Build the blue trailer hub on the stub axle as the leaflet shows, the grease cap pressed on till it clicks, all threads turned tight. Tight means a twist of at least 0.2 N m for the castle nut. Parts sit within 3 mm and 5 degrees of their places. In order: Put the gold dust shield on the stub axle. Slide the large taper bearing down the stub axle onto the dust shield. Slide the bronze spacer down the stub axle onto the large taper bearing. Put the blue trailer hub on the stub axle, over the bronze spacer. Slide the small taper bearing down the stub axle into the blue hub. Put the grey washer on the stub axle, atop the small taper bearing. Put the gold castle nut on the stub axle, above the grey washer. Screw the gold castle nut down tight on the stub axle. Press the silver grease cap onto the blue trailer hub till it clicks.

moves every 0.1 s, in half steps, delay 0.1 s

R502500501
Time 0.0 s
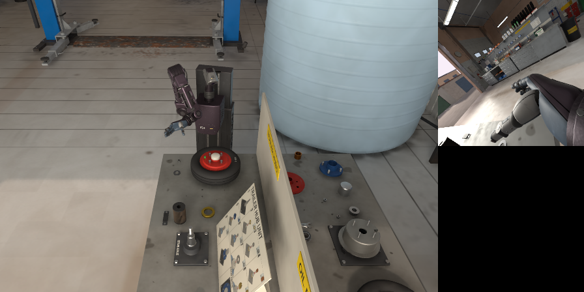C537 R440753618497519402400499503080t513490603i518589604m503590605r489590602l476588586e438697691

R502498501
R502492501e500492500
R503484499e500484500
R503476499e501476498
R502470501e501468498
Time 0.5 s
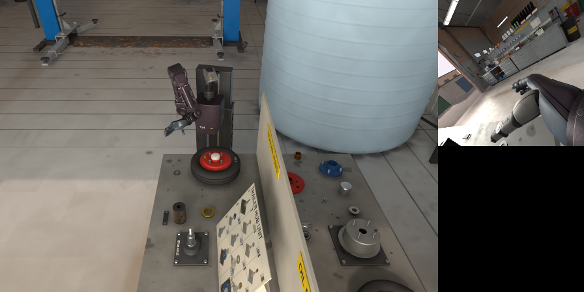C537 R440751618497519402400499503080t513490603i518589604m503590605r489590602l476588586e438695691

R502462501e501460498
R502454501e500454500
R502446501e499452504
R502440501e495450509
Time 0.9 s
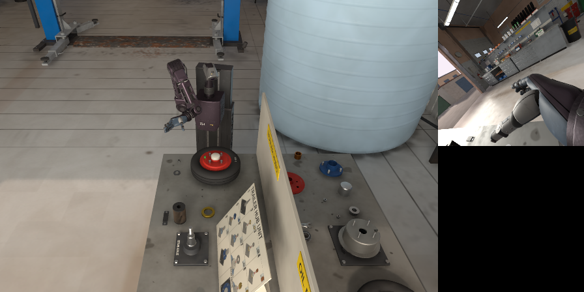C537 R440744618497519402400499503080t513490603i518589604m503590605r489590602l476588586e438688691

R502442501e496450507
R502448501e499452504
R503454499e500454500
R503456499e500456500
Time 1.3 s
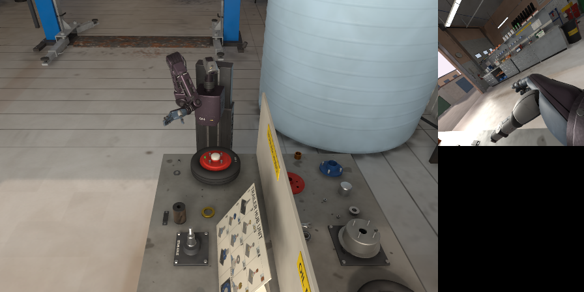C537 R440733618497519402400499503080t513490603i518589604m503590605r489590602l476588586e437678692

R503458499e501456498
R502458501e501456498
R502456501e501456498
R502456501e501454498
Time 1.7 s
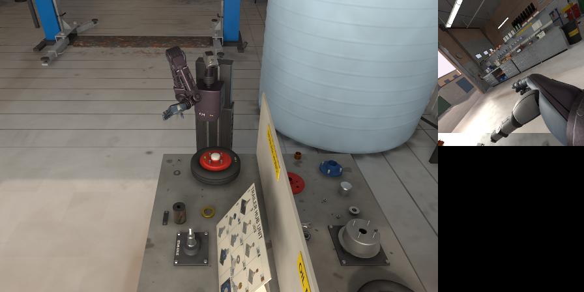C537 R440724618497519402400499503080t513490603i518589604m503590605r489590602l476588586e437670692

R502452501e500454500
R502454501e501454498
R503452499e500454500
R503454499e500454500
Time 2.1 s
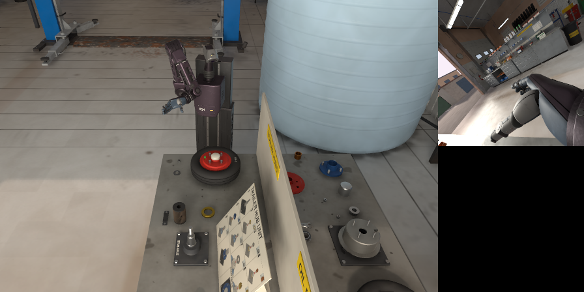C537 R440715618497519402400499503080t513490603i518589604m503590605r489590602l476588586e437660692

R502456501e502456501
R502456501e500454500
R502454501e500454500
R503454499e500454500
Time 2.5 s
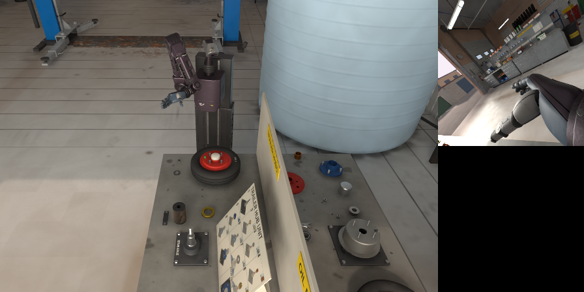C537 R440707618497519402400499503080t513490603i518589604m503590605r489590602l476588586e437652692

R502456501e500456500
R502458501e501456498
R502454501e500454500
R503452499e500454500
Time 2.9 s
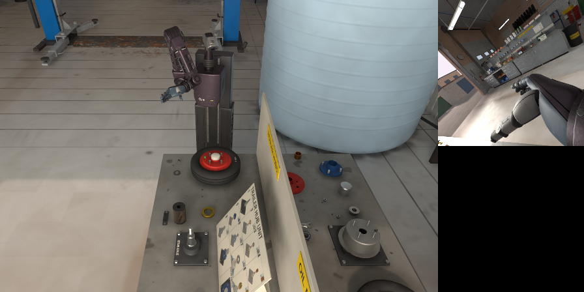C537 R440698618497519402400499503080t513490603i518589604m503590605r489590602l476588586e437643692

R503454499e501454498
R502454501e500454500
R502452501e500452500
R502452501e500452500
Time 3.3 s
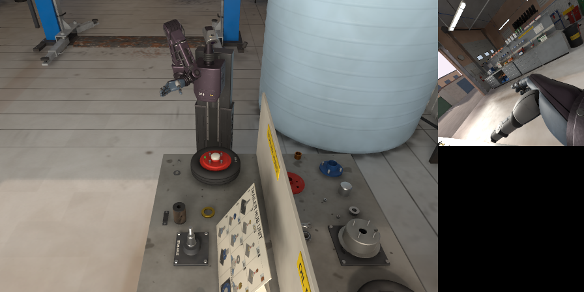C537 R440689618497519402400499503080t513490603i518589604m503590605r489590602l476588586e437634692

R503452499e500452500
R503454499e500454500
R502456501e501456498
R502454501e500454500
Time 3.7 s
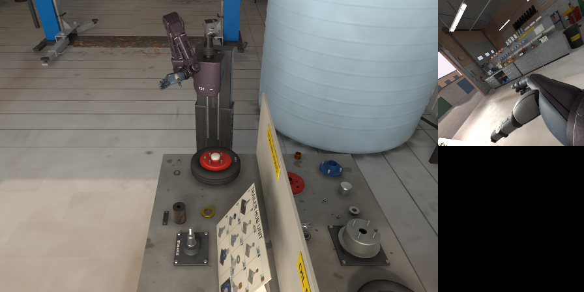C537 R440679618497519402400499503080t513490603i518589604m503590605r489590602l476588586e437624692

R502452501e500454500
R504454499e501454498
R504460501e504456493
R503470499e506460489
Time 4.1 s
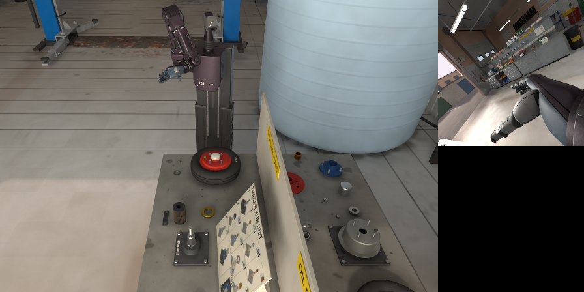C537 R440670618497519402400499503080t513490603i518589604m503590605r489590602l476588586e437615692

R503478499e504470493
R503484499e501482496
R502492501
hold
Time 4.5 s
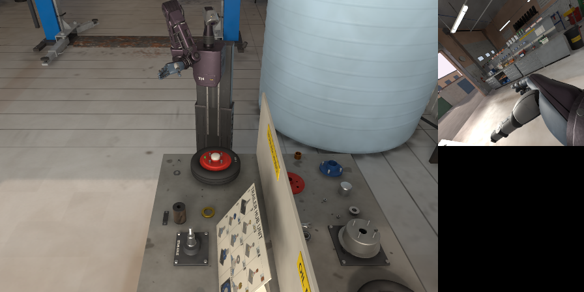C537 R440666618497519402400499503080t513490603i518589604m503590605r489590602l476588586e438609691

hold
hold
B500500501
B504499508
B510497520
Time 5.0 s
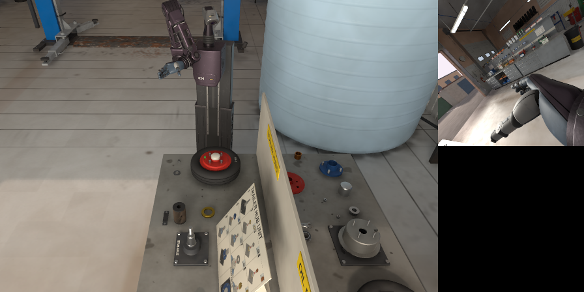C537 R440665618497519402400499503080t513490603i518589604m503590605r489590602l476588586e438609691

B518494535
B525492549
B530491560
B535490569
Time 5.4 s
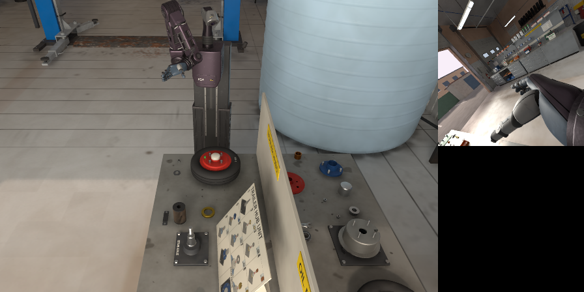C537 R447665609506519402400499494080t513490603i518589604m503590605r489590602l476588586e438609680

B537489574
B538489577
B537490574
B535491569
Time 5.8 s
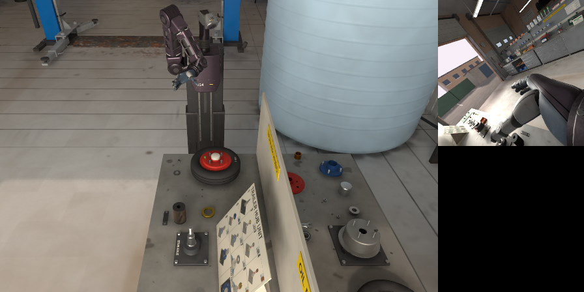C537 R466665588526519405404500473080t513490603i518589604m503590605r489590602l476588586e442609657

B531491562
B526492553
B519494539
B512496524
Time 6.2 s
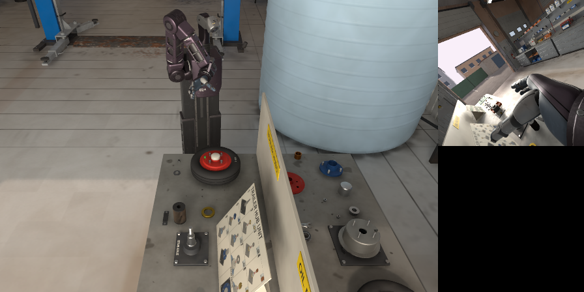C537 R486665573543520412410499456080t513490603i518589604m503590605r489590602l476588586e449609637

hold
hold
hold
hold
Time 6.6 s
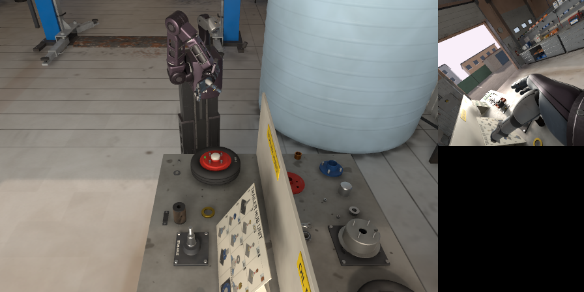C537 R491665571547519414412499452080t513490603i518589604m503590605r489590602l476588586e452609633

hold
hold
R504502499502500499500
R509512498508502488500
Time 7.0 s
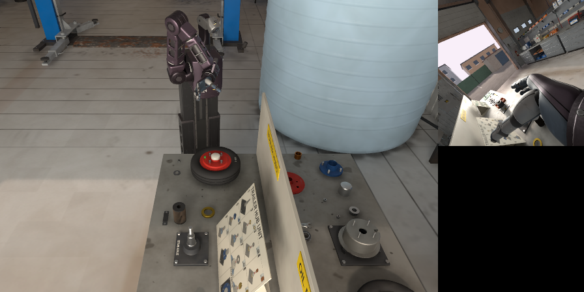C537 R490665571547519414412499452080t513490603i518589604m503590605r489590602l476588586e451609633

R520530493521504469500
R533550487538508446500
R547568480555514426500
R556580483567524407500
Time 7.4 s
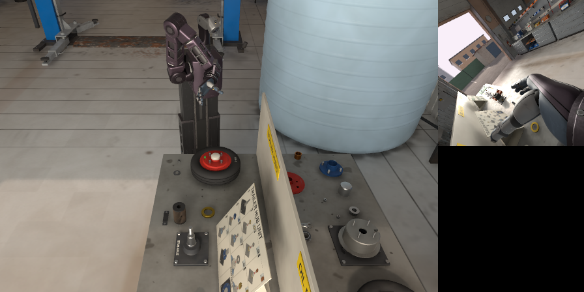C537 R494671570548521415413522456080t513490603i518589604m503590605r489590602l476588586e450611627

R568584486581538389500
R576576489595552377500
R578560483604566369500
R570538471609578370500
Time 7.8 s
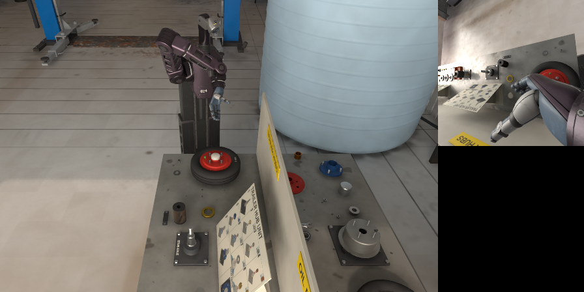C537 R506687567547531417450586504080t513490603i518589604m503590605r489590602l476588586e442624607

R555516447614590369500e423626418
R529496421613596377500e419630435
R497484396607598385500e421626455
R467482377599594395500e422616475
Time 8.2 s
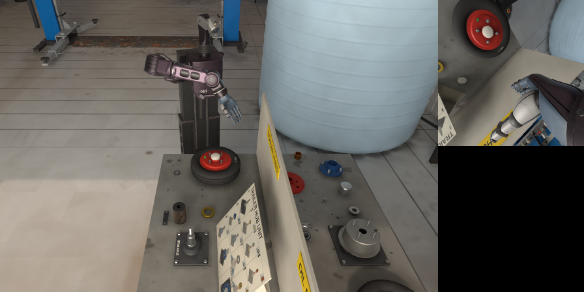C537 R516692558537556426547558567080t513490603i518589604m503590605r489590602l476588586e428646591

R442486373585586409500e433598490
R427494383570574425500e443580499
R428498406553560443500e454558505
R443502435535542461500e467544505
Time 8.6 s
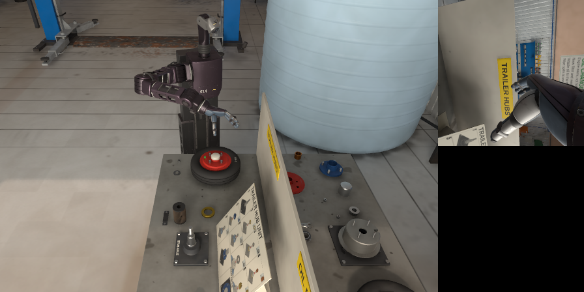C537 R507690534539573444591476533080t513490603i518589604m503590605r489590602l476588586e416666588

R468500467517522480500e483520505
Re491510502
R501498502499502498500
hold
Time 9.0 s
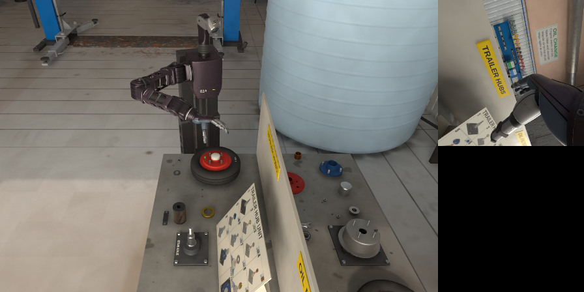C537 R499691525542575449589456509080t513490603i518589604m503590605r489590602l476588586e411671588

hold
hold
hold
R502498506
R504496507
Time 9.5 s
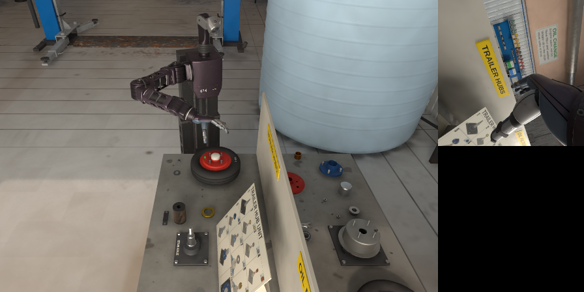C537 R499691525542574448589456509080t513490603i518589604m503590605r489590602l476588586e411671588

R504496507
hold
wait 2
R504498505
R515498505500498494500
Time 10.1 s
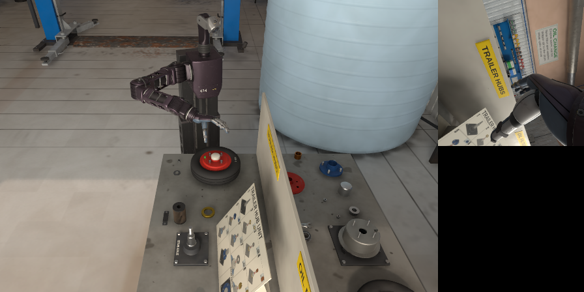C537 R499690526542574448589456509080t513490603i518589604m503590605r489590602l476588586e411671588

R532494509502498485500
R549492510505498475500
R563490511508500467500
R571490512513502457500
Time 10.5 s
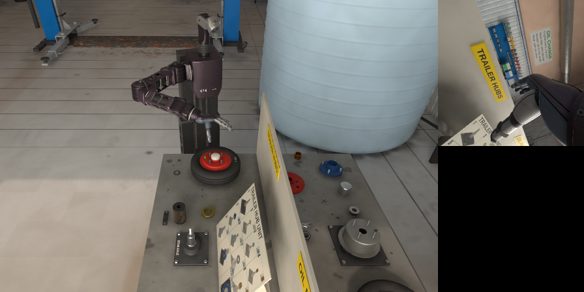C537 R504689527549571450585448510080t513490603i518589604m503590605r489590602l476588586e413674587

R572488509519506449500
R565492502525512444500
R552500489533520437500
R533514477543528436500
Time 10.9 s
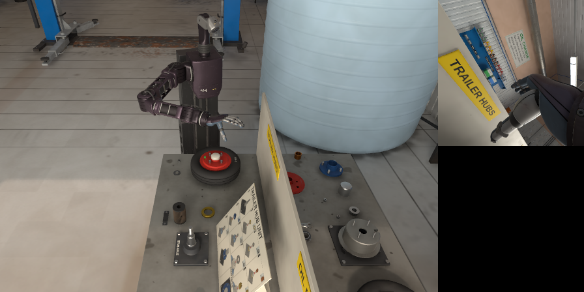C537 R519687528568558455564423499080t513490603i518589604m503590605r489590602l476588586e420686584

R508538464552536438500
R485566452561542442500e535622528
R462600448569548448500e534632542
R442636452577552457500e530630556
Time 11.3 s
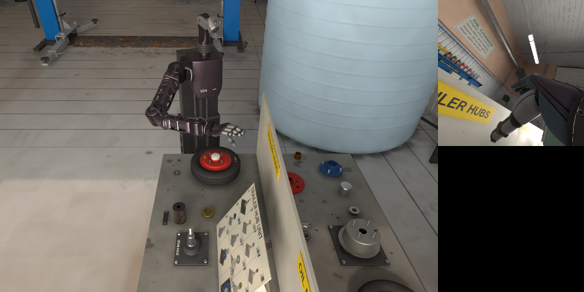C537 R522693521579542455524411460080t513490603i518589604m503590605r489590602l476588586e427707586

R429664464580552467500e525618565
R411684474581554477500e523608572
R399690488576556492500e523594572
R390690505573554505500e522580571
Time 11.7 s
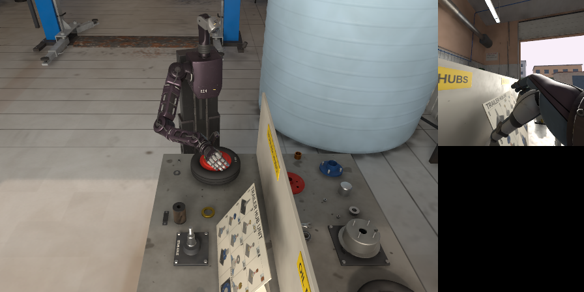C537 R508723512573548452484443419080t513490603i518589604m503590605r489590602l476588586e432730598

R399678527570544510500e521564567
R413656544562534510500e517550559
R431628552552524508500e512538550
R450596546541516507500e509528537
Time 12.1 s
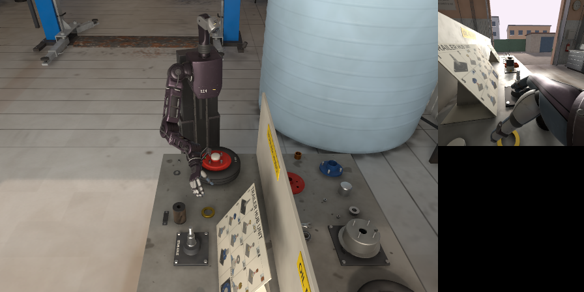C537 R488759516557572460458484411080t513490603i518589604m503590605r489590602l476588586e436743611

R471558533525510505500e506516522
R488526516511504504500e502508509
hold
hold
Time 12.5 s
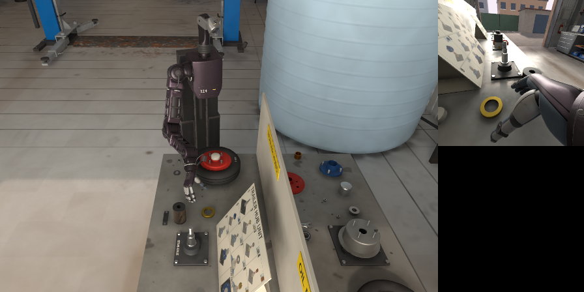C537 R480773523553580471451500413080t513490603i518589604m503590605r489590602l476588586e437747617

hold
R501498502
hold
R500498500
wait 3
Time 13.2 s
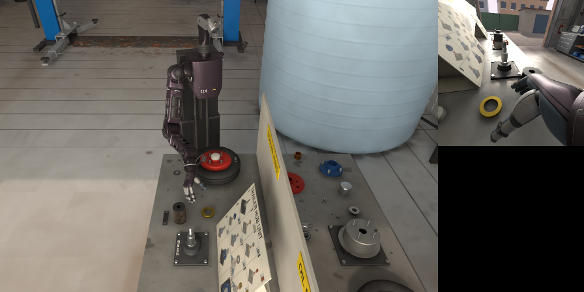C537 R480773523552580471452500413080t513490603i518589604m503590605r489590602l476588586e437747616

hold
Ri499500500m500489500r500496501
Ri497500500m500467492r500476499l501487505
Ri496500500m501452473r501449481l504461502
Ri496500500m502460461r502450459l506447481
Rm502479466r503470456l504459462
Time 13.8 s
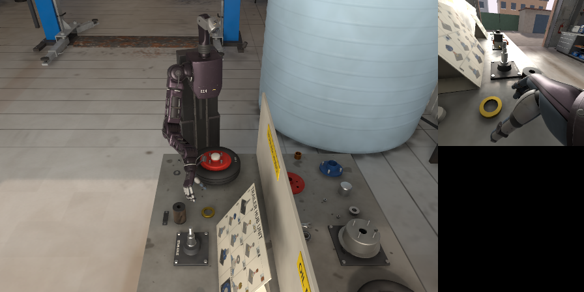C537 R480773523552580471451500413071t513490603i515589604m503557597r489564601l478573591e437747616

Rl503483464
Rm500499493l501498482
Rl500501494
R504502499t500502501i500498501r500500498l500500497
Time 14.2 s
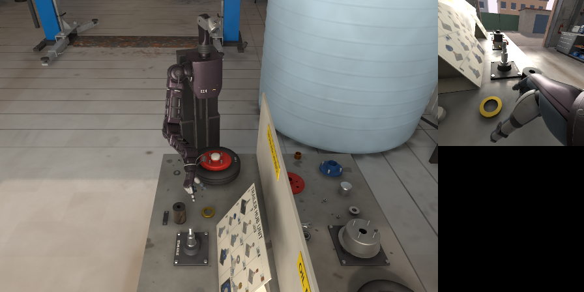C537 R480773523552580471451500413060t513489603i513588604m505537563r492534557l482533553e437747616

R508510493t500516504i500484504m500500498r500500498
R515524484t500503501i500497501m501500500r500500499
R526542472t500518503i500482503m500500499r500500499l501500498
R532554464t500496499i500507498m500500501r500500501l501500500
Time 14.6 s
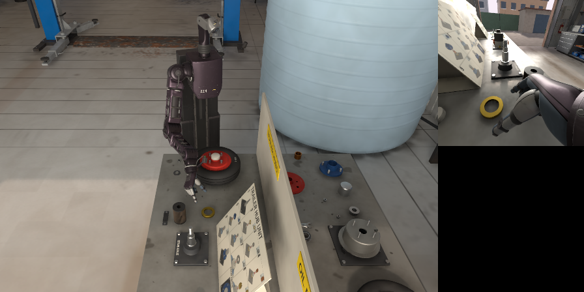C537 R481775521552580471452500413046t513498606i513578607m505537562r492534555l482533550e439747615

R534554463t500506501i500496501m500500499r500500499l500500499
R529548469t500491498i500511498m500500501r500500501l500500501
R523538480
R518528490
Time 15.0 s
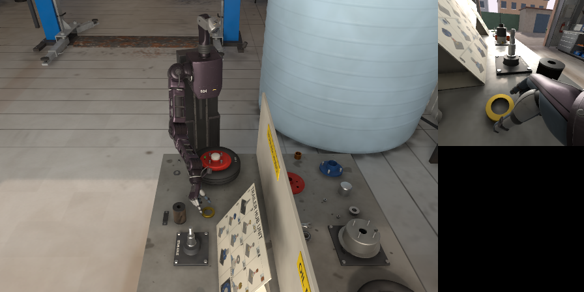C537 R487785514552580471452500412043t513500606i513576607m505537562r492534555l482533550e448742609

R513522494
R510518496
hold
hold
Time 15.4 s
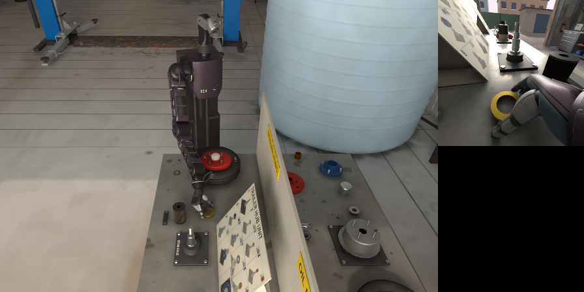C537 R490790512553580471452500412055t514493604i513583606m505537563r492534556l482533550e453738606

R504508502t497502500
Ri499501499
Rt497503500
hold
R501502504t496504501i499502499
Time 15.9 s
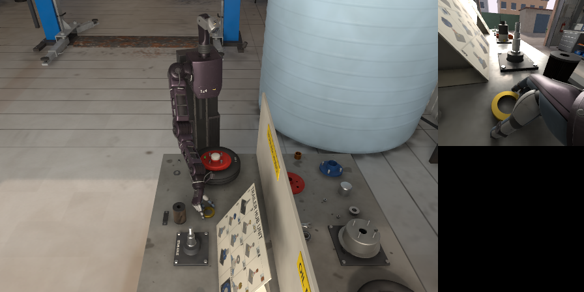C537 R490790512553580471452500413055t514492604i513584606m505537563r492534556l482533551e454738605

R501496504t497507501i499500499
Rt498515500i500490499
R500500503t499513500
Rt499511500i500493499
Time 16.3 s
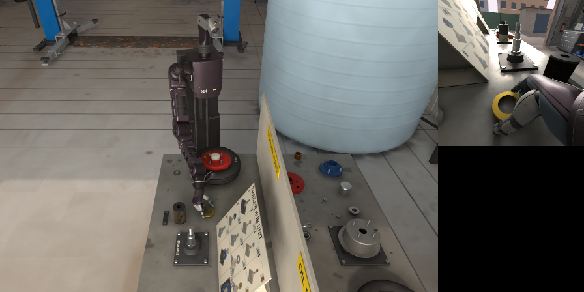C537 R490789512552580471452500413044t513501605i513578606m505537563r492534556l482533550e453739606

Rt499501500i500502500
Rt499506500i500497501m500500499r500500499l500500499
Rt499510500i500492501m500500497r500500497l501500498
Ri500491501
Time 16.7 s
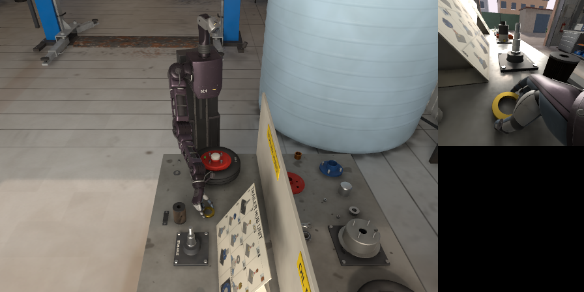C537 R490789512552580471452500413041t514504604i513577606m505537562r492534555l482533550e453739606

Ri500490500m500500497l501500498
Rm500500497r500500498l501500498
Rt498509500r500500498
Rm500500497r500500498l500500498
R501498502
R500488503m500500497r500500498l500500498
R500470503
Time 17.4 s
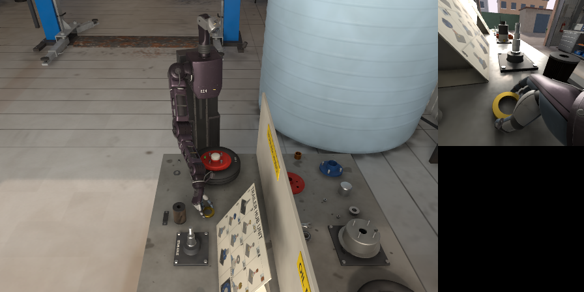C537 R490789512552580471452500413039t514505604i513576605m505537556r492533551l483533546e453739606

R500444506500500500500
R498422510500494500500t501509500m500501498r500501498l500501498
R493408517500482500500e446504502
R491400524500470500500
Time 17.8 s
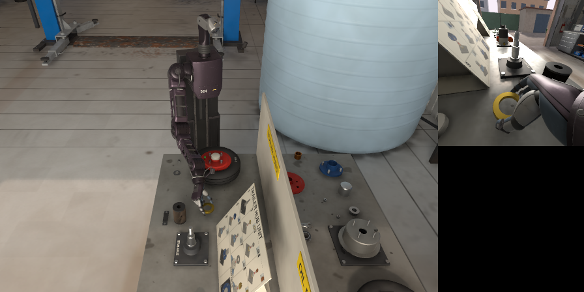C537 R490781512552580472452500412039t512505604i513576605m505537554r492534549l482533545e450741608

R489398530500464500500
R491398532500462500500t501509500r499501499l500501499
R491404529500464500500
R493422525500470500500
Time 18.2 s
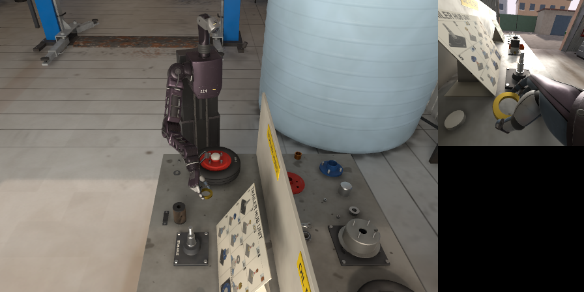C537 R488761518557580483472500404039t512505604i513576605m505538553r492534548l482534543e437739606

R495444518500478500500
R496466511502486499500
R500484506
hold
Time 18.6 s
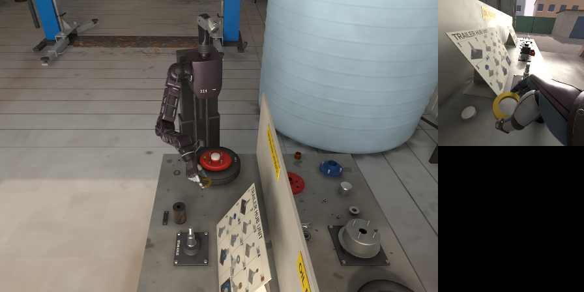C537 R486750521559580493487500401039t512505604i513576605m505538553r491535547l482535543e431736604

hold
R501498502
B499497501
Rt502509500r500501499l500501500 B497490505
B494481509
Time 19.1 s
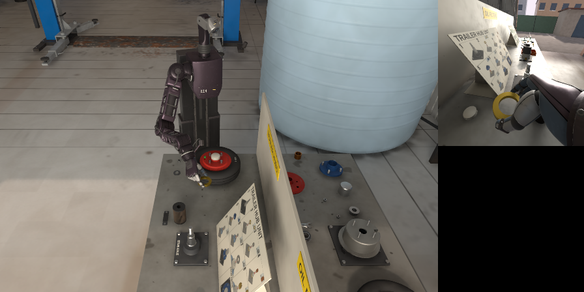C537 R486749521559580493488501401039t512505604i513576605m505538553r491535547l482535543e430736604

B491472513
B489464516
B487456520
B485451523
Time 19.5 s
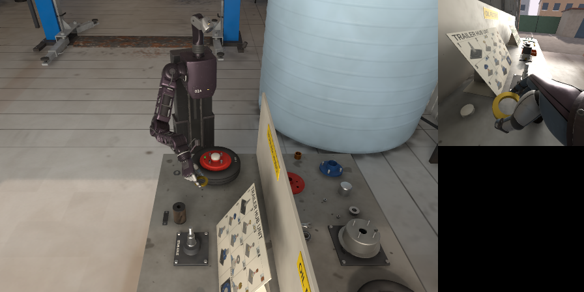C537 R481749521559580495491501400039t514505605i513576605m505538553r491536547l481535543e422736602

B484446525
B483442527
B482438529
B482436530
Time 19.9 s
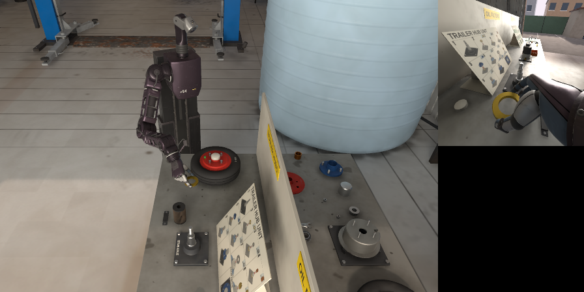C537 R470749521560580500499501400039t514505605i513576605m505538553r491536547l481535543e405736597

B482436529
B482438528
B482440528
B484444527
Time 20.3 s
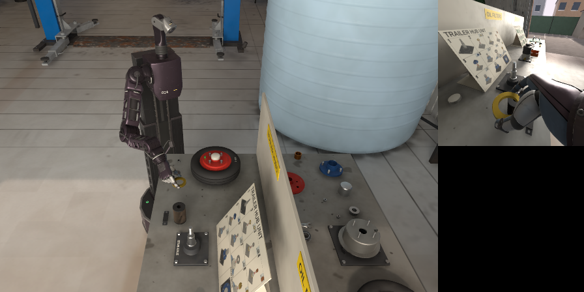C537 R456749519560580505507501400039t514505605i513576605m505538553r491536547l481535543e386736589

B485448524
B486454521
B488462518
B491470515
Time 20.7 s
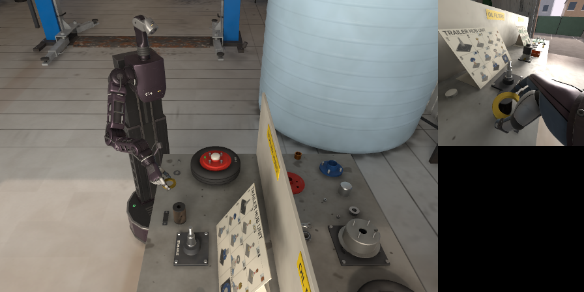C537 R445749516559580509514501401039t514505605i513576605m505538553r491536547l481535543e370736582

B493478511
Rt499509500 B496486506
hold
hold
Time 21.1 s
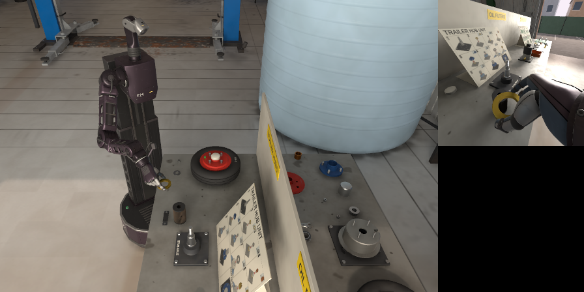C537 R441749515559580511518501402039t514505605i513576605m505538553r491536547l481535543e364736578

hold
hold
hold
hold
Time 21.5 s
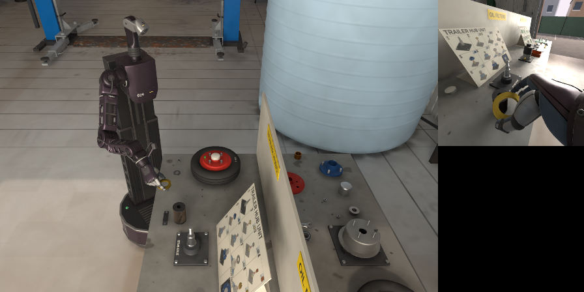C537 R441749515559580511518501402039t512505604i513576605m505538553r491536547l481535543e364736578

B502498501
B506491504
B512482507
B518473511
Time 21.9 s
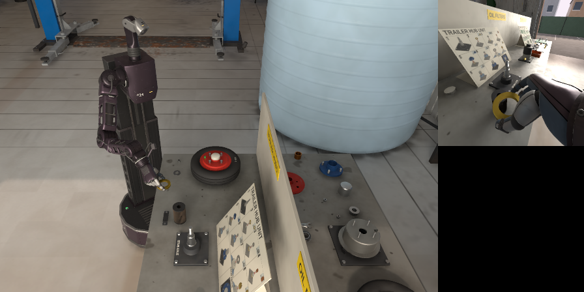C537 R441749515559580511518500402039t512505604i513576605m505538553r491536547l481535543e363736576

Rt501509500 B524465514
B528459517
R502500499 B533453520
B536448522
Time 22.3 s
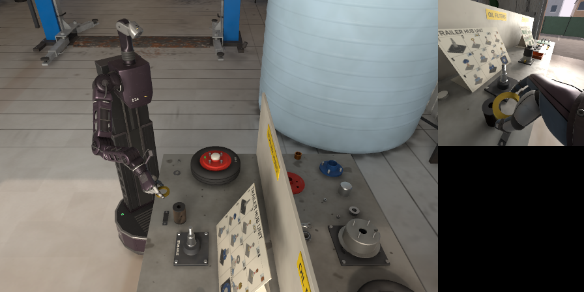C537 R441749501558580513522501402039t513505604i513576605m505538553r491536547l481535543e361736560

B539445523
B540443524
B541442524
B539443524
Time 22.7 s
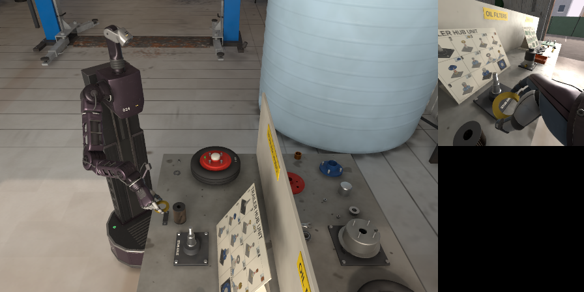C537 R444749479557580517528501404039t513505604i513576605m505538553r491536547l481535543e360736532

B538445523
B536449521
B532454519
B528459517
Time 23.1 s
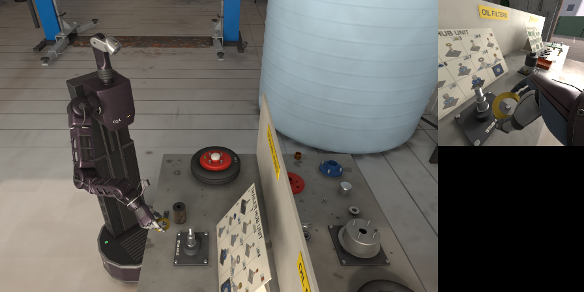C537 R448749456556580521534501406039t513505604i513576605m505538553r491536547l481535543e361736505

B523466514
B518474511
B511483507
B505492503
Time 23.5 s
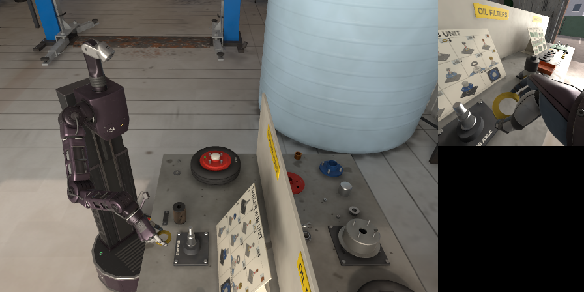C537 R451749442555580524538501408039t513505604i513576605m505538553r491536547l481535543e362736487

Rt502509500i500491501
hold
hold
hold
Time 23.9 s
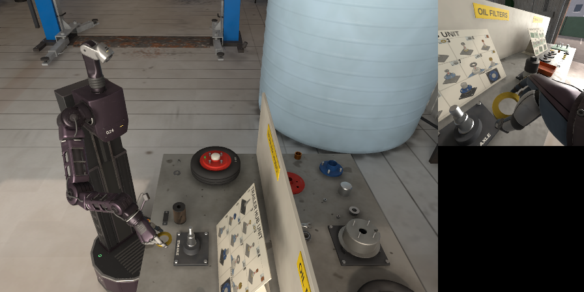C537 R452749442555580524539501408039t514505605i512576606m505538553r491536547l481535543e362736485

hold
hold
hold
hold
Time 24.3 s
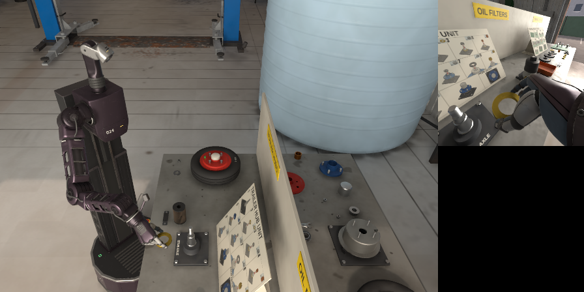C537 R452749441555580524539501408039t514505605i512576606m505538553r491536547l481535543e362736485

R506494509
R516488517500502500500t499509500
R533482534500504500500
R551482551498508500500
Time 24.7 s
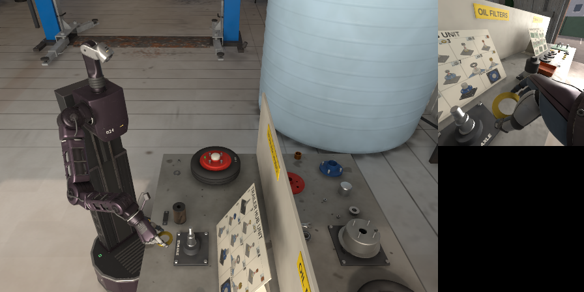C537 R453748442555580524539501408039t514505605i512576606m505538553r491536547l481535543e364736485

R561490559498508500500
R559498560498508500500
R544504544500506500500
R529506531
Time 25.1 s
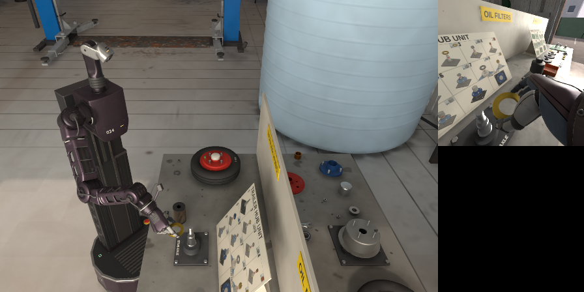C537 R464746452556580520534500406039t513505605i512576606m505538553r491536547l481536543e372737490

R513504514
hold
hold
hold
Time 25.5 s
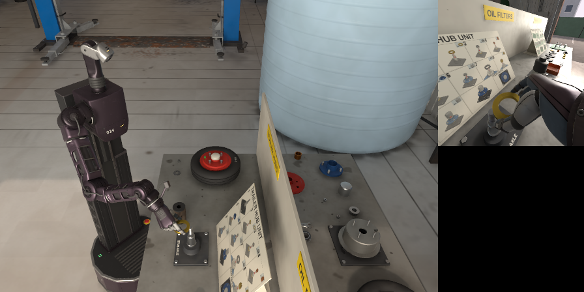C537 R467747455556580520533500405039t513505605i512576606m505538553r491536547l481536543e376737492

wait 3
R508498509
R517500515498500498500
R529502523e515494503
R534506528e516488497
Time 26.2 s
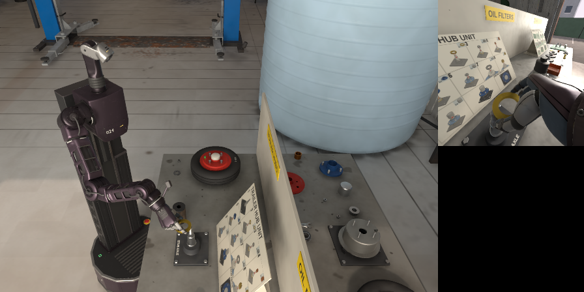C537 R469748457557580519532500405039t513505605i512576606m505538553r491536547l481536543e377737493

R531512524e514488497
R522518518e510494498
R513528512e501496494
R505538507e495502497
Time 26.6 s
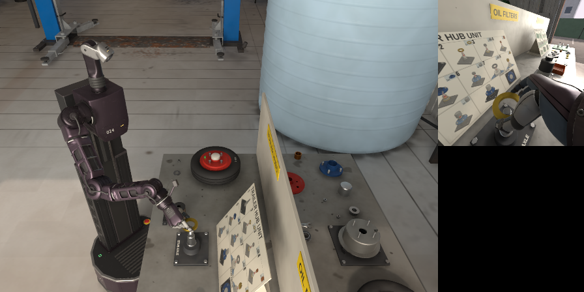C537 R475751461557580519532499405039t513505605i512576606m505538553r491536547l481536543e379735493

R501550504e493508505
R499558504e495514513
R501560504e497514515
R501566504e499514515
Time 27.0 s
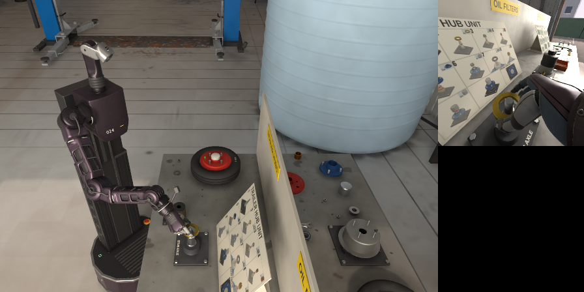C537 R476761461557580519533499405039t513505605i512576606m505538553r491536547l481536543e378737494

R500566502
R498564502
R498552502
R499538504
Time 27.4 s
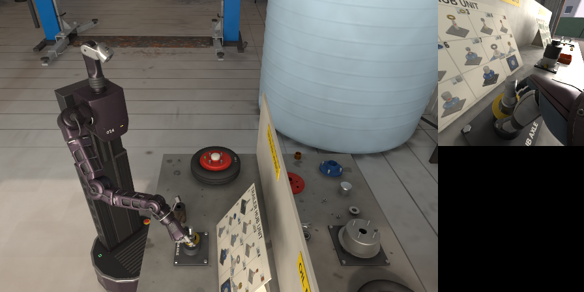C537 R476774461557580519533499405039t513505605i512576606m505538553r491536547l481536543e378739496

R500526502
R500518502
R500510502
hold
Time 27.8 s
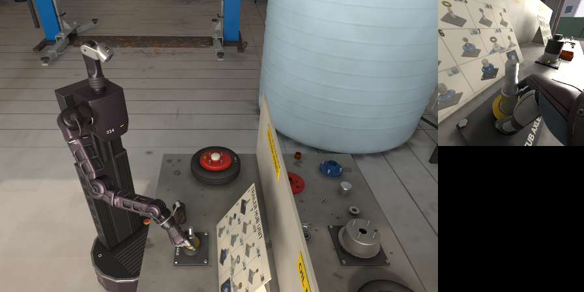C537 R476779461557580519533499405039t513505605i512576606m505538553r491536547l481536543e379740498

hold
R500498502t500507500i501493500
Rt500502500i500498500
Rt500499500i500501500
R500496502t500497500i500503500
R494488501t500495500i500505500
R487476498t500489500i500509499m500499504r500499503l500499503
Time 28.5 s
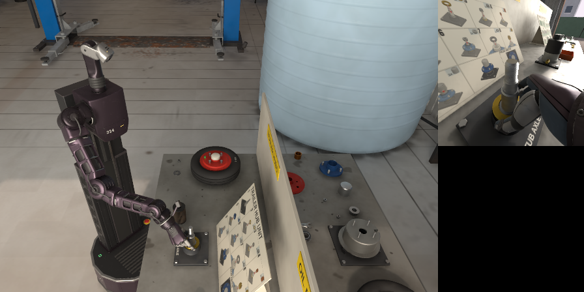C537 R476779461557580519533499405043t513502604i512578606m505538553r491536547l481536543e379740498

R473456495t500491500i500506500m500500505l501498504
R461438489t500495500m500500505r500498506l501498505
R447428482500502500500m500500505r500499503l500499503
R440428475m500499504l500500502
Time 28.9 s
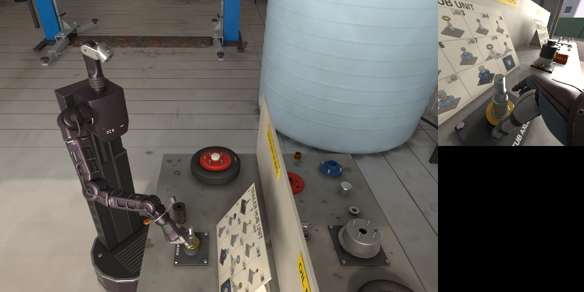C537 R470770459557580519532499405055t513493604i512584605m505537558r491534551l482533547e374741495

R428432466500502500500m500499504r500500502l500500501e436488458
R420438459500504500500l500500501e432484456
R415444454l500500501e429482459
R413452452500504502500r500500502e428482466
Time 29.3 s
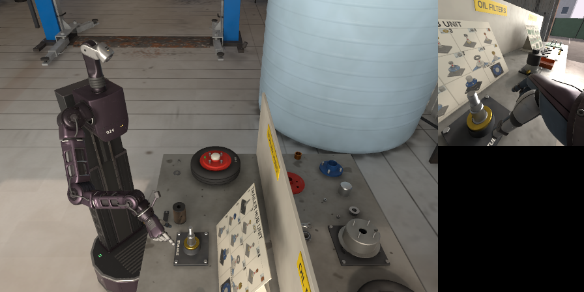C537 R455757451558580517530499405054t513493604i512583606m505536562r492534554l482533548e362739488

R408458449500504502500l501500501e424478468
R406464449500506500500e421476471
R404468448500506500500
R404468448500506500500
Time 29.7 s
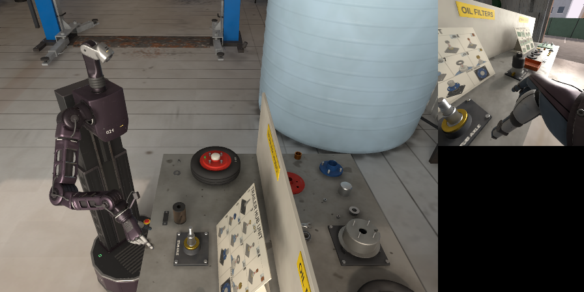C537 R437749441558580515527499404054t513493604i512583606m505536562r492534555l482533549e347735482

R405470446500504500500
R406472447500504500500
R406472447500504500500
R404470448500506500500
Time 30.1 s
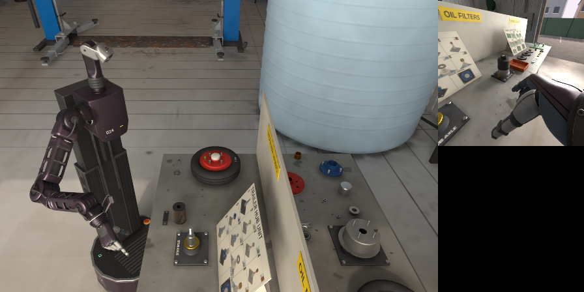C537 R419744430558580514524499403054t513493604i512584605m505536562r492534555l482533550e332729478

R403474446500506500500
R403478446500506500500
R403484446
R403490446500504500500
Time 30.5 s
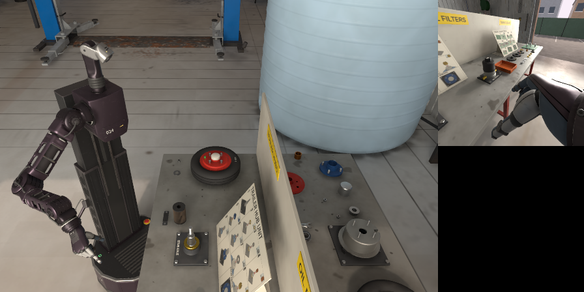C537 R399739419559580512520500402054t513493604i512584605m505536562r492534555l482533550e318721477

R403494444500506500500
R403498446500506502500
R411500451500506502500
R420500455
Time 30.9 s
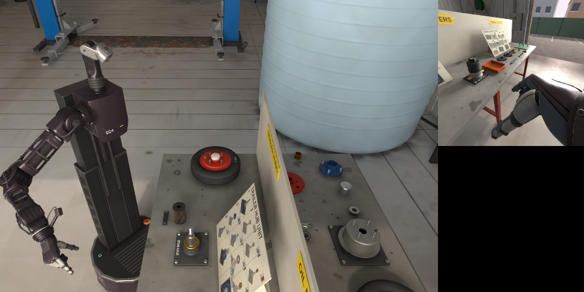C537 R380738408559580510517500401054t513493604i512584605m505536562r492534555l482533550e308713478

R440500467498504500500
R461502479
hold
R496500499
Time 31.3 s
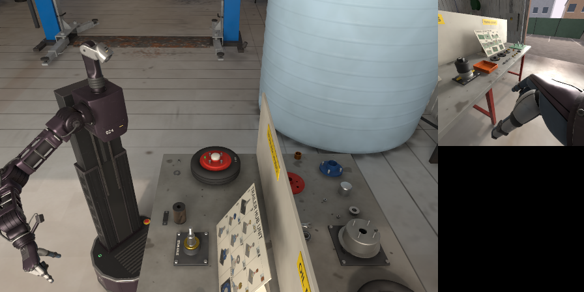C537 R369738401559580508515499401054t513493604i512584605m505536562r492534555l482533550e306711479

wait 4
R503500504
hold
hold
R502498502
hold
hold
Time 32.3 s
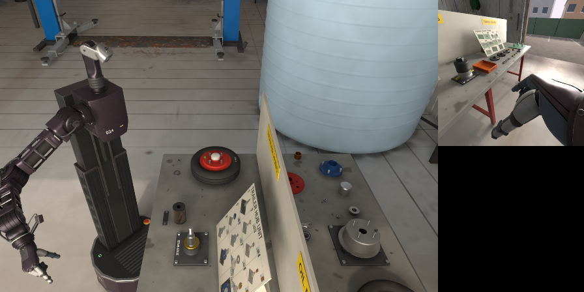C537 R369739401559580508515499401054t513493604i512584605m505536562r492534555l482533550e306711479

B499502499
B495506495
B490513490
R500496508500500500500 B485521484
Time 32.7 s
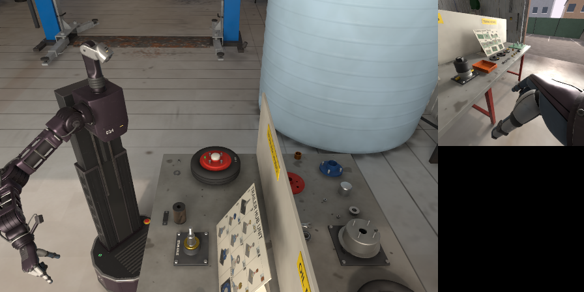C537 R369739402559580508514500401054t513493604i512584605m505536562r492534555l482533550e305711480

B480529479
B475535475
B471541471
R501498504 B468546467
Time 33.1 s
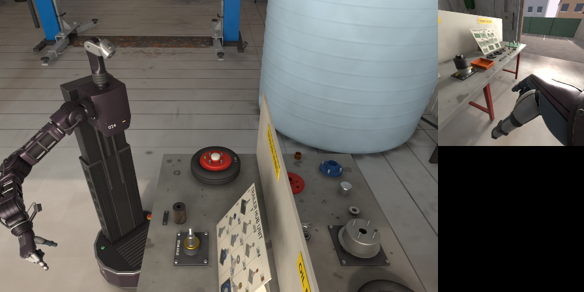C537 R360739415560580505509500400054t513493604i512584605m505536562r492534555l482533550e301711497

B465550463
B463553460
B460558458
B459560457
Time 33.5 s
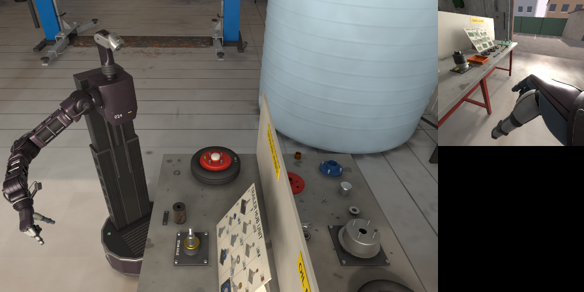C537 R346739441560580499498500400054t513493604i512584605m505536562r492534555l482533550e296711528

B458560456
B459560456
B460559457
B461557458
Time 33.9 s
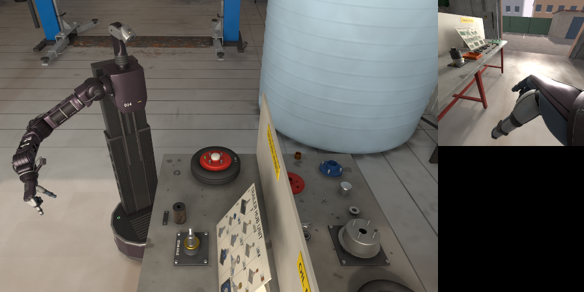C537 R332738475559580491486499401054t513493604i512584605m505536562r492534555l482533550e294711567

B463554461
B465550463
B468545467
B472540470
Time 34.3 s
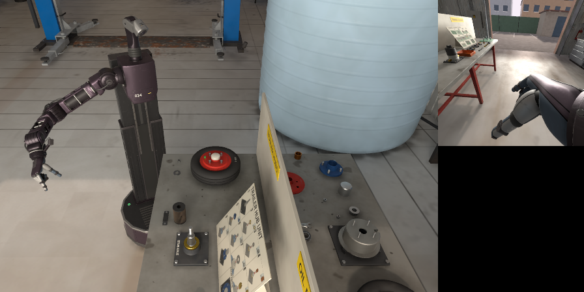C537 R324738506558580484474499403054t513493604i512584605m505536562r492534555l482533550e297711602

B476535475
B480528479
B485520485
B490513490
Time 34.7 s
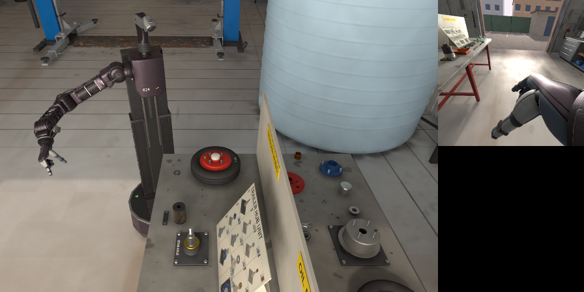C537 R321738528556580480467499406054t513493604i512584605m505536562r492534555l482533550e301711625

B495507495
B499504498
B501505499
B502511498
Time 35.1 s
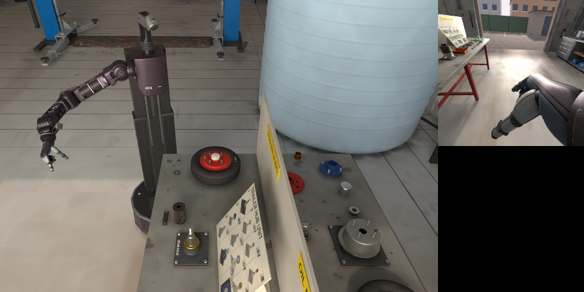C537 R320738533556580479465500406054t513493604i512584605m505536562r492534555l482533550e302711631

B503517497
B504522497
B504527496
B505532495
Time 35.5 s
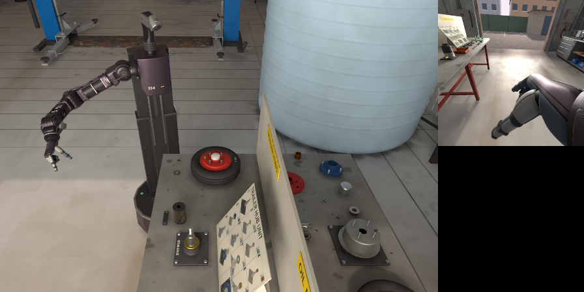C537 R325738534556580478464500407054t513493604i512584605m505536562r492534555l482533550e308711633

B506536493
B507540493
B507545492
B508549491
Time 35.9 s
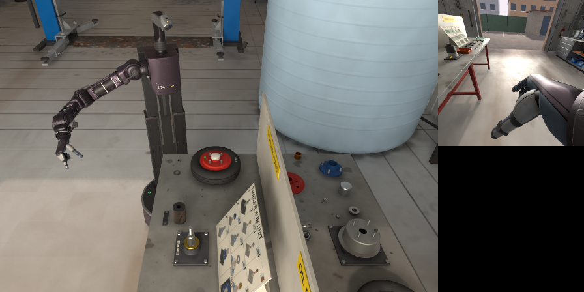C537 R337739538555580477463500407054t513493604i512584605m505536562r492534555l482533550e322711637

B509553490
B509557490
B510560490
B511564489
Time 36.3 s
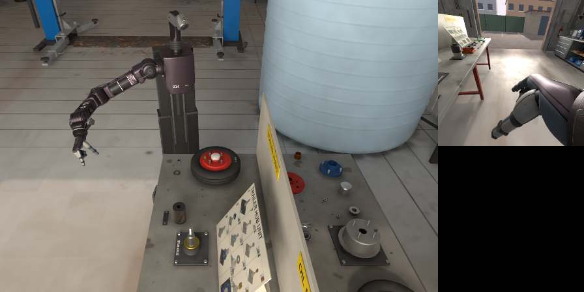C537 R354738544555580476460500408054t513493604i512584605m505536562r492534555l482533550e342711643

B511566488
B511568488
B512571488
B513573487
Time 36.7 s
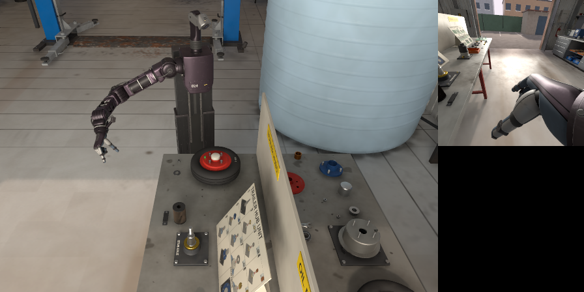C537 R377738550554580474457500410054t513493604i512584605m505536562r492534555l482533550e367711650

B513575487
B513575487
B513576487
B513577486
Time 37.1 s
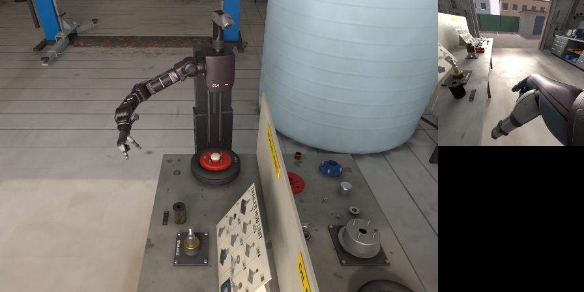C537 R402738556553580472454500411054t513493604i512584605m505536562r492534555l482533550e397711657

B513577486
B513576486
B513577487
B513575487
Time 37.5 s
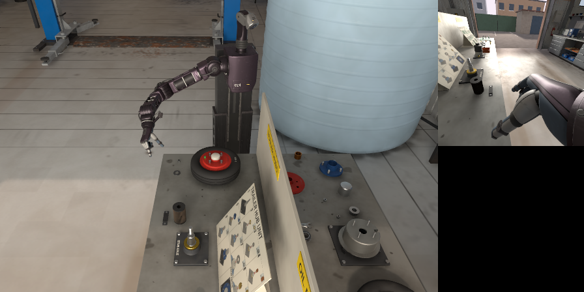C537 R429738562552580470450500413054t513493604i512584605m505536562r492534555l482533550e428711662

B513573487
B512572487
B512571488
B511568488
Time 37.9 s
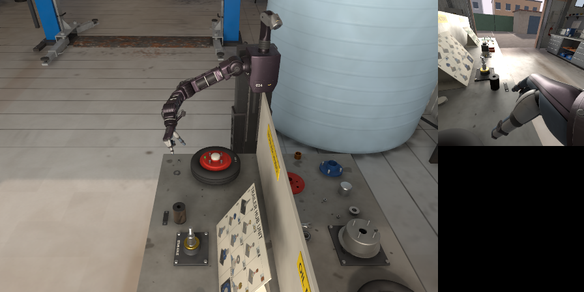C537 R455739566551580468447500415054t513493604i512584605m505536562r492534555l482533550e457711667

B511565488
B510563489
B510560490
B510556490
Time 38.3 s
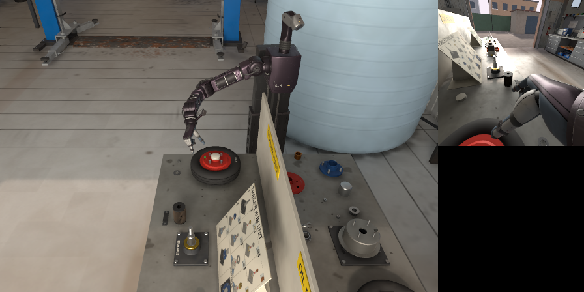C537 R478738570549580466444500417054t513493604i512584605m505536562r492534555l482533550e484711670

B509552490
B508548491
B507545493
B507541493
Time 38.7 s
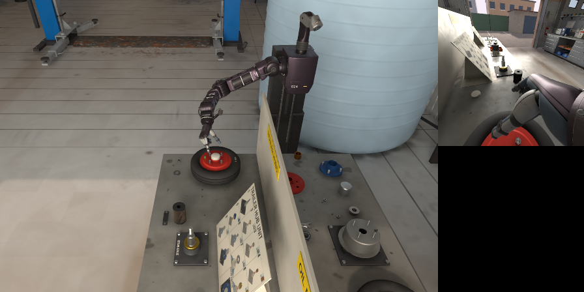C537 R497738571548580465442500419054t513493604i512584605m505536562r492534555l482533550e506711671

B506536494
B505531494
B504526496
B503520496
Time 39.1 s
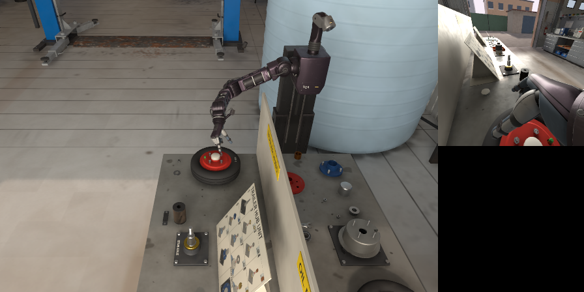C537 R511738572548580464440500420054t513493604i512584605m505536562r492534555l482533550e521711672

B503516497
B502511498
hold
hold
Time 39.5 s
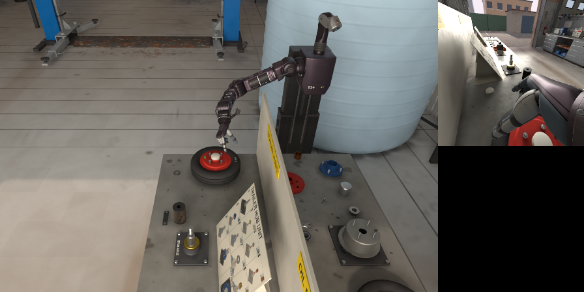C537 R516738573547580464440500420054t513493604i512584605m505536562r492534555l482533550e528711672

hold
hold
hold
R506496502t500501500
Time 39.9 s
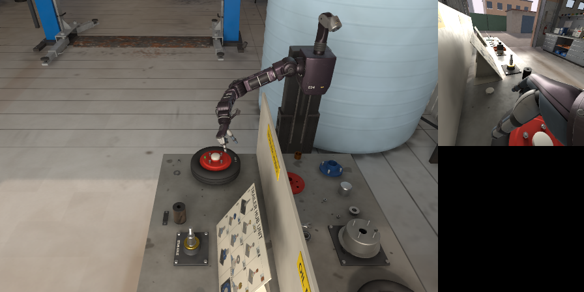C537 R516739573548580464440500420054t513493604i512584605m505536562r492534555l482533550e528711672

R503494509t500505500i501497500
R499490521500496500500t500505500i501497500
R496482540500494500500t500505500i500498500
R495478559500490500500t500504500i500501499
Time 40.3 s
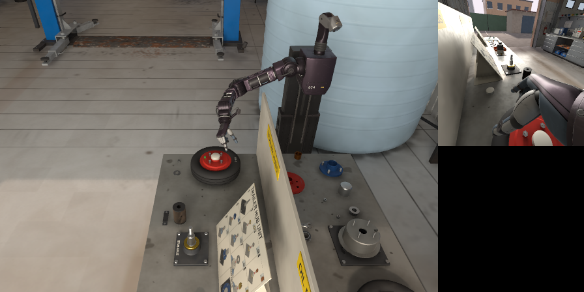C537 R516738574548580464440500420048t513497605i513579607m505536562r492534555l482533550e527710674

R494482579500488500500i500503498
R492492593502486501500t500501500i500506499
R492506590502486501500t500505501i500502500m500500499r500500499
R493514577502486501500t499500500i500503498m500501500r500500501
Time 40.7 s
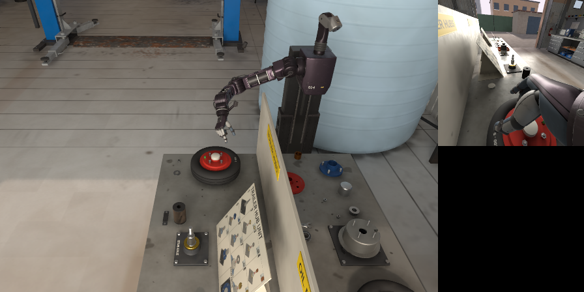C537 R515735588550580467446499416043t513501605i513578607m505536562r492534555l482533550e527712685

R496516554500490500500t500499500
R500512533i500500499m500500501r500500501
R502508516501498498500t500499500i500501500
Rt500506500i500495501m500499499r500500499
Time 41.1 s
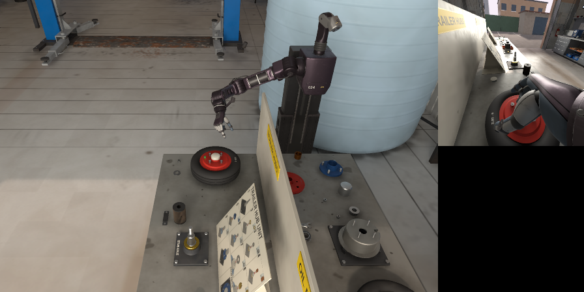C537 R513737600552580471452499413045t513501605i513580605m505537562r492534556l482533550e530718692

Rt500499500i500499500m500500499
Rt500503500i500496500
Rt500497499i500500499m500500501
Rt500503500i500498500m500500501
Rt500498500i500501500
B499505496
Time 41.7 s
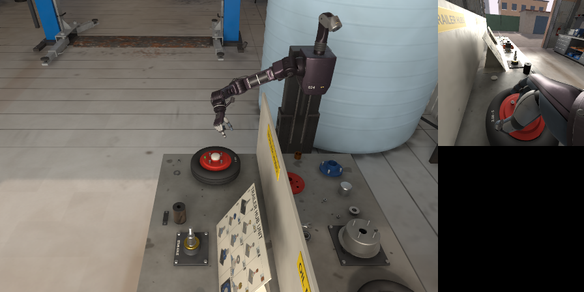C537 R513738601552580471452500412041t513503604i513576605m505536562r492534555l482533550e530718693

B499513489
B498523481
B497531474
B496540467
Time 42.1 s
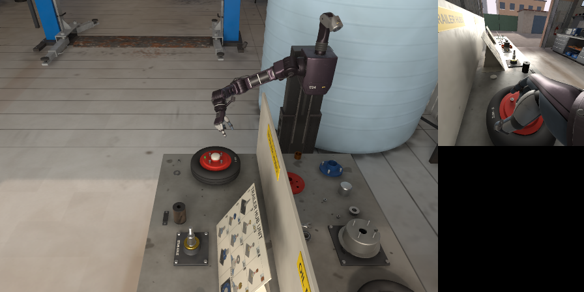C537 R514738605552580470449500414043t513501605i513577606m505537563r492534555l482533550e535718697

B497548460
B497556454
B496562448
B495566445
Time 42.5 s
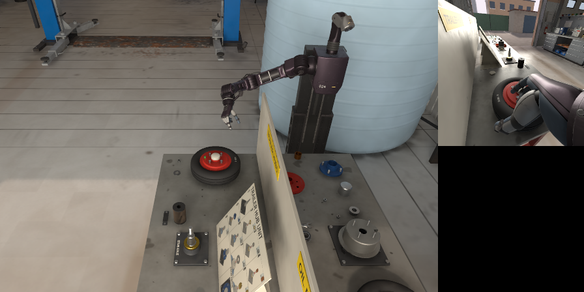C537 R524738622548580464440500420043t513501605i513577606m505537563r492534555l482533550e554718710

B496568443
B496571440
B496572439
B496572440
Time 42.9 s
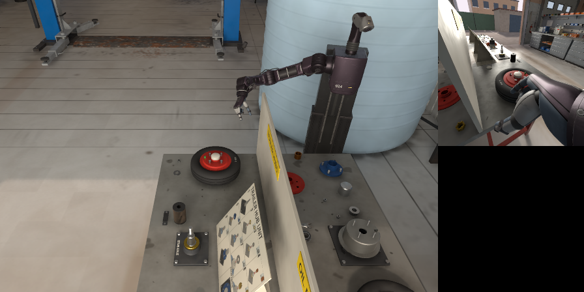C537 R540738644541580457428500431043t513501605i513577606m505537563r492534555l482533550e584718727

B496571442
B496568443
B496564447
B497557452
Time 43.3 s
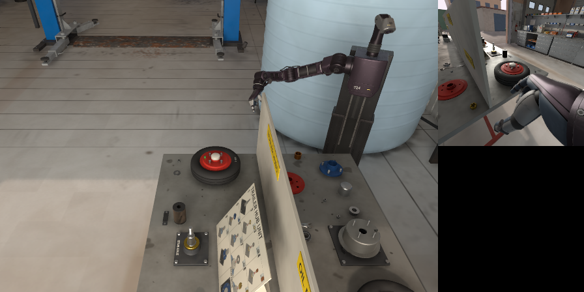C537 R561738664533580450417500444043t513501605i513577606m505537563r492534555l482533550e618718738

B497552457
B497544463
B497536470
B497527477
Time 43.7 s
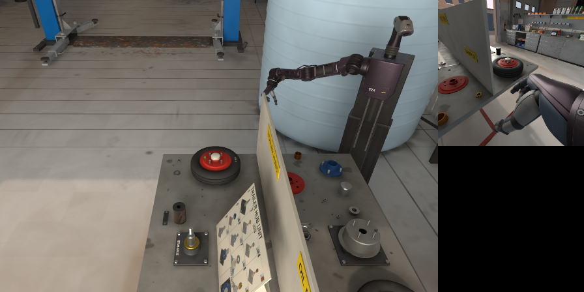C537 R578738676527580447411500455043t513501605i513577606m505537563r492534555l482533550e644718742

B498518484
B499508493
hold
hold
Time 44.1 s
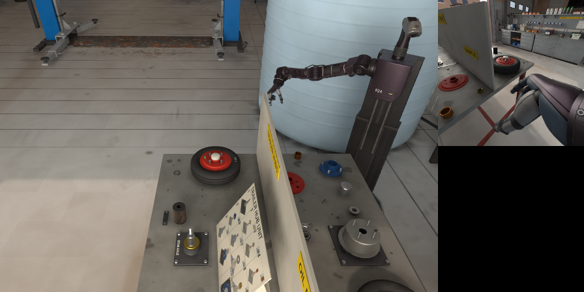C537 R586737681524580445408500460043t513501605i513577606m505537563r492534555l482533550e655718743

hold
hold
hold
hold
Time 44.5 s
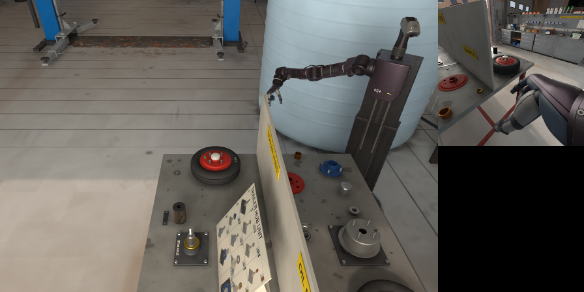C537 R585738681524580445409500460043t513501605i513577606m505537563r492534555l482533550e654718743

hold
hold
B502502499
B507507496
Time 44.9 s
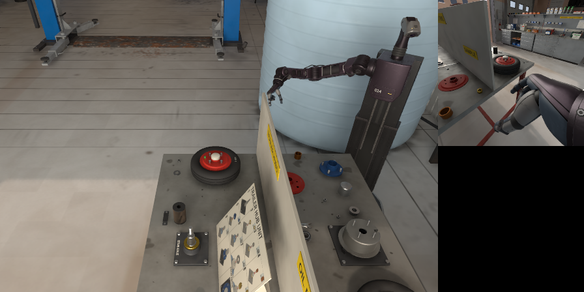C537 R585738681524580445409500460043t513501605i513577606m505537563r492534555l482533550e654718743

B513513492
B519518488
B525524485
B531529482
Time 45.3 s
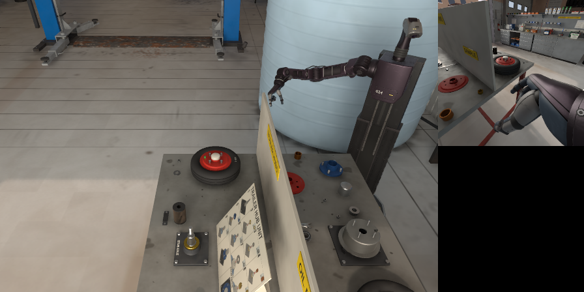C537 R586738678523580445408500462043t513501605i513577606m505537563r492534555l482533550e657718739

B536534479
B541538477
B545542474
B547544472
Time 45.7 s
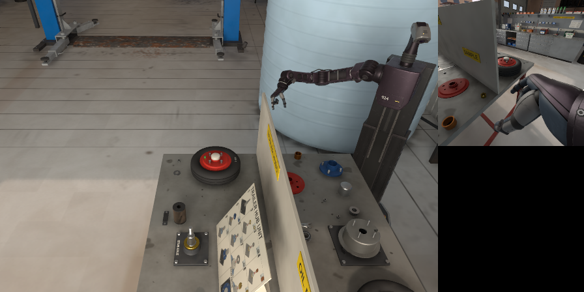C537 R589738668520580444406500467043t513501605i513577606m505537563r492534555l482533550e663718724

B550546470
B553548469
B554550469
B554550469
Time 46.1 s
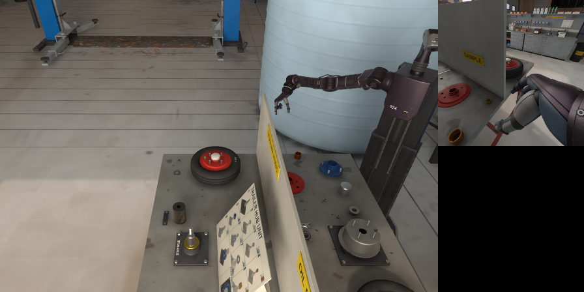C537 R592738653515580442403500475043t513501605i513577606m505537563r492534555l482533550e670718703

B554550469
B553549469
B551548470
B550546471
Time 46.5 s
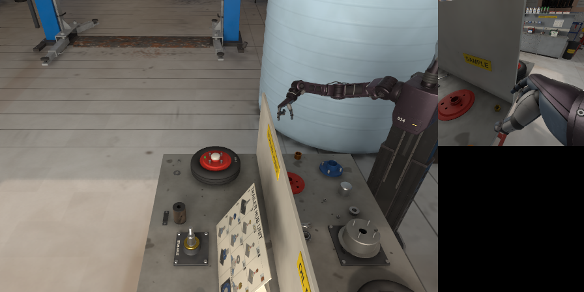C537 R593738636509580441401500484043t513501605i513577606m505537563r492534555l482533550e676718680

B546542473
B542539475
B538536478
B534532480
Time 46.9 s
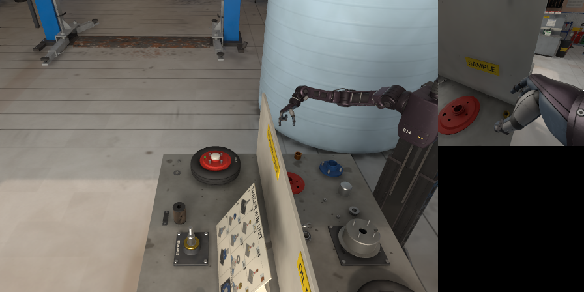C537 R593738622505580441400500492043t513501605i513577606m505537563r492534555l482533550e679718659

B528526483
B523521487
B517516490
B511511493
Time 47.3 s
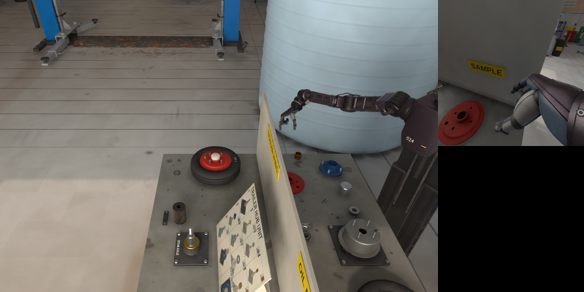C537 R592738613502580441400500497043t513501605i513577606m505537563r492534555l482533550e680718646

hold
hold
hold
hold
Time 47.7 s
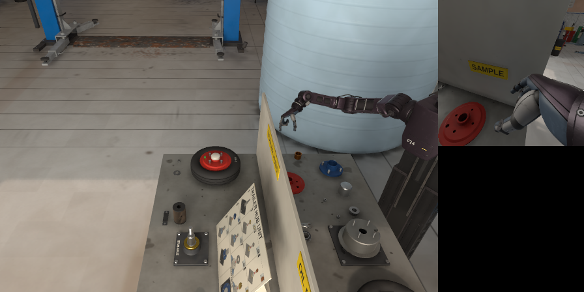C537 R592738611501580440400500498043t513501605i513577606m505537563r492534555l482533550e680718642

R502498495
hold
hold
hold
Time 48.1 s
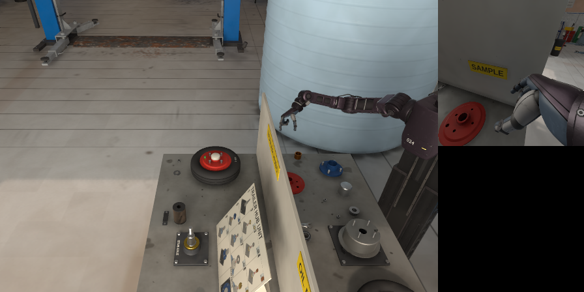C537 R592738612501580440400500498043t513501605i513577606m505537563r492534555l482533550e681718643

hold
Ri500501500
Rt500497500i501504500m499500508
Rt500493500i504505500m499508525
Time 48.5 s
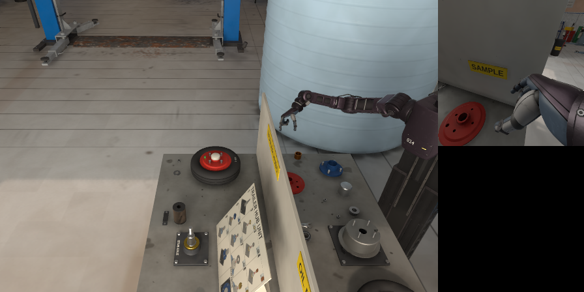C537 R592738612501580440400500498043t513501605i513578606m505536563r492534555l482533550e681718643

Rt500490499i505509499m499532539
Ri505506499m501545534
Rt500495499m501541518
Ri502503499m501526504
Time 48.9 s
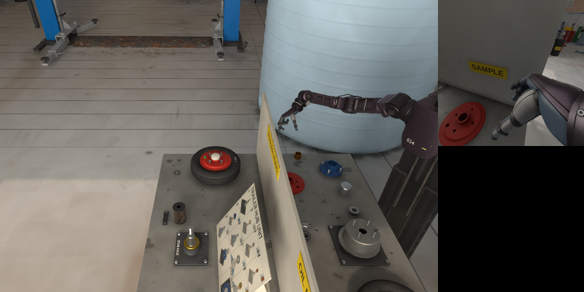C537 R592738612501580440400500498074t513492604i518586605m505570605r492534555l482533550e681718643

Rm500513499
hold
R503500492t500508501i500492501m500496500
R502500478t500509501m500489500
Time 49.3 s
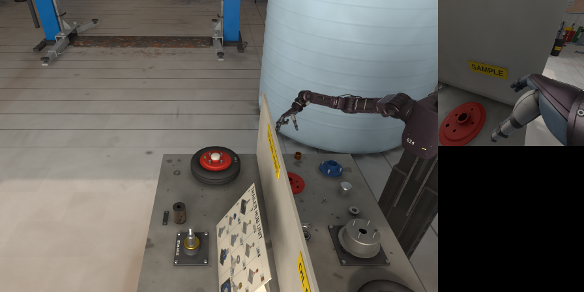C537 R592738612501580440400500498080t513490603i520588604m505589605r492534555l482533550e681718642

R503500458t500508501i500492501m500494500
R503498431t500505500i500495500m500495500
R505500405t500503500i500498500m500499500
R506502389t500508501i500496500m500496500r500500498l500500499
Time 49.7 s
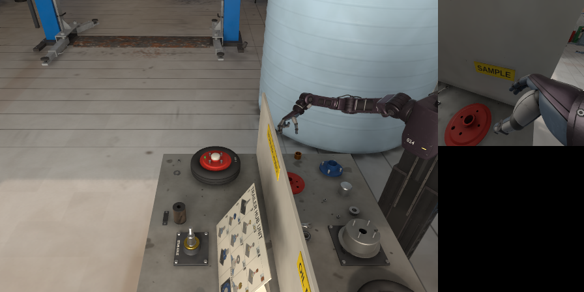C537 R593738602501580440400500498066t513500605i519578605m505580605r492534555l482533550e680718642

R506506382t500501500i501500500m500498500r500500501l500499501
R506508380r500500501
R506514382
R506520385
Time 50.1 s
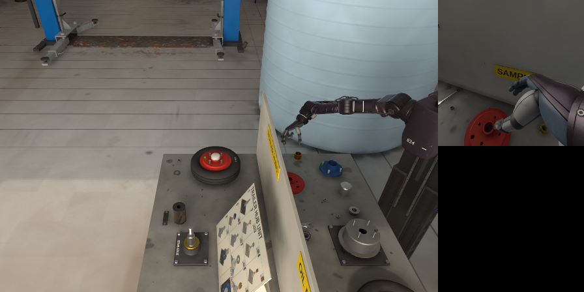C537 R594739580501581441400500498062t513502605i520577605m505577605r492534556l482532550e675718640

R506526385t500499500
R506532385
R507536386
R506538385
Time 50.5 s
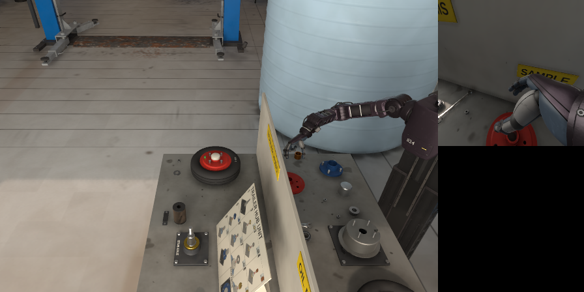C537 R595745558501580441400500498064t513501605i520578605m505577605r492534556l482532550e667723632

R506538385
R507538386
R507538388
R507540388
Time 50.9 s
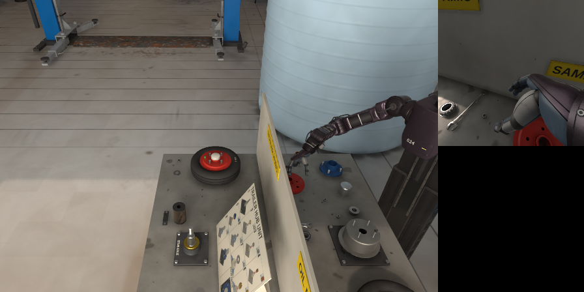C537 R596753536501580440400500498064t513501605i520578605m505577605r492534556l482532550e662734614

R508544390503500501500
R508548393
R507556395
R506564402
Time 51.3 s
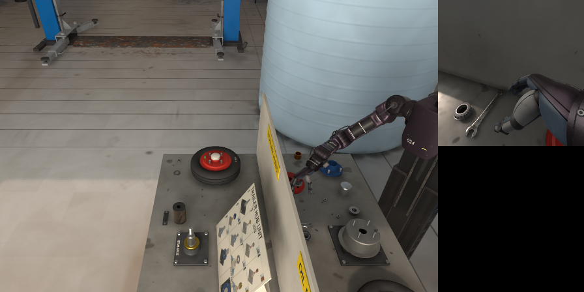C537 R597761514501581441400500498064t513501605i520578605m505577605r492534556l482532550e661742595

R507570409
R508570419
R505558436
R504544455500502500500
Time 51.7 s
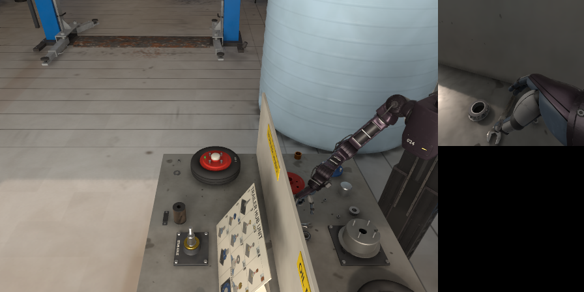C537 R598775497501581441400500498064t513501605i520578605m505577605r492534556l482532550e663745578

R502524474
R503510489
hold
hold
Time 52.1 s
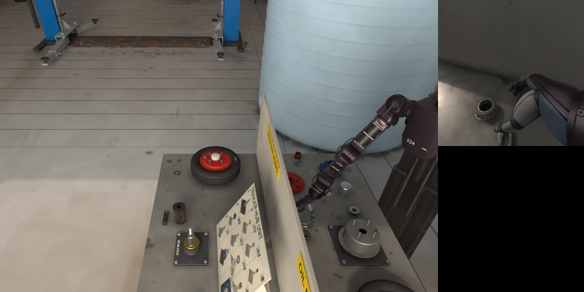C537 R598779492501581441400500499064t513501605i520578605m505577605r492534556l482532550e664746571

hold
R502500499
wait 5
R503498501
hold
hold
hold
R503504487
R504508473
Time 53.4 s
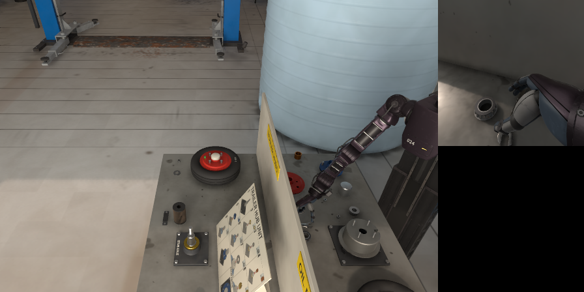C537 R598780492501581441400500499064t513501605i520578605m505577605r492534556l482532550e664746571

R506516454
R506522447
R506526454
R503524467
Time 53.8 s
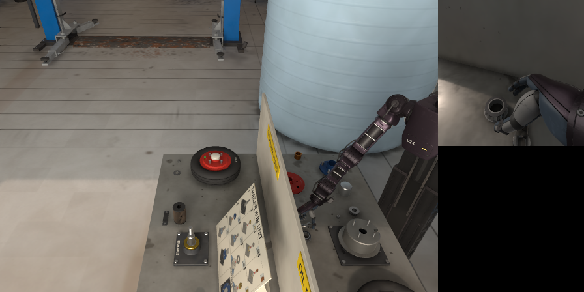C537 R598783484501581441400500499064t513501605i520578605m505577605r492534556l482532550e664745564

R503524480
R503520485t500505500i500494500m500494500
R504514491t500512500i500488500m500488500
R503506496i500488500m500488500
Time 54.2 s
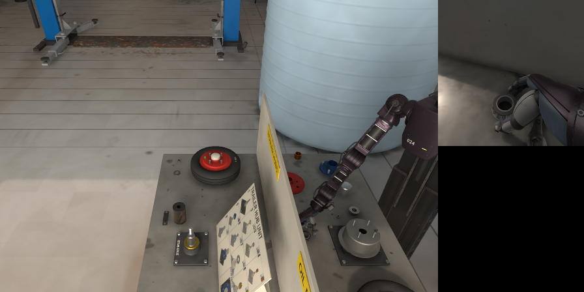C537 R598788480501581441400500499059t513503605i520575605m505575605r492534556l482532550e665743558

Rt500511500i500488500m500488500
R502502499t500499500i500497500m500499500
Rt500506499m500498499r500500499l500501499
R502502499500500500500t501514498i499497499m500496498r500500497l501500498
Rt501519498i499494499m500494499
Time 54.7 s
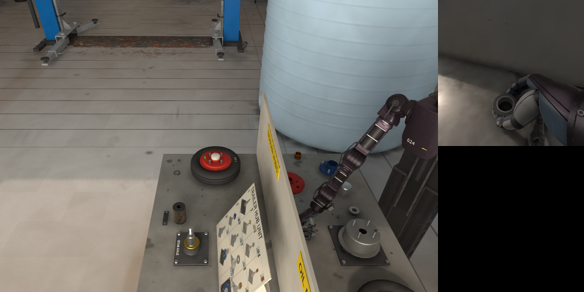C537 R598788480501581441400500499045t513509605i521567606m506567605r492534555l482533550e665743557

Rt501517498l501500498
Rt500518498i499490499m499491499r500500498l501500498
R502494499r500500498
R502484499t500517497r500500498l500500498
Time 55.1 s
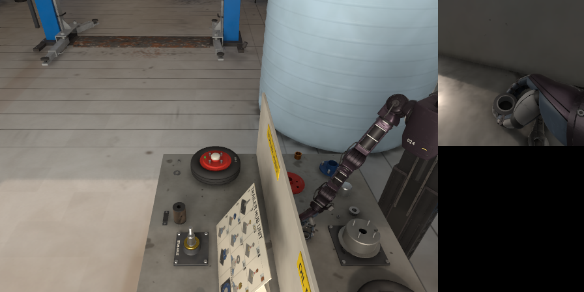C537 R598788480501581441400500499043t513511605i521567605m505567605r492534552l483533547e665743557

R505462502m500491498r500500498l500500498
R508438507500498500500e491502530
R517422525500496500500t502517497r500500498l500500498e484504556
R529418548500490500500e485506580
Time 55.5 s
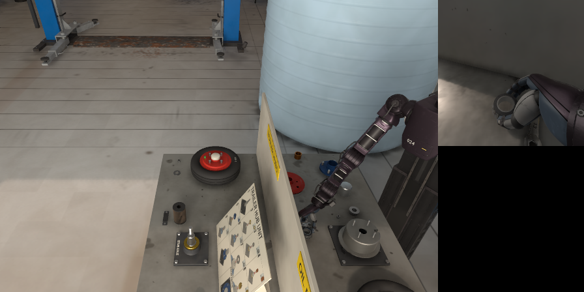C537 R599780481501581441400500498043t512511605i521566605m505567605r492533550l482533545e664744560

R541422567500486500500e491508595
R545426574498484501500r500501499l500501499
R548428576498484501500
R548430576500484500500e486484599
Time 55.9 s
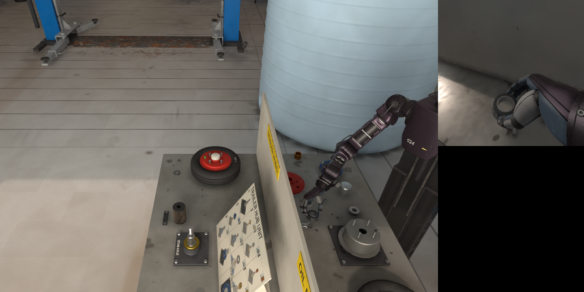C537 R606766494505581441401499490042t512511604i521566605m505566605r492534549l482533544e662745576

R550434580500484500500e486476604
R549444583500484500500r500501499l500501499
R550456584500484500500
R549470583500486500500
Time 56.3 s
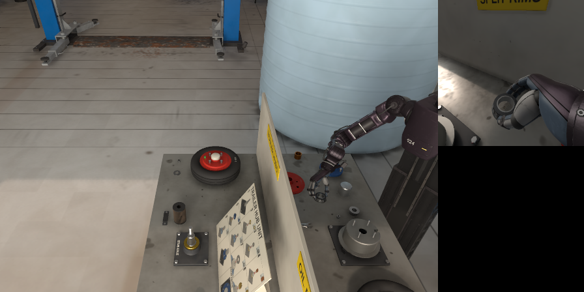C537 R616754509511581442402499480042t512511604i521566605m505566605r492535548l482534543e661742596

R541484567501488497500
R530492545499492498500t503517497r499501499
R517494525500494500500
hold
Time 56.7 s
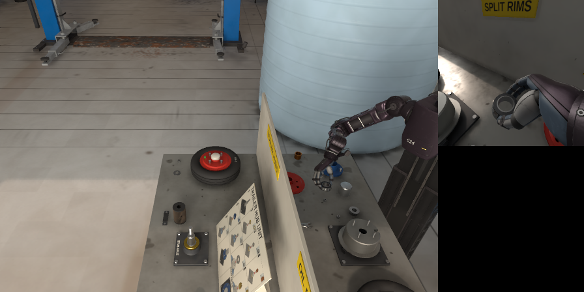C537 R623751522515581443404500473042t513511604i521566605m505566605r492536547l482535543e664737612

hold
R502500499
hold
hold
B498498501
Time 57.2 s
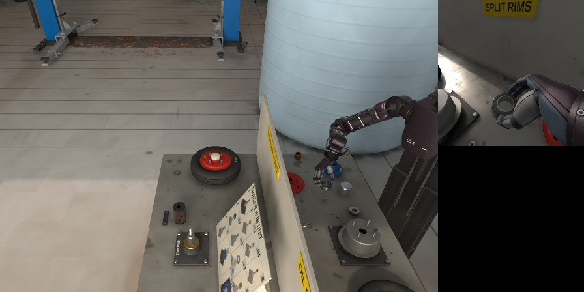C537 R623751522516581444404499472042t513511604i521566605m505566605r491536547l482535543e664736614

B494494503
B489488505
B484483507
B480479509
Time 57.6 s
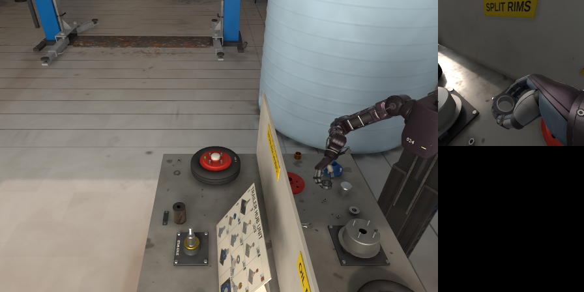C537 R624751525517581444404500471042t513511604i521566605m505566605r491536547l482535543e664736616

Rt500517498i498491499m500493499 B476475512
B473471514
B469466515
B466462516
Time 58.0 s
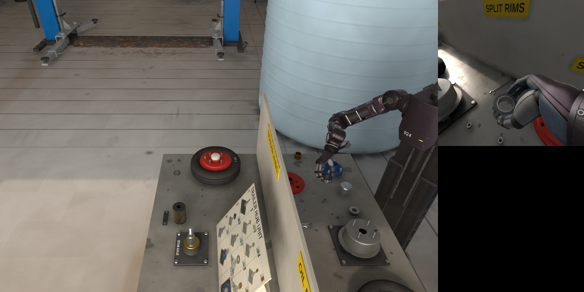C537 R628751536518581444405500468042t512511605i520566606m505566605r491536547l482535543e665736628

B461458518
B458455520
B456452522
B455450523
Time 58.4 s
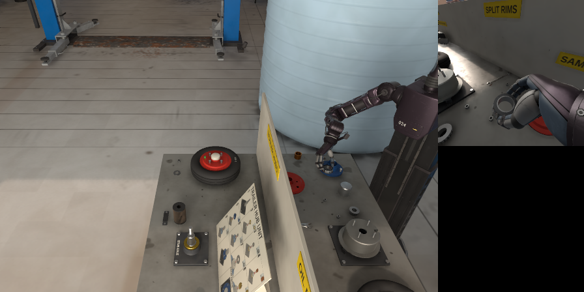C537 R633751554521581445407500463042t512511605i520566606m505566605r491536547l482535543e665736646

B453448523
B451447523
B450445524
B449443526
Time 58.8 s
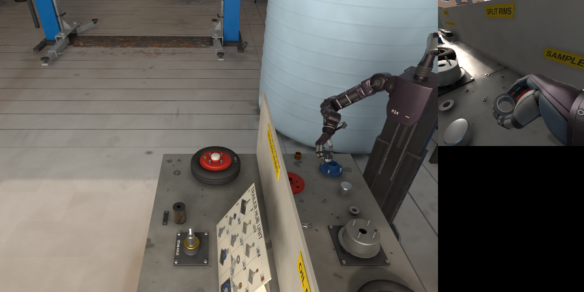C537 R638751575525581447410500457042t512511605i520566606m505566605r491536547l482535543e663736669

B448443526
B448444525
B448444525
B450445524
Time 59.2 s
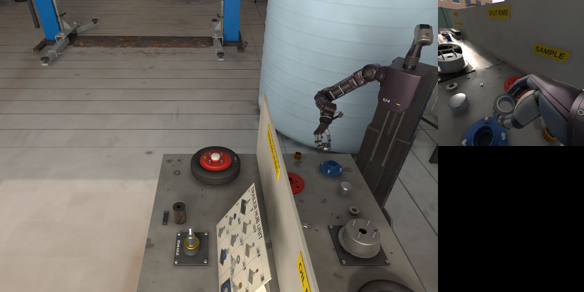C537 R642751599529581449413499450042t512511605i520566606m505566605r491536547l482535543e660736695

B451446524
B453447523
B455450522
B456452521
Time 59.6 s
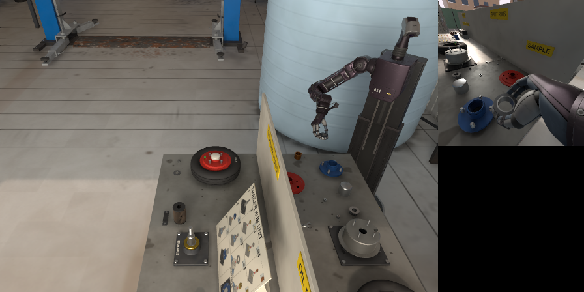C537 R643751622532581451417499444042t512511605i520566606m505566605r491536547l482535543e655736718

Rt502517497 B458455521
B461458519
B465463517
B469466515
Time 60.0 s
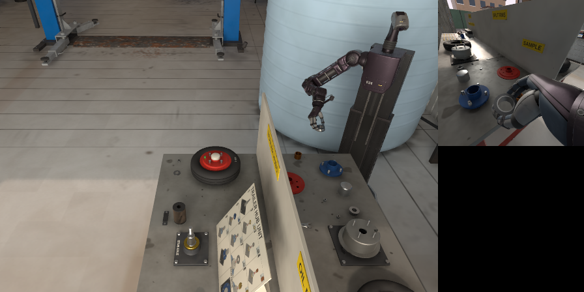C537 R644751641535581453420499439042t512511605i520567606m505567605r491536547l482535543e649736738

B473470514
B476474512
B480479509
B484483507
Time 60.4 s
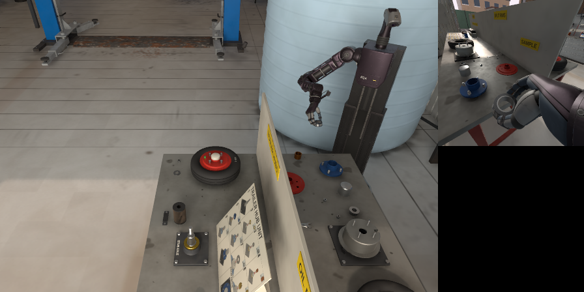C537 R643751653537581454423499436042t512511605i520567606m505567605r491536547l482535543e645736752

B489488505
B493493503
hold
B501498501
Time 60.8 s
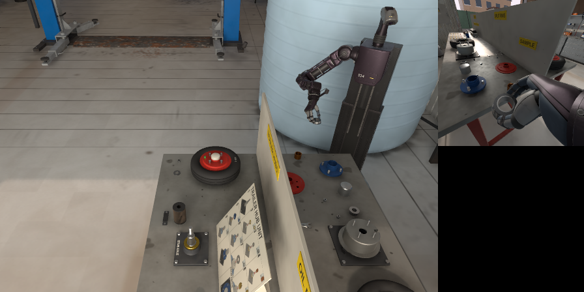C537 R643751658537581455424499435042t512511605i520567606m505567605r491536547l482535543e643736757

B504495501
B505491501
B506488501
B508485501
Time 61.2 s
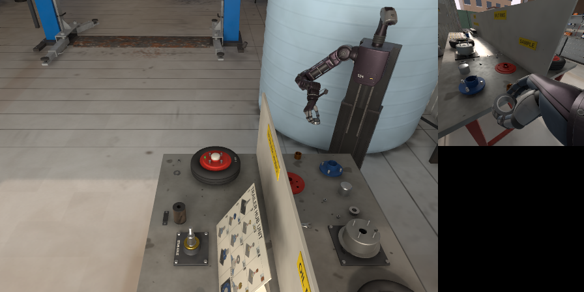C537 R640751657538581455424499435042t512511605i520567606m505567605r491536547l482535543e640736757

B510482502
B512479502
B514475503
B516472503
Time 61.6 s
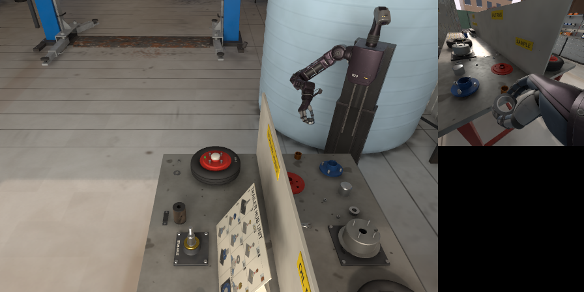C537 R632751658538581455424499435042t512511605i520567606m505567605r491536547l482535543e632736758

B517469503
B519466503
B520464503
B522461504
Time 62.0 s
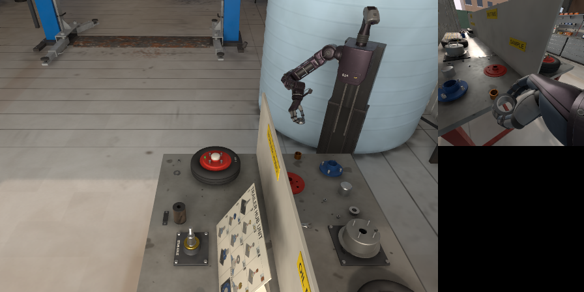C537 R617751658538581456425499434042t512511605i520567606m505567605r491536547l482535543e618736758

B524458504
B525456504
B526454504
B528451505
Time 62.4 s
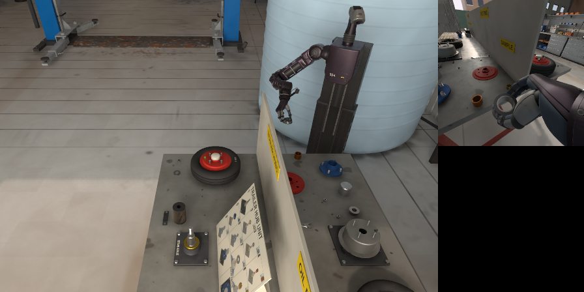C537 R598751657539581456425499433042t512511605i520567606m505567605r491536547l482535543e598736757

B529449505
B530446505
B531445505
B532443506
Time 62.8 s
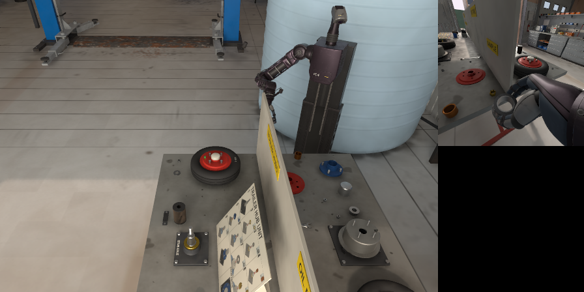C537 R574751657539581457426499432042t512511605i520567606m505567605r491536547l482535543e573736757

B533441506
B535439506
B535438506
B536437506
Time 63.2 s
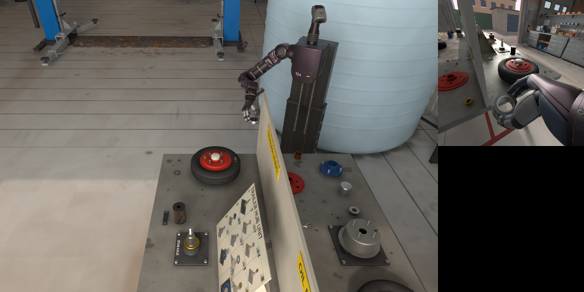C537 R547751656540581457428499431042t512511605i520567606m505567605r491536547l482535543e544736756

B536435506
B538434506
B538434506
B538433506
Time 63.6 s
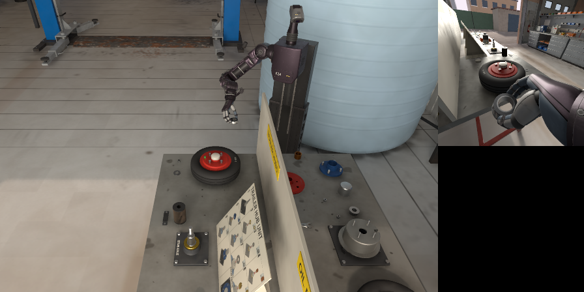C537 R517751654541581458429499430042t512511605i520567606m505567605r491536547l482535543e513736754

B538431507
B538432507
B539433507
B539432506
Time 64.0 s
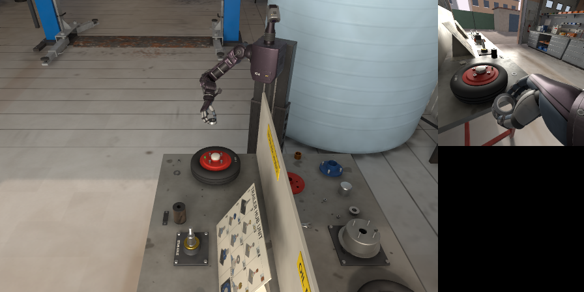C537 R486751652542581459430500428042t512511605i520567606m505567605r491536547l482535543e480736751

B539431507
B539431507
B539432507
B538432506
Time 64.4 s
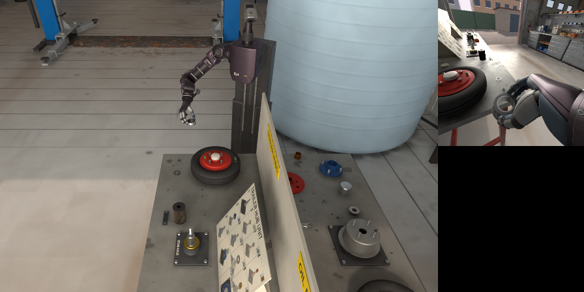C537 R455751648542581460432499427042t512511605i520567606m505567605r491536547l482535543e448736748

B537433506
B537434506
B537436506
B536437506
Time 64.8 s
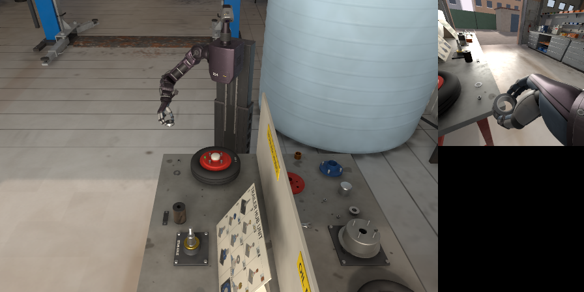C537 R425751645543581460433499426042t512511605i520567606m505567605r491536547l482535543e415736745

B535438506
B534440506
B533441506
B533443506
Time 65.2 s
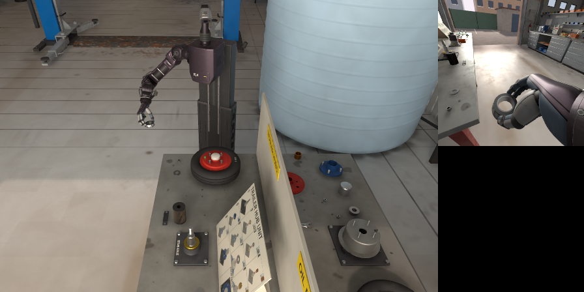C537 R397751641544581461434499425042t512511605i520567606m505567605r491536547l482535543e386736741

B531446505
B530447505
B529448505
B527451505
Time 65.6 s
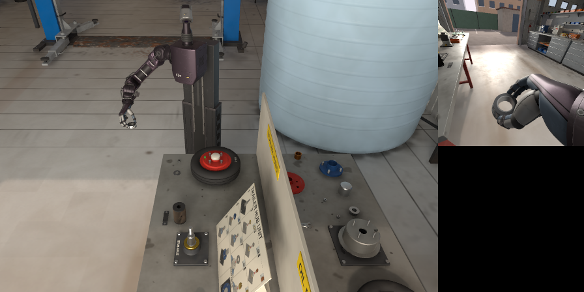C537 R373751637544581462435500424042t512511605i520567606m505567605r491536547l482535543e359736737

B526453504
B525456504
B524459504
B522462504
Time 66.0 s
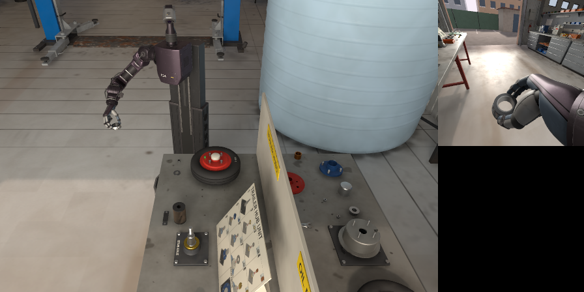C537 R352751634545581462436499423042t512511605i520567606m505567605r491536547l482535543e336736733

B520464503
B518467503
B517470503
B515473503
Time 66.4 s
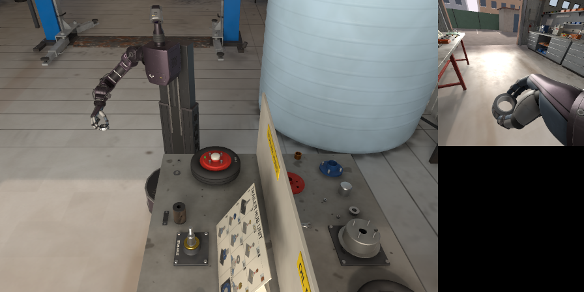C537 R336751631545581463437500422042t512511605i520567606m505567605r491536547l482535543e319736730

B513476502
B511479502
B510483502
B508486502
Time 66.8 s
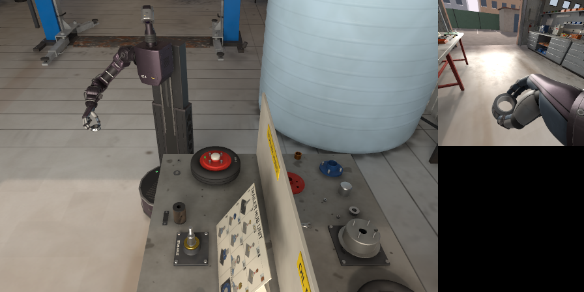C537 R326751630546581463438500422042t512511605i520567606m505567605r491536547l482535543e307736728

B506489501
B505492500
B503495500
hold
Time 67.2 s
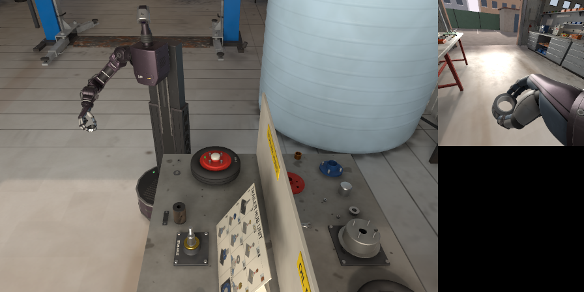C537 R321751629546581463438499422042t512511605i520567606m505567605r491536547l482535543e302736727

hold
hold
hold
hold
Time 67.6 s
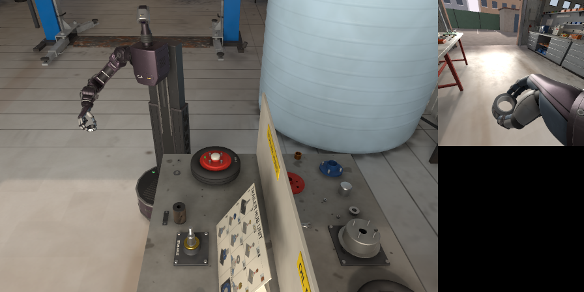C537 R321751629546581463438499422042t512511605i520567606m505567605r491536547l482535543e301736727

hold
B502499503
B507496509
B514492516
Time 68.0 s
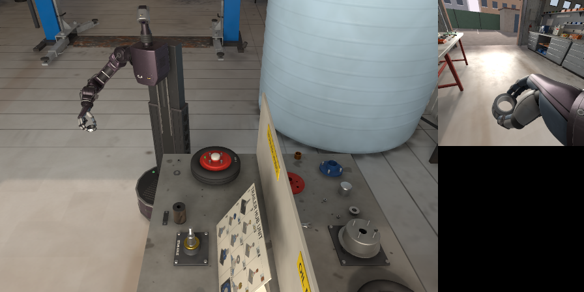C537 R321751628546581463438499421042t512511605i520567606m505567605r491536547l482535543e301736726

B521489524
B527486532
B532483539
B538480545
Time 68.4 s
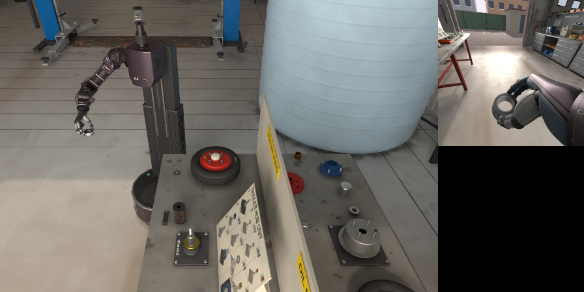C537 R321751616548581467444499417042t512511605i520567606m505567605r491536547l482535543e294736714

B544478552
B548476557
B553474562
B557472567
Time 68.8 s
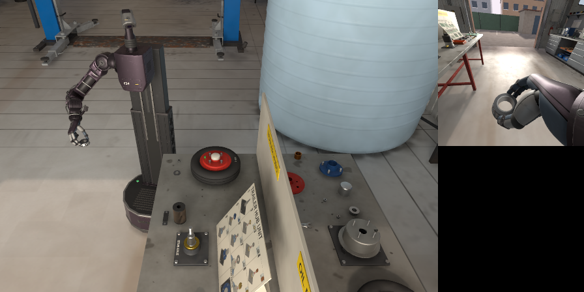C537 R323751590553581475458499409042t512511605i520567606m505567605r491536547l482535543e283736685

B560471570
B564470575
B565470577
B567469579
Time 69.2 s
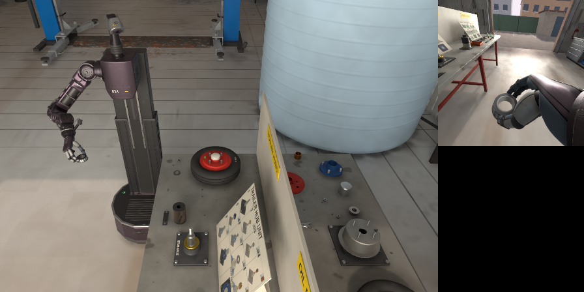C537 R333751557557581486478499403042t512511605i520567606m505567605r491536547l482535543e274736643

B568468580
B568468580
B568468580
B567468578
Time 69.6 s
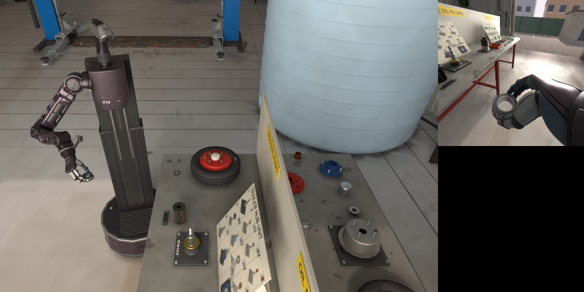C537 R352751523559581500501499400042t512511605i520567606m505567605r491536547l482535543e274736593

B566469577
B563470574
B560471571
B557472567
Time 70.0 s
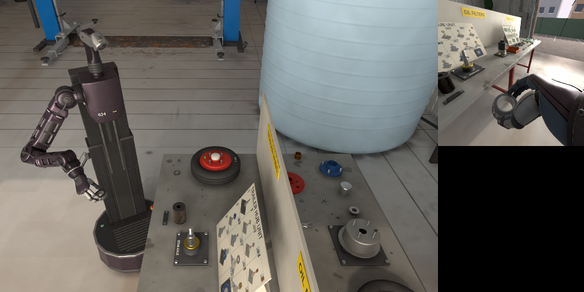C537 R376751496557581513523500403042t512511605i520567606m505567605r491536547l482535543e286736547

B553474562
B548476557
B543478552
B537481544
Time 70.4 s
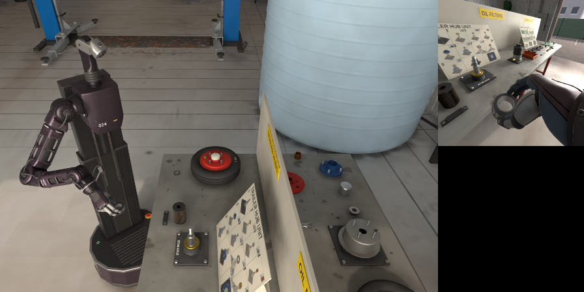C537 R400751479554581523540500408042t512511605i520567606m505567605r491536547l482535543e303736511

B532484538
B526487531
B520490524
B513493516
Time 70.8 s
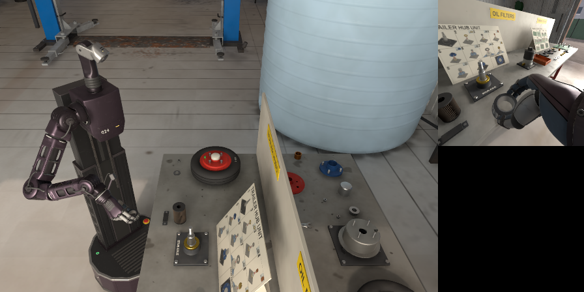C537 R416751471551581529549500413042t512511605i520567606m505567605r491536547l482535543e316736491

B506496508
hold
hold
hold
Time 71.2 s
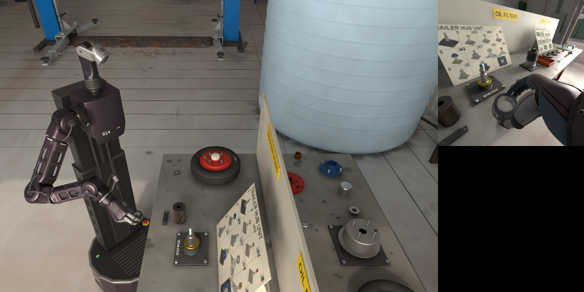C537 R419751469551581530551499414042t512511605i520567606m505567605r491536547l482535543e320736486

hold
hold
R506494492
R514488482500502500500
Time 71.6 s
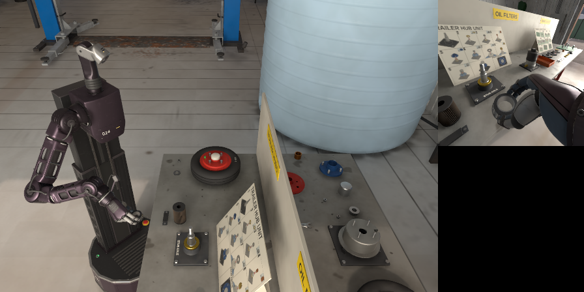C537 R419751469551581530551500414042t512511605i520567606m505567605r491536547l482535543e320736486

R528478461500506500500
R542474443500508500500
R561470433500510500500
R577472433500512500500
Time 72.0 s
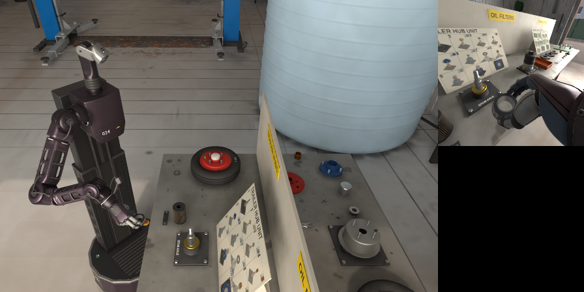C537 R425747460552581528548500412042t512511605i520567606m505567605r491536547l482535543e326735483

R590480447500512500500
R603490464500512500500
R608500490498512500500
R609506510498514500500
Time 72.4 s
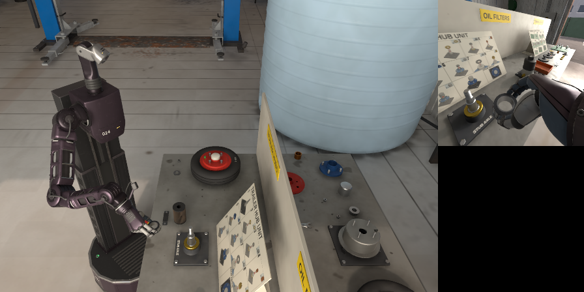C537 R443744450553581525541501409042t512511605i520567606m505567605r491536547l482535543e346734479

R601510528498512500500
R586512536500510500500
R560510531500508498500
R538506522500506498500
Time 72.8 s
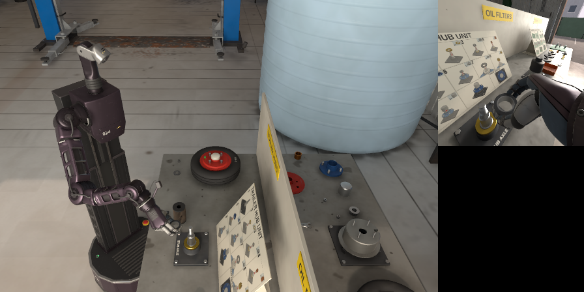C537 R462747455555581521534501406042t512511605i520567606m505567605r491536547l482535543e366734484

R517502512
hold
hold
hold
hold
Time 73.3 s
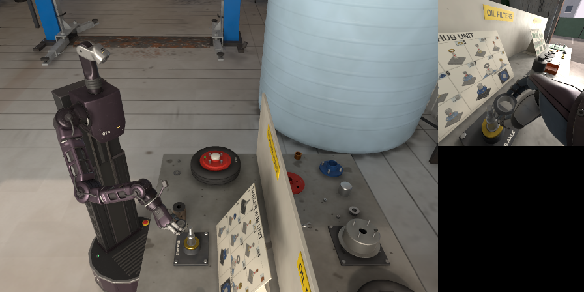C537 R465747456556581519533500405042t512511605i520567606m505567605r491536547l482535543e370734486

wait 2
R512496506498500509500
R523496511497500515500
R537500516497500513500e544474502
R539506518e535476500
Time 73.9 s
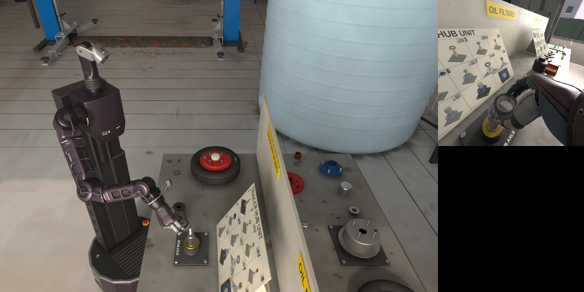C537 R468747457550584518532501405042t512511605i520567606m505567605r491536547l482535543e374733486

R534510515e524482499
R523514511e518490500
R512522509500500500500e509498504
R506532507e504506507
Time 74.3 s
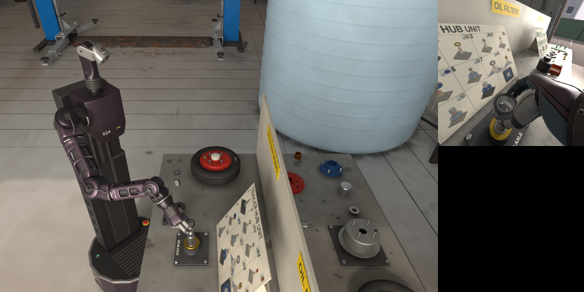C537 R474750459549585518532501405042t512511605i520567606m505567605r491536547l482535543e379729487

R503546503e498512511
R500556502e497516513
R498554502e497514513
R498550502i499490498m501492498e499512513
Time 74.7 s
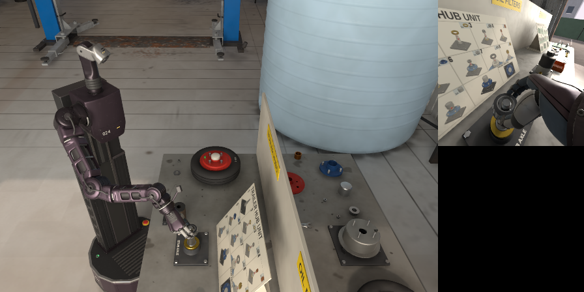C537 R475760459549585518532502405042t512511605i520567606m505567605r491536547l482535543e379731489

R499544504e500510510
R499544504
R498548502
R501556504
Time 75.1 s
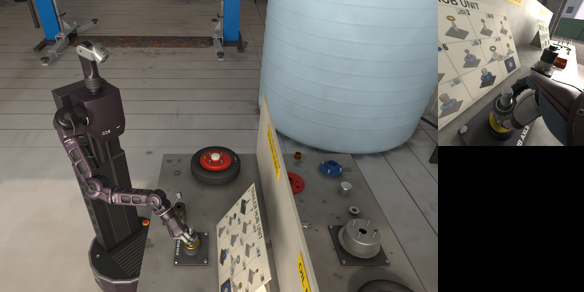C537 R474768460549585518532501405042t513511604i520566605m506566605r491536547l482535543e379733491

R503544503
R503532503
hold
hold
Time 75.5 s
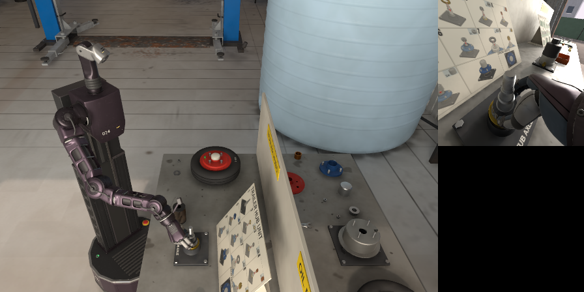C537 R474775459549585518532501405042t512510604i520565605m506565605r491536547l482535543e380734493

hold
Rt502514499i499494500m499495499
R502502502t500505500i500498500m500498500
Rt500499500i500501500m500501500
R500500502t500497500i500503500m501503500
R497490503t500496500i500505500m500505500
R490476500t501489500i500513500m500514500r500500503l500500502
R479452497t501492500i500510500m499511500r500499503l500499502
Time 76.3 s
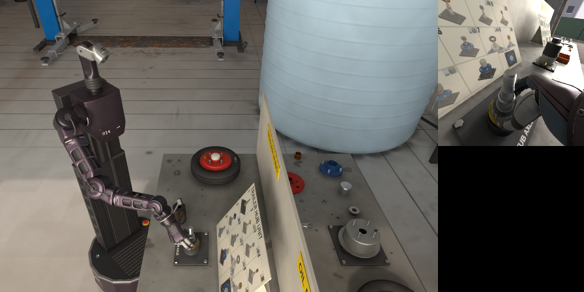C537 R474775459549585518532501405048t512507604i520569605m506568605r491536547l482535543e379735493

R464434496t501502500i500499500m499500500r500498506l501498505
R451428509500496500500i500494500r500499504l500499503
R439434530500490500500i500495500m500494500r500500503
R431452557500484500500r500500502l500500501e423516478
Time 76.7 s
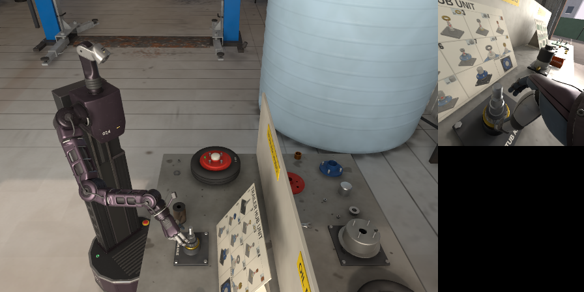C537 R468764459549585518533501406056t513504605i520573605m505574605r491534552l482533547e372735489

R425466577500480498500l501500501e416520484
R423482587502478498500r500500502e417522494
R426490589502478498500l500500501e420520502
R426498589502478500500r500500501l500500501e421516506
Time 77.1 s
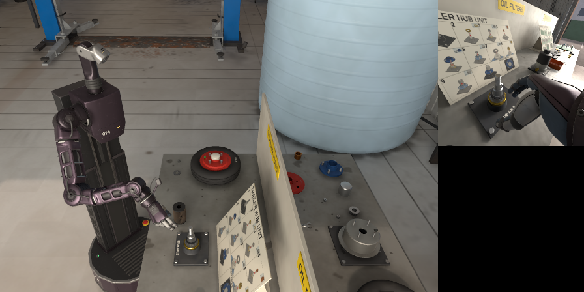C537 R454757472548585523544500410052t513506605i520572605m505572605r491534554l482533548e357739486

R424506589500480500500l500500501e420514508
R424518589502478498500l500500501
R427528586502478498500
R434536579502480498500
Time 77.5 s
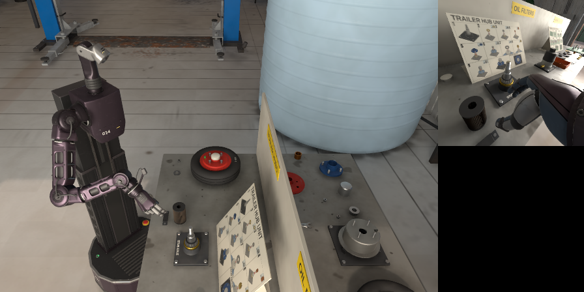C537 R439758488545584530555500417052t513507605i520572605m505572605r491534555l482533549e341742488

R444540568500482500500l501500501
R458534551500486500500
R475522532502490500500
R489510517
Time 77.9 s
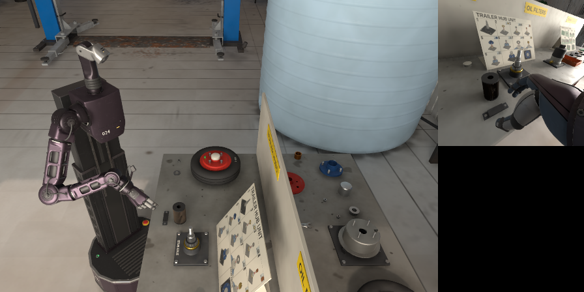C537 R427765502542584535565499424052t513507605i520572605m505572605r491534555l482533550e328744492

hold
R500500502
hold
hold
hold
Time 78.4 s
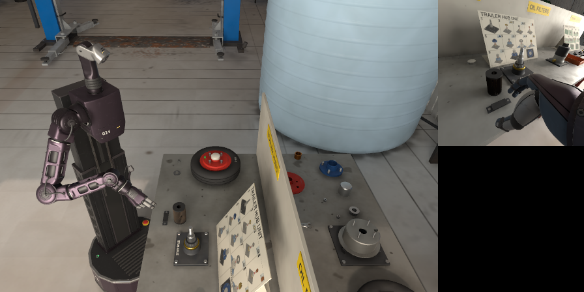C537 R426766504542583537567500425052t513507605i520572605m505572605r491534555l482533550e326744493

hold
R502502502
hold
R502502502
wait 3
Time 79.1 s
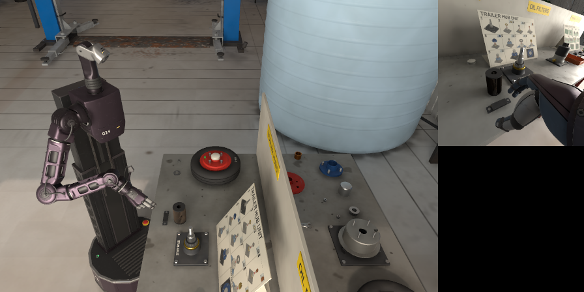C537 R426766504542583537567500425052t513507605i520572605m505572605r491534555l482533550e326744493

B499501500
B496505499
B492511497
B488518495
R502498508498500500500 B485524494
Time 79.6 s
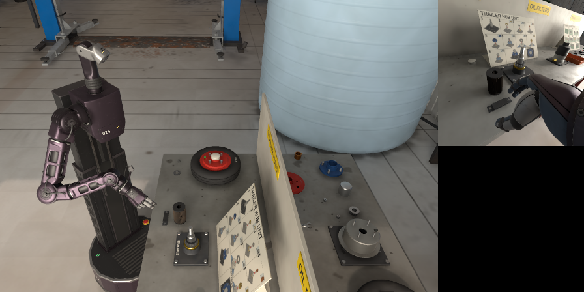C537 R426766505542583537566500425052t513507605i520572605m505572605r491534555l482533550e326744496

B481530493
B477535491
B474540490
B471545489
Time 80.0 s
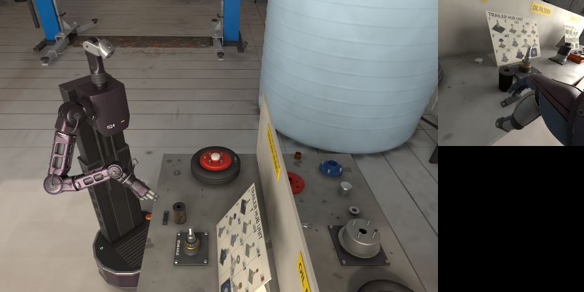C537 R427766518542583536565500424052t513507605i520572605m505572605r491534555l482533550e327744510

B468549488
B466552487
B464556486
B463558485
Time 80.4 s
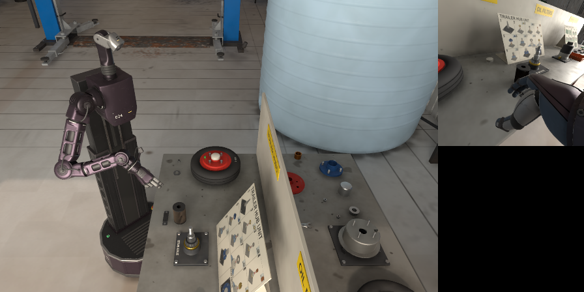C537 R429766539543583534562500422052t513507605i520572605m505572605r491534555l482533550e329744535

B461560485
B460562485
B459563485
B459563484
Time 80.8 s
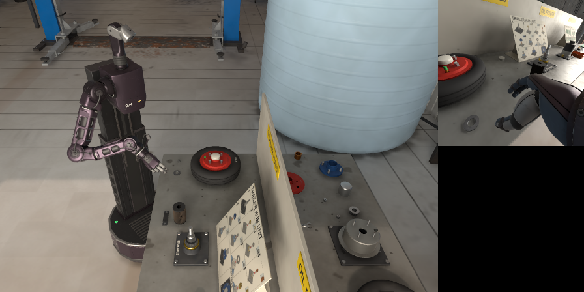C537 R432766565545583532559500419052t513507605i520572605m505572605r491534555l482533550e332744565

B459563484
B460562484
B461561485
B463558486
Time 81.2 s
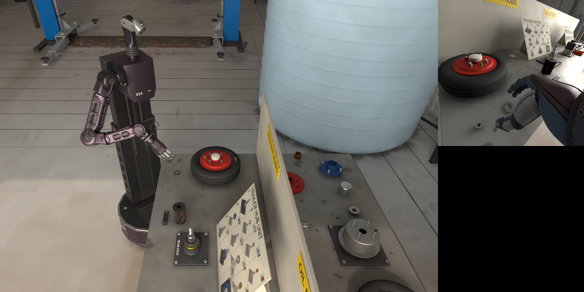C537 R437766593546583530555500416052t513507605i520572605m505572605r491534555l482533550e337744597

R502500499 B465555487
B466553487
B468549488
B471544489
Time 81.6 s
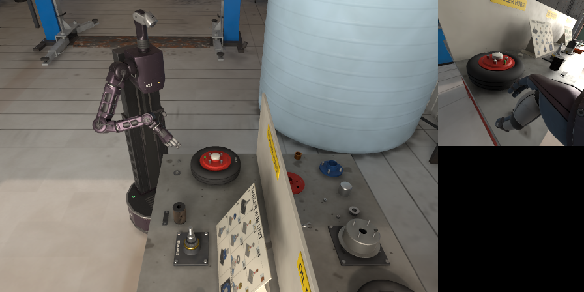C537 R443766617548583528551500414052t513507605i520572605m505572605r491534555l482533550e343744625

B474539490
B478534491
B481529493
B486522494
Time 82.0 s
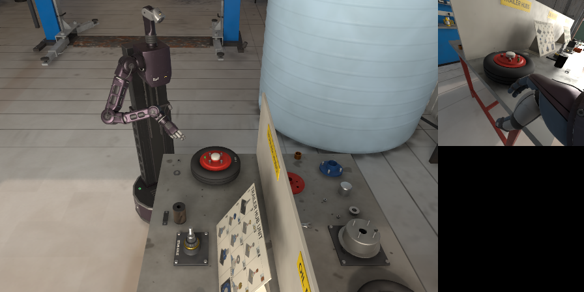C537 R447766635548583527549500413052t513507605i520572605m505572605r491534555l482533550e348744646

B489517496
B493511497
hold
B501504500
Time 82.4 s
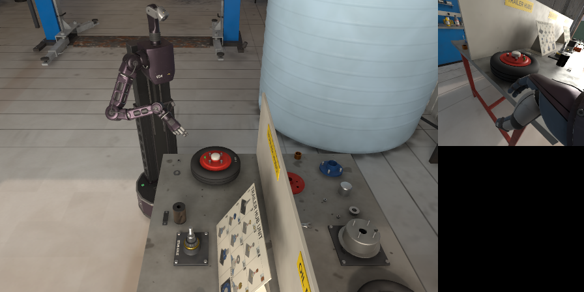C537 R449766643549583526548500412052t513507605i520572605m505572605r491534555l482533550e350744655

B504510500
B508518499
B511526499
B514534499
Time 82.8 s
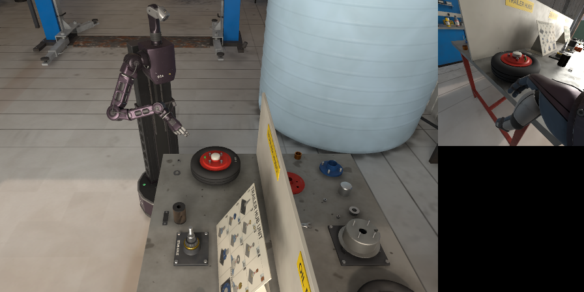C537 R452766643549583526548500412052t513507605i520572605m505572605r491534555l482533550e354744656

B517541498
B521547498
B523552498
B525557498
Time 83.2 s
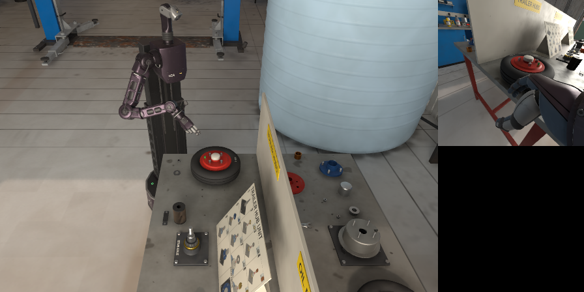C537 R470766647549583526547500412052t513507605i520572605m505572605r491534555l482533550e371744659

B526561498
B528565498
B529566497
B529567497
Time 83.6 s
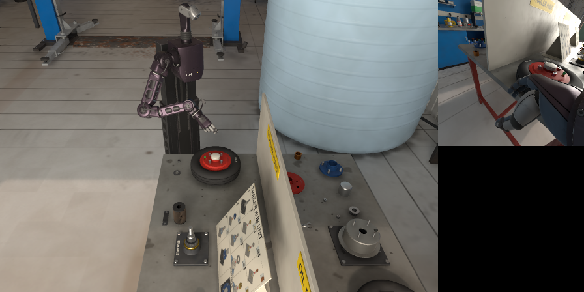C537 R496766651549583526547500412052t513507605i520572605m505572605r491534555l482533550e398744665

B530568497
B529568498
B529566498
B528564498
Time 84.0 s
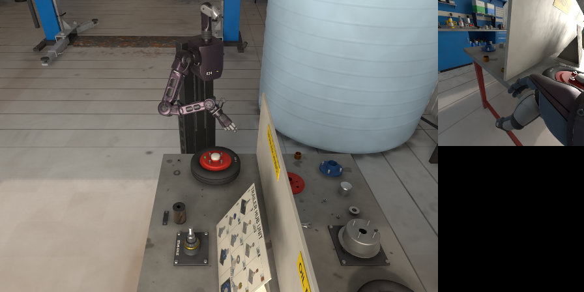C537 R526766656549583525546500411052t513507605i520572605m505572605r491534555l482533550e427744670

B526559497
B523555497
B521550498
B519544499
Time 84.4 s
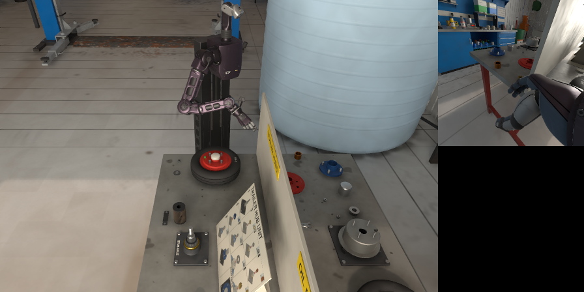C537 R553766660549583525545500411052t513507605i520572605m505572605r491534555l482533550e453744675

B516536499
B514530499
B510522499
B506515499
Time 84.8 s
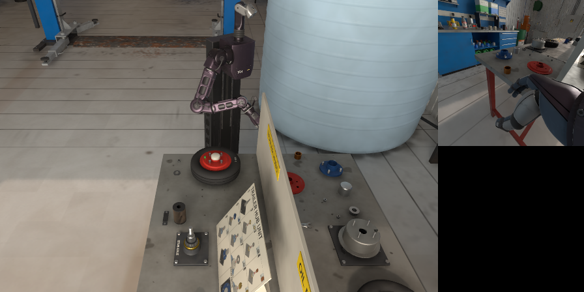C537 R570766663549583525545500411052t513507605i520572605m505572605r491534555l482533550e471744678

B503507500
hold
hold
hold
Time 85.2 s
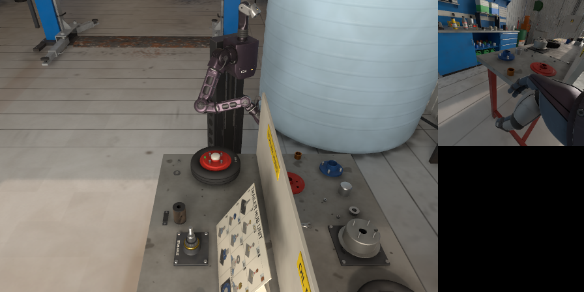C537 R574766663549583525545500411052t513507605i520572605m505572605r491534555l482533550e475744679

hold
hold
R508500494500504500500
R515498481500508500500
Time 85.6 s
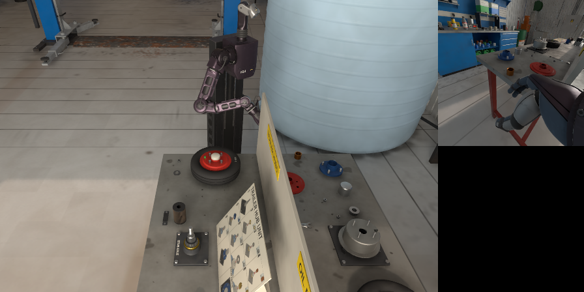C537 R574766663549583525545500411052t513507605i520572605m505572605r491534555l482533550e475744679

R527498461500514500500
R541500444499520498500
R552504427501526497500
R557506420501530497500
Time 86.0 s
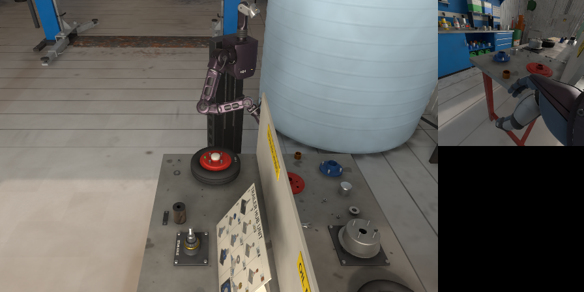C537 R578766656552583520537500407052t513507605i520572605m505572605r491534555l482533550e481746678

R558512417499532498500e581510491
R558518417499534498500e584506492
R558526417499534498500
R557532420499534498500
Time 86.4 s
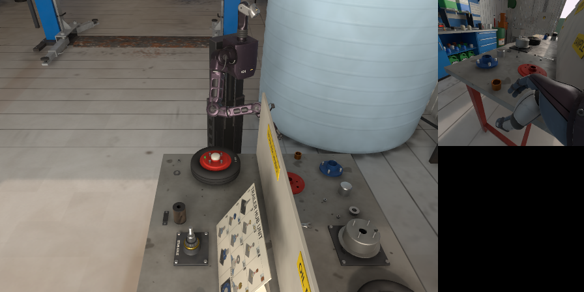C537 R589768640556582510517500401052t513507605i520572605m505572605r491534555l482533550e497748676

R550536428499530498500
R544534438499526498500
R531526456499520498500
R520516474499514498500
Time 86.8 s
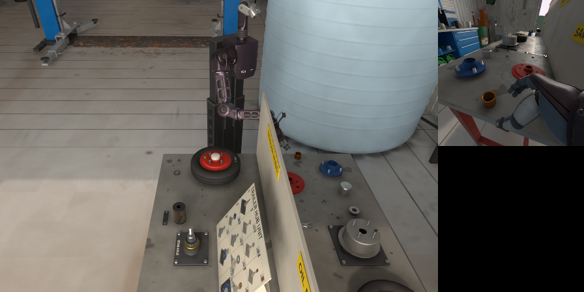C537 R600775624558581499497500400052t513507605i520572605m505572605r491534555l482533550e513748677

R510508488
hold
hold
hold
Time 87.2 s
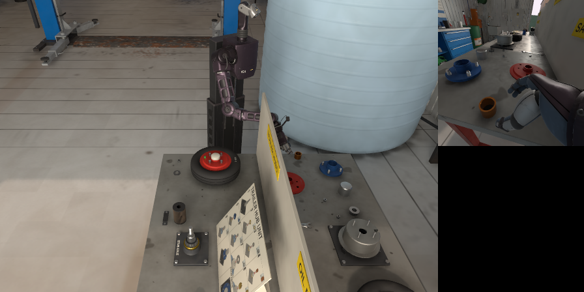C537 R602777620559581495491500400052t513507605i520572605m505572605r491534555l482533550e518747677

R501500502
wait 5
R499498503
hold
R499498503
hold
hold
R513504502
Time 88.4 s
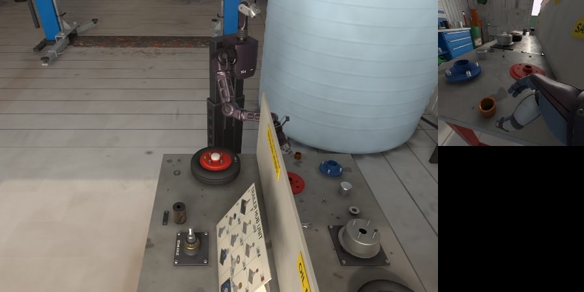C537 R602777620559581495491500400052t513507605i520572605m505572605r491534555l482533550e517747677

R527510499
R544518497
R550524496
R545528499
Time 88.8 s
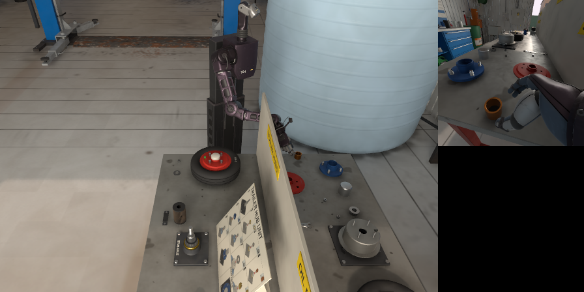C537 R608780620559581495491500400052t513507605i520572605m505572605r491534555l482533550e522746677

R531526499
R519524501
R513520500t500505500i500494500m500494500
R507514501t500511500i500488500m500488500
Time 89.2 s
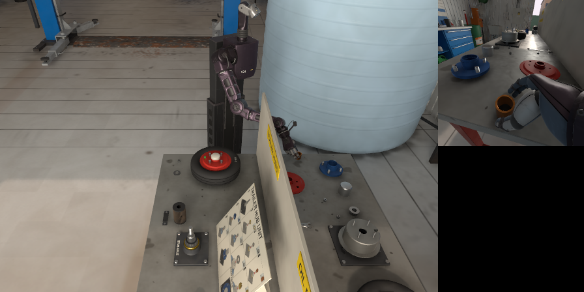C537 R614785619559581495491500400052t513507605i520572605m505572605r491534555l482533550e530743678

Rt500511500i500488500m500488500
R501500502t500511500i500488500m500488500
R501500502t500500499i500499500m500497500
Rt500506499i499498499m500499499l500500499
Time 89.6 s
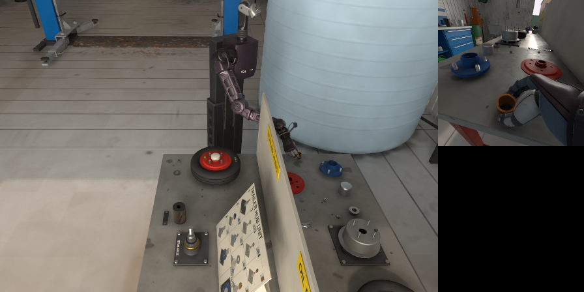C537 R614786619559581495491500400034t513514605i520561606m505560606r491534555l482533550e532742678

Rt501513498i499496499m500497498r500500497l500500498
Rt501517497i499494499m500496498
Rt501515497m500495498l501500498
Rt501516497i499491498m500492498r500500498l501500498
R501494502i499490498r500500498
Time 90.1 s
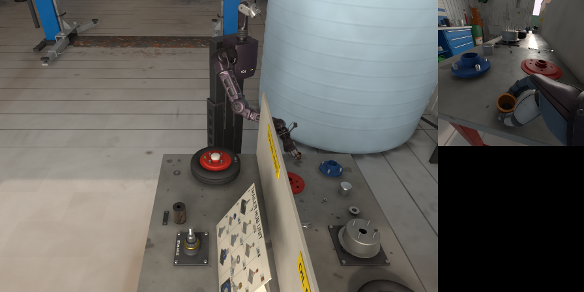C537 R614787619559581495491500400033t513516604i520562606m505561605r491534553l482533548e532742678

R499482503r500500498l500500498e493498490
R498462505
R491440509498498501500i499491498r500500498l500500498
R477432526500490500500
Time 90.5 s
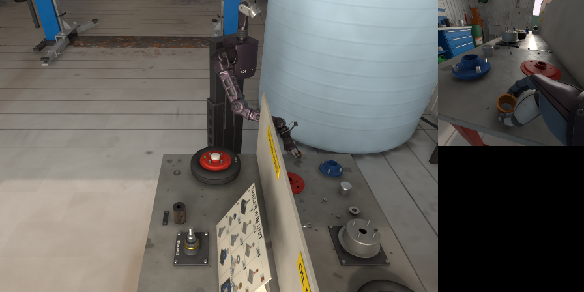C537 R614783619558581495491500400033t513515605i520561605m505561605r492534551l482533546e530742677

R456434546500480500500
R439444564500474500500r500501498l500501499
R433452574500470500500e401520496
R430458578500470500500e400512494
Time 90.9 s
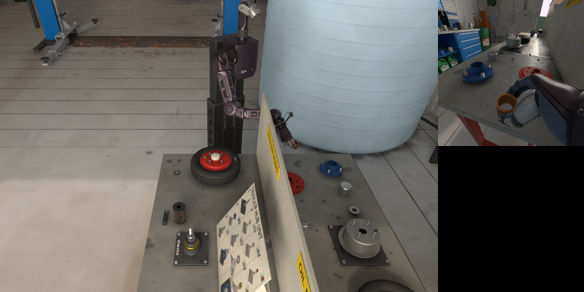C537 R607771627558581501501500400032t513515605i520561605m505561605r492534549l482533544e518746676

R430464578500470500500
R428470579501470502500r500501499l500501499
R428476579501468502500
R431484575502470499500
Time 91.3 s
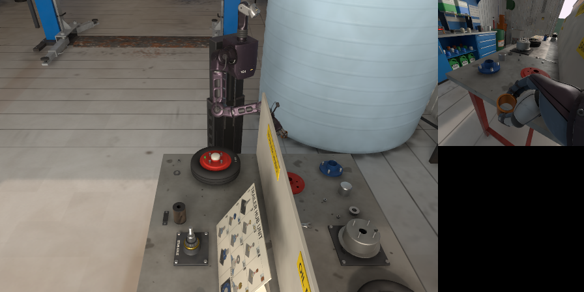C537 R593764642557581512521499402032t513515605i520561605m505561605r492535548l482534544e499748676

R435492570502472499500e412484504
R449498557502478499500e427484503
R465500541500484500500e449486502
R481502524
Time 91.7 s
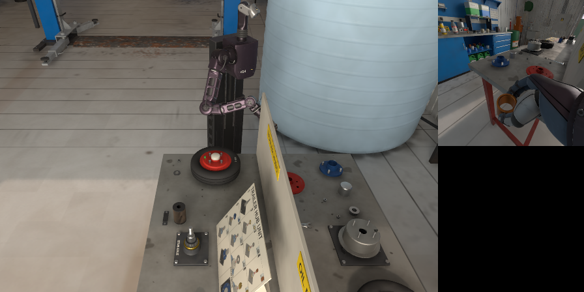C537 R580762655554581522538500408032t513515605i520561605m505561605r492536547l482535543e483746677

hold
hold
hold
R503498501501498502500
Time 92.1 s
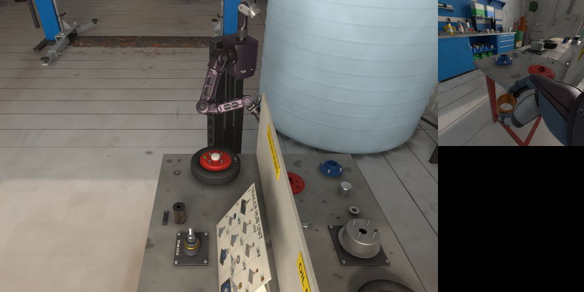C537 R578762658553581524541500409032t513515605i520561605m505561605r492536547l482535543e479745678

R501498502
R501500502500500500500 B499498500
R501500502 B497493500
B495486500
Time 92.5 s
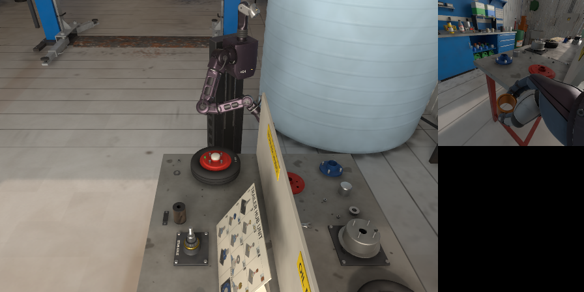C537 R577762658553581525542500409032t513515605i520561605m505561605r492536547l482535543e479745677

B492479500
B489471500
B486464500
B483458500
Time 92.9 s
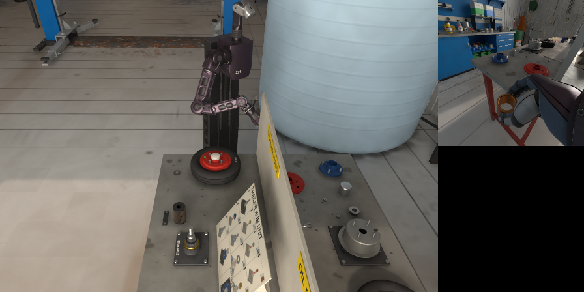C537 R567762656553581524542500409032t513515605i520561605m505561605r492536547l482535543e470745676

B481453500
B479448500
Rt503516497 B478444500
B477440500
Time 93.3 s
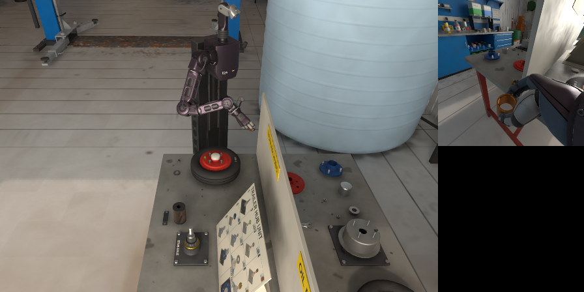C537 R546762652553581524542500409032t513515605i520561605m505561605r492536547l482535543e450745672

B476437500
B475435500
B474435500
B474435500
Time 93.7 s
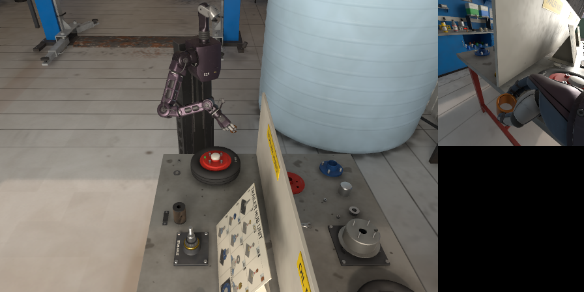C537 R517762646553581525542500409032t514515605i520561605m505560605r492536547l482535543e423745666

Rt500517496 B474436500
B476438500
B477440500
B478443500
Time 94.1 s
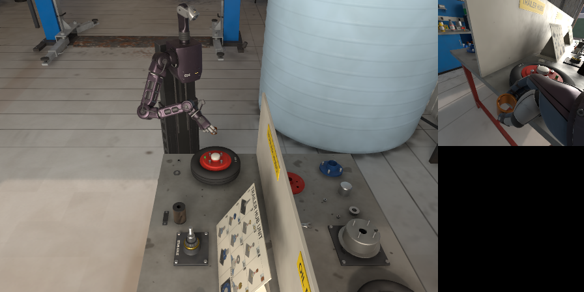C537 R489762641553581524542500409032t513515605i520561605m505560605r492536547l482535543e395745661

B479447500
B481453499
B483458499
B486465500
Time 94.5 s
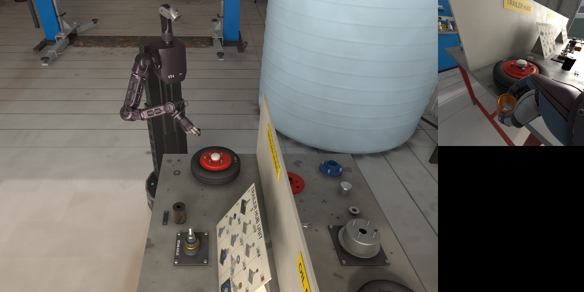C537 R467762637553581524542500409032t513515605i520561605m505560605r492536547l482535543e371745657

B489472500
B492479500
B495486500
B498493500
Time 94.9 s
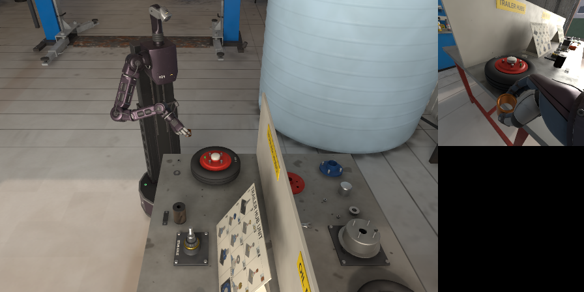C537 R455762635553581524542500409032t513515605i520561605m505560605r492536547l482535543e358745654

hold
hold
hold
Rt502516497
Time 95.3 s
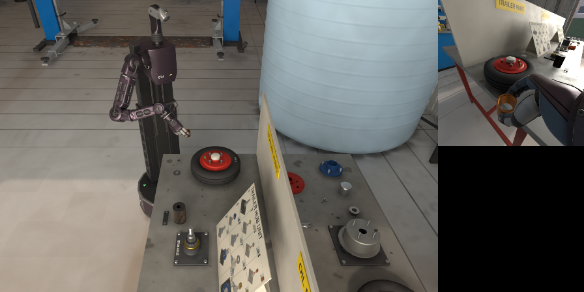C537 R454762634553581524542500409032t513515605i520561605m505560605r492536547l482535543e356745654

hold
hold
hold
hold
B502497501
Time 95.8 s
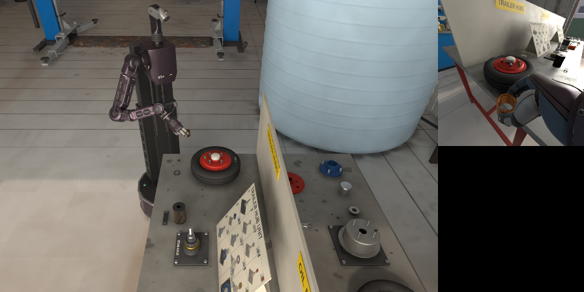C537 R454762634553581524542500409032t513515605i520561605m505560605r492536547l482535543e356745654

B505492502
B509485505
B513478507
B517471509
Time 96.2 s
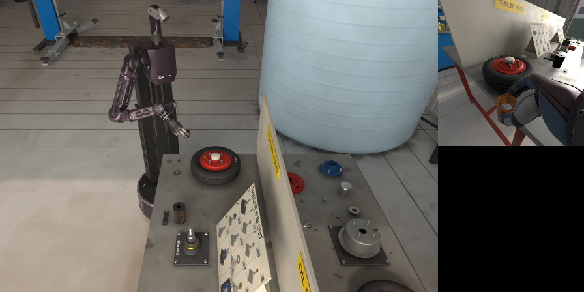C537 R453762632553581525542500409032t513515605i520561605m505560605r492536547l482535543e355745650

B521464510
B525459512
B528454514
B531449516
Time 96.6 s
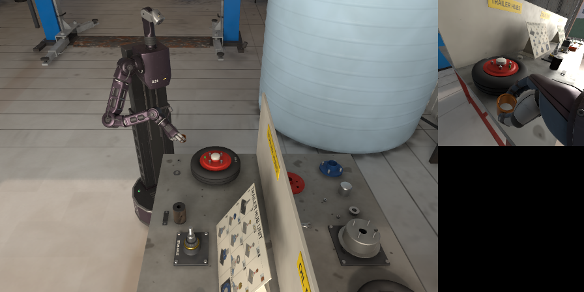C537 R449762619552581526545500411032t513515605i520561605m505560605r492536547l482535543e350745634

B532446517
B535443518
B537439519
B538438519
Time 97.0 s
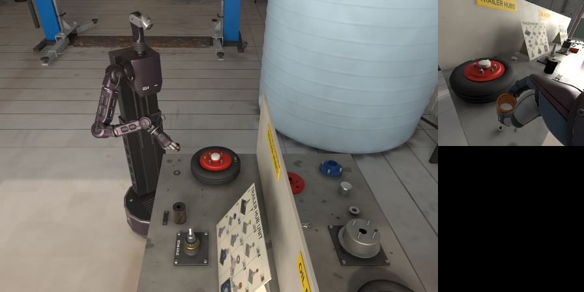C537 R442762598551581529549500413032t513515605i520561605m505560605r492536547l482535543e343745608

B538436520
B539436520
B538437519
B537438519
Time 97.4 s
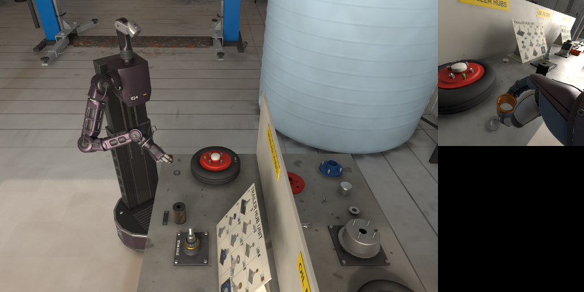C537 R436762572549581532554500416032t513515605i520561605m505560605r492536547l482535543e336745577

B536440518
B535443518
B532448516
B530451515
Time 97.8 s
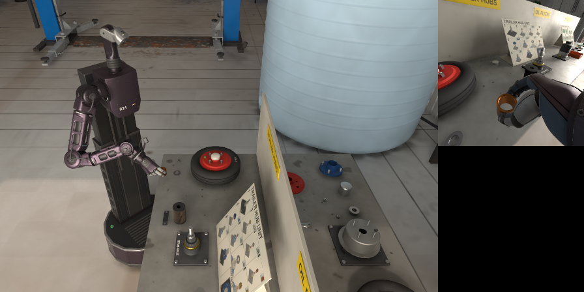C537 R432762547547581534558500419032t513515605i520561605m505560605r492536547l482535543e332745547

B527455514
B523461512
B520466511
B516473508
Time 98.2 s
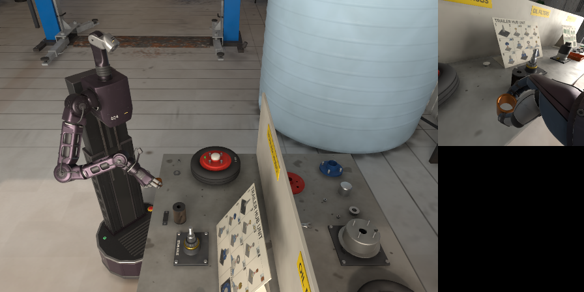C537 R430762529546581536562500421032t513515605i520561605m505560605r492536547l482535543e330745525

B512479506
B508487504
hold
hold
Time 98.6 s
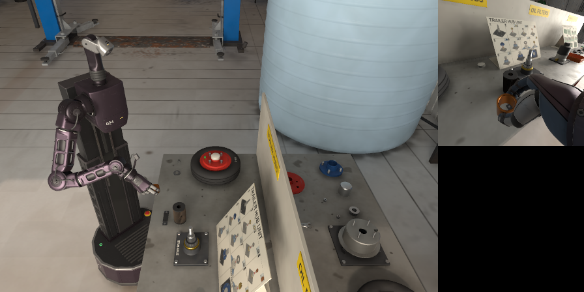C537 R429762519545581537563500423032t513515605i520561605m505560605r492536547l482535543e329745514

hold
hold
hold
hold
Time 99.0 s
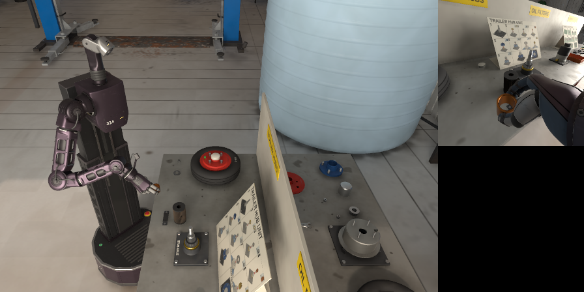C537 R429762520545581537563500423032t513515605i520561605m505560605r492536547l482535543e329745514

hold
hold
R506492492500502500500
R515486478500506500500
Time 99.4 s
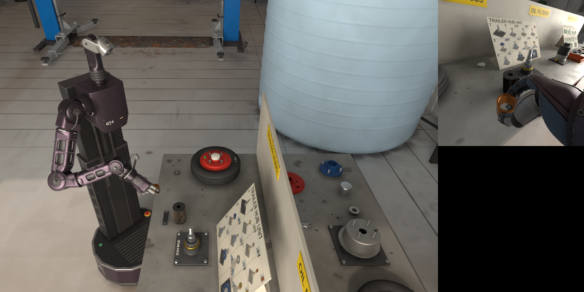C537 R429762520545581537563500423032t513515605i520561605m505560605r492536547l482535543e329745513

R529472456500514500500
R541462437500520500500
R551454422500524500500
R557456412500526500500
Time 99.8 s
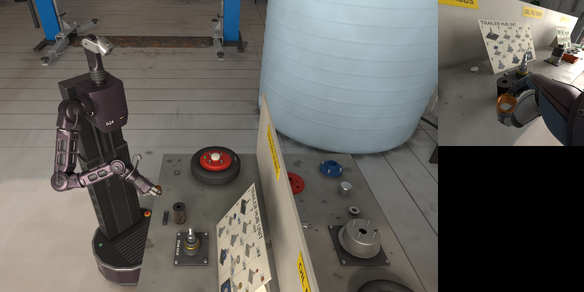C537 R434757512548581534557500418032t513515605i520561605m505560605r492536547l482535543e335744511

R560460406498526500500
R560464406498526500500e570474475
R559468404498528500500e571470477
R559474404500528498500
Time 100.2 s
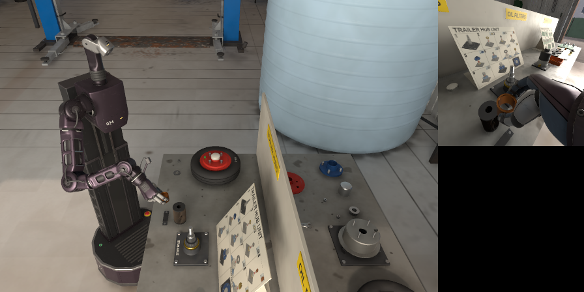C537 R445750493553581525542500409032t513515605i520561605m505560605r492536547l482535543e349740507

R561480403500528498500
R562486405498526499500
R558492408498526500500
R552498416498524500500
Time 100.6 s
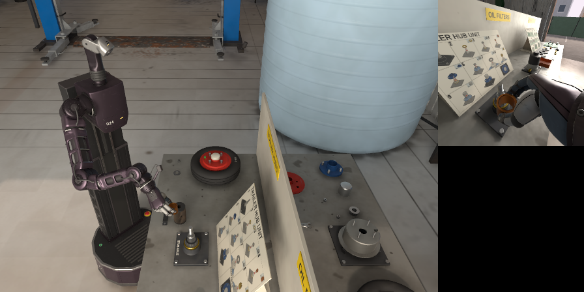C537 R457746474557581515525501403032t513515605i520561605m505560605r492536547l482535543e364734504

R541500437498518500500
R526500461498512499500
R510498483
R503498495
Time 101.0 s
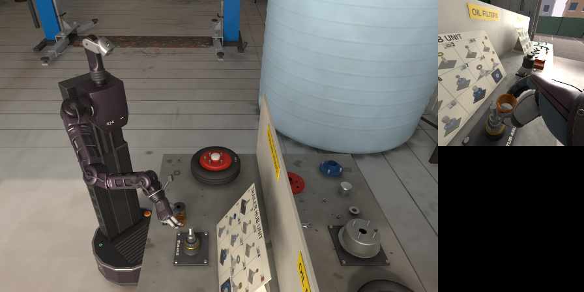C537 R466746460558581508513500401032t513515605i520561605m505560605r492536547l482535543e375727504

hold
hold
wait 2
Rt500516497
hold
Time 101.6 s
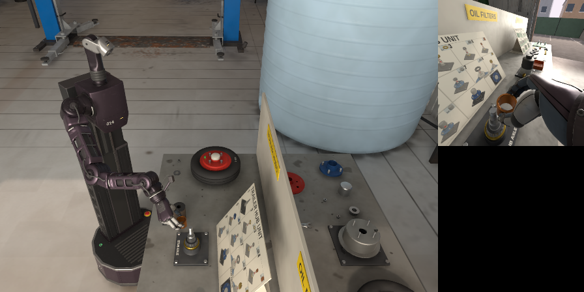C537 R466746459559581507512500401032t513515605i520561605m505560605r492536547l482535543e376727504

hold
R509498504502500508500
R522498505501500512500
R532500507500500510500
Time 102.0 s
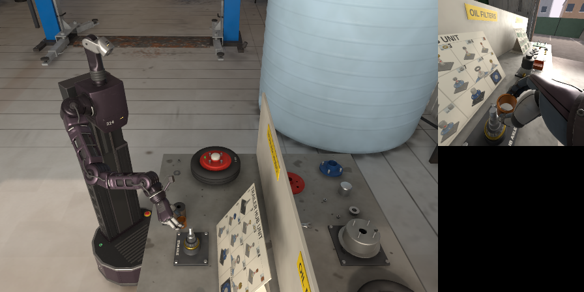C537 R467746459557582507512500401032t512515605i520561605m505560605r492536547l482535543e377726504

R535504508
R529510508
R522514507t502516497
R512522505
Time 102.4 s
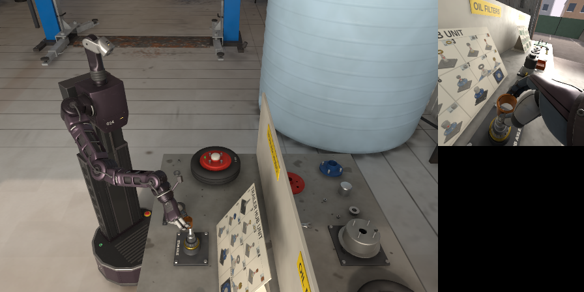C537 R473747460554584508512501401032t512515605i520561605m505560605r492536547l482535543e384721506

R505530503
R501542504
R501548504
R499550504
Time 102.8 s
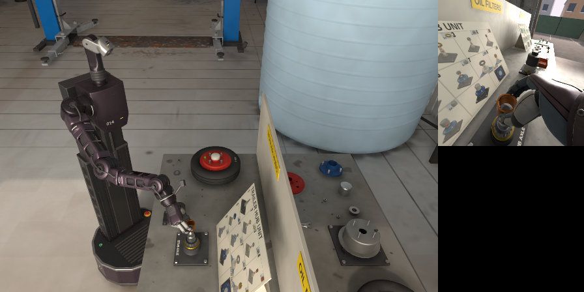C537 R475753460554584508512501401033t512515605i520561605m505560605r492536547l482535543e386722508

R499548502
R499540502
R499532504
R499528504t503517496
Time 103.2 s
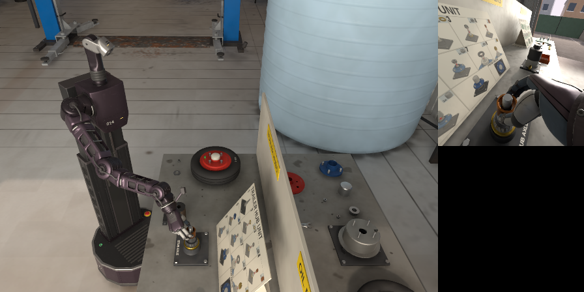C537 R475763460554584508512501401033t512515605i520561605m505560605r492536547l482535543e387723510

R499528502
R499524502
R500518502t502516497m499492497
hold
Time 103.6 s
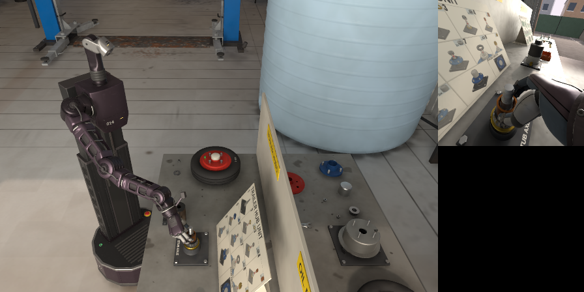C537 R475769460554584508512501401032t514515604i520561605m505560605r492536547l482535543e388724512

hold
R499502502
hold
hold
Rt500508499i499496499m500497499
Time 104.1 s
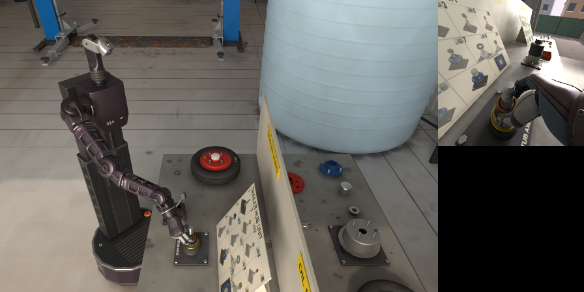C537 R475770460554584507512501401032t514515605i520560605m505559605r492536547l482535543e389723512

R500498502t499500500i500500501m500500501
Rt500498500i500502500m500502500
R499496502t500496500i500504500m500504500
R493488504t500491500i500511500m500512500r500500501l500500501
R486474501t499491500i500511500m500512500r500497503l500500503e474510484
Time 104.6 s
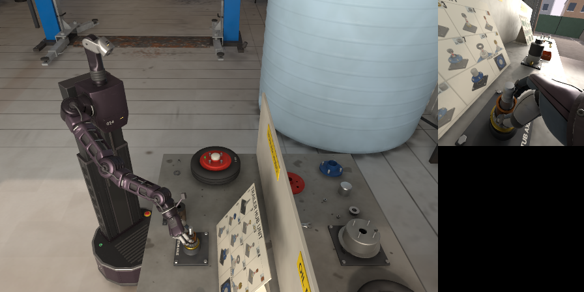C537 R474770460554584507512501401039t514511605i520564605m505563605r492536547l482535543e389723512

R475450500t499495500r500499505l500499503
R463432500500498500500t499497499i500505499m501505500r500499503l501498505
R459422518500492500500t499493500i500509500m501509501r500500502
R462424540500482498500m501508500r500501503
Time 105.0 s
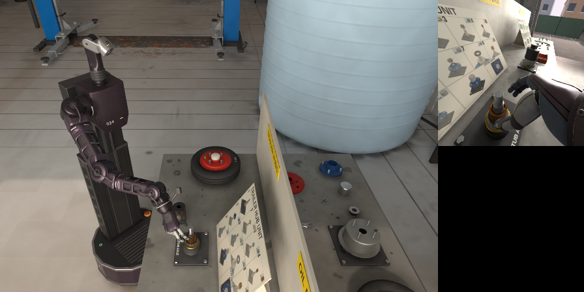C537 R469760460554584508512501401057t513504604i520574605m505574605r492534551l482534547e381726508

R467434569500472498500r500500503
R472446591500464498500l500500501
R476460600501462498500r500500502l500500501e450518489
R479474593501464498500
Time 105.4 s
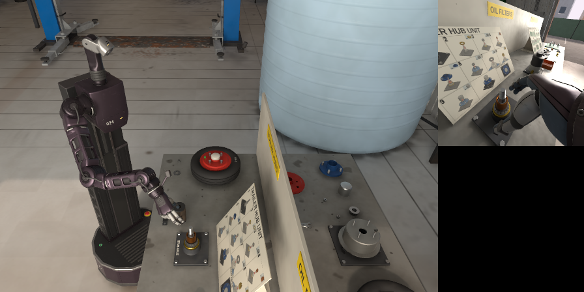C537 R463748473552583517531500405071t512498605i520581606m506581605r492534554l482533549e370731505

R484486572501472498500r500500501
R491494549500480498500
R496498526
R498500511500496500500
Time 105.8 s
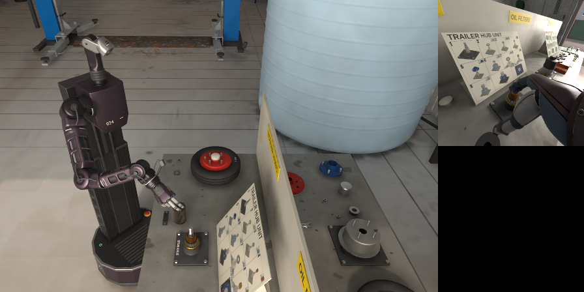C537 R460745486550583526546500411071t512497605i520581606m506581605r492534555l482533550e364733504

hold
hold
hold
B499503501
B497509502
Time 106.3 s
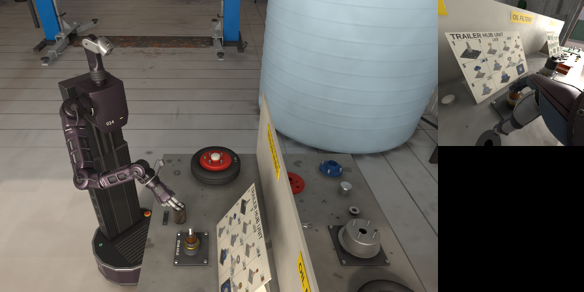C537 R460745486550583526547500412071t512497605i520581606m506581605r492534555l482533550e363734504

B494516503
B492523503
B489529505
B487534506
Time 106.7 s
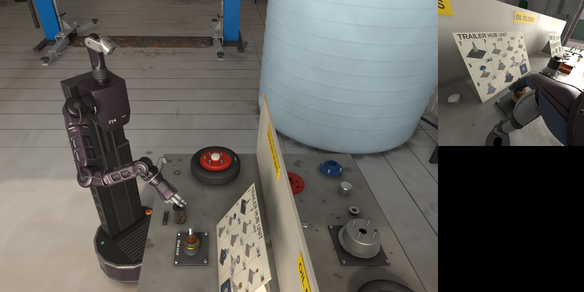C537 R463745492550583527548500412071t512497605i520581606m506581605r492534555l482533550e367734510

B485539507
B484545508
B481551509
B479555510
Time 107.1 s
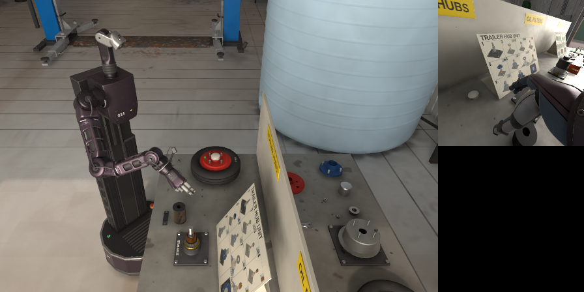C537 R471745510549583528549500413071t512497605i520581606m506581605r492534555l482533550e375734526

B478558510
B477562511
B476565512
B474568513
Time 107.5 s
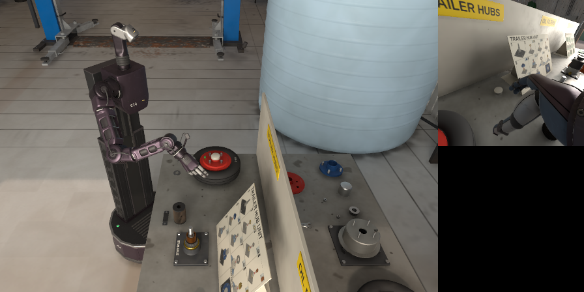C537 R484745538548583529552500414071t512497605i520581606m506581605r492534555l482533550e387734550

B474570513
B474570512
B473572512
B473570513
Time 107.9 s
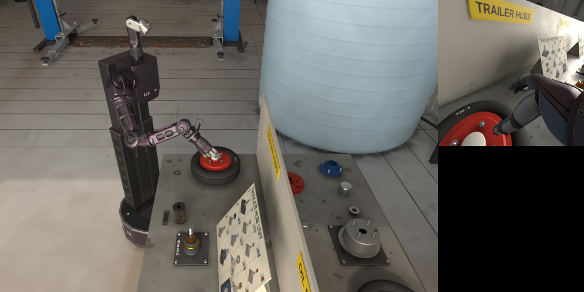C537 R498745572547583531555500416071t512497605i520581606m506581605r492534555l482533550e400734580

B474570513
B474569512
B475567512
B475565512
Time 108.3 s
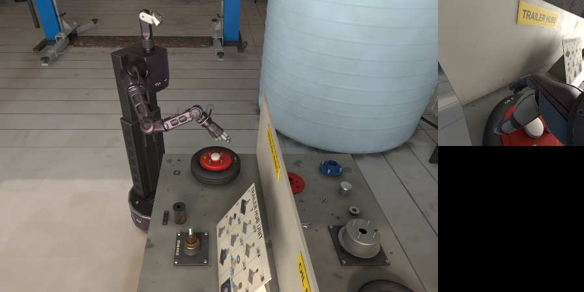C537 R510745606546583533558500418071t512497605i520581606m506581605r492534555l482533550e412734610

B477561511
B478558510
B480554510
B482548509
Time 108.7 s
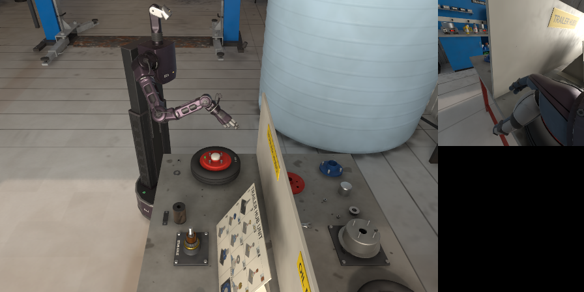C537 R520745637545583534561500420071t512497605i520581606m506581605r492534555l482533550e422734638

B484543508
B486538506
B489532505
B491526505
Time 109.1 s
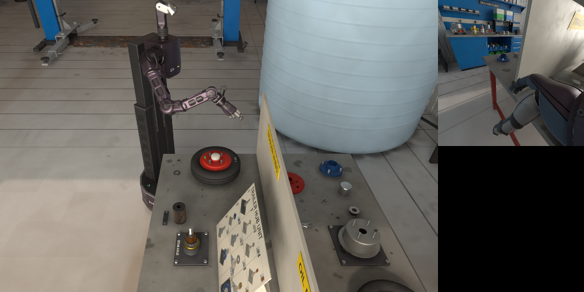C537 R527745659544583535562500422071t512497605i520581606m506581605r492534555l482533550e429734658

B493520504
B494514503
B497507501
B500503500
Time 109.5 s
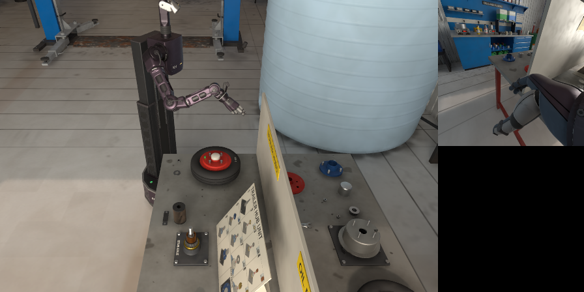C537 R530745670544583536563500423071t512497605i520581606m506581605r492534555l482533550e432734668

B505504498
B509508496
B514513494
B518517492
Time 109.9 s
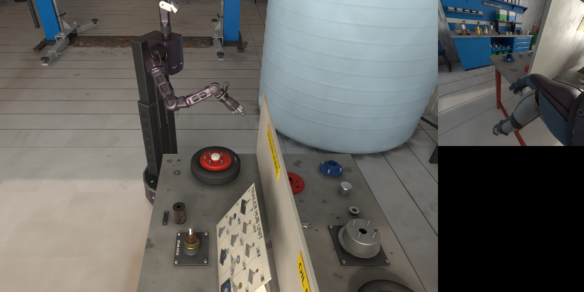C537 R531745669544582536563500422071t512497605i520581606m506581605r492534555l482533550e434734669

B523521490
B527525487
B531529486
B535532484
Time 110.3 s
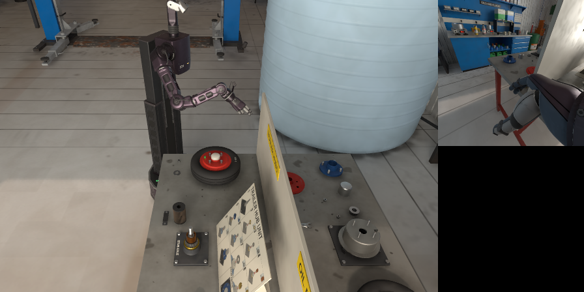C537 R541745669545583534561500421071t512497605i520581606m506581605r492534555l482533550e444734670

B538535483
B542538481
B545541480
B547543479
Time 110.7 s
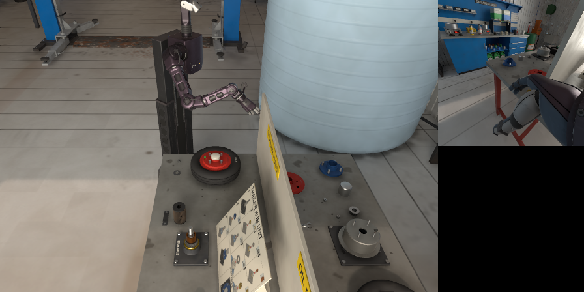C537 R557745666547583532557500418071t512497605i520581606m506581605r492534555l482533550e460734672

B550546478
B552547476
B554548476
B555549476
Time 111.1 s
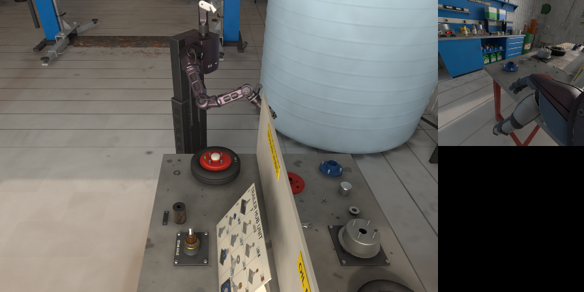C537 R579745661548583529551500414071t512497605i520581606m506581605r492534555l482533550e482734674

B557551475
B557552474
B557551475
B556551475
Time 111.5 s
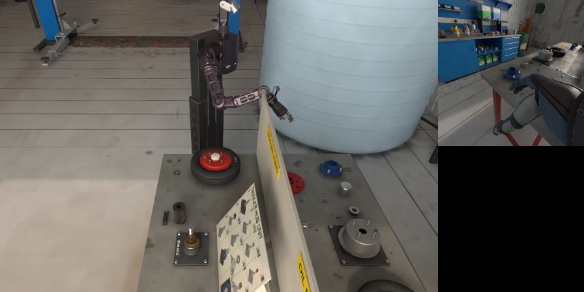C537 R602745654550583525545500411071t512497605i520581606m506581605r492534555l482533550e506734674

B557551475
B555550475
B555549476
B553547476
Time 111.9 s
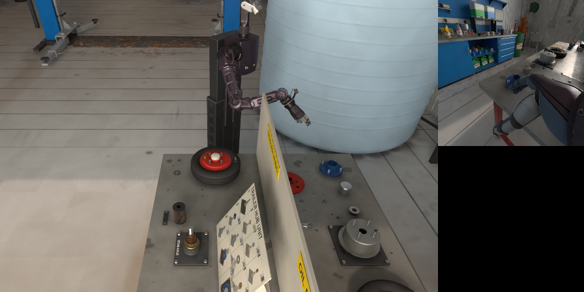C537 R625745645552583522538500408071t512497605i520581606m506581605r492534555l482533550e531734672

B551546477
B547543479
B545541480
B542538481
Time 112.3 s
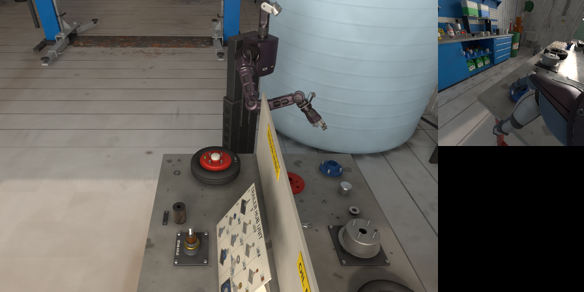C537 R646745636553583518532500405071t512497605i520581606m506581605r492534555l482533550e553734669

B539535482
B535532484
B531529486
B527525488
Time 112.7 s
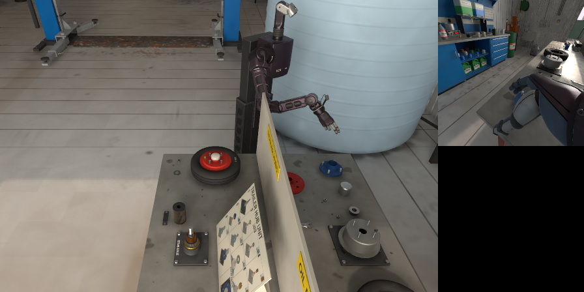C537 R661745627554583515527500404071t512497605i520581606m506581605r492534555l482533550e570734665

B523521490
B518517492
B514513494
B509509496
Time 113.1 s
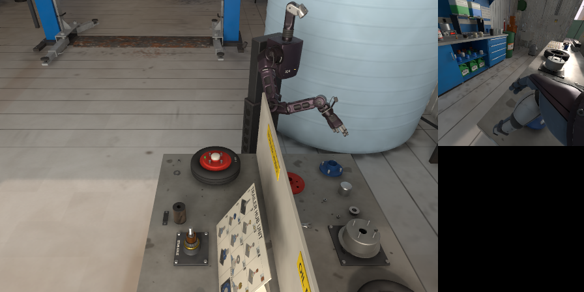C537 R670745622555583514524500403071t512497605i520581606m506581605r492534555l482533550e580734663

B505505498
hold
hold
hold
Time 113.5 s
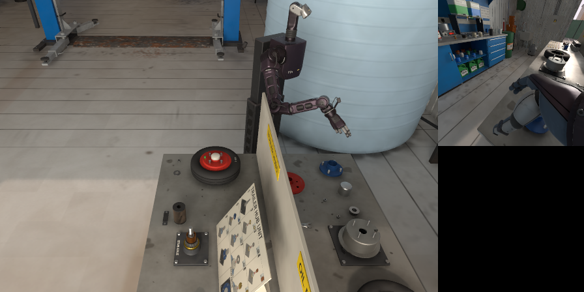C537 R672745621555583513523500403071t512497605i520581606m506581605r492534555l482533550e583734662

hold
hold
hold
hold
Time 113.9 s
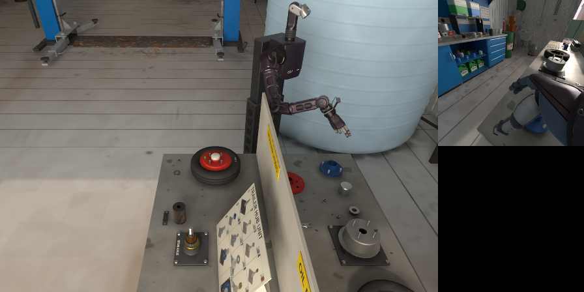C537 R672745621555583513523500403071t512497605i520581606m506581605r492534555l482533550e583734662

R498498501
R493500495
R484502486
R465504468
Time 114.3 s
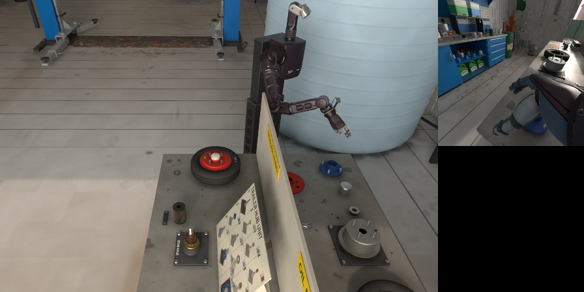C537 R671745620555583513523500403071t512497605i520581606m506581605r492534555l482533550e583734662

R447508451
R434522440501502497500
R430536435
R430550435
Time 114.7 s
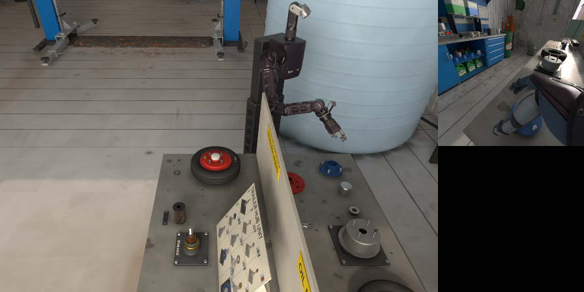C537 R662748612555582513523500403071t512497605i520581606m506581605r492534555l482533550e576732660

R433556436499502498500
R434562440
R435564441499502498500
R440560446
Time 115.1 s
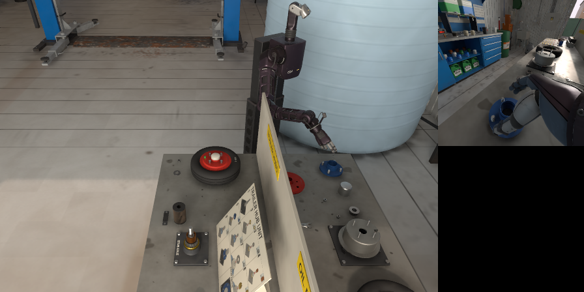C537 R649758599557581513522500403071t512498605i520581606m506581605r492534555l482533550e568732660

R448554453500502500500
R464538465500502500500
R478526480
R491512491
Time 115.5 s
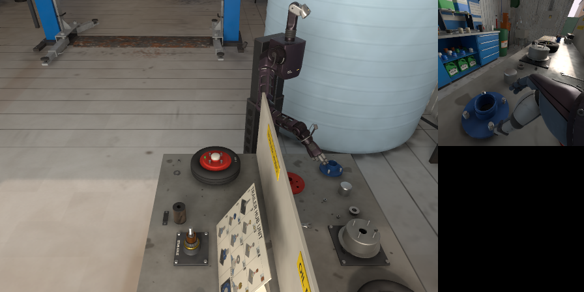C537 R638769589557581513521500402071t512498605i520581606m506581605r492534555l482533550e567731659

hold
hold
hold
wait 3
R512502505
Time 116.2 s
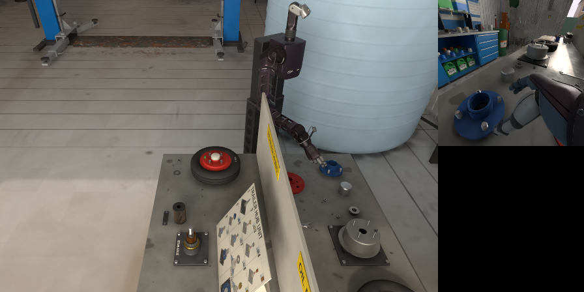C537 R637771587557581512521500402071t512498605i520581606m506581605r492534555l482533550e568731659

R524508508
R544518511
R559524514
R562526515
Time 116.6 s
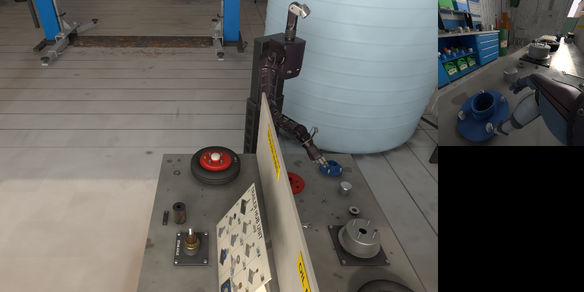C537 R641773588557581513521500402071t512498605i520581606m506581605r492534555l482533550e571731659

R555526514
R540524511
R527524508
R516522505
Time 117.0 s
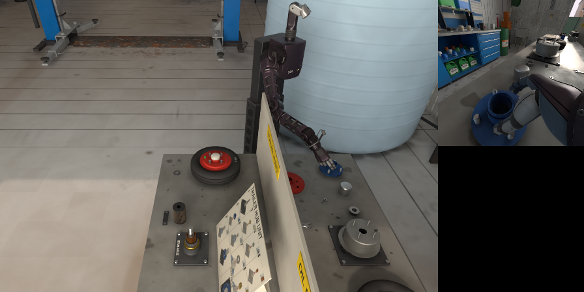C537 R652778590557581513521500402071t512498605i520581606m506581605r492534555l482533550e581732660

R512520505t500505500i500495500m500494501
R509514504t500511500i500489500m500488501
R504506503i500489500m500488500
Rt500510500i500490500m500488500
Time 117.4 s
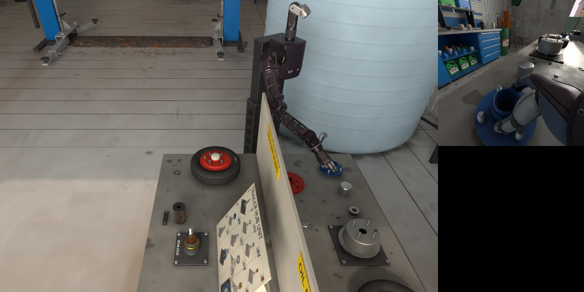C537 R655782591557581513521500402061t513502605i520577606m506576606r492534555l482533550e585732661

Rt500498500i500497500m500499500
Rt501517499i499493500m499492498r500500499l500500499
Rt502536492i498485498m499483495r500500497l500500498
Rt504549483i498477496m499476492
Rt504547484l501500498
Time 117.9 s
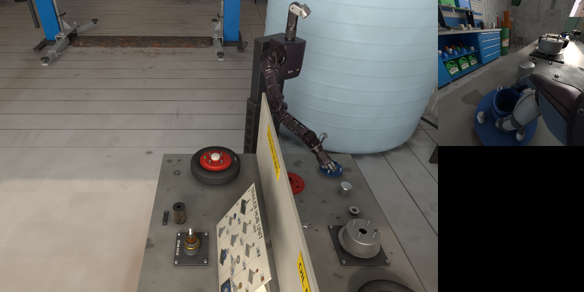C537 R655782591557581513521500402051t513507605i520571606m505571605r492534554l482533549e586732661

Rt504548482i498474495m500474492r500500498l501501498
Ri498474494r500500498
Rr500500498l500500498
hold
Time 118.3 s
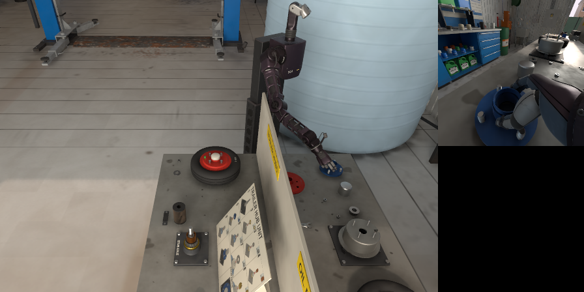C537 R655783591557581512521500402050t513508605i521570606m506571605r492534551l483534546e586732661

Rr500500498l500500498
hold
R500496504
Rr499501498l500501499
hold
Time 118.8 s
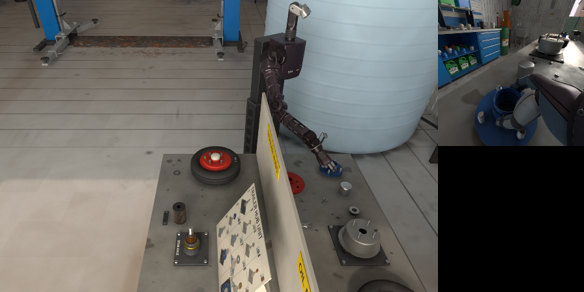C537 R655783591557581513521500402050t513508605i521570606m506571605r492534549l482534544e586732661

hold
R500488504
R500476504
R499458503
R500436504e470494491
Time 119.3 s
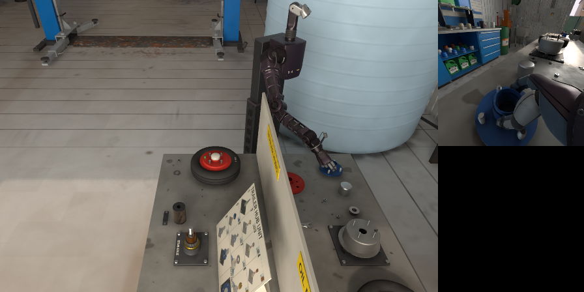C537 R655782591557581513521501402050t511508605i521570606m506571605r491535548l482535544e584732661

R499422512t510547482m498472491r500501499l500500499e461492491
R496408522499498498500
R492400536499496498500
R491392548499494498500
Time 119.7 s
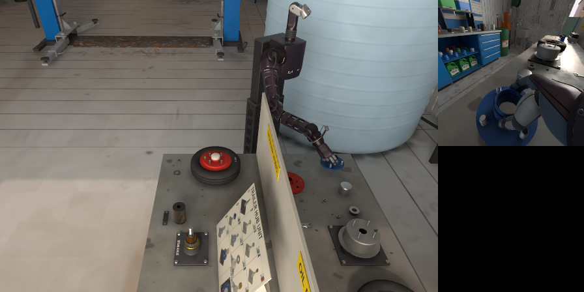C537 R655770593557581513521501402049t509508604i521570605m505571606r491535547l482535543e578732659

R492394558499494498500t510548482m500473491r500501500
R493390560499494498500
R492396563500492500500
R492404563500492500500
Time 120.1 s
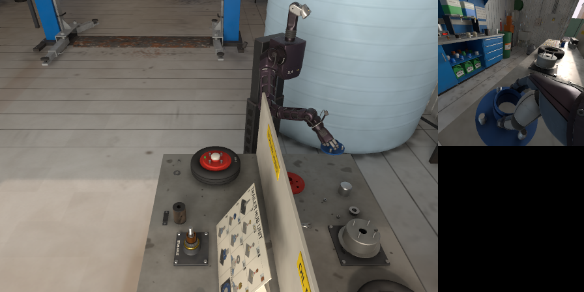C537 R653751602557581514524500403049t511508605i521570605m505571606r491536547l482535543e569731659

R492426563
R493450560499496498500
R495470550
R497480533500496500500
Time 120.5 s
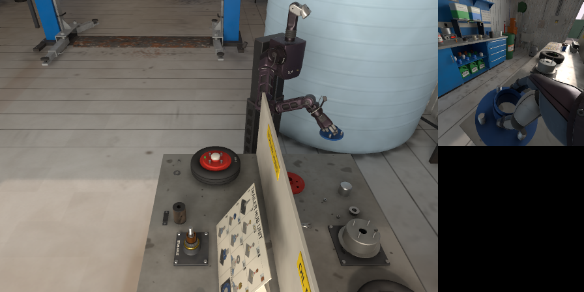C537 R651738614556581516527500404049t512508605i521570605m505571606r491536547l482535543e564729658

R498488517
hold
hold
hold
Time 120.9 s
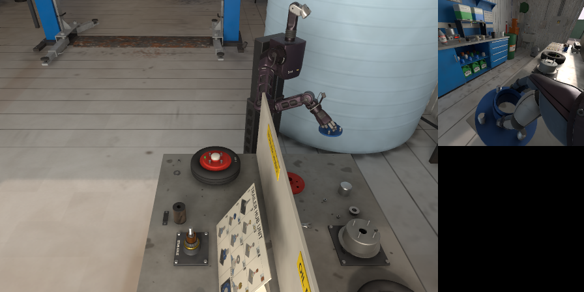C537 R651736618556581517529500404049t512508605i521570605m505571606r491536547l482535543e563730659

Rt509548481i496475494
hold
R499492507
hold
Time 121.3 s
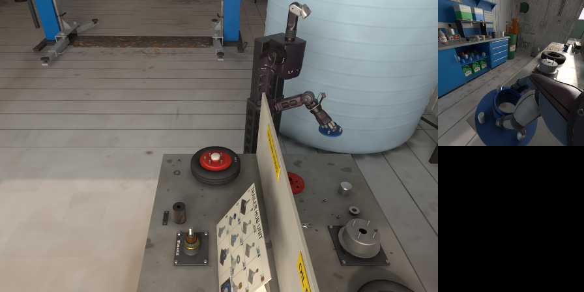C537 R651736618556581517529500404049t514508605i519570605m505570606r491536547l482535543e563729659

hold
Rt504548481
hold
hold
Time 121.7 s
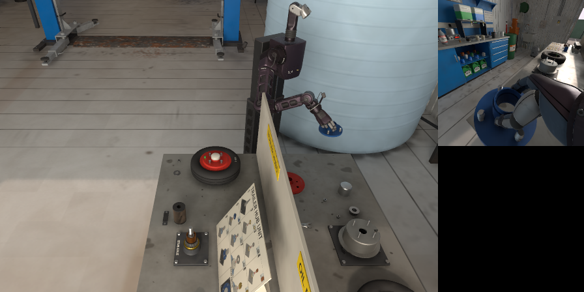C537 R651736618556581517529500404049t516508605i518570605m504570606r491536547l482535543e563730659

Rt503548481 B497498501
B493494503
R497490504 B487489505
B481485507
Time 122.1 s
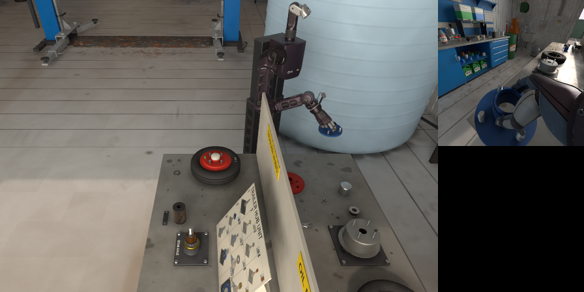C537 R651736618556581517529500404049t513508605i518570605m504570606r491536547l482535543e562730659

B476481509
B471477512
R498492505 B467473513
B462470515
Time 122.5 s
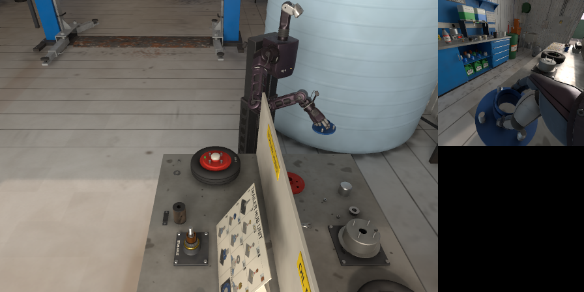C537 R642736624555581519532500405049t512508605i518570605m504571606r491536547l482535543e553730662

B458466516
Rt505547482i500475495 B455463518
B452460519
B448458521
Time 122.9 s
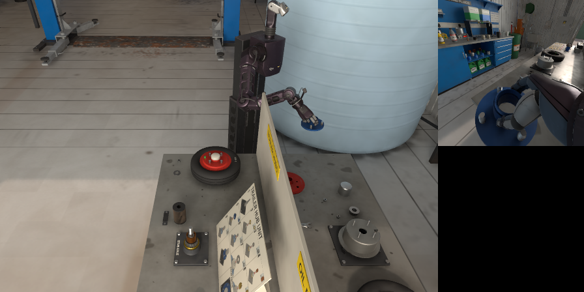C537 R628736633555581521536500407049t512508605i519570605m504571606r491536547l482535543e537730667

B446456521
B444454522
B442452523
Rt510548482 B442452523
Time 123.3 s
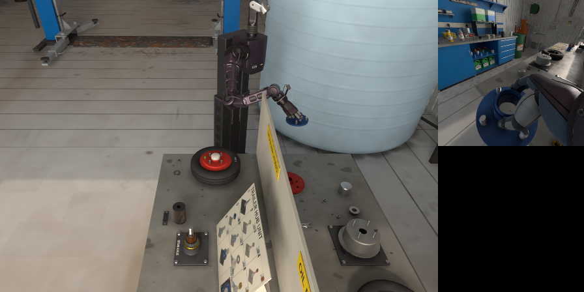C537 R608736643553581525542500409049t509508604i520569605m505571606r491536547l482535543e515730672

B441451523
B441452523
B443453523
B443453523
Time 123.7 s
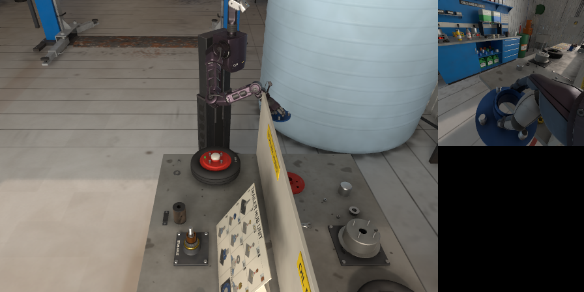C537 R585736653551581528548500412049t510508604i520569605m505571606r491536547l482535543e490730676

B445454522
B447457521
B449459520
B453462519
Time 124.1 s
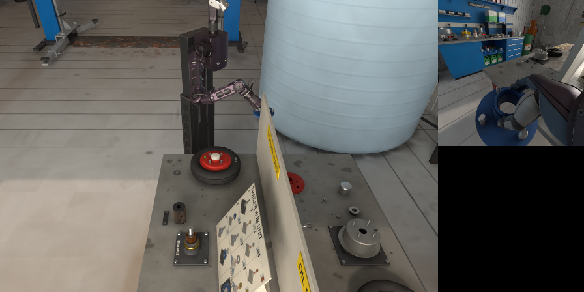C537 R563736662549581531554500416049t511508604i520569605m505571606r491536547l482535543e467730678

Rt509548482 B456464517
B460467516
B464471514
B469475512
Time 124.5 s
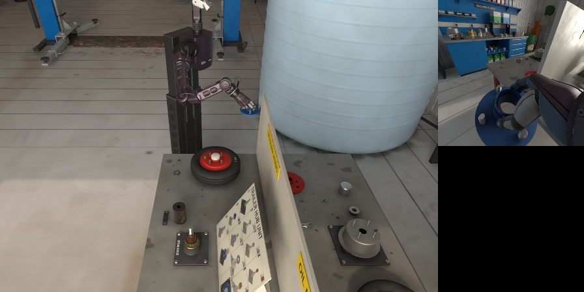C537 R545736667548581534558500418049t512508605i520569605m505570606r491536547l482535543e448730679

B473478510
B478482509
B484487507
B490492504
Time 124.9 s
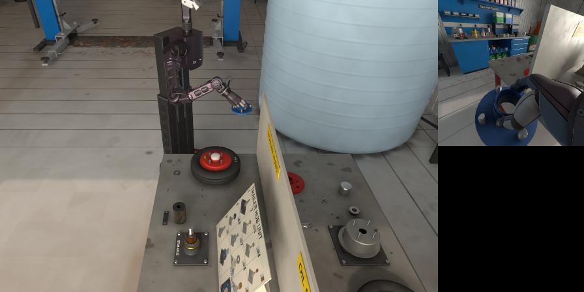C537 R533736670547581535560500420049t512508605i520569605m505570606r491536547l482535543e437730678

B495496502
hold
hold
hold
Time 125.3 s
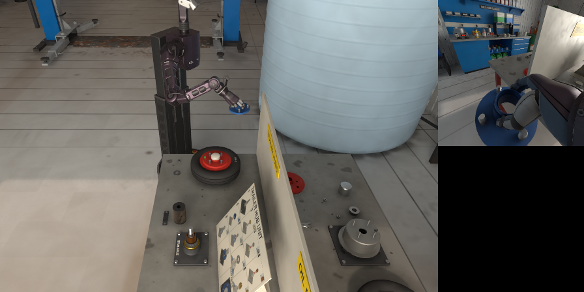C537 R531736671546581536561500421049t512508605i520569605m505570606r491536547l482535543e434730678

hold
hold
hold
hold
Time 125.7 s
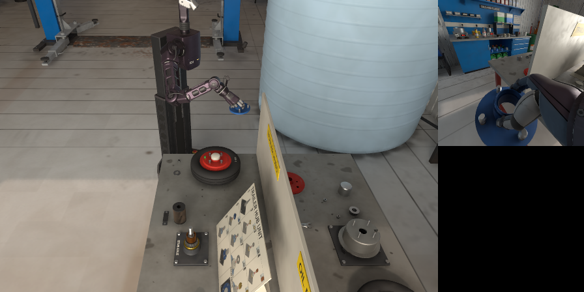C537 R531736671546581536561500421049t513508605i520569605m505570606r491536547l482535543e434730678

hold
B500498500
B501495501
B501490501
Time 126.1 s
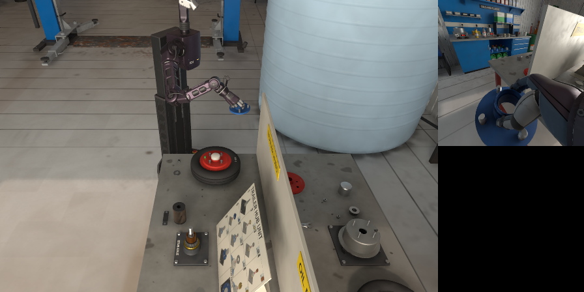C537 R531736671546581536561500421049t513508605i520569605m505570606r491536547l482535543e434730678

B502485502
B503479502
B503474503
B504469503
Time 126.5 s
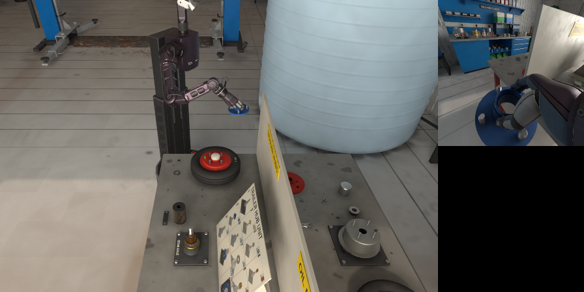C537 R528736666546581536561500421049t513508605i520569605m505570606r491536547l482535543e431730673

B504465504
B505461504
B505457504
B506454505
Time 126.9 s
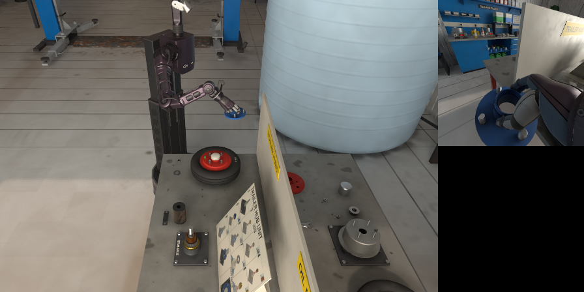C537 R523736655546581536562500422049t513508605i520569605m505570606r491536547l482535543e425730661

B507450505
B507446506
B507443506
B508441507
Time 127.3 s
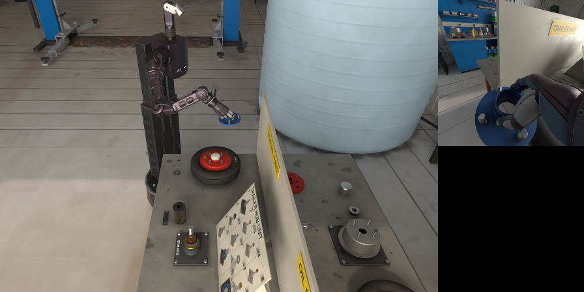C537 R514736638545581537563500423049t513508605i520569605m505570606r491536547l482535543e417730642

B508439506
B508437507
B508436507
B509433507
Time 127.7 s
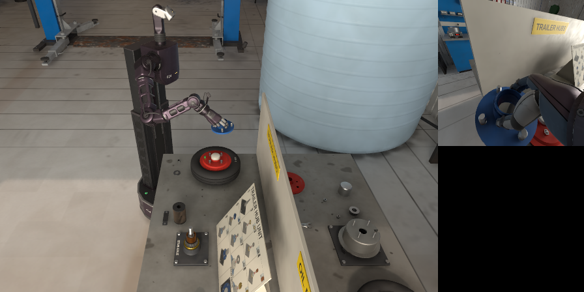C537 R504736617545581538565500424049t513508605i520569605m505570606r491536547l482535543e407730620

B509434507
B509432507
B508434507
B508434507
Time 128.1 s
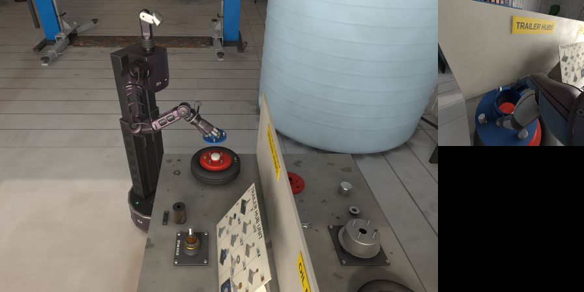C537 R494736594544581539567500425049t513508605i520569605m505570606r491536547l482535543e397730595

B509434507
B509435507
B508436507
B508438507
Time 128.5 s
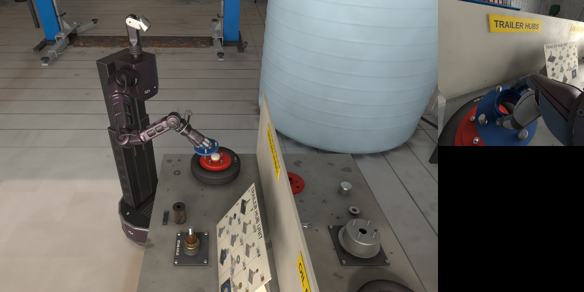C537 R485736571543581540568500427049t513508605i520569605m505570606r491536547l482535543e388730570

B508441506
B507443506
B507446506
B507449506
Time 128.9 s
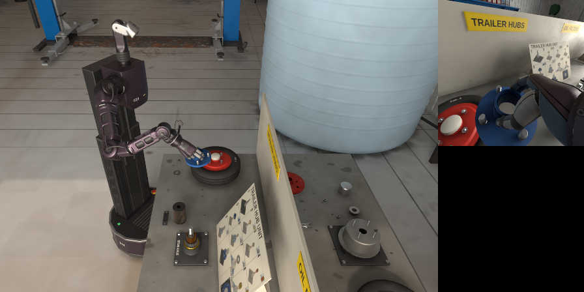C537 R476736550542581541569500428049t513508605i520569605m505570606r491536547l482535543e379730547

B506453505
B505456504
B505461504
B505465504
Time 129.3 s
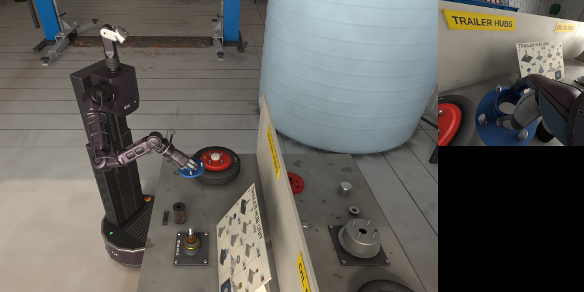C537 R470736533542581541570500429049t513508605i520569605m505571606r491536547l482535543e373730529

B504469504
B503474503
B502479502
B502484501
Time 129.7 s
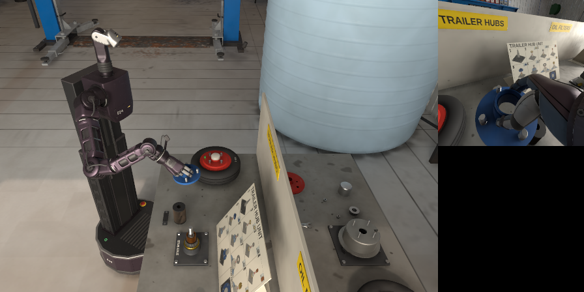C537 R466736522541581542571500430049t513508605i520569605m505571606r491536547l482535543e369730516

B501489501
B501494501
hold
hold
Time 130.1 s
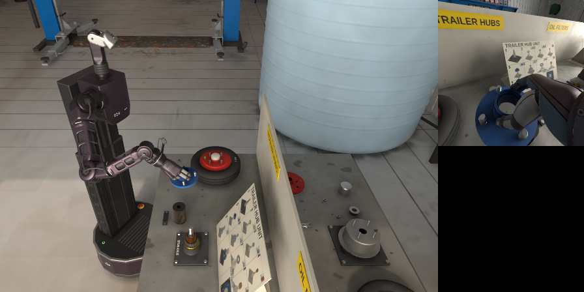C537 R464736517541581542571500430049t513508605i520569605m505571606r491536547l482535543e367730512

Rt505548482i497475494
hold
hold
hold
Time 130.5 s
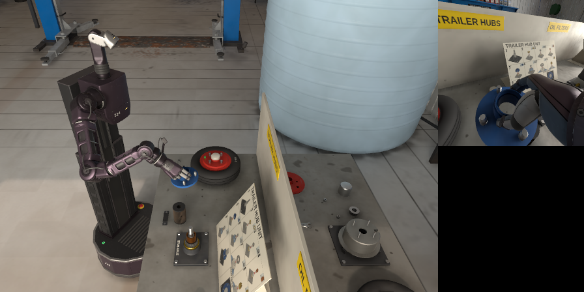C537 R464736518541581542571500430049t512508605i519569605m505571606r491536547l482535543e367730512

hold
hold
R496490496500504500500
R492488484500508500500
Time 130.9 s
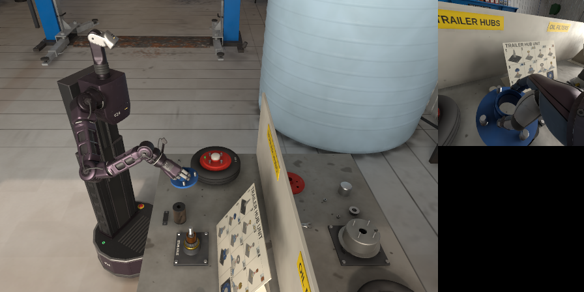C537 R464736518541581542571500430049t511508604i519569605m505571606r491536547l482535543e367730512

R489484464500514500500e490488488
R485482446498522500500e482476476
R483478424498530500500e482472474
R479480410500538500500e484476480
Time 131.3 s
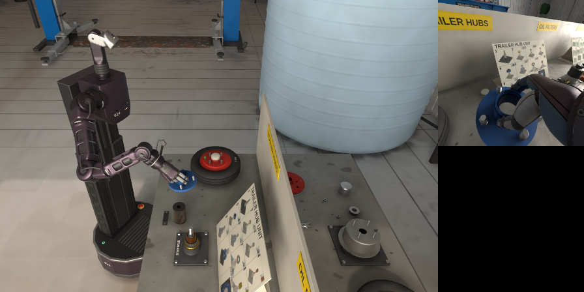C537 R463735509545581537563500422049t511508604i519569605m505571606r491536547l482535543e366728510

R480482400500540500500e488484486
R480488400498542500500e492488490
R480492398498542500500e498490492
R478500400498542500500e502492496
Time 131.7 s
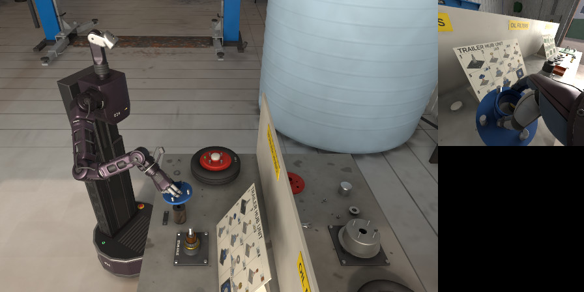C537 R460733489553581523540500408049t511508604i519569605m505571606r491536547l482535543e363724507

R480512406500542500500e504496498
R481522412500540500500e510498502
R483524424498536500500e512500504
R487522440498528500500e512502506
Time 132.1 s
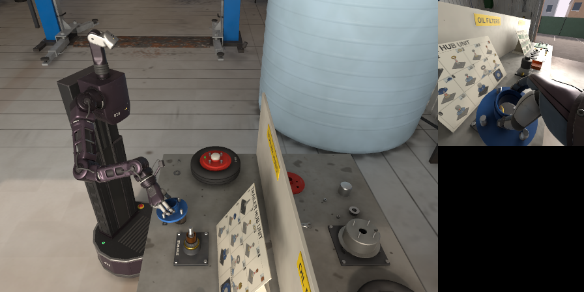C537 R456738469558581509514501401049t511508604i519569605m505571606r491536547l482535543e364724506

R489514460498520500500e510502504
R492506478498512500500e508500502
R494496492498506500500e504498500
Re502498498
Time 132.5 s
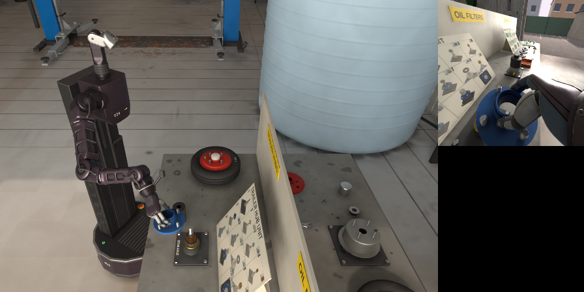C537 R455742460558581501501500400049t511508604i519569605m505571606r491536547l482535543e367724507

hold
R498492506
hold
hold
R496490504
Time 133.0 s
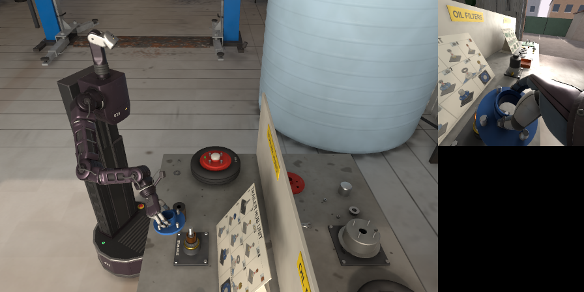C537 R455742460558581500501500400049t511508604i519569605m505571606r491536547l482535543e367724507

hold
Rt508548482i498476495
hold
hold
hold
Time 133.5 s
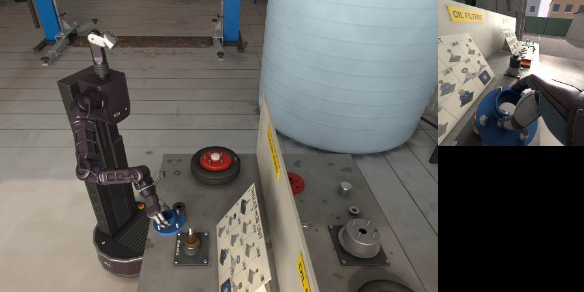C537 R455742460558581500501500400049t512508604i518569605m505571606r491536547l482535543e367724507

hold
R496488506
hold
hold
hold
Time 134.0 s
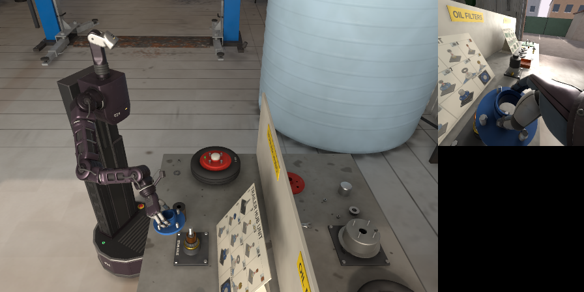C537 R455742460558581500501500400049t512508605i518569605m505571606r491536547l482535543e367724507

R524490502502500508500
R552490503504500516500
R580492505504500514500
R586498507
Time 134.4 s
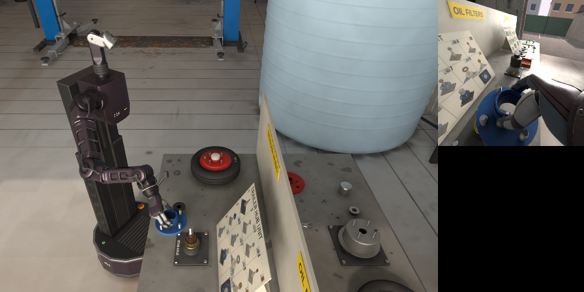C537 R459742460554584502501501400049t512508605i518569605m504571606r491536547l482535543e374722508

R574500507
R554502507
R530512506
R512522506
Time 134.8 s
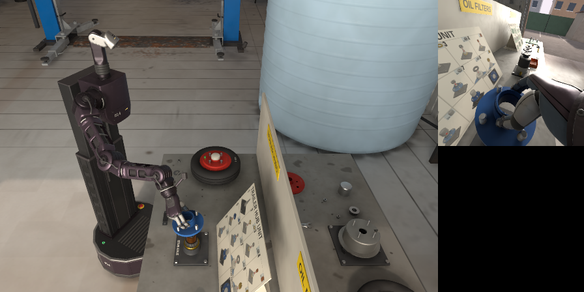C537 R474744460551586503501503400049t513508605i518569605m504570606r491536547l482535543e390715513

R500536504
R496548504
R496554504t505548482i500476495
R496552506
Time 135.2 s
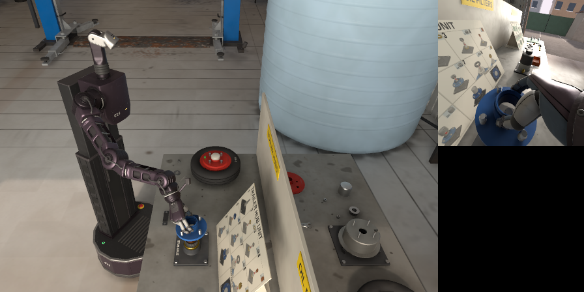C537 R476752460551586502501502400049t513508605i518569605m504570606r491536547l482535543e393716516

R498542506
R496532506
R496528504
R494536504
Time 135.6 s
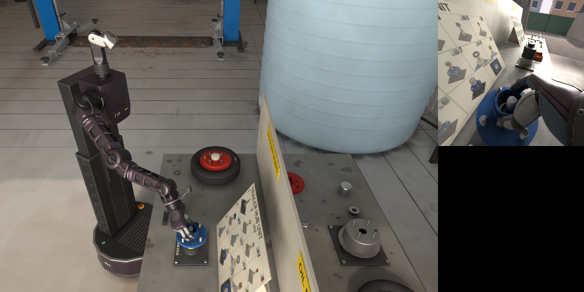C537 R477762460552585502501502400049t512508605i520569605m505571606r491536547l482535543e395717519

R500528502
R500514504
R498500506
hold
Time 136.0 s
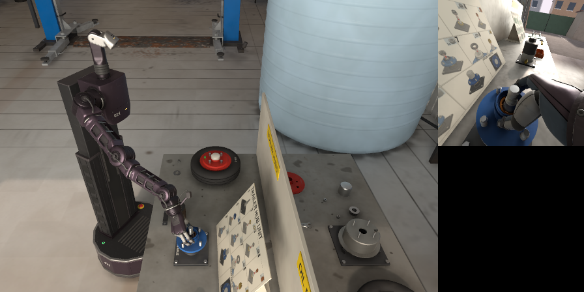C537 R476769460552586502501502400049t511508604i520569605m505571606r491536547l482535543e399715521

hold
hold
R500502504t503527496i499488499m500486497
Rt499500500i500499500m500499500
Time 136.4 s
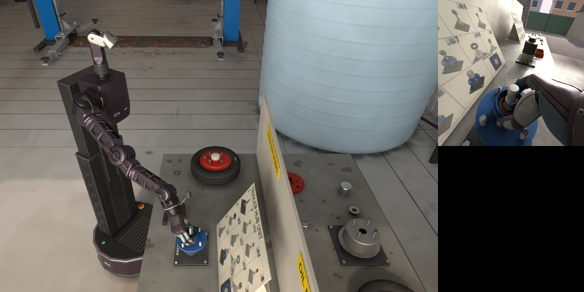C537 R476769460552586502501502400049t512508605i520569605m505571606r491536547l482535543e399715521

Rt500498500i500502500m500502500
R500500504t500496499i500504500m500504500
R496490502t501489499i500510500m500510500r500500501l500500501
R486476502t501486499i500513500m500517499r500500503l500499504
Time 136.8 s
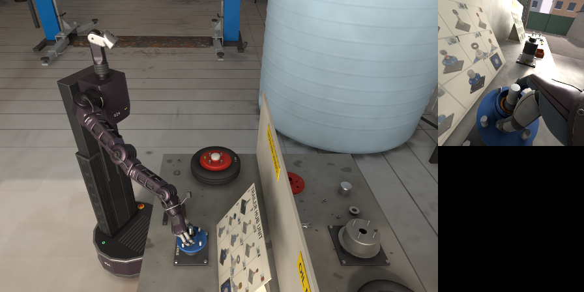C537 R477769461552586502501502400056t512504604i520572606m505574606r491536547l482535543e401714522

R474454502t501492500i500509500m500510500r500499503e439534467
R466436503t501507500i500497499m500497499r500498507l501498506e431528461
R470424518500494500500t500508501i500495500m500489500r500498506
R481422536500488498500t500507501m500489500
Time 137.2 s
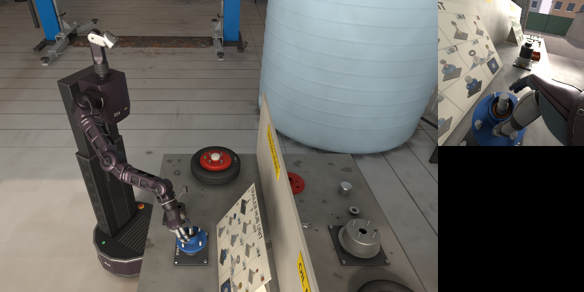C537 R472760460552586502501502400070t513498604i520579606m505582605r492535552l482533548e390720517

R503430562500478498500t500504500i500496500m500495500
R521444584498472496500t500506500i500498500m500499500
R532454597498468496500t501520499i499491500m500494499r500500498l500501499
R534460599500468494500t500505500i500498500m500497500r500499500l500501500
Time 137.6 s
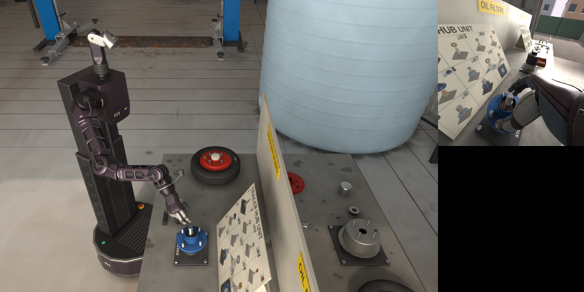C537 R473748473552585509515501401057t513505605i520575606m505575605r492534555l482532550e382723513

R533472593500470496500t500496500i500500499m500500501r500500501e502504504
R527484584500472496500i500503500m500503501r500500501l500500501
R521492562500480496500m500502500
R513496542500486498500
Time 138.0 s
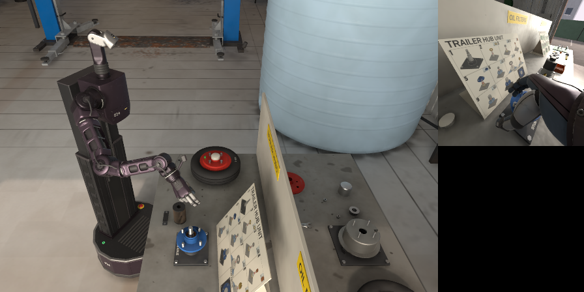C537 R479743490552583519534500406055t513506605i520574605m505574606r492534555l482533550e383724514

R508498522
R502498510
hold
hold
hold
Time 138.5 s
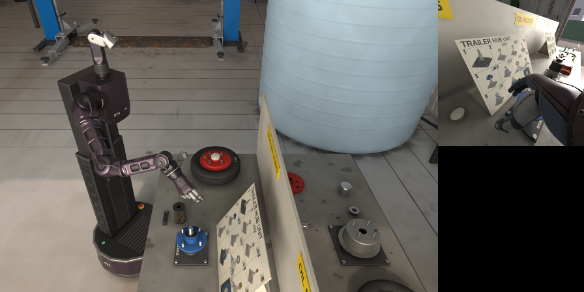C537 R480743494551583521538500408057t513504605i520574606m505574605r492534555l482533550e383725515

hold
R500500500
hold
R500500502
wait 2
B500502501
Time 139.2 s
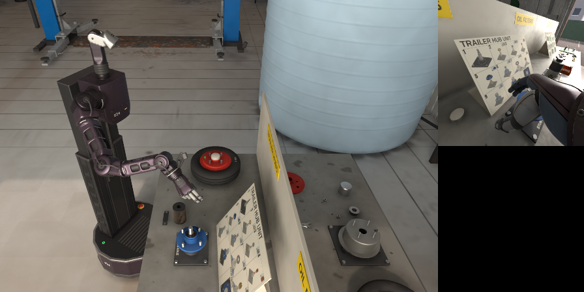C537 R480743494551583521538500408057t513504605i520574606m505574605r492534555l482533550e383725515

B499508503
B497516507
B495526511
B494534514
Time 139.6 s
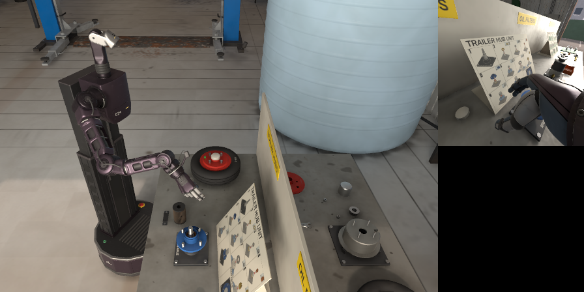C537 R483743499551583522539500408057t513504605i520574606m505574605r492534555l482533550e385725519

B492543517
B491550521
B489556524
B488560526
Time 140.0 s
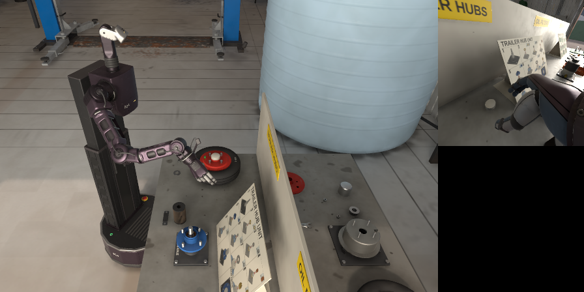C537 R495743525550583524544500410057t513504605i520574606m505574605r492534555l482533550e395725537

B487565528
B487568529
B486572530
B486573530
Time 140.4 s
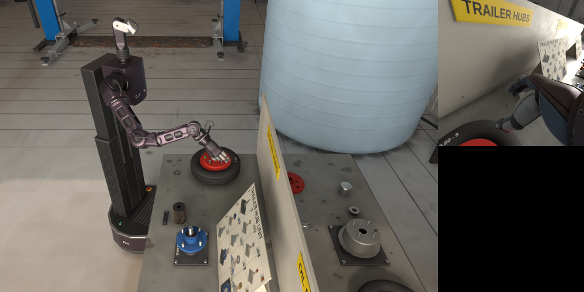C537 R510743563548583528551500414057t513504605i520574606m505574605r492534555l482533550e409725566

B486572530
B486570530
B486569530
B487564527
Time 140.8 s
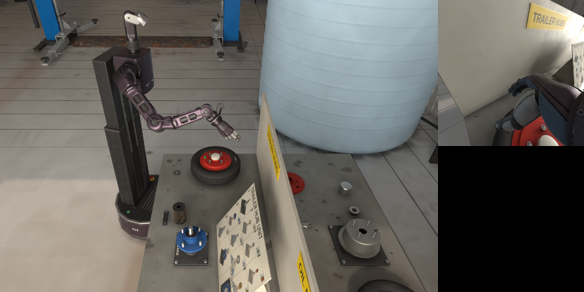C537 R523743607545583532559500419057t513504605i520574606m505574605r492534555l482533550e422725601

B488560525
B490554523
B491548521
B493541518
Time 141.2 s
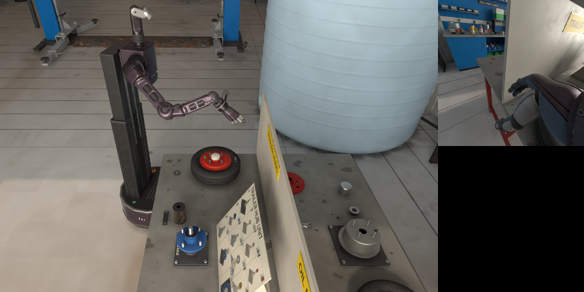C537 R530743643543583535564500423057t513504605i520574606m505574605r492534555l482533550e430725631

B494533514
B496525510
B497516506
B499508503
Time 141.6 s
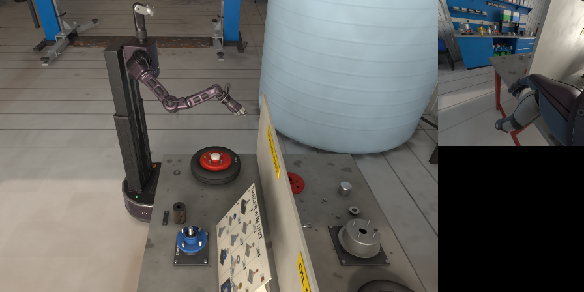C537 R533743662541583537567500426057t513504605i520574606m505574605r492534555l482533550e434725648

B502502501
B508501500
B515503499
B522506499
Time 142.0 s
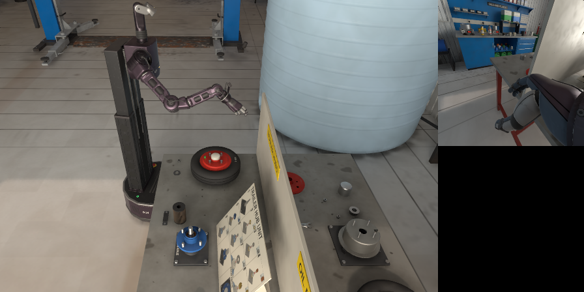C537 R534743663541583537567500426057t513504605i520574606m505574605r492534555l482533550e436725650

B528507499
R504500506500500500500 B534509499
B539510498
B544511498
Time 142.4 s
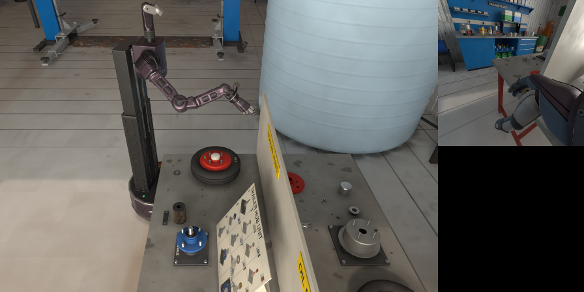C537 R547743664542583537567500426057t513504605i520574606m505574605r492534555l482533550e447725651

B549512498
B555514498
B558515498
B562515498
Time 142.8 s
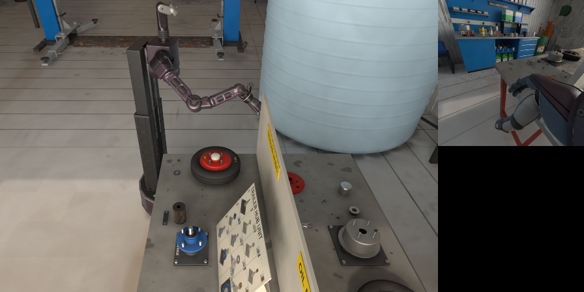C537 R568743665542583537567500425057t513504605i520574606m505574605r492534555l482533550e467725653

B563515497
B566516497
B568517497
B569517497
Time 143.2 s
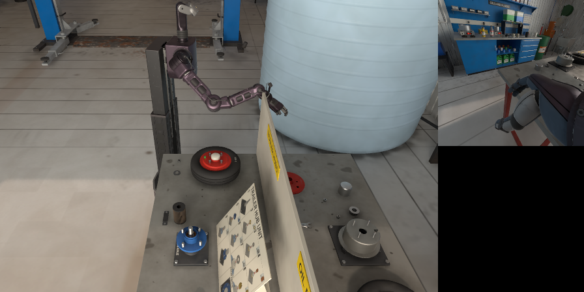C537 R596743666542583537566500425057t513504605i520574606m505574605r492534555l482533550e493725654

B570517497
B570517497
B569517498
B567517498
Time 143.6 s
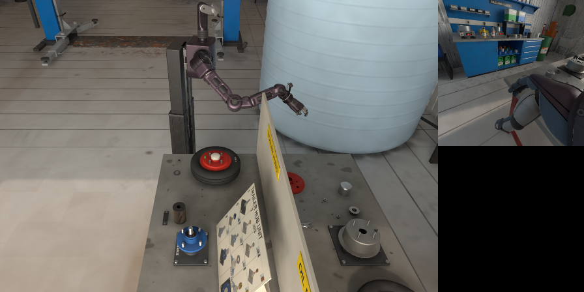C537 R625743666542583536565500424057t513504605i520574606m505574605r492534555l482533550e522725656

B565516497
B561515497
B559515498
B554514498
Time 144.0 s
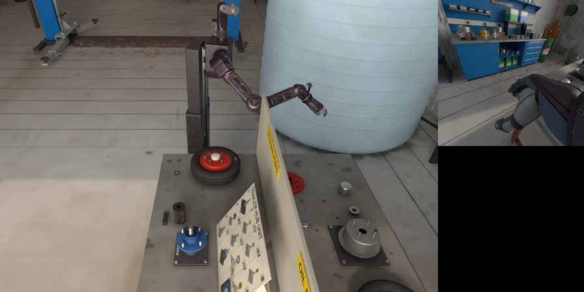C537 R652743667542583536565500424057t513504605i520574606m505574605r492534555l482533550e550725657

B550512498
B545511498
B540510498
B535509498
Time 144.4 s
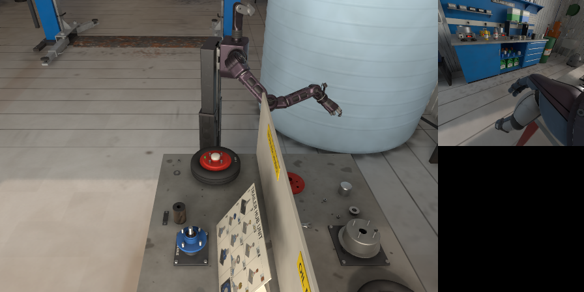C537 R673743667543583536564500424057t513504605i520574606m505574605r492534555l482533550e571725658

B529507499
B523506499
B516504500
B509502500
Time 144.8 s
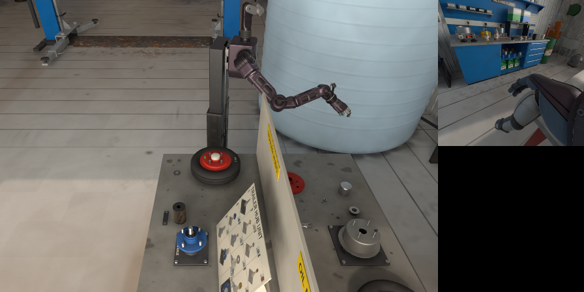C537 R685743667543583536564500423057t513504605i520574606m505574605r492534555l482533550e584725658

hold
hold
hold
hold
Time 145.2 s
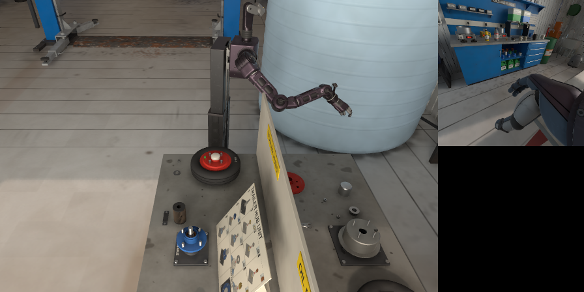C537 R685743667543583536564500423057t513504605i519574606m505574605r492534555l482533550e586725658

hold
hold
hold
hold
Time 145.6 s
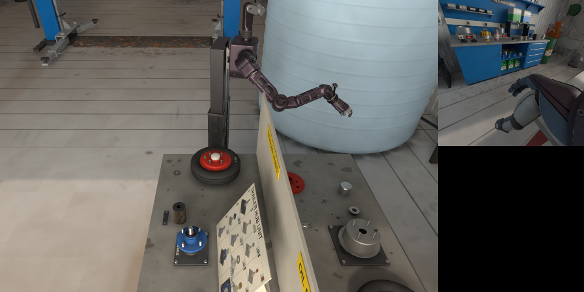C537 R686743667543583536564500423057t513504605i520574606m505574605r492534555l482533550e586725659

B501500499
B505501494
B513501486
B522502476
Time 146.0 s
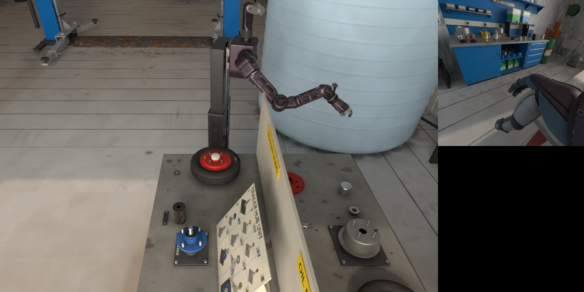C537 R685743666543583535563500423057t513504605i520574606m505574605r492534555l482533550e587725658

B530502467
B537503459
B544503452
B551503444
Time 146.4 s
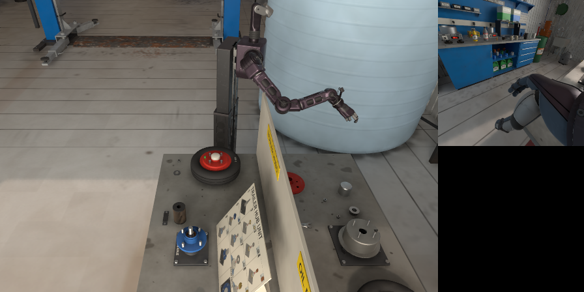C537 R690743648547583531555500417057t513504605i520574606m505574605r492534555l482533550e590725652

B556503439
B560503434
B563503431
B566503427
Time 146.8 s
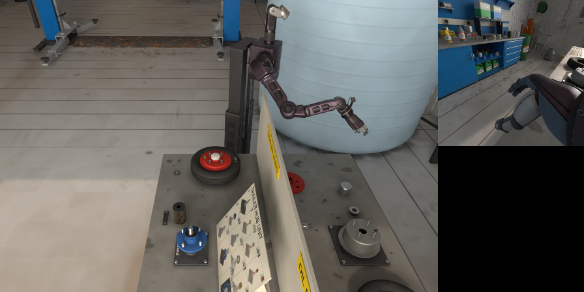C537 R694743616551583522539500408057t513504605i520574606m505574605r492534555l482533550e596725638

B568503426
B566503427
B565503428
B563503430
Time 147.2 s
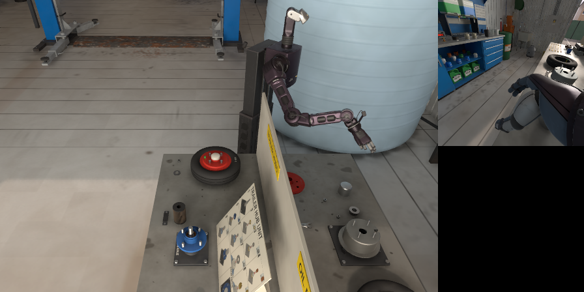C537 R691743578555583510519500402057t513504605i519574606m505574605r492534555l482533550e600725621

B560503434
B556503439
B551503445
B544503451
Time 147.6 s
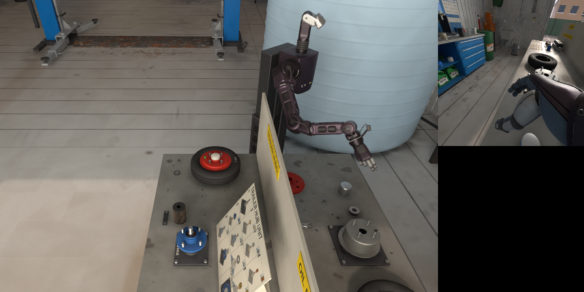C537 R681743546556583500500500400057t513504605i520574606m505574605r492534555l482533550e599725605

B538503457
B530502466
B523502475
B514501485
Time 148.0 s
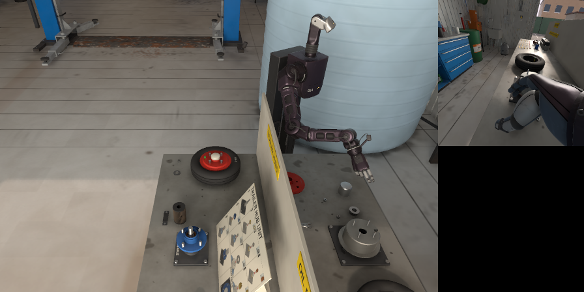C537 R672743527555583493488500401057t513504605i520574606m505574605r492534555l482533550e597725594

B506501493
hold
hold
R502498503
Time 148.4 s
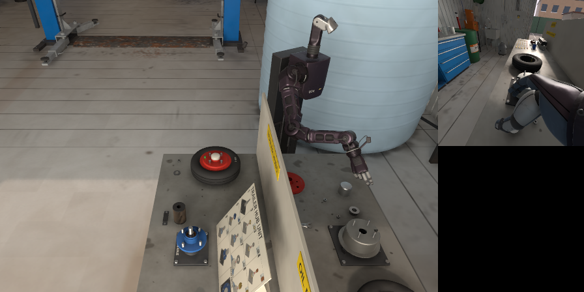C537 R670743525555583492486500401057t513504605i519574606m505574605r492534555l482533550e597725592

hold
hold
hold
hold
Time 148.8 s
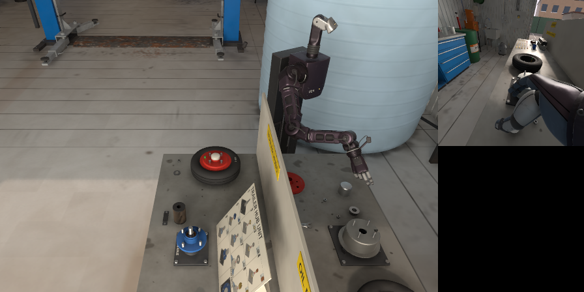C537 R671743524555583492486500401057t513504605i520574606m505574605r492534555l482533550e597725592

hold
Rt500498500i500502500m500496499
Rt500494500i498507500m499481492
Rt500489499i495512499m499469477
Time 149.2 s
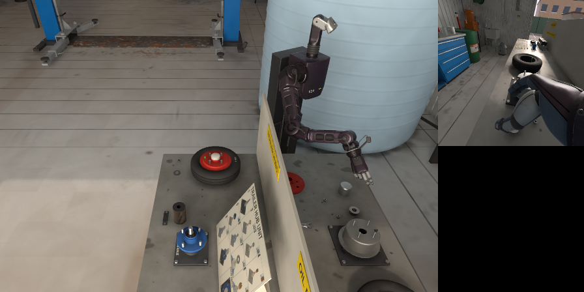C537 R670743524555583492486500401057t513504605i519575606m505572605r492534555l482533550e597725592

Rt500487499i494512498m500469466
Rm500481466
Ri498504499m500494481
Ri499501500m501498494
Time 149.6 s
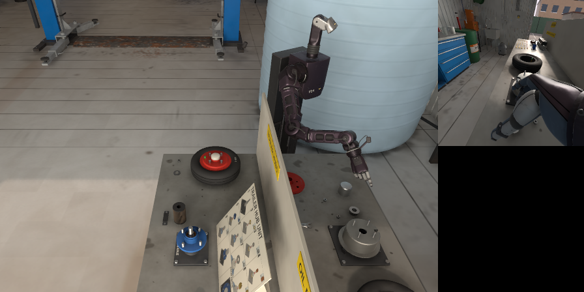C537 R670743524555583492486500401060t513490603i514588604m505537568r492534555l482533550e597725592

Rm500499497
Rt500509501i499494501
R492502502t500515501i499488501m500500497
R481510499500502500500i500488501
R466528496499506498500t500505500i500494500
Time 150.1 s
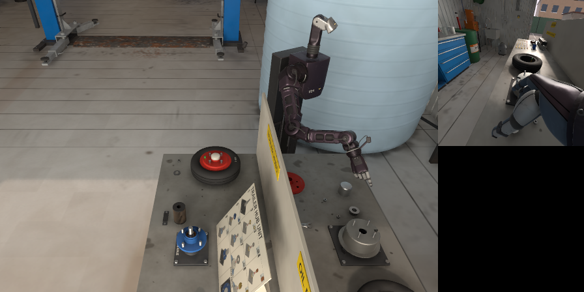C537 R670743524555583492486500401049t513497604i513583605m505536563r492534555l482533550e597725592

R456544495498508497500t500502500i500497500
R451568495498510497500i500497500
R454584496501512497500i500498500
R456594495501512497500
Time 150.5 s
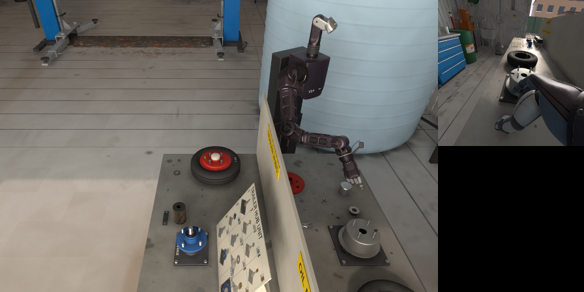C537 R662752523556582489482500402040t513504604i513575605m505537562r492534555l482533550e591729595

R459594496498512497500
R464588497498510497500
R472576499499510498500
R481554499499508498500
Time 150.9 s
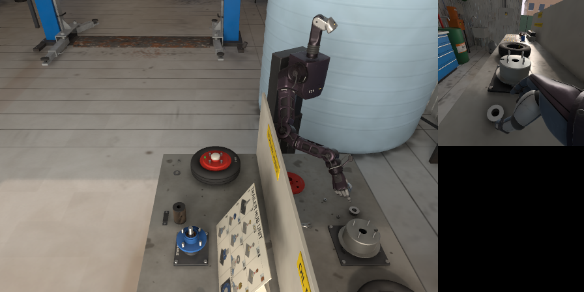C537 R654770521557581485474500403039t513504604i513574605m505537562r492534555l482533550e588736601

R488536502e498506505
R494516501
hold
hold
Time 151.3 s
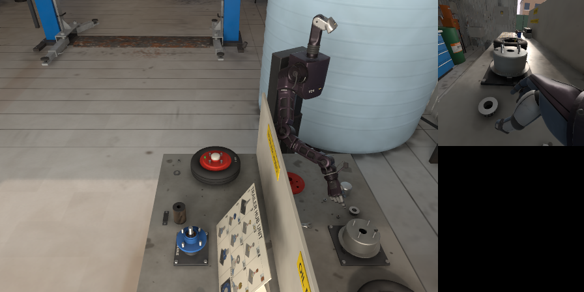C537 R651778521557580483471500404039t513504604i513574605m505537562r492534555l482533550e588737603

hold
hold
R501498502
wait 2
R512502498
R526508493
R544516485
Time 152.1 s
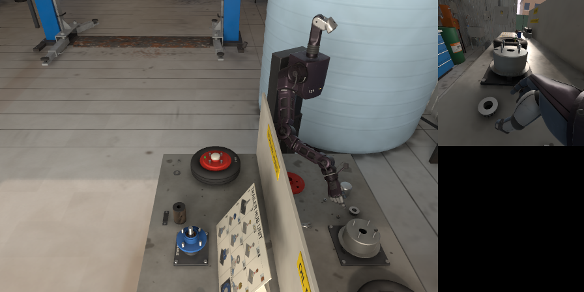C537 R652779520557580483471500404039t513504604i513574605m505537562r492534555l482533550e589737602

R552522482
R547524485
R532526491
R519524496
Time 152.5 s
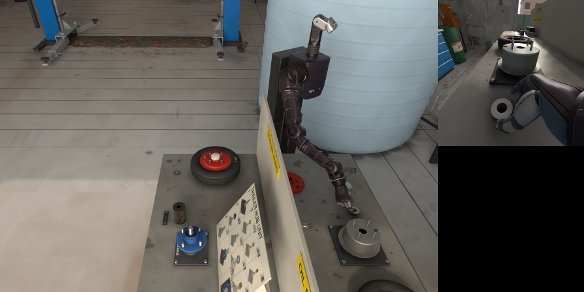C537 R661783517557580483471500404039t513504604i513574605m505537562r492534555l482533550e601735600

R512520498t500505500i500493500
R509512500t500511500i500487500
R504506500t500511500i500487500
Rt500510500i500488500
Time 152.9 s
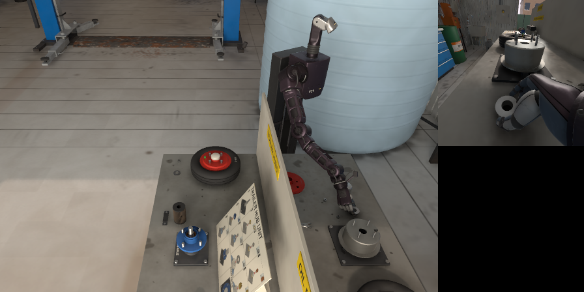C537 R663787516557580483471500404028t513510605i513566605m505537562r492534555l482533550e608733599

Rt500501500i500497500
Rt500509499i501489498m500500498r500500498l500500499
Rt501518497i502482496m500500497l501500498
Rt501521496i502480495r500500497
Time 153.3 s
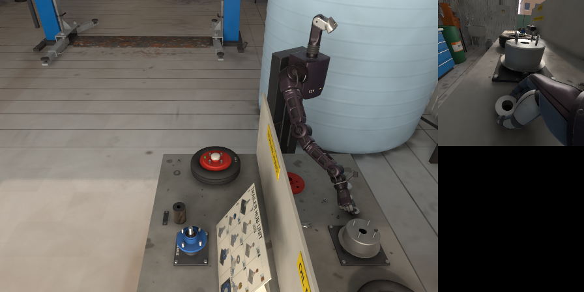C537 R663787516557580483471500404026t513511605i513563605m505537561r492534554l482533550e608733599

Rt501523495i503478494m500500497l501500498
Rt501523495m500500497r500500498l501500498
R499492503r500500498
R501482502m500500497r500500498l500500498
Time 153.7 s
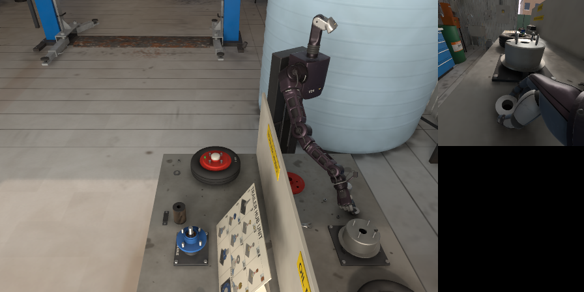C537 R663788516557580483471500404025t513512604i513563605m505537558r492534552l483533547e608733599

R501460502
R503436505m500500498r500500498l500500498
R507414512500494500500m500500498r500500498
R516402521500484500500
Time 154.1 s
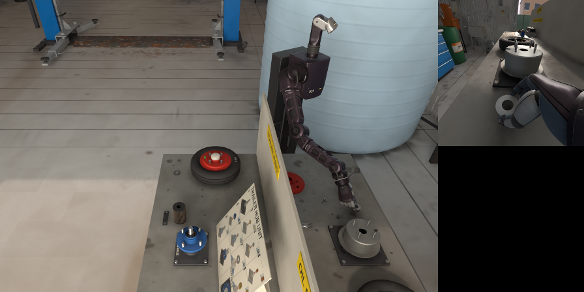C537 R663779516557580483471500404025t512512604i513563605m505537555r492533550l482533545e604733599

R522398527500476500500e456480479
R526396529500472500500m500501499r500501499l500501499
R526396529500472500500
R526392529500472500500
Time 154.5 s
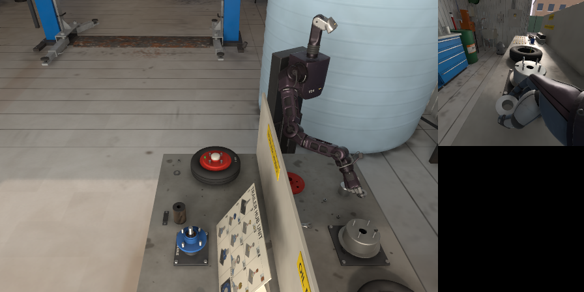C537 R667760521559580492486500401025t512512604i513563605m505537553r492534548l482534544e597731596

R526398529500472500500
R525406528500474500500t503522495r499501499l500501499
R519424522500480500500
R513448516499486498500
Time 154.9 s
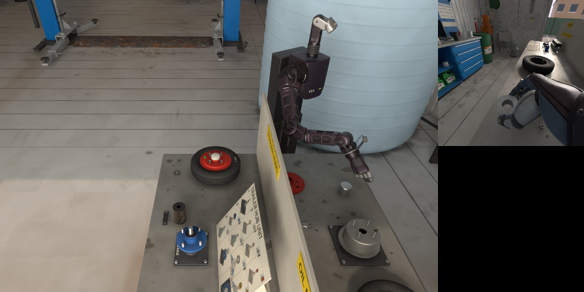C537 R672741526559581502503500400025t512512604i513563605m505538553r492535548l482535543e594725592

R508470509
R504484507
hold
hold
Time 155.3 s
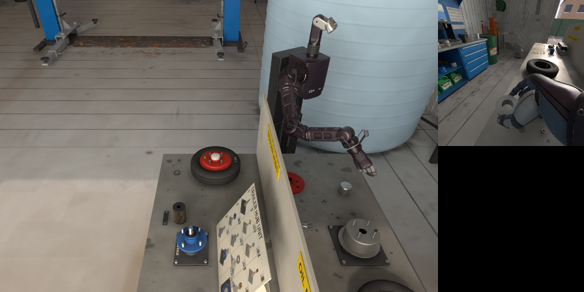C537 R673736528560580504508499400025t513512604i513563605m505538553r491535547l482535543e594722590

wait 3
B496499504
B489498512
B480497522
R498494508500500500500 B473496530
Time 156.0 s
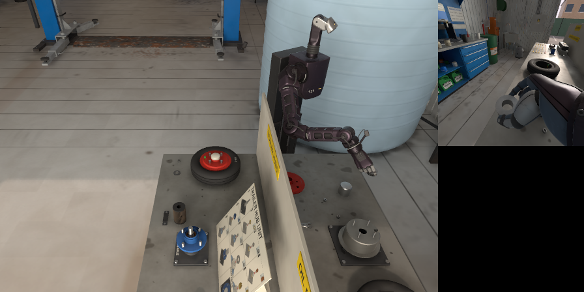C537 R675736529560580505509500400025t513512604i513563605m505538553r491535547l482535543e594722591

B465494538
B458493546
B451491554
B446490561
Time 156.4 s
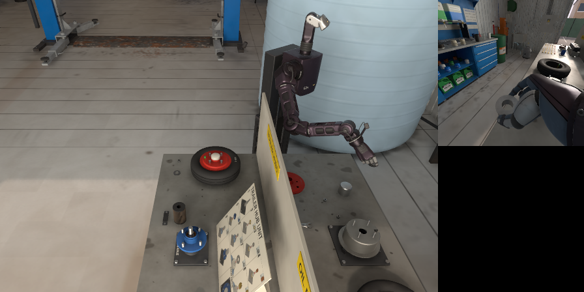C537 R682736547559580512520500402025t513512604i513563605m505538553r491535547l482535543e596722599

B441488566
B437487570
B433486575
B431486578
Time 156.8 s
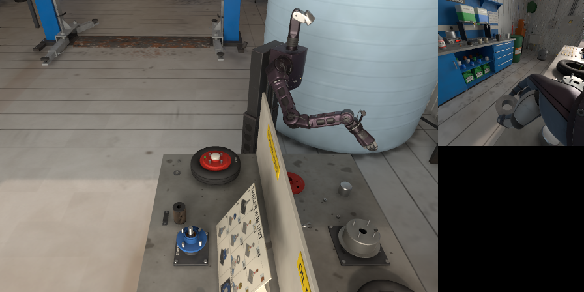C537 R691736579555580523538500407025t513512604i513563605m505538553r491535547l482535543e597722614

B428485580
B427484581
B427484582
B428485580
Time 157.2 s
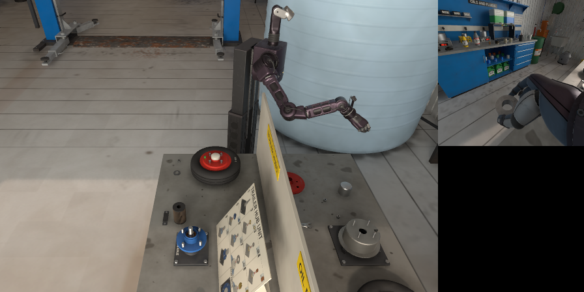C537 R694736620549580535558500418025t513512604i513563605m505538553r491535547l482535543e594722632

B431486577
B432486576
B435486573
B439488568
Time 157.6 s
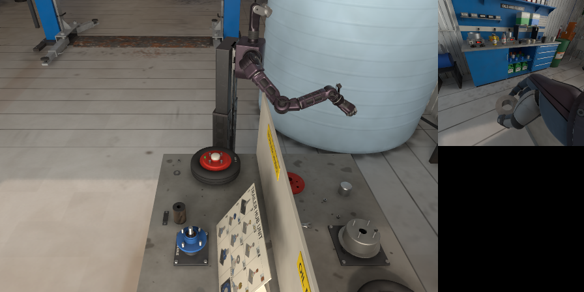C537 R687736660540580545575500434025t513512604i513563605m505538553r491535547l482535543e587722649

B446489561
B451491555
B457492548
B464494539
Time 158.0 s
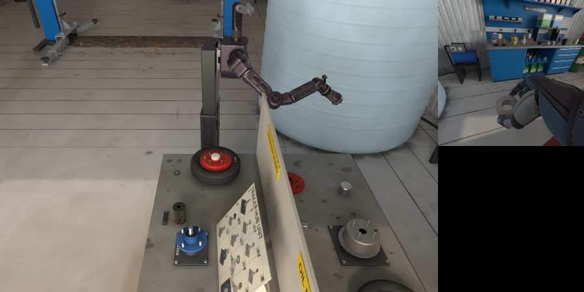C537 R675736690531580551586500449025t513512604i513563605m505538553r491535547l482535543e579722661

B471495532
B479497523
R502500501t504522496i502478494r500501500 B488498514
B494499506
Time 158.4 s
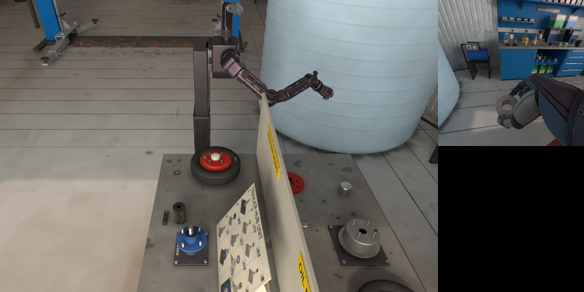C537 R666736704526580554590500457025t513512604i513563605m505538553r491535547l482535543e573722667

B496499501
Rt501522495 B490498499
B483495499
B475493499
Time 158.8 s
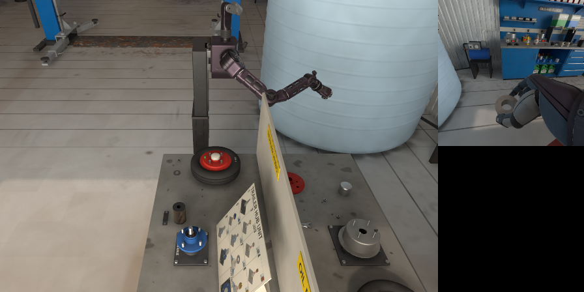C537 R665737705525580554591500458025t516512605i513563605m505538553r491536547l482535543e571722667

B468491499
B461489499
Rt499522495 B456487499
B450486499
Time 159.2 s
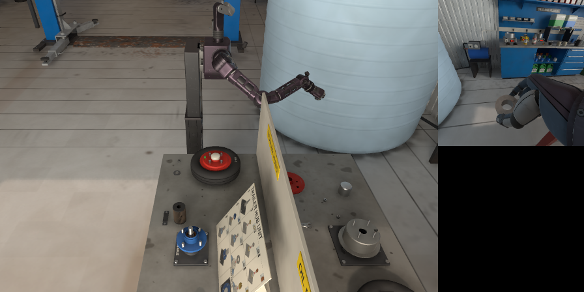C537 R651736701525580554591500458025t515512604i513563605m505538553r491536547l482535543e558722662

B444485499
B441484498
B437482498
B434481498
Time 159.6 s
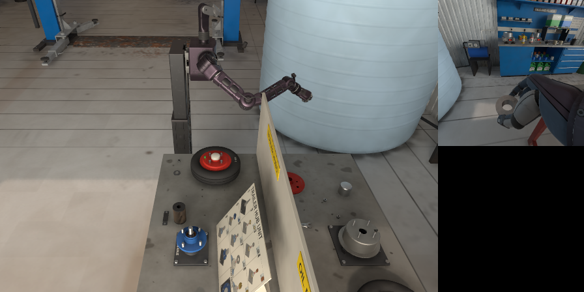C537 R629736693525580554590500457025t513512604i513563605m505538553r491536547l482535543e536722655

B431481498
B429481498
B427480498
B427479498
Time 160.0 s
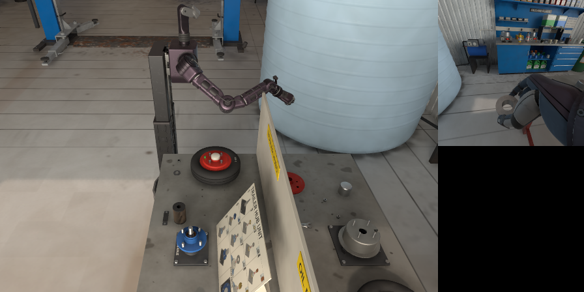C537 R601736684526580554590500457025t513512604i513563605m505538553r491536547l482535543e507722646

B428480498
B428480498
B430481498
B434481498
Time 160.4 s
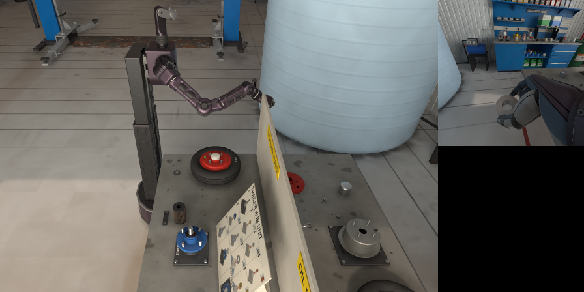C537 R570736674526580554590500456025t513512604i513563605m505538553r491536547l482535543e476722637

B437482498
B439483498
B444485498
B449486498
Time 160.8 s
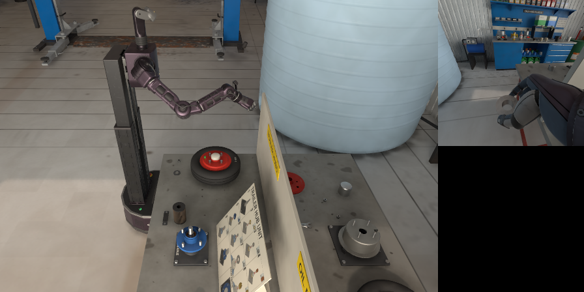C537 R543736665526580554590500456025t513512604i513563605m505538553r491536547l482535543e449722629

B455487499
B460489499
B467491499
B474493499
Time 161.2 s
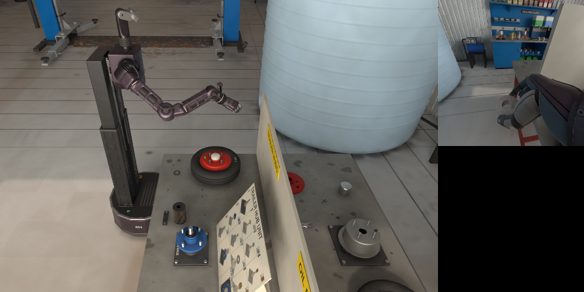C537 R523736659527580554590500455025t513512604i513563605m505538553r491536547l482535543e430722623

B481494500
B488497500
hold
hold
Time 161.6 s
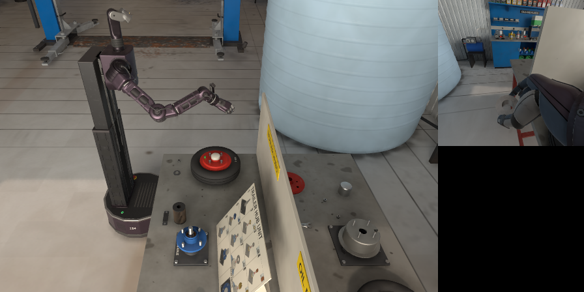C537 R514736656527580554589500455025t513512604i513563605m505538553r491536547l482535543e421722620

hold
B500498499
B502492494
B506484487
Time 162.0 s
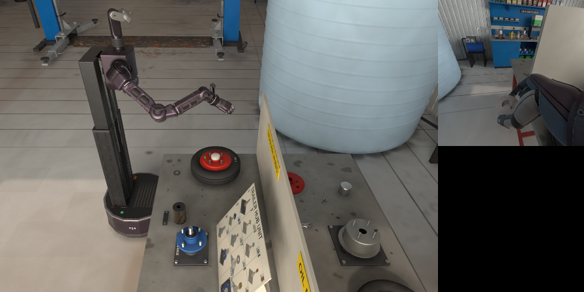C537 R515736656527580553589500455025t513512604i513563605m505538553r491536547l482535543e421722620

B509475480
B512466474
B515458468
B517453463
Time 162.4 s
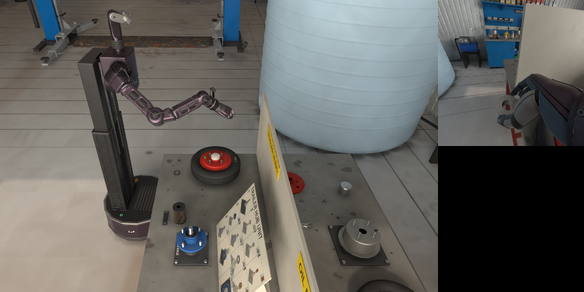C537 R516736638530580552587500451025t513512604i513563605m505538553r491536547l482535543e420722607

B518447459
B519443455
B521439453
B522437451
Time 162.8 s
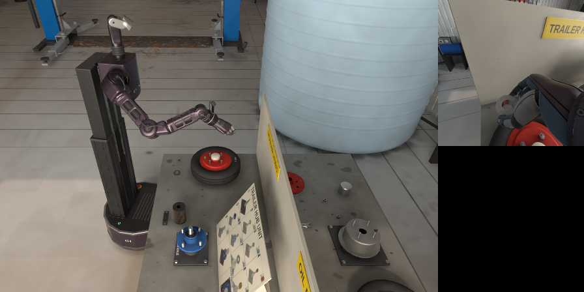C537 R515736597535580548581500441025t513512604i513563605m505538553r491536547l482535543e416722577

B522436450
B521437451
B521438452
B520441454
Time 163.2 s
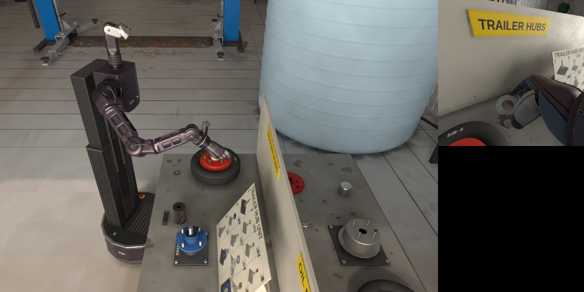C537 R508736547542580543571500430025t513512604i513563605m505538553r491536547l482535543e407722542

B518447458
B517451462
B515459468
B512465473
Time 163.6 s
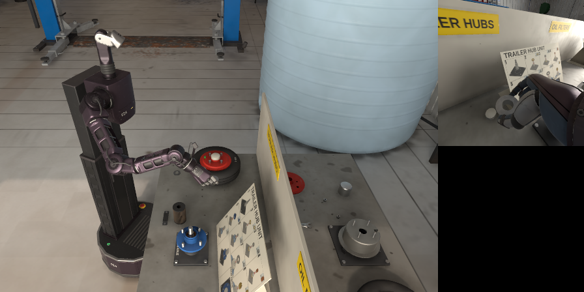C537 R495736505547580537562500422025t513512604i513563605m505538553r491536547l482535543e395722513

B509473479
B507482486
B504491492
hold
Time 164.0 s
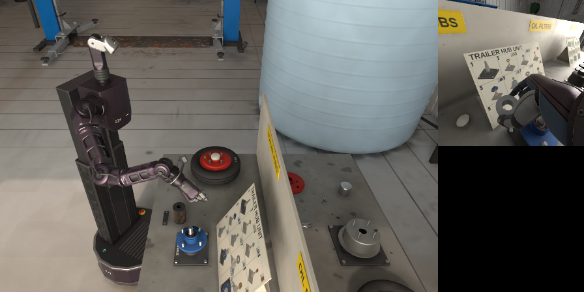C537 R486736483549580534557500418025t513512604i513563605m505538553r491536547l482535543e387722498

hold
hold
hold
hold
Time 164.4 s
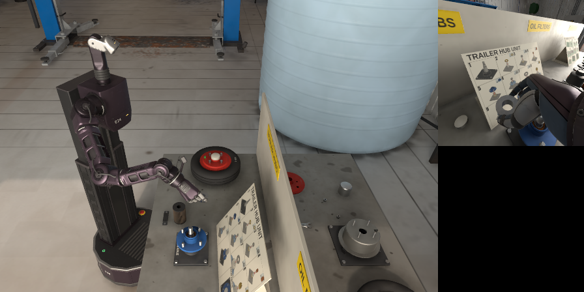C537 R486736483549580534557500418025t513512604i513563605m505538553r491536547l482535543e387722497

hold
hold
hold
R492498494
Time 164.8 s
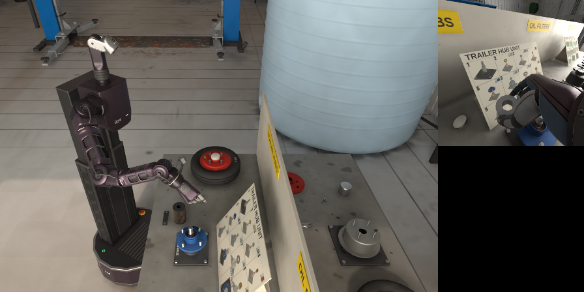C537 R486736482549580534557500418025t513512604i513563605m505538553r491536547l482535543e387722497

R484498482500502500500
R473502460
R463508443500504500500
R453522427500506500500
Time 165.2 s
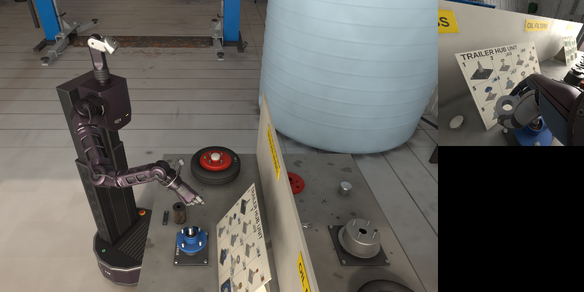C537 R484736479550580534556500417025t513512604i513563605m505538553r491536547l482535543e384722496

R449534421500506500500
R453538427498506500500
R459536435
R469526456500504500500
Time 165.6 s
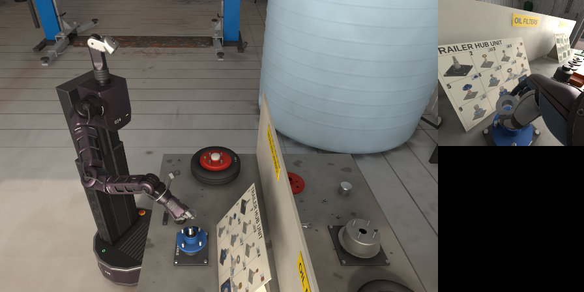C537 R475742464551580532553500415025t513512604i513563605m505538553r491536547l482535543e377722492

R478516472
R490506490
hold
hold
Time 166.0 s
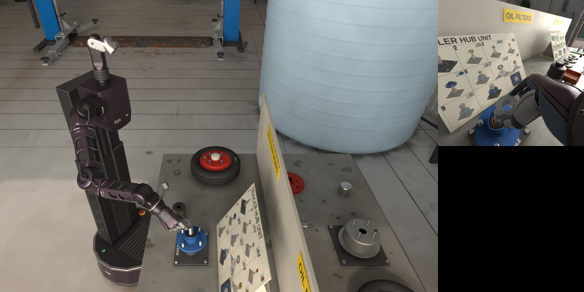C537 R470747456551580531551500414025t513512604i513563605m505538553r491536547l482535543e375722492

hold
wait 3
R504498506498500500500
R510498510
R518502514
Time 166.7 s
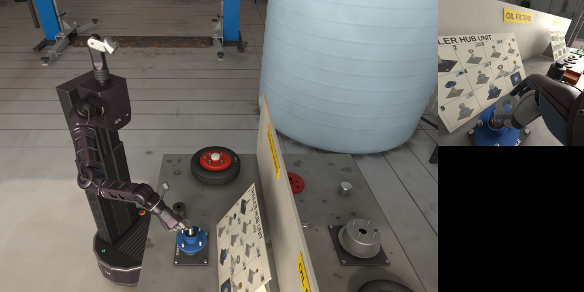C537 R471747457551580530551500414025t513512604i513563605m505538553r491536547l482535543e375722492

R520504516
R520508516
R514512514
R508518508
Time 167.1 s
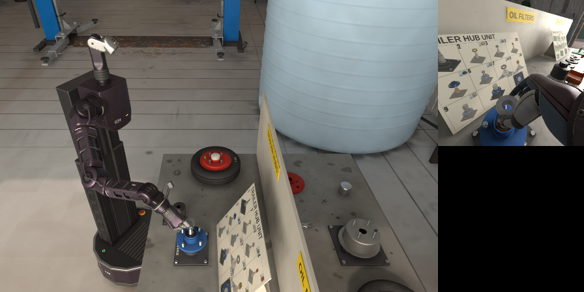C537 R475748459551580530551500414025t513512604i513563605m505538553r491536547l482535543e378723493

R502522504
R500532504
R498542504
R498538504
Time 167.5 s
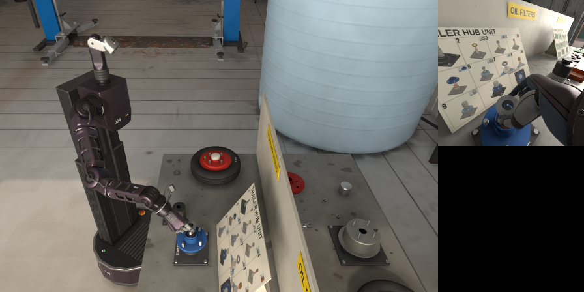C537 R475754460551580530551500414025t513512604i513563605m505538553r491536547l482535543e379724495

R498528502
R500522502t503522496
R500520504
R500518504
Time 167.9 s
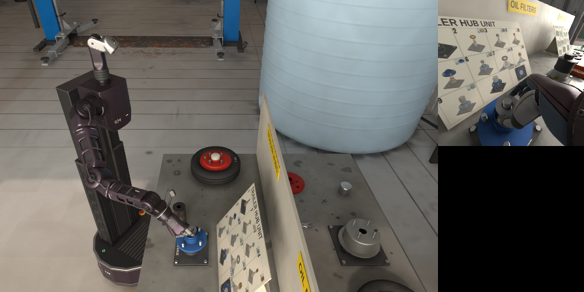C537 R475760460551580530551500414025t514512604i513563605m505538553r491536547l482535543e380726496

R498518502
R498514502t500522496
hold
hold
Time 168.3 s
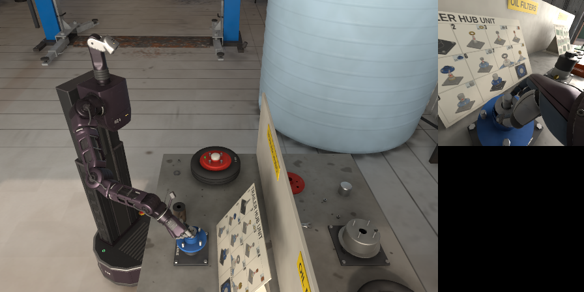C537 R475763460552580530551499414025t515512605i513563605m505538553r491536547l482535543e380727497

R500502504
Rt498522495
Rt499511499i501489498
R500500502t501500500i500499500
Rt501498500i500502500
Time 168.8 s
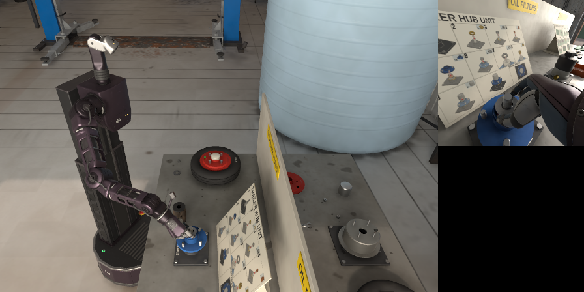C537 R475763460552580530551499414026t514512605i513563605m505538553r491536547l482535543e380727497

Rt501496500i500504500
R500492504t499494500i500508500m500499502r500500501l500500501
R498478506i500508500m500500505r500499504l501498502
R496472504t498509500i500495500m500499509r500498508l501498507
R496478502t498512500i500491500
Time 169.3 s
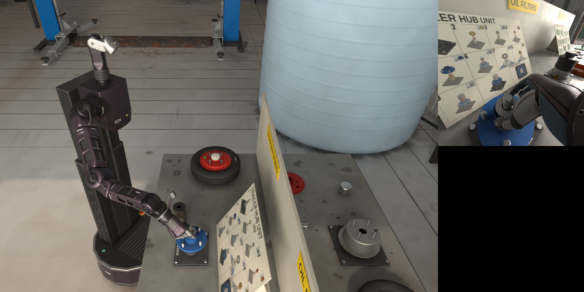C537 R475761460551580530551500414036t514505605i513571605m505537555r491535548l482535544e380727497

Ri500490500
R500494504i500495500
Rt500501499
R500498504t501508498i501491498m500500499r500500499l500500499
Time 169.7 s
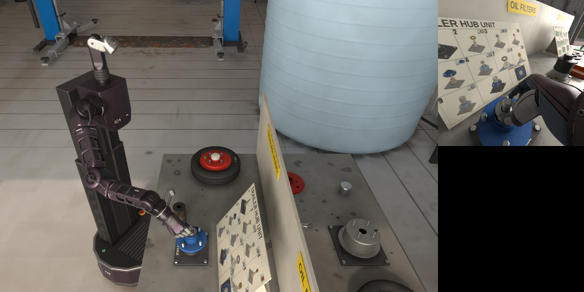C537 R475759460551580530551500414019t513517605i513561605m505536562r491534555l482533550e379726496

Rt500503499i500496499m500501500r501500500l500499500
Rt501509498i501491498m500500499r500500498l500500499
R500502502t499497501i499504501m500500501r500500501l500500501
R500508502i499505501
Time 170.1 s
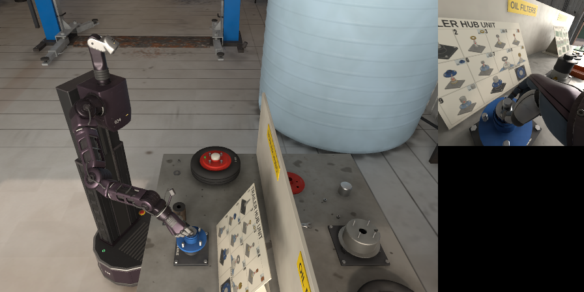C537 R475759460551580530551500414011t513522603i513555604m505537562r492534555l482533549e379726496

R500512504r500500501
R498514504
R498514504
hold
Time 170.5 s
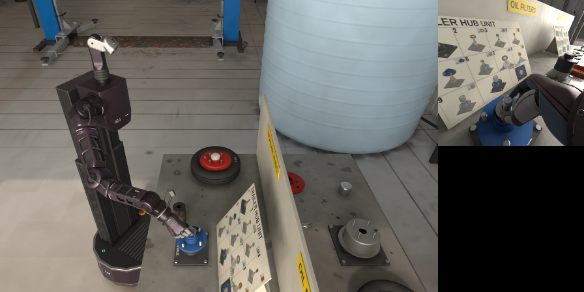C537 R475760460552580530551499414015t513520604i513559605m505537562r492534556l482533550e380727497

Rt499498500i500502500
Rt498497500
hold
Rt497490500i499509500
R500502502t497479500i499520500
R500494502t497477499i499522499
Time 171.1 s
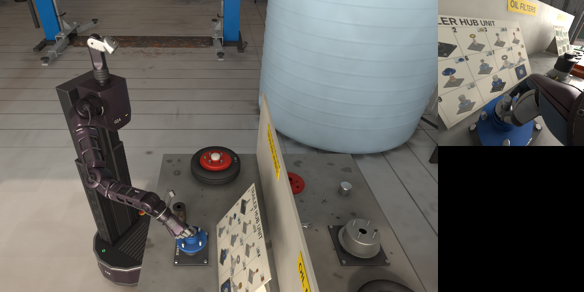C537 R475761460552580530551499414016t514519604i513560605m505537562r492534555l482533550e380727497

R496478500t499487500i500509500e490490488
R488466498t501499500i501499500
R478448492t501505501
R470432490t501506500i500493500
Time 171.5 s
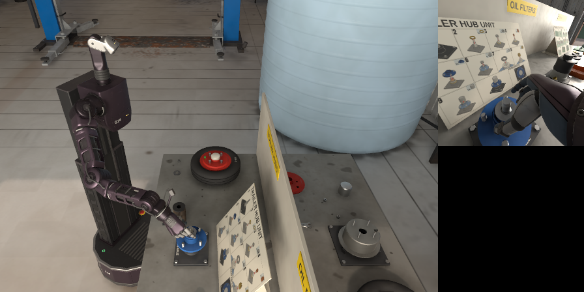C537 R474758459551580530551500414045t512499604i512578605m505537562r492534555l482533550e378725495

R464424501498496500500i500494500
R464430525494488502500t500504500
R469452560490478504500t500504500
R475474588486470504500t500502500i500496500
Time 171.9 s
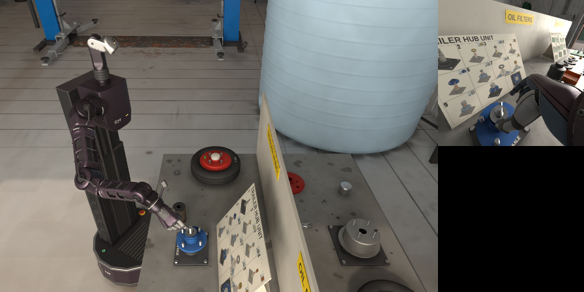C537 R468745459550581530554498416035t513505604i513571605m505537562r492534555l482533550e371722491

R481492606484464506500t501508500i501490500m500500498r500500499l500500499
R480500614484462506500t500503500i500496500m500500499r500500499
R480508616484462506500t500501500i500503500m500500501r500500501l501500500
R480512616484462506500i499506500m500500501r500500501l500500501
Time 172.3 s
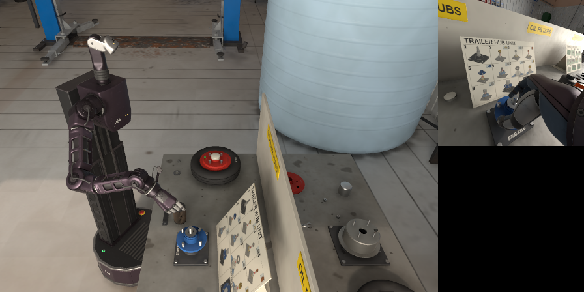C537 R463742478541586531571492430026t513511604i513563605m505537561r492534555l482533550e364723490

R482516614484464506500t500498500
R482522614484464506500
R482526614484462506500
R482530612484462506500
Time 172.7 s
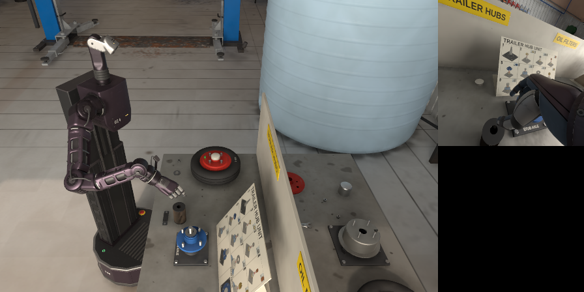C537 R459745500530591530586488450030t513510604i512569605m505537562r492534556l482533550e361726491

R482532614484462506500e510514512
R482532610484464506500
R482534612482464506500
R482534612484464506500
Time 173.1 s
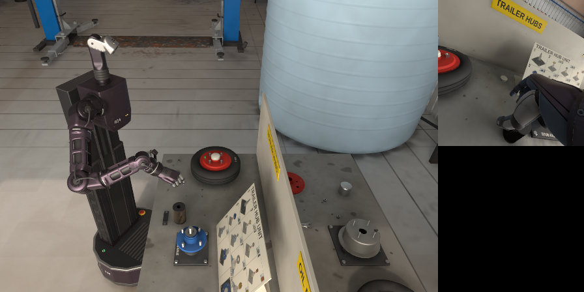C537 R455751521519595525596487474031t513509604i512569605m505537562r492534556l482533550e362730494

R482534612484464506500
R482534610484464506500
R482540610482462506500
R483544606482464506500
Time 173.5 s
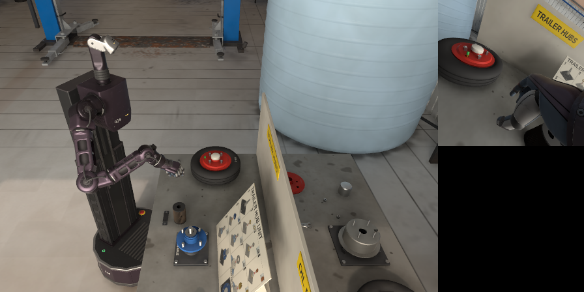C537 R451758542510598518599490500031t513509604i512569605m505537562r492534556l482533550e368735500

R485552600484464506500
R485560596484464506500
R485562588484466506500
R487560580486470504500
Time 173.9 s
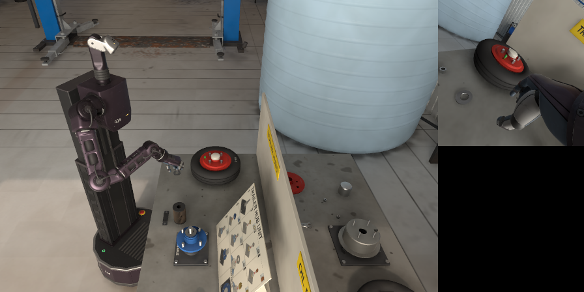C537 R448769561503600507597495525031t513509604i512569605m505537562r492534556l482533550e375740508

R491546558490478504500
R493530538494486502500
R498512518498492502500
R498504508
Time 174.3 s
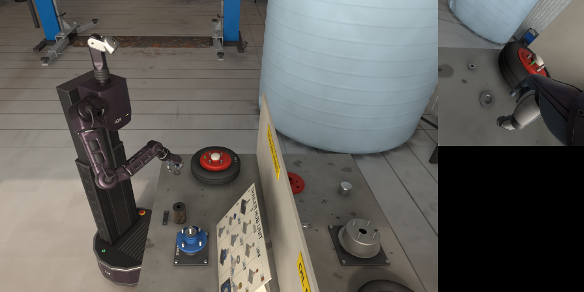C537 R446778573500600500591500541031t513509604i512569605m505537562r492534556l482533550e379744515

R500500500500500500500
R500500500
hold
Rt500499500i500501500
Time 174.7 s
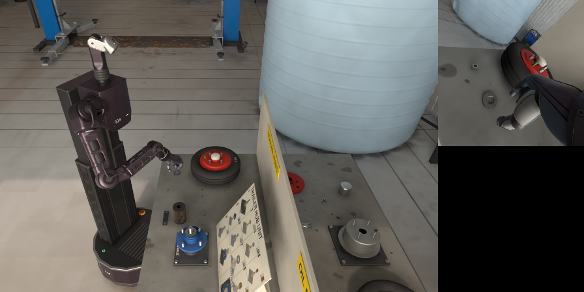C537 R446779574500600500591500542031t513509604i512569605m505537562r492534556l482533550e379744515

Rt500495501i500506501
Rt500488500i500513500
Rt500486500i500514500
Rt500486498i500513498
Rt500490498
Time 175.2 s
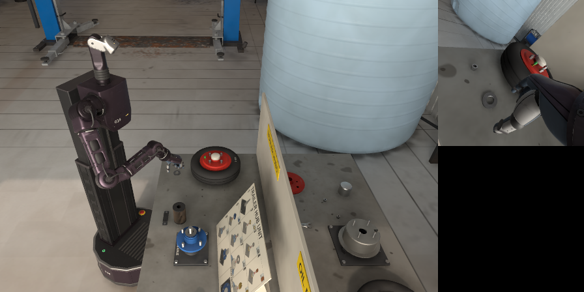C537 R446778574500600500591500542050t513497605i512583605m505537562r492534556l482533550e379744515

hold
hold
hold
R500506508t500508500i500492500
R500512514t500514496i500489497
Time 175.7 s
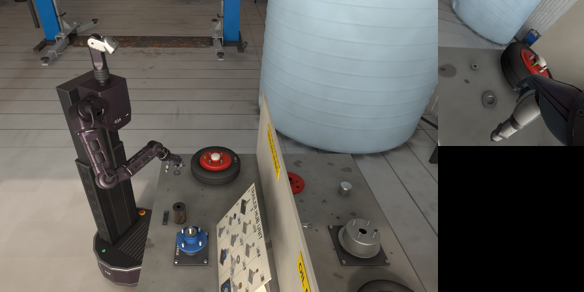C537 R446779574500600500591500542060t513490603i512588604m505537562r492534556l482533550e379744515

R500518518t500516489i500487491
R500520518t500513489i500490489
R498520518t500504499i500496499m500500499r500500499l501500499
R498520518t500500499i500498496m500500501l501500500
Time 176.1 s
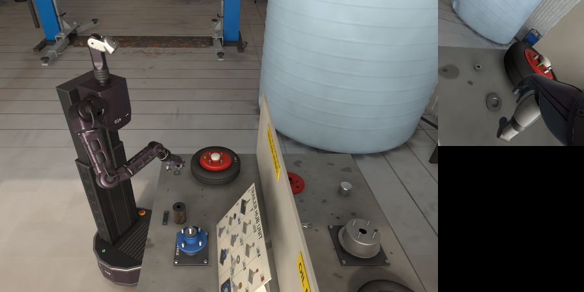C537 R446782577500600500591500542033t513508594i512572595m505537562r492534556l482533550e379745518

R500520518t500501498i500500499m500500501
R500520518t500504496i501496497m500500499r500500499l500500499
R500522514t500500497i500499496m500500499r500500501l499500500
R500524512t500499500i500499499l499500500
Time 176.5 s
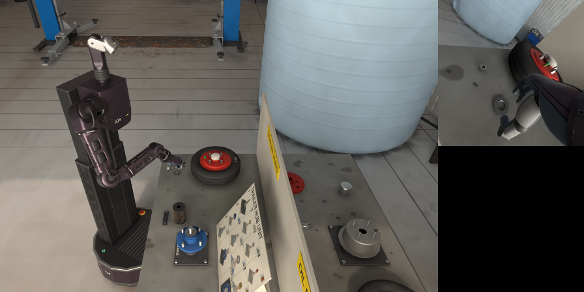C537 R445786580500600500591500542030t513510593i513570595m505537562r492534555l482533550e379747521

R500524506t500502500i500497499m500500499r500500499l500500499
R500524504t500500499i500501500m500500501r499500500l501500500e500500502
R500522502t500503499i500498499m500500499r500500499
R500520500t500501498i500498498m500500501r500500501
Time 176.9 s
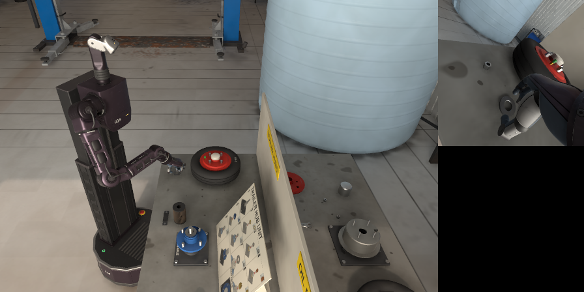C537 R445791581500600500591500542029t513510592i513568593m505537562r491534555l482533549e378748522

R500514500t501510499i501490499
R500508502i501488500
R500504502t501511499i501488500
Rt501504500i500499500
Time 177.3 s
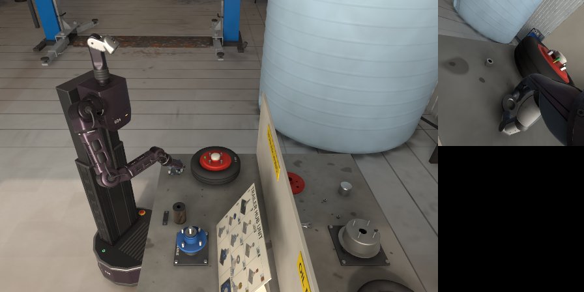C537 R445793581500600500591500542020t513516591i514561592m505537562r492534556l482533550e378748522

Rt500500499i500498499m500500499r500500499l500500499
Rt500501498i501497498m500500497r500500497l500500498
Rt500502499i501494499
Rt501504499m500500497l501500498
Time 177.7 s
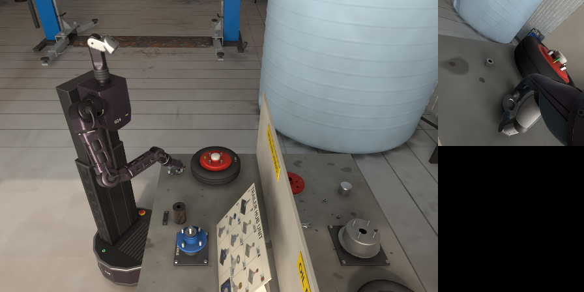C537 R445793581500600500591500542020t513515590i514560591m505537560r492534554l482533549e378748522

Rm500500497r500500498l501500498
hold
hold
R500498502t500503499m500500498r500501498l500501499
R500492502
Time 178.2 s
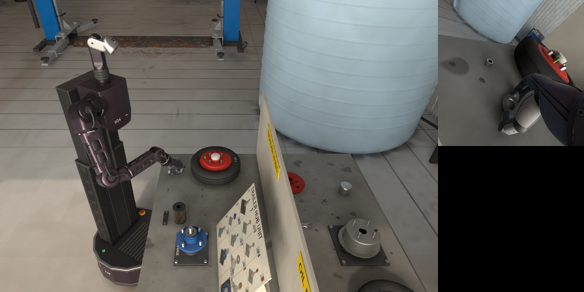C537 R445793581500600500591500542020t514516591i514560591m505537557r492534552l483533546e378748522

R500484502
R500478500t500504499i501494498r500501498l500501499
R498462498m500501498l500500498
R494448492500502500500
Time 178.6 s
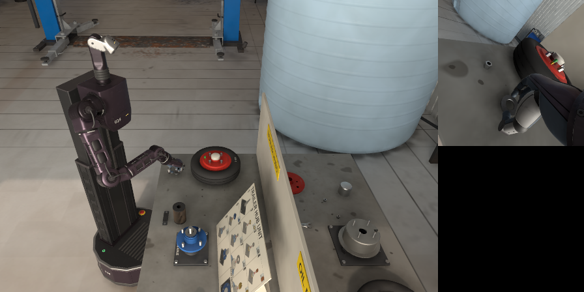C537 R445790581500600500591500542020t514516591i514560592m505537556r492535550l482534545e378748522

R478442466500510500500
R459446439500518500500m500500499r500501498l500501499
R447448419500522500500
R445450411500524500500
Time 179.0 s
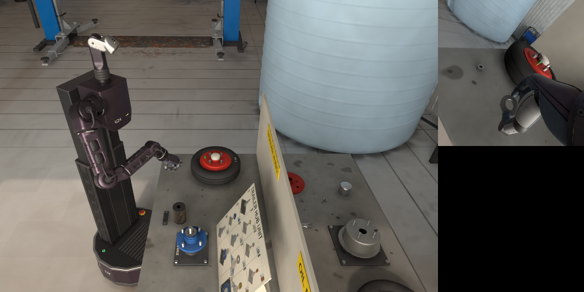C537 R441780575500600500593500536020t514516591i514560592m505538554r492535548l482534544e375746516

R449454405498526502500
R453460403498526502500e435458433
R461464397500524502500
R467468394500524500500
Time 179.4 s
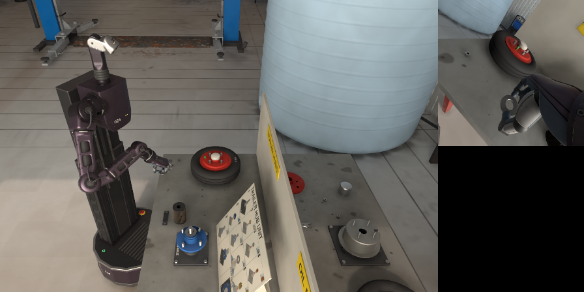C537 R431771556500600500598500520020t514516591i514560592m505537553r492536547l482535543e362740504

R474472392500524500500
R476474390498526500500
R478474392498526500500
R478474392500524500500
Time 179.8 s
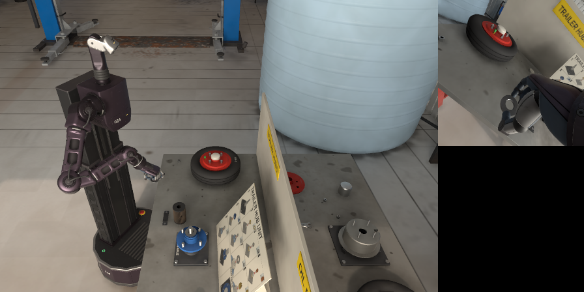C537 R425765535500600500600500503020t514516591i514560592m505537553r492536547l482535543e349728492

R480474390500524500500
R482474390500526500500
R488474388498526502500
R496474388498528500500
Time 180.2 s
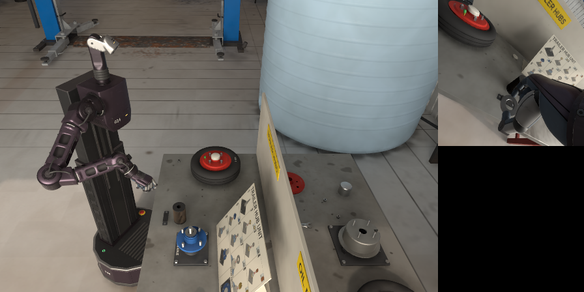C537 R421760513500600500599500487020t514516591i514560592m505537553r492536547l482535543e337714486

R512476390500528500500
R527480392500530500500
R547484399500530500500
R563486407498532500500
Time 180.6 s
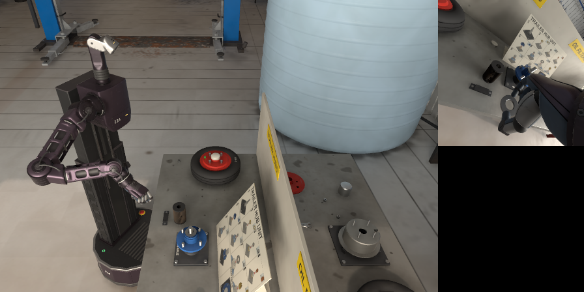C537 R422755491500600500595500468020t514516591i514560592m505537553r492536547l482535543e334706483

R579490419498530500500e578534499
R591494427498528500500
R601498439498526500500
R605500447498526500500
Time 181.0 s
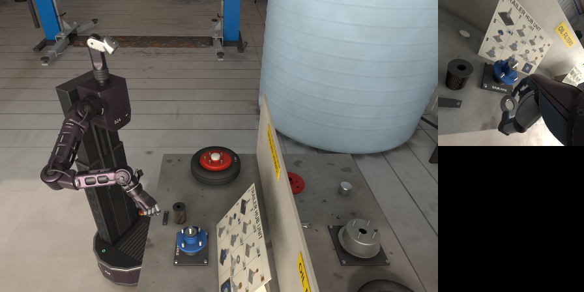C537 R436753473500600500586500450020t514516591i514560592m505537553r492536547l482535543e348712483

R607500453498526500500
R609500453498526500500
R603500457498524500500
R591500463496520500500
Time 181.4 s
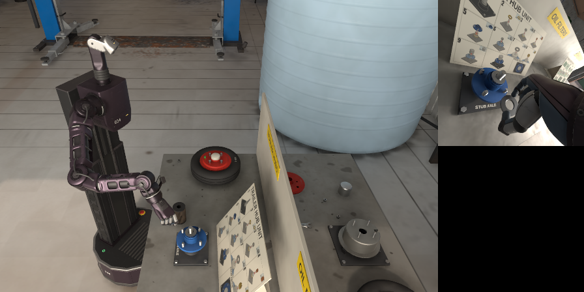C537 R456753462500600501576501435020t514516591i514560592m505537553r492536547l482535543e372716487

R566500475496514500500
R544498485496510500500t499504498
R522498494
R508498500498502498500
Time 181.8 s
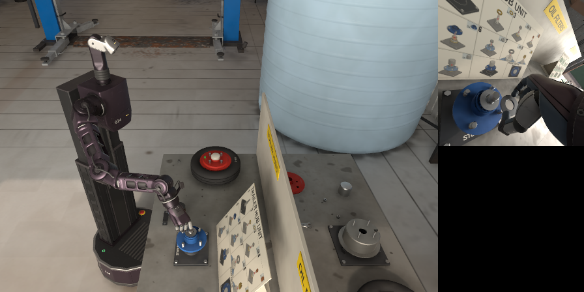C537 R470754456499600500569501427020t514516591i514560592m505537553r492536547l482535543e389713493

hold
R500498504
hold
R500498504
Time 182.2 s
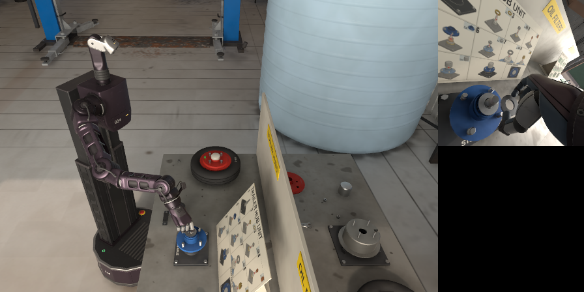C537 R471754456500600500568500427020t514516591i514560592m505537553r492536547l482535543e391713494

hold
hold
hold
R504498506506500494500
R508498510512500488500
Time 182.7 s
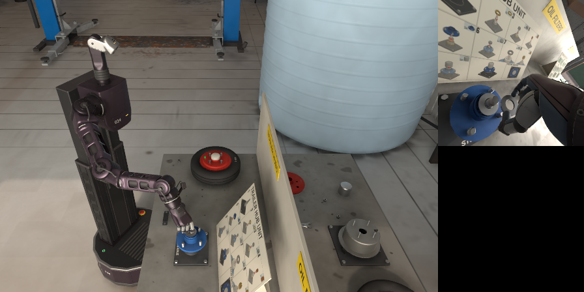C537 R472754456500600500568500427020t514516591i514560592m505537553r492536547l482535543e391713494

R514500516510500488500
R518502520
R518504520
R514506516
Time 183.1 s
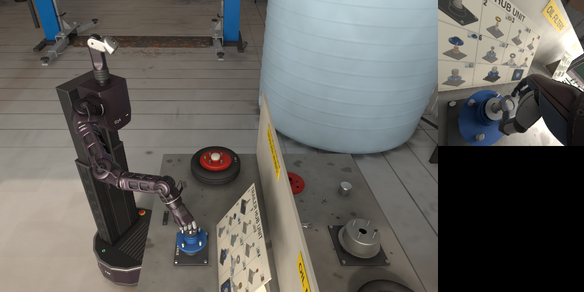C537 R475754459506600506568500427020t514516591i514560592m505537553r492536547l482535543e391714495

R508510512
R502512506
R498514504
R498516502
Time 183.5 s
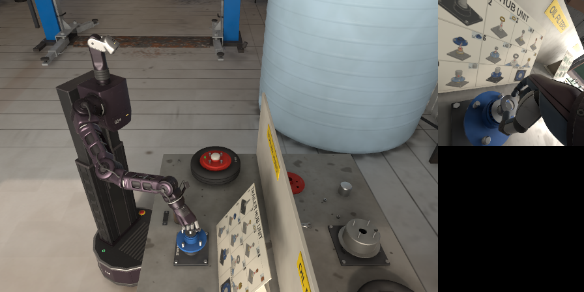C537 R476757460506600506568500427020t514516591i514560592m505537553r492536547l482535543e393714496

R500524502
R500532502
R500528502
R500520502
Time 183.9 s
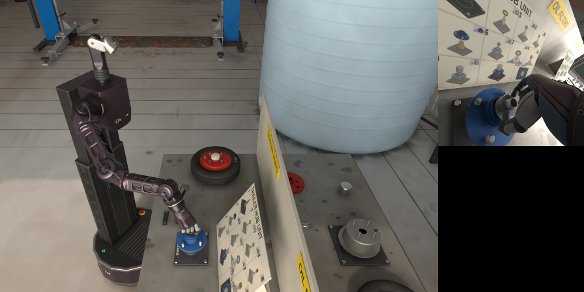C537 R476761460506600505568500427020t514516591i514560592m505537553r492536547l482535543e393716497

R500510502
hold
hold
Rt499503499i500495498
Rt500501500i500498500
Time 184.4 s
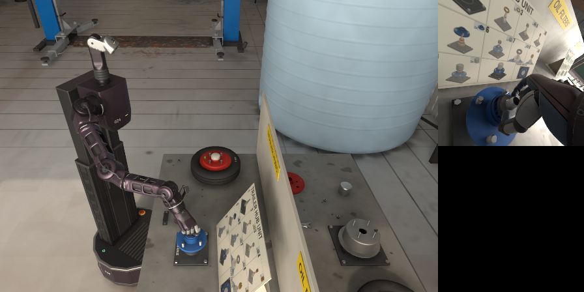C537 R476763460507600505568499427020t514516591i514560592m505538552r492536547l482535543e394716498

R500504502t500499500i500501500
Rt500497500i500504500
R500504502t499495500i499506500m500500501
Rt499494500i499509500m500498504r500500503l500499501
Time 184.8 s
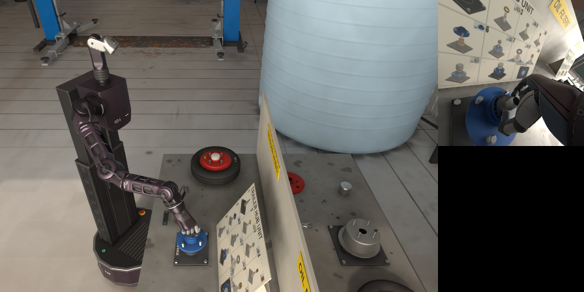C537 R476763460507600505568500427022t514515591i514561592m505538552r492536547l482535543e394716498

Rm500499507r500499503l500498504
Rt500498499r500498506l500499503
Rt500500499i500501499m500501511
Rm500501510r499500503l500500501
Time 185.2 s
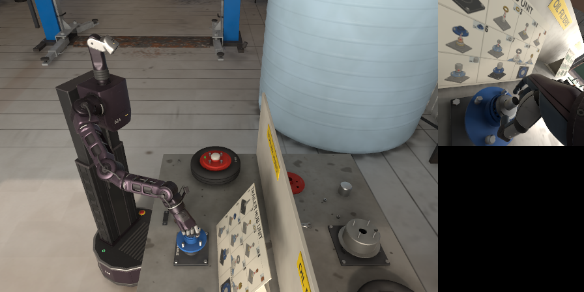C537 R476763460507600505568499426031t513509591i513569592m505536555r492535550l482533546e394716498

R502504506m500501510r500500502l500500501
R504496508m500501509r500500502
R504480506m500501506l500500501
R502450508l500500501e492480484
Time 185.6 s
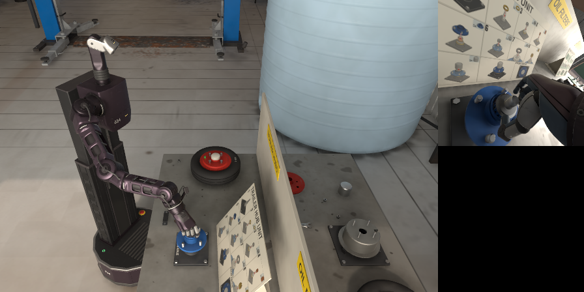C537 R476763459506600506568500426031t513510591i513569591m505537565r492534554l481534547e393717498

R492432510t500501500m500500498l501499503
R468426516498496502500t500503500i500497500m500499495l501499502
R442432525498492502500t500506499i500494499m500499494r500500497l501500499
R419450535498490502500t500502500i500498500r500499500l500500501
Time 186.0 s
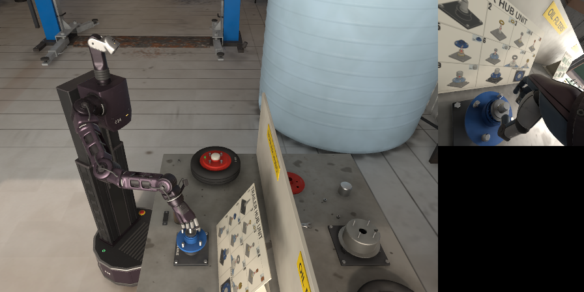C537 R474752461506600505568499427030t513511591i513569591m505538566r492534555l482533549e390713494

R407468543498488502500t500499500i500501501r500500501e399490455
R403488547500488504500e393472454
R401502547500488504500e395470463
R409514543500490504500
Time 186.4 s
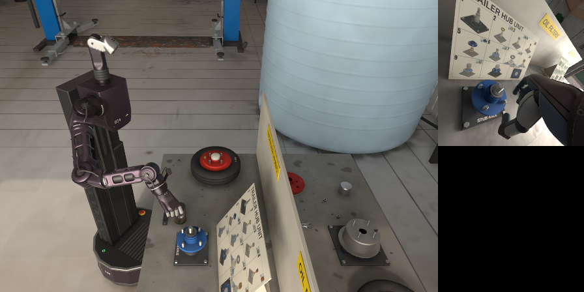C537 R458745468505600503574499432027t513512591i513567592m505537562r492534555l482533550e371712485

R421518539500490504500
R444516529
R464510519500496502500
R482506510
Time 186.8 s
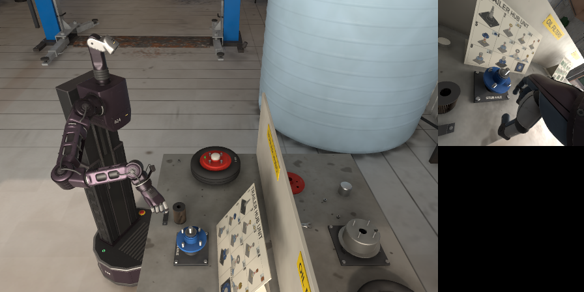C537 R442748475503600503577500437028t513511591i513567592m505537562r492534556l482533550e355710482

R494502504
hold
hold
hold
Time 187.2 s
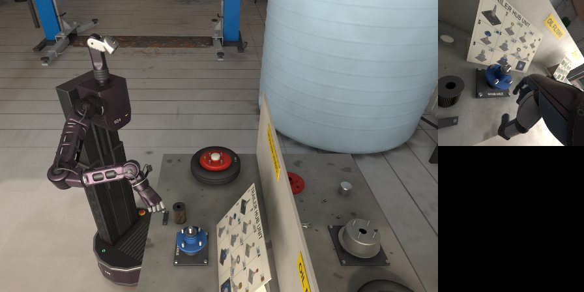C537 R440749476502600503578500437028t513511591i513567592m505537562r492534556l482533550e353709482

hold
B499503498
B498508494
B496514489
B495520485
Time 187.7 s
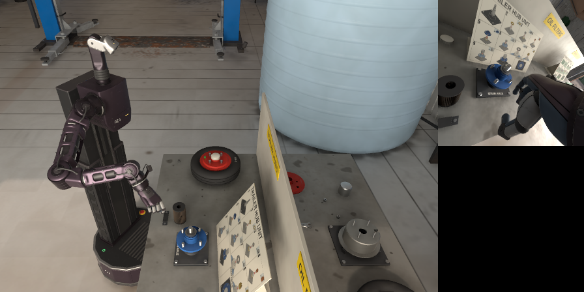C537 R440749476502600503577500437028t513511591i513567592m505537562r492534556l482533550e353709483

B493526481
B492531477
B490536472
B489542468
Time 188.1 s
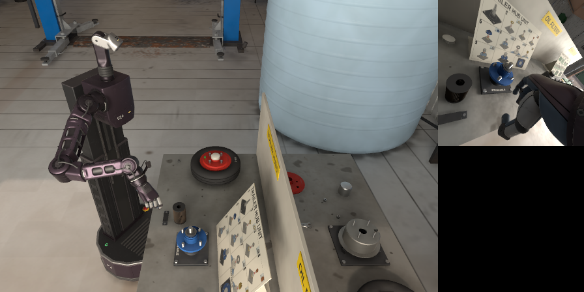C537 R436749483502600503574500433028t513511591i513567592m505537562r492534556l482533550e350709494

B488547465
B487551462
B486555458
B485560454
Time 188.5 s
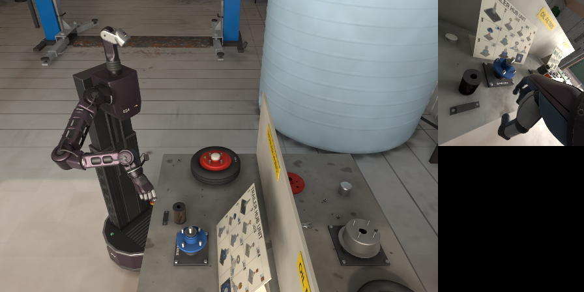C537 R429748494503600503567500426028t513511591i513567592m505537562r492534556l482533550e344709514

B485563453
B484566451
B484568449
B484571446
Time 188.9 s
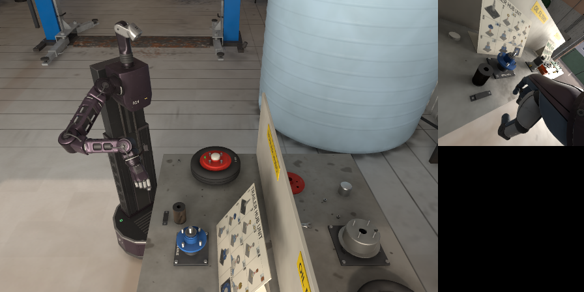C537 R422748511503600502556500417028t513511591i513567592m505537562r492534556l482533550e341709542

B483573445
B483574445
B482575444
B483574444
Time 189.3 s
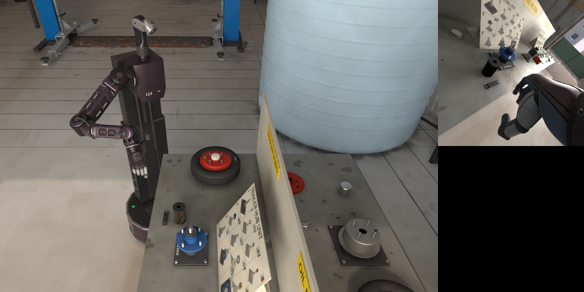C537 R416749532503600502542500409028t513511591i513567592m505537562r492534556l482533550e341709575

B483574444
B483575443
B483573445
B483571446
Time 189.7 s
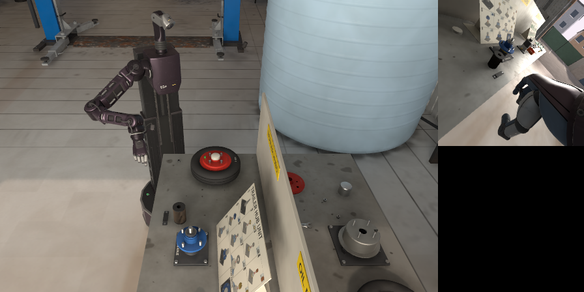C537 R414749553504600501527500404028t513511591i513567592m505537562r492534556l482533550e347709609

B483569448
B484567449
B485565451
B485562453
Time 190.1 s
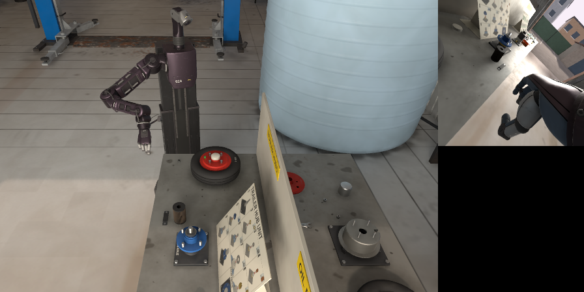C537 R415748574504600500512500401028t513511591i513567592m505537562r492534556l482533550e357709639

B486558457
B486554460
B488548463
B489543467
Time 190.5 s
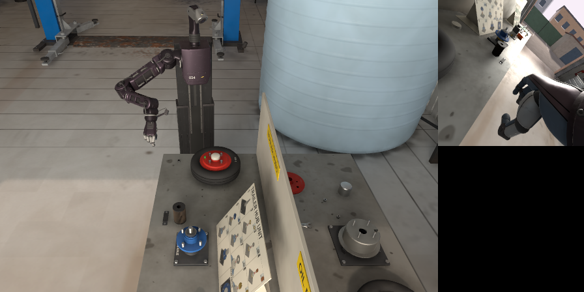C537 R419748591504600500499500400028t513511591i513567592m505537562r492534556l482533550e370709663

B490539471
B491534475
B493528479
B494522483
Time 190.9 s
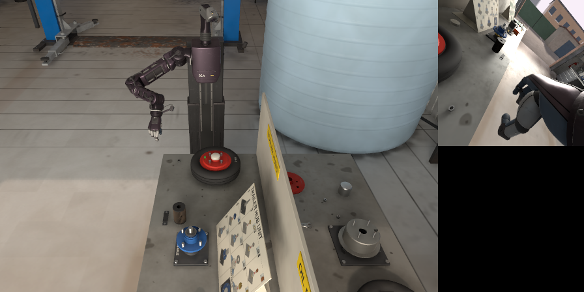C537 R423748602504600500490500400028t513511591i513567592m505537562r492534556l482533550e380709678

B495517487
B497511491
hold
B499502498
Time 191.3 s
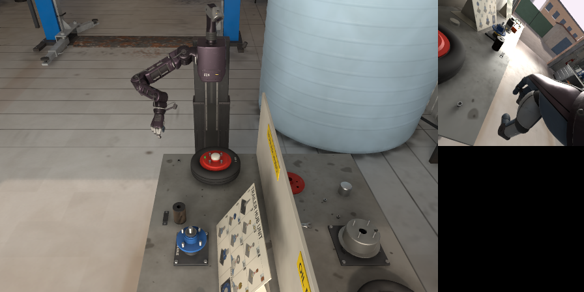C537 R425748607504600500486500401028t513511591i513567592m505537562r492534556l482533550e385709685

B498504499
B498509497
B497513495
B496517493
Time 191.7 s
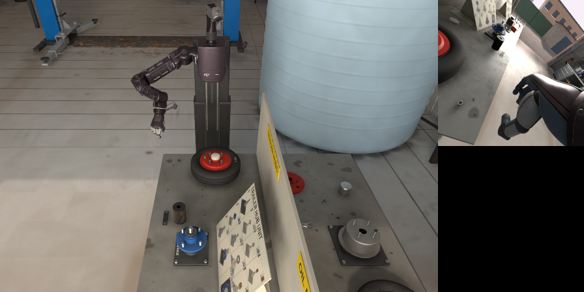C537 R425749608504600500486500401028t513511591i513567592m505537562r492534556l482533550e387709686

B494521492
B494525491
B493529490
B492533488
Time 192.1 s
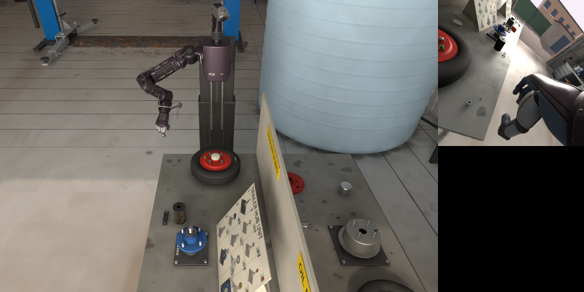C537 R431749612504600500483500401028t513511591i513567592m505537562r492534556l482533550e394709690

B491536487
B491539485
B490543484
B489546483
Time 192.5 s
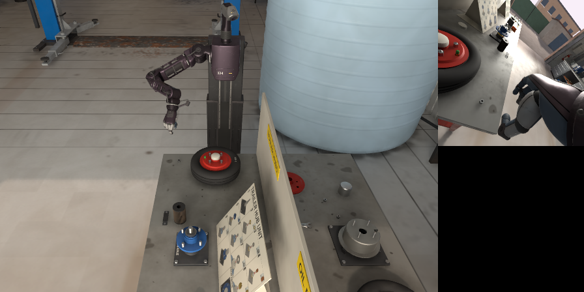C537 R441749618504600499480500402028t513511591i513567592m505537562r492534556l482533550e407709698

B488550482
B488552480
B487555479
B486559478
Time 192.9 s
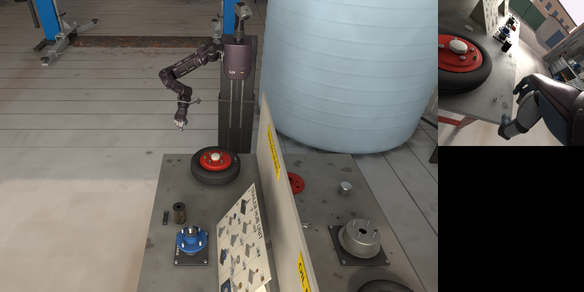C537 R455748626504600499475500403028t513511591i513567592m505537562r492534556l482533550e425709707

B486561477
B486562477
B485565476
B484568475
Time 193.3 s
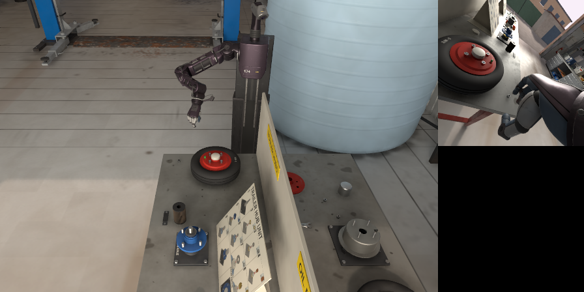C537 R472748635504600499468500405028t513511591i513567592m505537562r492534556l482533550e448709718

B484569474
B484571474
B483573473
B483575472
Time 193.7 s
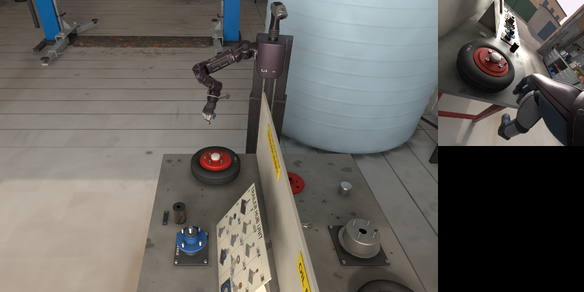C537 R493748643504600499461500408028t513511591i513567592m505537562r492534556l482533550e475709728

B483575472
B483576472
B482577471
B482577471
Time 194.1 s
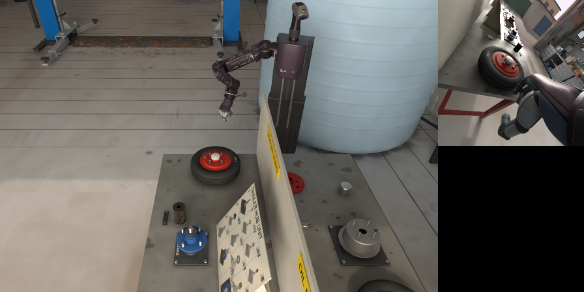C537 R516749651503600498454500411028t513511591i513567592m505537562r492534556l482533550e505709737

B482577471
B483577472
B483577472
B483577472
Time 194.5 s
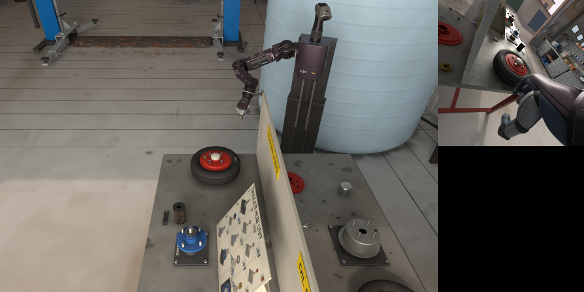C537 R541748657503600498447500415028t513511591i513567592m505537562r492534556l482533550e537709744

B482576471
B483576471
B483575472
B484573473
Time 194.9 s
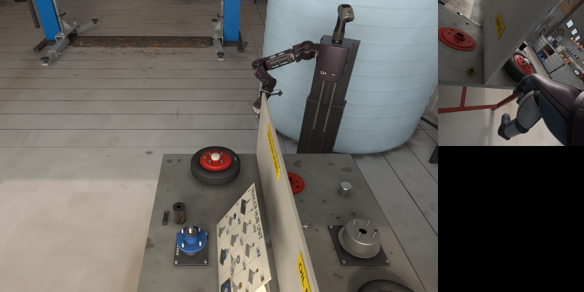C537 R565749661503600498440500420028t513511591i513567592m505537562r492534556l482533550e569709748

B483571474
B484570474
B484568475
B485566475
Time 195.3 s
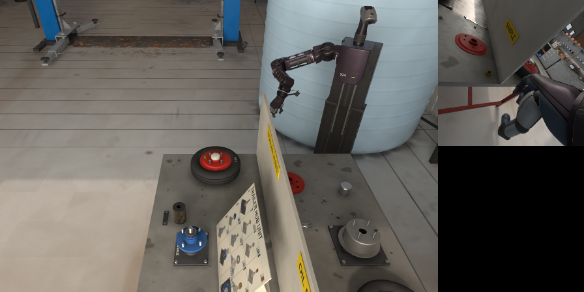C537 R589749662503600498434500425028t513511591i513567592m505537562r492534556l482533550e599709749

B485564476
B486561477
B486559478
B487556479
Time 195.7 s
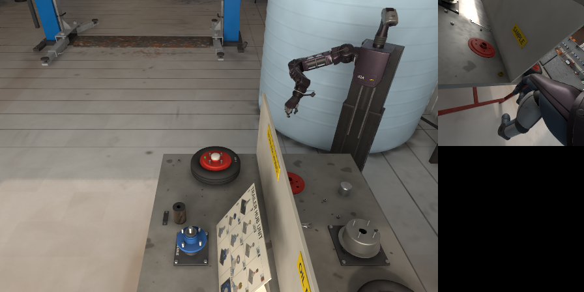C537 R610748662503600497429500430028t513511591i513567592m505537562r492534556l482533550e626709748

B487553480
B488550482
B489548483
B490543484
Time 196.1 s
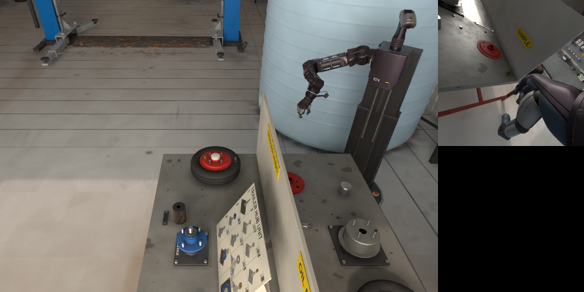C537 R628749661503600497425500434028t513511591i513567592m505537562r492534556l482533550e649709745

B490540484
B491537486
B492534488
B493529490
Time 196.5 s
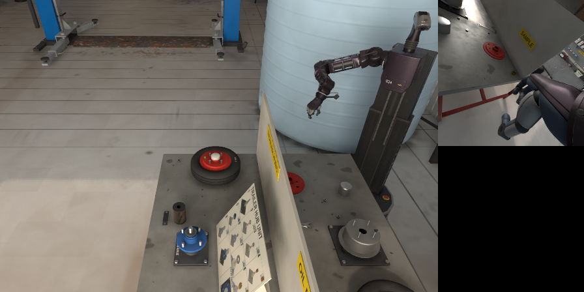C537 R641749659503600497422500438028t513511591i513567592m505537562r492534556l482533550e666709743

B494525490
B495521491
B496517493
B496514495
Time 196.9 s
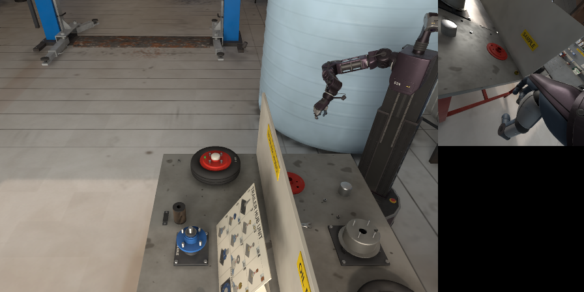C537 R649748658502600497420500440028t513511591i513567592m505537562r492534556l482533550e676709741

B497510497
hold
B500502500
hold
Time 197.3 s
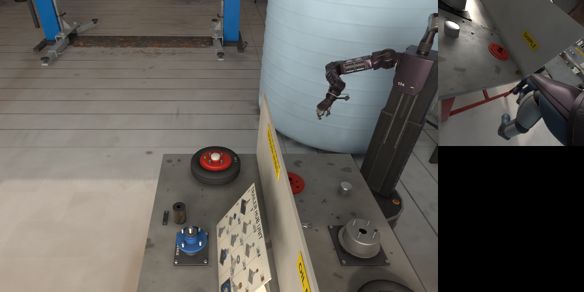C537 R653748657502600497419500441028t513511591i513567592m505537562r492534556l482533550e681709740

hold
hold
hold
hold
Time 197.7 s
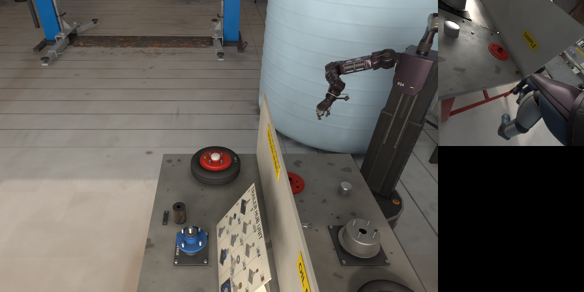C537 R653749657502600497419500441028t513511591i513567592m505537562r492534556l482533550e681709739

hold
hold
B502502498
B506506494
B511511489
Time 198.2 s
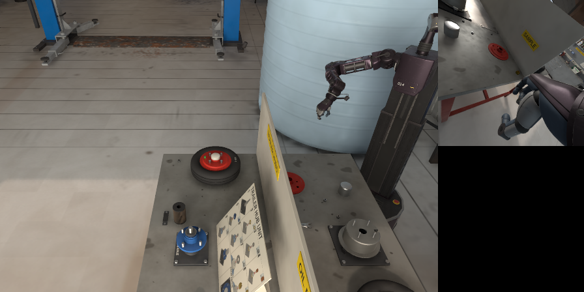C537 R652748657502600497419500441028t513511591i513567592m505537562r492534556l482533550e681709739

B516517484
B521522480
B527526475
B531530470
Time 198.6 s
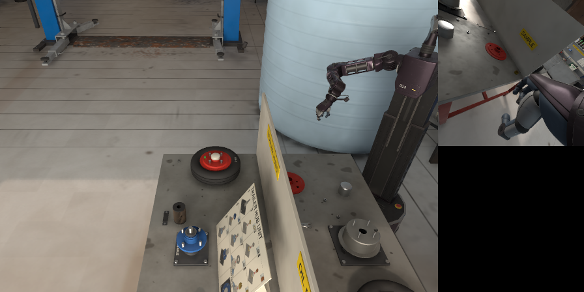C537 R651748653502600497416500445028t513511591i513567592m505537562r492534556l482533550e683709735

B535534466
B539538463
B543542459
B546545456
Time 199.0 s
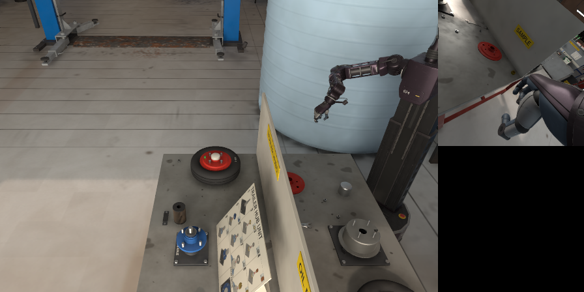C537 R646748647502600496411500454028t513511591i513567592m505537562r492534556l482533550e686709725

B549546454
B551548452
B552549450
B554551449
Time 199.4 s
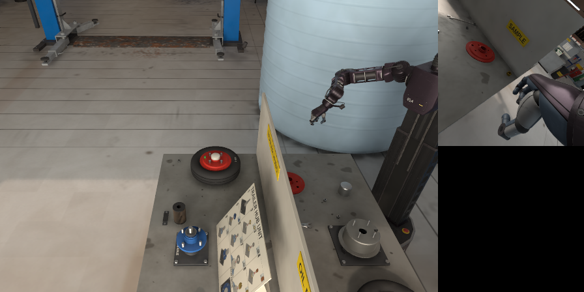C537 R638748639501600496406500466028t513511591i513567592m505537562r492534556l482533550e688709712

B556552448
B556553448
B555552448
B553551449
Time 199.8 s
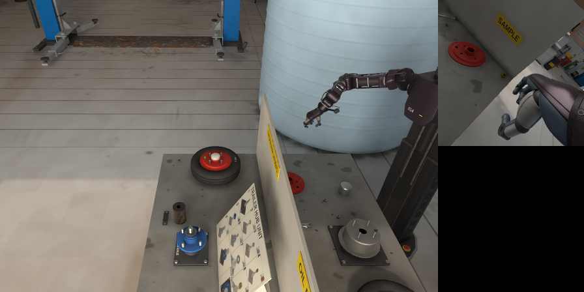C537 R629748631501600496402500481028t513511591i513567592m505537562r492534556l482533550e690709696

B552549450
B550547453
B547545456
B544543458
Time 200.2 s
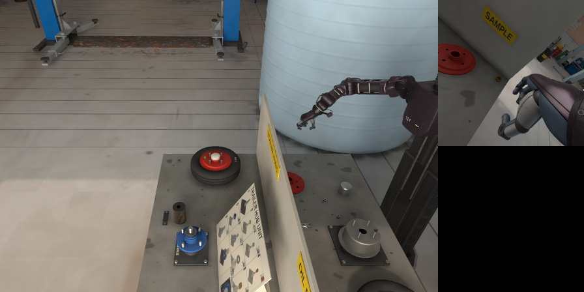C537 R619748625500600496400500495028t513511591i513567592m505537562r492534556l482533550e688709681

B540539461
B538536464
B532531469
B528527473
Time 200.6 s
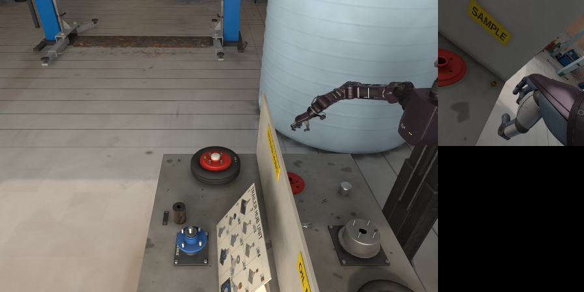C537 R611749622500600496400500506028t513511591i513567592m505537562r492534556l482533550e686709669

B523523477
B518519482
B513514487
B508508492
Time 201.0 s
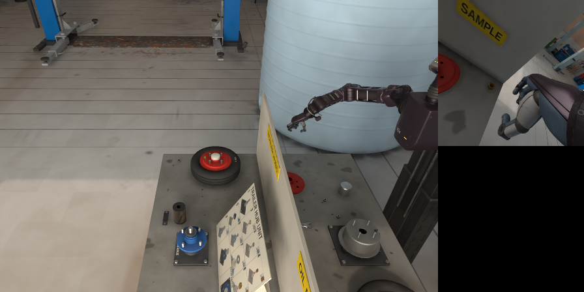C537 R606749620500600496401500512028t513511591i513567592m505537562r492534556l482533550e684709662

hold
hold
hold
hold
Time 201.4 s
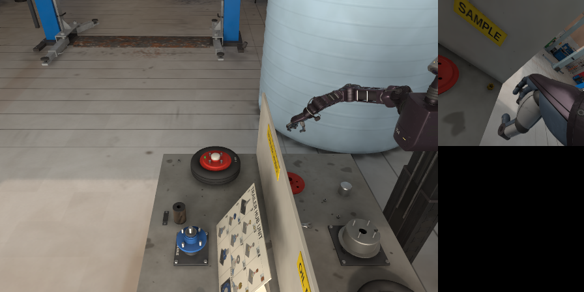C537 R606749621500600496401500513028t513511591i513567592m505537562r492534556l482533550e683709661

hold
hold
hold
hold
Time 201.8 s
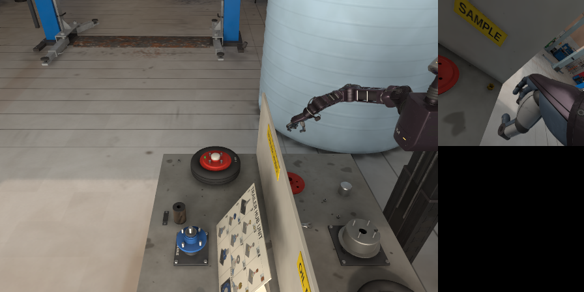C537 R606749620500600496401500513028t513511591i513567592m505537562r492534556l482533550e683709660

hold
Rt501498504i500503505m500500505
Rt502492510i502511511m499505521
Rt499485513i502518512m499526538
Rt499482509i505517507m500548537
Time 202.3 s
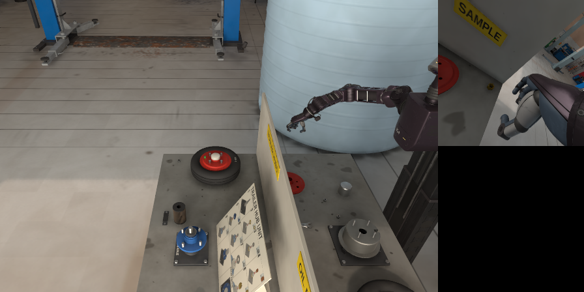C537 R606749620500600496401500513032t514509595i513572598m505536569r492534556l482533550e683709660

Rt501486503i505510501m501548521
Rt500493500i505503500
Rt499497499
Rm500504500
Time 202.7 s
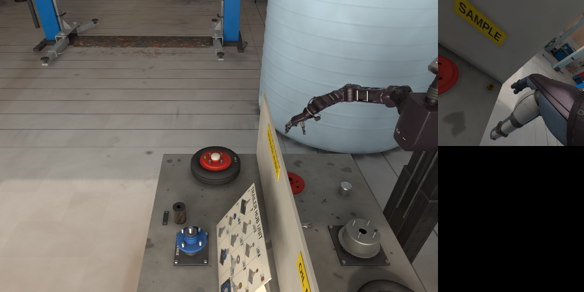C537 R606749620500600496401500513080t514491604i519588605m505586605r492534556l482533550e683709660

R499500497t499507501i500494501m500492500
R488502497500504500500t500516501i500486501m500487500
R470510495500512500500i500486501
R448528493503522499500t500512500i500489500m500488500
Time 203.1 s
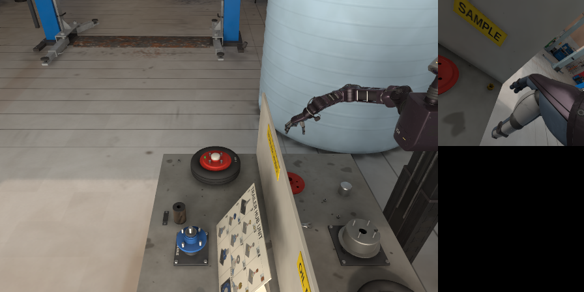C537 R605749620500600496401500514073t512497605i520582606m505582605r492534556l482533550e683710660

R433550491503530499500t500501500i500501500m500496501
R425572491504536500500t500506500i500497500m500495500r500500499l500500499
R427588492504538500500t500504500i500496500m500495500r500499500l501500500
R436592493504536500500i500497500
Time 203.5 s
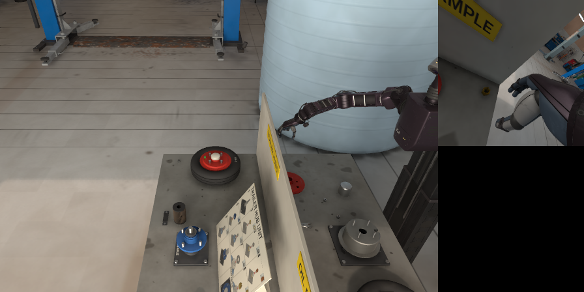C537 R593758620500600497405501532055t513506605i520575606m505573606r492534555l482533550e673716649

R448586493504534500500t500502500i500496500
R463562495503526502500t500502500i500500499
R477538495502516501500t500507499i500497499m500497499r500501498l500500499
R489516498502508501500t500501500i500499500m500499500r500501500l499500500
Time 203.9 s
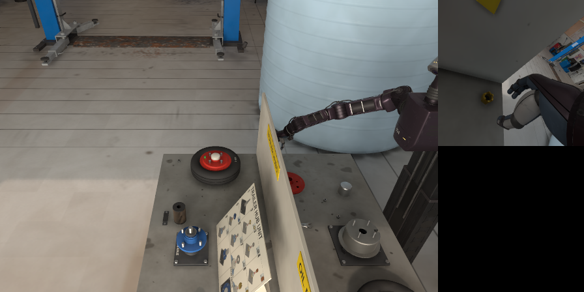C537 R582774619500600500414501552045t513511605i520569606m505568605r492533556l483533550e665723633

Rt500499500i500498500m500501500
R501500498m500501500
Rt500498500m500501500
Rl501500500
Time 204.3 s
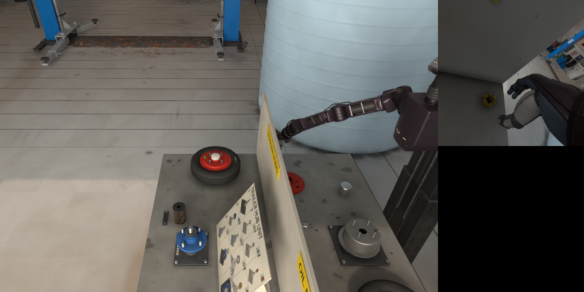C537 R580776619500600500416500555043t512512604i520568605m505567605r492534555l482533550e663723630

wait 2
R495506492500498500500
R487516487500496500500
R478528479500492500500
R473536476499490502500
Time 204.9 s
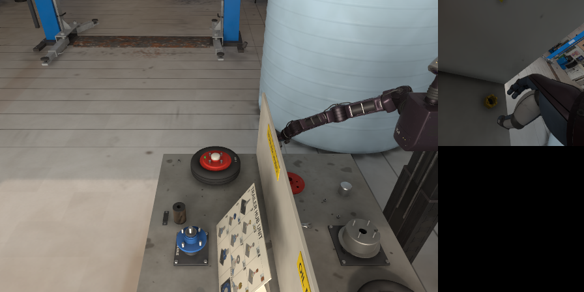C537 R579778617500600500416500554043t512511604i520568605m505568605r492534556l482533550e662723628

R479536480
R490534489
R499528497
R503524499t500506500i500494500m500494500
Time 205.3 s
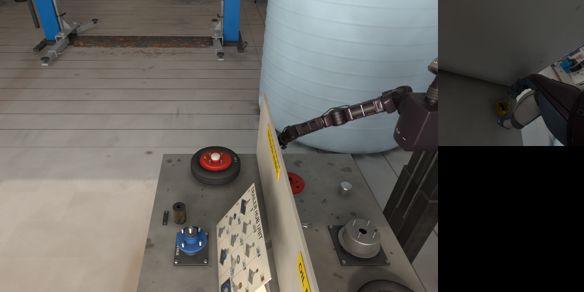C537 R575785614500600499413500550044t512511604i520568605m505568605r492534556l482533550e659724620

R503514499t500512500i500488500m500488500
R501506498t500512500i500488500m500488500
R501502498t500511500i500490500m500490500
Rt500503499i500499500m500499499
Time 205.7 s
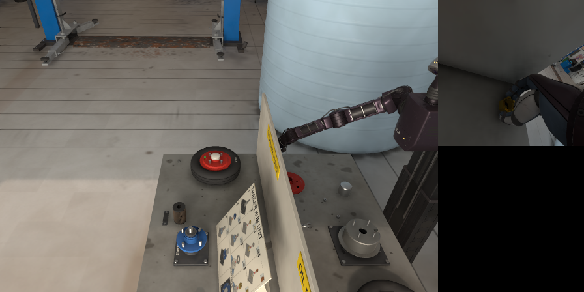C537 R575789614500600499413500550025t512520605i520558605m505558605r492534556l482533550e659724617

Rt501510497i499498499m500497498r500500498l500500498
Rt502517495i499495498m500495497
Rt502516495i499493498m500493497r500500497
Rt502517495i499490497m500491497l501500498
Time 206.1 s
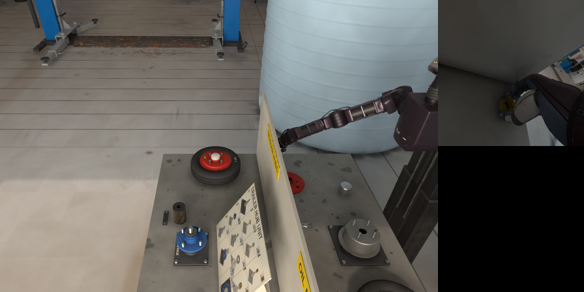C537 R574789614500600499413500550023t513522604i520558605m505557605r492534554l482533549e659724617

Rr500500498
R502492497r500500498l501500498
R502480497i499491498r500500498l500500498
R504460500500498500500
R510438504500496500500r500500498l500500498e509484550
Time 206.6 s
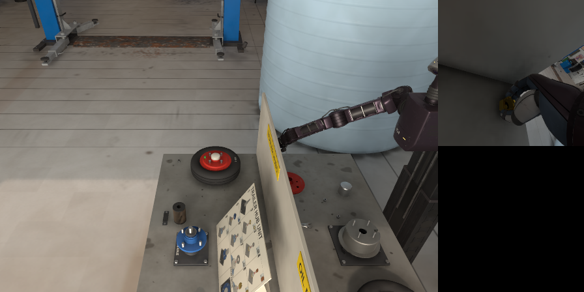C537 R574788614500600500413500550022t513522604i520557605m506557605r492534551l483533546e659724618

R518424509500488500500
R532424517500474500500
R541430526500464500500r499501498l500501499
R549432531500460500500
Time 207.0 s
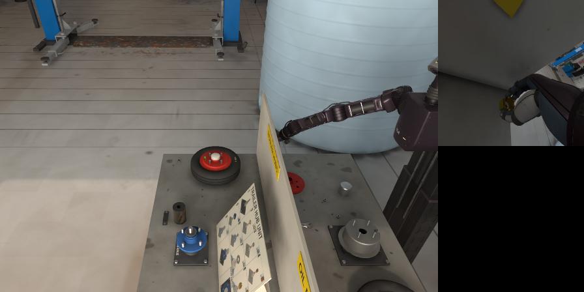C537 R577775616500600500410500543022t513522604i520557605m506557605r492534549l483533544e662721630

R550434529500460500500
R552436530501460498500
R552438530501458498500
R552438530500460500500
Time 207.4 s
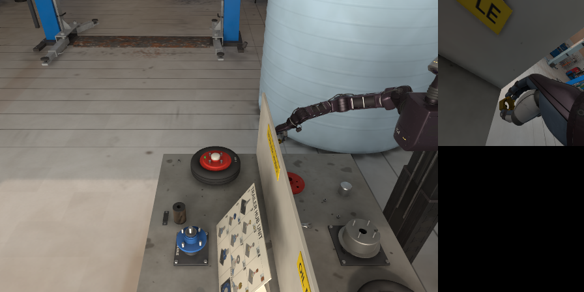C537 R587762622500600500401500517022t513522604i520557605m506557605r491535548l482534544e671716647

R554440534500458500500
R558448536498460499500
R559460537498460499500
R558472536498464499500
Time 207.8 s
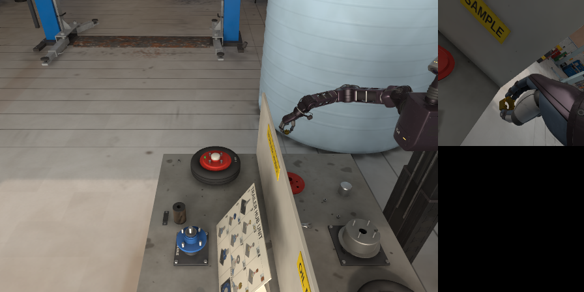C537 R597752629500600501401500490022t513522604i520557605m506557605r491535548l482534544e681708660

R549484531500470500500
R537490521500480500500
R520494510500488500500
R508496503
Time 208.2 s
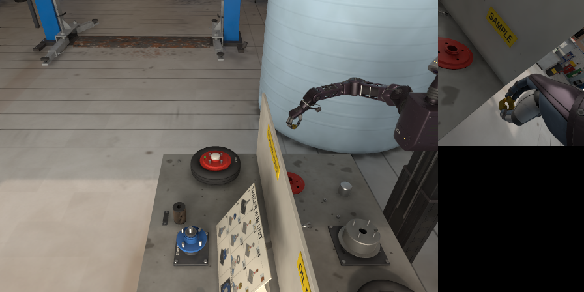C537 R607748635500600500405500470022t513522604i520557605m506557605r491535548l482534544e691702667

hold
hold
hold
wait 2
B499498502
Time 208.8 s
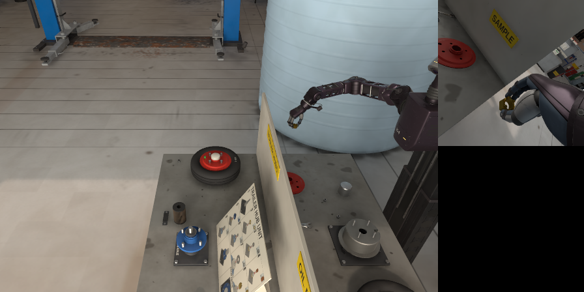C537 R608748636500600500405500468022t513522604i520557605m506557605r491535548l482534544e692701668

B497494505
B496490509
B494485512
B492481516
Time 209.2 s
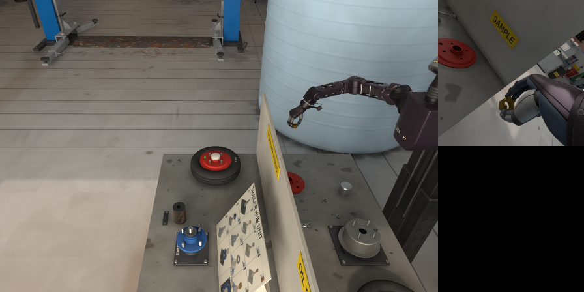C537 R607747636500600500406500466022t513522604i520557605m506557605r491535548l482534544e691701669

B490477519
B489474523
B488469526
B486465530
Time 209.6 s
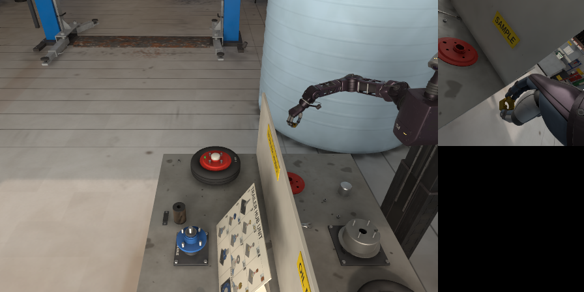C537 R607748639500600500408500461022t513522604i520557605m506557605r491535548l482534544e689701676

B485461533
B484458535
B482455538
B481452541
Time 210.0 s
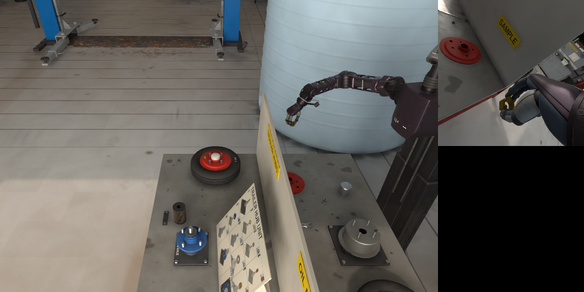C537 R605747642500600500412500452022t513522604i520557605m506557605r491535548l482534544e683701686

B480449543
B480446545
B478443548
B478441550
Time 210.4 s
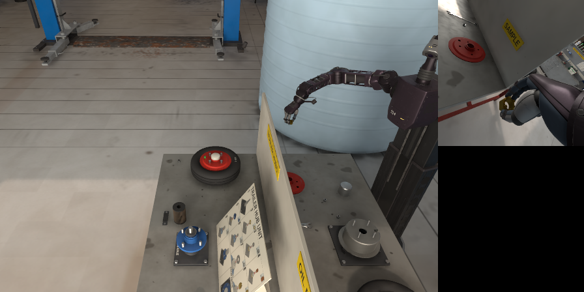C537 R603747646500600500419500441022t513522604i520557605m506557605r491535548l482534544e675701700

B477439552
B477438553
B476436554
B476436553
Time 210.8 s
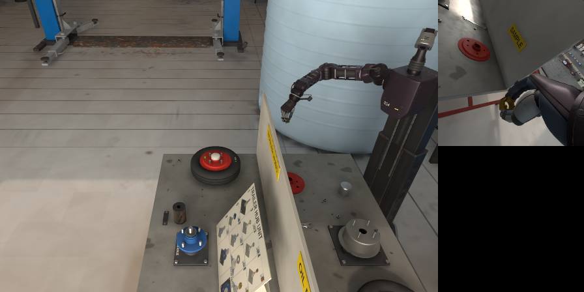C537 R599747651500600500429500429022t513522604i520557605m506557605r491535548l482534544e662701714

B476435554
B475435555
B475434556
B475434556
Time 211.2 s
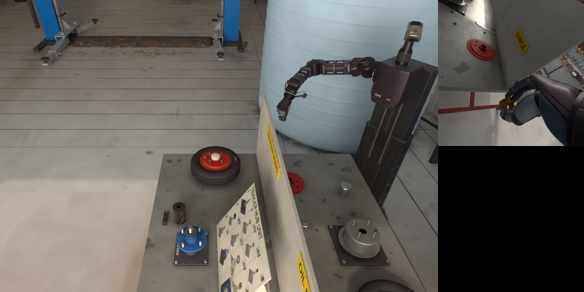C537 R594748655500600500441500419022t513522604i520557605m506557605r491535548l482534544e647701728

B476434555
B476435554
B476437553
B477438553
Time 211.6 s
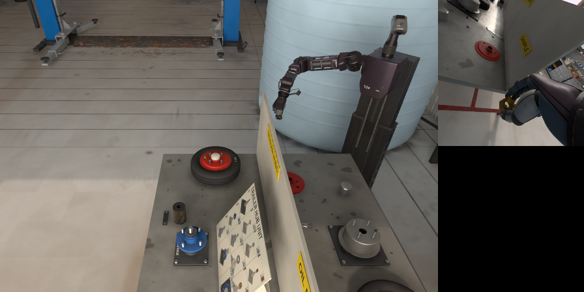C537 R589747659500600500455500411022t513522604i520557605m506557605r491535548l482534544e629701739

B477439552
B478441550
B478443548
B479445547
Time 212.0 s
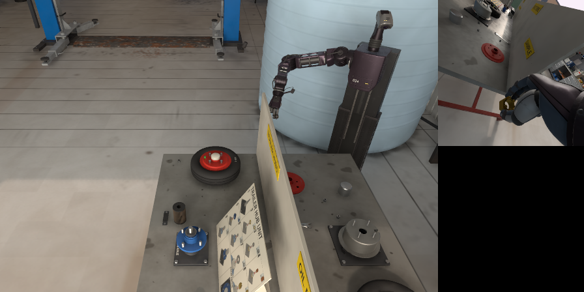C537 R583747661500600500469500405022t513522604i520557605m506557605r491535548l482534544e611701746

B480448544
B481450542
B482453539
B483457536
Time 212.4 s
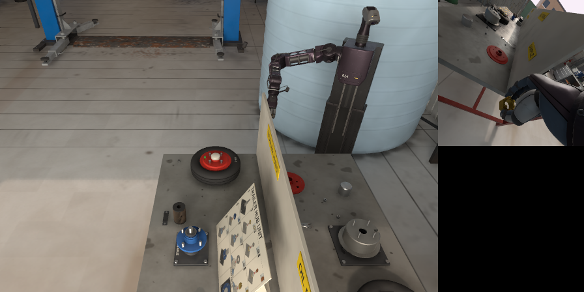C537 R579747662500600500481500402022t513522604i520557605m506557605r491535548l482534544e595701750

B484461534
B486464531
B487468527
B488472524
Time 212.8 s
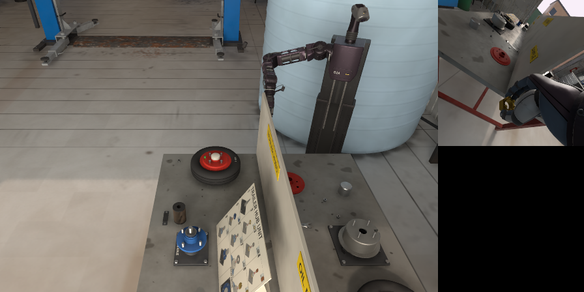C537 R575747663500600500490500400022t513522604i520557605m506557605r491535548l482534544e582701752

B490476521
B492480517
B494484513
B495489510
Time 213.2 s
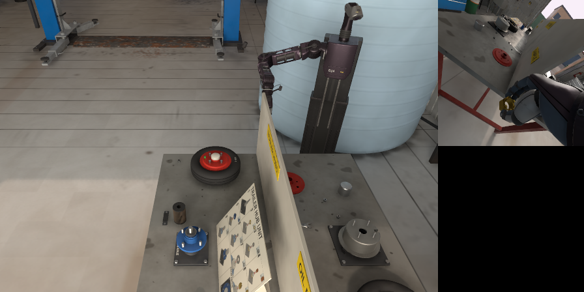C537 R573747663500600500496500400022t513522604i520557605m506557605r491535548l482534544e574701753

B497493506
hold
hold
hold
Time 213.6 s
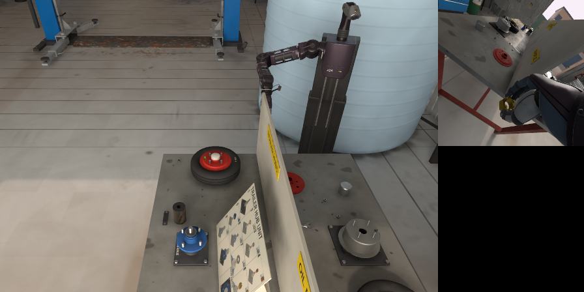C537 R572747663500600500497500400022t513522604i520557605m506557605r491535548l482534544e571701753

hold
hold
hold
B501499500
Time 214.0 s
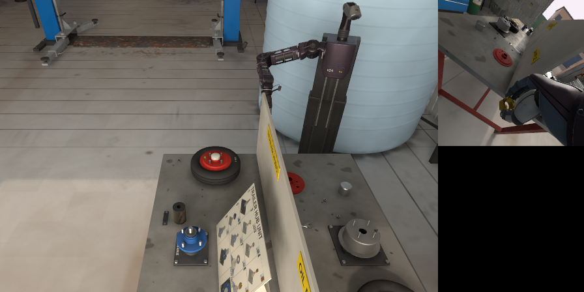C537 R572748663500600500497500400022t513522604i520557605m506557605r491535548l482534544e572701753

Rt501516495m499492498r500501499l500501499 B502496501
B503493501
B504490502
B505487502
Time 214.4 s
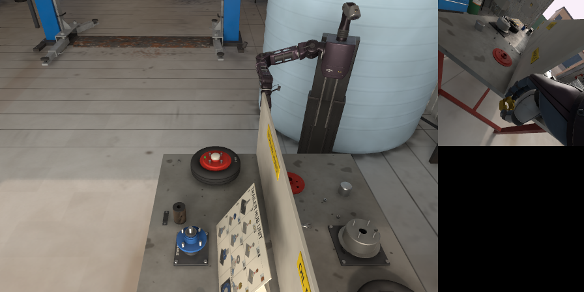C537 R570747662500600500498500400022t513522604i520557605m505557605r491536547l482535543e570701752

B506484502
B508481502
B509478503
B510476504
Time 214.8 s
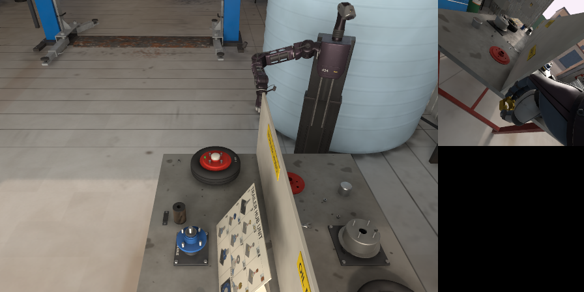C537 R563747661500600500498500400022t513522604i520557605m505557605r491536547l482535543e563701751

B511473505
B513470505
B514467505
B515465505
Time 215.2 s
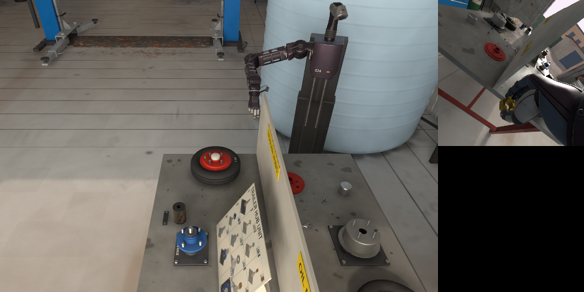C537 R552747658500600500500500400022t513522604i520557605m505557605r491536547l482535543e552701749

B515463505
B516461506
B518458506
B519455507
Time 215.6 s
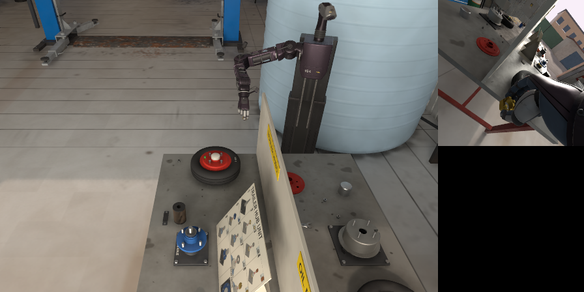C537 R537747655500600500501500400022t513522604i520557605m505557605r491536547l482535543e535701745

B520453507
B520451508
B521451507
B522448508
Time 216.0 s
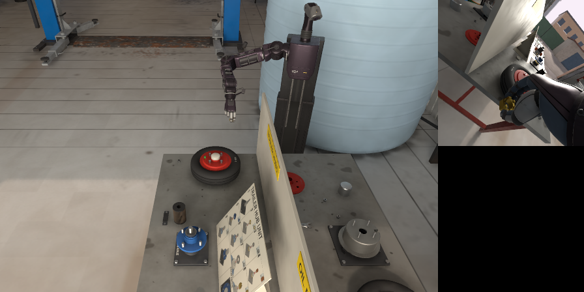C537 R517748649500600500503500400022t513522604i520557605m505557605r491536547l482535543e515701740

B523446508
B523445509
B524443509
B525441509
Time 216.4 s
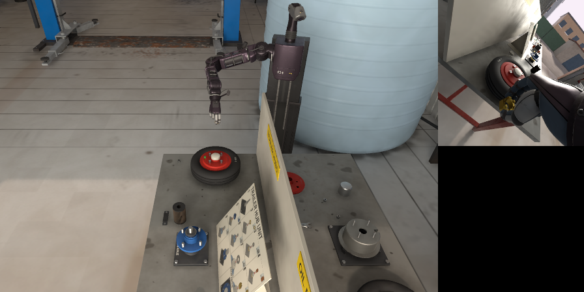C537 R496747643500600500506500400022t513522604i520557605m505557605r491536547l482535543e491701734

B526440509
B526438509
B526438509
B526438509
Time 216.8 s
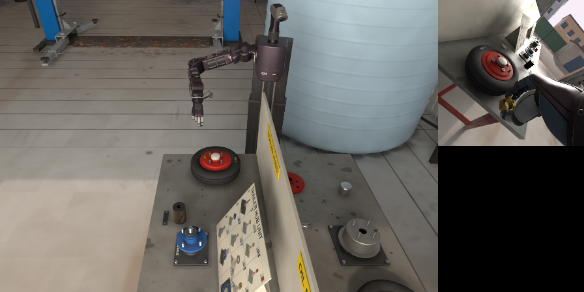C537 R471748635500600500508500400022t513522604i520557605m505557605r491536547l482535543e464701726

B527436510
B528435510
B528435510
B528434510
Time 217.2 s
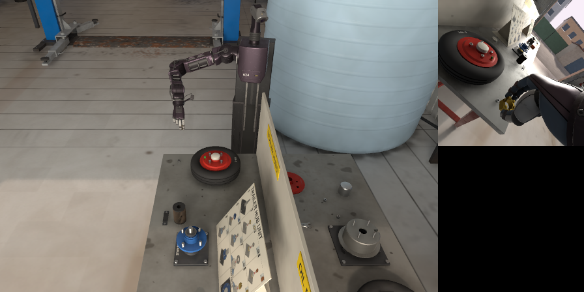C537 R446747627500600500511500401022t513522604i520557605m505557605r491536547l482535543e437701717

B528434510
B528435510
B528435510
B528435510
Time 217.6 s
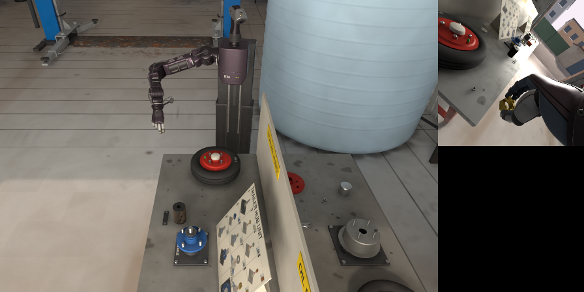C537 R420748617500600500514500401022t513522604i520557605m505557605r491536547l482535543e408701706

B528434510
B528434510
B527434510
B527436509
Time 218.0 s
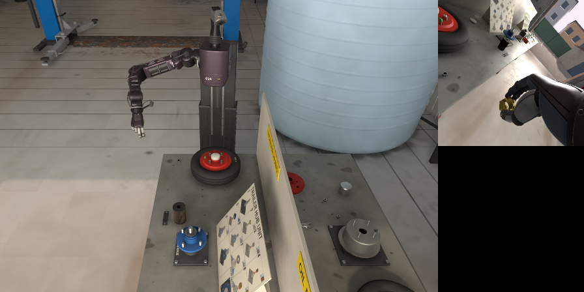C537 R395747606500600500517500401022t513522604i520557605m505557605r491536547l482535543e380701695

B527437509
B527438510
B526438510
Rt500515496r500501500 B525440509
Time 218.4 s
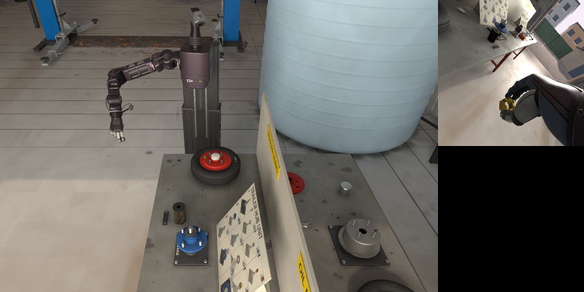C537 R371747595500600500520500402022t513522604i520557605m505557605r491536547l482535543e353701684

B525440509
B524443509
B524444509
B523445508
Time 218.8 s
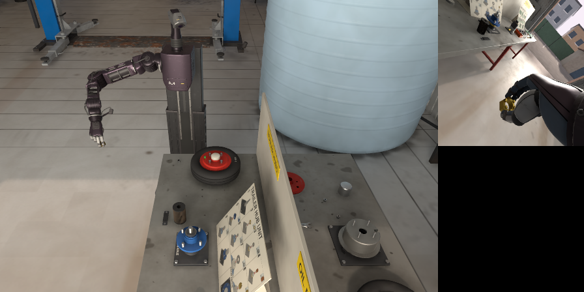C537 R349748585500600500522500403022t511522604i520556605m505557605r491536547l482535543e329701673

B523447508
Rt502516496m500492497 B522449507
B521451507
B519453507
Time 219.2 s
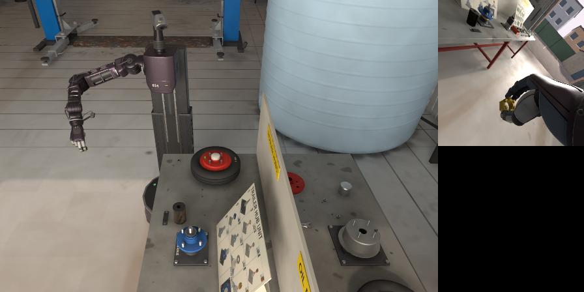C537 R329748574500600500525500403022t511522604i520556605m505557605r491536547l482535543e307701662

B518456507
B518457507
B517459506
B516462506
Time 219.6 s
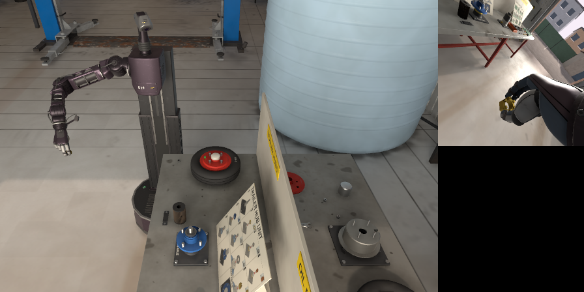C537 R313747566500600500527500404022t512522604i520556605m505557605r491536547l482535543e288701653

B515464505
B514467505
B513469505
B512473504
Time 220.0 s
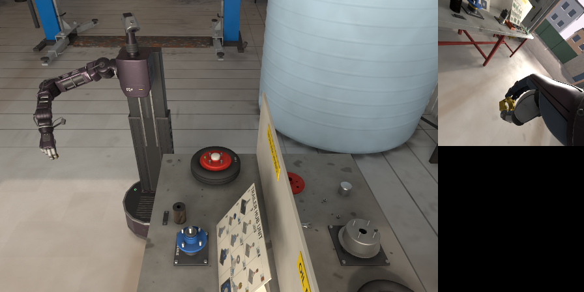C537 R300748558500600500528500404022t512522604i520556605m505557605r491536547l482535543e274701645

Rt503516495 B511475504
B510477503
B508480503
B507484502
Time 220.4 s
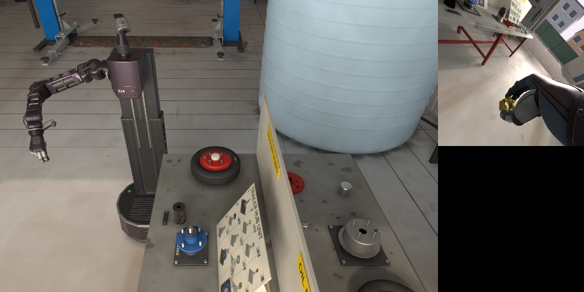C537 R291748553500600500529500404022t513522604i520556605m505556605r491536547l482535543e263701639

B505487502
B504489502
B503492502
B502495501
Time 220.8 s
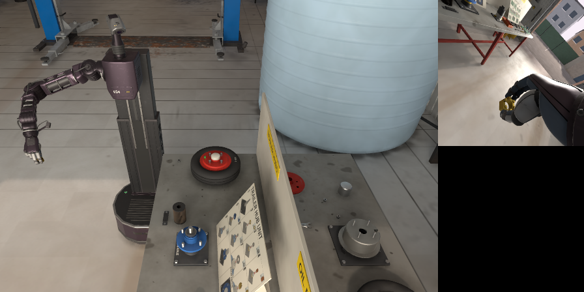C537 R287748551500600500530500404022t513522604i520556605m505556605r491536547l482535543e258701636

hold
hold
hold
B501499502
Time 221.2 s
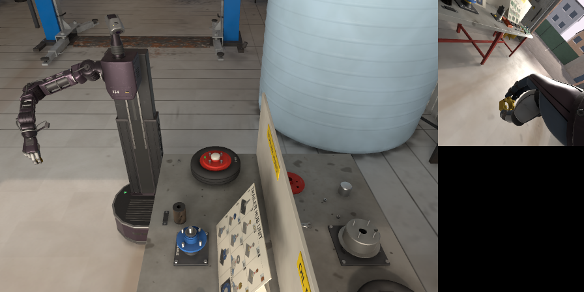C537 R286747550500600500530500404022t513522604i520556605m505556605r491536547l482535543e257701635

B506497508
B512494517
B519491527
B525487537
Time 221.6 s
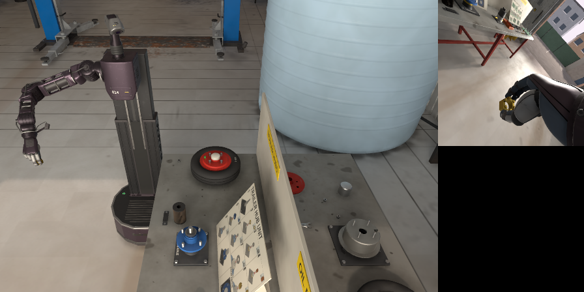C537 R289747545500600500533500405022t513522604i520556605m505556605r491536547l482535543e256701630

B530485545
B536483552
B541481560
B546478566
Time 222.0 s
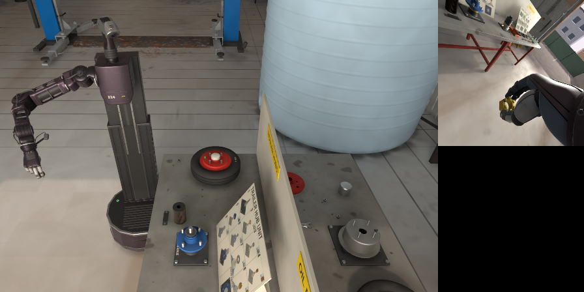C537 R301747522500600500545500411022t513522604i520556605m505556605r491536547l482535543e258701605

B550477573
B553476576
B556475580
B558474583
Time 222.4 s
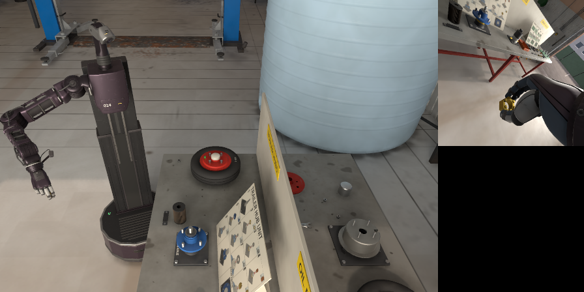C537 R328748490500600500563500422022t513522604i520556605m505556605r491536547l482535543e267701563

B559474585
B560474586
B560474586
B559474584
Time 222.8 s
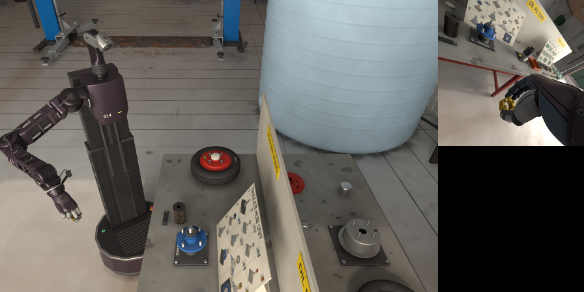C537 R366747461500600500580500440022t513522604i520556605m505556605r491536547l482535543e289701518

B556475581
B553476577
B549478572
B547479567
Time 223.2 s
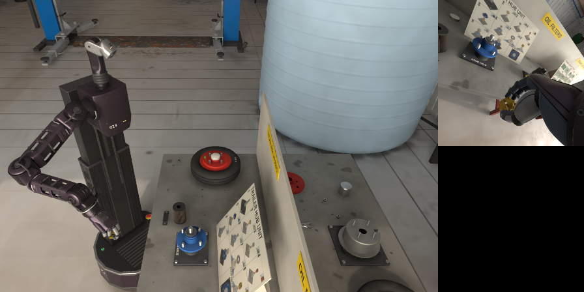C537 R408748443500600500592500460022t513522604i520556605m505556605r491536547l482535543e321701480

B542480560
B537482554
Rt501516496i499491497 B531485546
B525488537
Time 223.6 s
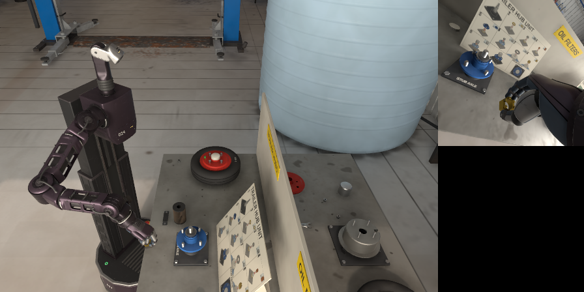C537 R441748436500600500597500477022t513522604i520556605m505556605r491536547l482535543e350701457

B519490528
B512493519
B506497509
hold
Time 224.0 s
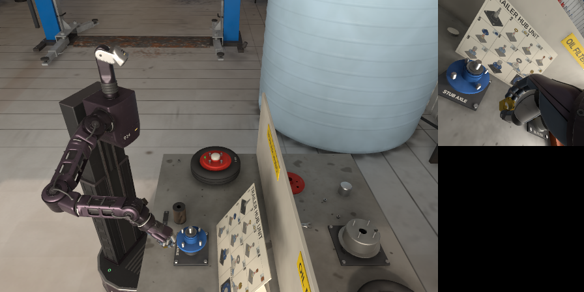C537 R456748435500600500599500484022t512521604i520556605m505556605r491536547l482535543e365701447

hold
hold
hold
hold
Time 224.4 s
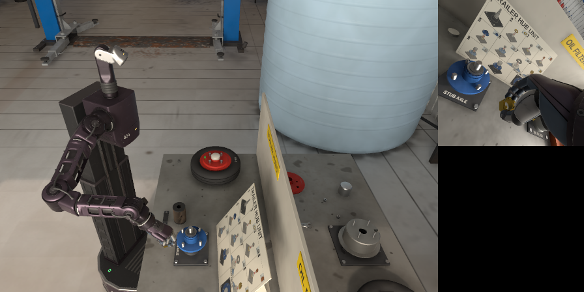C537 R455747436500600500599500484022t512521604i520556605m505556605r491536547l482535543e366701447

hold
hold
R502496506500496500500
R507496509500490500500
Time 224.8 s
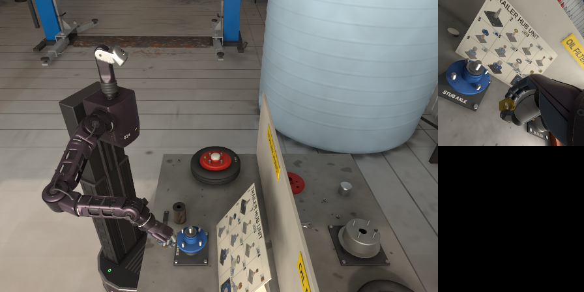C537 R455748435500600500599500484022t512521604i520556605m505556605r491536547l482535543e366701447

R515494513500482500500
R521492519500474500500
R526490524500466500500
R528488526500462500500
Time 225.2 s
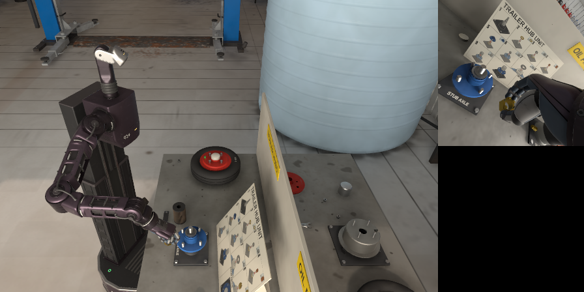C537 R458747438500600500600500498022t512521604i520556605m505556605r491536547l482535543e369702447

R530490528500460500500
R530492528500460500500
R530494528500462500500
R530496528500462500500
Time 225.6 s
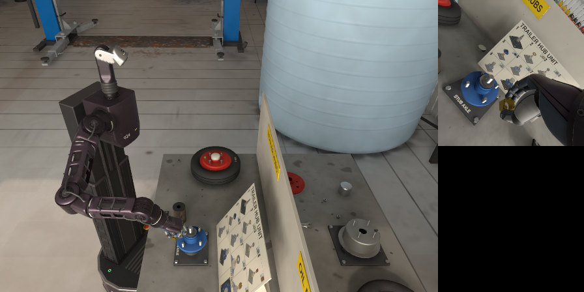C537 R464745443500600500597500524022t512521604i520556605m505556605r491536547l482535543e376704448

R530496528500462500500
R530498528500460500500
R530500528498460500500
R530504528498460498500e551496510
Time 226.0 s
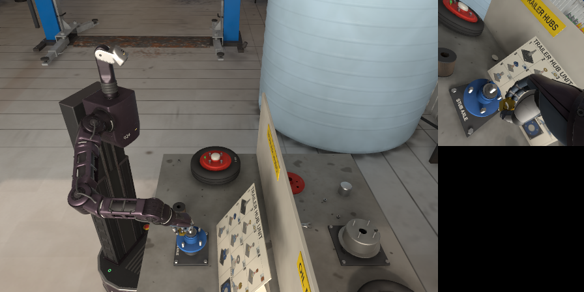C537 R470745448500600500587500549022t512521604i520556605m505556605r491536547l482535543e386706449

R528506528500462500500e551488510
R526508526500462500500e553488512
R526510526500462500500e553490516
R526514526500462500500e557488518
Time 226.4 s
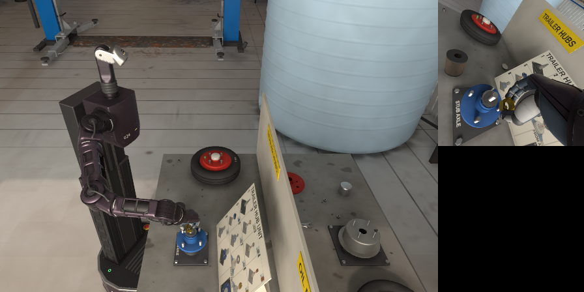C537 R476746452500600500571500570022t512521604i520556605m505556605r491536547l482535543e396705452

R524514524500464500500e557482518
R523512522498468500500e551484520
R515508517498476500500e539486515
R509504513500484500500e527490512
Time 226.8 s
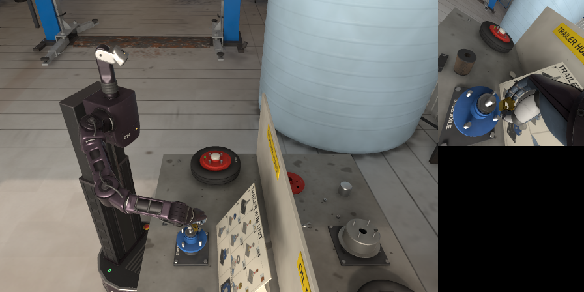C537 R481749456500600500553500585022t512521604i520556605m505556605r491536547l482535543e407702455

Re514492505
R500500502
Rt503517495i499492498
R500498504e500494498
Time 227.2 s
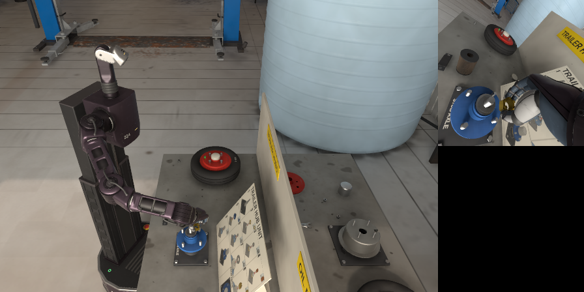C537 R482750457500600500549500587022t512521604i520556605m505556605r491536547l482535543e411701457

Re500488496
hold
R498498502
hold
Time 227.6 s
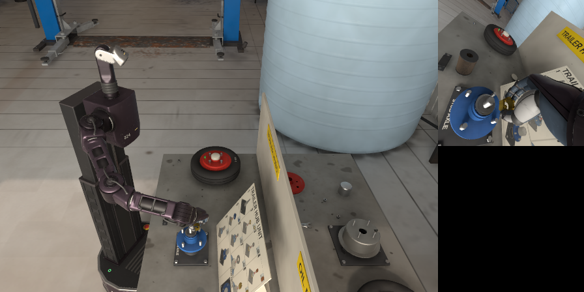C537 R482750457500600500549500587022t513522604i520556605m505556605r491536547l482535543e411699456

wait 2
R494498506
R485500509e481494489
R477502514t501517495e469490482
R473502518e465492482
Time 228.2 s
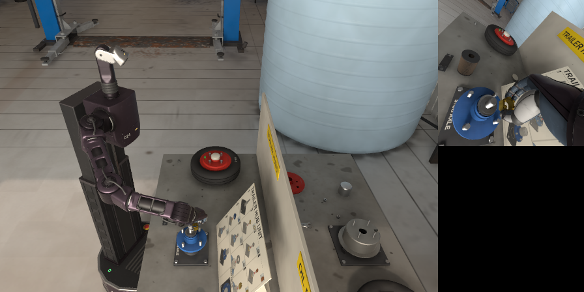C537 R480750458500600500549500587022t513522604i520556605m505556605r491536547l482535543e409699455

R475504516
R479508513
R489512509
R496514506
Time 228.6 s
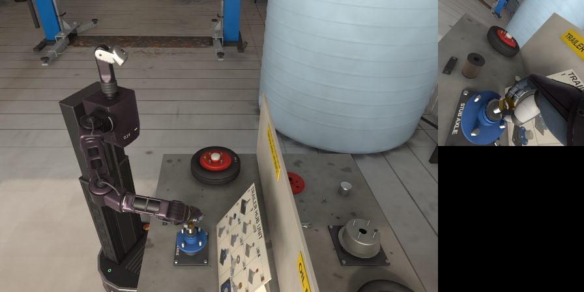C537 R476752460500600500549500587022t513522604i520556605m505556605r491536547l482535543e404698452

R498518504
R498520502
R500522502
R500520502498506500500
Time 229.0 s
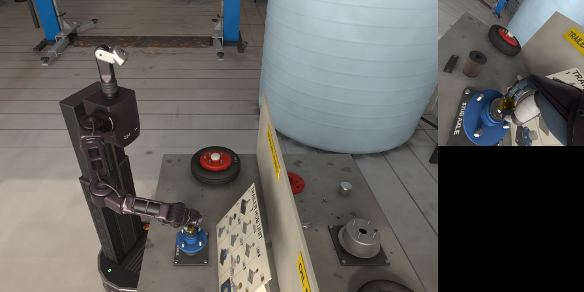C537 R476755460500600500549500587022t513522604i520556605m505556605r491536547l482535543e403700453

R500514502498542500500
R498504502498582500500
R498500500500602498500
R498500500500600498500
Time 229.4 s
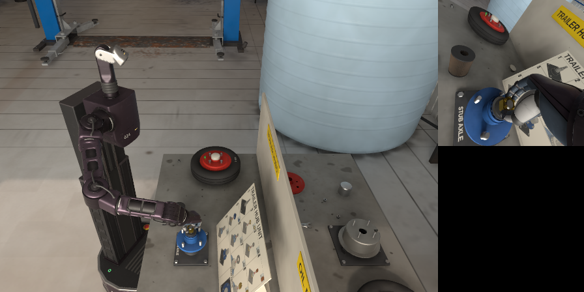C537 R476758460499600499576501565022t512522604i520556605m505557605r491536547l482535543e398701451

R498502502500594500500
R498502504500592500500e470504494
R498500502500592498500e480530503
R500500502500600498500
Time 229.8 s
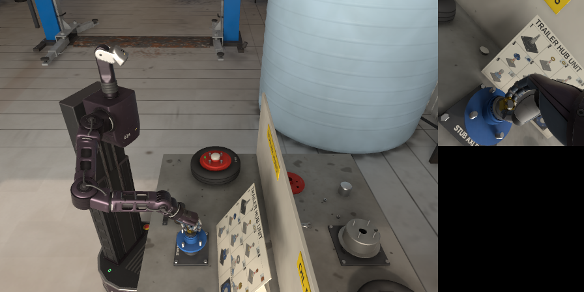C537 R476758461499600500600501508022t512522604i520556605m505557605r491536547l482535543e389698448

R500500500500606498500t502513497i499493498m499493497
R500500500498578498500t501505499i500497499m500497499
Rt500499500i500501500m500501500
Rt500497500i500503500m500503500
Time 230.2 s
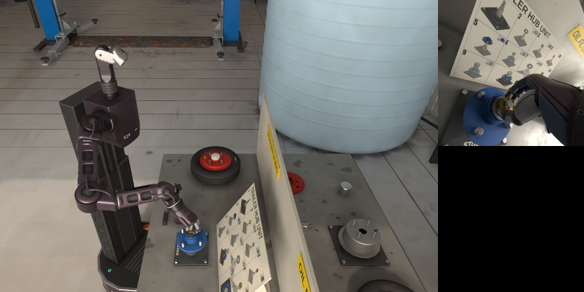C537 R476758460500600500588499452023t512521604i520556605m505557605r491536547l482535543e390705450

Rt500496500i500505500m500505500
Rt500485500i500516500m500515500r500500502l500498502
R500498504500500500500i500514500r500498505l500499504
R500498504t501489500r500499503
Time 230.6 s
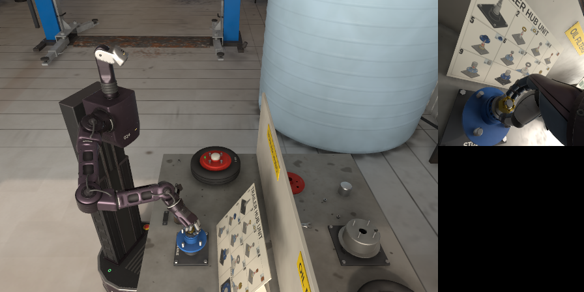C537 R476758460500600500587500451042t512512605i521567605m505567605r492536548l482534544e391706450

Rt501496500r500498505l500500502
Rr500499504l500500501
Rl500500501
hold
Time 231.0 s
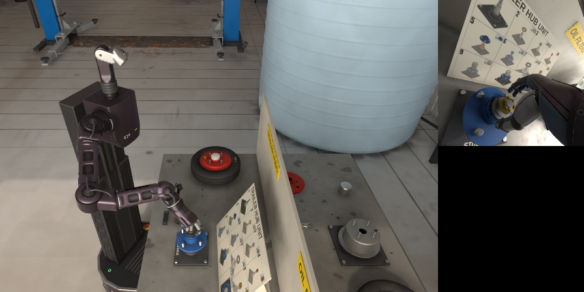C537 R476758460500600500587500451055t513505605i520573605m505573605r492534554l481533547e391706450

Rr500500501l501500501
Rl501500501
Rl500500501
Rl500500501
R494500506l500500501
R479500513l500500501
R467500512
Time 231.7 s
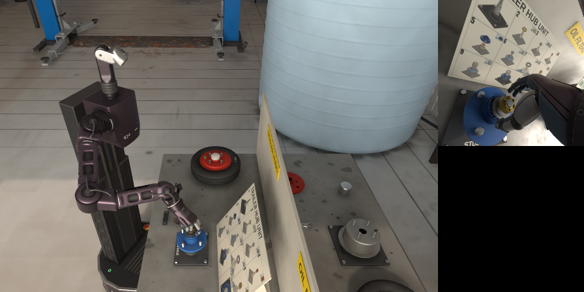C537 R475758461500600500587500451055t513505605i520573605m505573605r492534555l482533549e391706450

R460500497
R463500487
R465500488i499497501l501500501
R468500500
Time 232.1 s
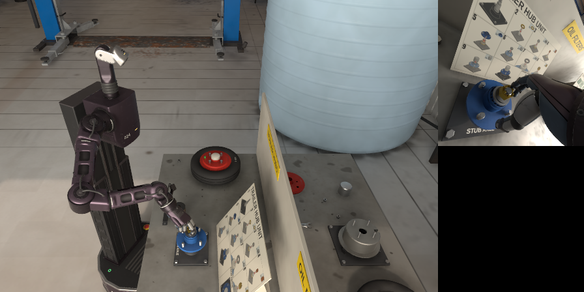C537 R468758459501600500587499451058t513505605i521578605m505573605r492534555l482533549e385705449

R473500516i499492501
R482500531i499492500l500499500
R495500544i500492500
R509500549i501494500
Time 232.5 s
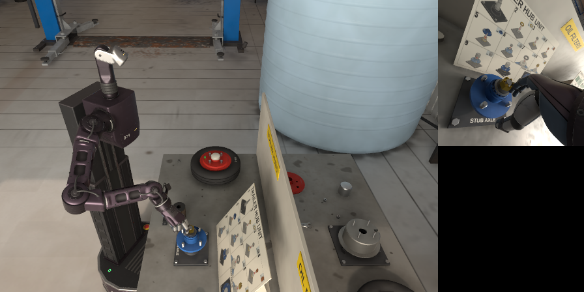C537 R463758461501600499587499451055t513505605i518573605m505573605r492534555l482533550e380704448

R525500548
R534502536i502501500
R542504527i502503501m502505501
R543506511i501504500m504511501
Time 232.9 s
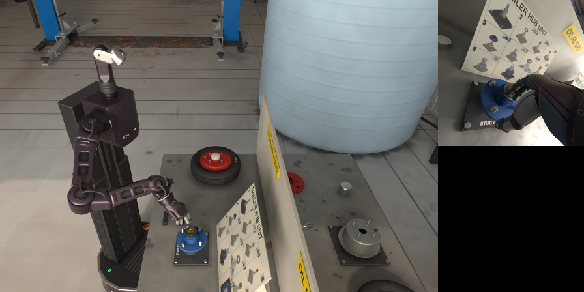C537 R466757468501600499587499450047t513505605i519569605m502562604r492534555l482532550e385707449

R541506493m504516502
R526506474i500502500m503519502
R507504460m501516501
R487500457i500501500
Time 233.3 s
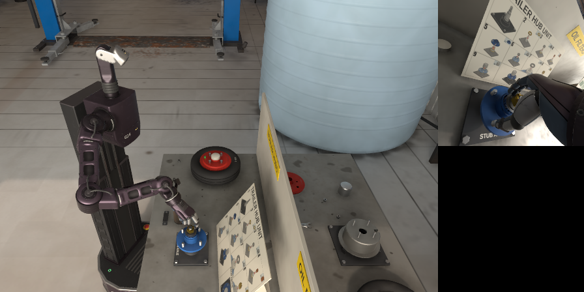C537 R473758467500600500588500452056t513505605i520572606m508577606r492534555l482532550e390708451

R477498462
R472498472m498494500
R471498482i498495500m498492500
R468500496i498493500
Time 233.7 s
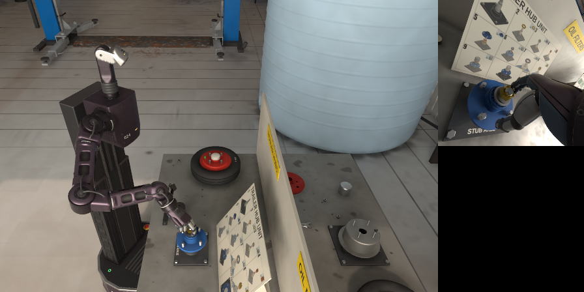C537 R469758460501600500587499452061t513505605i521579605m506579606r492534555l482532550e385706449

R471500512i498492501e482490495
R478500527i499491501
R493500542
R505500548i501494500
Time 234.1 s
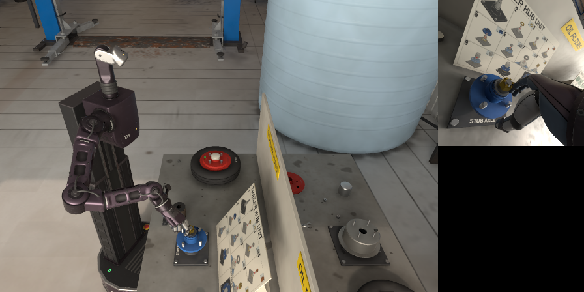C537 R464759461501600499587499451055t513505605i518573606m505574606r492534555l482532550e381704448

R521500550
R532500538
R540502531i502503500
R543506517i501504500m504509501
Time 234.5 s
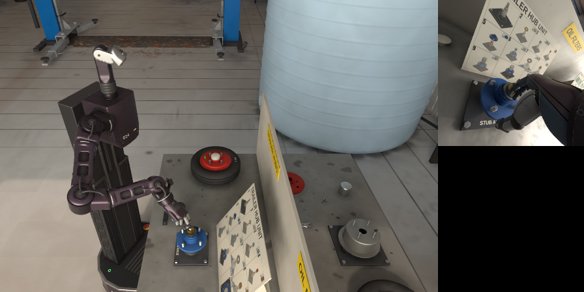C537 R466758468501600499587499450048t513505605i519568605m502564604r492534555l482532550e385706449

R542506499i501504500m504515501
R532506478i500503500m503518501
R513506463m502516501
R491502459m500509500
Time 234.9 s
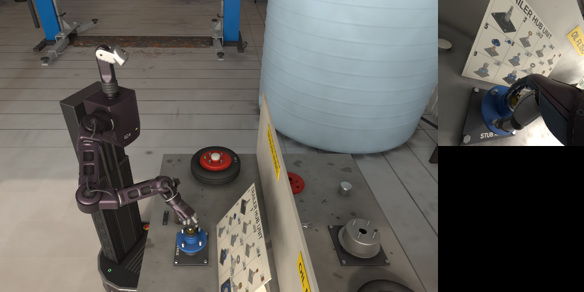C537 R473759468500600500587499452055t513505605i520572605m508575605r492534555l482532550e390708451

R479498460
R474498472m498496500
R471498478m498493500
R468498492i498494500m498493500
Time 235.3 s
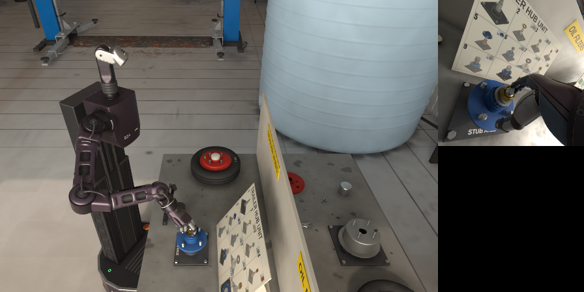C537 R469759460500600500587499452061t513505605i521578605m506579605r492534555l482532550e385706449

R469498508i498492500
R476500524i499492500
R489500539i500492500m500499500
R503500546
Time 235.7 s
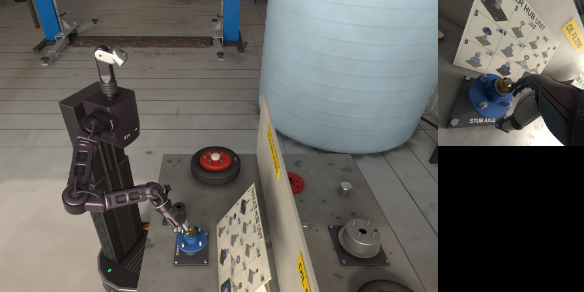C537 R464759461500600500587499451055t513505605i518573605m505574605r492534555l482532550e380705448

R519500549e530506506
R529500540i502501501
R538502533i503502501
R543504519i502503501m502508501
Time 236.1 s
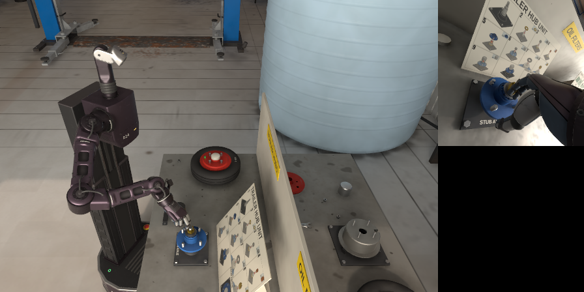C537 R465758467501600499587499450049t513505605i519569605m502565604r492534555l482532550e384706449

R545506509i501504500m504512501
R542506497i500505500m506516502
R537508484m507522502
R528508472i499510499m508527502
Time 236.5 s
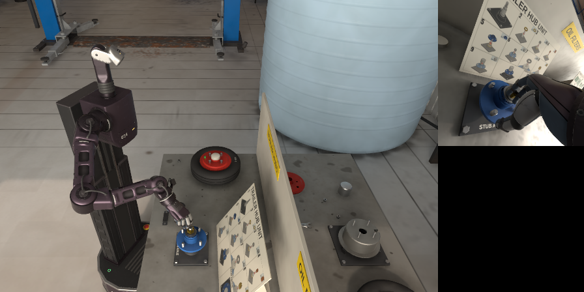C537 R467758467501600499586498449042t513505605i521565606m500555603r492534555l482532550e388707450

R519508461i499514499m509532502
R509510455i499517499m510537501
R499510452i497520499m510541499
R505508450i495523499m512543498
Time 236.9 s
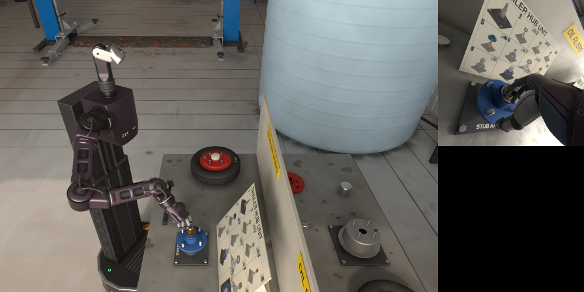C537 R467758465502600500588498452040t513505605i525561605m505556603r492534555l482532550e385706449

R532508446i493526498m511539496
R552508470t500506500i498515501m499496501
R559504514i501500500m492485503
R538492537i501493501m492483503
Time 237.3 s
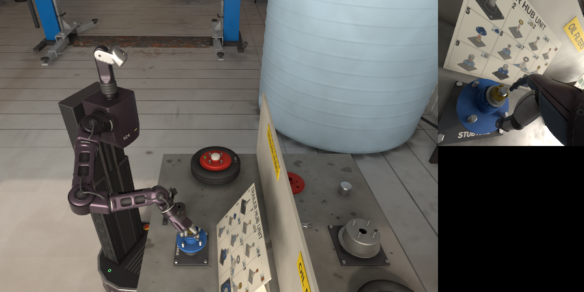C537 R472760456500600500588500452063t513508605i519577605m512590604r492534555l482532550e386706449

R514492527t500503500i501495501m496487501
Ri501496500m498488500
Ri500496500m499489500
Rm500495500
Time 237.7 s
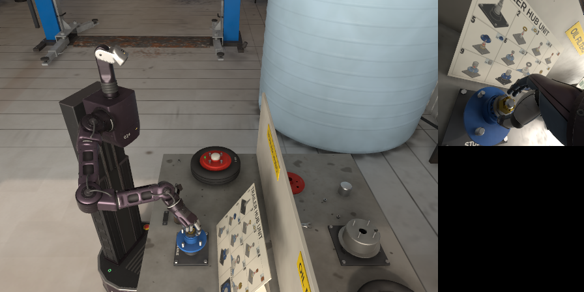C537 R475758460500600500587499451045t513512605i520568606m505572605r492534555l482532550e391707450

Rt500501500m500499500
Rt500508499i500496499m500498499r500500499l500501499
R500500506t499500500i500500499m500498500r500500501l500501500
Rt500498500i500501500r500500501
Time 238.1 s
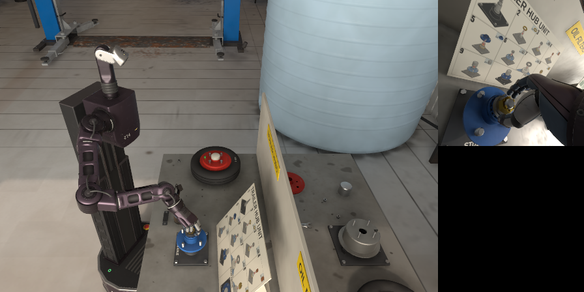C537 R476759460500600500587500451038t513515604i520565605m505567605r492534555l482533549e390707450

R500500504t500496500r500500501l500500501
hold
hold
R500498502500480500500t500501500i500498500m500499500
R502500502500460502500
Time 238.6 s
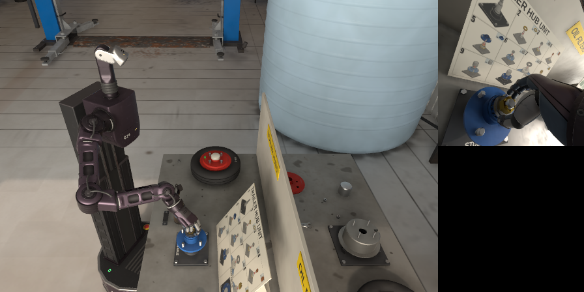C537 R476759460500600500587500451042t513512604i520567605m505566605r492534556l482533550e391707450

R502500502500448500500i500499500
R502500502500444500500
R500500502500432500500
R498498502500418500500t500502500i500497500m500497500
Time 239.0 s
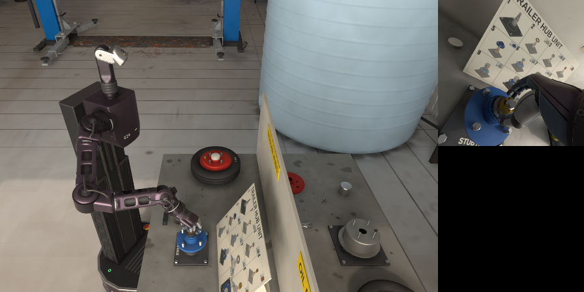C537 R476759461500600500598500480040t513513604i520566605m505566605r492534556l482533550e388705449

R498498502500410500500t500512500i500488500m500488500
R500498502500408500500i500488500m500488500
R502498506502422500500t500511500i500494500m500494500
R500498506502452498500t500504499i500496499m500497499
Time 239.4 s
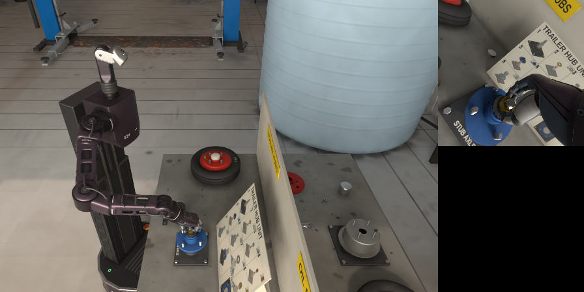C537 R476759460499600499593501536024t513521605i520557606m505557606r492534556l482533550e390702449

Rt502523492i499488496m499489495r500500498l501500498
Rt505538481i498480492m499482491
Rt506541477i497478491m499480489r500500497
Rt507541477i496476490m500480490l500500498
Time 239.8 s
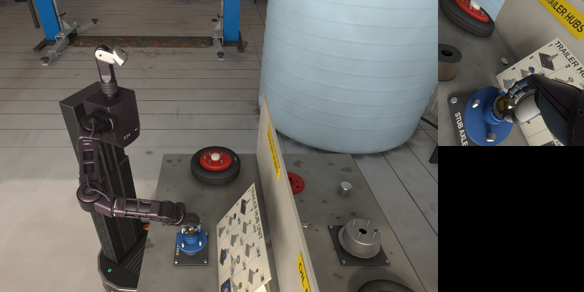C537 R476759460500600500584500554019t512523604i521555605m504554605r492534555l482533549e393703450

Rt507538479i494477490m501483491r500500498
Rt507535482i496477491m503486493r500500498l500500498
R501496508498516500500t506532485i497480493m504487494r500500498l501500498e492490495
R499498508498548502500t508527489i491485494m502489496r500500498e481482491
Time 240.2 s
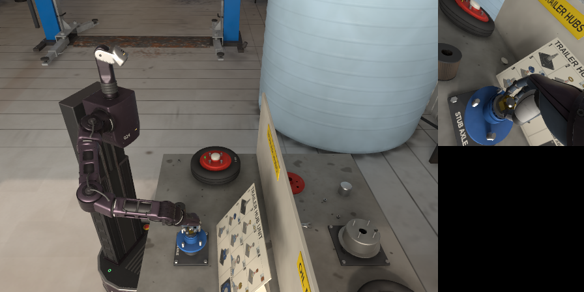C537 R476759460500600500584500554015t509525604i527553605m503552604r492534552l482533547e393703450

R497498508498576502500t509520494i492489496m501493498r500500498l500501498e473486490
R497498508500590500500t510514496i495490497m500495499r500500498l500500498e476500494
R499498508500594500500t509510498i496492498m501497499r500500498l500500498
R500498506500600498500t509510498i497493498m501498499r500501498l500501499
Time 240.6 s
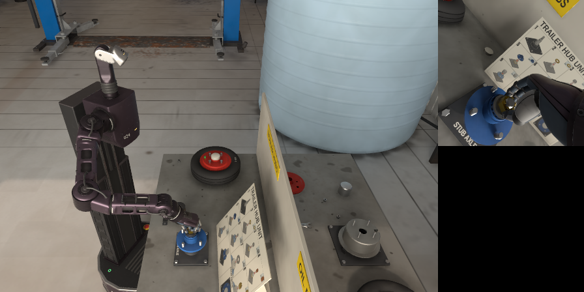C537 R476759460499600500599501515018t509523604i521555605m504553605r492534550l482534544e389701448

R502498506498606498500t507511497i498492498m501497499l500501499
R502498506498612498500t506517495i498490497m500495498
R502498506498610498500t506523492i498487496m500492497r500501499e559512520
R503498508498598498500t506527490i497485495m500490496e571470513
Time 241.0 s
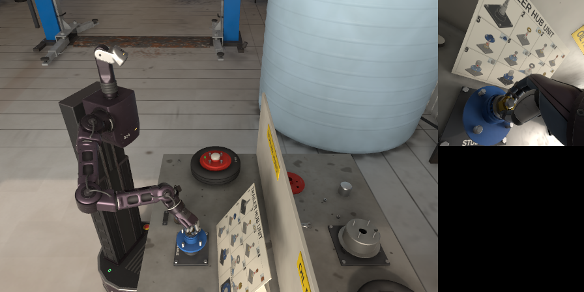C537 R475759460499600500586501449020t512521605i520555606m505553605r492534548l482535543e392706451

R505498508498580500500t507529489i497483494m500489495l500501500e586420510
R504498506498570500500r499501499e587396514
R504500504500570500500t508528489i498484494e596390531
R504500504500584500500t508526490i498485495m500490496e603398551
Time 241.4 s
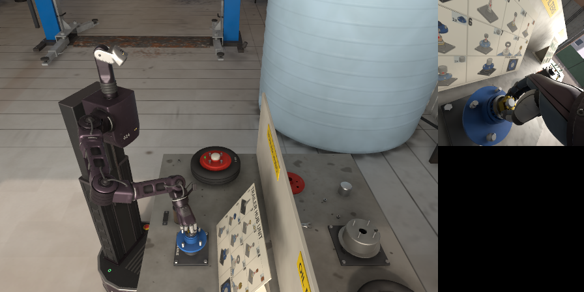C537 R475759460499600500544501410019t511522604i520555606m505553605r492535547l482535543e407695453

R504498502498588500500t507525491m500491496
R504496500496562500500t507523491i497486495e563450548
Rt507523492
Rt507522492m500492496e511482511
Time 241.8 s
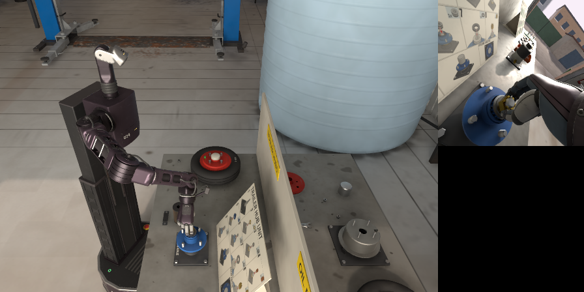C537 R475759460499600500495500400019t512522604i520555606m505553605r491536547l482535543e423680462

hold
Rt507524492
Rt507526490m500491496
Rt506524491i499487496m500492497
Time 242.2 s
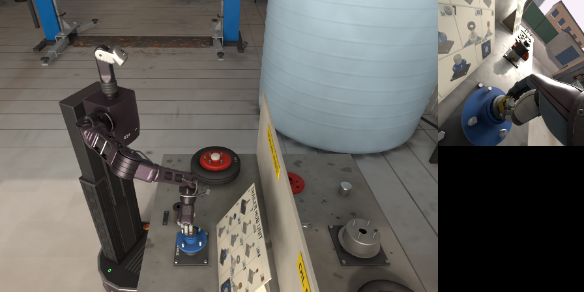C537 R475759460499600500493500400019t513522605i519555605m505553605r491536547l482535543e425678464

Rt503511497i499494498m500496498
Rt500499500i500501500m500501500e502494502
Rt500497500i499503500m500503500
Rt500496500i500505500m500505500
Rt501491500i500510500m500512500r500499502l500500501
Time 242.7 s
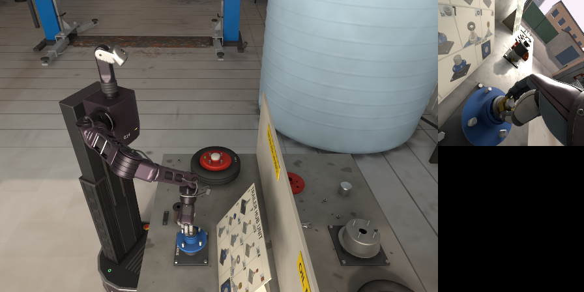C537 R475759460499600500493500400024t512519605i519556605m505555605r491536547l482535543e425677464

Rm500512500r500498505l500498504
Rt501495500i500505500m501508500r500498504l500499503
Rt500500499m501502500r500499506l501498504
Rt500502500i501500500l500500502
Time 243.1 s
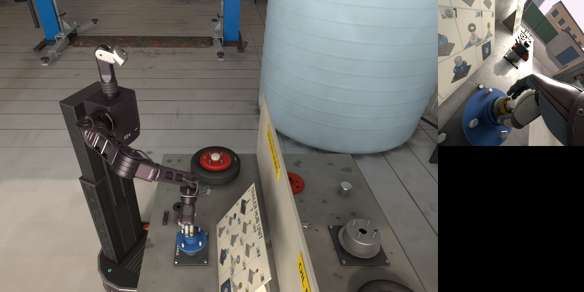C537 R476759460499600500493500400042t513511605i519566606m505567605r491534551l481534546e425677464

Rm500499500r500501503
R500500502500486500500r500500502l500500501
R500500502500464500500
R498498504500446500500e475484480
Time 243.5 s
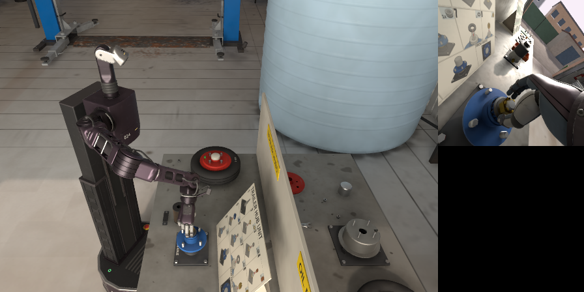C537 R476759460499600500496500400040t513513605i520566606m506566605r491534555l481534548e425677464

R498498504500440500500l501500501
R500498506502426500500e445500460
R500500506502406500500e414528442
R500500504502388498500e394546437
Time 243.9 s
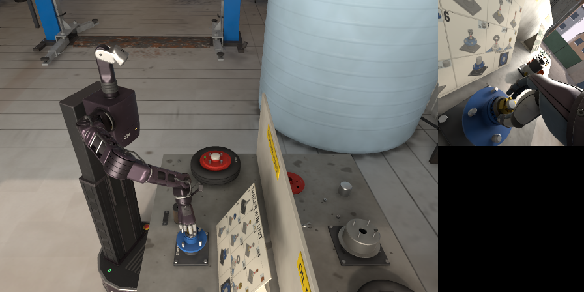C537 R476759460499600500535500406040t513513605i520566606m505566605r491533556l482533549e418675459

R498498500500382498500l500499501e401538449
R498498502500384498500e418520464
R498498506502386500500
R502498506502404500500
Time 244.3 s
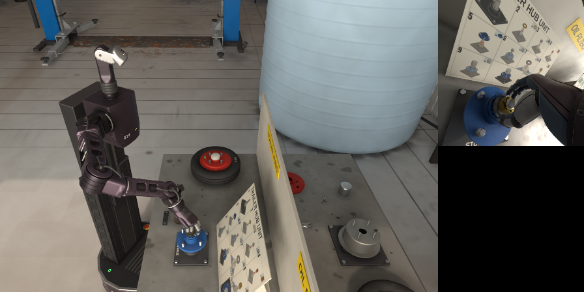C537 R476759460499600500590501457040t513513605i520566606m505566605r491533556l482533550e400682449

R504496502500428498500
R502496500500448498500e519468509
R500498500500458498500
R500498500500458498500
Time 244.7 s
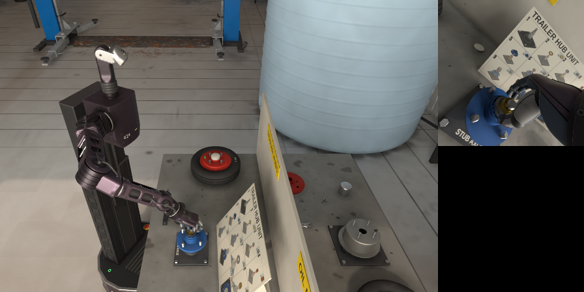C537 R476759461499600500600501509040t513513605i520566606m505566605r491533556l482533550e400675450

R500498504500452500500t500508500i500491500m500492500
R498498502500434500500t500512500i500487500m500488500
R498498504500418500500t500512500m500488500e492590503
R498498504502430498500t500505499i499498499m500499499
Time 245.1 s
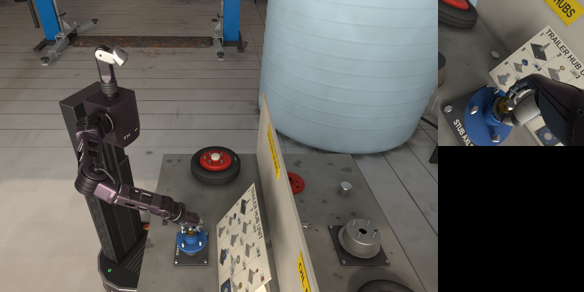C537 R476759460499600499591501541028t513518605i520559606m505560605r491533556l482533550e398684448

R498500504502464498500t502520493i498493497m499494496r500500498l500501498
R500498504500488500500t504535483i497484493m499486492l501500498
R500498506498498500500t505540478i498480492m499482491r500500497
Rt505541477i497477491m500480491l501500498
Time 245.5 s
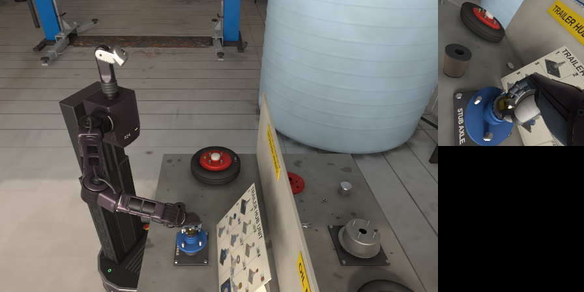C537 R476759460499600501574500567021t513523604i519556605m504557604r491533554l482533549e398693449

R502496506t506541476i497475490m500479490r500500498
Rr500500498l500500498
Rt507540477m499480490r500500498l500500498
R500496506498520500500t507538479i500477491m498482491r500500498
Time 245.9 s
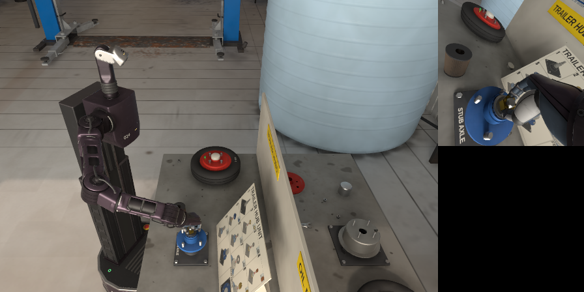C537 R476759460499600500574500567019t511523604i517556605m506555604r492533552l482533547e399693449

R500496506498552500500t506536482i499481493m498483492r500500498l500501498
R500496506498574500500t506531486i497484495m498486494r500500498
R499496508500576498500t509525490i493488496m499490496r500501498l500501498e487450491
R500498506500570498500t510522492i496489496m499491496e498454496
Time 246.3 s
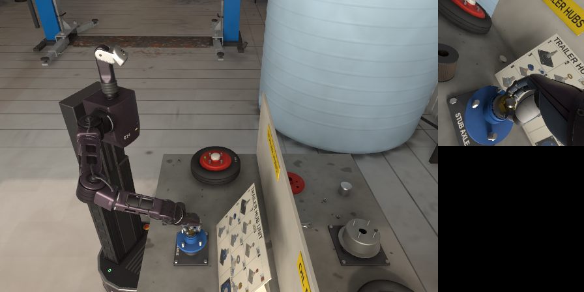C537 R476759460498600499590502544017t507525603i522554605m506554604r492533550l482534544e396689448

R502498506500564498500t510520493i497489497m500492497r500501499l500501499
R502498506500566500500t510519494i497490497m500493497r500501499
R502498506500578500500t509520493i497488496
R504498506498592498500t509524491i497486495m500492496r500501499
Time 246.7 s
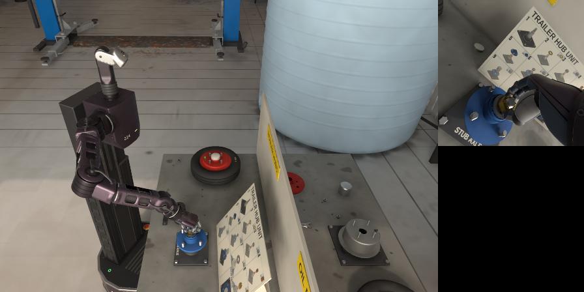C537 R475759460499600500600501501019t510523604i521556605m505554605r492534548l482535543e395684447

R504498506498604498500t508526490i497485495m500491496r500501499
R504496504498612498500t508529487i497483494m500490495
R504496504498614500500t508531486i497482493m500489495r500501499e570510529
R506496504498610500500e586484538
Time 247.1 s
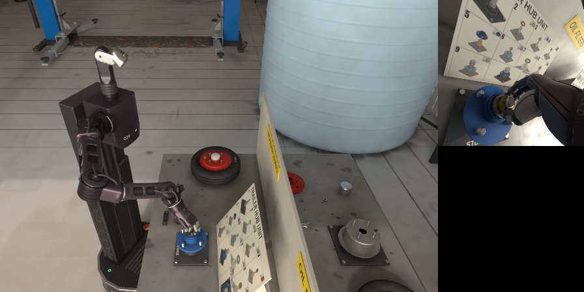C537 R475759460499600501579501438018t511523604i521555605m504554604r492535547l482535543e399690449

R506496504498578498500e572470533
R506496502i495483494m500490496
Rt509530487m500491496
hold
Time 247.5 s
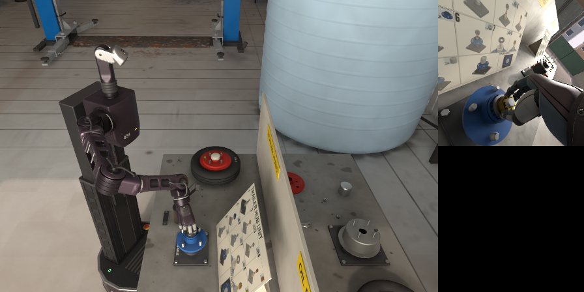C537 R475759460499600500537500407018t511523604i522555605m504553604r492536547l482535543e411687454

Rt508529488i497483494
hold
hold
R506496502500526500500e529478516
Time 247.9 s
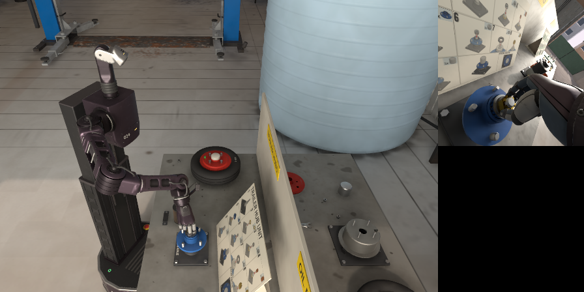C537 R475759460499600500537501407018t513523604i519556605m503552604r492536547l482535543e411687454

R506496502498550500500e554464532
R506496502498564500500
R506496500498562498500t505529488m501493497
R506496498498542498500e542464535
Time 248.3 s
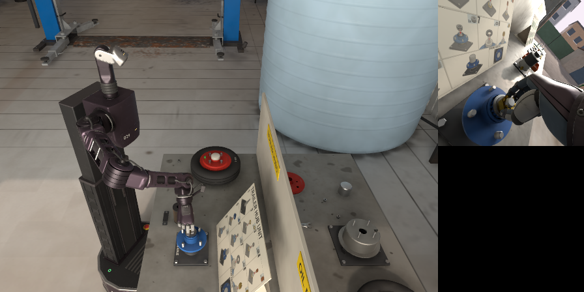C537 R475759460499600500511500401018t513523604i519556605m503552604r492536547l482535543e419683459

hold
hold
hold
Rt504522492i499487496m501494497
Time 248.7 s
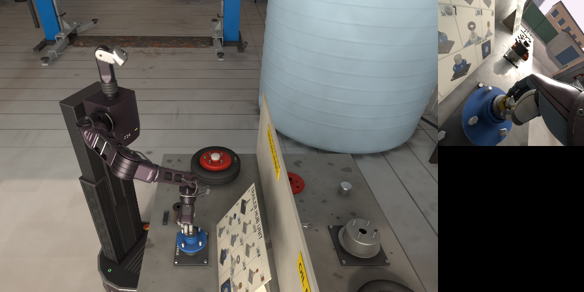C537 R475759460499600500493500400019t512523604i519556605m504553604r492536547l482535543e424679463

Rt501508498i500496499m500498499e504488504
Rt500499500i500501500m500501500
Rt500497500i499504500m500504500
Rt501496500i499506500m500505500
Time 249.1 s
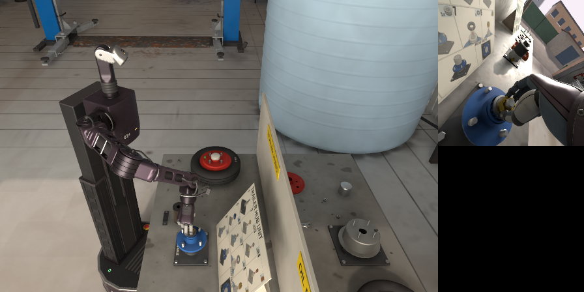C537 R475759460499600500493500400022t511520605i520556605m504554604r492536547l482535543e425678464

Rt502491499i500510500m500512500r500499503l500500501
R500498502500500500500t502491500i501506500m501510501l500498505
Rt501494500m501507501r500498506l500499503
Rt500499500r500499503l501498503
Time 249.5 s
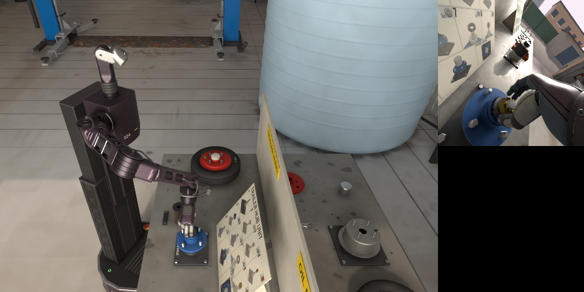C537 R476759460499600500493500400041t513511604i520565605m504565605r492535549l482534546e425678464

Rt499502500m501500500l501499502
R500498502500496500500r500500502l501499502
R500498502500478500500
R500498504500458500500t500501500l500500501e479482485
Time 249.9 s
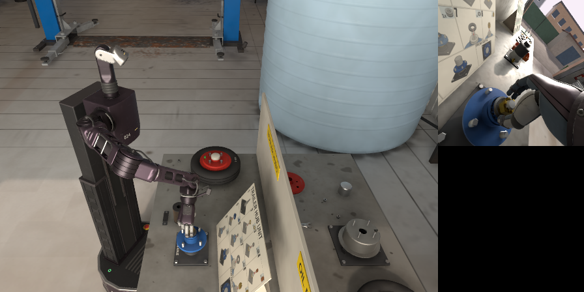C537 R476759460499600500495500400040t512512604i520565605m505566605r492534553l482532548e425677464

R500498504500446498500r500500502l500500501
R500498504500438498500l500500501
R500500506502420500500l500500501e439510456
R500500506502400500500e408536440
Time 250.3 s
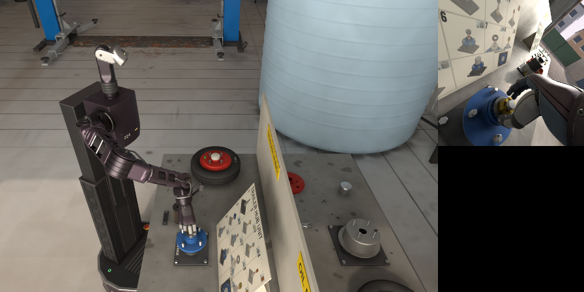C537 R476759460500600500532500405040t512513604i520565605m505566605r492534555l482532549e420675460

R498498502500388500500e394548439
R498496500500386498500
R498498502500386498500e432514471
R500500506502390500500
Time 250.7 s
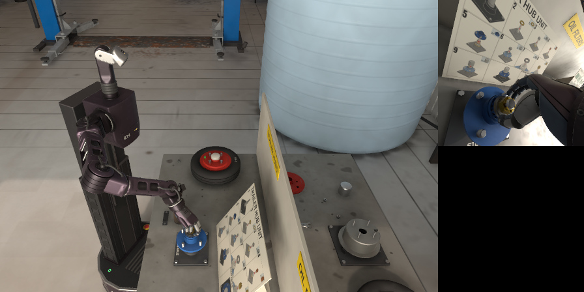C537 R476759460499600500588501452040t512513604i520565605m505566605r492534555l482532550e403681450

R500498504502412498500
R502496502500436498500
R502498500500454498500e514474507
R502498500500458500500e502506500
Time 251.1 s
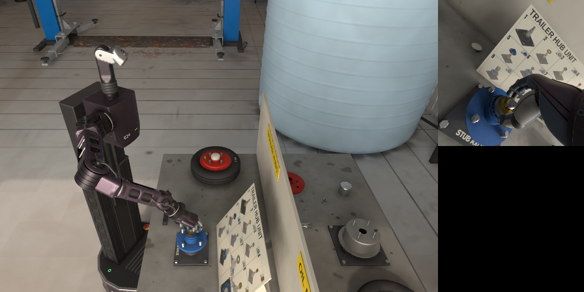C537 R476759461499600500600501505040t512513604i520565605m505566605r492534555l482532550e399677449

R500498502500458500500
R498500504500448500500t500512500i500488500m500488500
R498498504500432500500e476588494
R498498504500422500500t500511500i500489500m500489500
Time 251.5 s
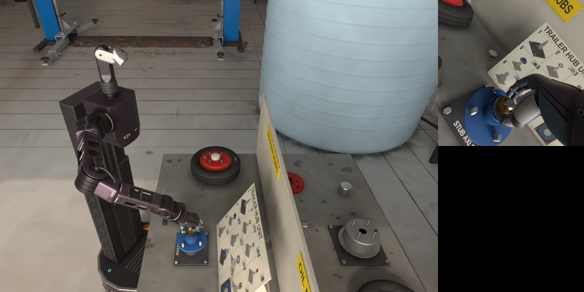C537 R476759460499600500593501536030t512518604i520560606m505560605r492534555l482532550e398681448

R498498504500438498500t501505499i499500499m500500499
R500498504500468498500t502521492i498491496m500492495r500500498l500501499
Rt504537482i497483493m499484491l501500498
Rt505540478i498481492m499482491r500500497
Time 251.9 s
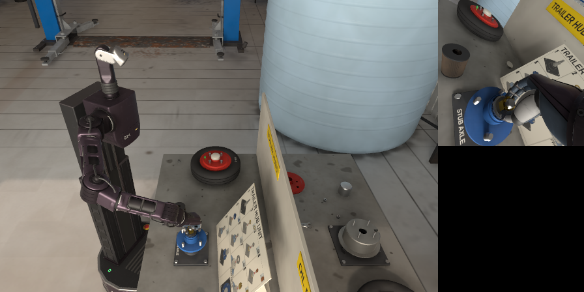C537 R476759460499600500576501565021t513522604i520556605m505556604r492534554l482533549e398692449

Rt504538481i498479492m499480491l501500498
Rt504532486i498482494m500483493r500500498l501500498
Rt506534483i496480493m501484493r500500498
Rt507536482r500500498l500500498
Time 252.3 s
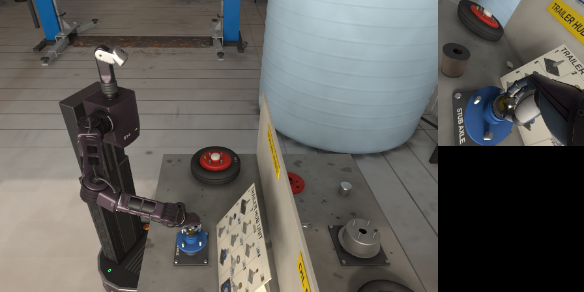C537 R476759460500600500576500565018t511523604i522555605m504553604r492534552l483533547e398692449

R497498508500522500500t507535482r500500498l500500498
R498498506500552502500t506532485i495482493m500486494r499500498
R500498506498572502500t506529487i495484494m500488494r499501498l500501498
R500498506498574500500t507527489i495486495m500489495
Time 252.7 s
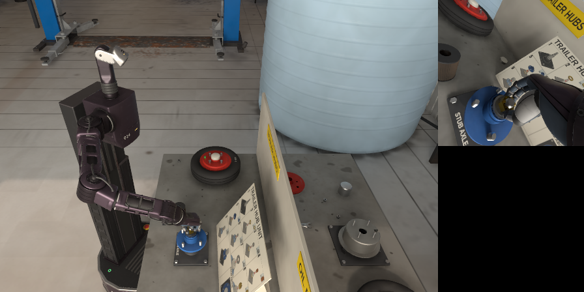C537 R476759460499600500588501547018t510523604i522554605m505554604r492534549l483533545e396690448

R500498506500568498500t507526490m500490496
R500498506502564498500t507525490i497486495r500501499l500501499
R499498508500568500500m500491496
R500498506500582500500r500501499
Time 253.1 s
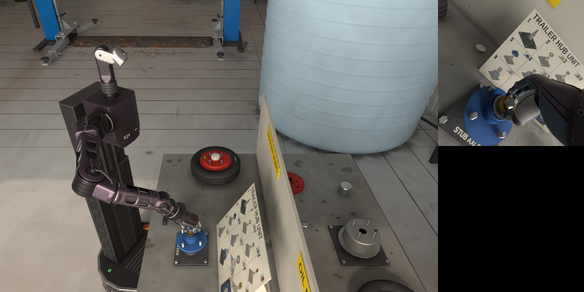C537 R476759460499600500600501504019t511523604i520555605m505554604r492535548l482534543e396683448

R502498506500598500500t507526490m500490496r500501499l500501500
R502498504498608498500t507527489i497485494
R504498504498612498500t507528488i497484494m500489495
R504498504498614498500e570506529
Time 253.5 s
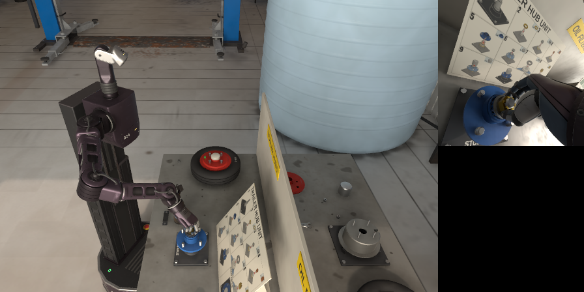C537 R475759460499600500582501443019t511522604i520555605m505554604r492536547l482535543e398689448

R504496504500606498500t507529488e584478536
R504496504498568500500t507530487i498483494m500489495e562470528
R504496502
Re510488505
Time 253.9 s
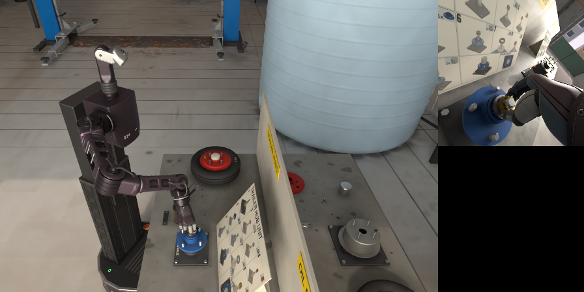C537 R475759460499600500537500407019t511523604i520555605m505554604r492536547l482535543e411687454

hold
hold
Rt507529488
hold
R506496502500516498500e515492509
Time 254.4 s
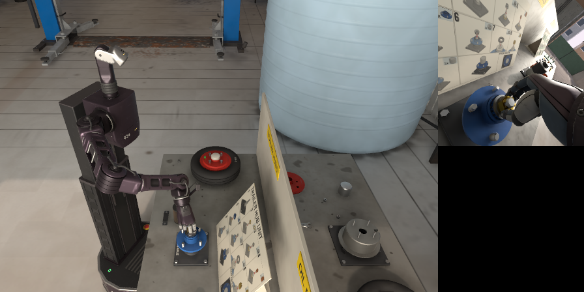C537 R475759460499600500537500407019t512523604i520555605m505553604r492536547l482535543e412686455

R506496502500540498500e539474523
R506496502500558498500t507528489i497484494m500490496e558466536
R504496502498566500500
R506496500498552500500
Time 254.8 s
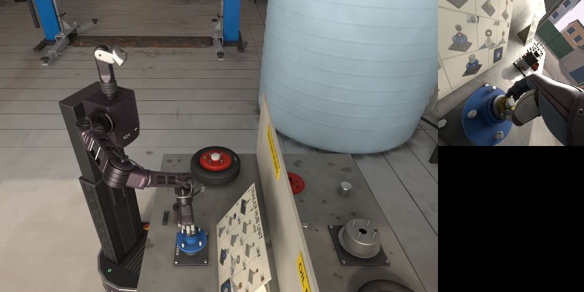C537 R475759460499600501511501401019t512523604i520555605m505554604r492536547l482535543e418683458

Re530474526
R504496498
R504496498500502498500
hold
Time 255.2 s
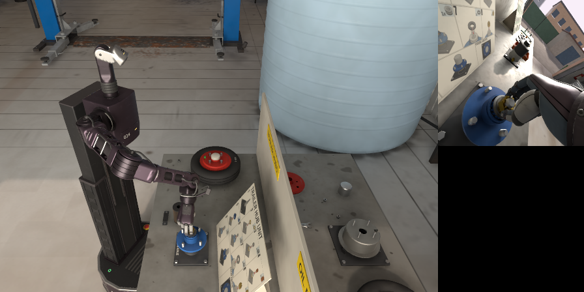C537 R475759460499600500493500400019t512522604i520555605m504553604r492536547l482535543e424679464

hold
R504496500498500498500t505520493i498489496m500494497
Rt501506499i499497499m500498499e504490504
R504496498t500499500i500501500m500501500
Rt500497500i500503500m500504500
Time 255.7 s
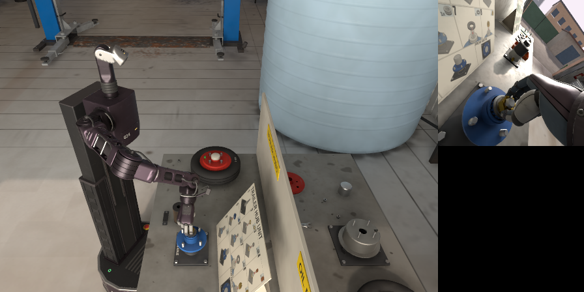C537 R475759460499600500493500400020t512522604i520555605m504553604r492536547l482535543e425678464

Rt501495499i500505500m500506500
Rt502491499i500510500m501512500r500498502l500500502
Rt502492500i500508500m501510501r500498505l500498504
Rt501496500i500505500m501506500r500499504l501497504
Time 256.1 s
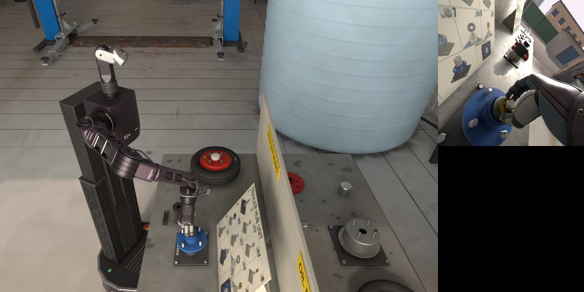C537 R476759460500600500493500400032t512516604i520561605m504560605r492535547l482535543e425677464

Rt500500501m500501500r500500503l501498504
Rr500500502l500500502
R500498504500496500500l500500502
R500498504500478500500t500501500r500500502
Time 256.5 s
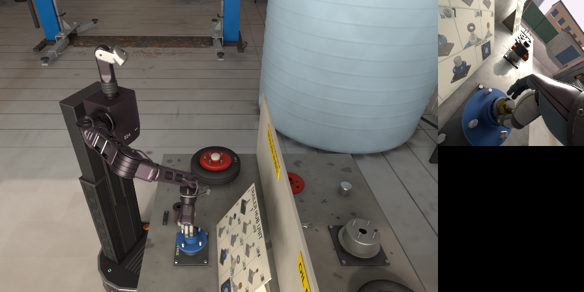C537 R476759460500600500493500400041t512512604i520566605m505566605r492534552l482533548e425677464

R500498504500460500500
R498500504500450500500r500500502l500500501e477484482
R500498504500446500500r500500502
R500500504500428500500e450496465
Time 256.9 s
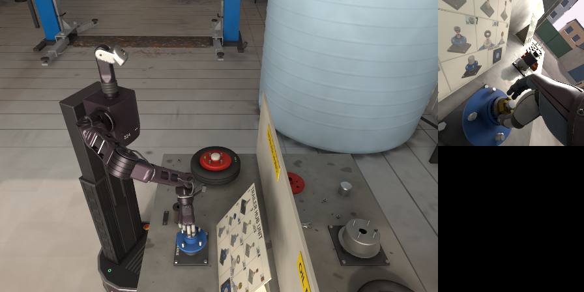C537 R476759460499600500519500402040t513513604i520566605m505566605r492534554l482533549e422676462

R500500504502410500500e421522447
R498500504502400500500e406544441
R498496502500398498500e405542449
R500496502500398498500e422528465
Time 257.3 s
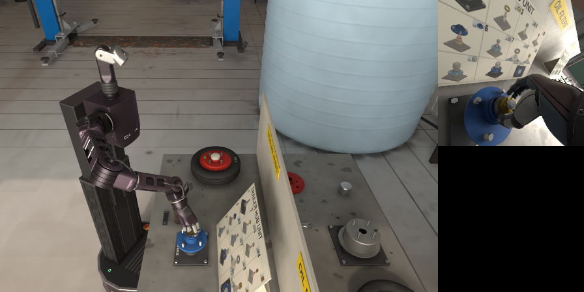C537 R476759461499600500571501430040t513513604i520566605m505566605r492534555l482533550e409678453

R500498502500400498500e441514476
R500498504502412500500e463502485
R500498504502424500500
R500500504502432500500
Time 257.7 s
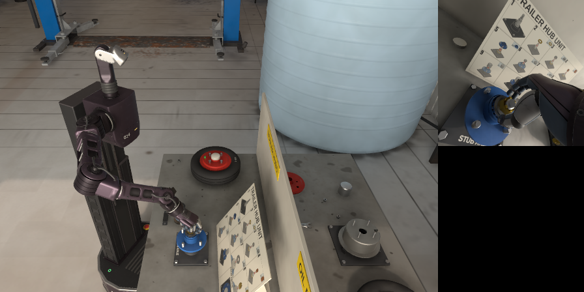C537 R476759461498600500599502486040t513513604i520566605m505566605r492534555l482533550e397682448

R502498500500440498500
R502496500498446498500e492522495
R500498502498448498500
R496500504500446500500t500505500i500496500m500496500
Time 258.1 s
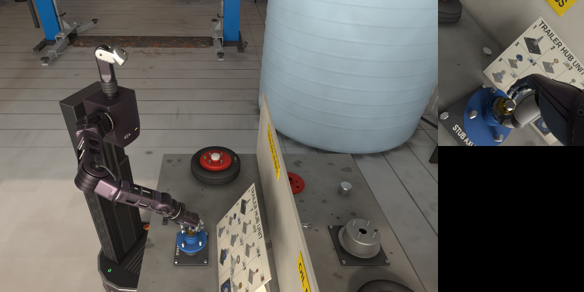C537 R476759461499600499597501525040t513513604i520566605m505566605r492534555l482533550e398679449

R498498502500432500500t500512500i500488500m500489500
R498498504500418500500t500512500m500489500
R500498506502432498500t500504500i500496500m500497500
Rt501514496i499494498m500494498r500500499l501500499
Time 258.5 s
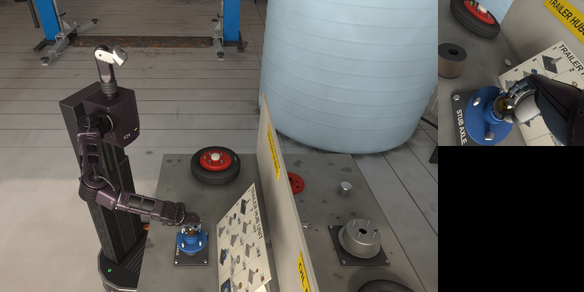C537 R476759460499600499575501566023t513521605i520557606m505557605r492534555l482533550e398690449

R498500504500490500500t504532486i498487495m500487494r500500497l501500498
R498498504t505541478i498481493m500482491
Ri498481492m500481491l501500498
Rt506540477i497479492m499480490r500500498l501500498
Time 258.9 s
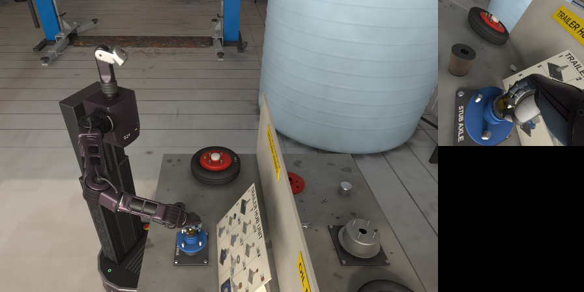C537 R476759460500600500569500572020t512524604i521556605m506557605r492534553l482533548e400693450

Ri496480492r500500498
R500498506498502500500t509538478i496482493m497480490r500500498l500500498
R502498506498528500500t510536480i496483493m500482491r500500498l500500498
R502498506498562500500t510533483i496484494m502487494r500500498
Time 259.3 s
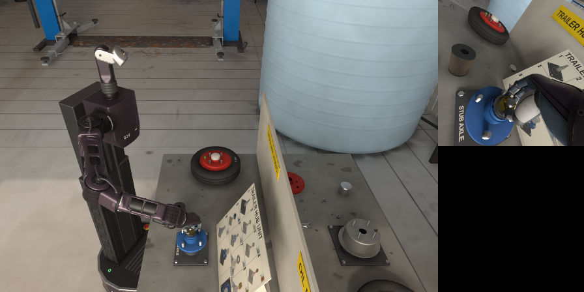C537 R476759460500600500571500571017t509525604i521556605m502554604r492534551l483533546e400693450

R502498506498580500500t508531485m502489495r500500498l500501498
R499498508500572500500t507530485i498484494m500489495r500501498e492440493
R499498510500560498500t507530486
R501498508500552500500m500490496l500501499e522434507
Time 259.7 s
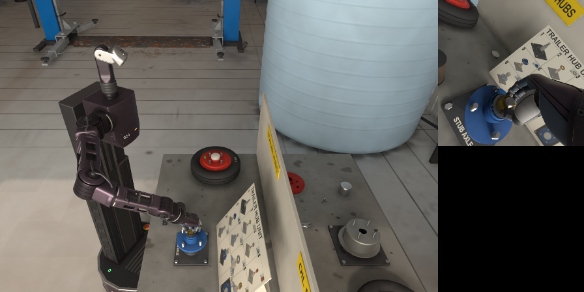C537 R476759460499600499595501531018t511524604i520556605m504554604r492534548l482534544e396686448

R499498510502550500500r499501499e518458507
R499498510502556500500i497485495
R501498508500572500500
R504498506500588498500
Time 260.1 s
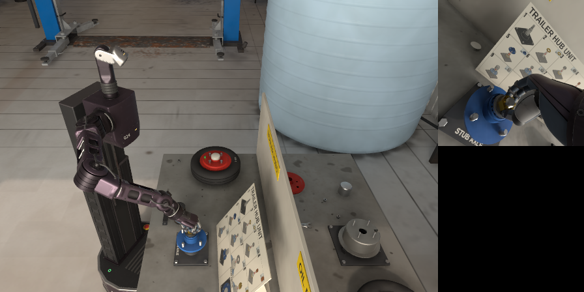C537 R475759460498600500600502495018t511524604i521556605m504554604r491535548l482535543e399678449

R504496506498602498500e522532507
R506496506498612498500
R506496504498618498500i497483494r500501499
R506496504498616498500e578504537
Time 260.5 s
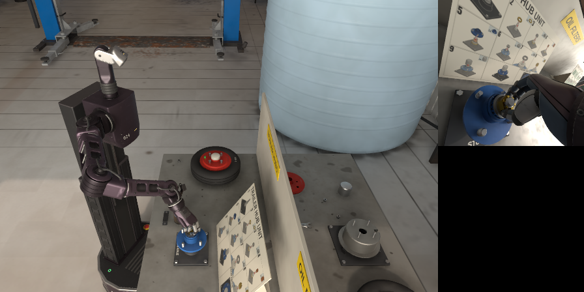C537 R475759460498600500574501432018t511524604i520556605m504553604r491535547l482535543e401685450

R506496502498580498500e564488532
R506496500498536498500
R506496500e510486505
R506496500500502498500
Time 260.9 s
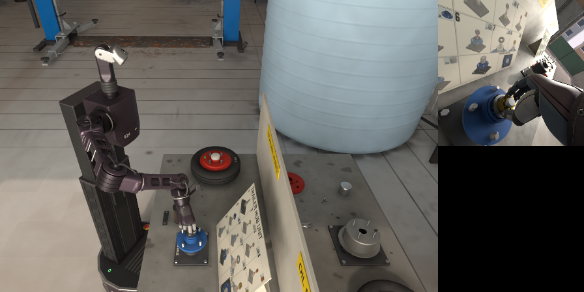C537 R475759460499600500537500407018t511524604i520556605m504554604r491536547l482535543e412685455

hold
hold
R506496500500524498500t509530486i497484494m501491496e525484514
R506496500500548498500
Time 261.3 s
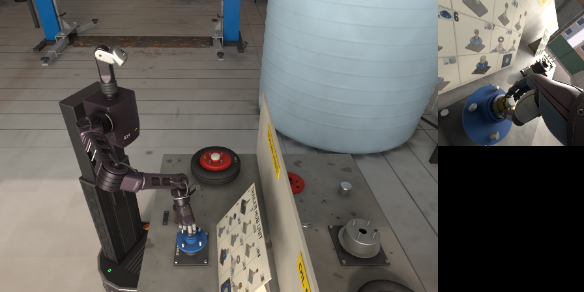C537 R475759460499600500535501406018t511524604i520556605m504553604r491536547l482535543e413684455

R506496500498564498500
R506496500498564498500
R506496498498544498500t508531485i498483494e551450544
hold
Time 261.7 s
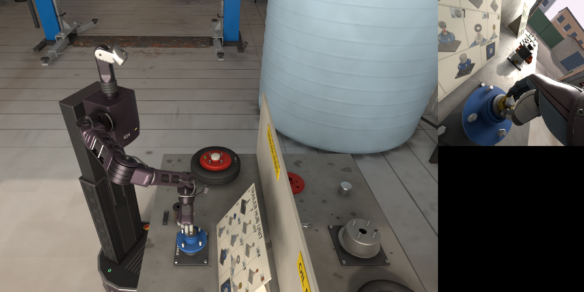C537 R475759461499600500497500400018t512524604i519557605m504554604r491536547l482535543e421682461

Rt508532484m500490495
R506496496
hold
hold
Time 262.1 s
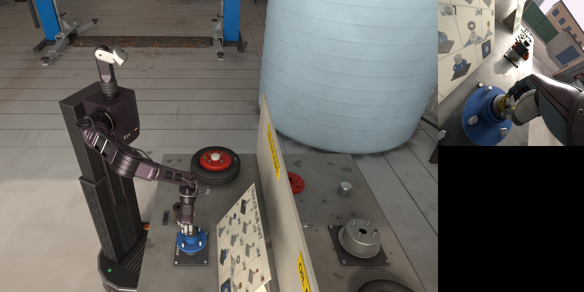C537 R475759461499600500493500400018t512524604i519557605m504554604r491536547l482535543e425677464

Rt505517495i499491498m500495498
Rt501500500i500499500m500499500
Rt500498500i500502500m500502500
Rt500497500i500504500m500505500
Rt501491499i500511500m500511500r500500501l500500501
Rt502491500i500508501m501512501r500497503l501498502
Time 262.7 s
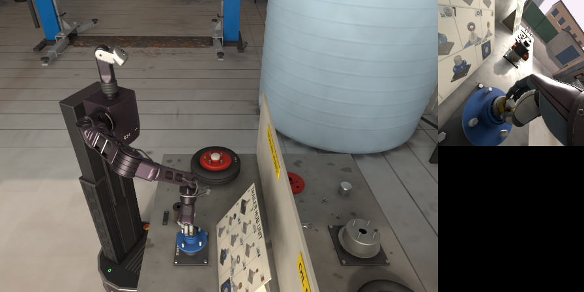C537 R476759460500600500493500400026t510519604i519559605m504557604r491536547l482535543e425677464

Rt503492500i500504500m501507501r500498505l500499504
Rt501498501r500499503l500499503
R498498502500488500500r500500502
R500498502500466500500t500502500r500501503l500500503e487488489
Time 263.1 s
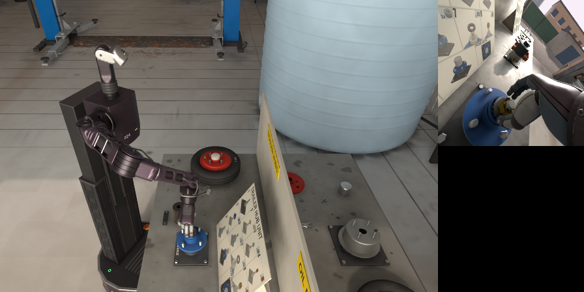C537 R476759460500600500493500400042t513511604i519565605m505566605r492534551l482533546e425677464

R500498504500450500500
R500498504500442500500r500501503
R498500504500430500500r500500502e449506460
R500500506502408500500l501500501e418530442
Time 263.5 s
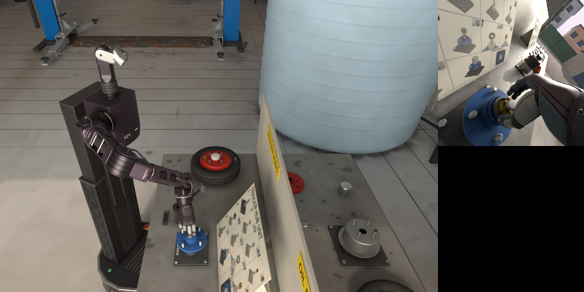C537 R476759460499600500527500404040t513513604i519565605m505566605r492535554l482533549e421674461

R500500506502392500500r500499501e394550435
R498498502500382498500e396542445
R498498500500384498500
R498498504500386500500e447496480
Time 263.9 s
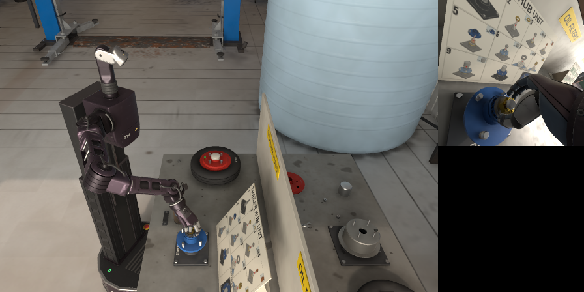C537 R476759460499600500584501445040t513513604i519565605m505566605r492534556l482533550e404681451

R500498506502398500500
R502498504502422498500
R502496500500446498500
R502498500500456498500e506496502
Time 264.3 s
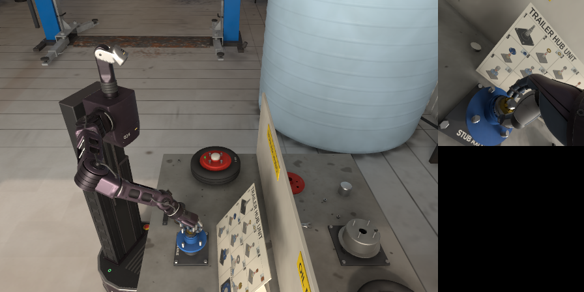C537 R476759461499600500600501504040t513513604i519565605m505566605r492534556l482533550e399677449

R502498502500456498500
R498500502500452500500t500506500i501495500m501494500
R496498502500438500500t500512500i501488500m501488500
R498498504500420500500m500488500e494588504
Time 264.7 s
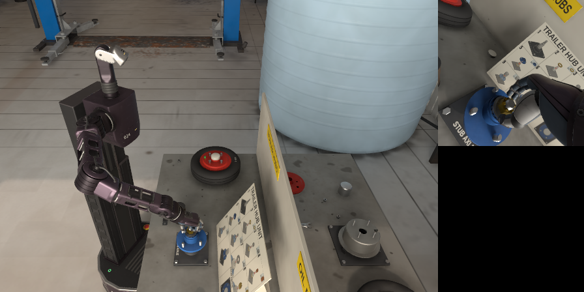C537 R476759460499600500594501534035t513515604i520563605m505563605r492534556l482533550e398681448

R500498506502424498500t500503500i499499500m500499500
R498498504500454498500t501516495i498495498m499494497r500500498l500500499
Rt503532486i498486495m500486493l500500498
Rt504539480i498481493m499482491r500500497
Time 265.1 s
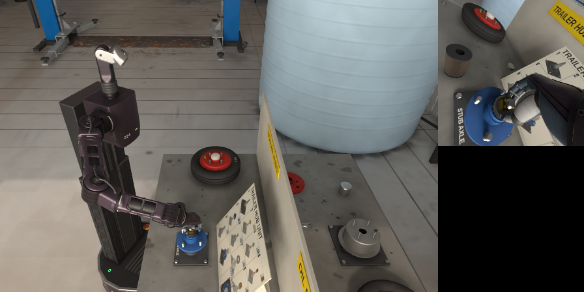C537 R476759460500600500573500568022t513522604i519557605m505557605r492534555l482533549e399693449

R500496504500500500500t503531486i498484494m499485493l501500498
Rt503528488i498486495m499486494r500500498l501500498
Rr500500498
Rr500500498l500500498
R500496506500514500500t503530486i499485495m500486494r500500498l500500498
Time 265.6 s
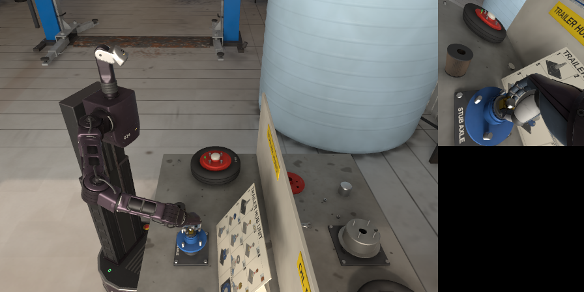C537 R476759460500600500573500568021t513523604i519557605m504557604r492534552l483533547e399693449

R500498504498546500500t503534483i498482494m500483493r500500498
R500498504498572500500t505539478i498480492m500481491r500500498l500500498
R502496504498578500500r500501498
R502498504500572500500t508536481i497482493m499481491l500501499
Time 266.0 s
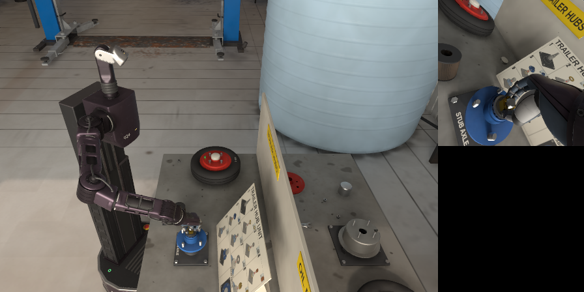C537 R476759460499600499588501547020t510524604i520556605m505557605r492533549l482533544e395690448

R502498502500566500500t510532484i496486495m498483492r500501499l500501499
R502498502502568500500t511528487i497489496m498485493r500501499
R502498504500578500500t512529486i497487495m500487494l500501499
R502496502498592500500t513531485i497486495
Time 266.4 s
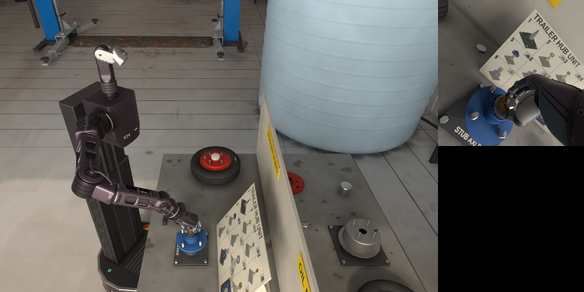C537 R476759460499600500600501504018t507524603i520555604m504555604r492535548l482534543e395684447

R502496502498602500500r499501499
R502496502498610498500t514531485e545524517
R502496502498618500500t516530485i497485494e568512527
R502496502498618500500e586490536
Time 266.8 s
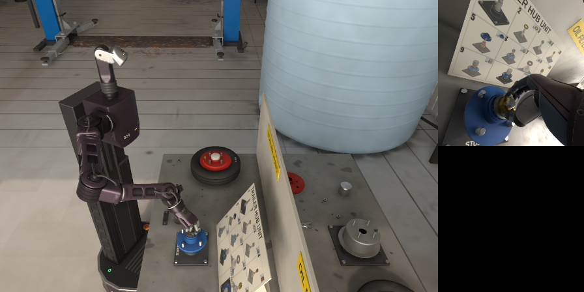C537 R476760460499600501582501443017t504525602i521555604m505554604r491536547l482535542e398690449

R502494502498588500500t520529486e574478533
R502494502498546500500
R500494502500516502500t524529486e519486509
hold
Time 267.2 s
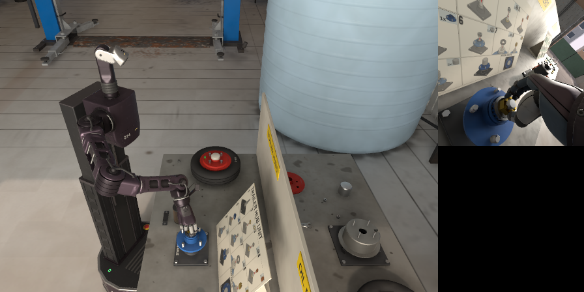C537 R476760460501600500539500408015t500526601i521553604m505554604r491536547l482535542e411688454

Rt525528487i496487495m499488495
R500494502m499489495
hold
Rt509523492i499490497m500494497
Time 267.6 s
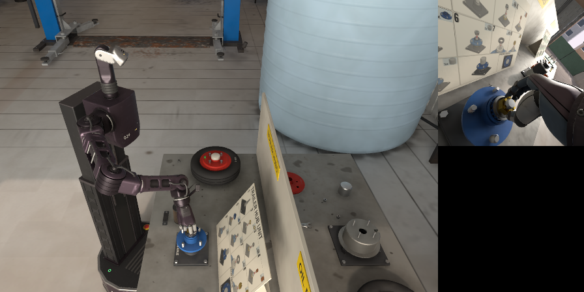C537 R475760459500600500537500407014t505526602i519554604m504551602r491536547l482535542e411687454

Rt501510497i500495499m500502501
Rt496498500i501499500m500506503e510488505
Rt499495500i500502500m500508503
Rt501493500i500504500m500508502
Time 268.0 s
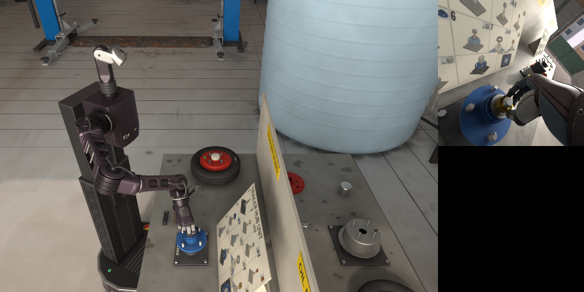C537 R474759459500600500536500407012t504527602i519555605m504549602r491536547l482535542e411686455

Rt506485501i500514500m501515501r500499502l500499501
Rt510485502m501516501r500498505l500498504
Rt512488502i501507501m501511501r500500504l500499503
Rt506497501m501503501r500500503l500500504
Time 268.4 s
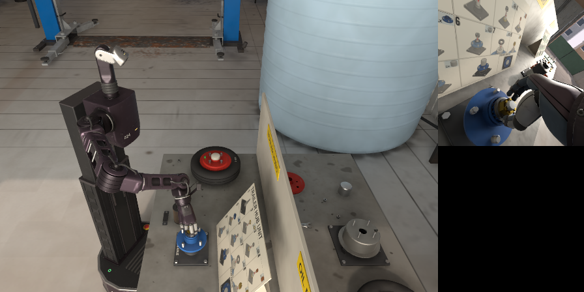C537 R476759460500600500537500407040t507513603i519566605m504564604r491534549l482534544e413685455

Rt502502501r500500502l501500503
Rl501499503
Rr500500502l501499503
Rt500501500e500492500
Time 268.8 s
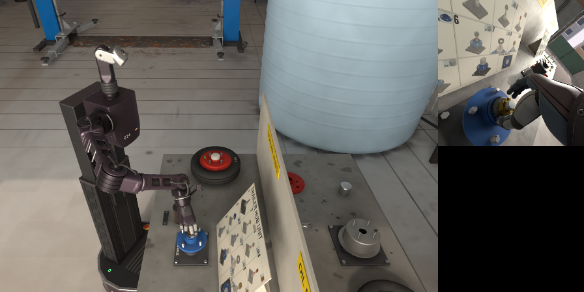C537 R476759460500600500536500407045t513510605i520567606m505568605r491534552l482533548e412685455

R500490504r500500502e506480502
R500476502
R500452502e498454500
R502426502t500498500i500503500m500502500r500500501e496430502
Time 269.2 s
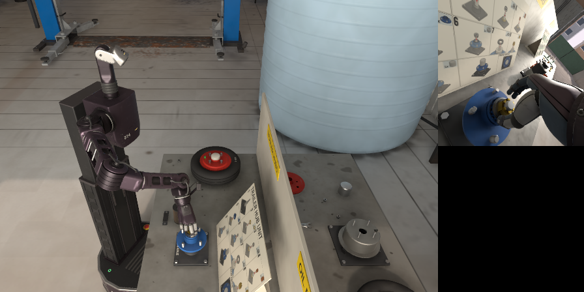C537 R476757460500600500536500407043t513511605i520567606m505568605r491534555l482533550e413682455

R508404503502492498500t500486500i500514500m500514500e488420501
R516394501504482494500e470432494
R522388498507474490500e455444487
R524386494509472491500e457454489
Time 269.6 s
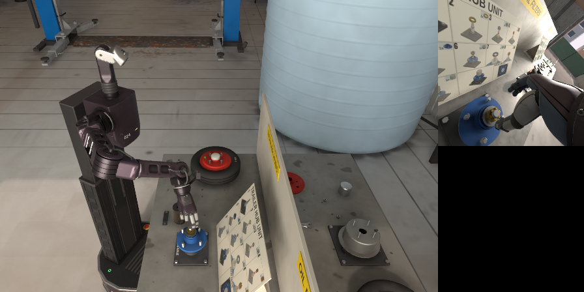C537 R478741460501600502541501409064t512501605i520578606m505578605r491534555l482533550e410669455

R528384496509470491500e459460491
R532384496511470491500e466464496
R534386496509470491500e474466500
R534386496509470489500e482470503
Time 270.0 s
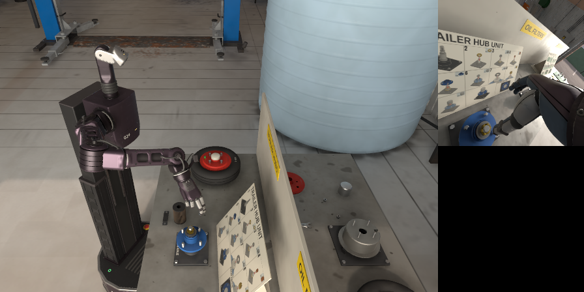C537 R483719459507599509559503419071t513497605i520581606m505581605r491534555l482533550e403661453

R534386496509470489500e490474505
R534388494509470491500e499478508
R538386495509468491500e511480513
R538390495509470491500e523482518
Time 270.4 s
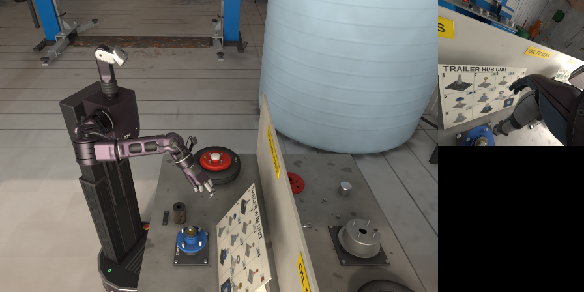C537 R490696457511598517574503433071t513497605i520581606m505581605r491534555l482533550e401655455

R548400495509470489500
R557416494509472491500
R555442494507478492500
R540464495502486494500
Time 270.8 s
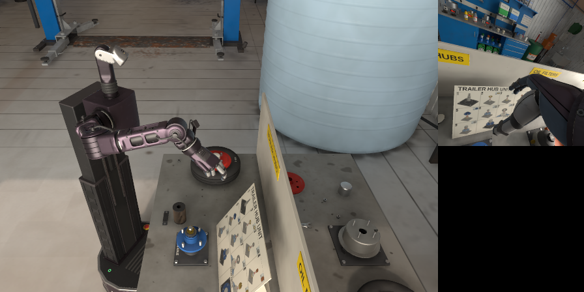C537 R500677456513596526586502449071t513497605i520581606m505581605r491534555l482533550e409652460

R522482498500494496500
R506490500500498498500
hold
hold
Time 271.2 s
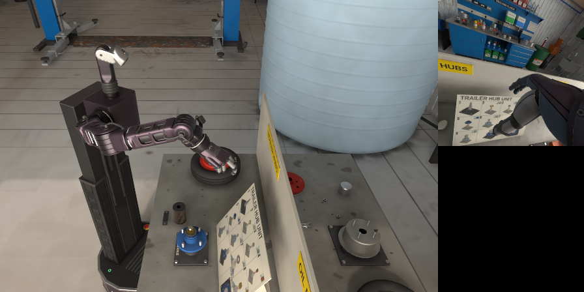C537 R506672455514595528589501455071t513497605i520581606m505581605r491534555l482533550e416652464

hold
B499501499
B496504496
B491510491
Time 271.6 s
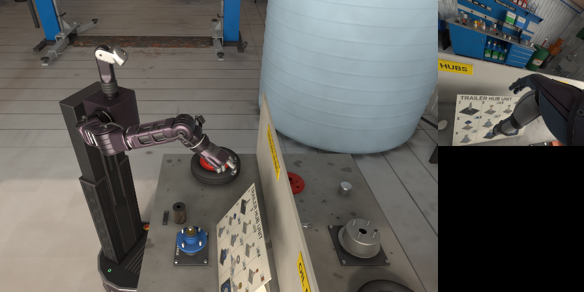C537 R506672455514595528589501455071t513497605i520581606m505581605r491534555l482533550e416652464

B485516485
B479522479
B473528473
B468534468
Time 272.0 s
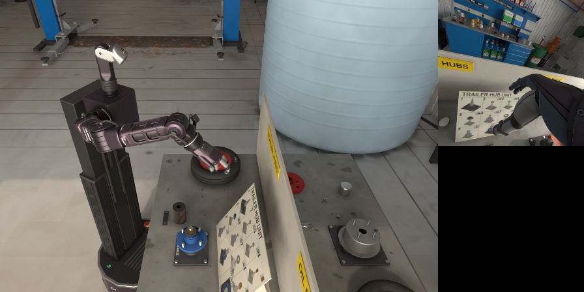C537 R499672457515595528587501452071t513497605i520581606m505581605r491534555l482533550e409652470

B464539463
B461543460
B457548456
B455550454
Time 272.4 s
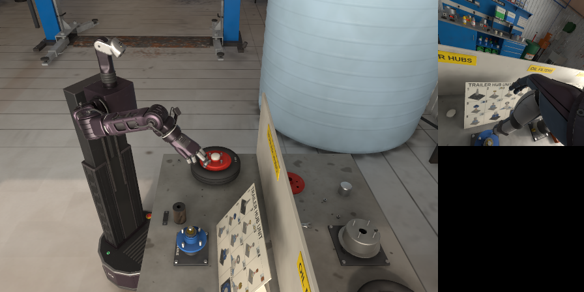C537 R481672466518595526582501443071t513497605i520581606m505581605r491534555l482533550e393652488

B452553451
B451554450
B451555449
B452554450
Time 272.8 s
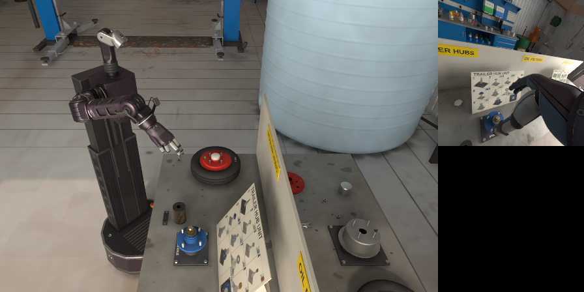C537 R458672481521595523573501432071t513497605i520581606m505581605r491534555l482533550e375652515

B452554450
B453552451
B456549454
B458546457
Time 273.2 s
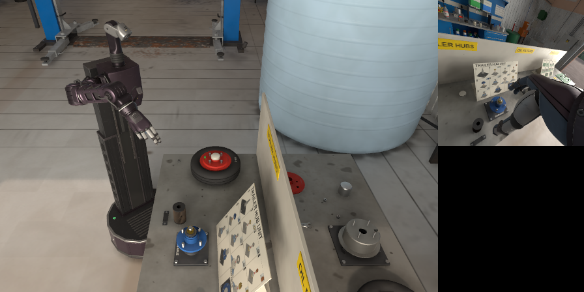C537 R437672499524595520562501422071t513497605i520581606m505581605r491534555l482533550e360652545

B461542461
B466537465
B471532470
B475527474
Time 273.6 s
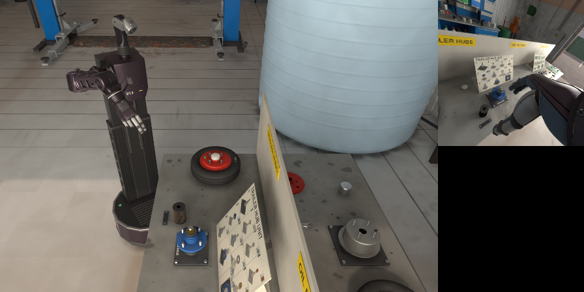C537 R423671516527595517553500415071t513497605i520581606m505581605r491534555l482533550e351652569

B481520481
B486514486
B492508492
B497504497
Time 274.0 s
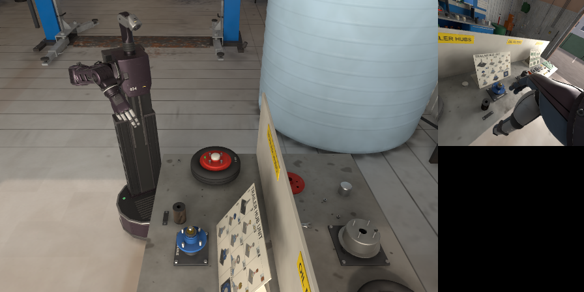C537 R416671525527595515548500412071t513497605i520581606m505581605r491534555l482533550e348652583

B502504500
B504508501
B506514501
B508519501
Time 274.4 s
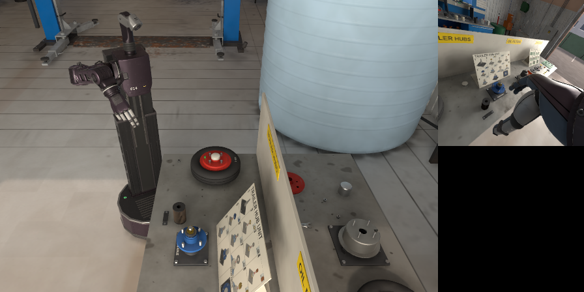C537 R416672525528595515547500412071t513497605i520581606m505581605r491534555l482533550e349652584

B510524501
B512529502
B514533502
R501500502 B516537502
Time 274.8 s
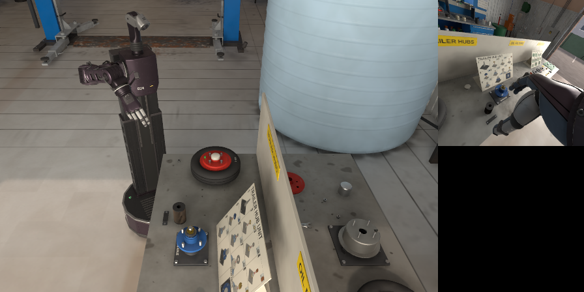C537 R428672527527595515548500412071t513497605i520581606m505581605r491534555l482533550e360652585

B517541502
B519545502
B521549502
B523553503
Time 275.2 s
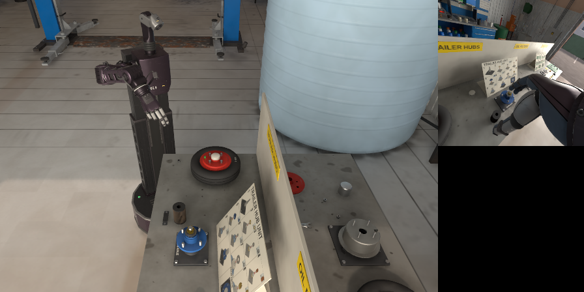C537 R447672529527595516548501412071t513497605i520581606m505581605r491534555l482533550e379652587

B524556503
B525559503
B526561503
B527564504
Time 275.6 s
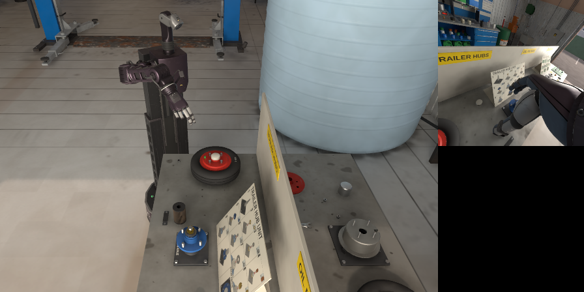C537 R474672532527595516549501413071t513497605i520581606m505581605r491534555l482533550e405652590

B528566504
B529568504
B529569503
B530571503
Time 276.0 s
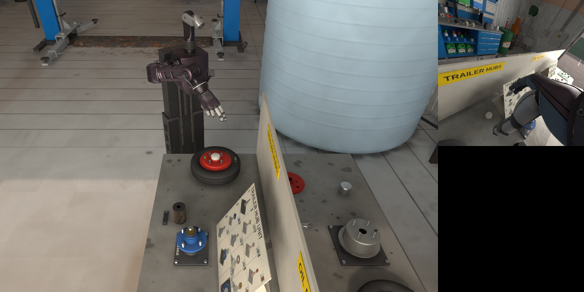C537 R505672536527595516550501413071t513497605i520581606m505581605r491534555l482533550e435652594

B530572504
B531572504
B531572504
B531572503
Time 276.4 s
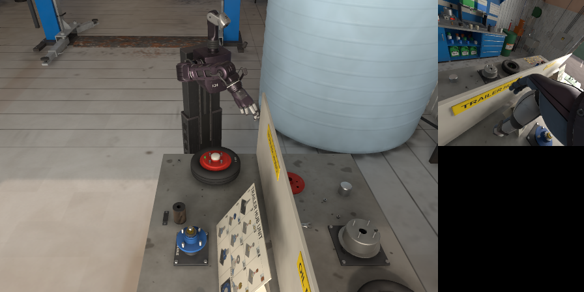C537 R539672541527595516551501414071t513497605i520581606m505581605r491534555l482533550e468652598

B530571504
B529570504
B528568504
B528567503
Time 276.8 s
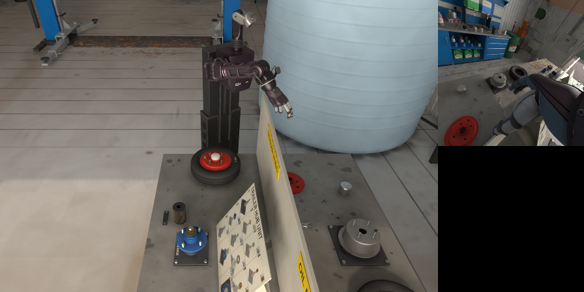C537 R573672547527595517552501414071t513497605i520581606m505581605r491534555l482533550e501652602

B528565503
B527562503
B525559503
B524557503
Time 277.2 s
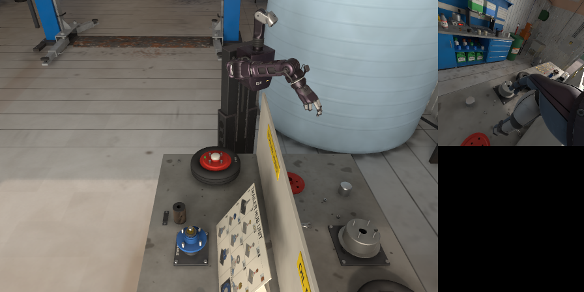C537 R604672552526595517552501415071t513497605i520581606m505581605r491534555l482533550e532652607

B523554503
B521550503
B520546502
B518542502
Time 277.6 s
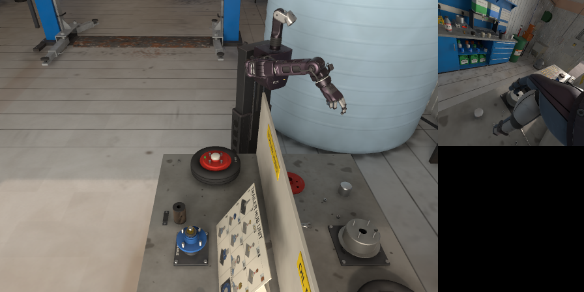C537 R629672557526595517553501415071t513497605i520581606m505581605r491534555l482533550e557652611

B516538502
B514534502
B513529501
B511524501
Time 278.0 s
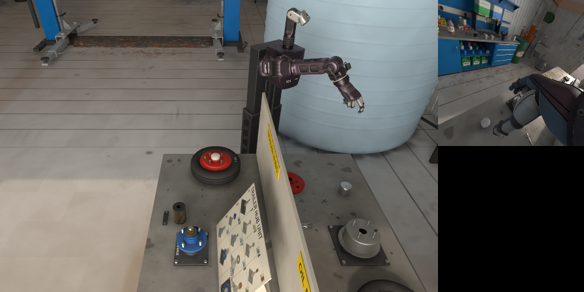C537 R647672560526595517554501416071t513497605i520581606m505581605r491534555l482533550e575652614

B508520501
B506515501
B504510501
hold
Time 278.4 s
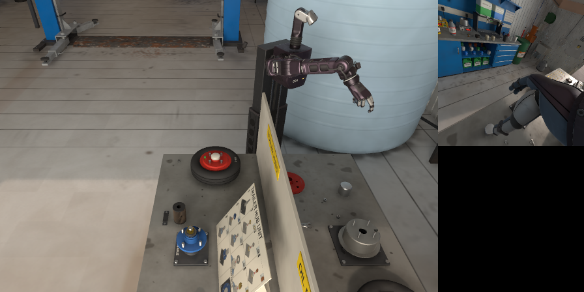C537 R657672562526595517554501416071t513497605i520581606m505581605r491534555l482533550e584652615

hold
hold
hold
hold
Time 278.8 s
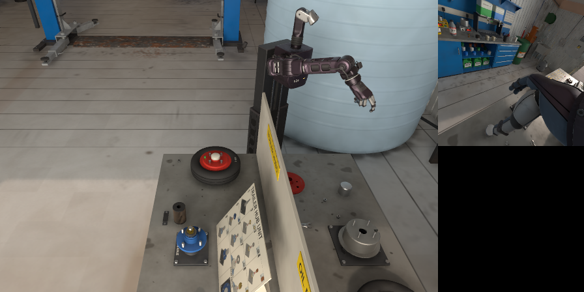C537 R658672562526595517554500416071t513497605i520581606m505581605r491534555l482533550e586652616

hold
hold
hold
hold
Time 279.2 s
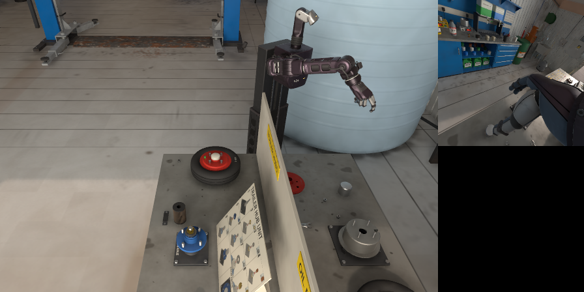C537 R659672562526595517554501416071t513497605i520581606m505581605r491534555l482533550e586652616

hold
R506504504
R515518504
R524536504501502502500e513528491
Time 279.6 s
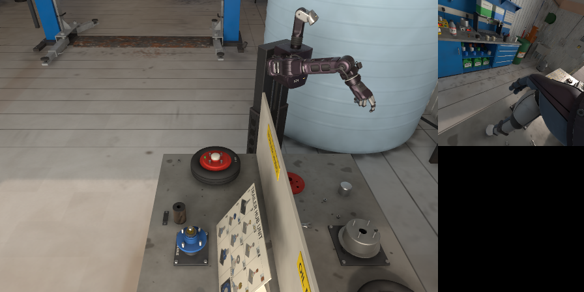C537 R659672562526595517554501416071t513497605i520581606m505581605r491534555l482533550e586653616

R535556503e519542488
R544572503500504500500e521558485
R552588505501504497500e525572483
R555598506502506495500e526586485
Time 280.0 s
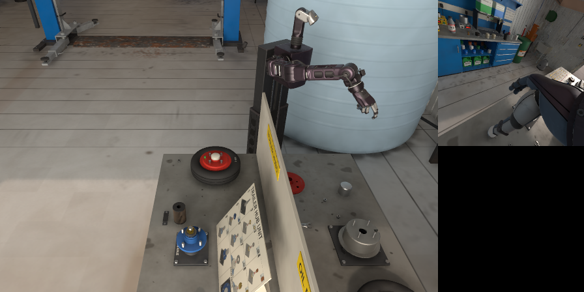C537 R665682562526595518553501415071t513497605i520581606m505581605r491534555l482533550e590660614

R555610508501510493500e528600488
R553614507501514488500e523610493
R547618508504516485500e517616503
R536620504504522480500e513624509
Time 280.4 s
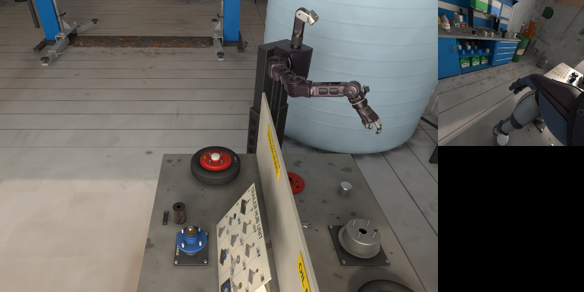C537 R675703563531593517548500412071t513497605i520581606m505581605r491534555l482533550e595678611

R521622501504528480500e510632520
R504620496504532478500e504634530
R484620490505538479500e493628539
R463618485504542480500e485622546
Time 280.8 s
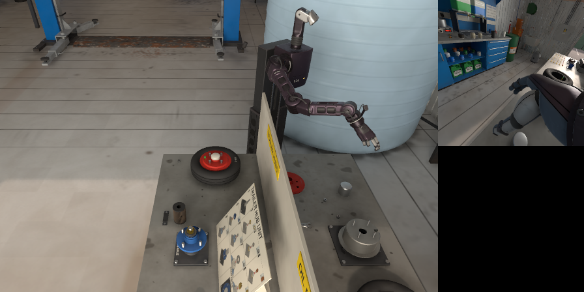C537 R681726562546588514532498405071t513497605i520581606m505581605r491534555l482533550e597703615

R443616484503544483500e480614553
R429612484503544487500e475602557
R417608486503544492500e474590560
R411600489502542495500e475578557
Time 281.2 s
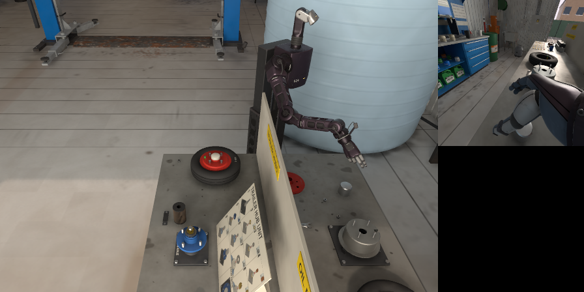C537 R671749558558581501503499400071t513497605i520581606m505581605r491534555l482533550e593725624

R413586492501538497500e476564555
R422570497500532500500e479550547
R436554501501524502500e482538536
R454536503499516503500e488524524
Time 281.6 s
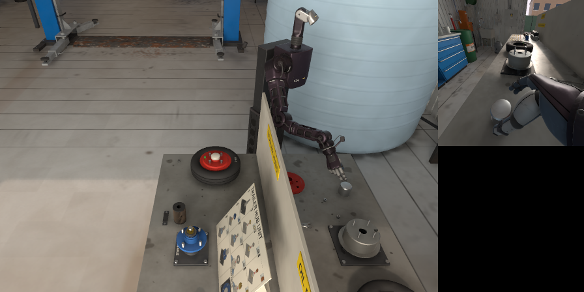C537 R654766555559580487478501402071t513497605i520581606m505581605r491534555l482533550e588739635

R476518501498508501500
R492506502
hold
hold
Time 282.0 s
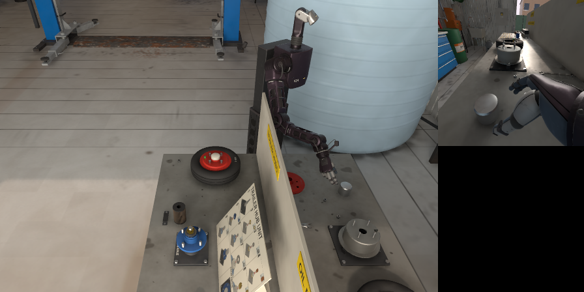C537 R648772555558580482471500404071t513497605i520581606m505581605r491534555l482533550e586742638

hold
hold
hold
R501498502
R500498500
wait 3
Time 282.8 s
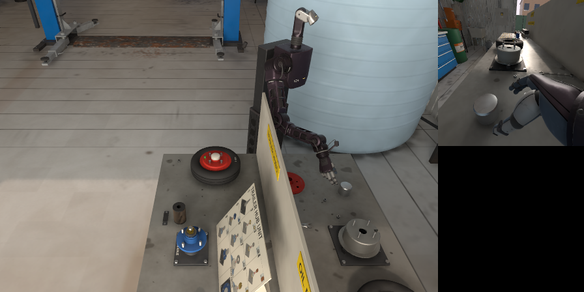C537 R648772555558580482471500404071t513497605i520581606m505581605r491534555l482533550e586742638

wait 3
R509500500
R518506495
R535514489
R546520486
R548520485
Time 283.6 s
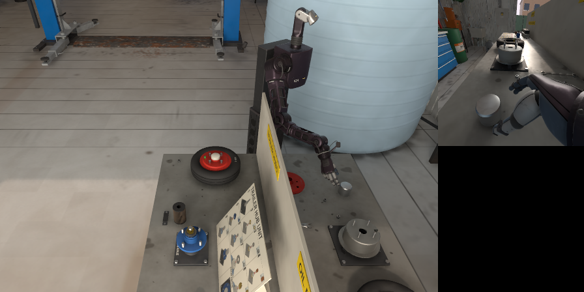C537 R651773554558580482471500404071t513497605i520581606m505581605r491534555l482533550e590740637

R538520487
R527522491
R518522495
R515520499
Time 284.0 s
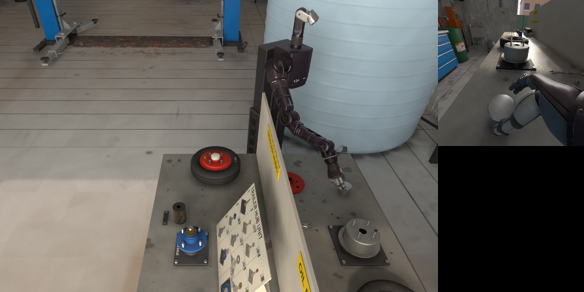C537 R659778550558580483471500404071t513497605i520581606m505581605r491534555l482533550e599735635

R511516499t500505500i500495500m500494500
R507510501t500511500i500489500m500488500
Rt500511500m500488500
R499500503t500510500i500490500m500488500
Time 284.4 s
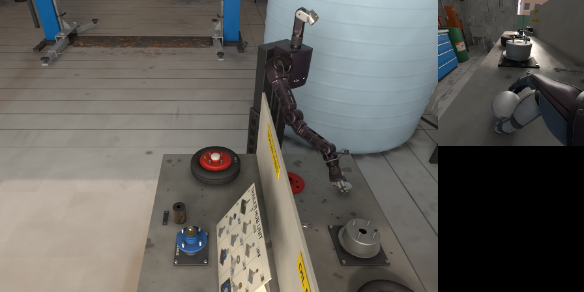C537 R661781550558580482471500404062t513502605i520576606m505576605r491534555l482533550e603733634

Rt500501500i499500500m500499500
Rt500511500i499497500m500496499r500500498l500500498
Rt501521498i499494499m500493498
Rt501524497i499491499m500490498r500500498l501500498
Rt501524497i499489499m500488498r500500498l501500498
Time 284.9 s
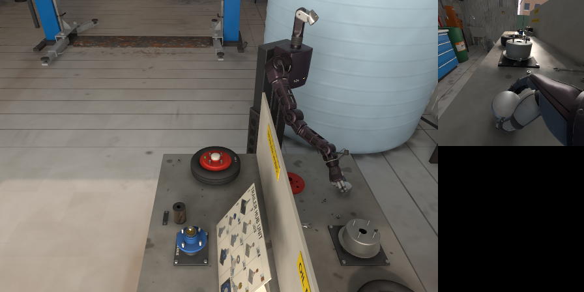C537 R661781550558580482471500404053t513506605i520572605m505572605r491534554l482533549e603733634

Ri499488499m500486498r500500498
R501492502r500500498l500500498
R501480502r500500498l500500498
R503456505
R507430510500498500500r500500498l500501498
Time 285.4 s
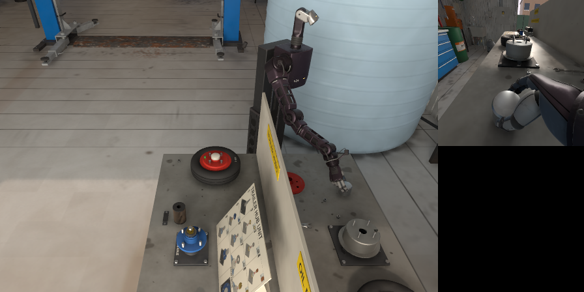C537 R661780550557580482471500404052t512506605i520572605m505572605r492534551l482533546e603733634

R522410521500492500500
R539404534500482500500r500501498l500501498
R552404545500476500500e496492491
R558404549500474500500e495482480
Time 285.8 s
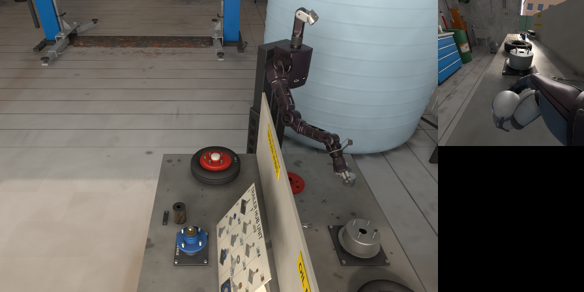C537 R665765553558580485476500403052t512506605i520572605m505572605r492534549l482534544e600734634

R559406551500476500500e499474476
R562410552500476500500r500501499l500501499e504466471
R566412556500474500500e514462475
R567418558500474500500e519458475
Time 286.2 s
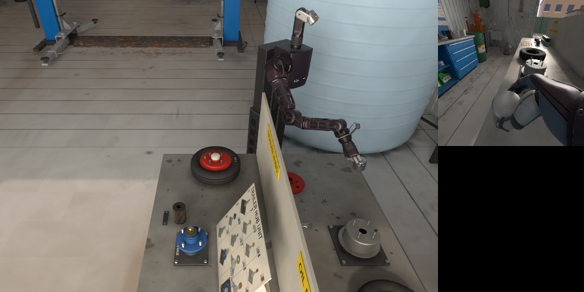C537 R676747563560580495492500400052t512506605i520572605m505572605r492535548l482534543e600730630

R572428562501474497500e523458479
R571450561500478500500e521456478
R563470554500480500500e517460480
R545484540500486500500e513470487
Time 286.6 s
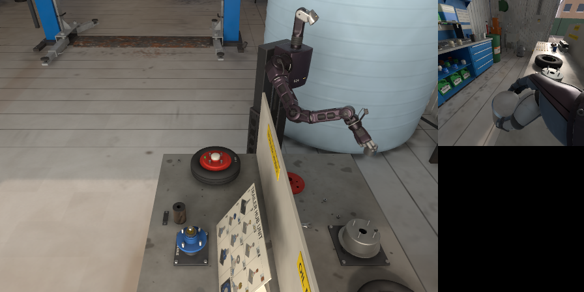C537 R690734574560580505509500400052t512506605i520572605m505572605r492536547l482535543e604722626

R525490523e509486496
R511494512e504494500
hold
hold
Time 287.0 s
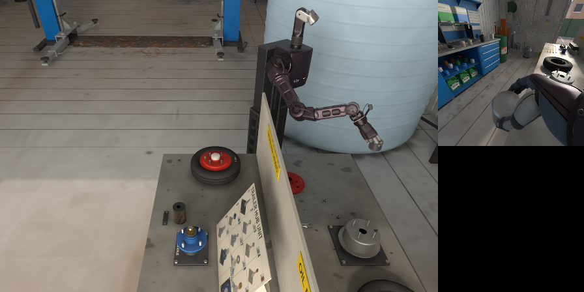C537 R696732580559580509515500401052t512506605i520572605m505572605r492536547l482535543e607718624

hold
hold
hold
B498499501
B493496505
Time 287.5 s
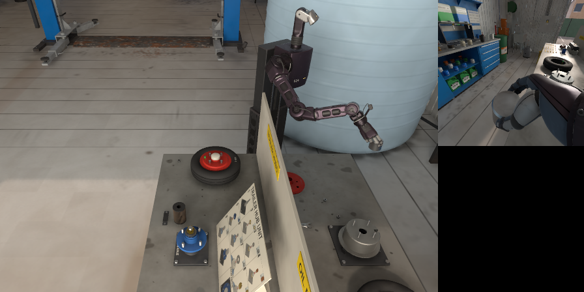C537 R696732580559580509515500401052t512506605i520572605m505572605r492536547l482535543e606718624

B486493511
B478488518
B471484524
Rt502523496m499487497 B464480529
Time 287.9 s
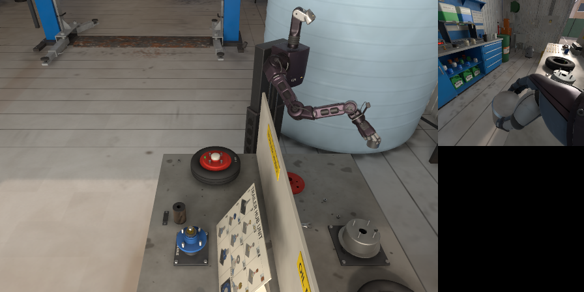C537 R695732587559580511518500402052t512506605i520572605m505572605r492536547l482535543e604718627

B458477534
B452474538
B448471542
B444469545
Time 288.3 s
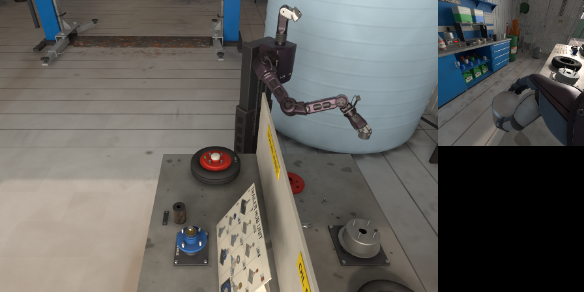C537 R690732606557580517528500404052t513506604i520571605m504571605r492536547l482535543e596718636

B440466549
B438465550
B436464552
B436463553
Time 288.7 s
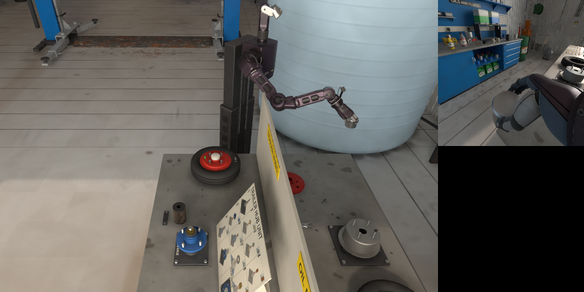C537 R680732632554580525542500409052t513506604i520571605m504571605r492536547l482535543e583718648

B436463553
B438465550
B439466549
B442467547
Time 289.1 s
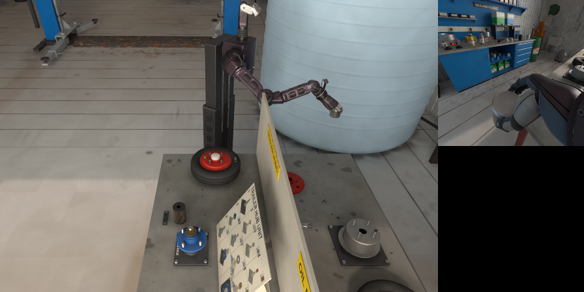C537 R665732658550580533555500416052t513506604i520571605m504571605r492536547l482535543e567718660

B446469544
B451473540
B455476536
Rt500524497 B462479531
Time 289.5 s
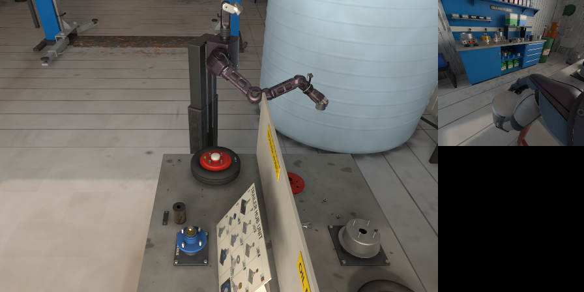C537 R649731677546580539565500424052t513506604i520571605m504571605r492536547l482535543e552718667

B468482526
B475487520
B483491514
B491495507
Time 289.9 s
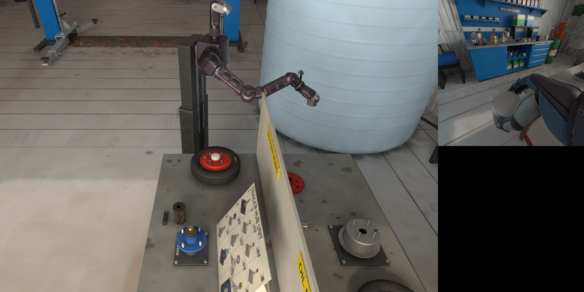C537 R640731687543580542570500429052t512506604i520571605m504571605r492536547l482535543e542718670

B496497503
B494496500
B488492500
B481486500
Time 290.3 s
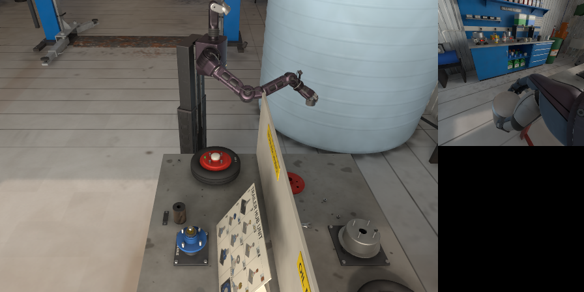C537 R639732688542580542571500429052t512506604i520571605m504571605r492536547l482535543e540718671

B474481500
B468476500
B463472501
B458468501
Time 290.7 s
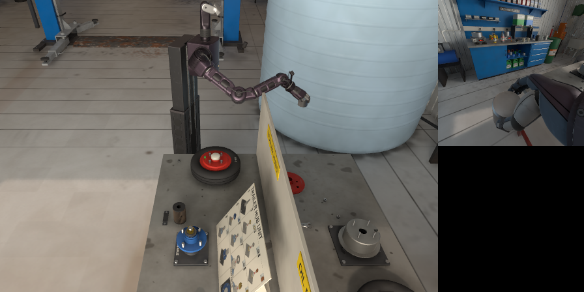C537 R624732684542580542571500429052t512506604i520571605m504571605r492536547l482535543e528718667

B453465501
B449462501
B445459501
B443457501
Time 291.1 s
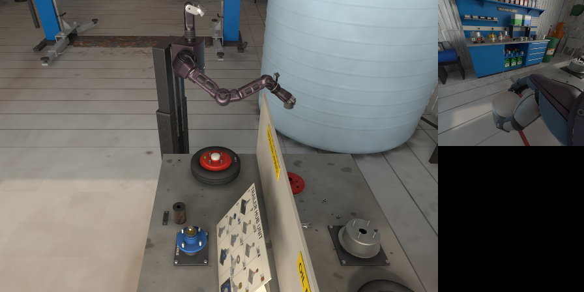C537 R601732677542580542571500430052t512506604i520571605m504571605r492536547l482535543e505718660

Rt503524497 B442456501
B442456501
B441456501
B441456501
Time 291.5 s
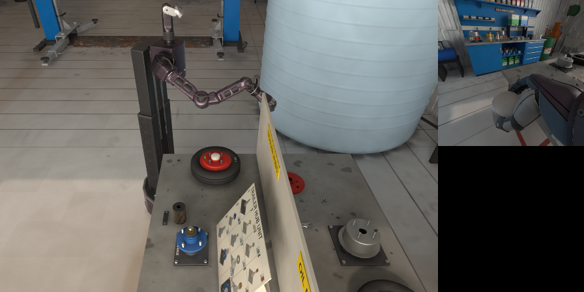C537 R571732668542580543571500430052t513506604i520571605m504571605r492536547l482535543e477718651

B443457501
B446459500
B449462500
B453465501
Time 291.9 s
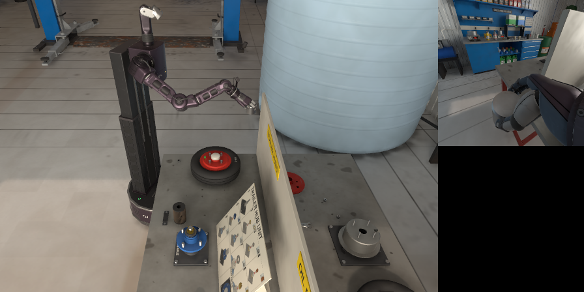C537 R543731660542580543571500430052t513506604i520571605m504571605r492536547l482535543e448718642

B457468501
B462472501
Rt500524497m501488498 B468476500
B474480500
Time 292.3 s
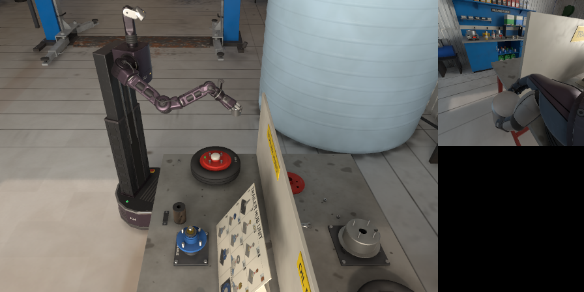C537 R523731654542580543571500430052t513506604i520571605m504571605r492536547l482535543e427718636

B480485500
B487490501
B494496501
hold
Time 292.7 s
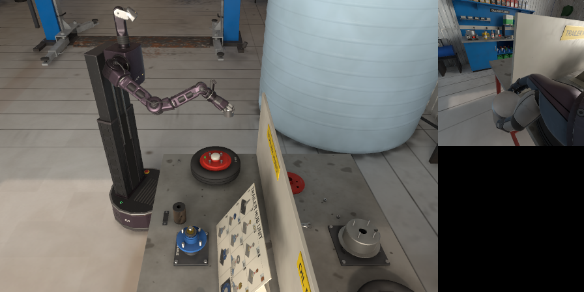C537 R514731651542580543571500430052t511506604i520571605m505571605r492536547l482535543e416718633

hold
Rt503524497
hold
hold
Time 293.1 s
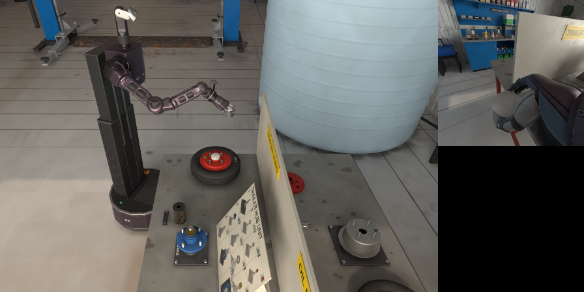C537 R515732652542580543572500430052t512506604i520571605m506571605r492536547l482535543e416718633

hold
hold
hold
hold
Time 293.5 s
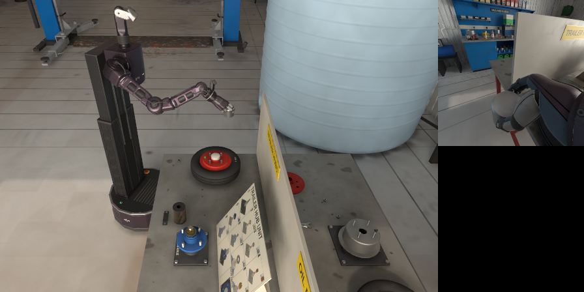C537 R514732651542580543571500430052t512506604i520571605m506571605r492536547l482535543e416718633

hold
hold
B502497498
B506491495
B511482490
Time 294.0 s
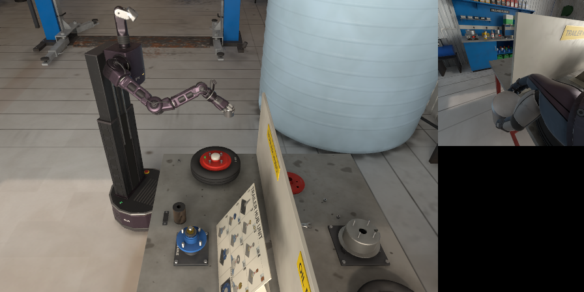C537 R514732650542580543571500430052t512506604i520571605m506571605r492536547l482535543e416718632

B516474485
B521466481
B525460477
B528454473
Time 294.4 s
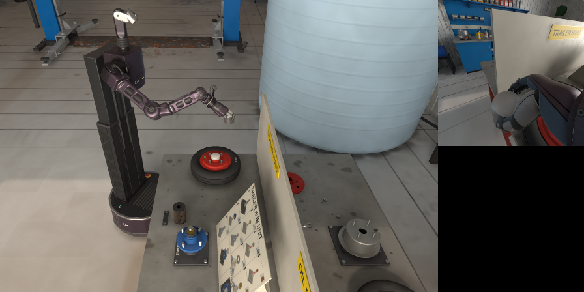C537 R514732630544580541568500427052t512506604i520571605m506571605r492536547l482535543e415718618

B530449471
B533444468
B535440466
B536439465
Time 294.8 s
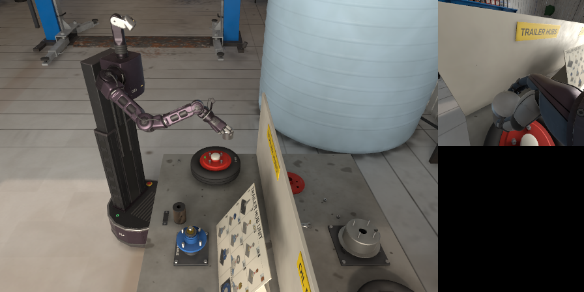C537 R511732591547580537561500421052t512506604i520571605m505571605r492536547l482535543e412718589

B537437464
B537438465
B537439465
B535441467
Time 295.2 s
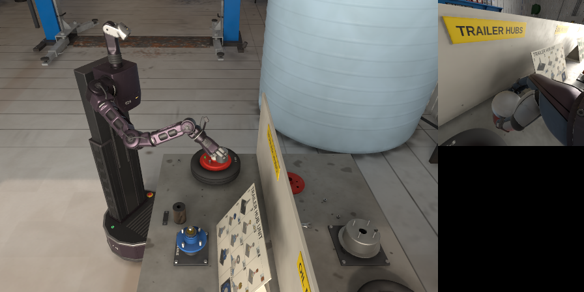C537 R504732545551580532553500415052t512506604i520571605m506571605r492536547l482535543e404718555

B532445469
Rt503524497m500487497 B530450471
B527456474
B523461478
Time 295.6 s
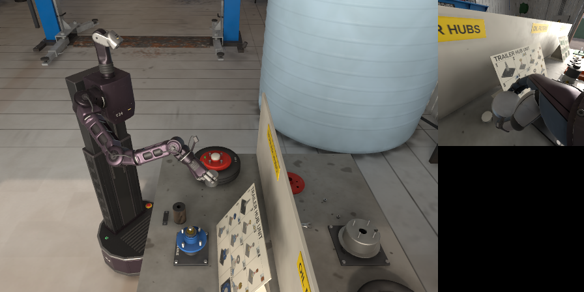C537 R493732506554580527545500411052t513506604i520571605m506571605r492536547l482535543e395718524

B519469483
B514477487
B510485491
hold
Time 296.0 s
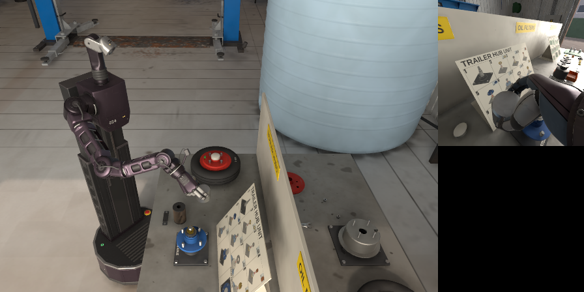C537 R486732486555580525541500409052t514506604i520571605m506571605r492536547l482535543e388718506

hold
hold
hold
hold
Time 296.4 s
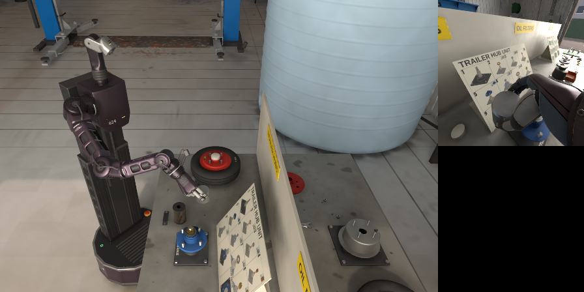C537 R486731486555580524541500409052t514506604i520571605m506571605r492536547l482535543e387718504

hold
hold
Rt500525497
hold
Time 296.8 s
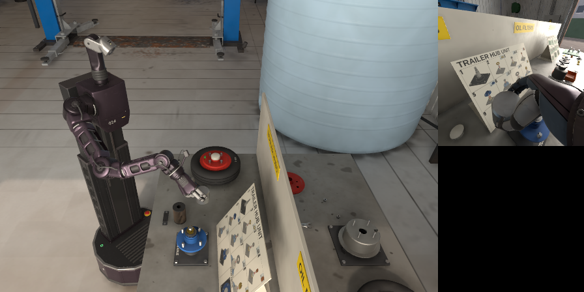C537 R486732485555580524540500409052t514506604i520571605m506571605r492536547l482535543e387718504

hold
hold
R493498493500502500500
R482498483500506500500
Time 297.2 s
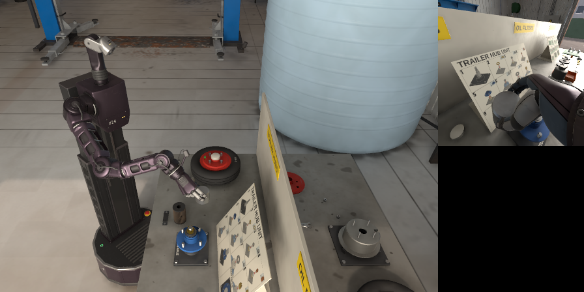C537 R486732485555580524540500409052t512506604i520571605m506571605r492536547l482535543e387718504

R466500462500514500500
R452504444500520500500
R439516431500524500500
R436526425500526500500
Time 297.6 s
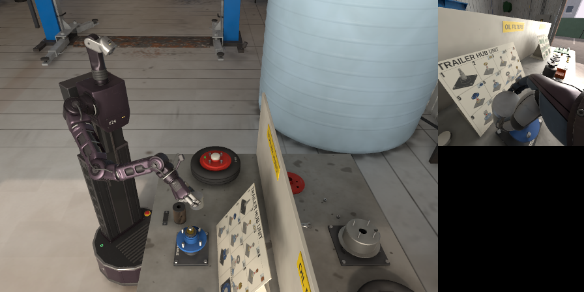C537 R479732476557580519531500405052t512506604i520571605m506571605r492536547l482535543e383719502

R439534429500526500500
R447534437500522500500
R461526457498516500500e471508489
R475516475498512500500
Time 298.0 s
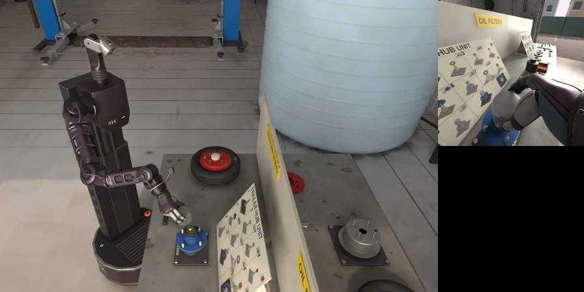C537 R467739462559580510516501401052t512506604i520571605m506571605r492536547l482535543e375723499

R490506490
hold
hold
hold
hold
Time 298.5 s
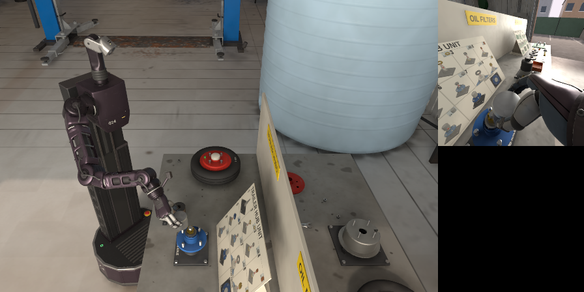C537 R465741459560580507512500401052t512506604i520571605m506571605r492536547l482535543e373723498

R498498502t503525497
hold
hold
R511498504t503537491i498483498m499482495l500500501
R522498506t504548484i498476496m499476493
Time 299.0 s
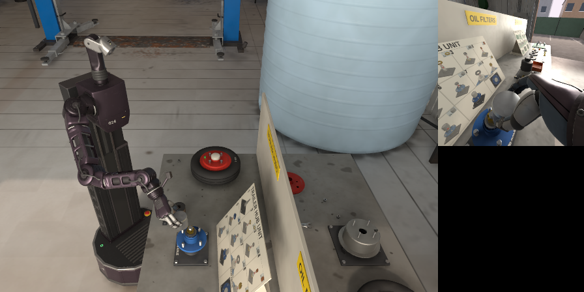C537 R465741459560580507512500401052t513506605i520571605m506571605r492536547l482535543e372723498

R534500507t504549483m499476492
R538506509t504550482i498474495m500474492
R536510507l500500499
R528514507
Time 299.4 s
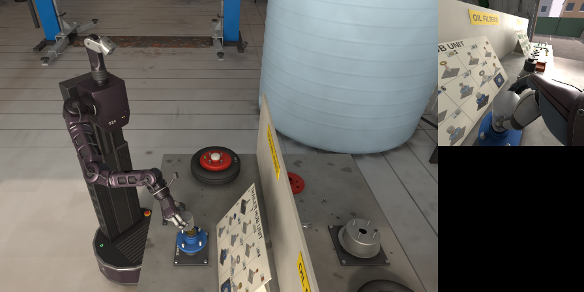C537 R472742460559580507512500401051t513507605i520571605m505571605r492536547l481535543e378722500

R515522505500500498500
R507530505
R501542504
R501550504
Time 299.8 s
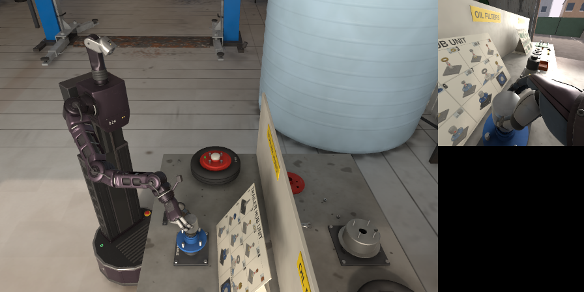C537 R475747460560580507512500401051t513507605i521570605m505570605r492536547l481535542e381722502

R500546502
R500536502
R499528504
R499524504
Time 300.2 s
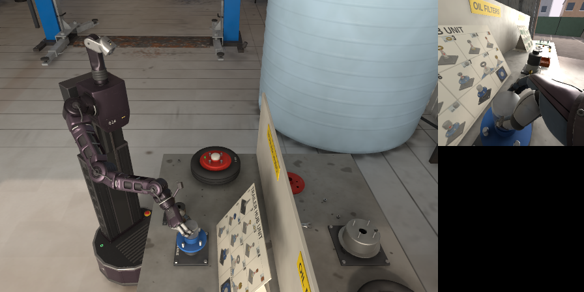C537 R475755460560580507512500401051t513506605i521570605m505570605r492536547l481535542e382724505

R500522502
R498528502
R500528502
hold
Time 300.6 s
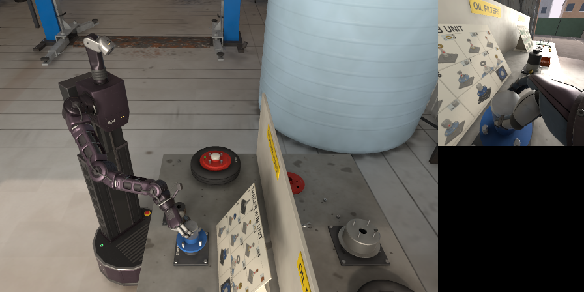C537 R475757460561579507512499401051t516507605i522570605m506570604r492536547l481535542e382725506

hold
R500518502503504504500
R500512502503508504500
R500504502501512504500
R500496502501512504500
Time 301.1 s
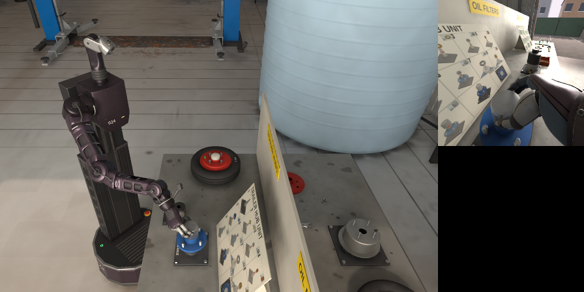C537 R475757460561579506511499401051t515506605i522570605m506570604r492536547l481535542e382725506

R500490502500512502500
R500488502500510500500
R498488502500506500500t505550481
R498488502
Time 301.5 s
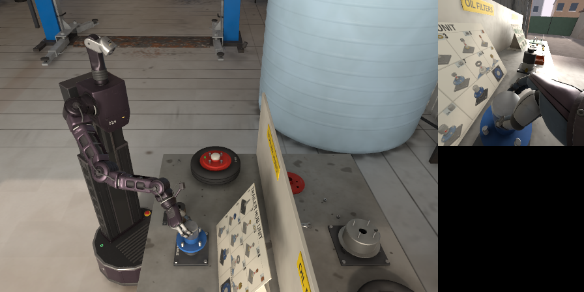C537 R475756460560580502503500400051t513506605i521570605m505570605r492536547l481535542e383726507

hold
hold
R498494502t503528495i499487498m500486497
R498498502t501500500i501500500m500499500
Rt500498500i500502500m500502500
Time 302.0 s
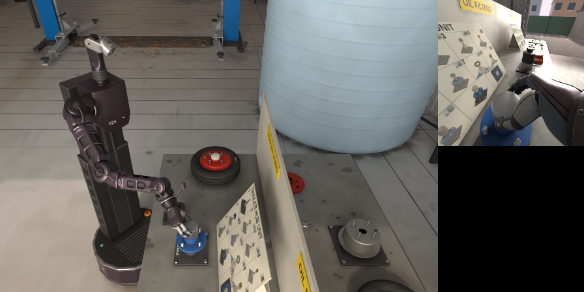C537 R475756460560580502502500400051t513506605i520570605m505570605r492536547l481535542e384725507

Rt500497499i500504500m500504500
Rt500490499i499510500m500510500r500500501l500500501
Rt501485498i499516499m500518500r500499504l501498504
Rt500490499i499510500m501511500r500499503l501499503
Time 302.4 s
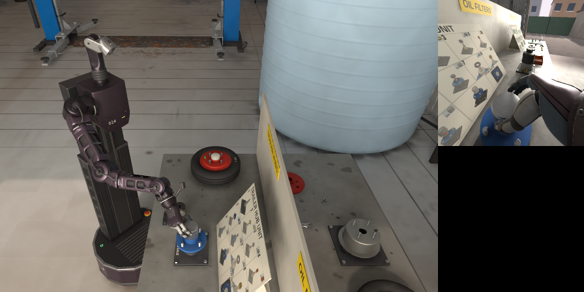C537 R475756460560580501502500400061t513501604i521575605m505575605r492536547l481535543e384725507

R499500504t500498500i500503500m501503500r500499505l501499505
R493488504t500503501r500499504e490498490
R482474504i500498500r500499504l500499503e478498484
R468452502t500502501r500500502l500499502
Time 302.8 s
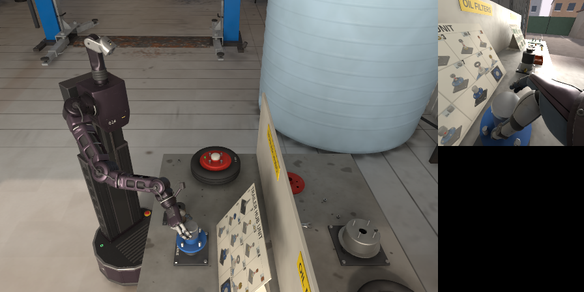C537 R474755460560580501502500400079t513492604i520584605m506585605r492534553l482533548e383725506

R456434503l500500501
R441422502t500501500r500500501l500500501
R433420501
R427424500
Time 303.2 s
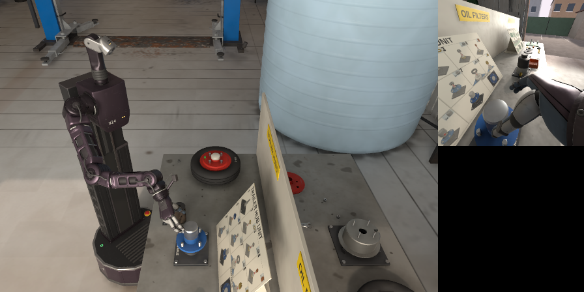C537 R467744460560580501502500400077t513494604i520583605m506584605r492534555l482533550e375725501

R427432500e440490467
R441450502e452488473
R462466504e465484476
R482484504e481488485
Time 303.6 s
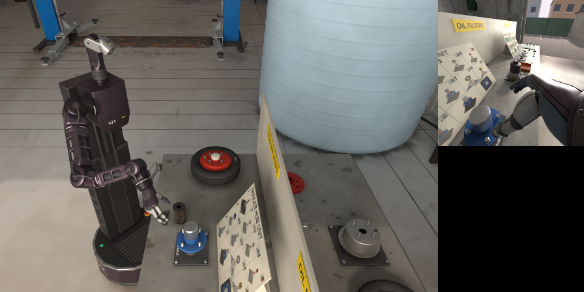C537 R453731459561580501502500400076t513495604i520583605m506584605r492534555l482533550e364724495

hold
hold
hold
hold
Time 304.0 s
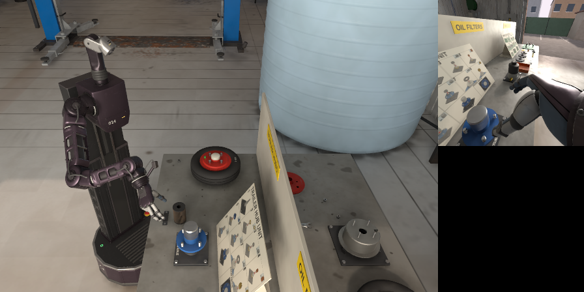C537 R451729459560580501502500400076t513495604i520583605m506584605r492534555l482533550e362722494

hold
hold
hold
hold
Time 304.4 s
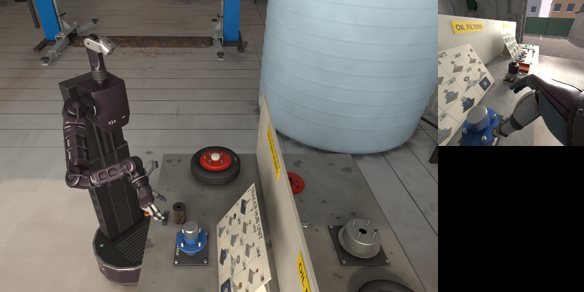C537 R451729459560580501502500400076t513495604i520583605m506584605r492534555l482533550e362722494

hold
hold
hold
hold
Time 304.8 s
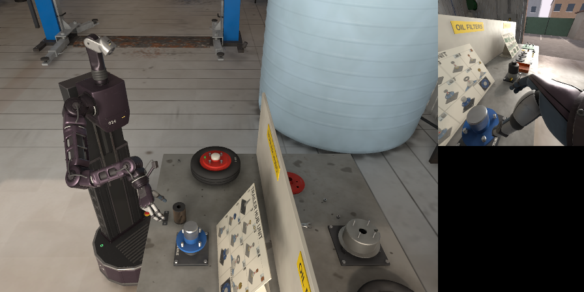C537 R451729459560580501502500400076t513495604i520583605m506584605r492534555l482533550e362722494

done
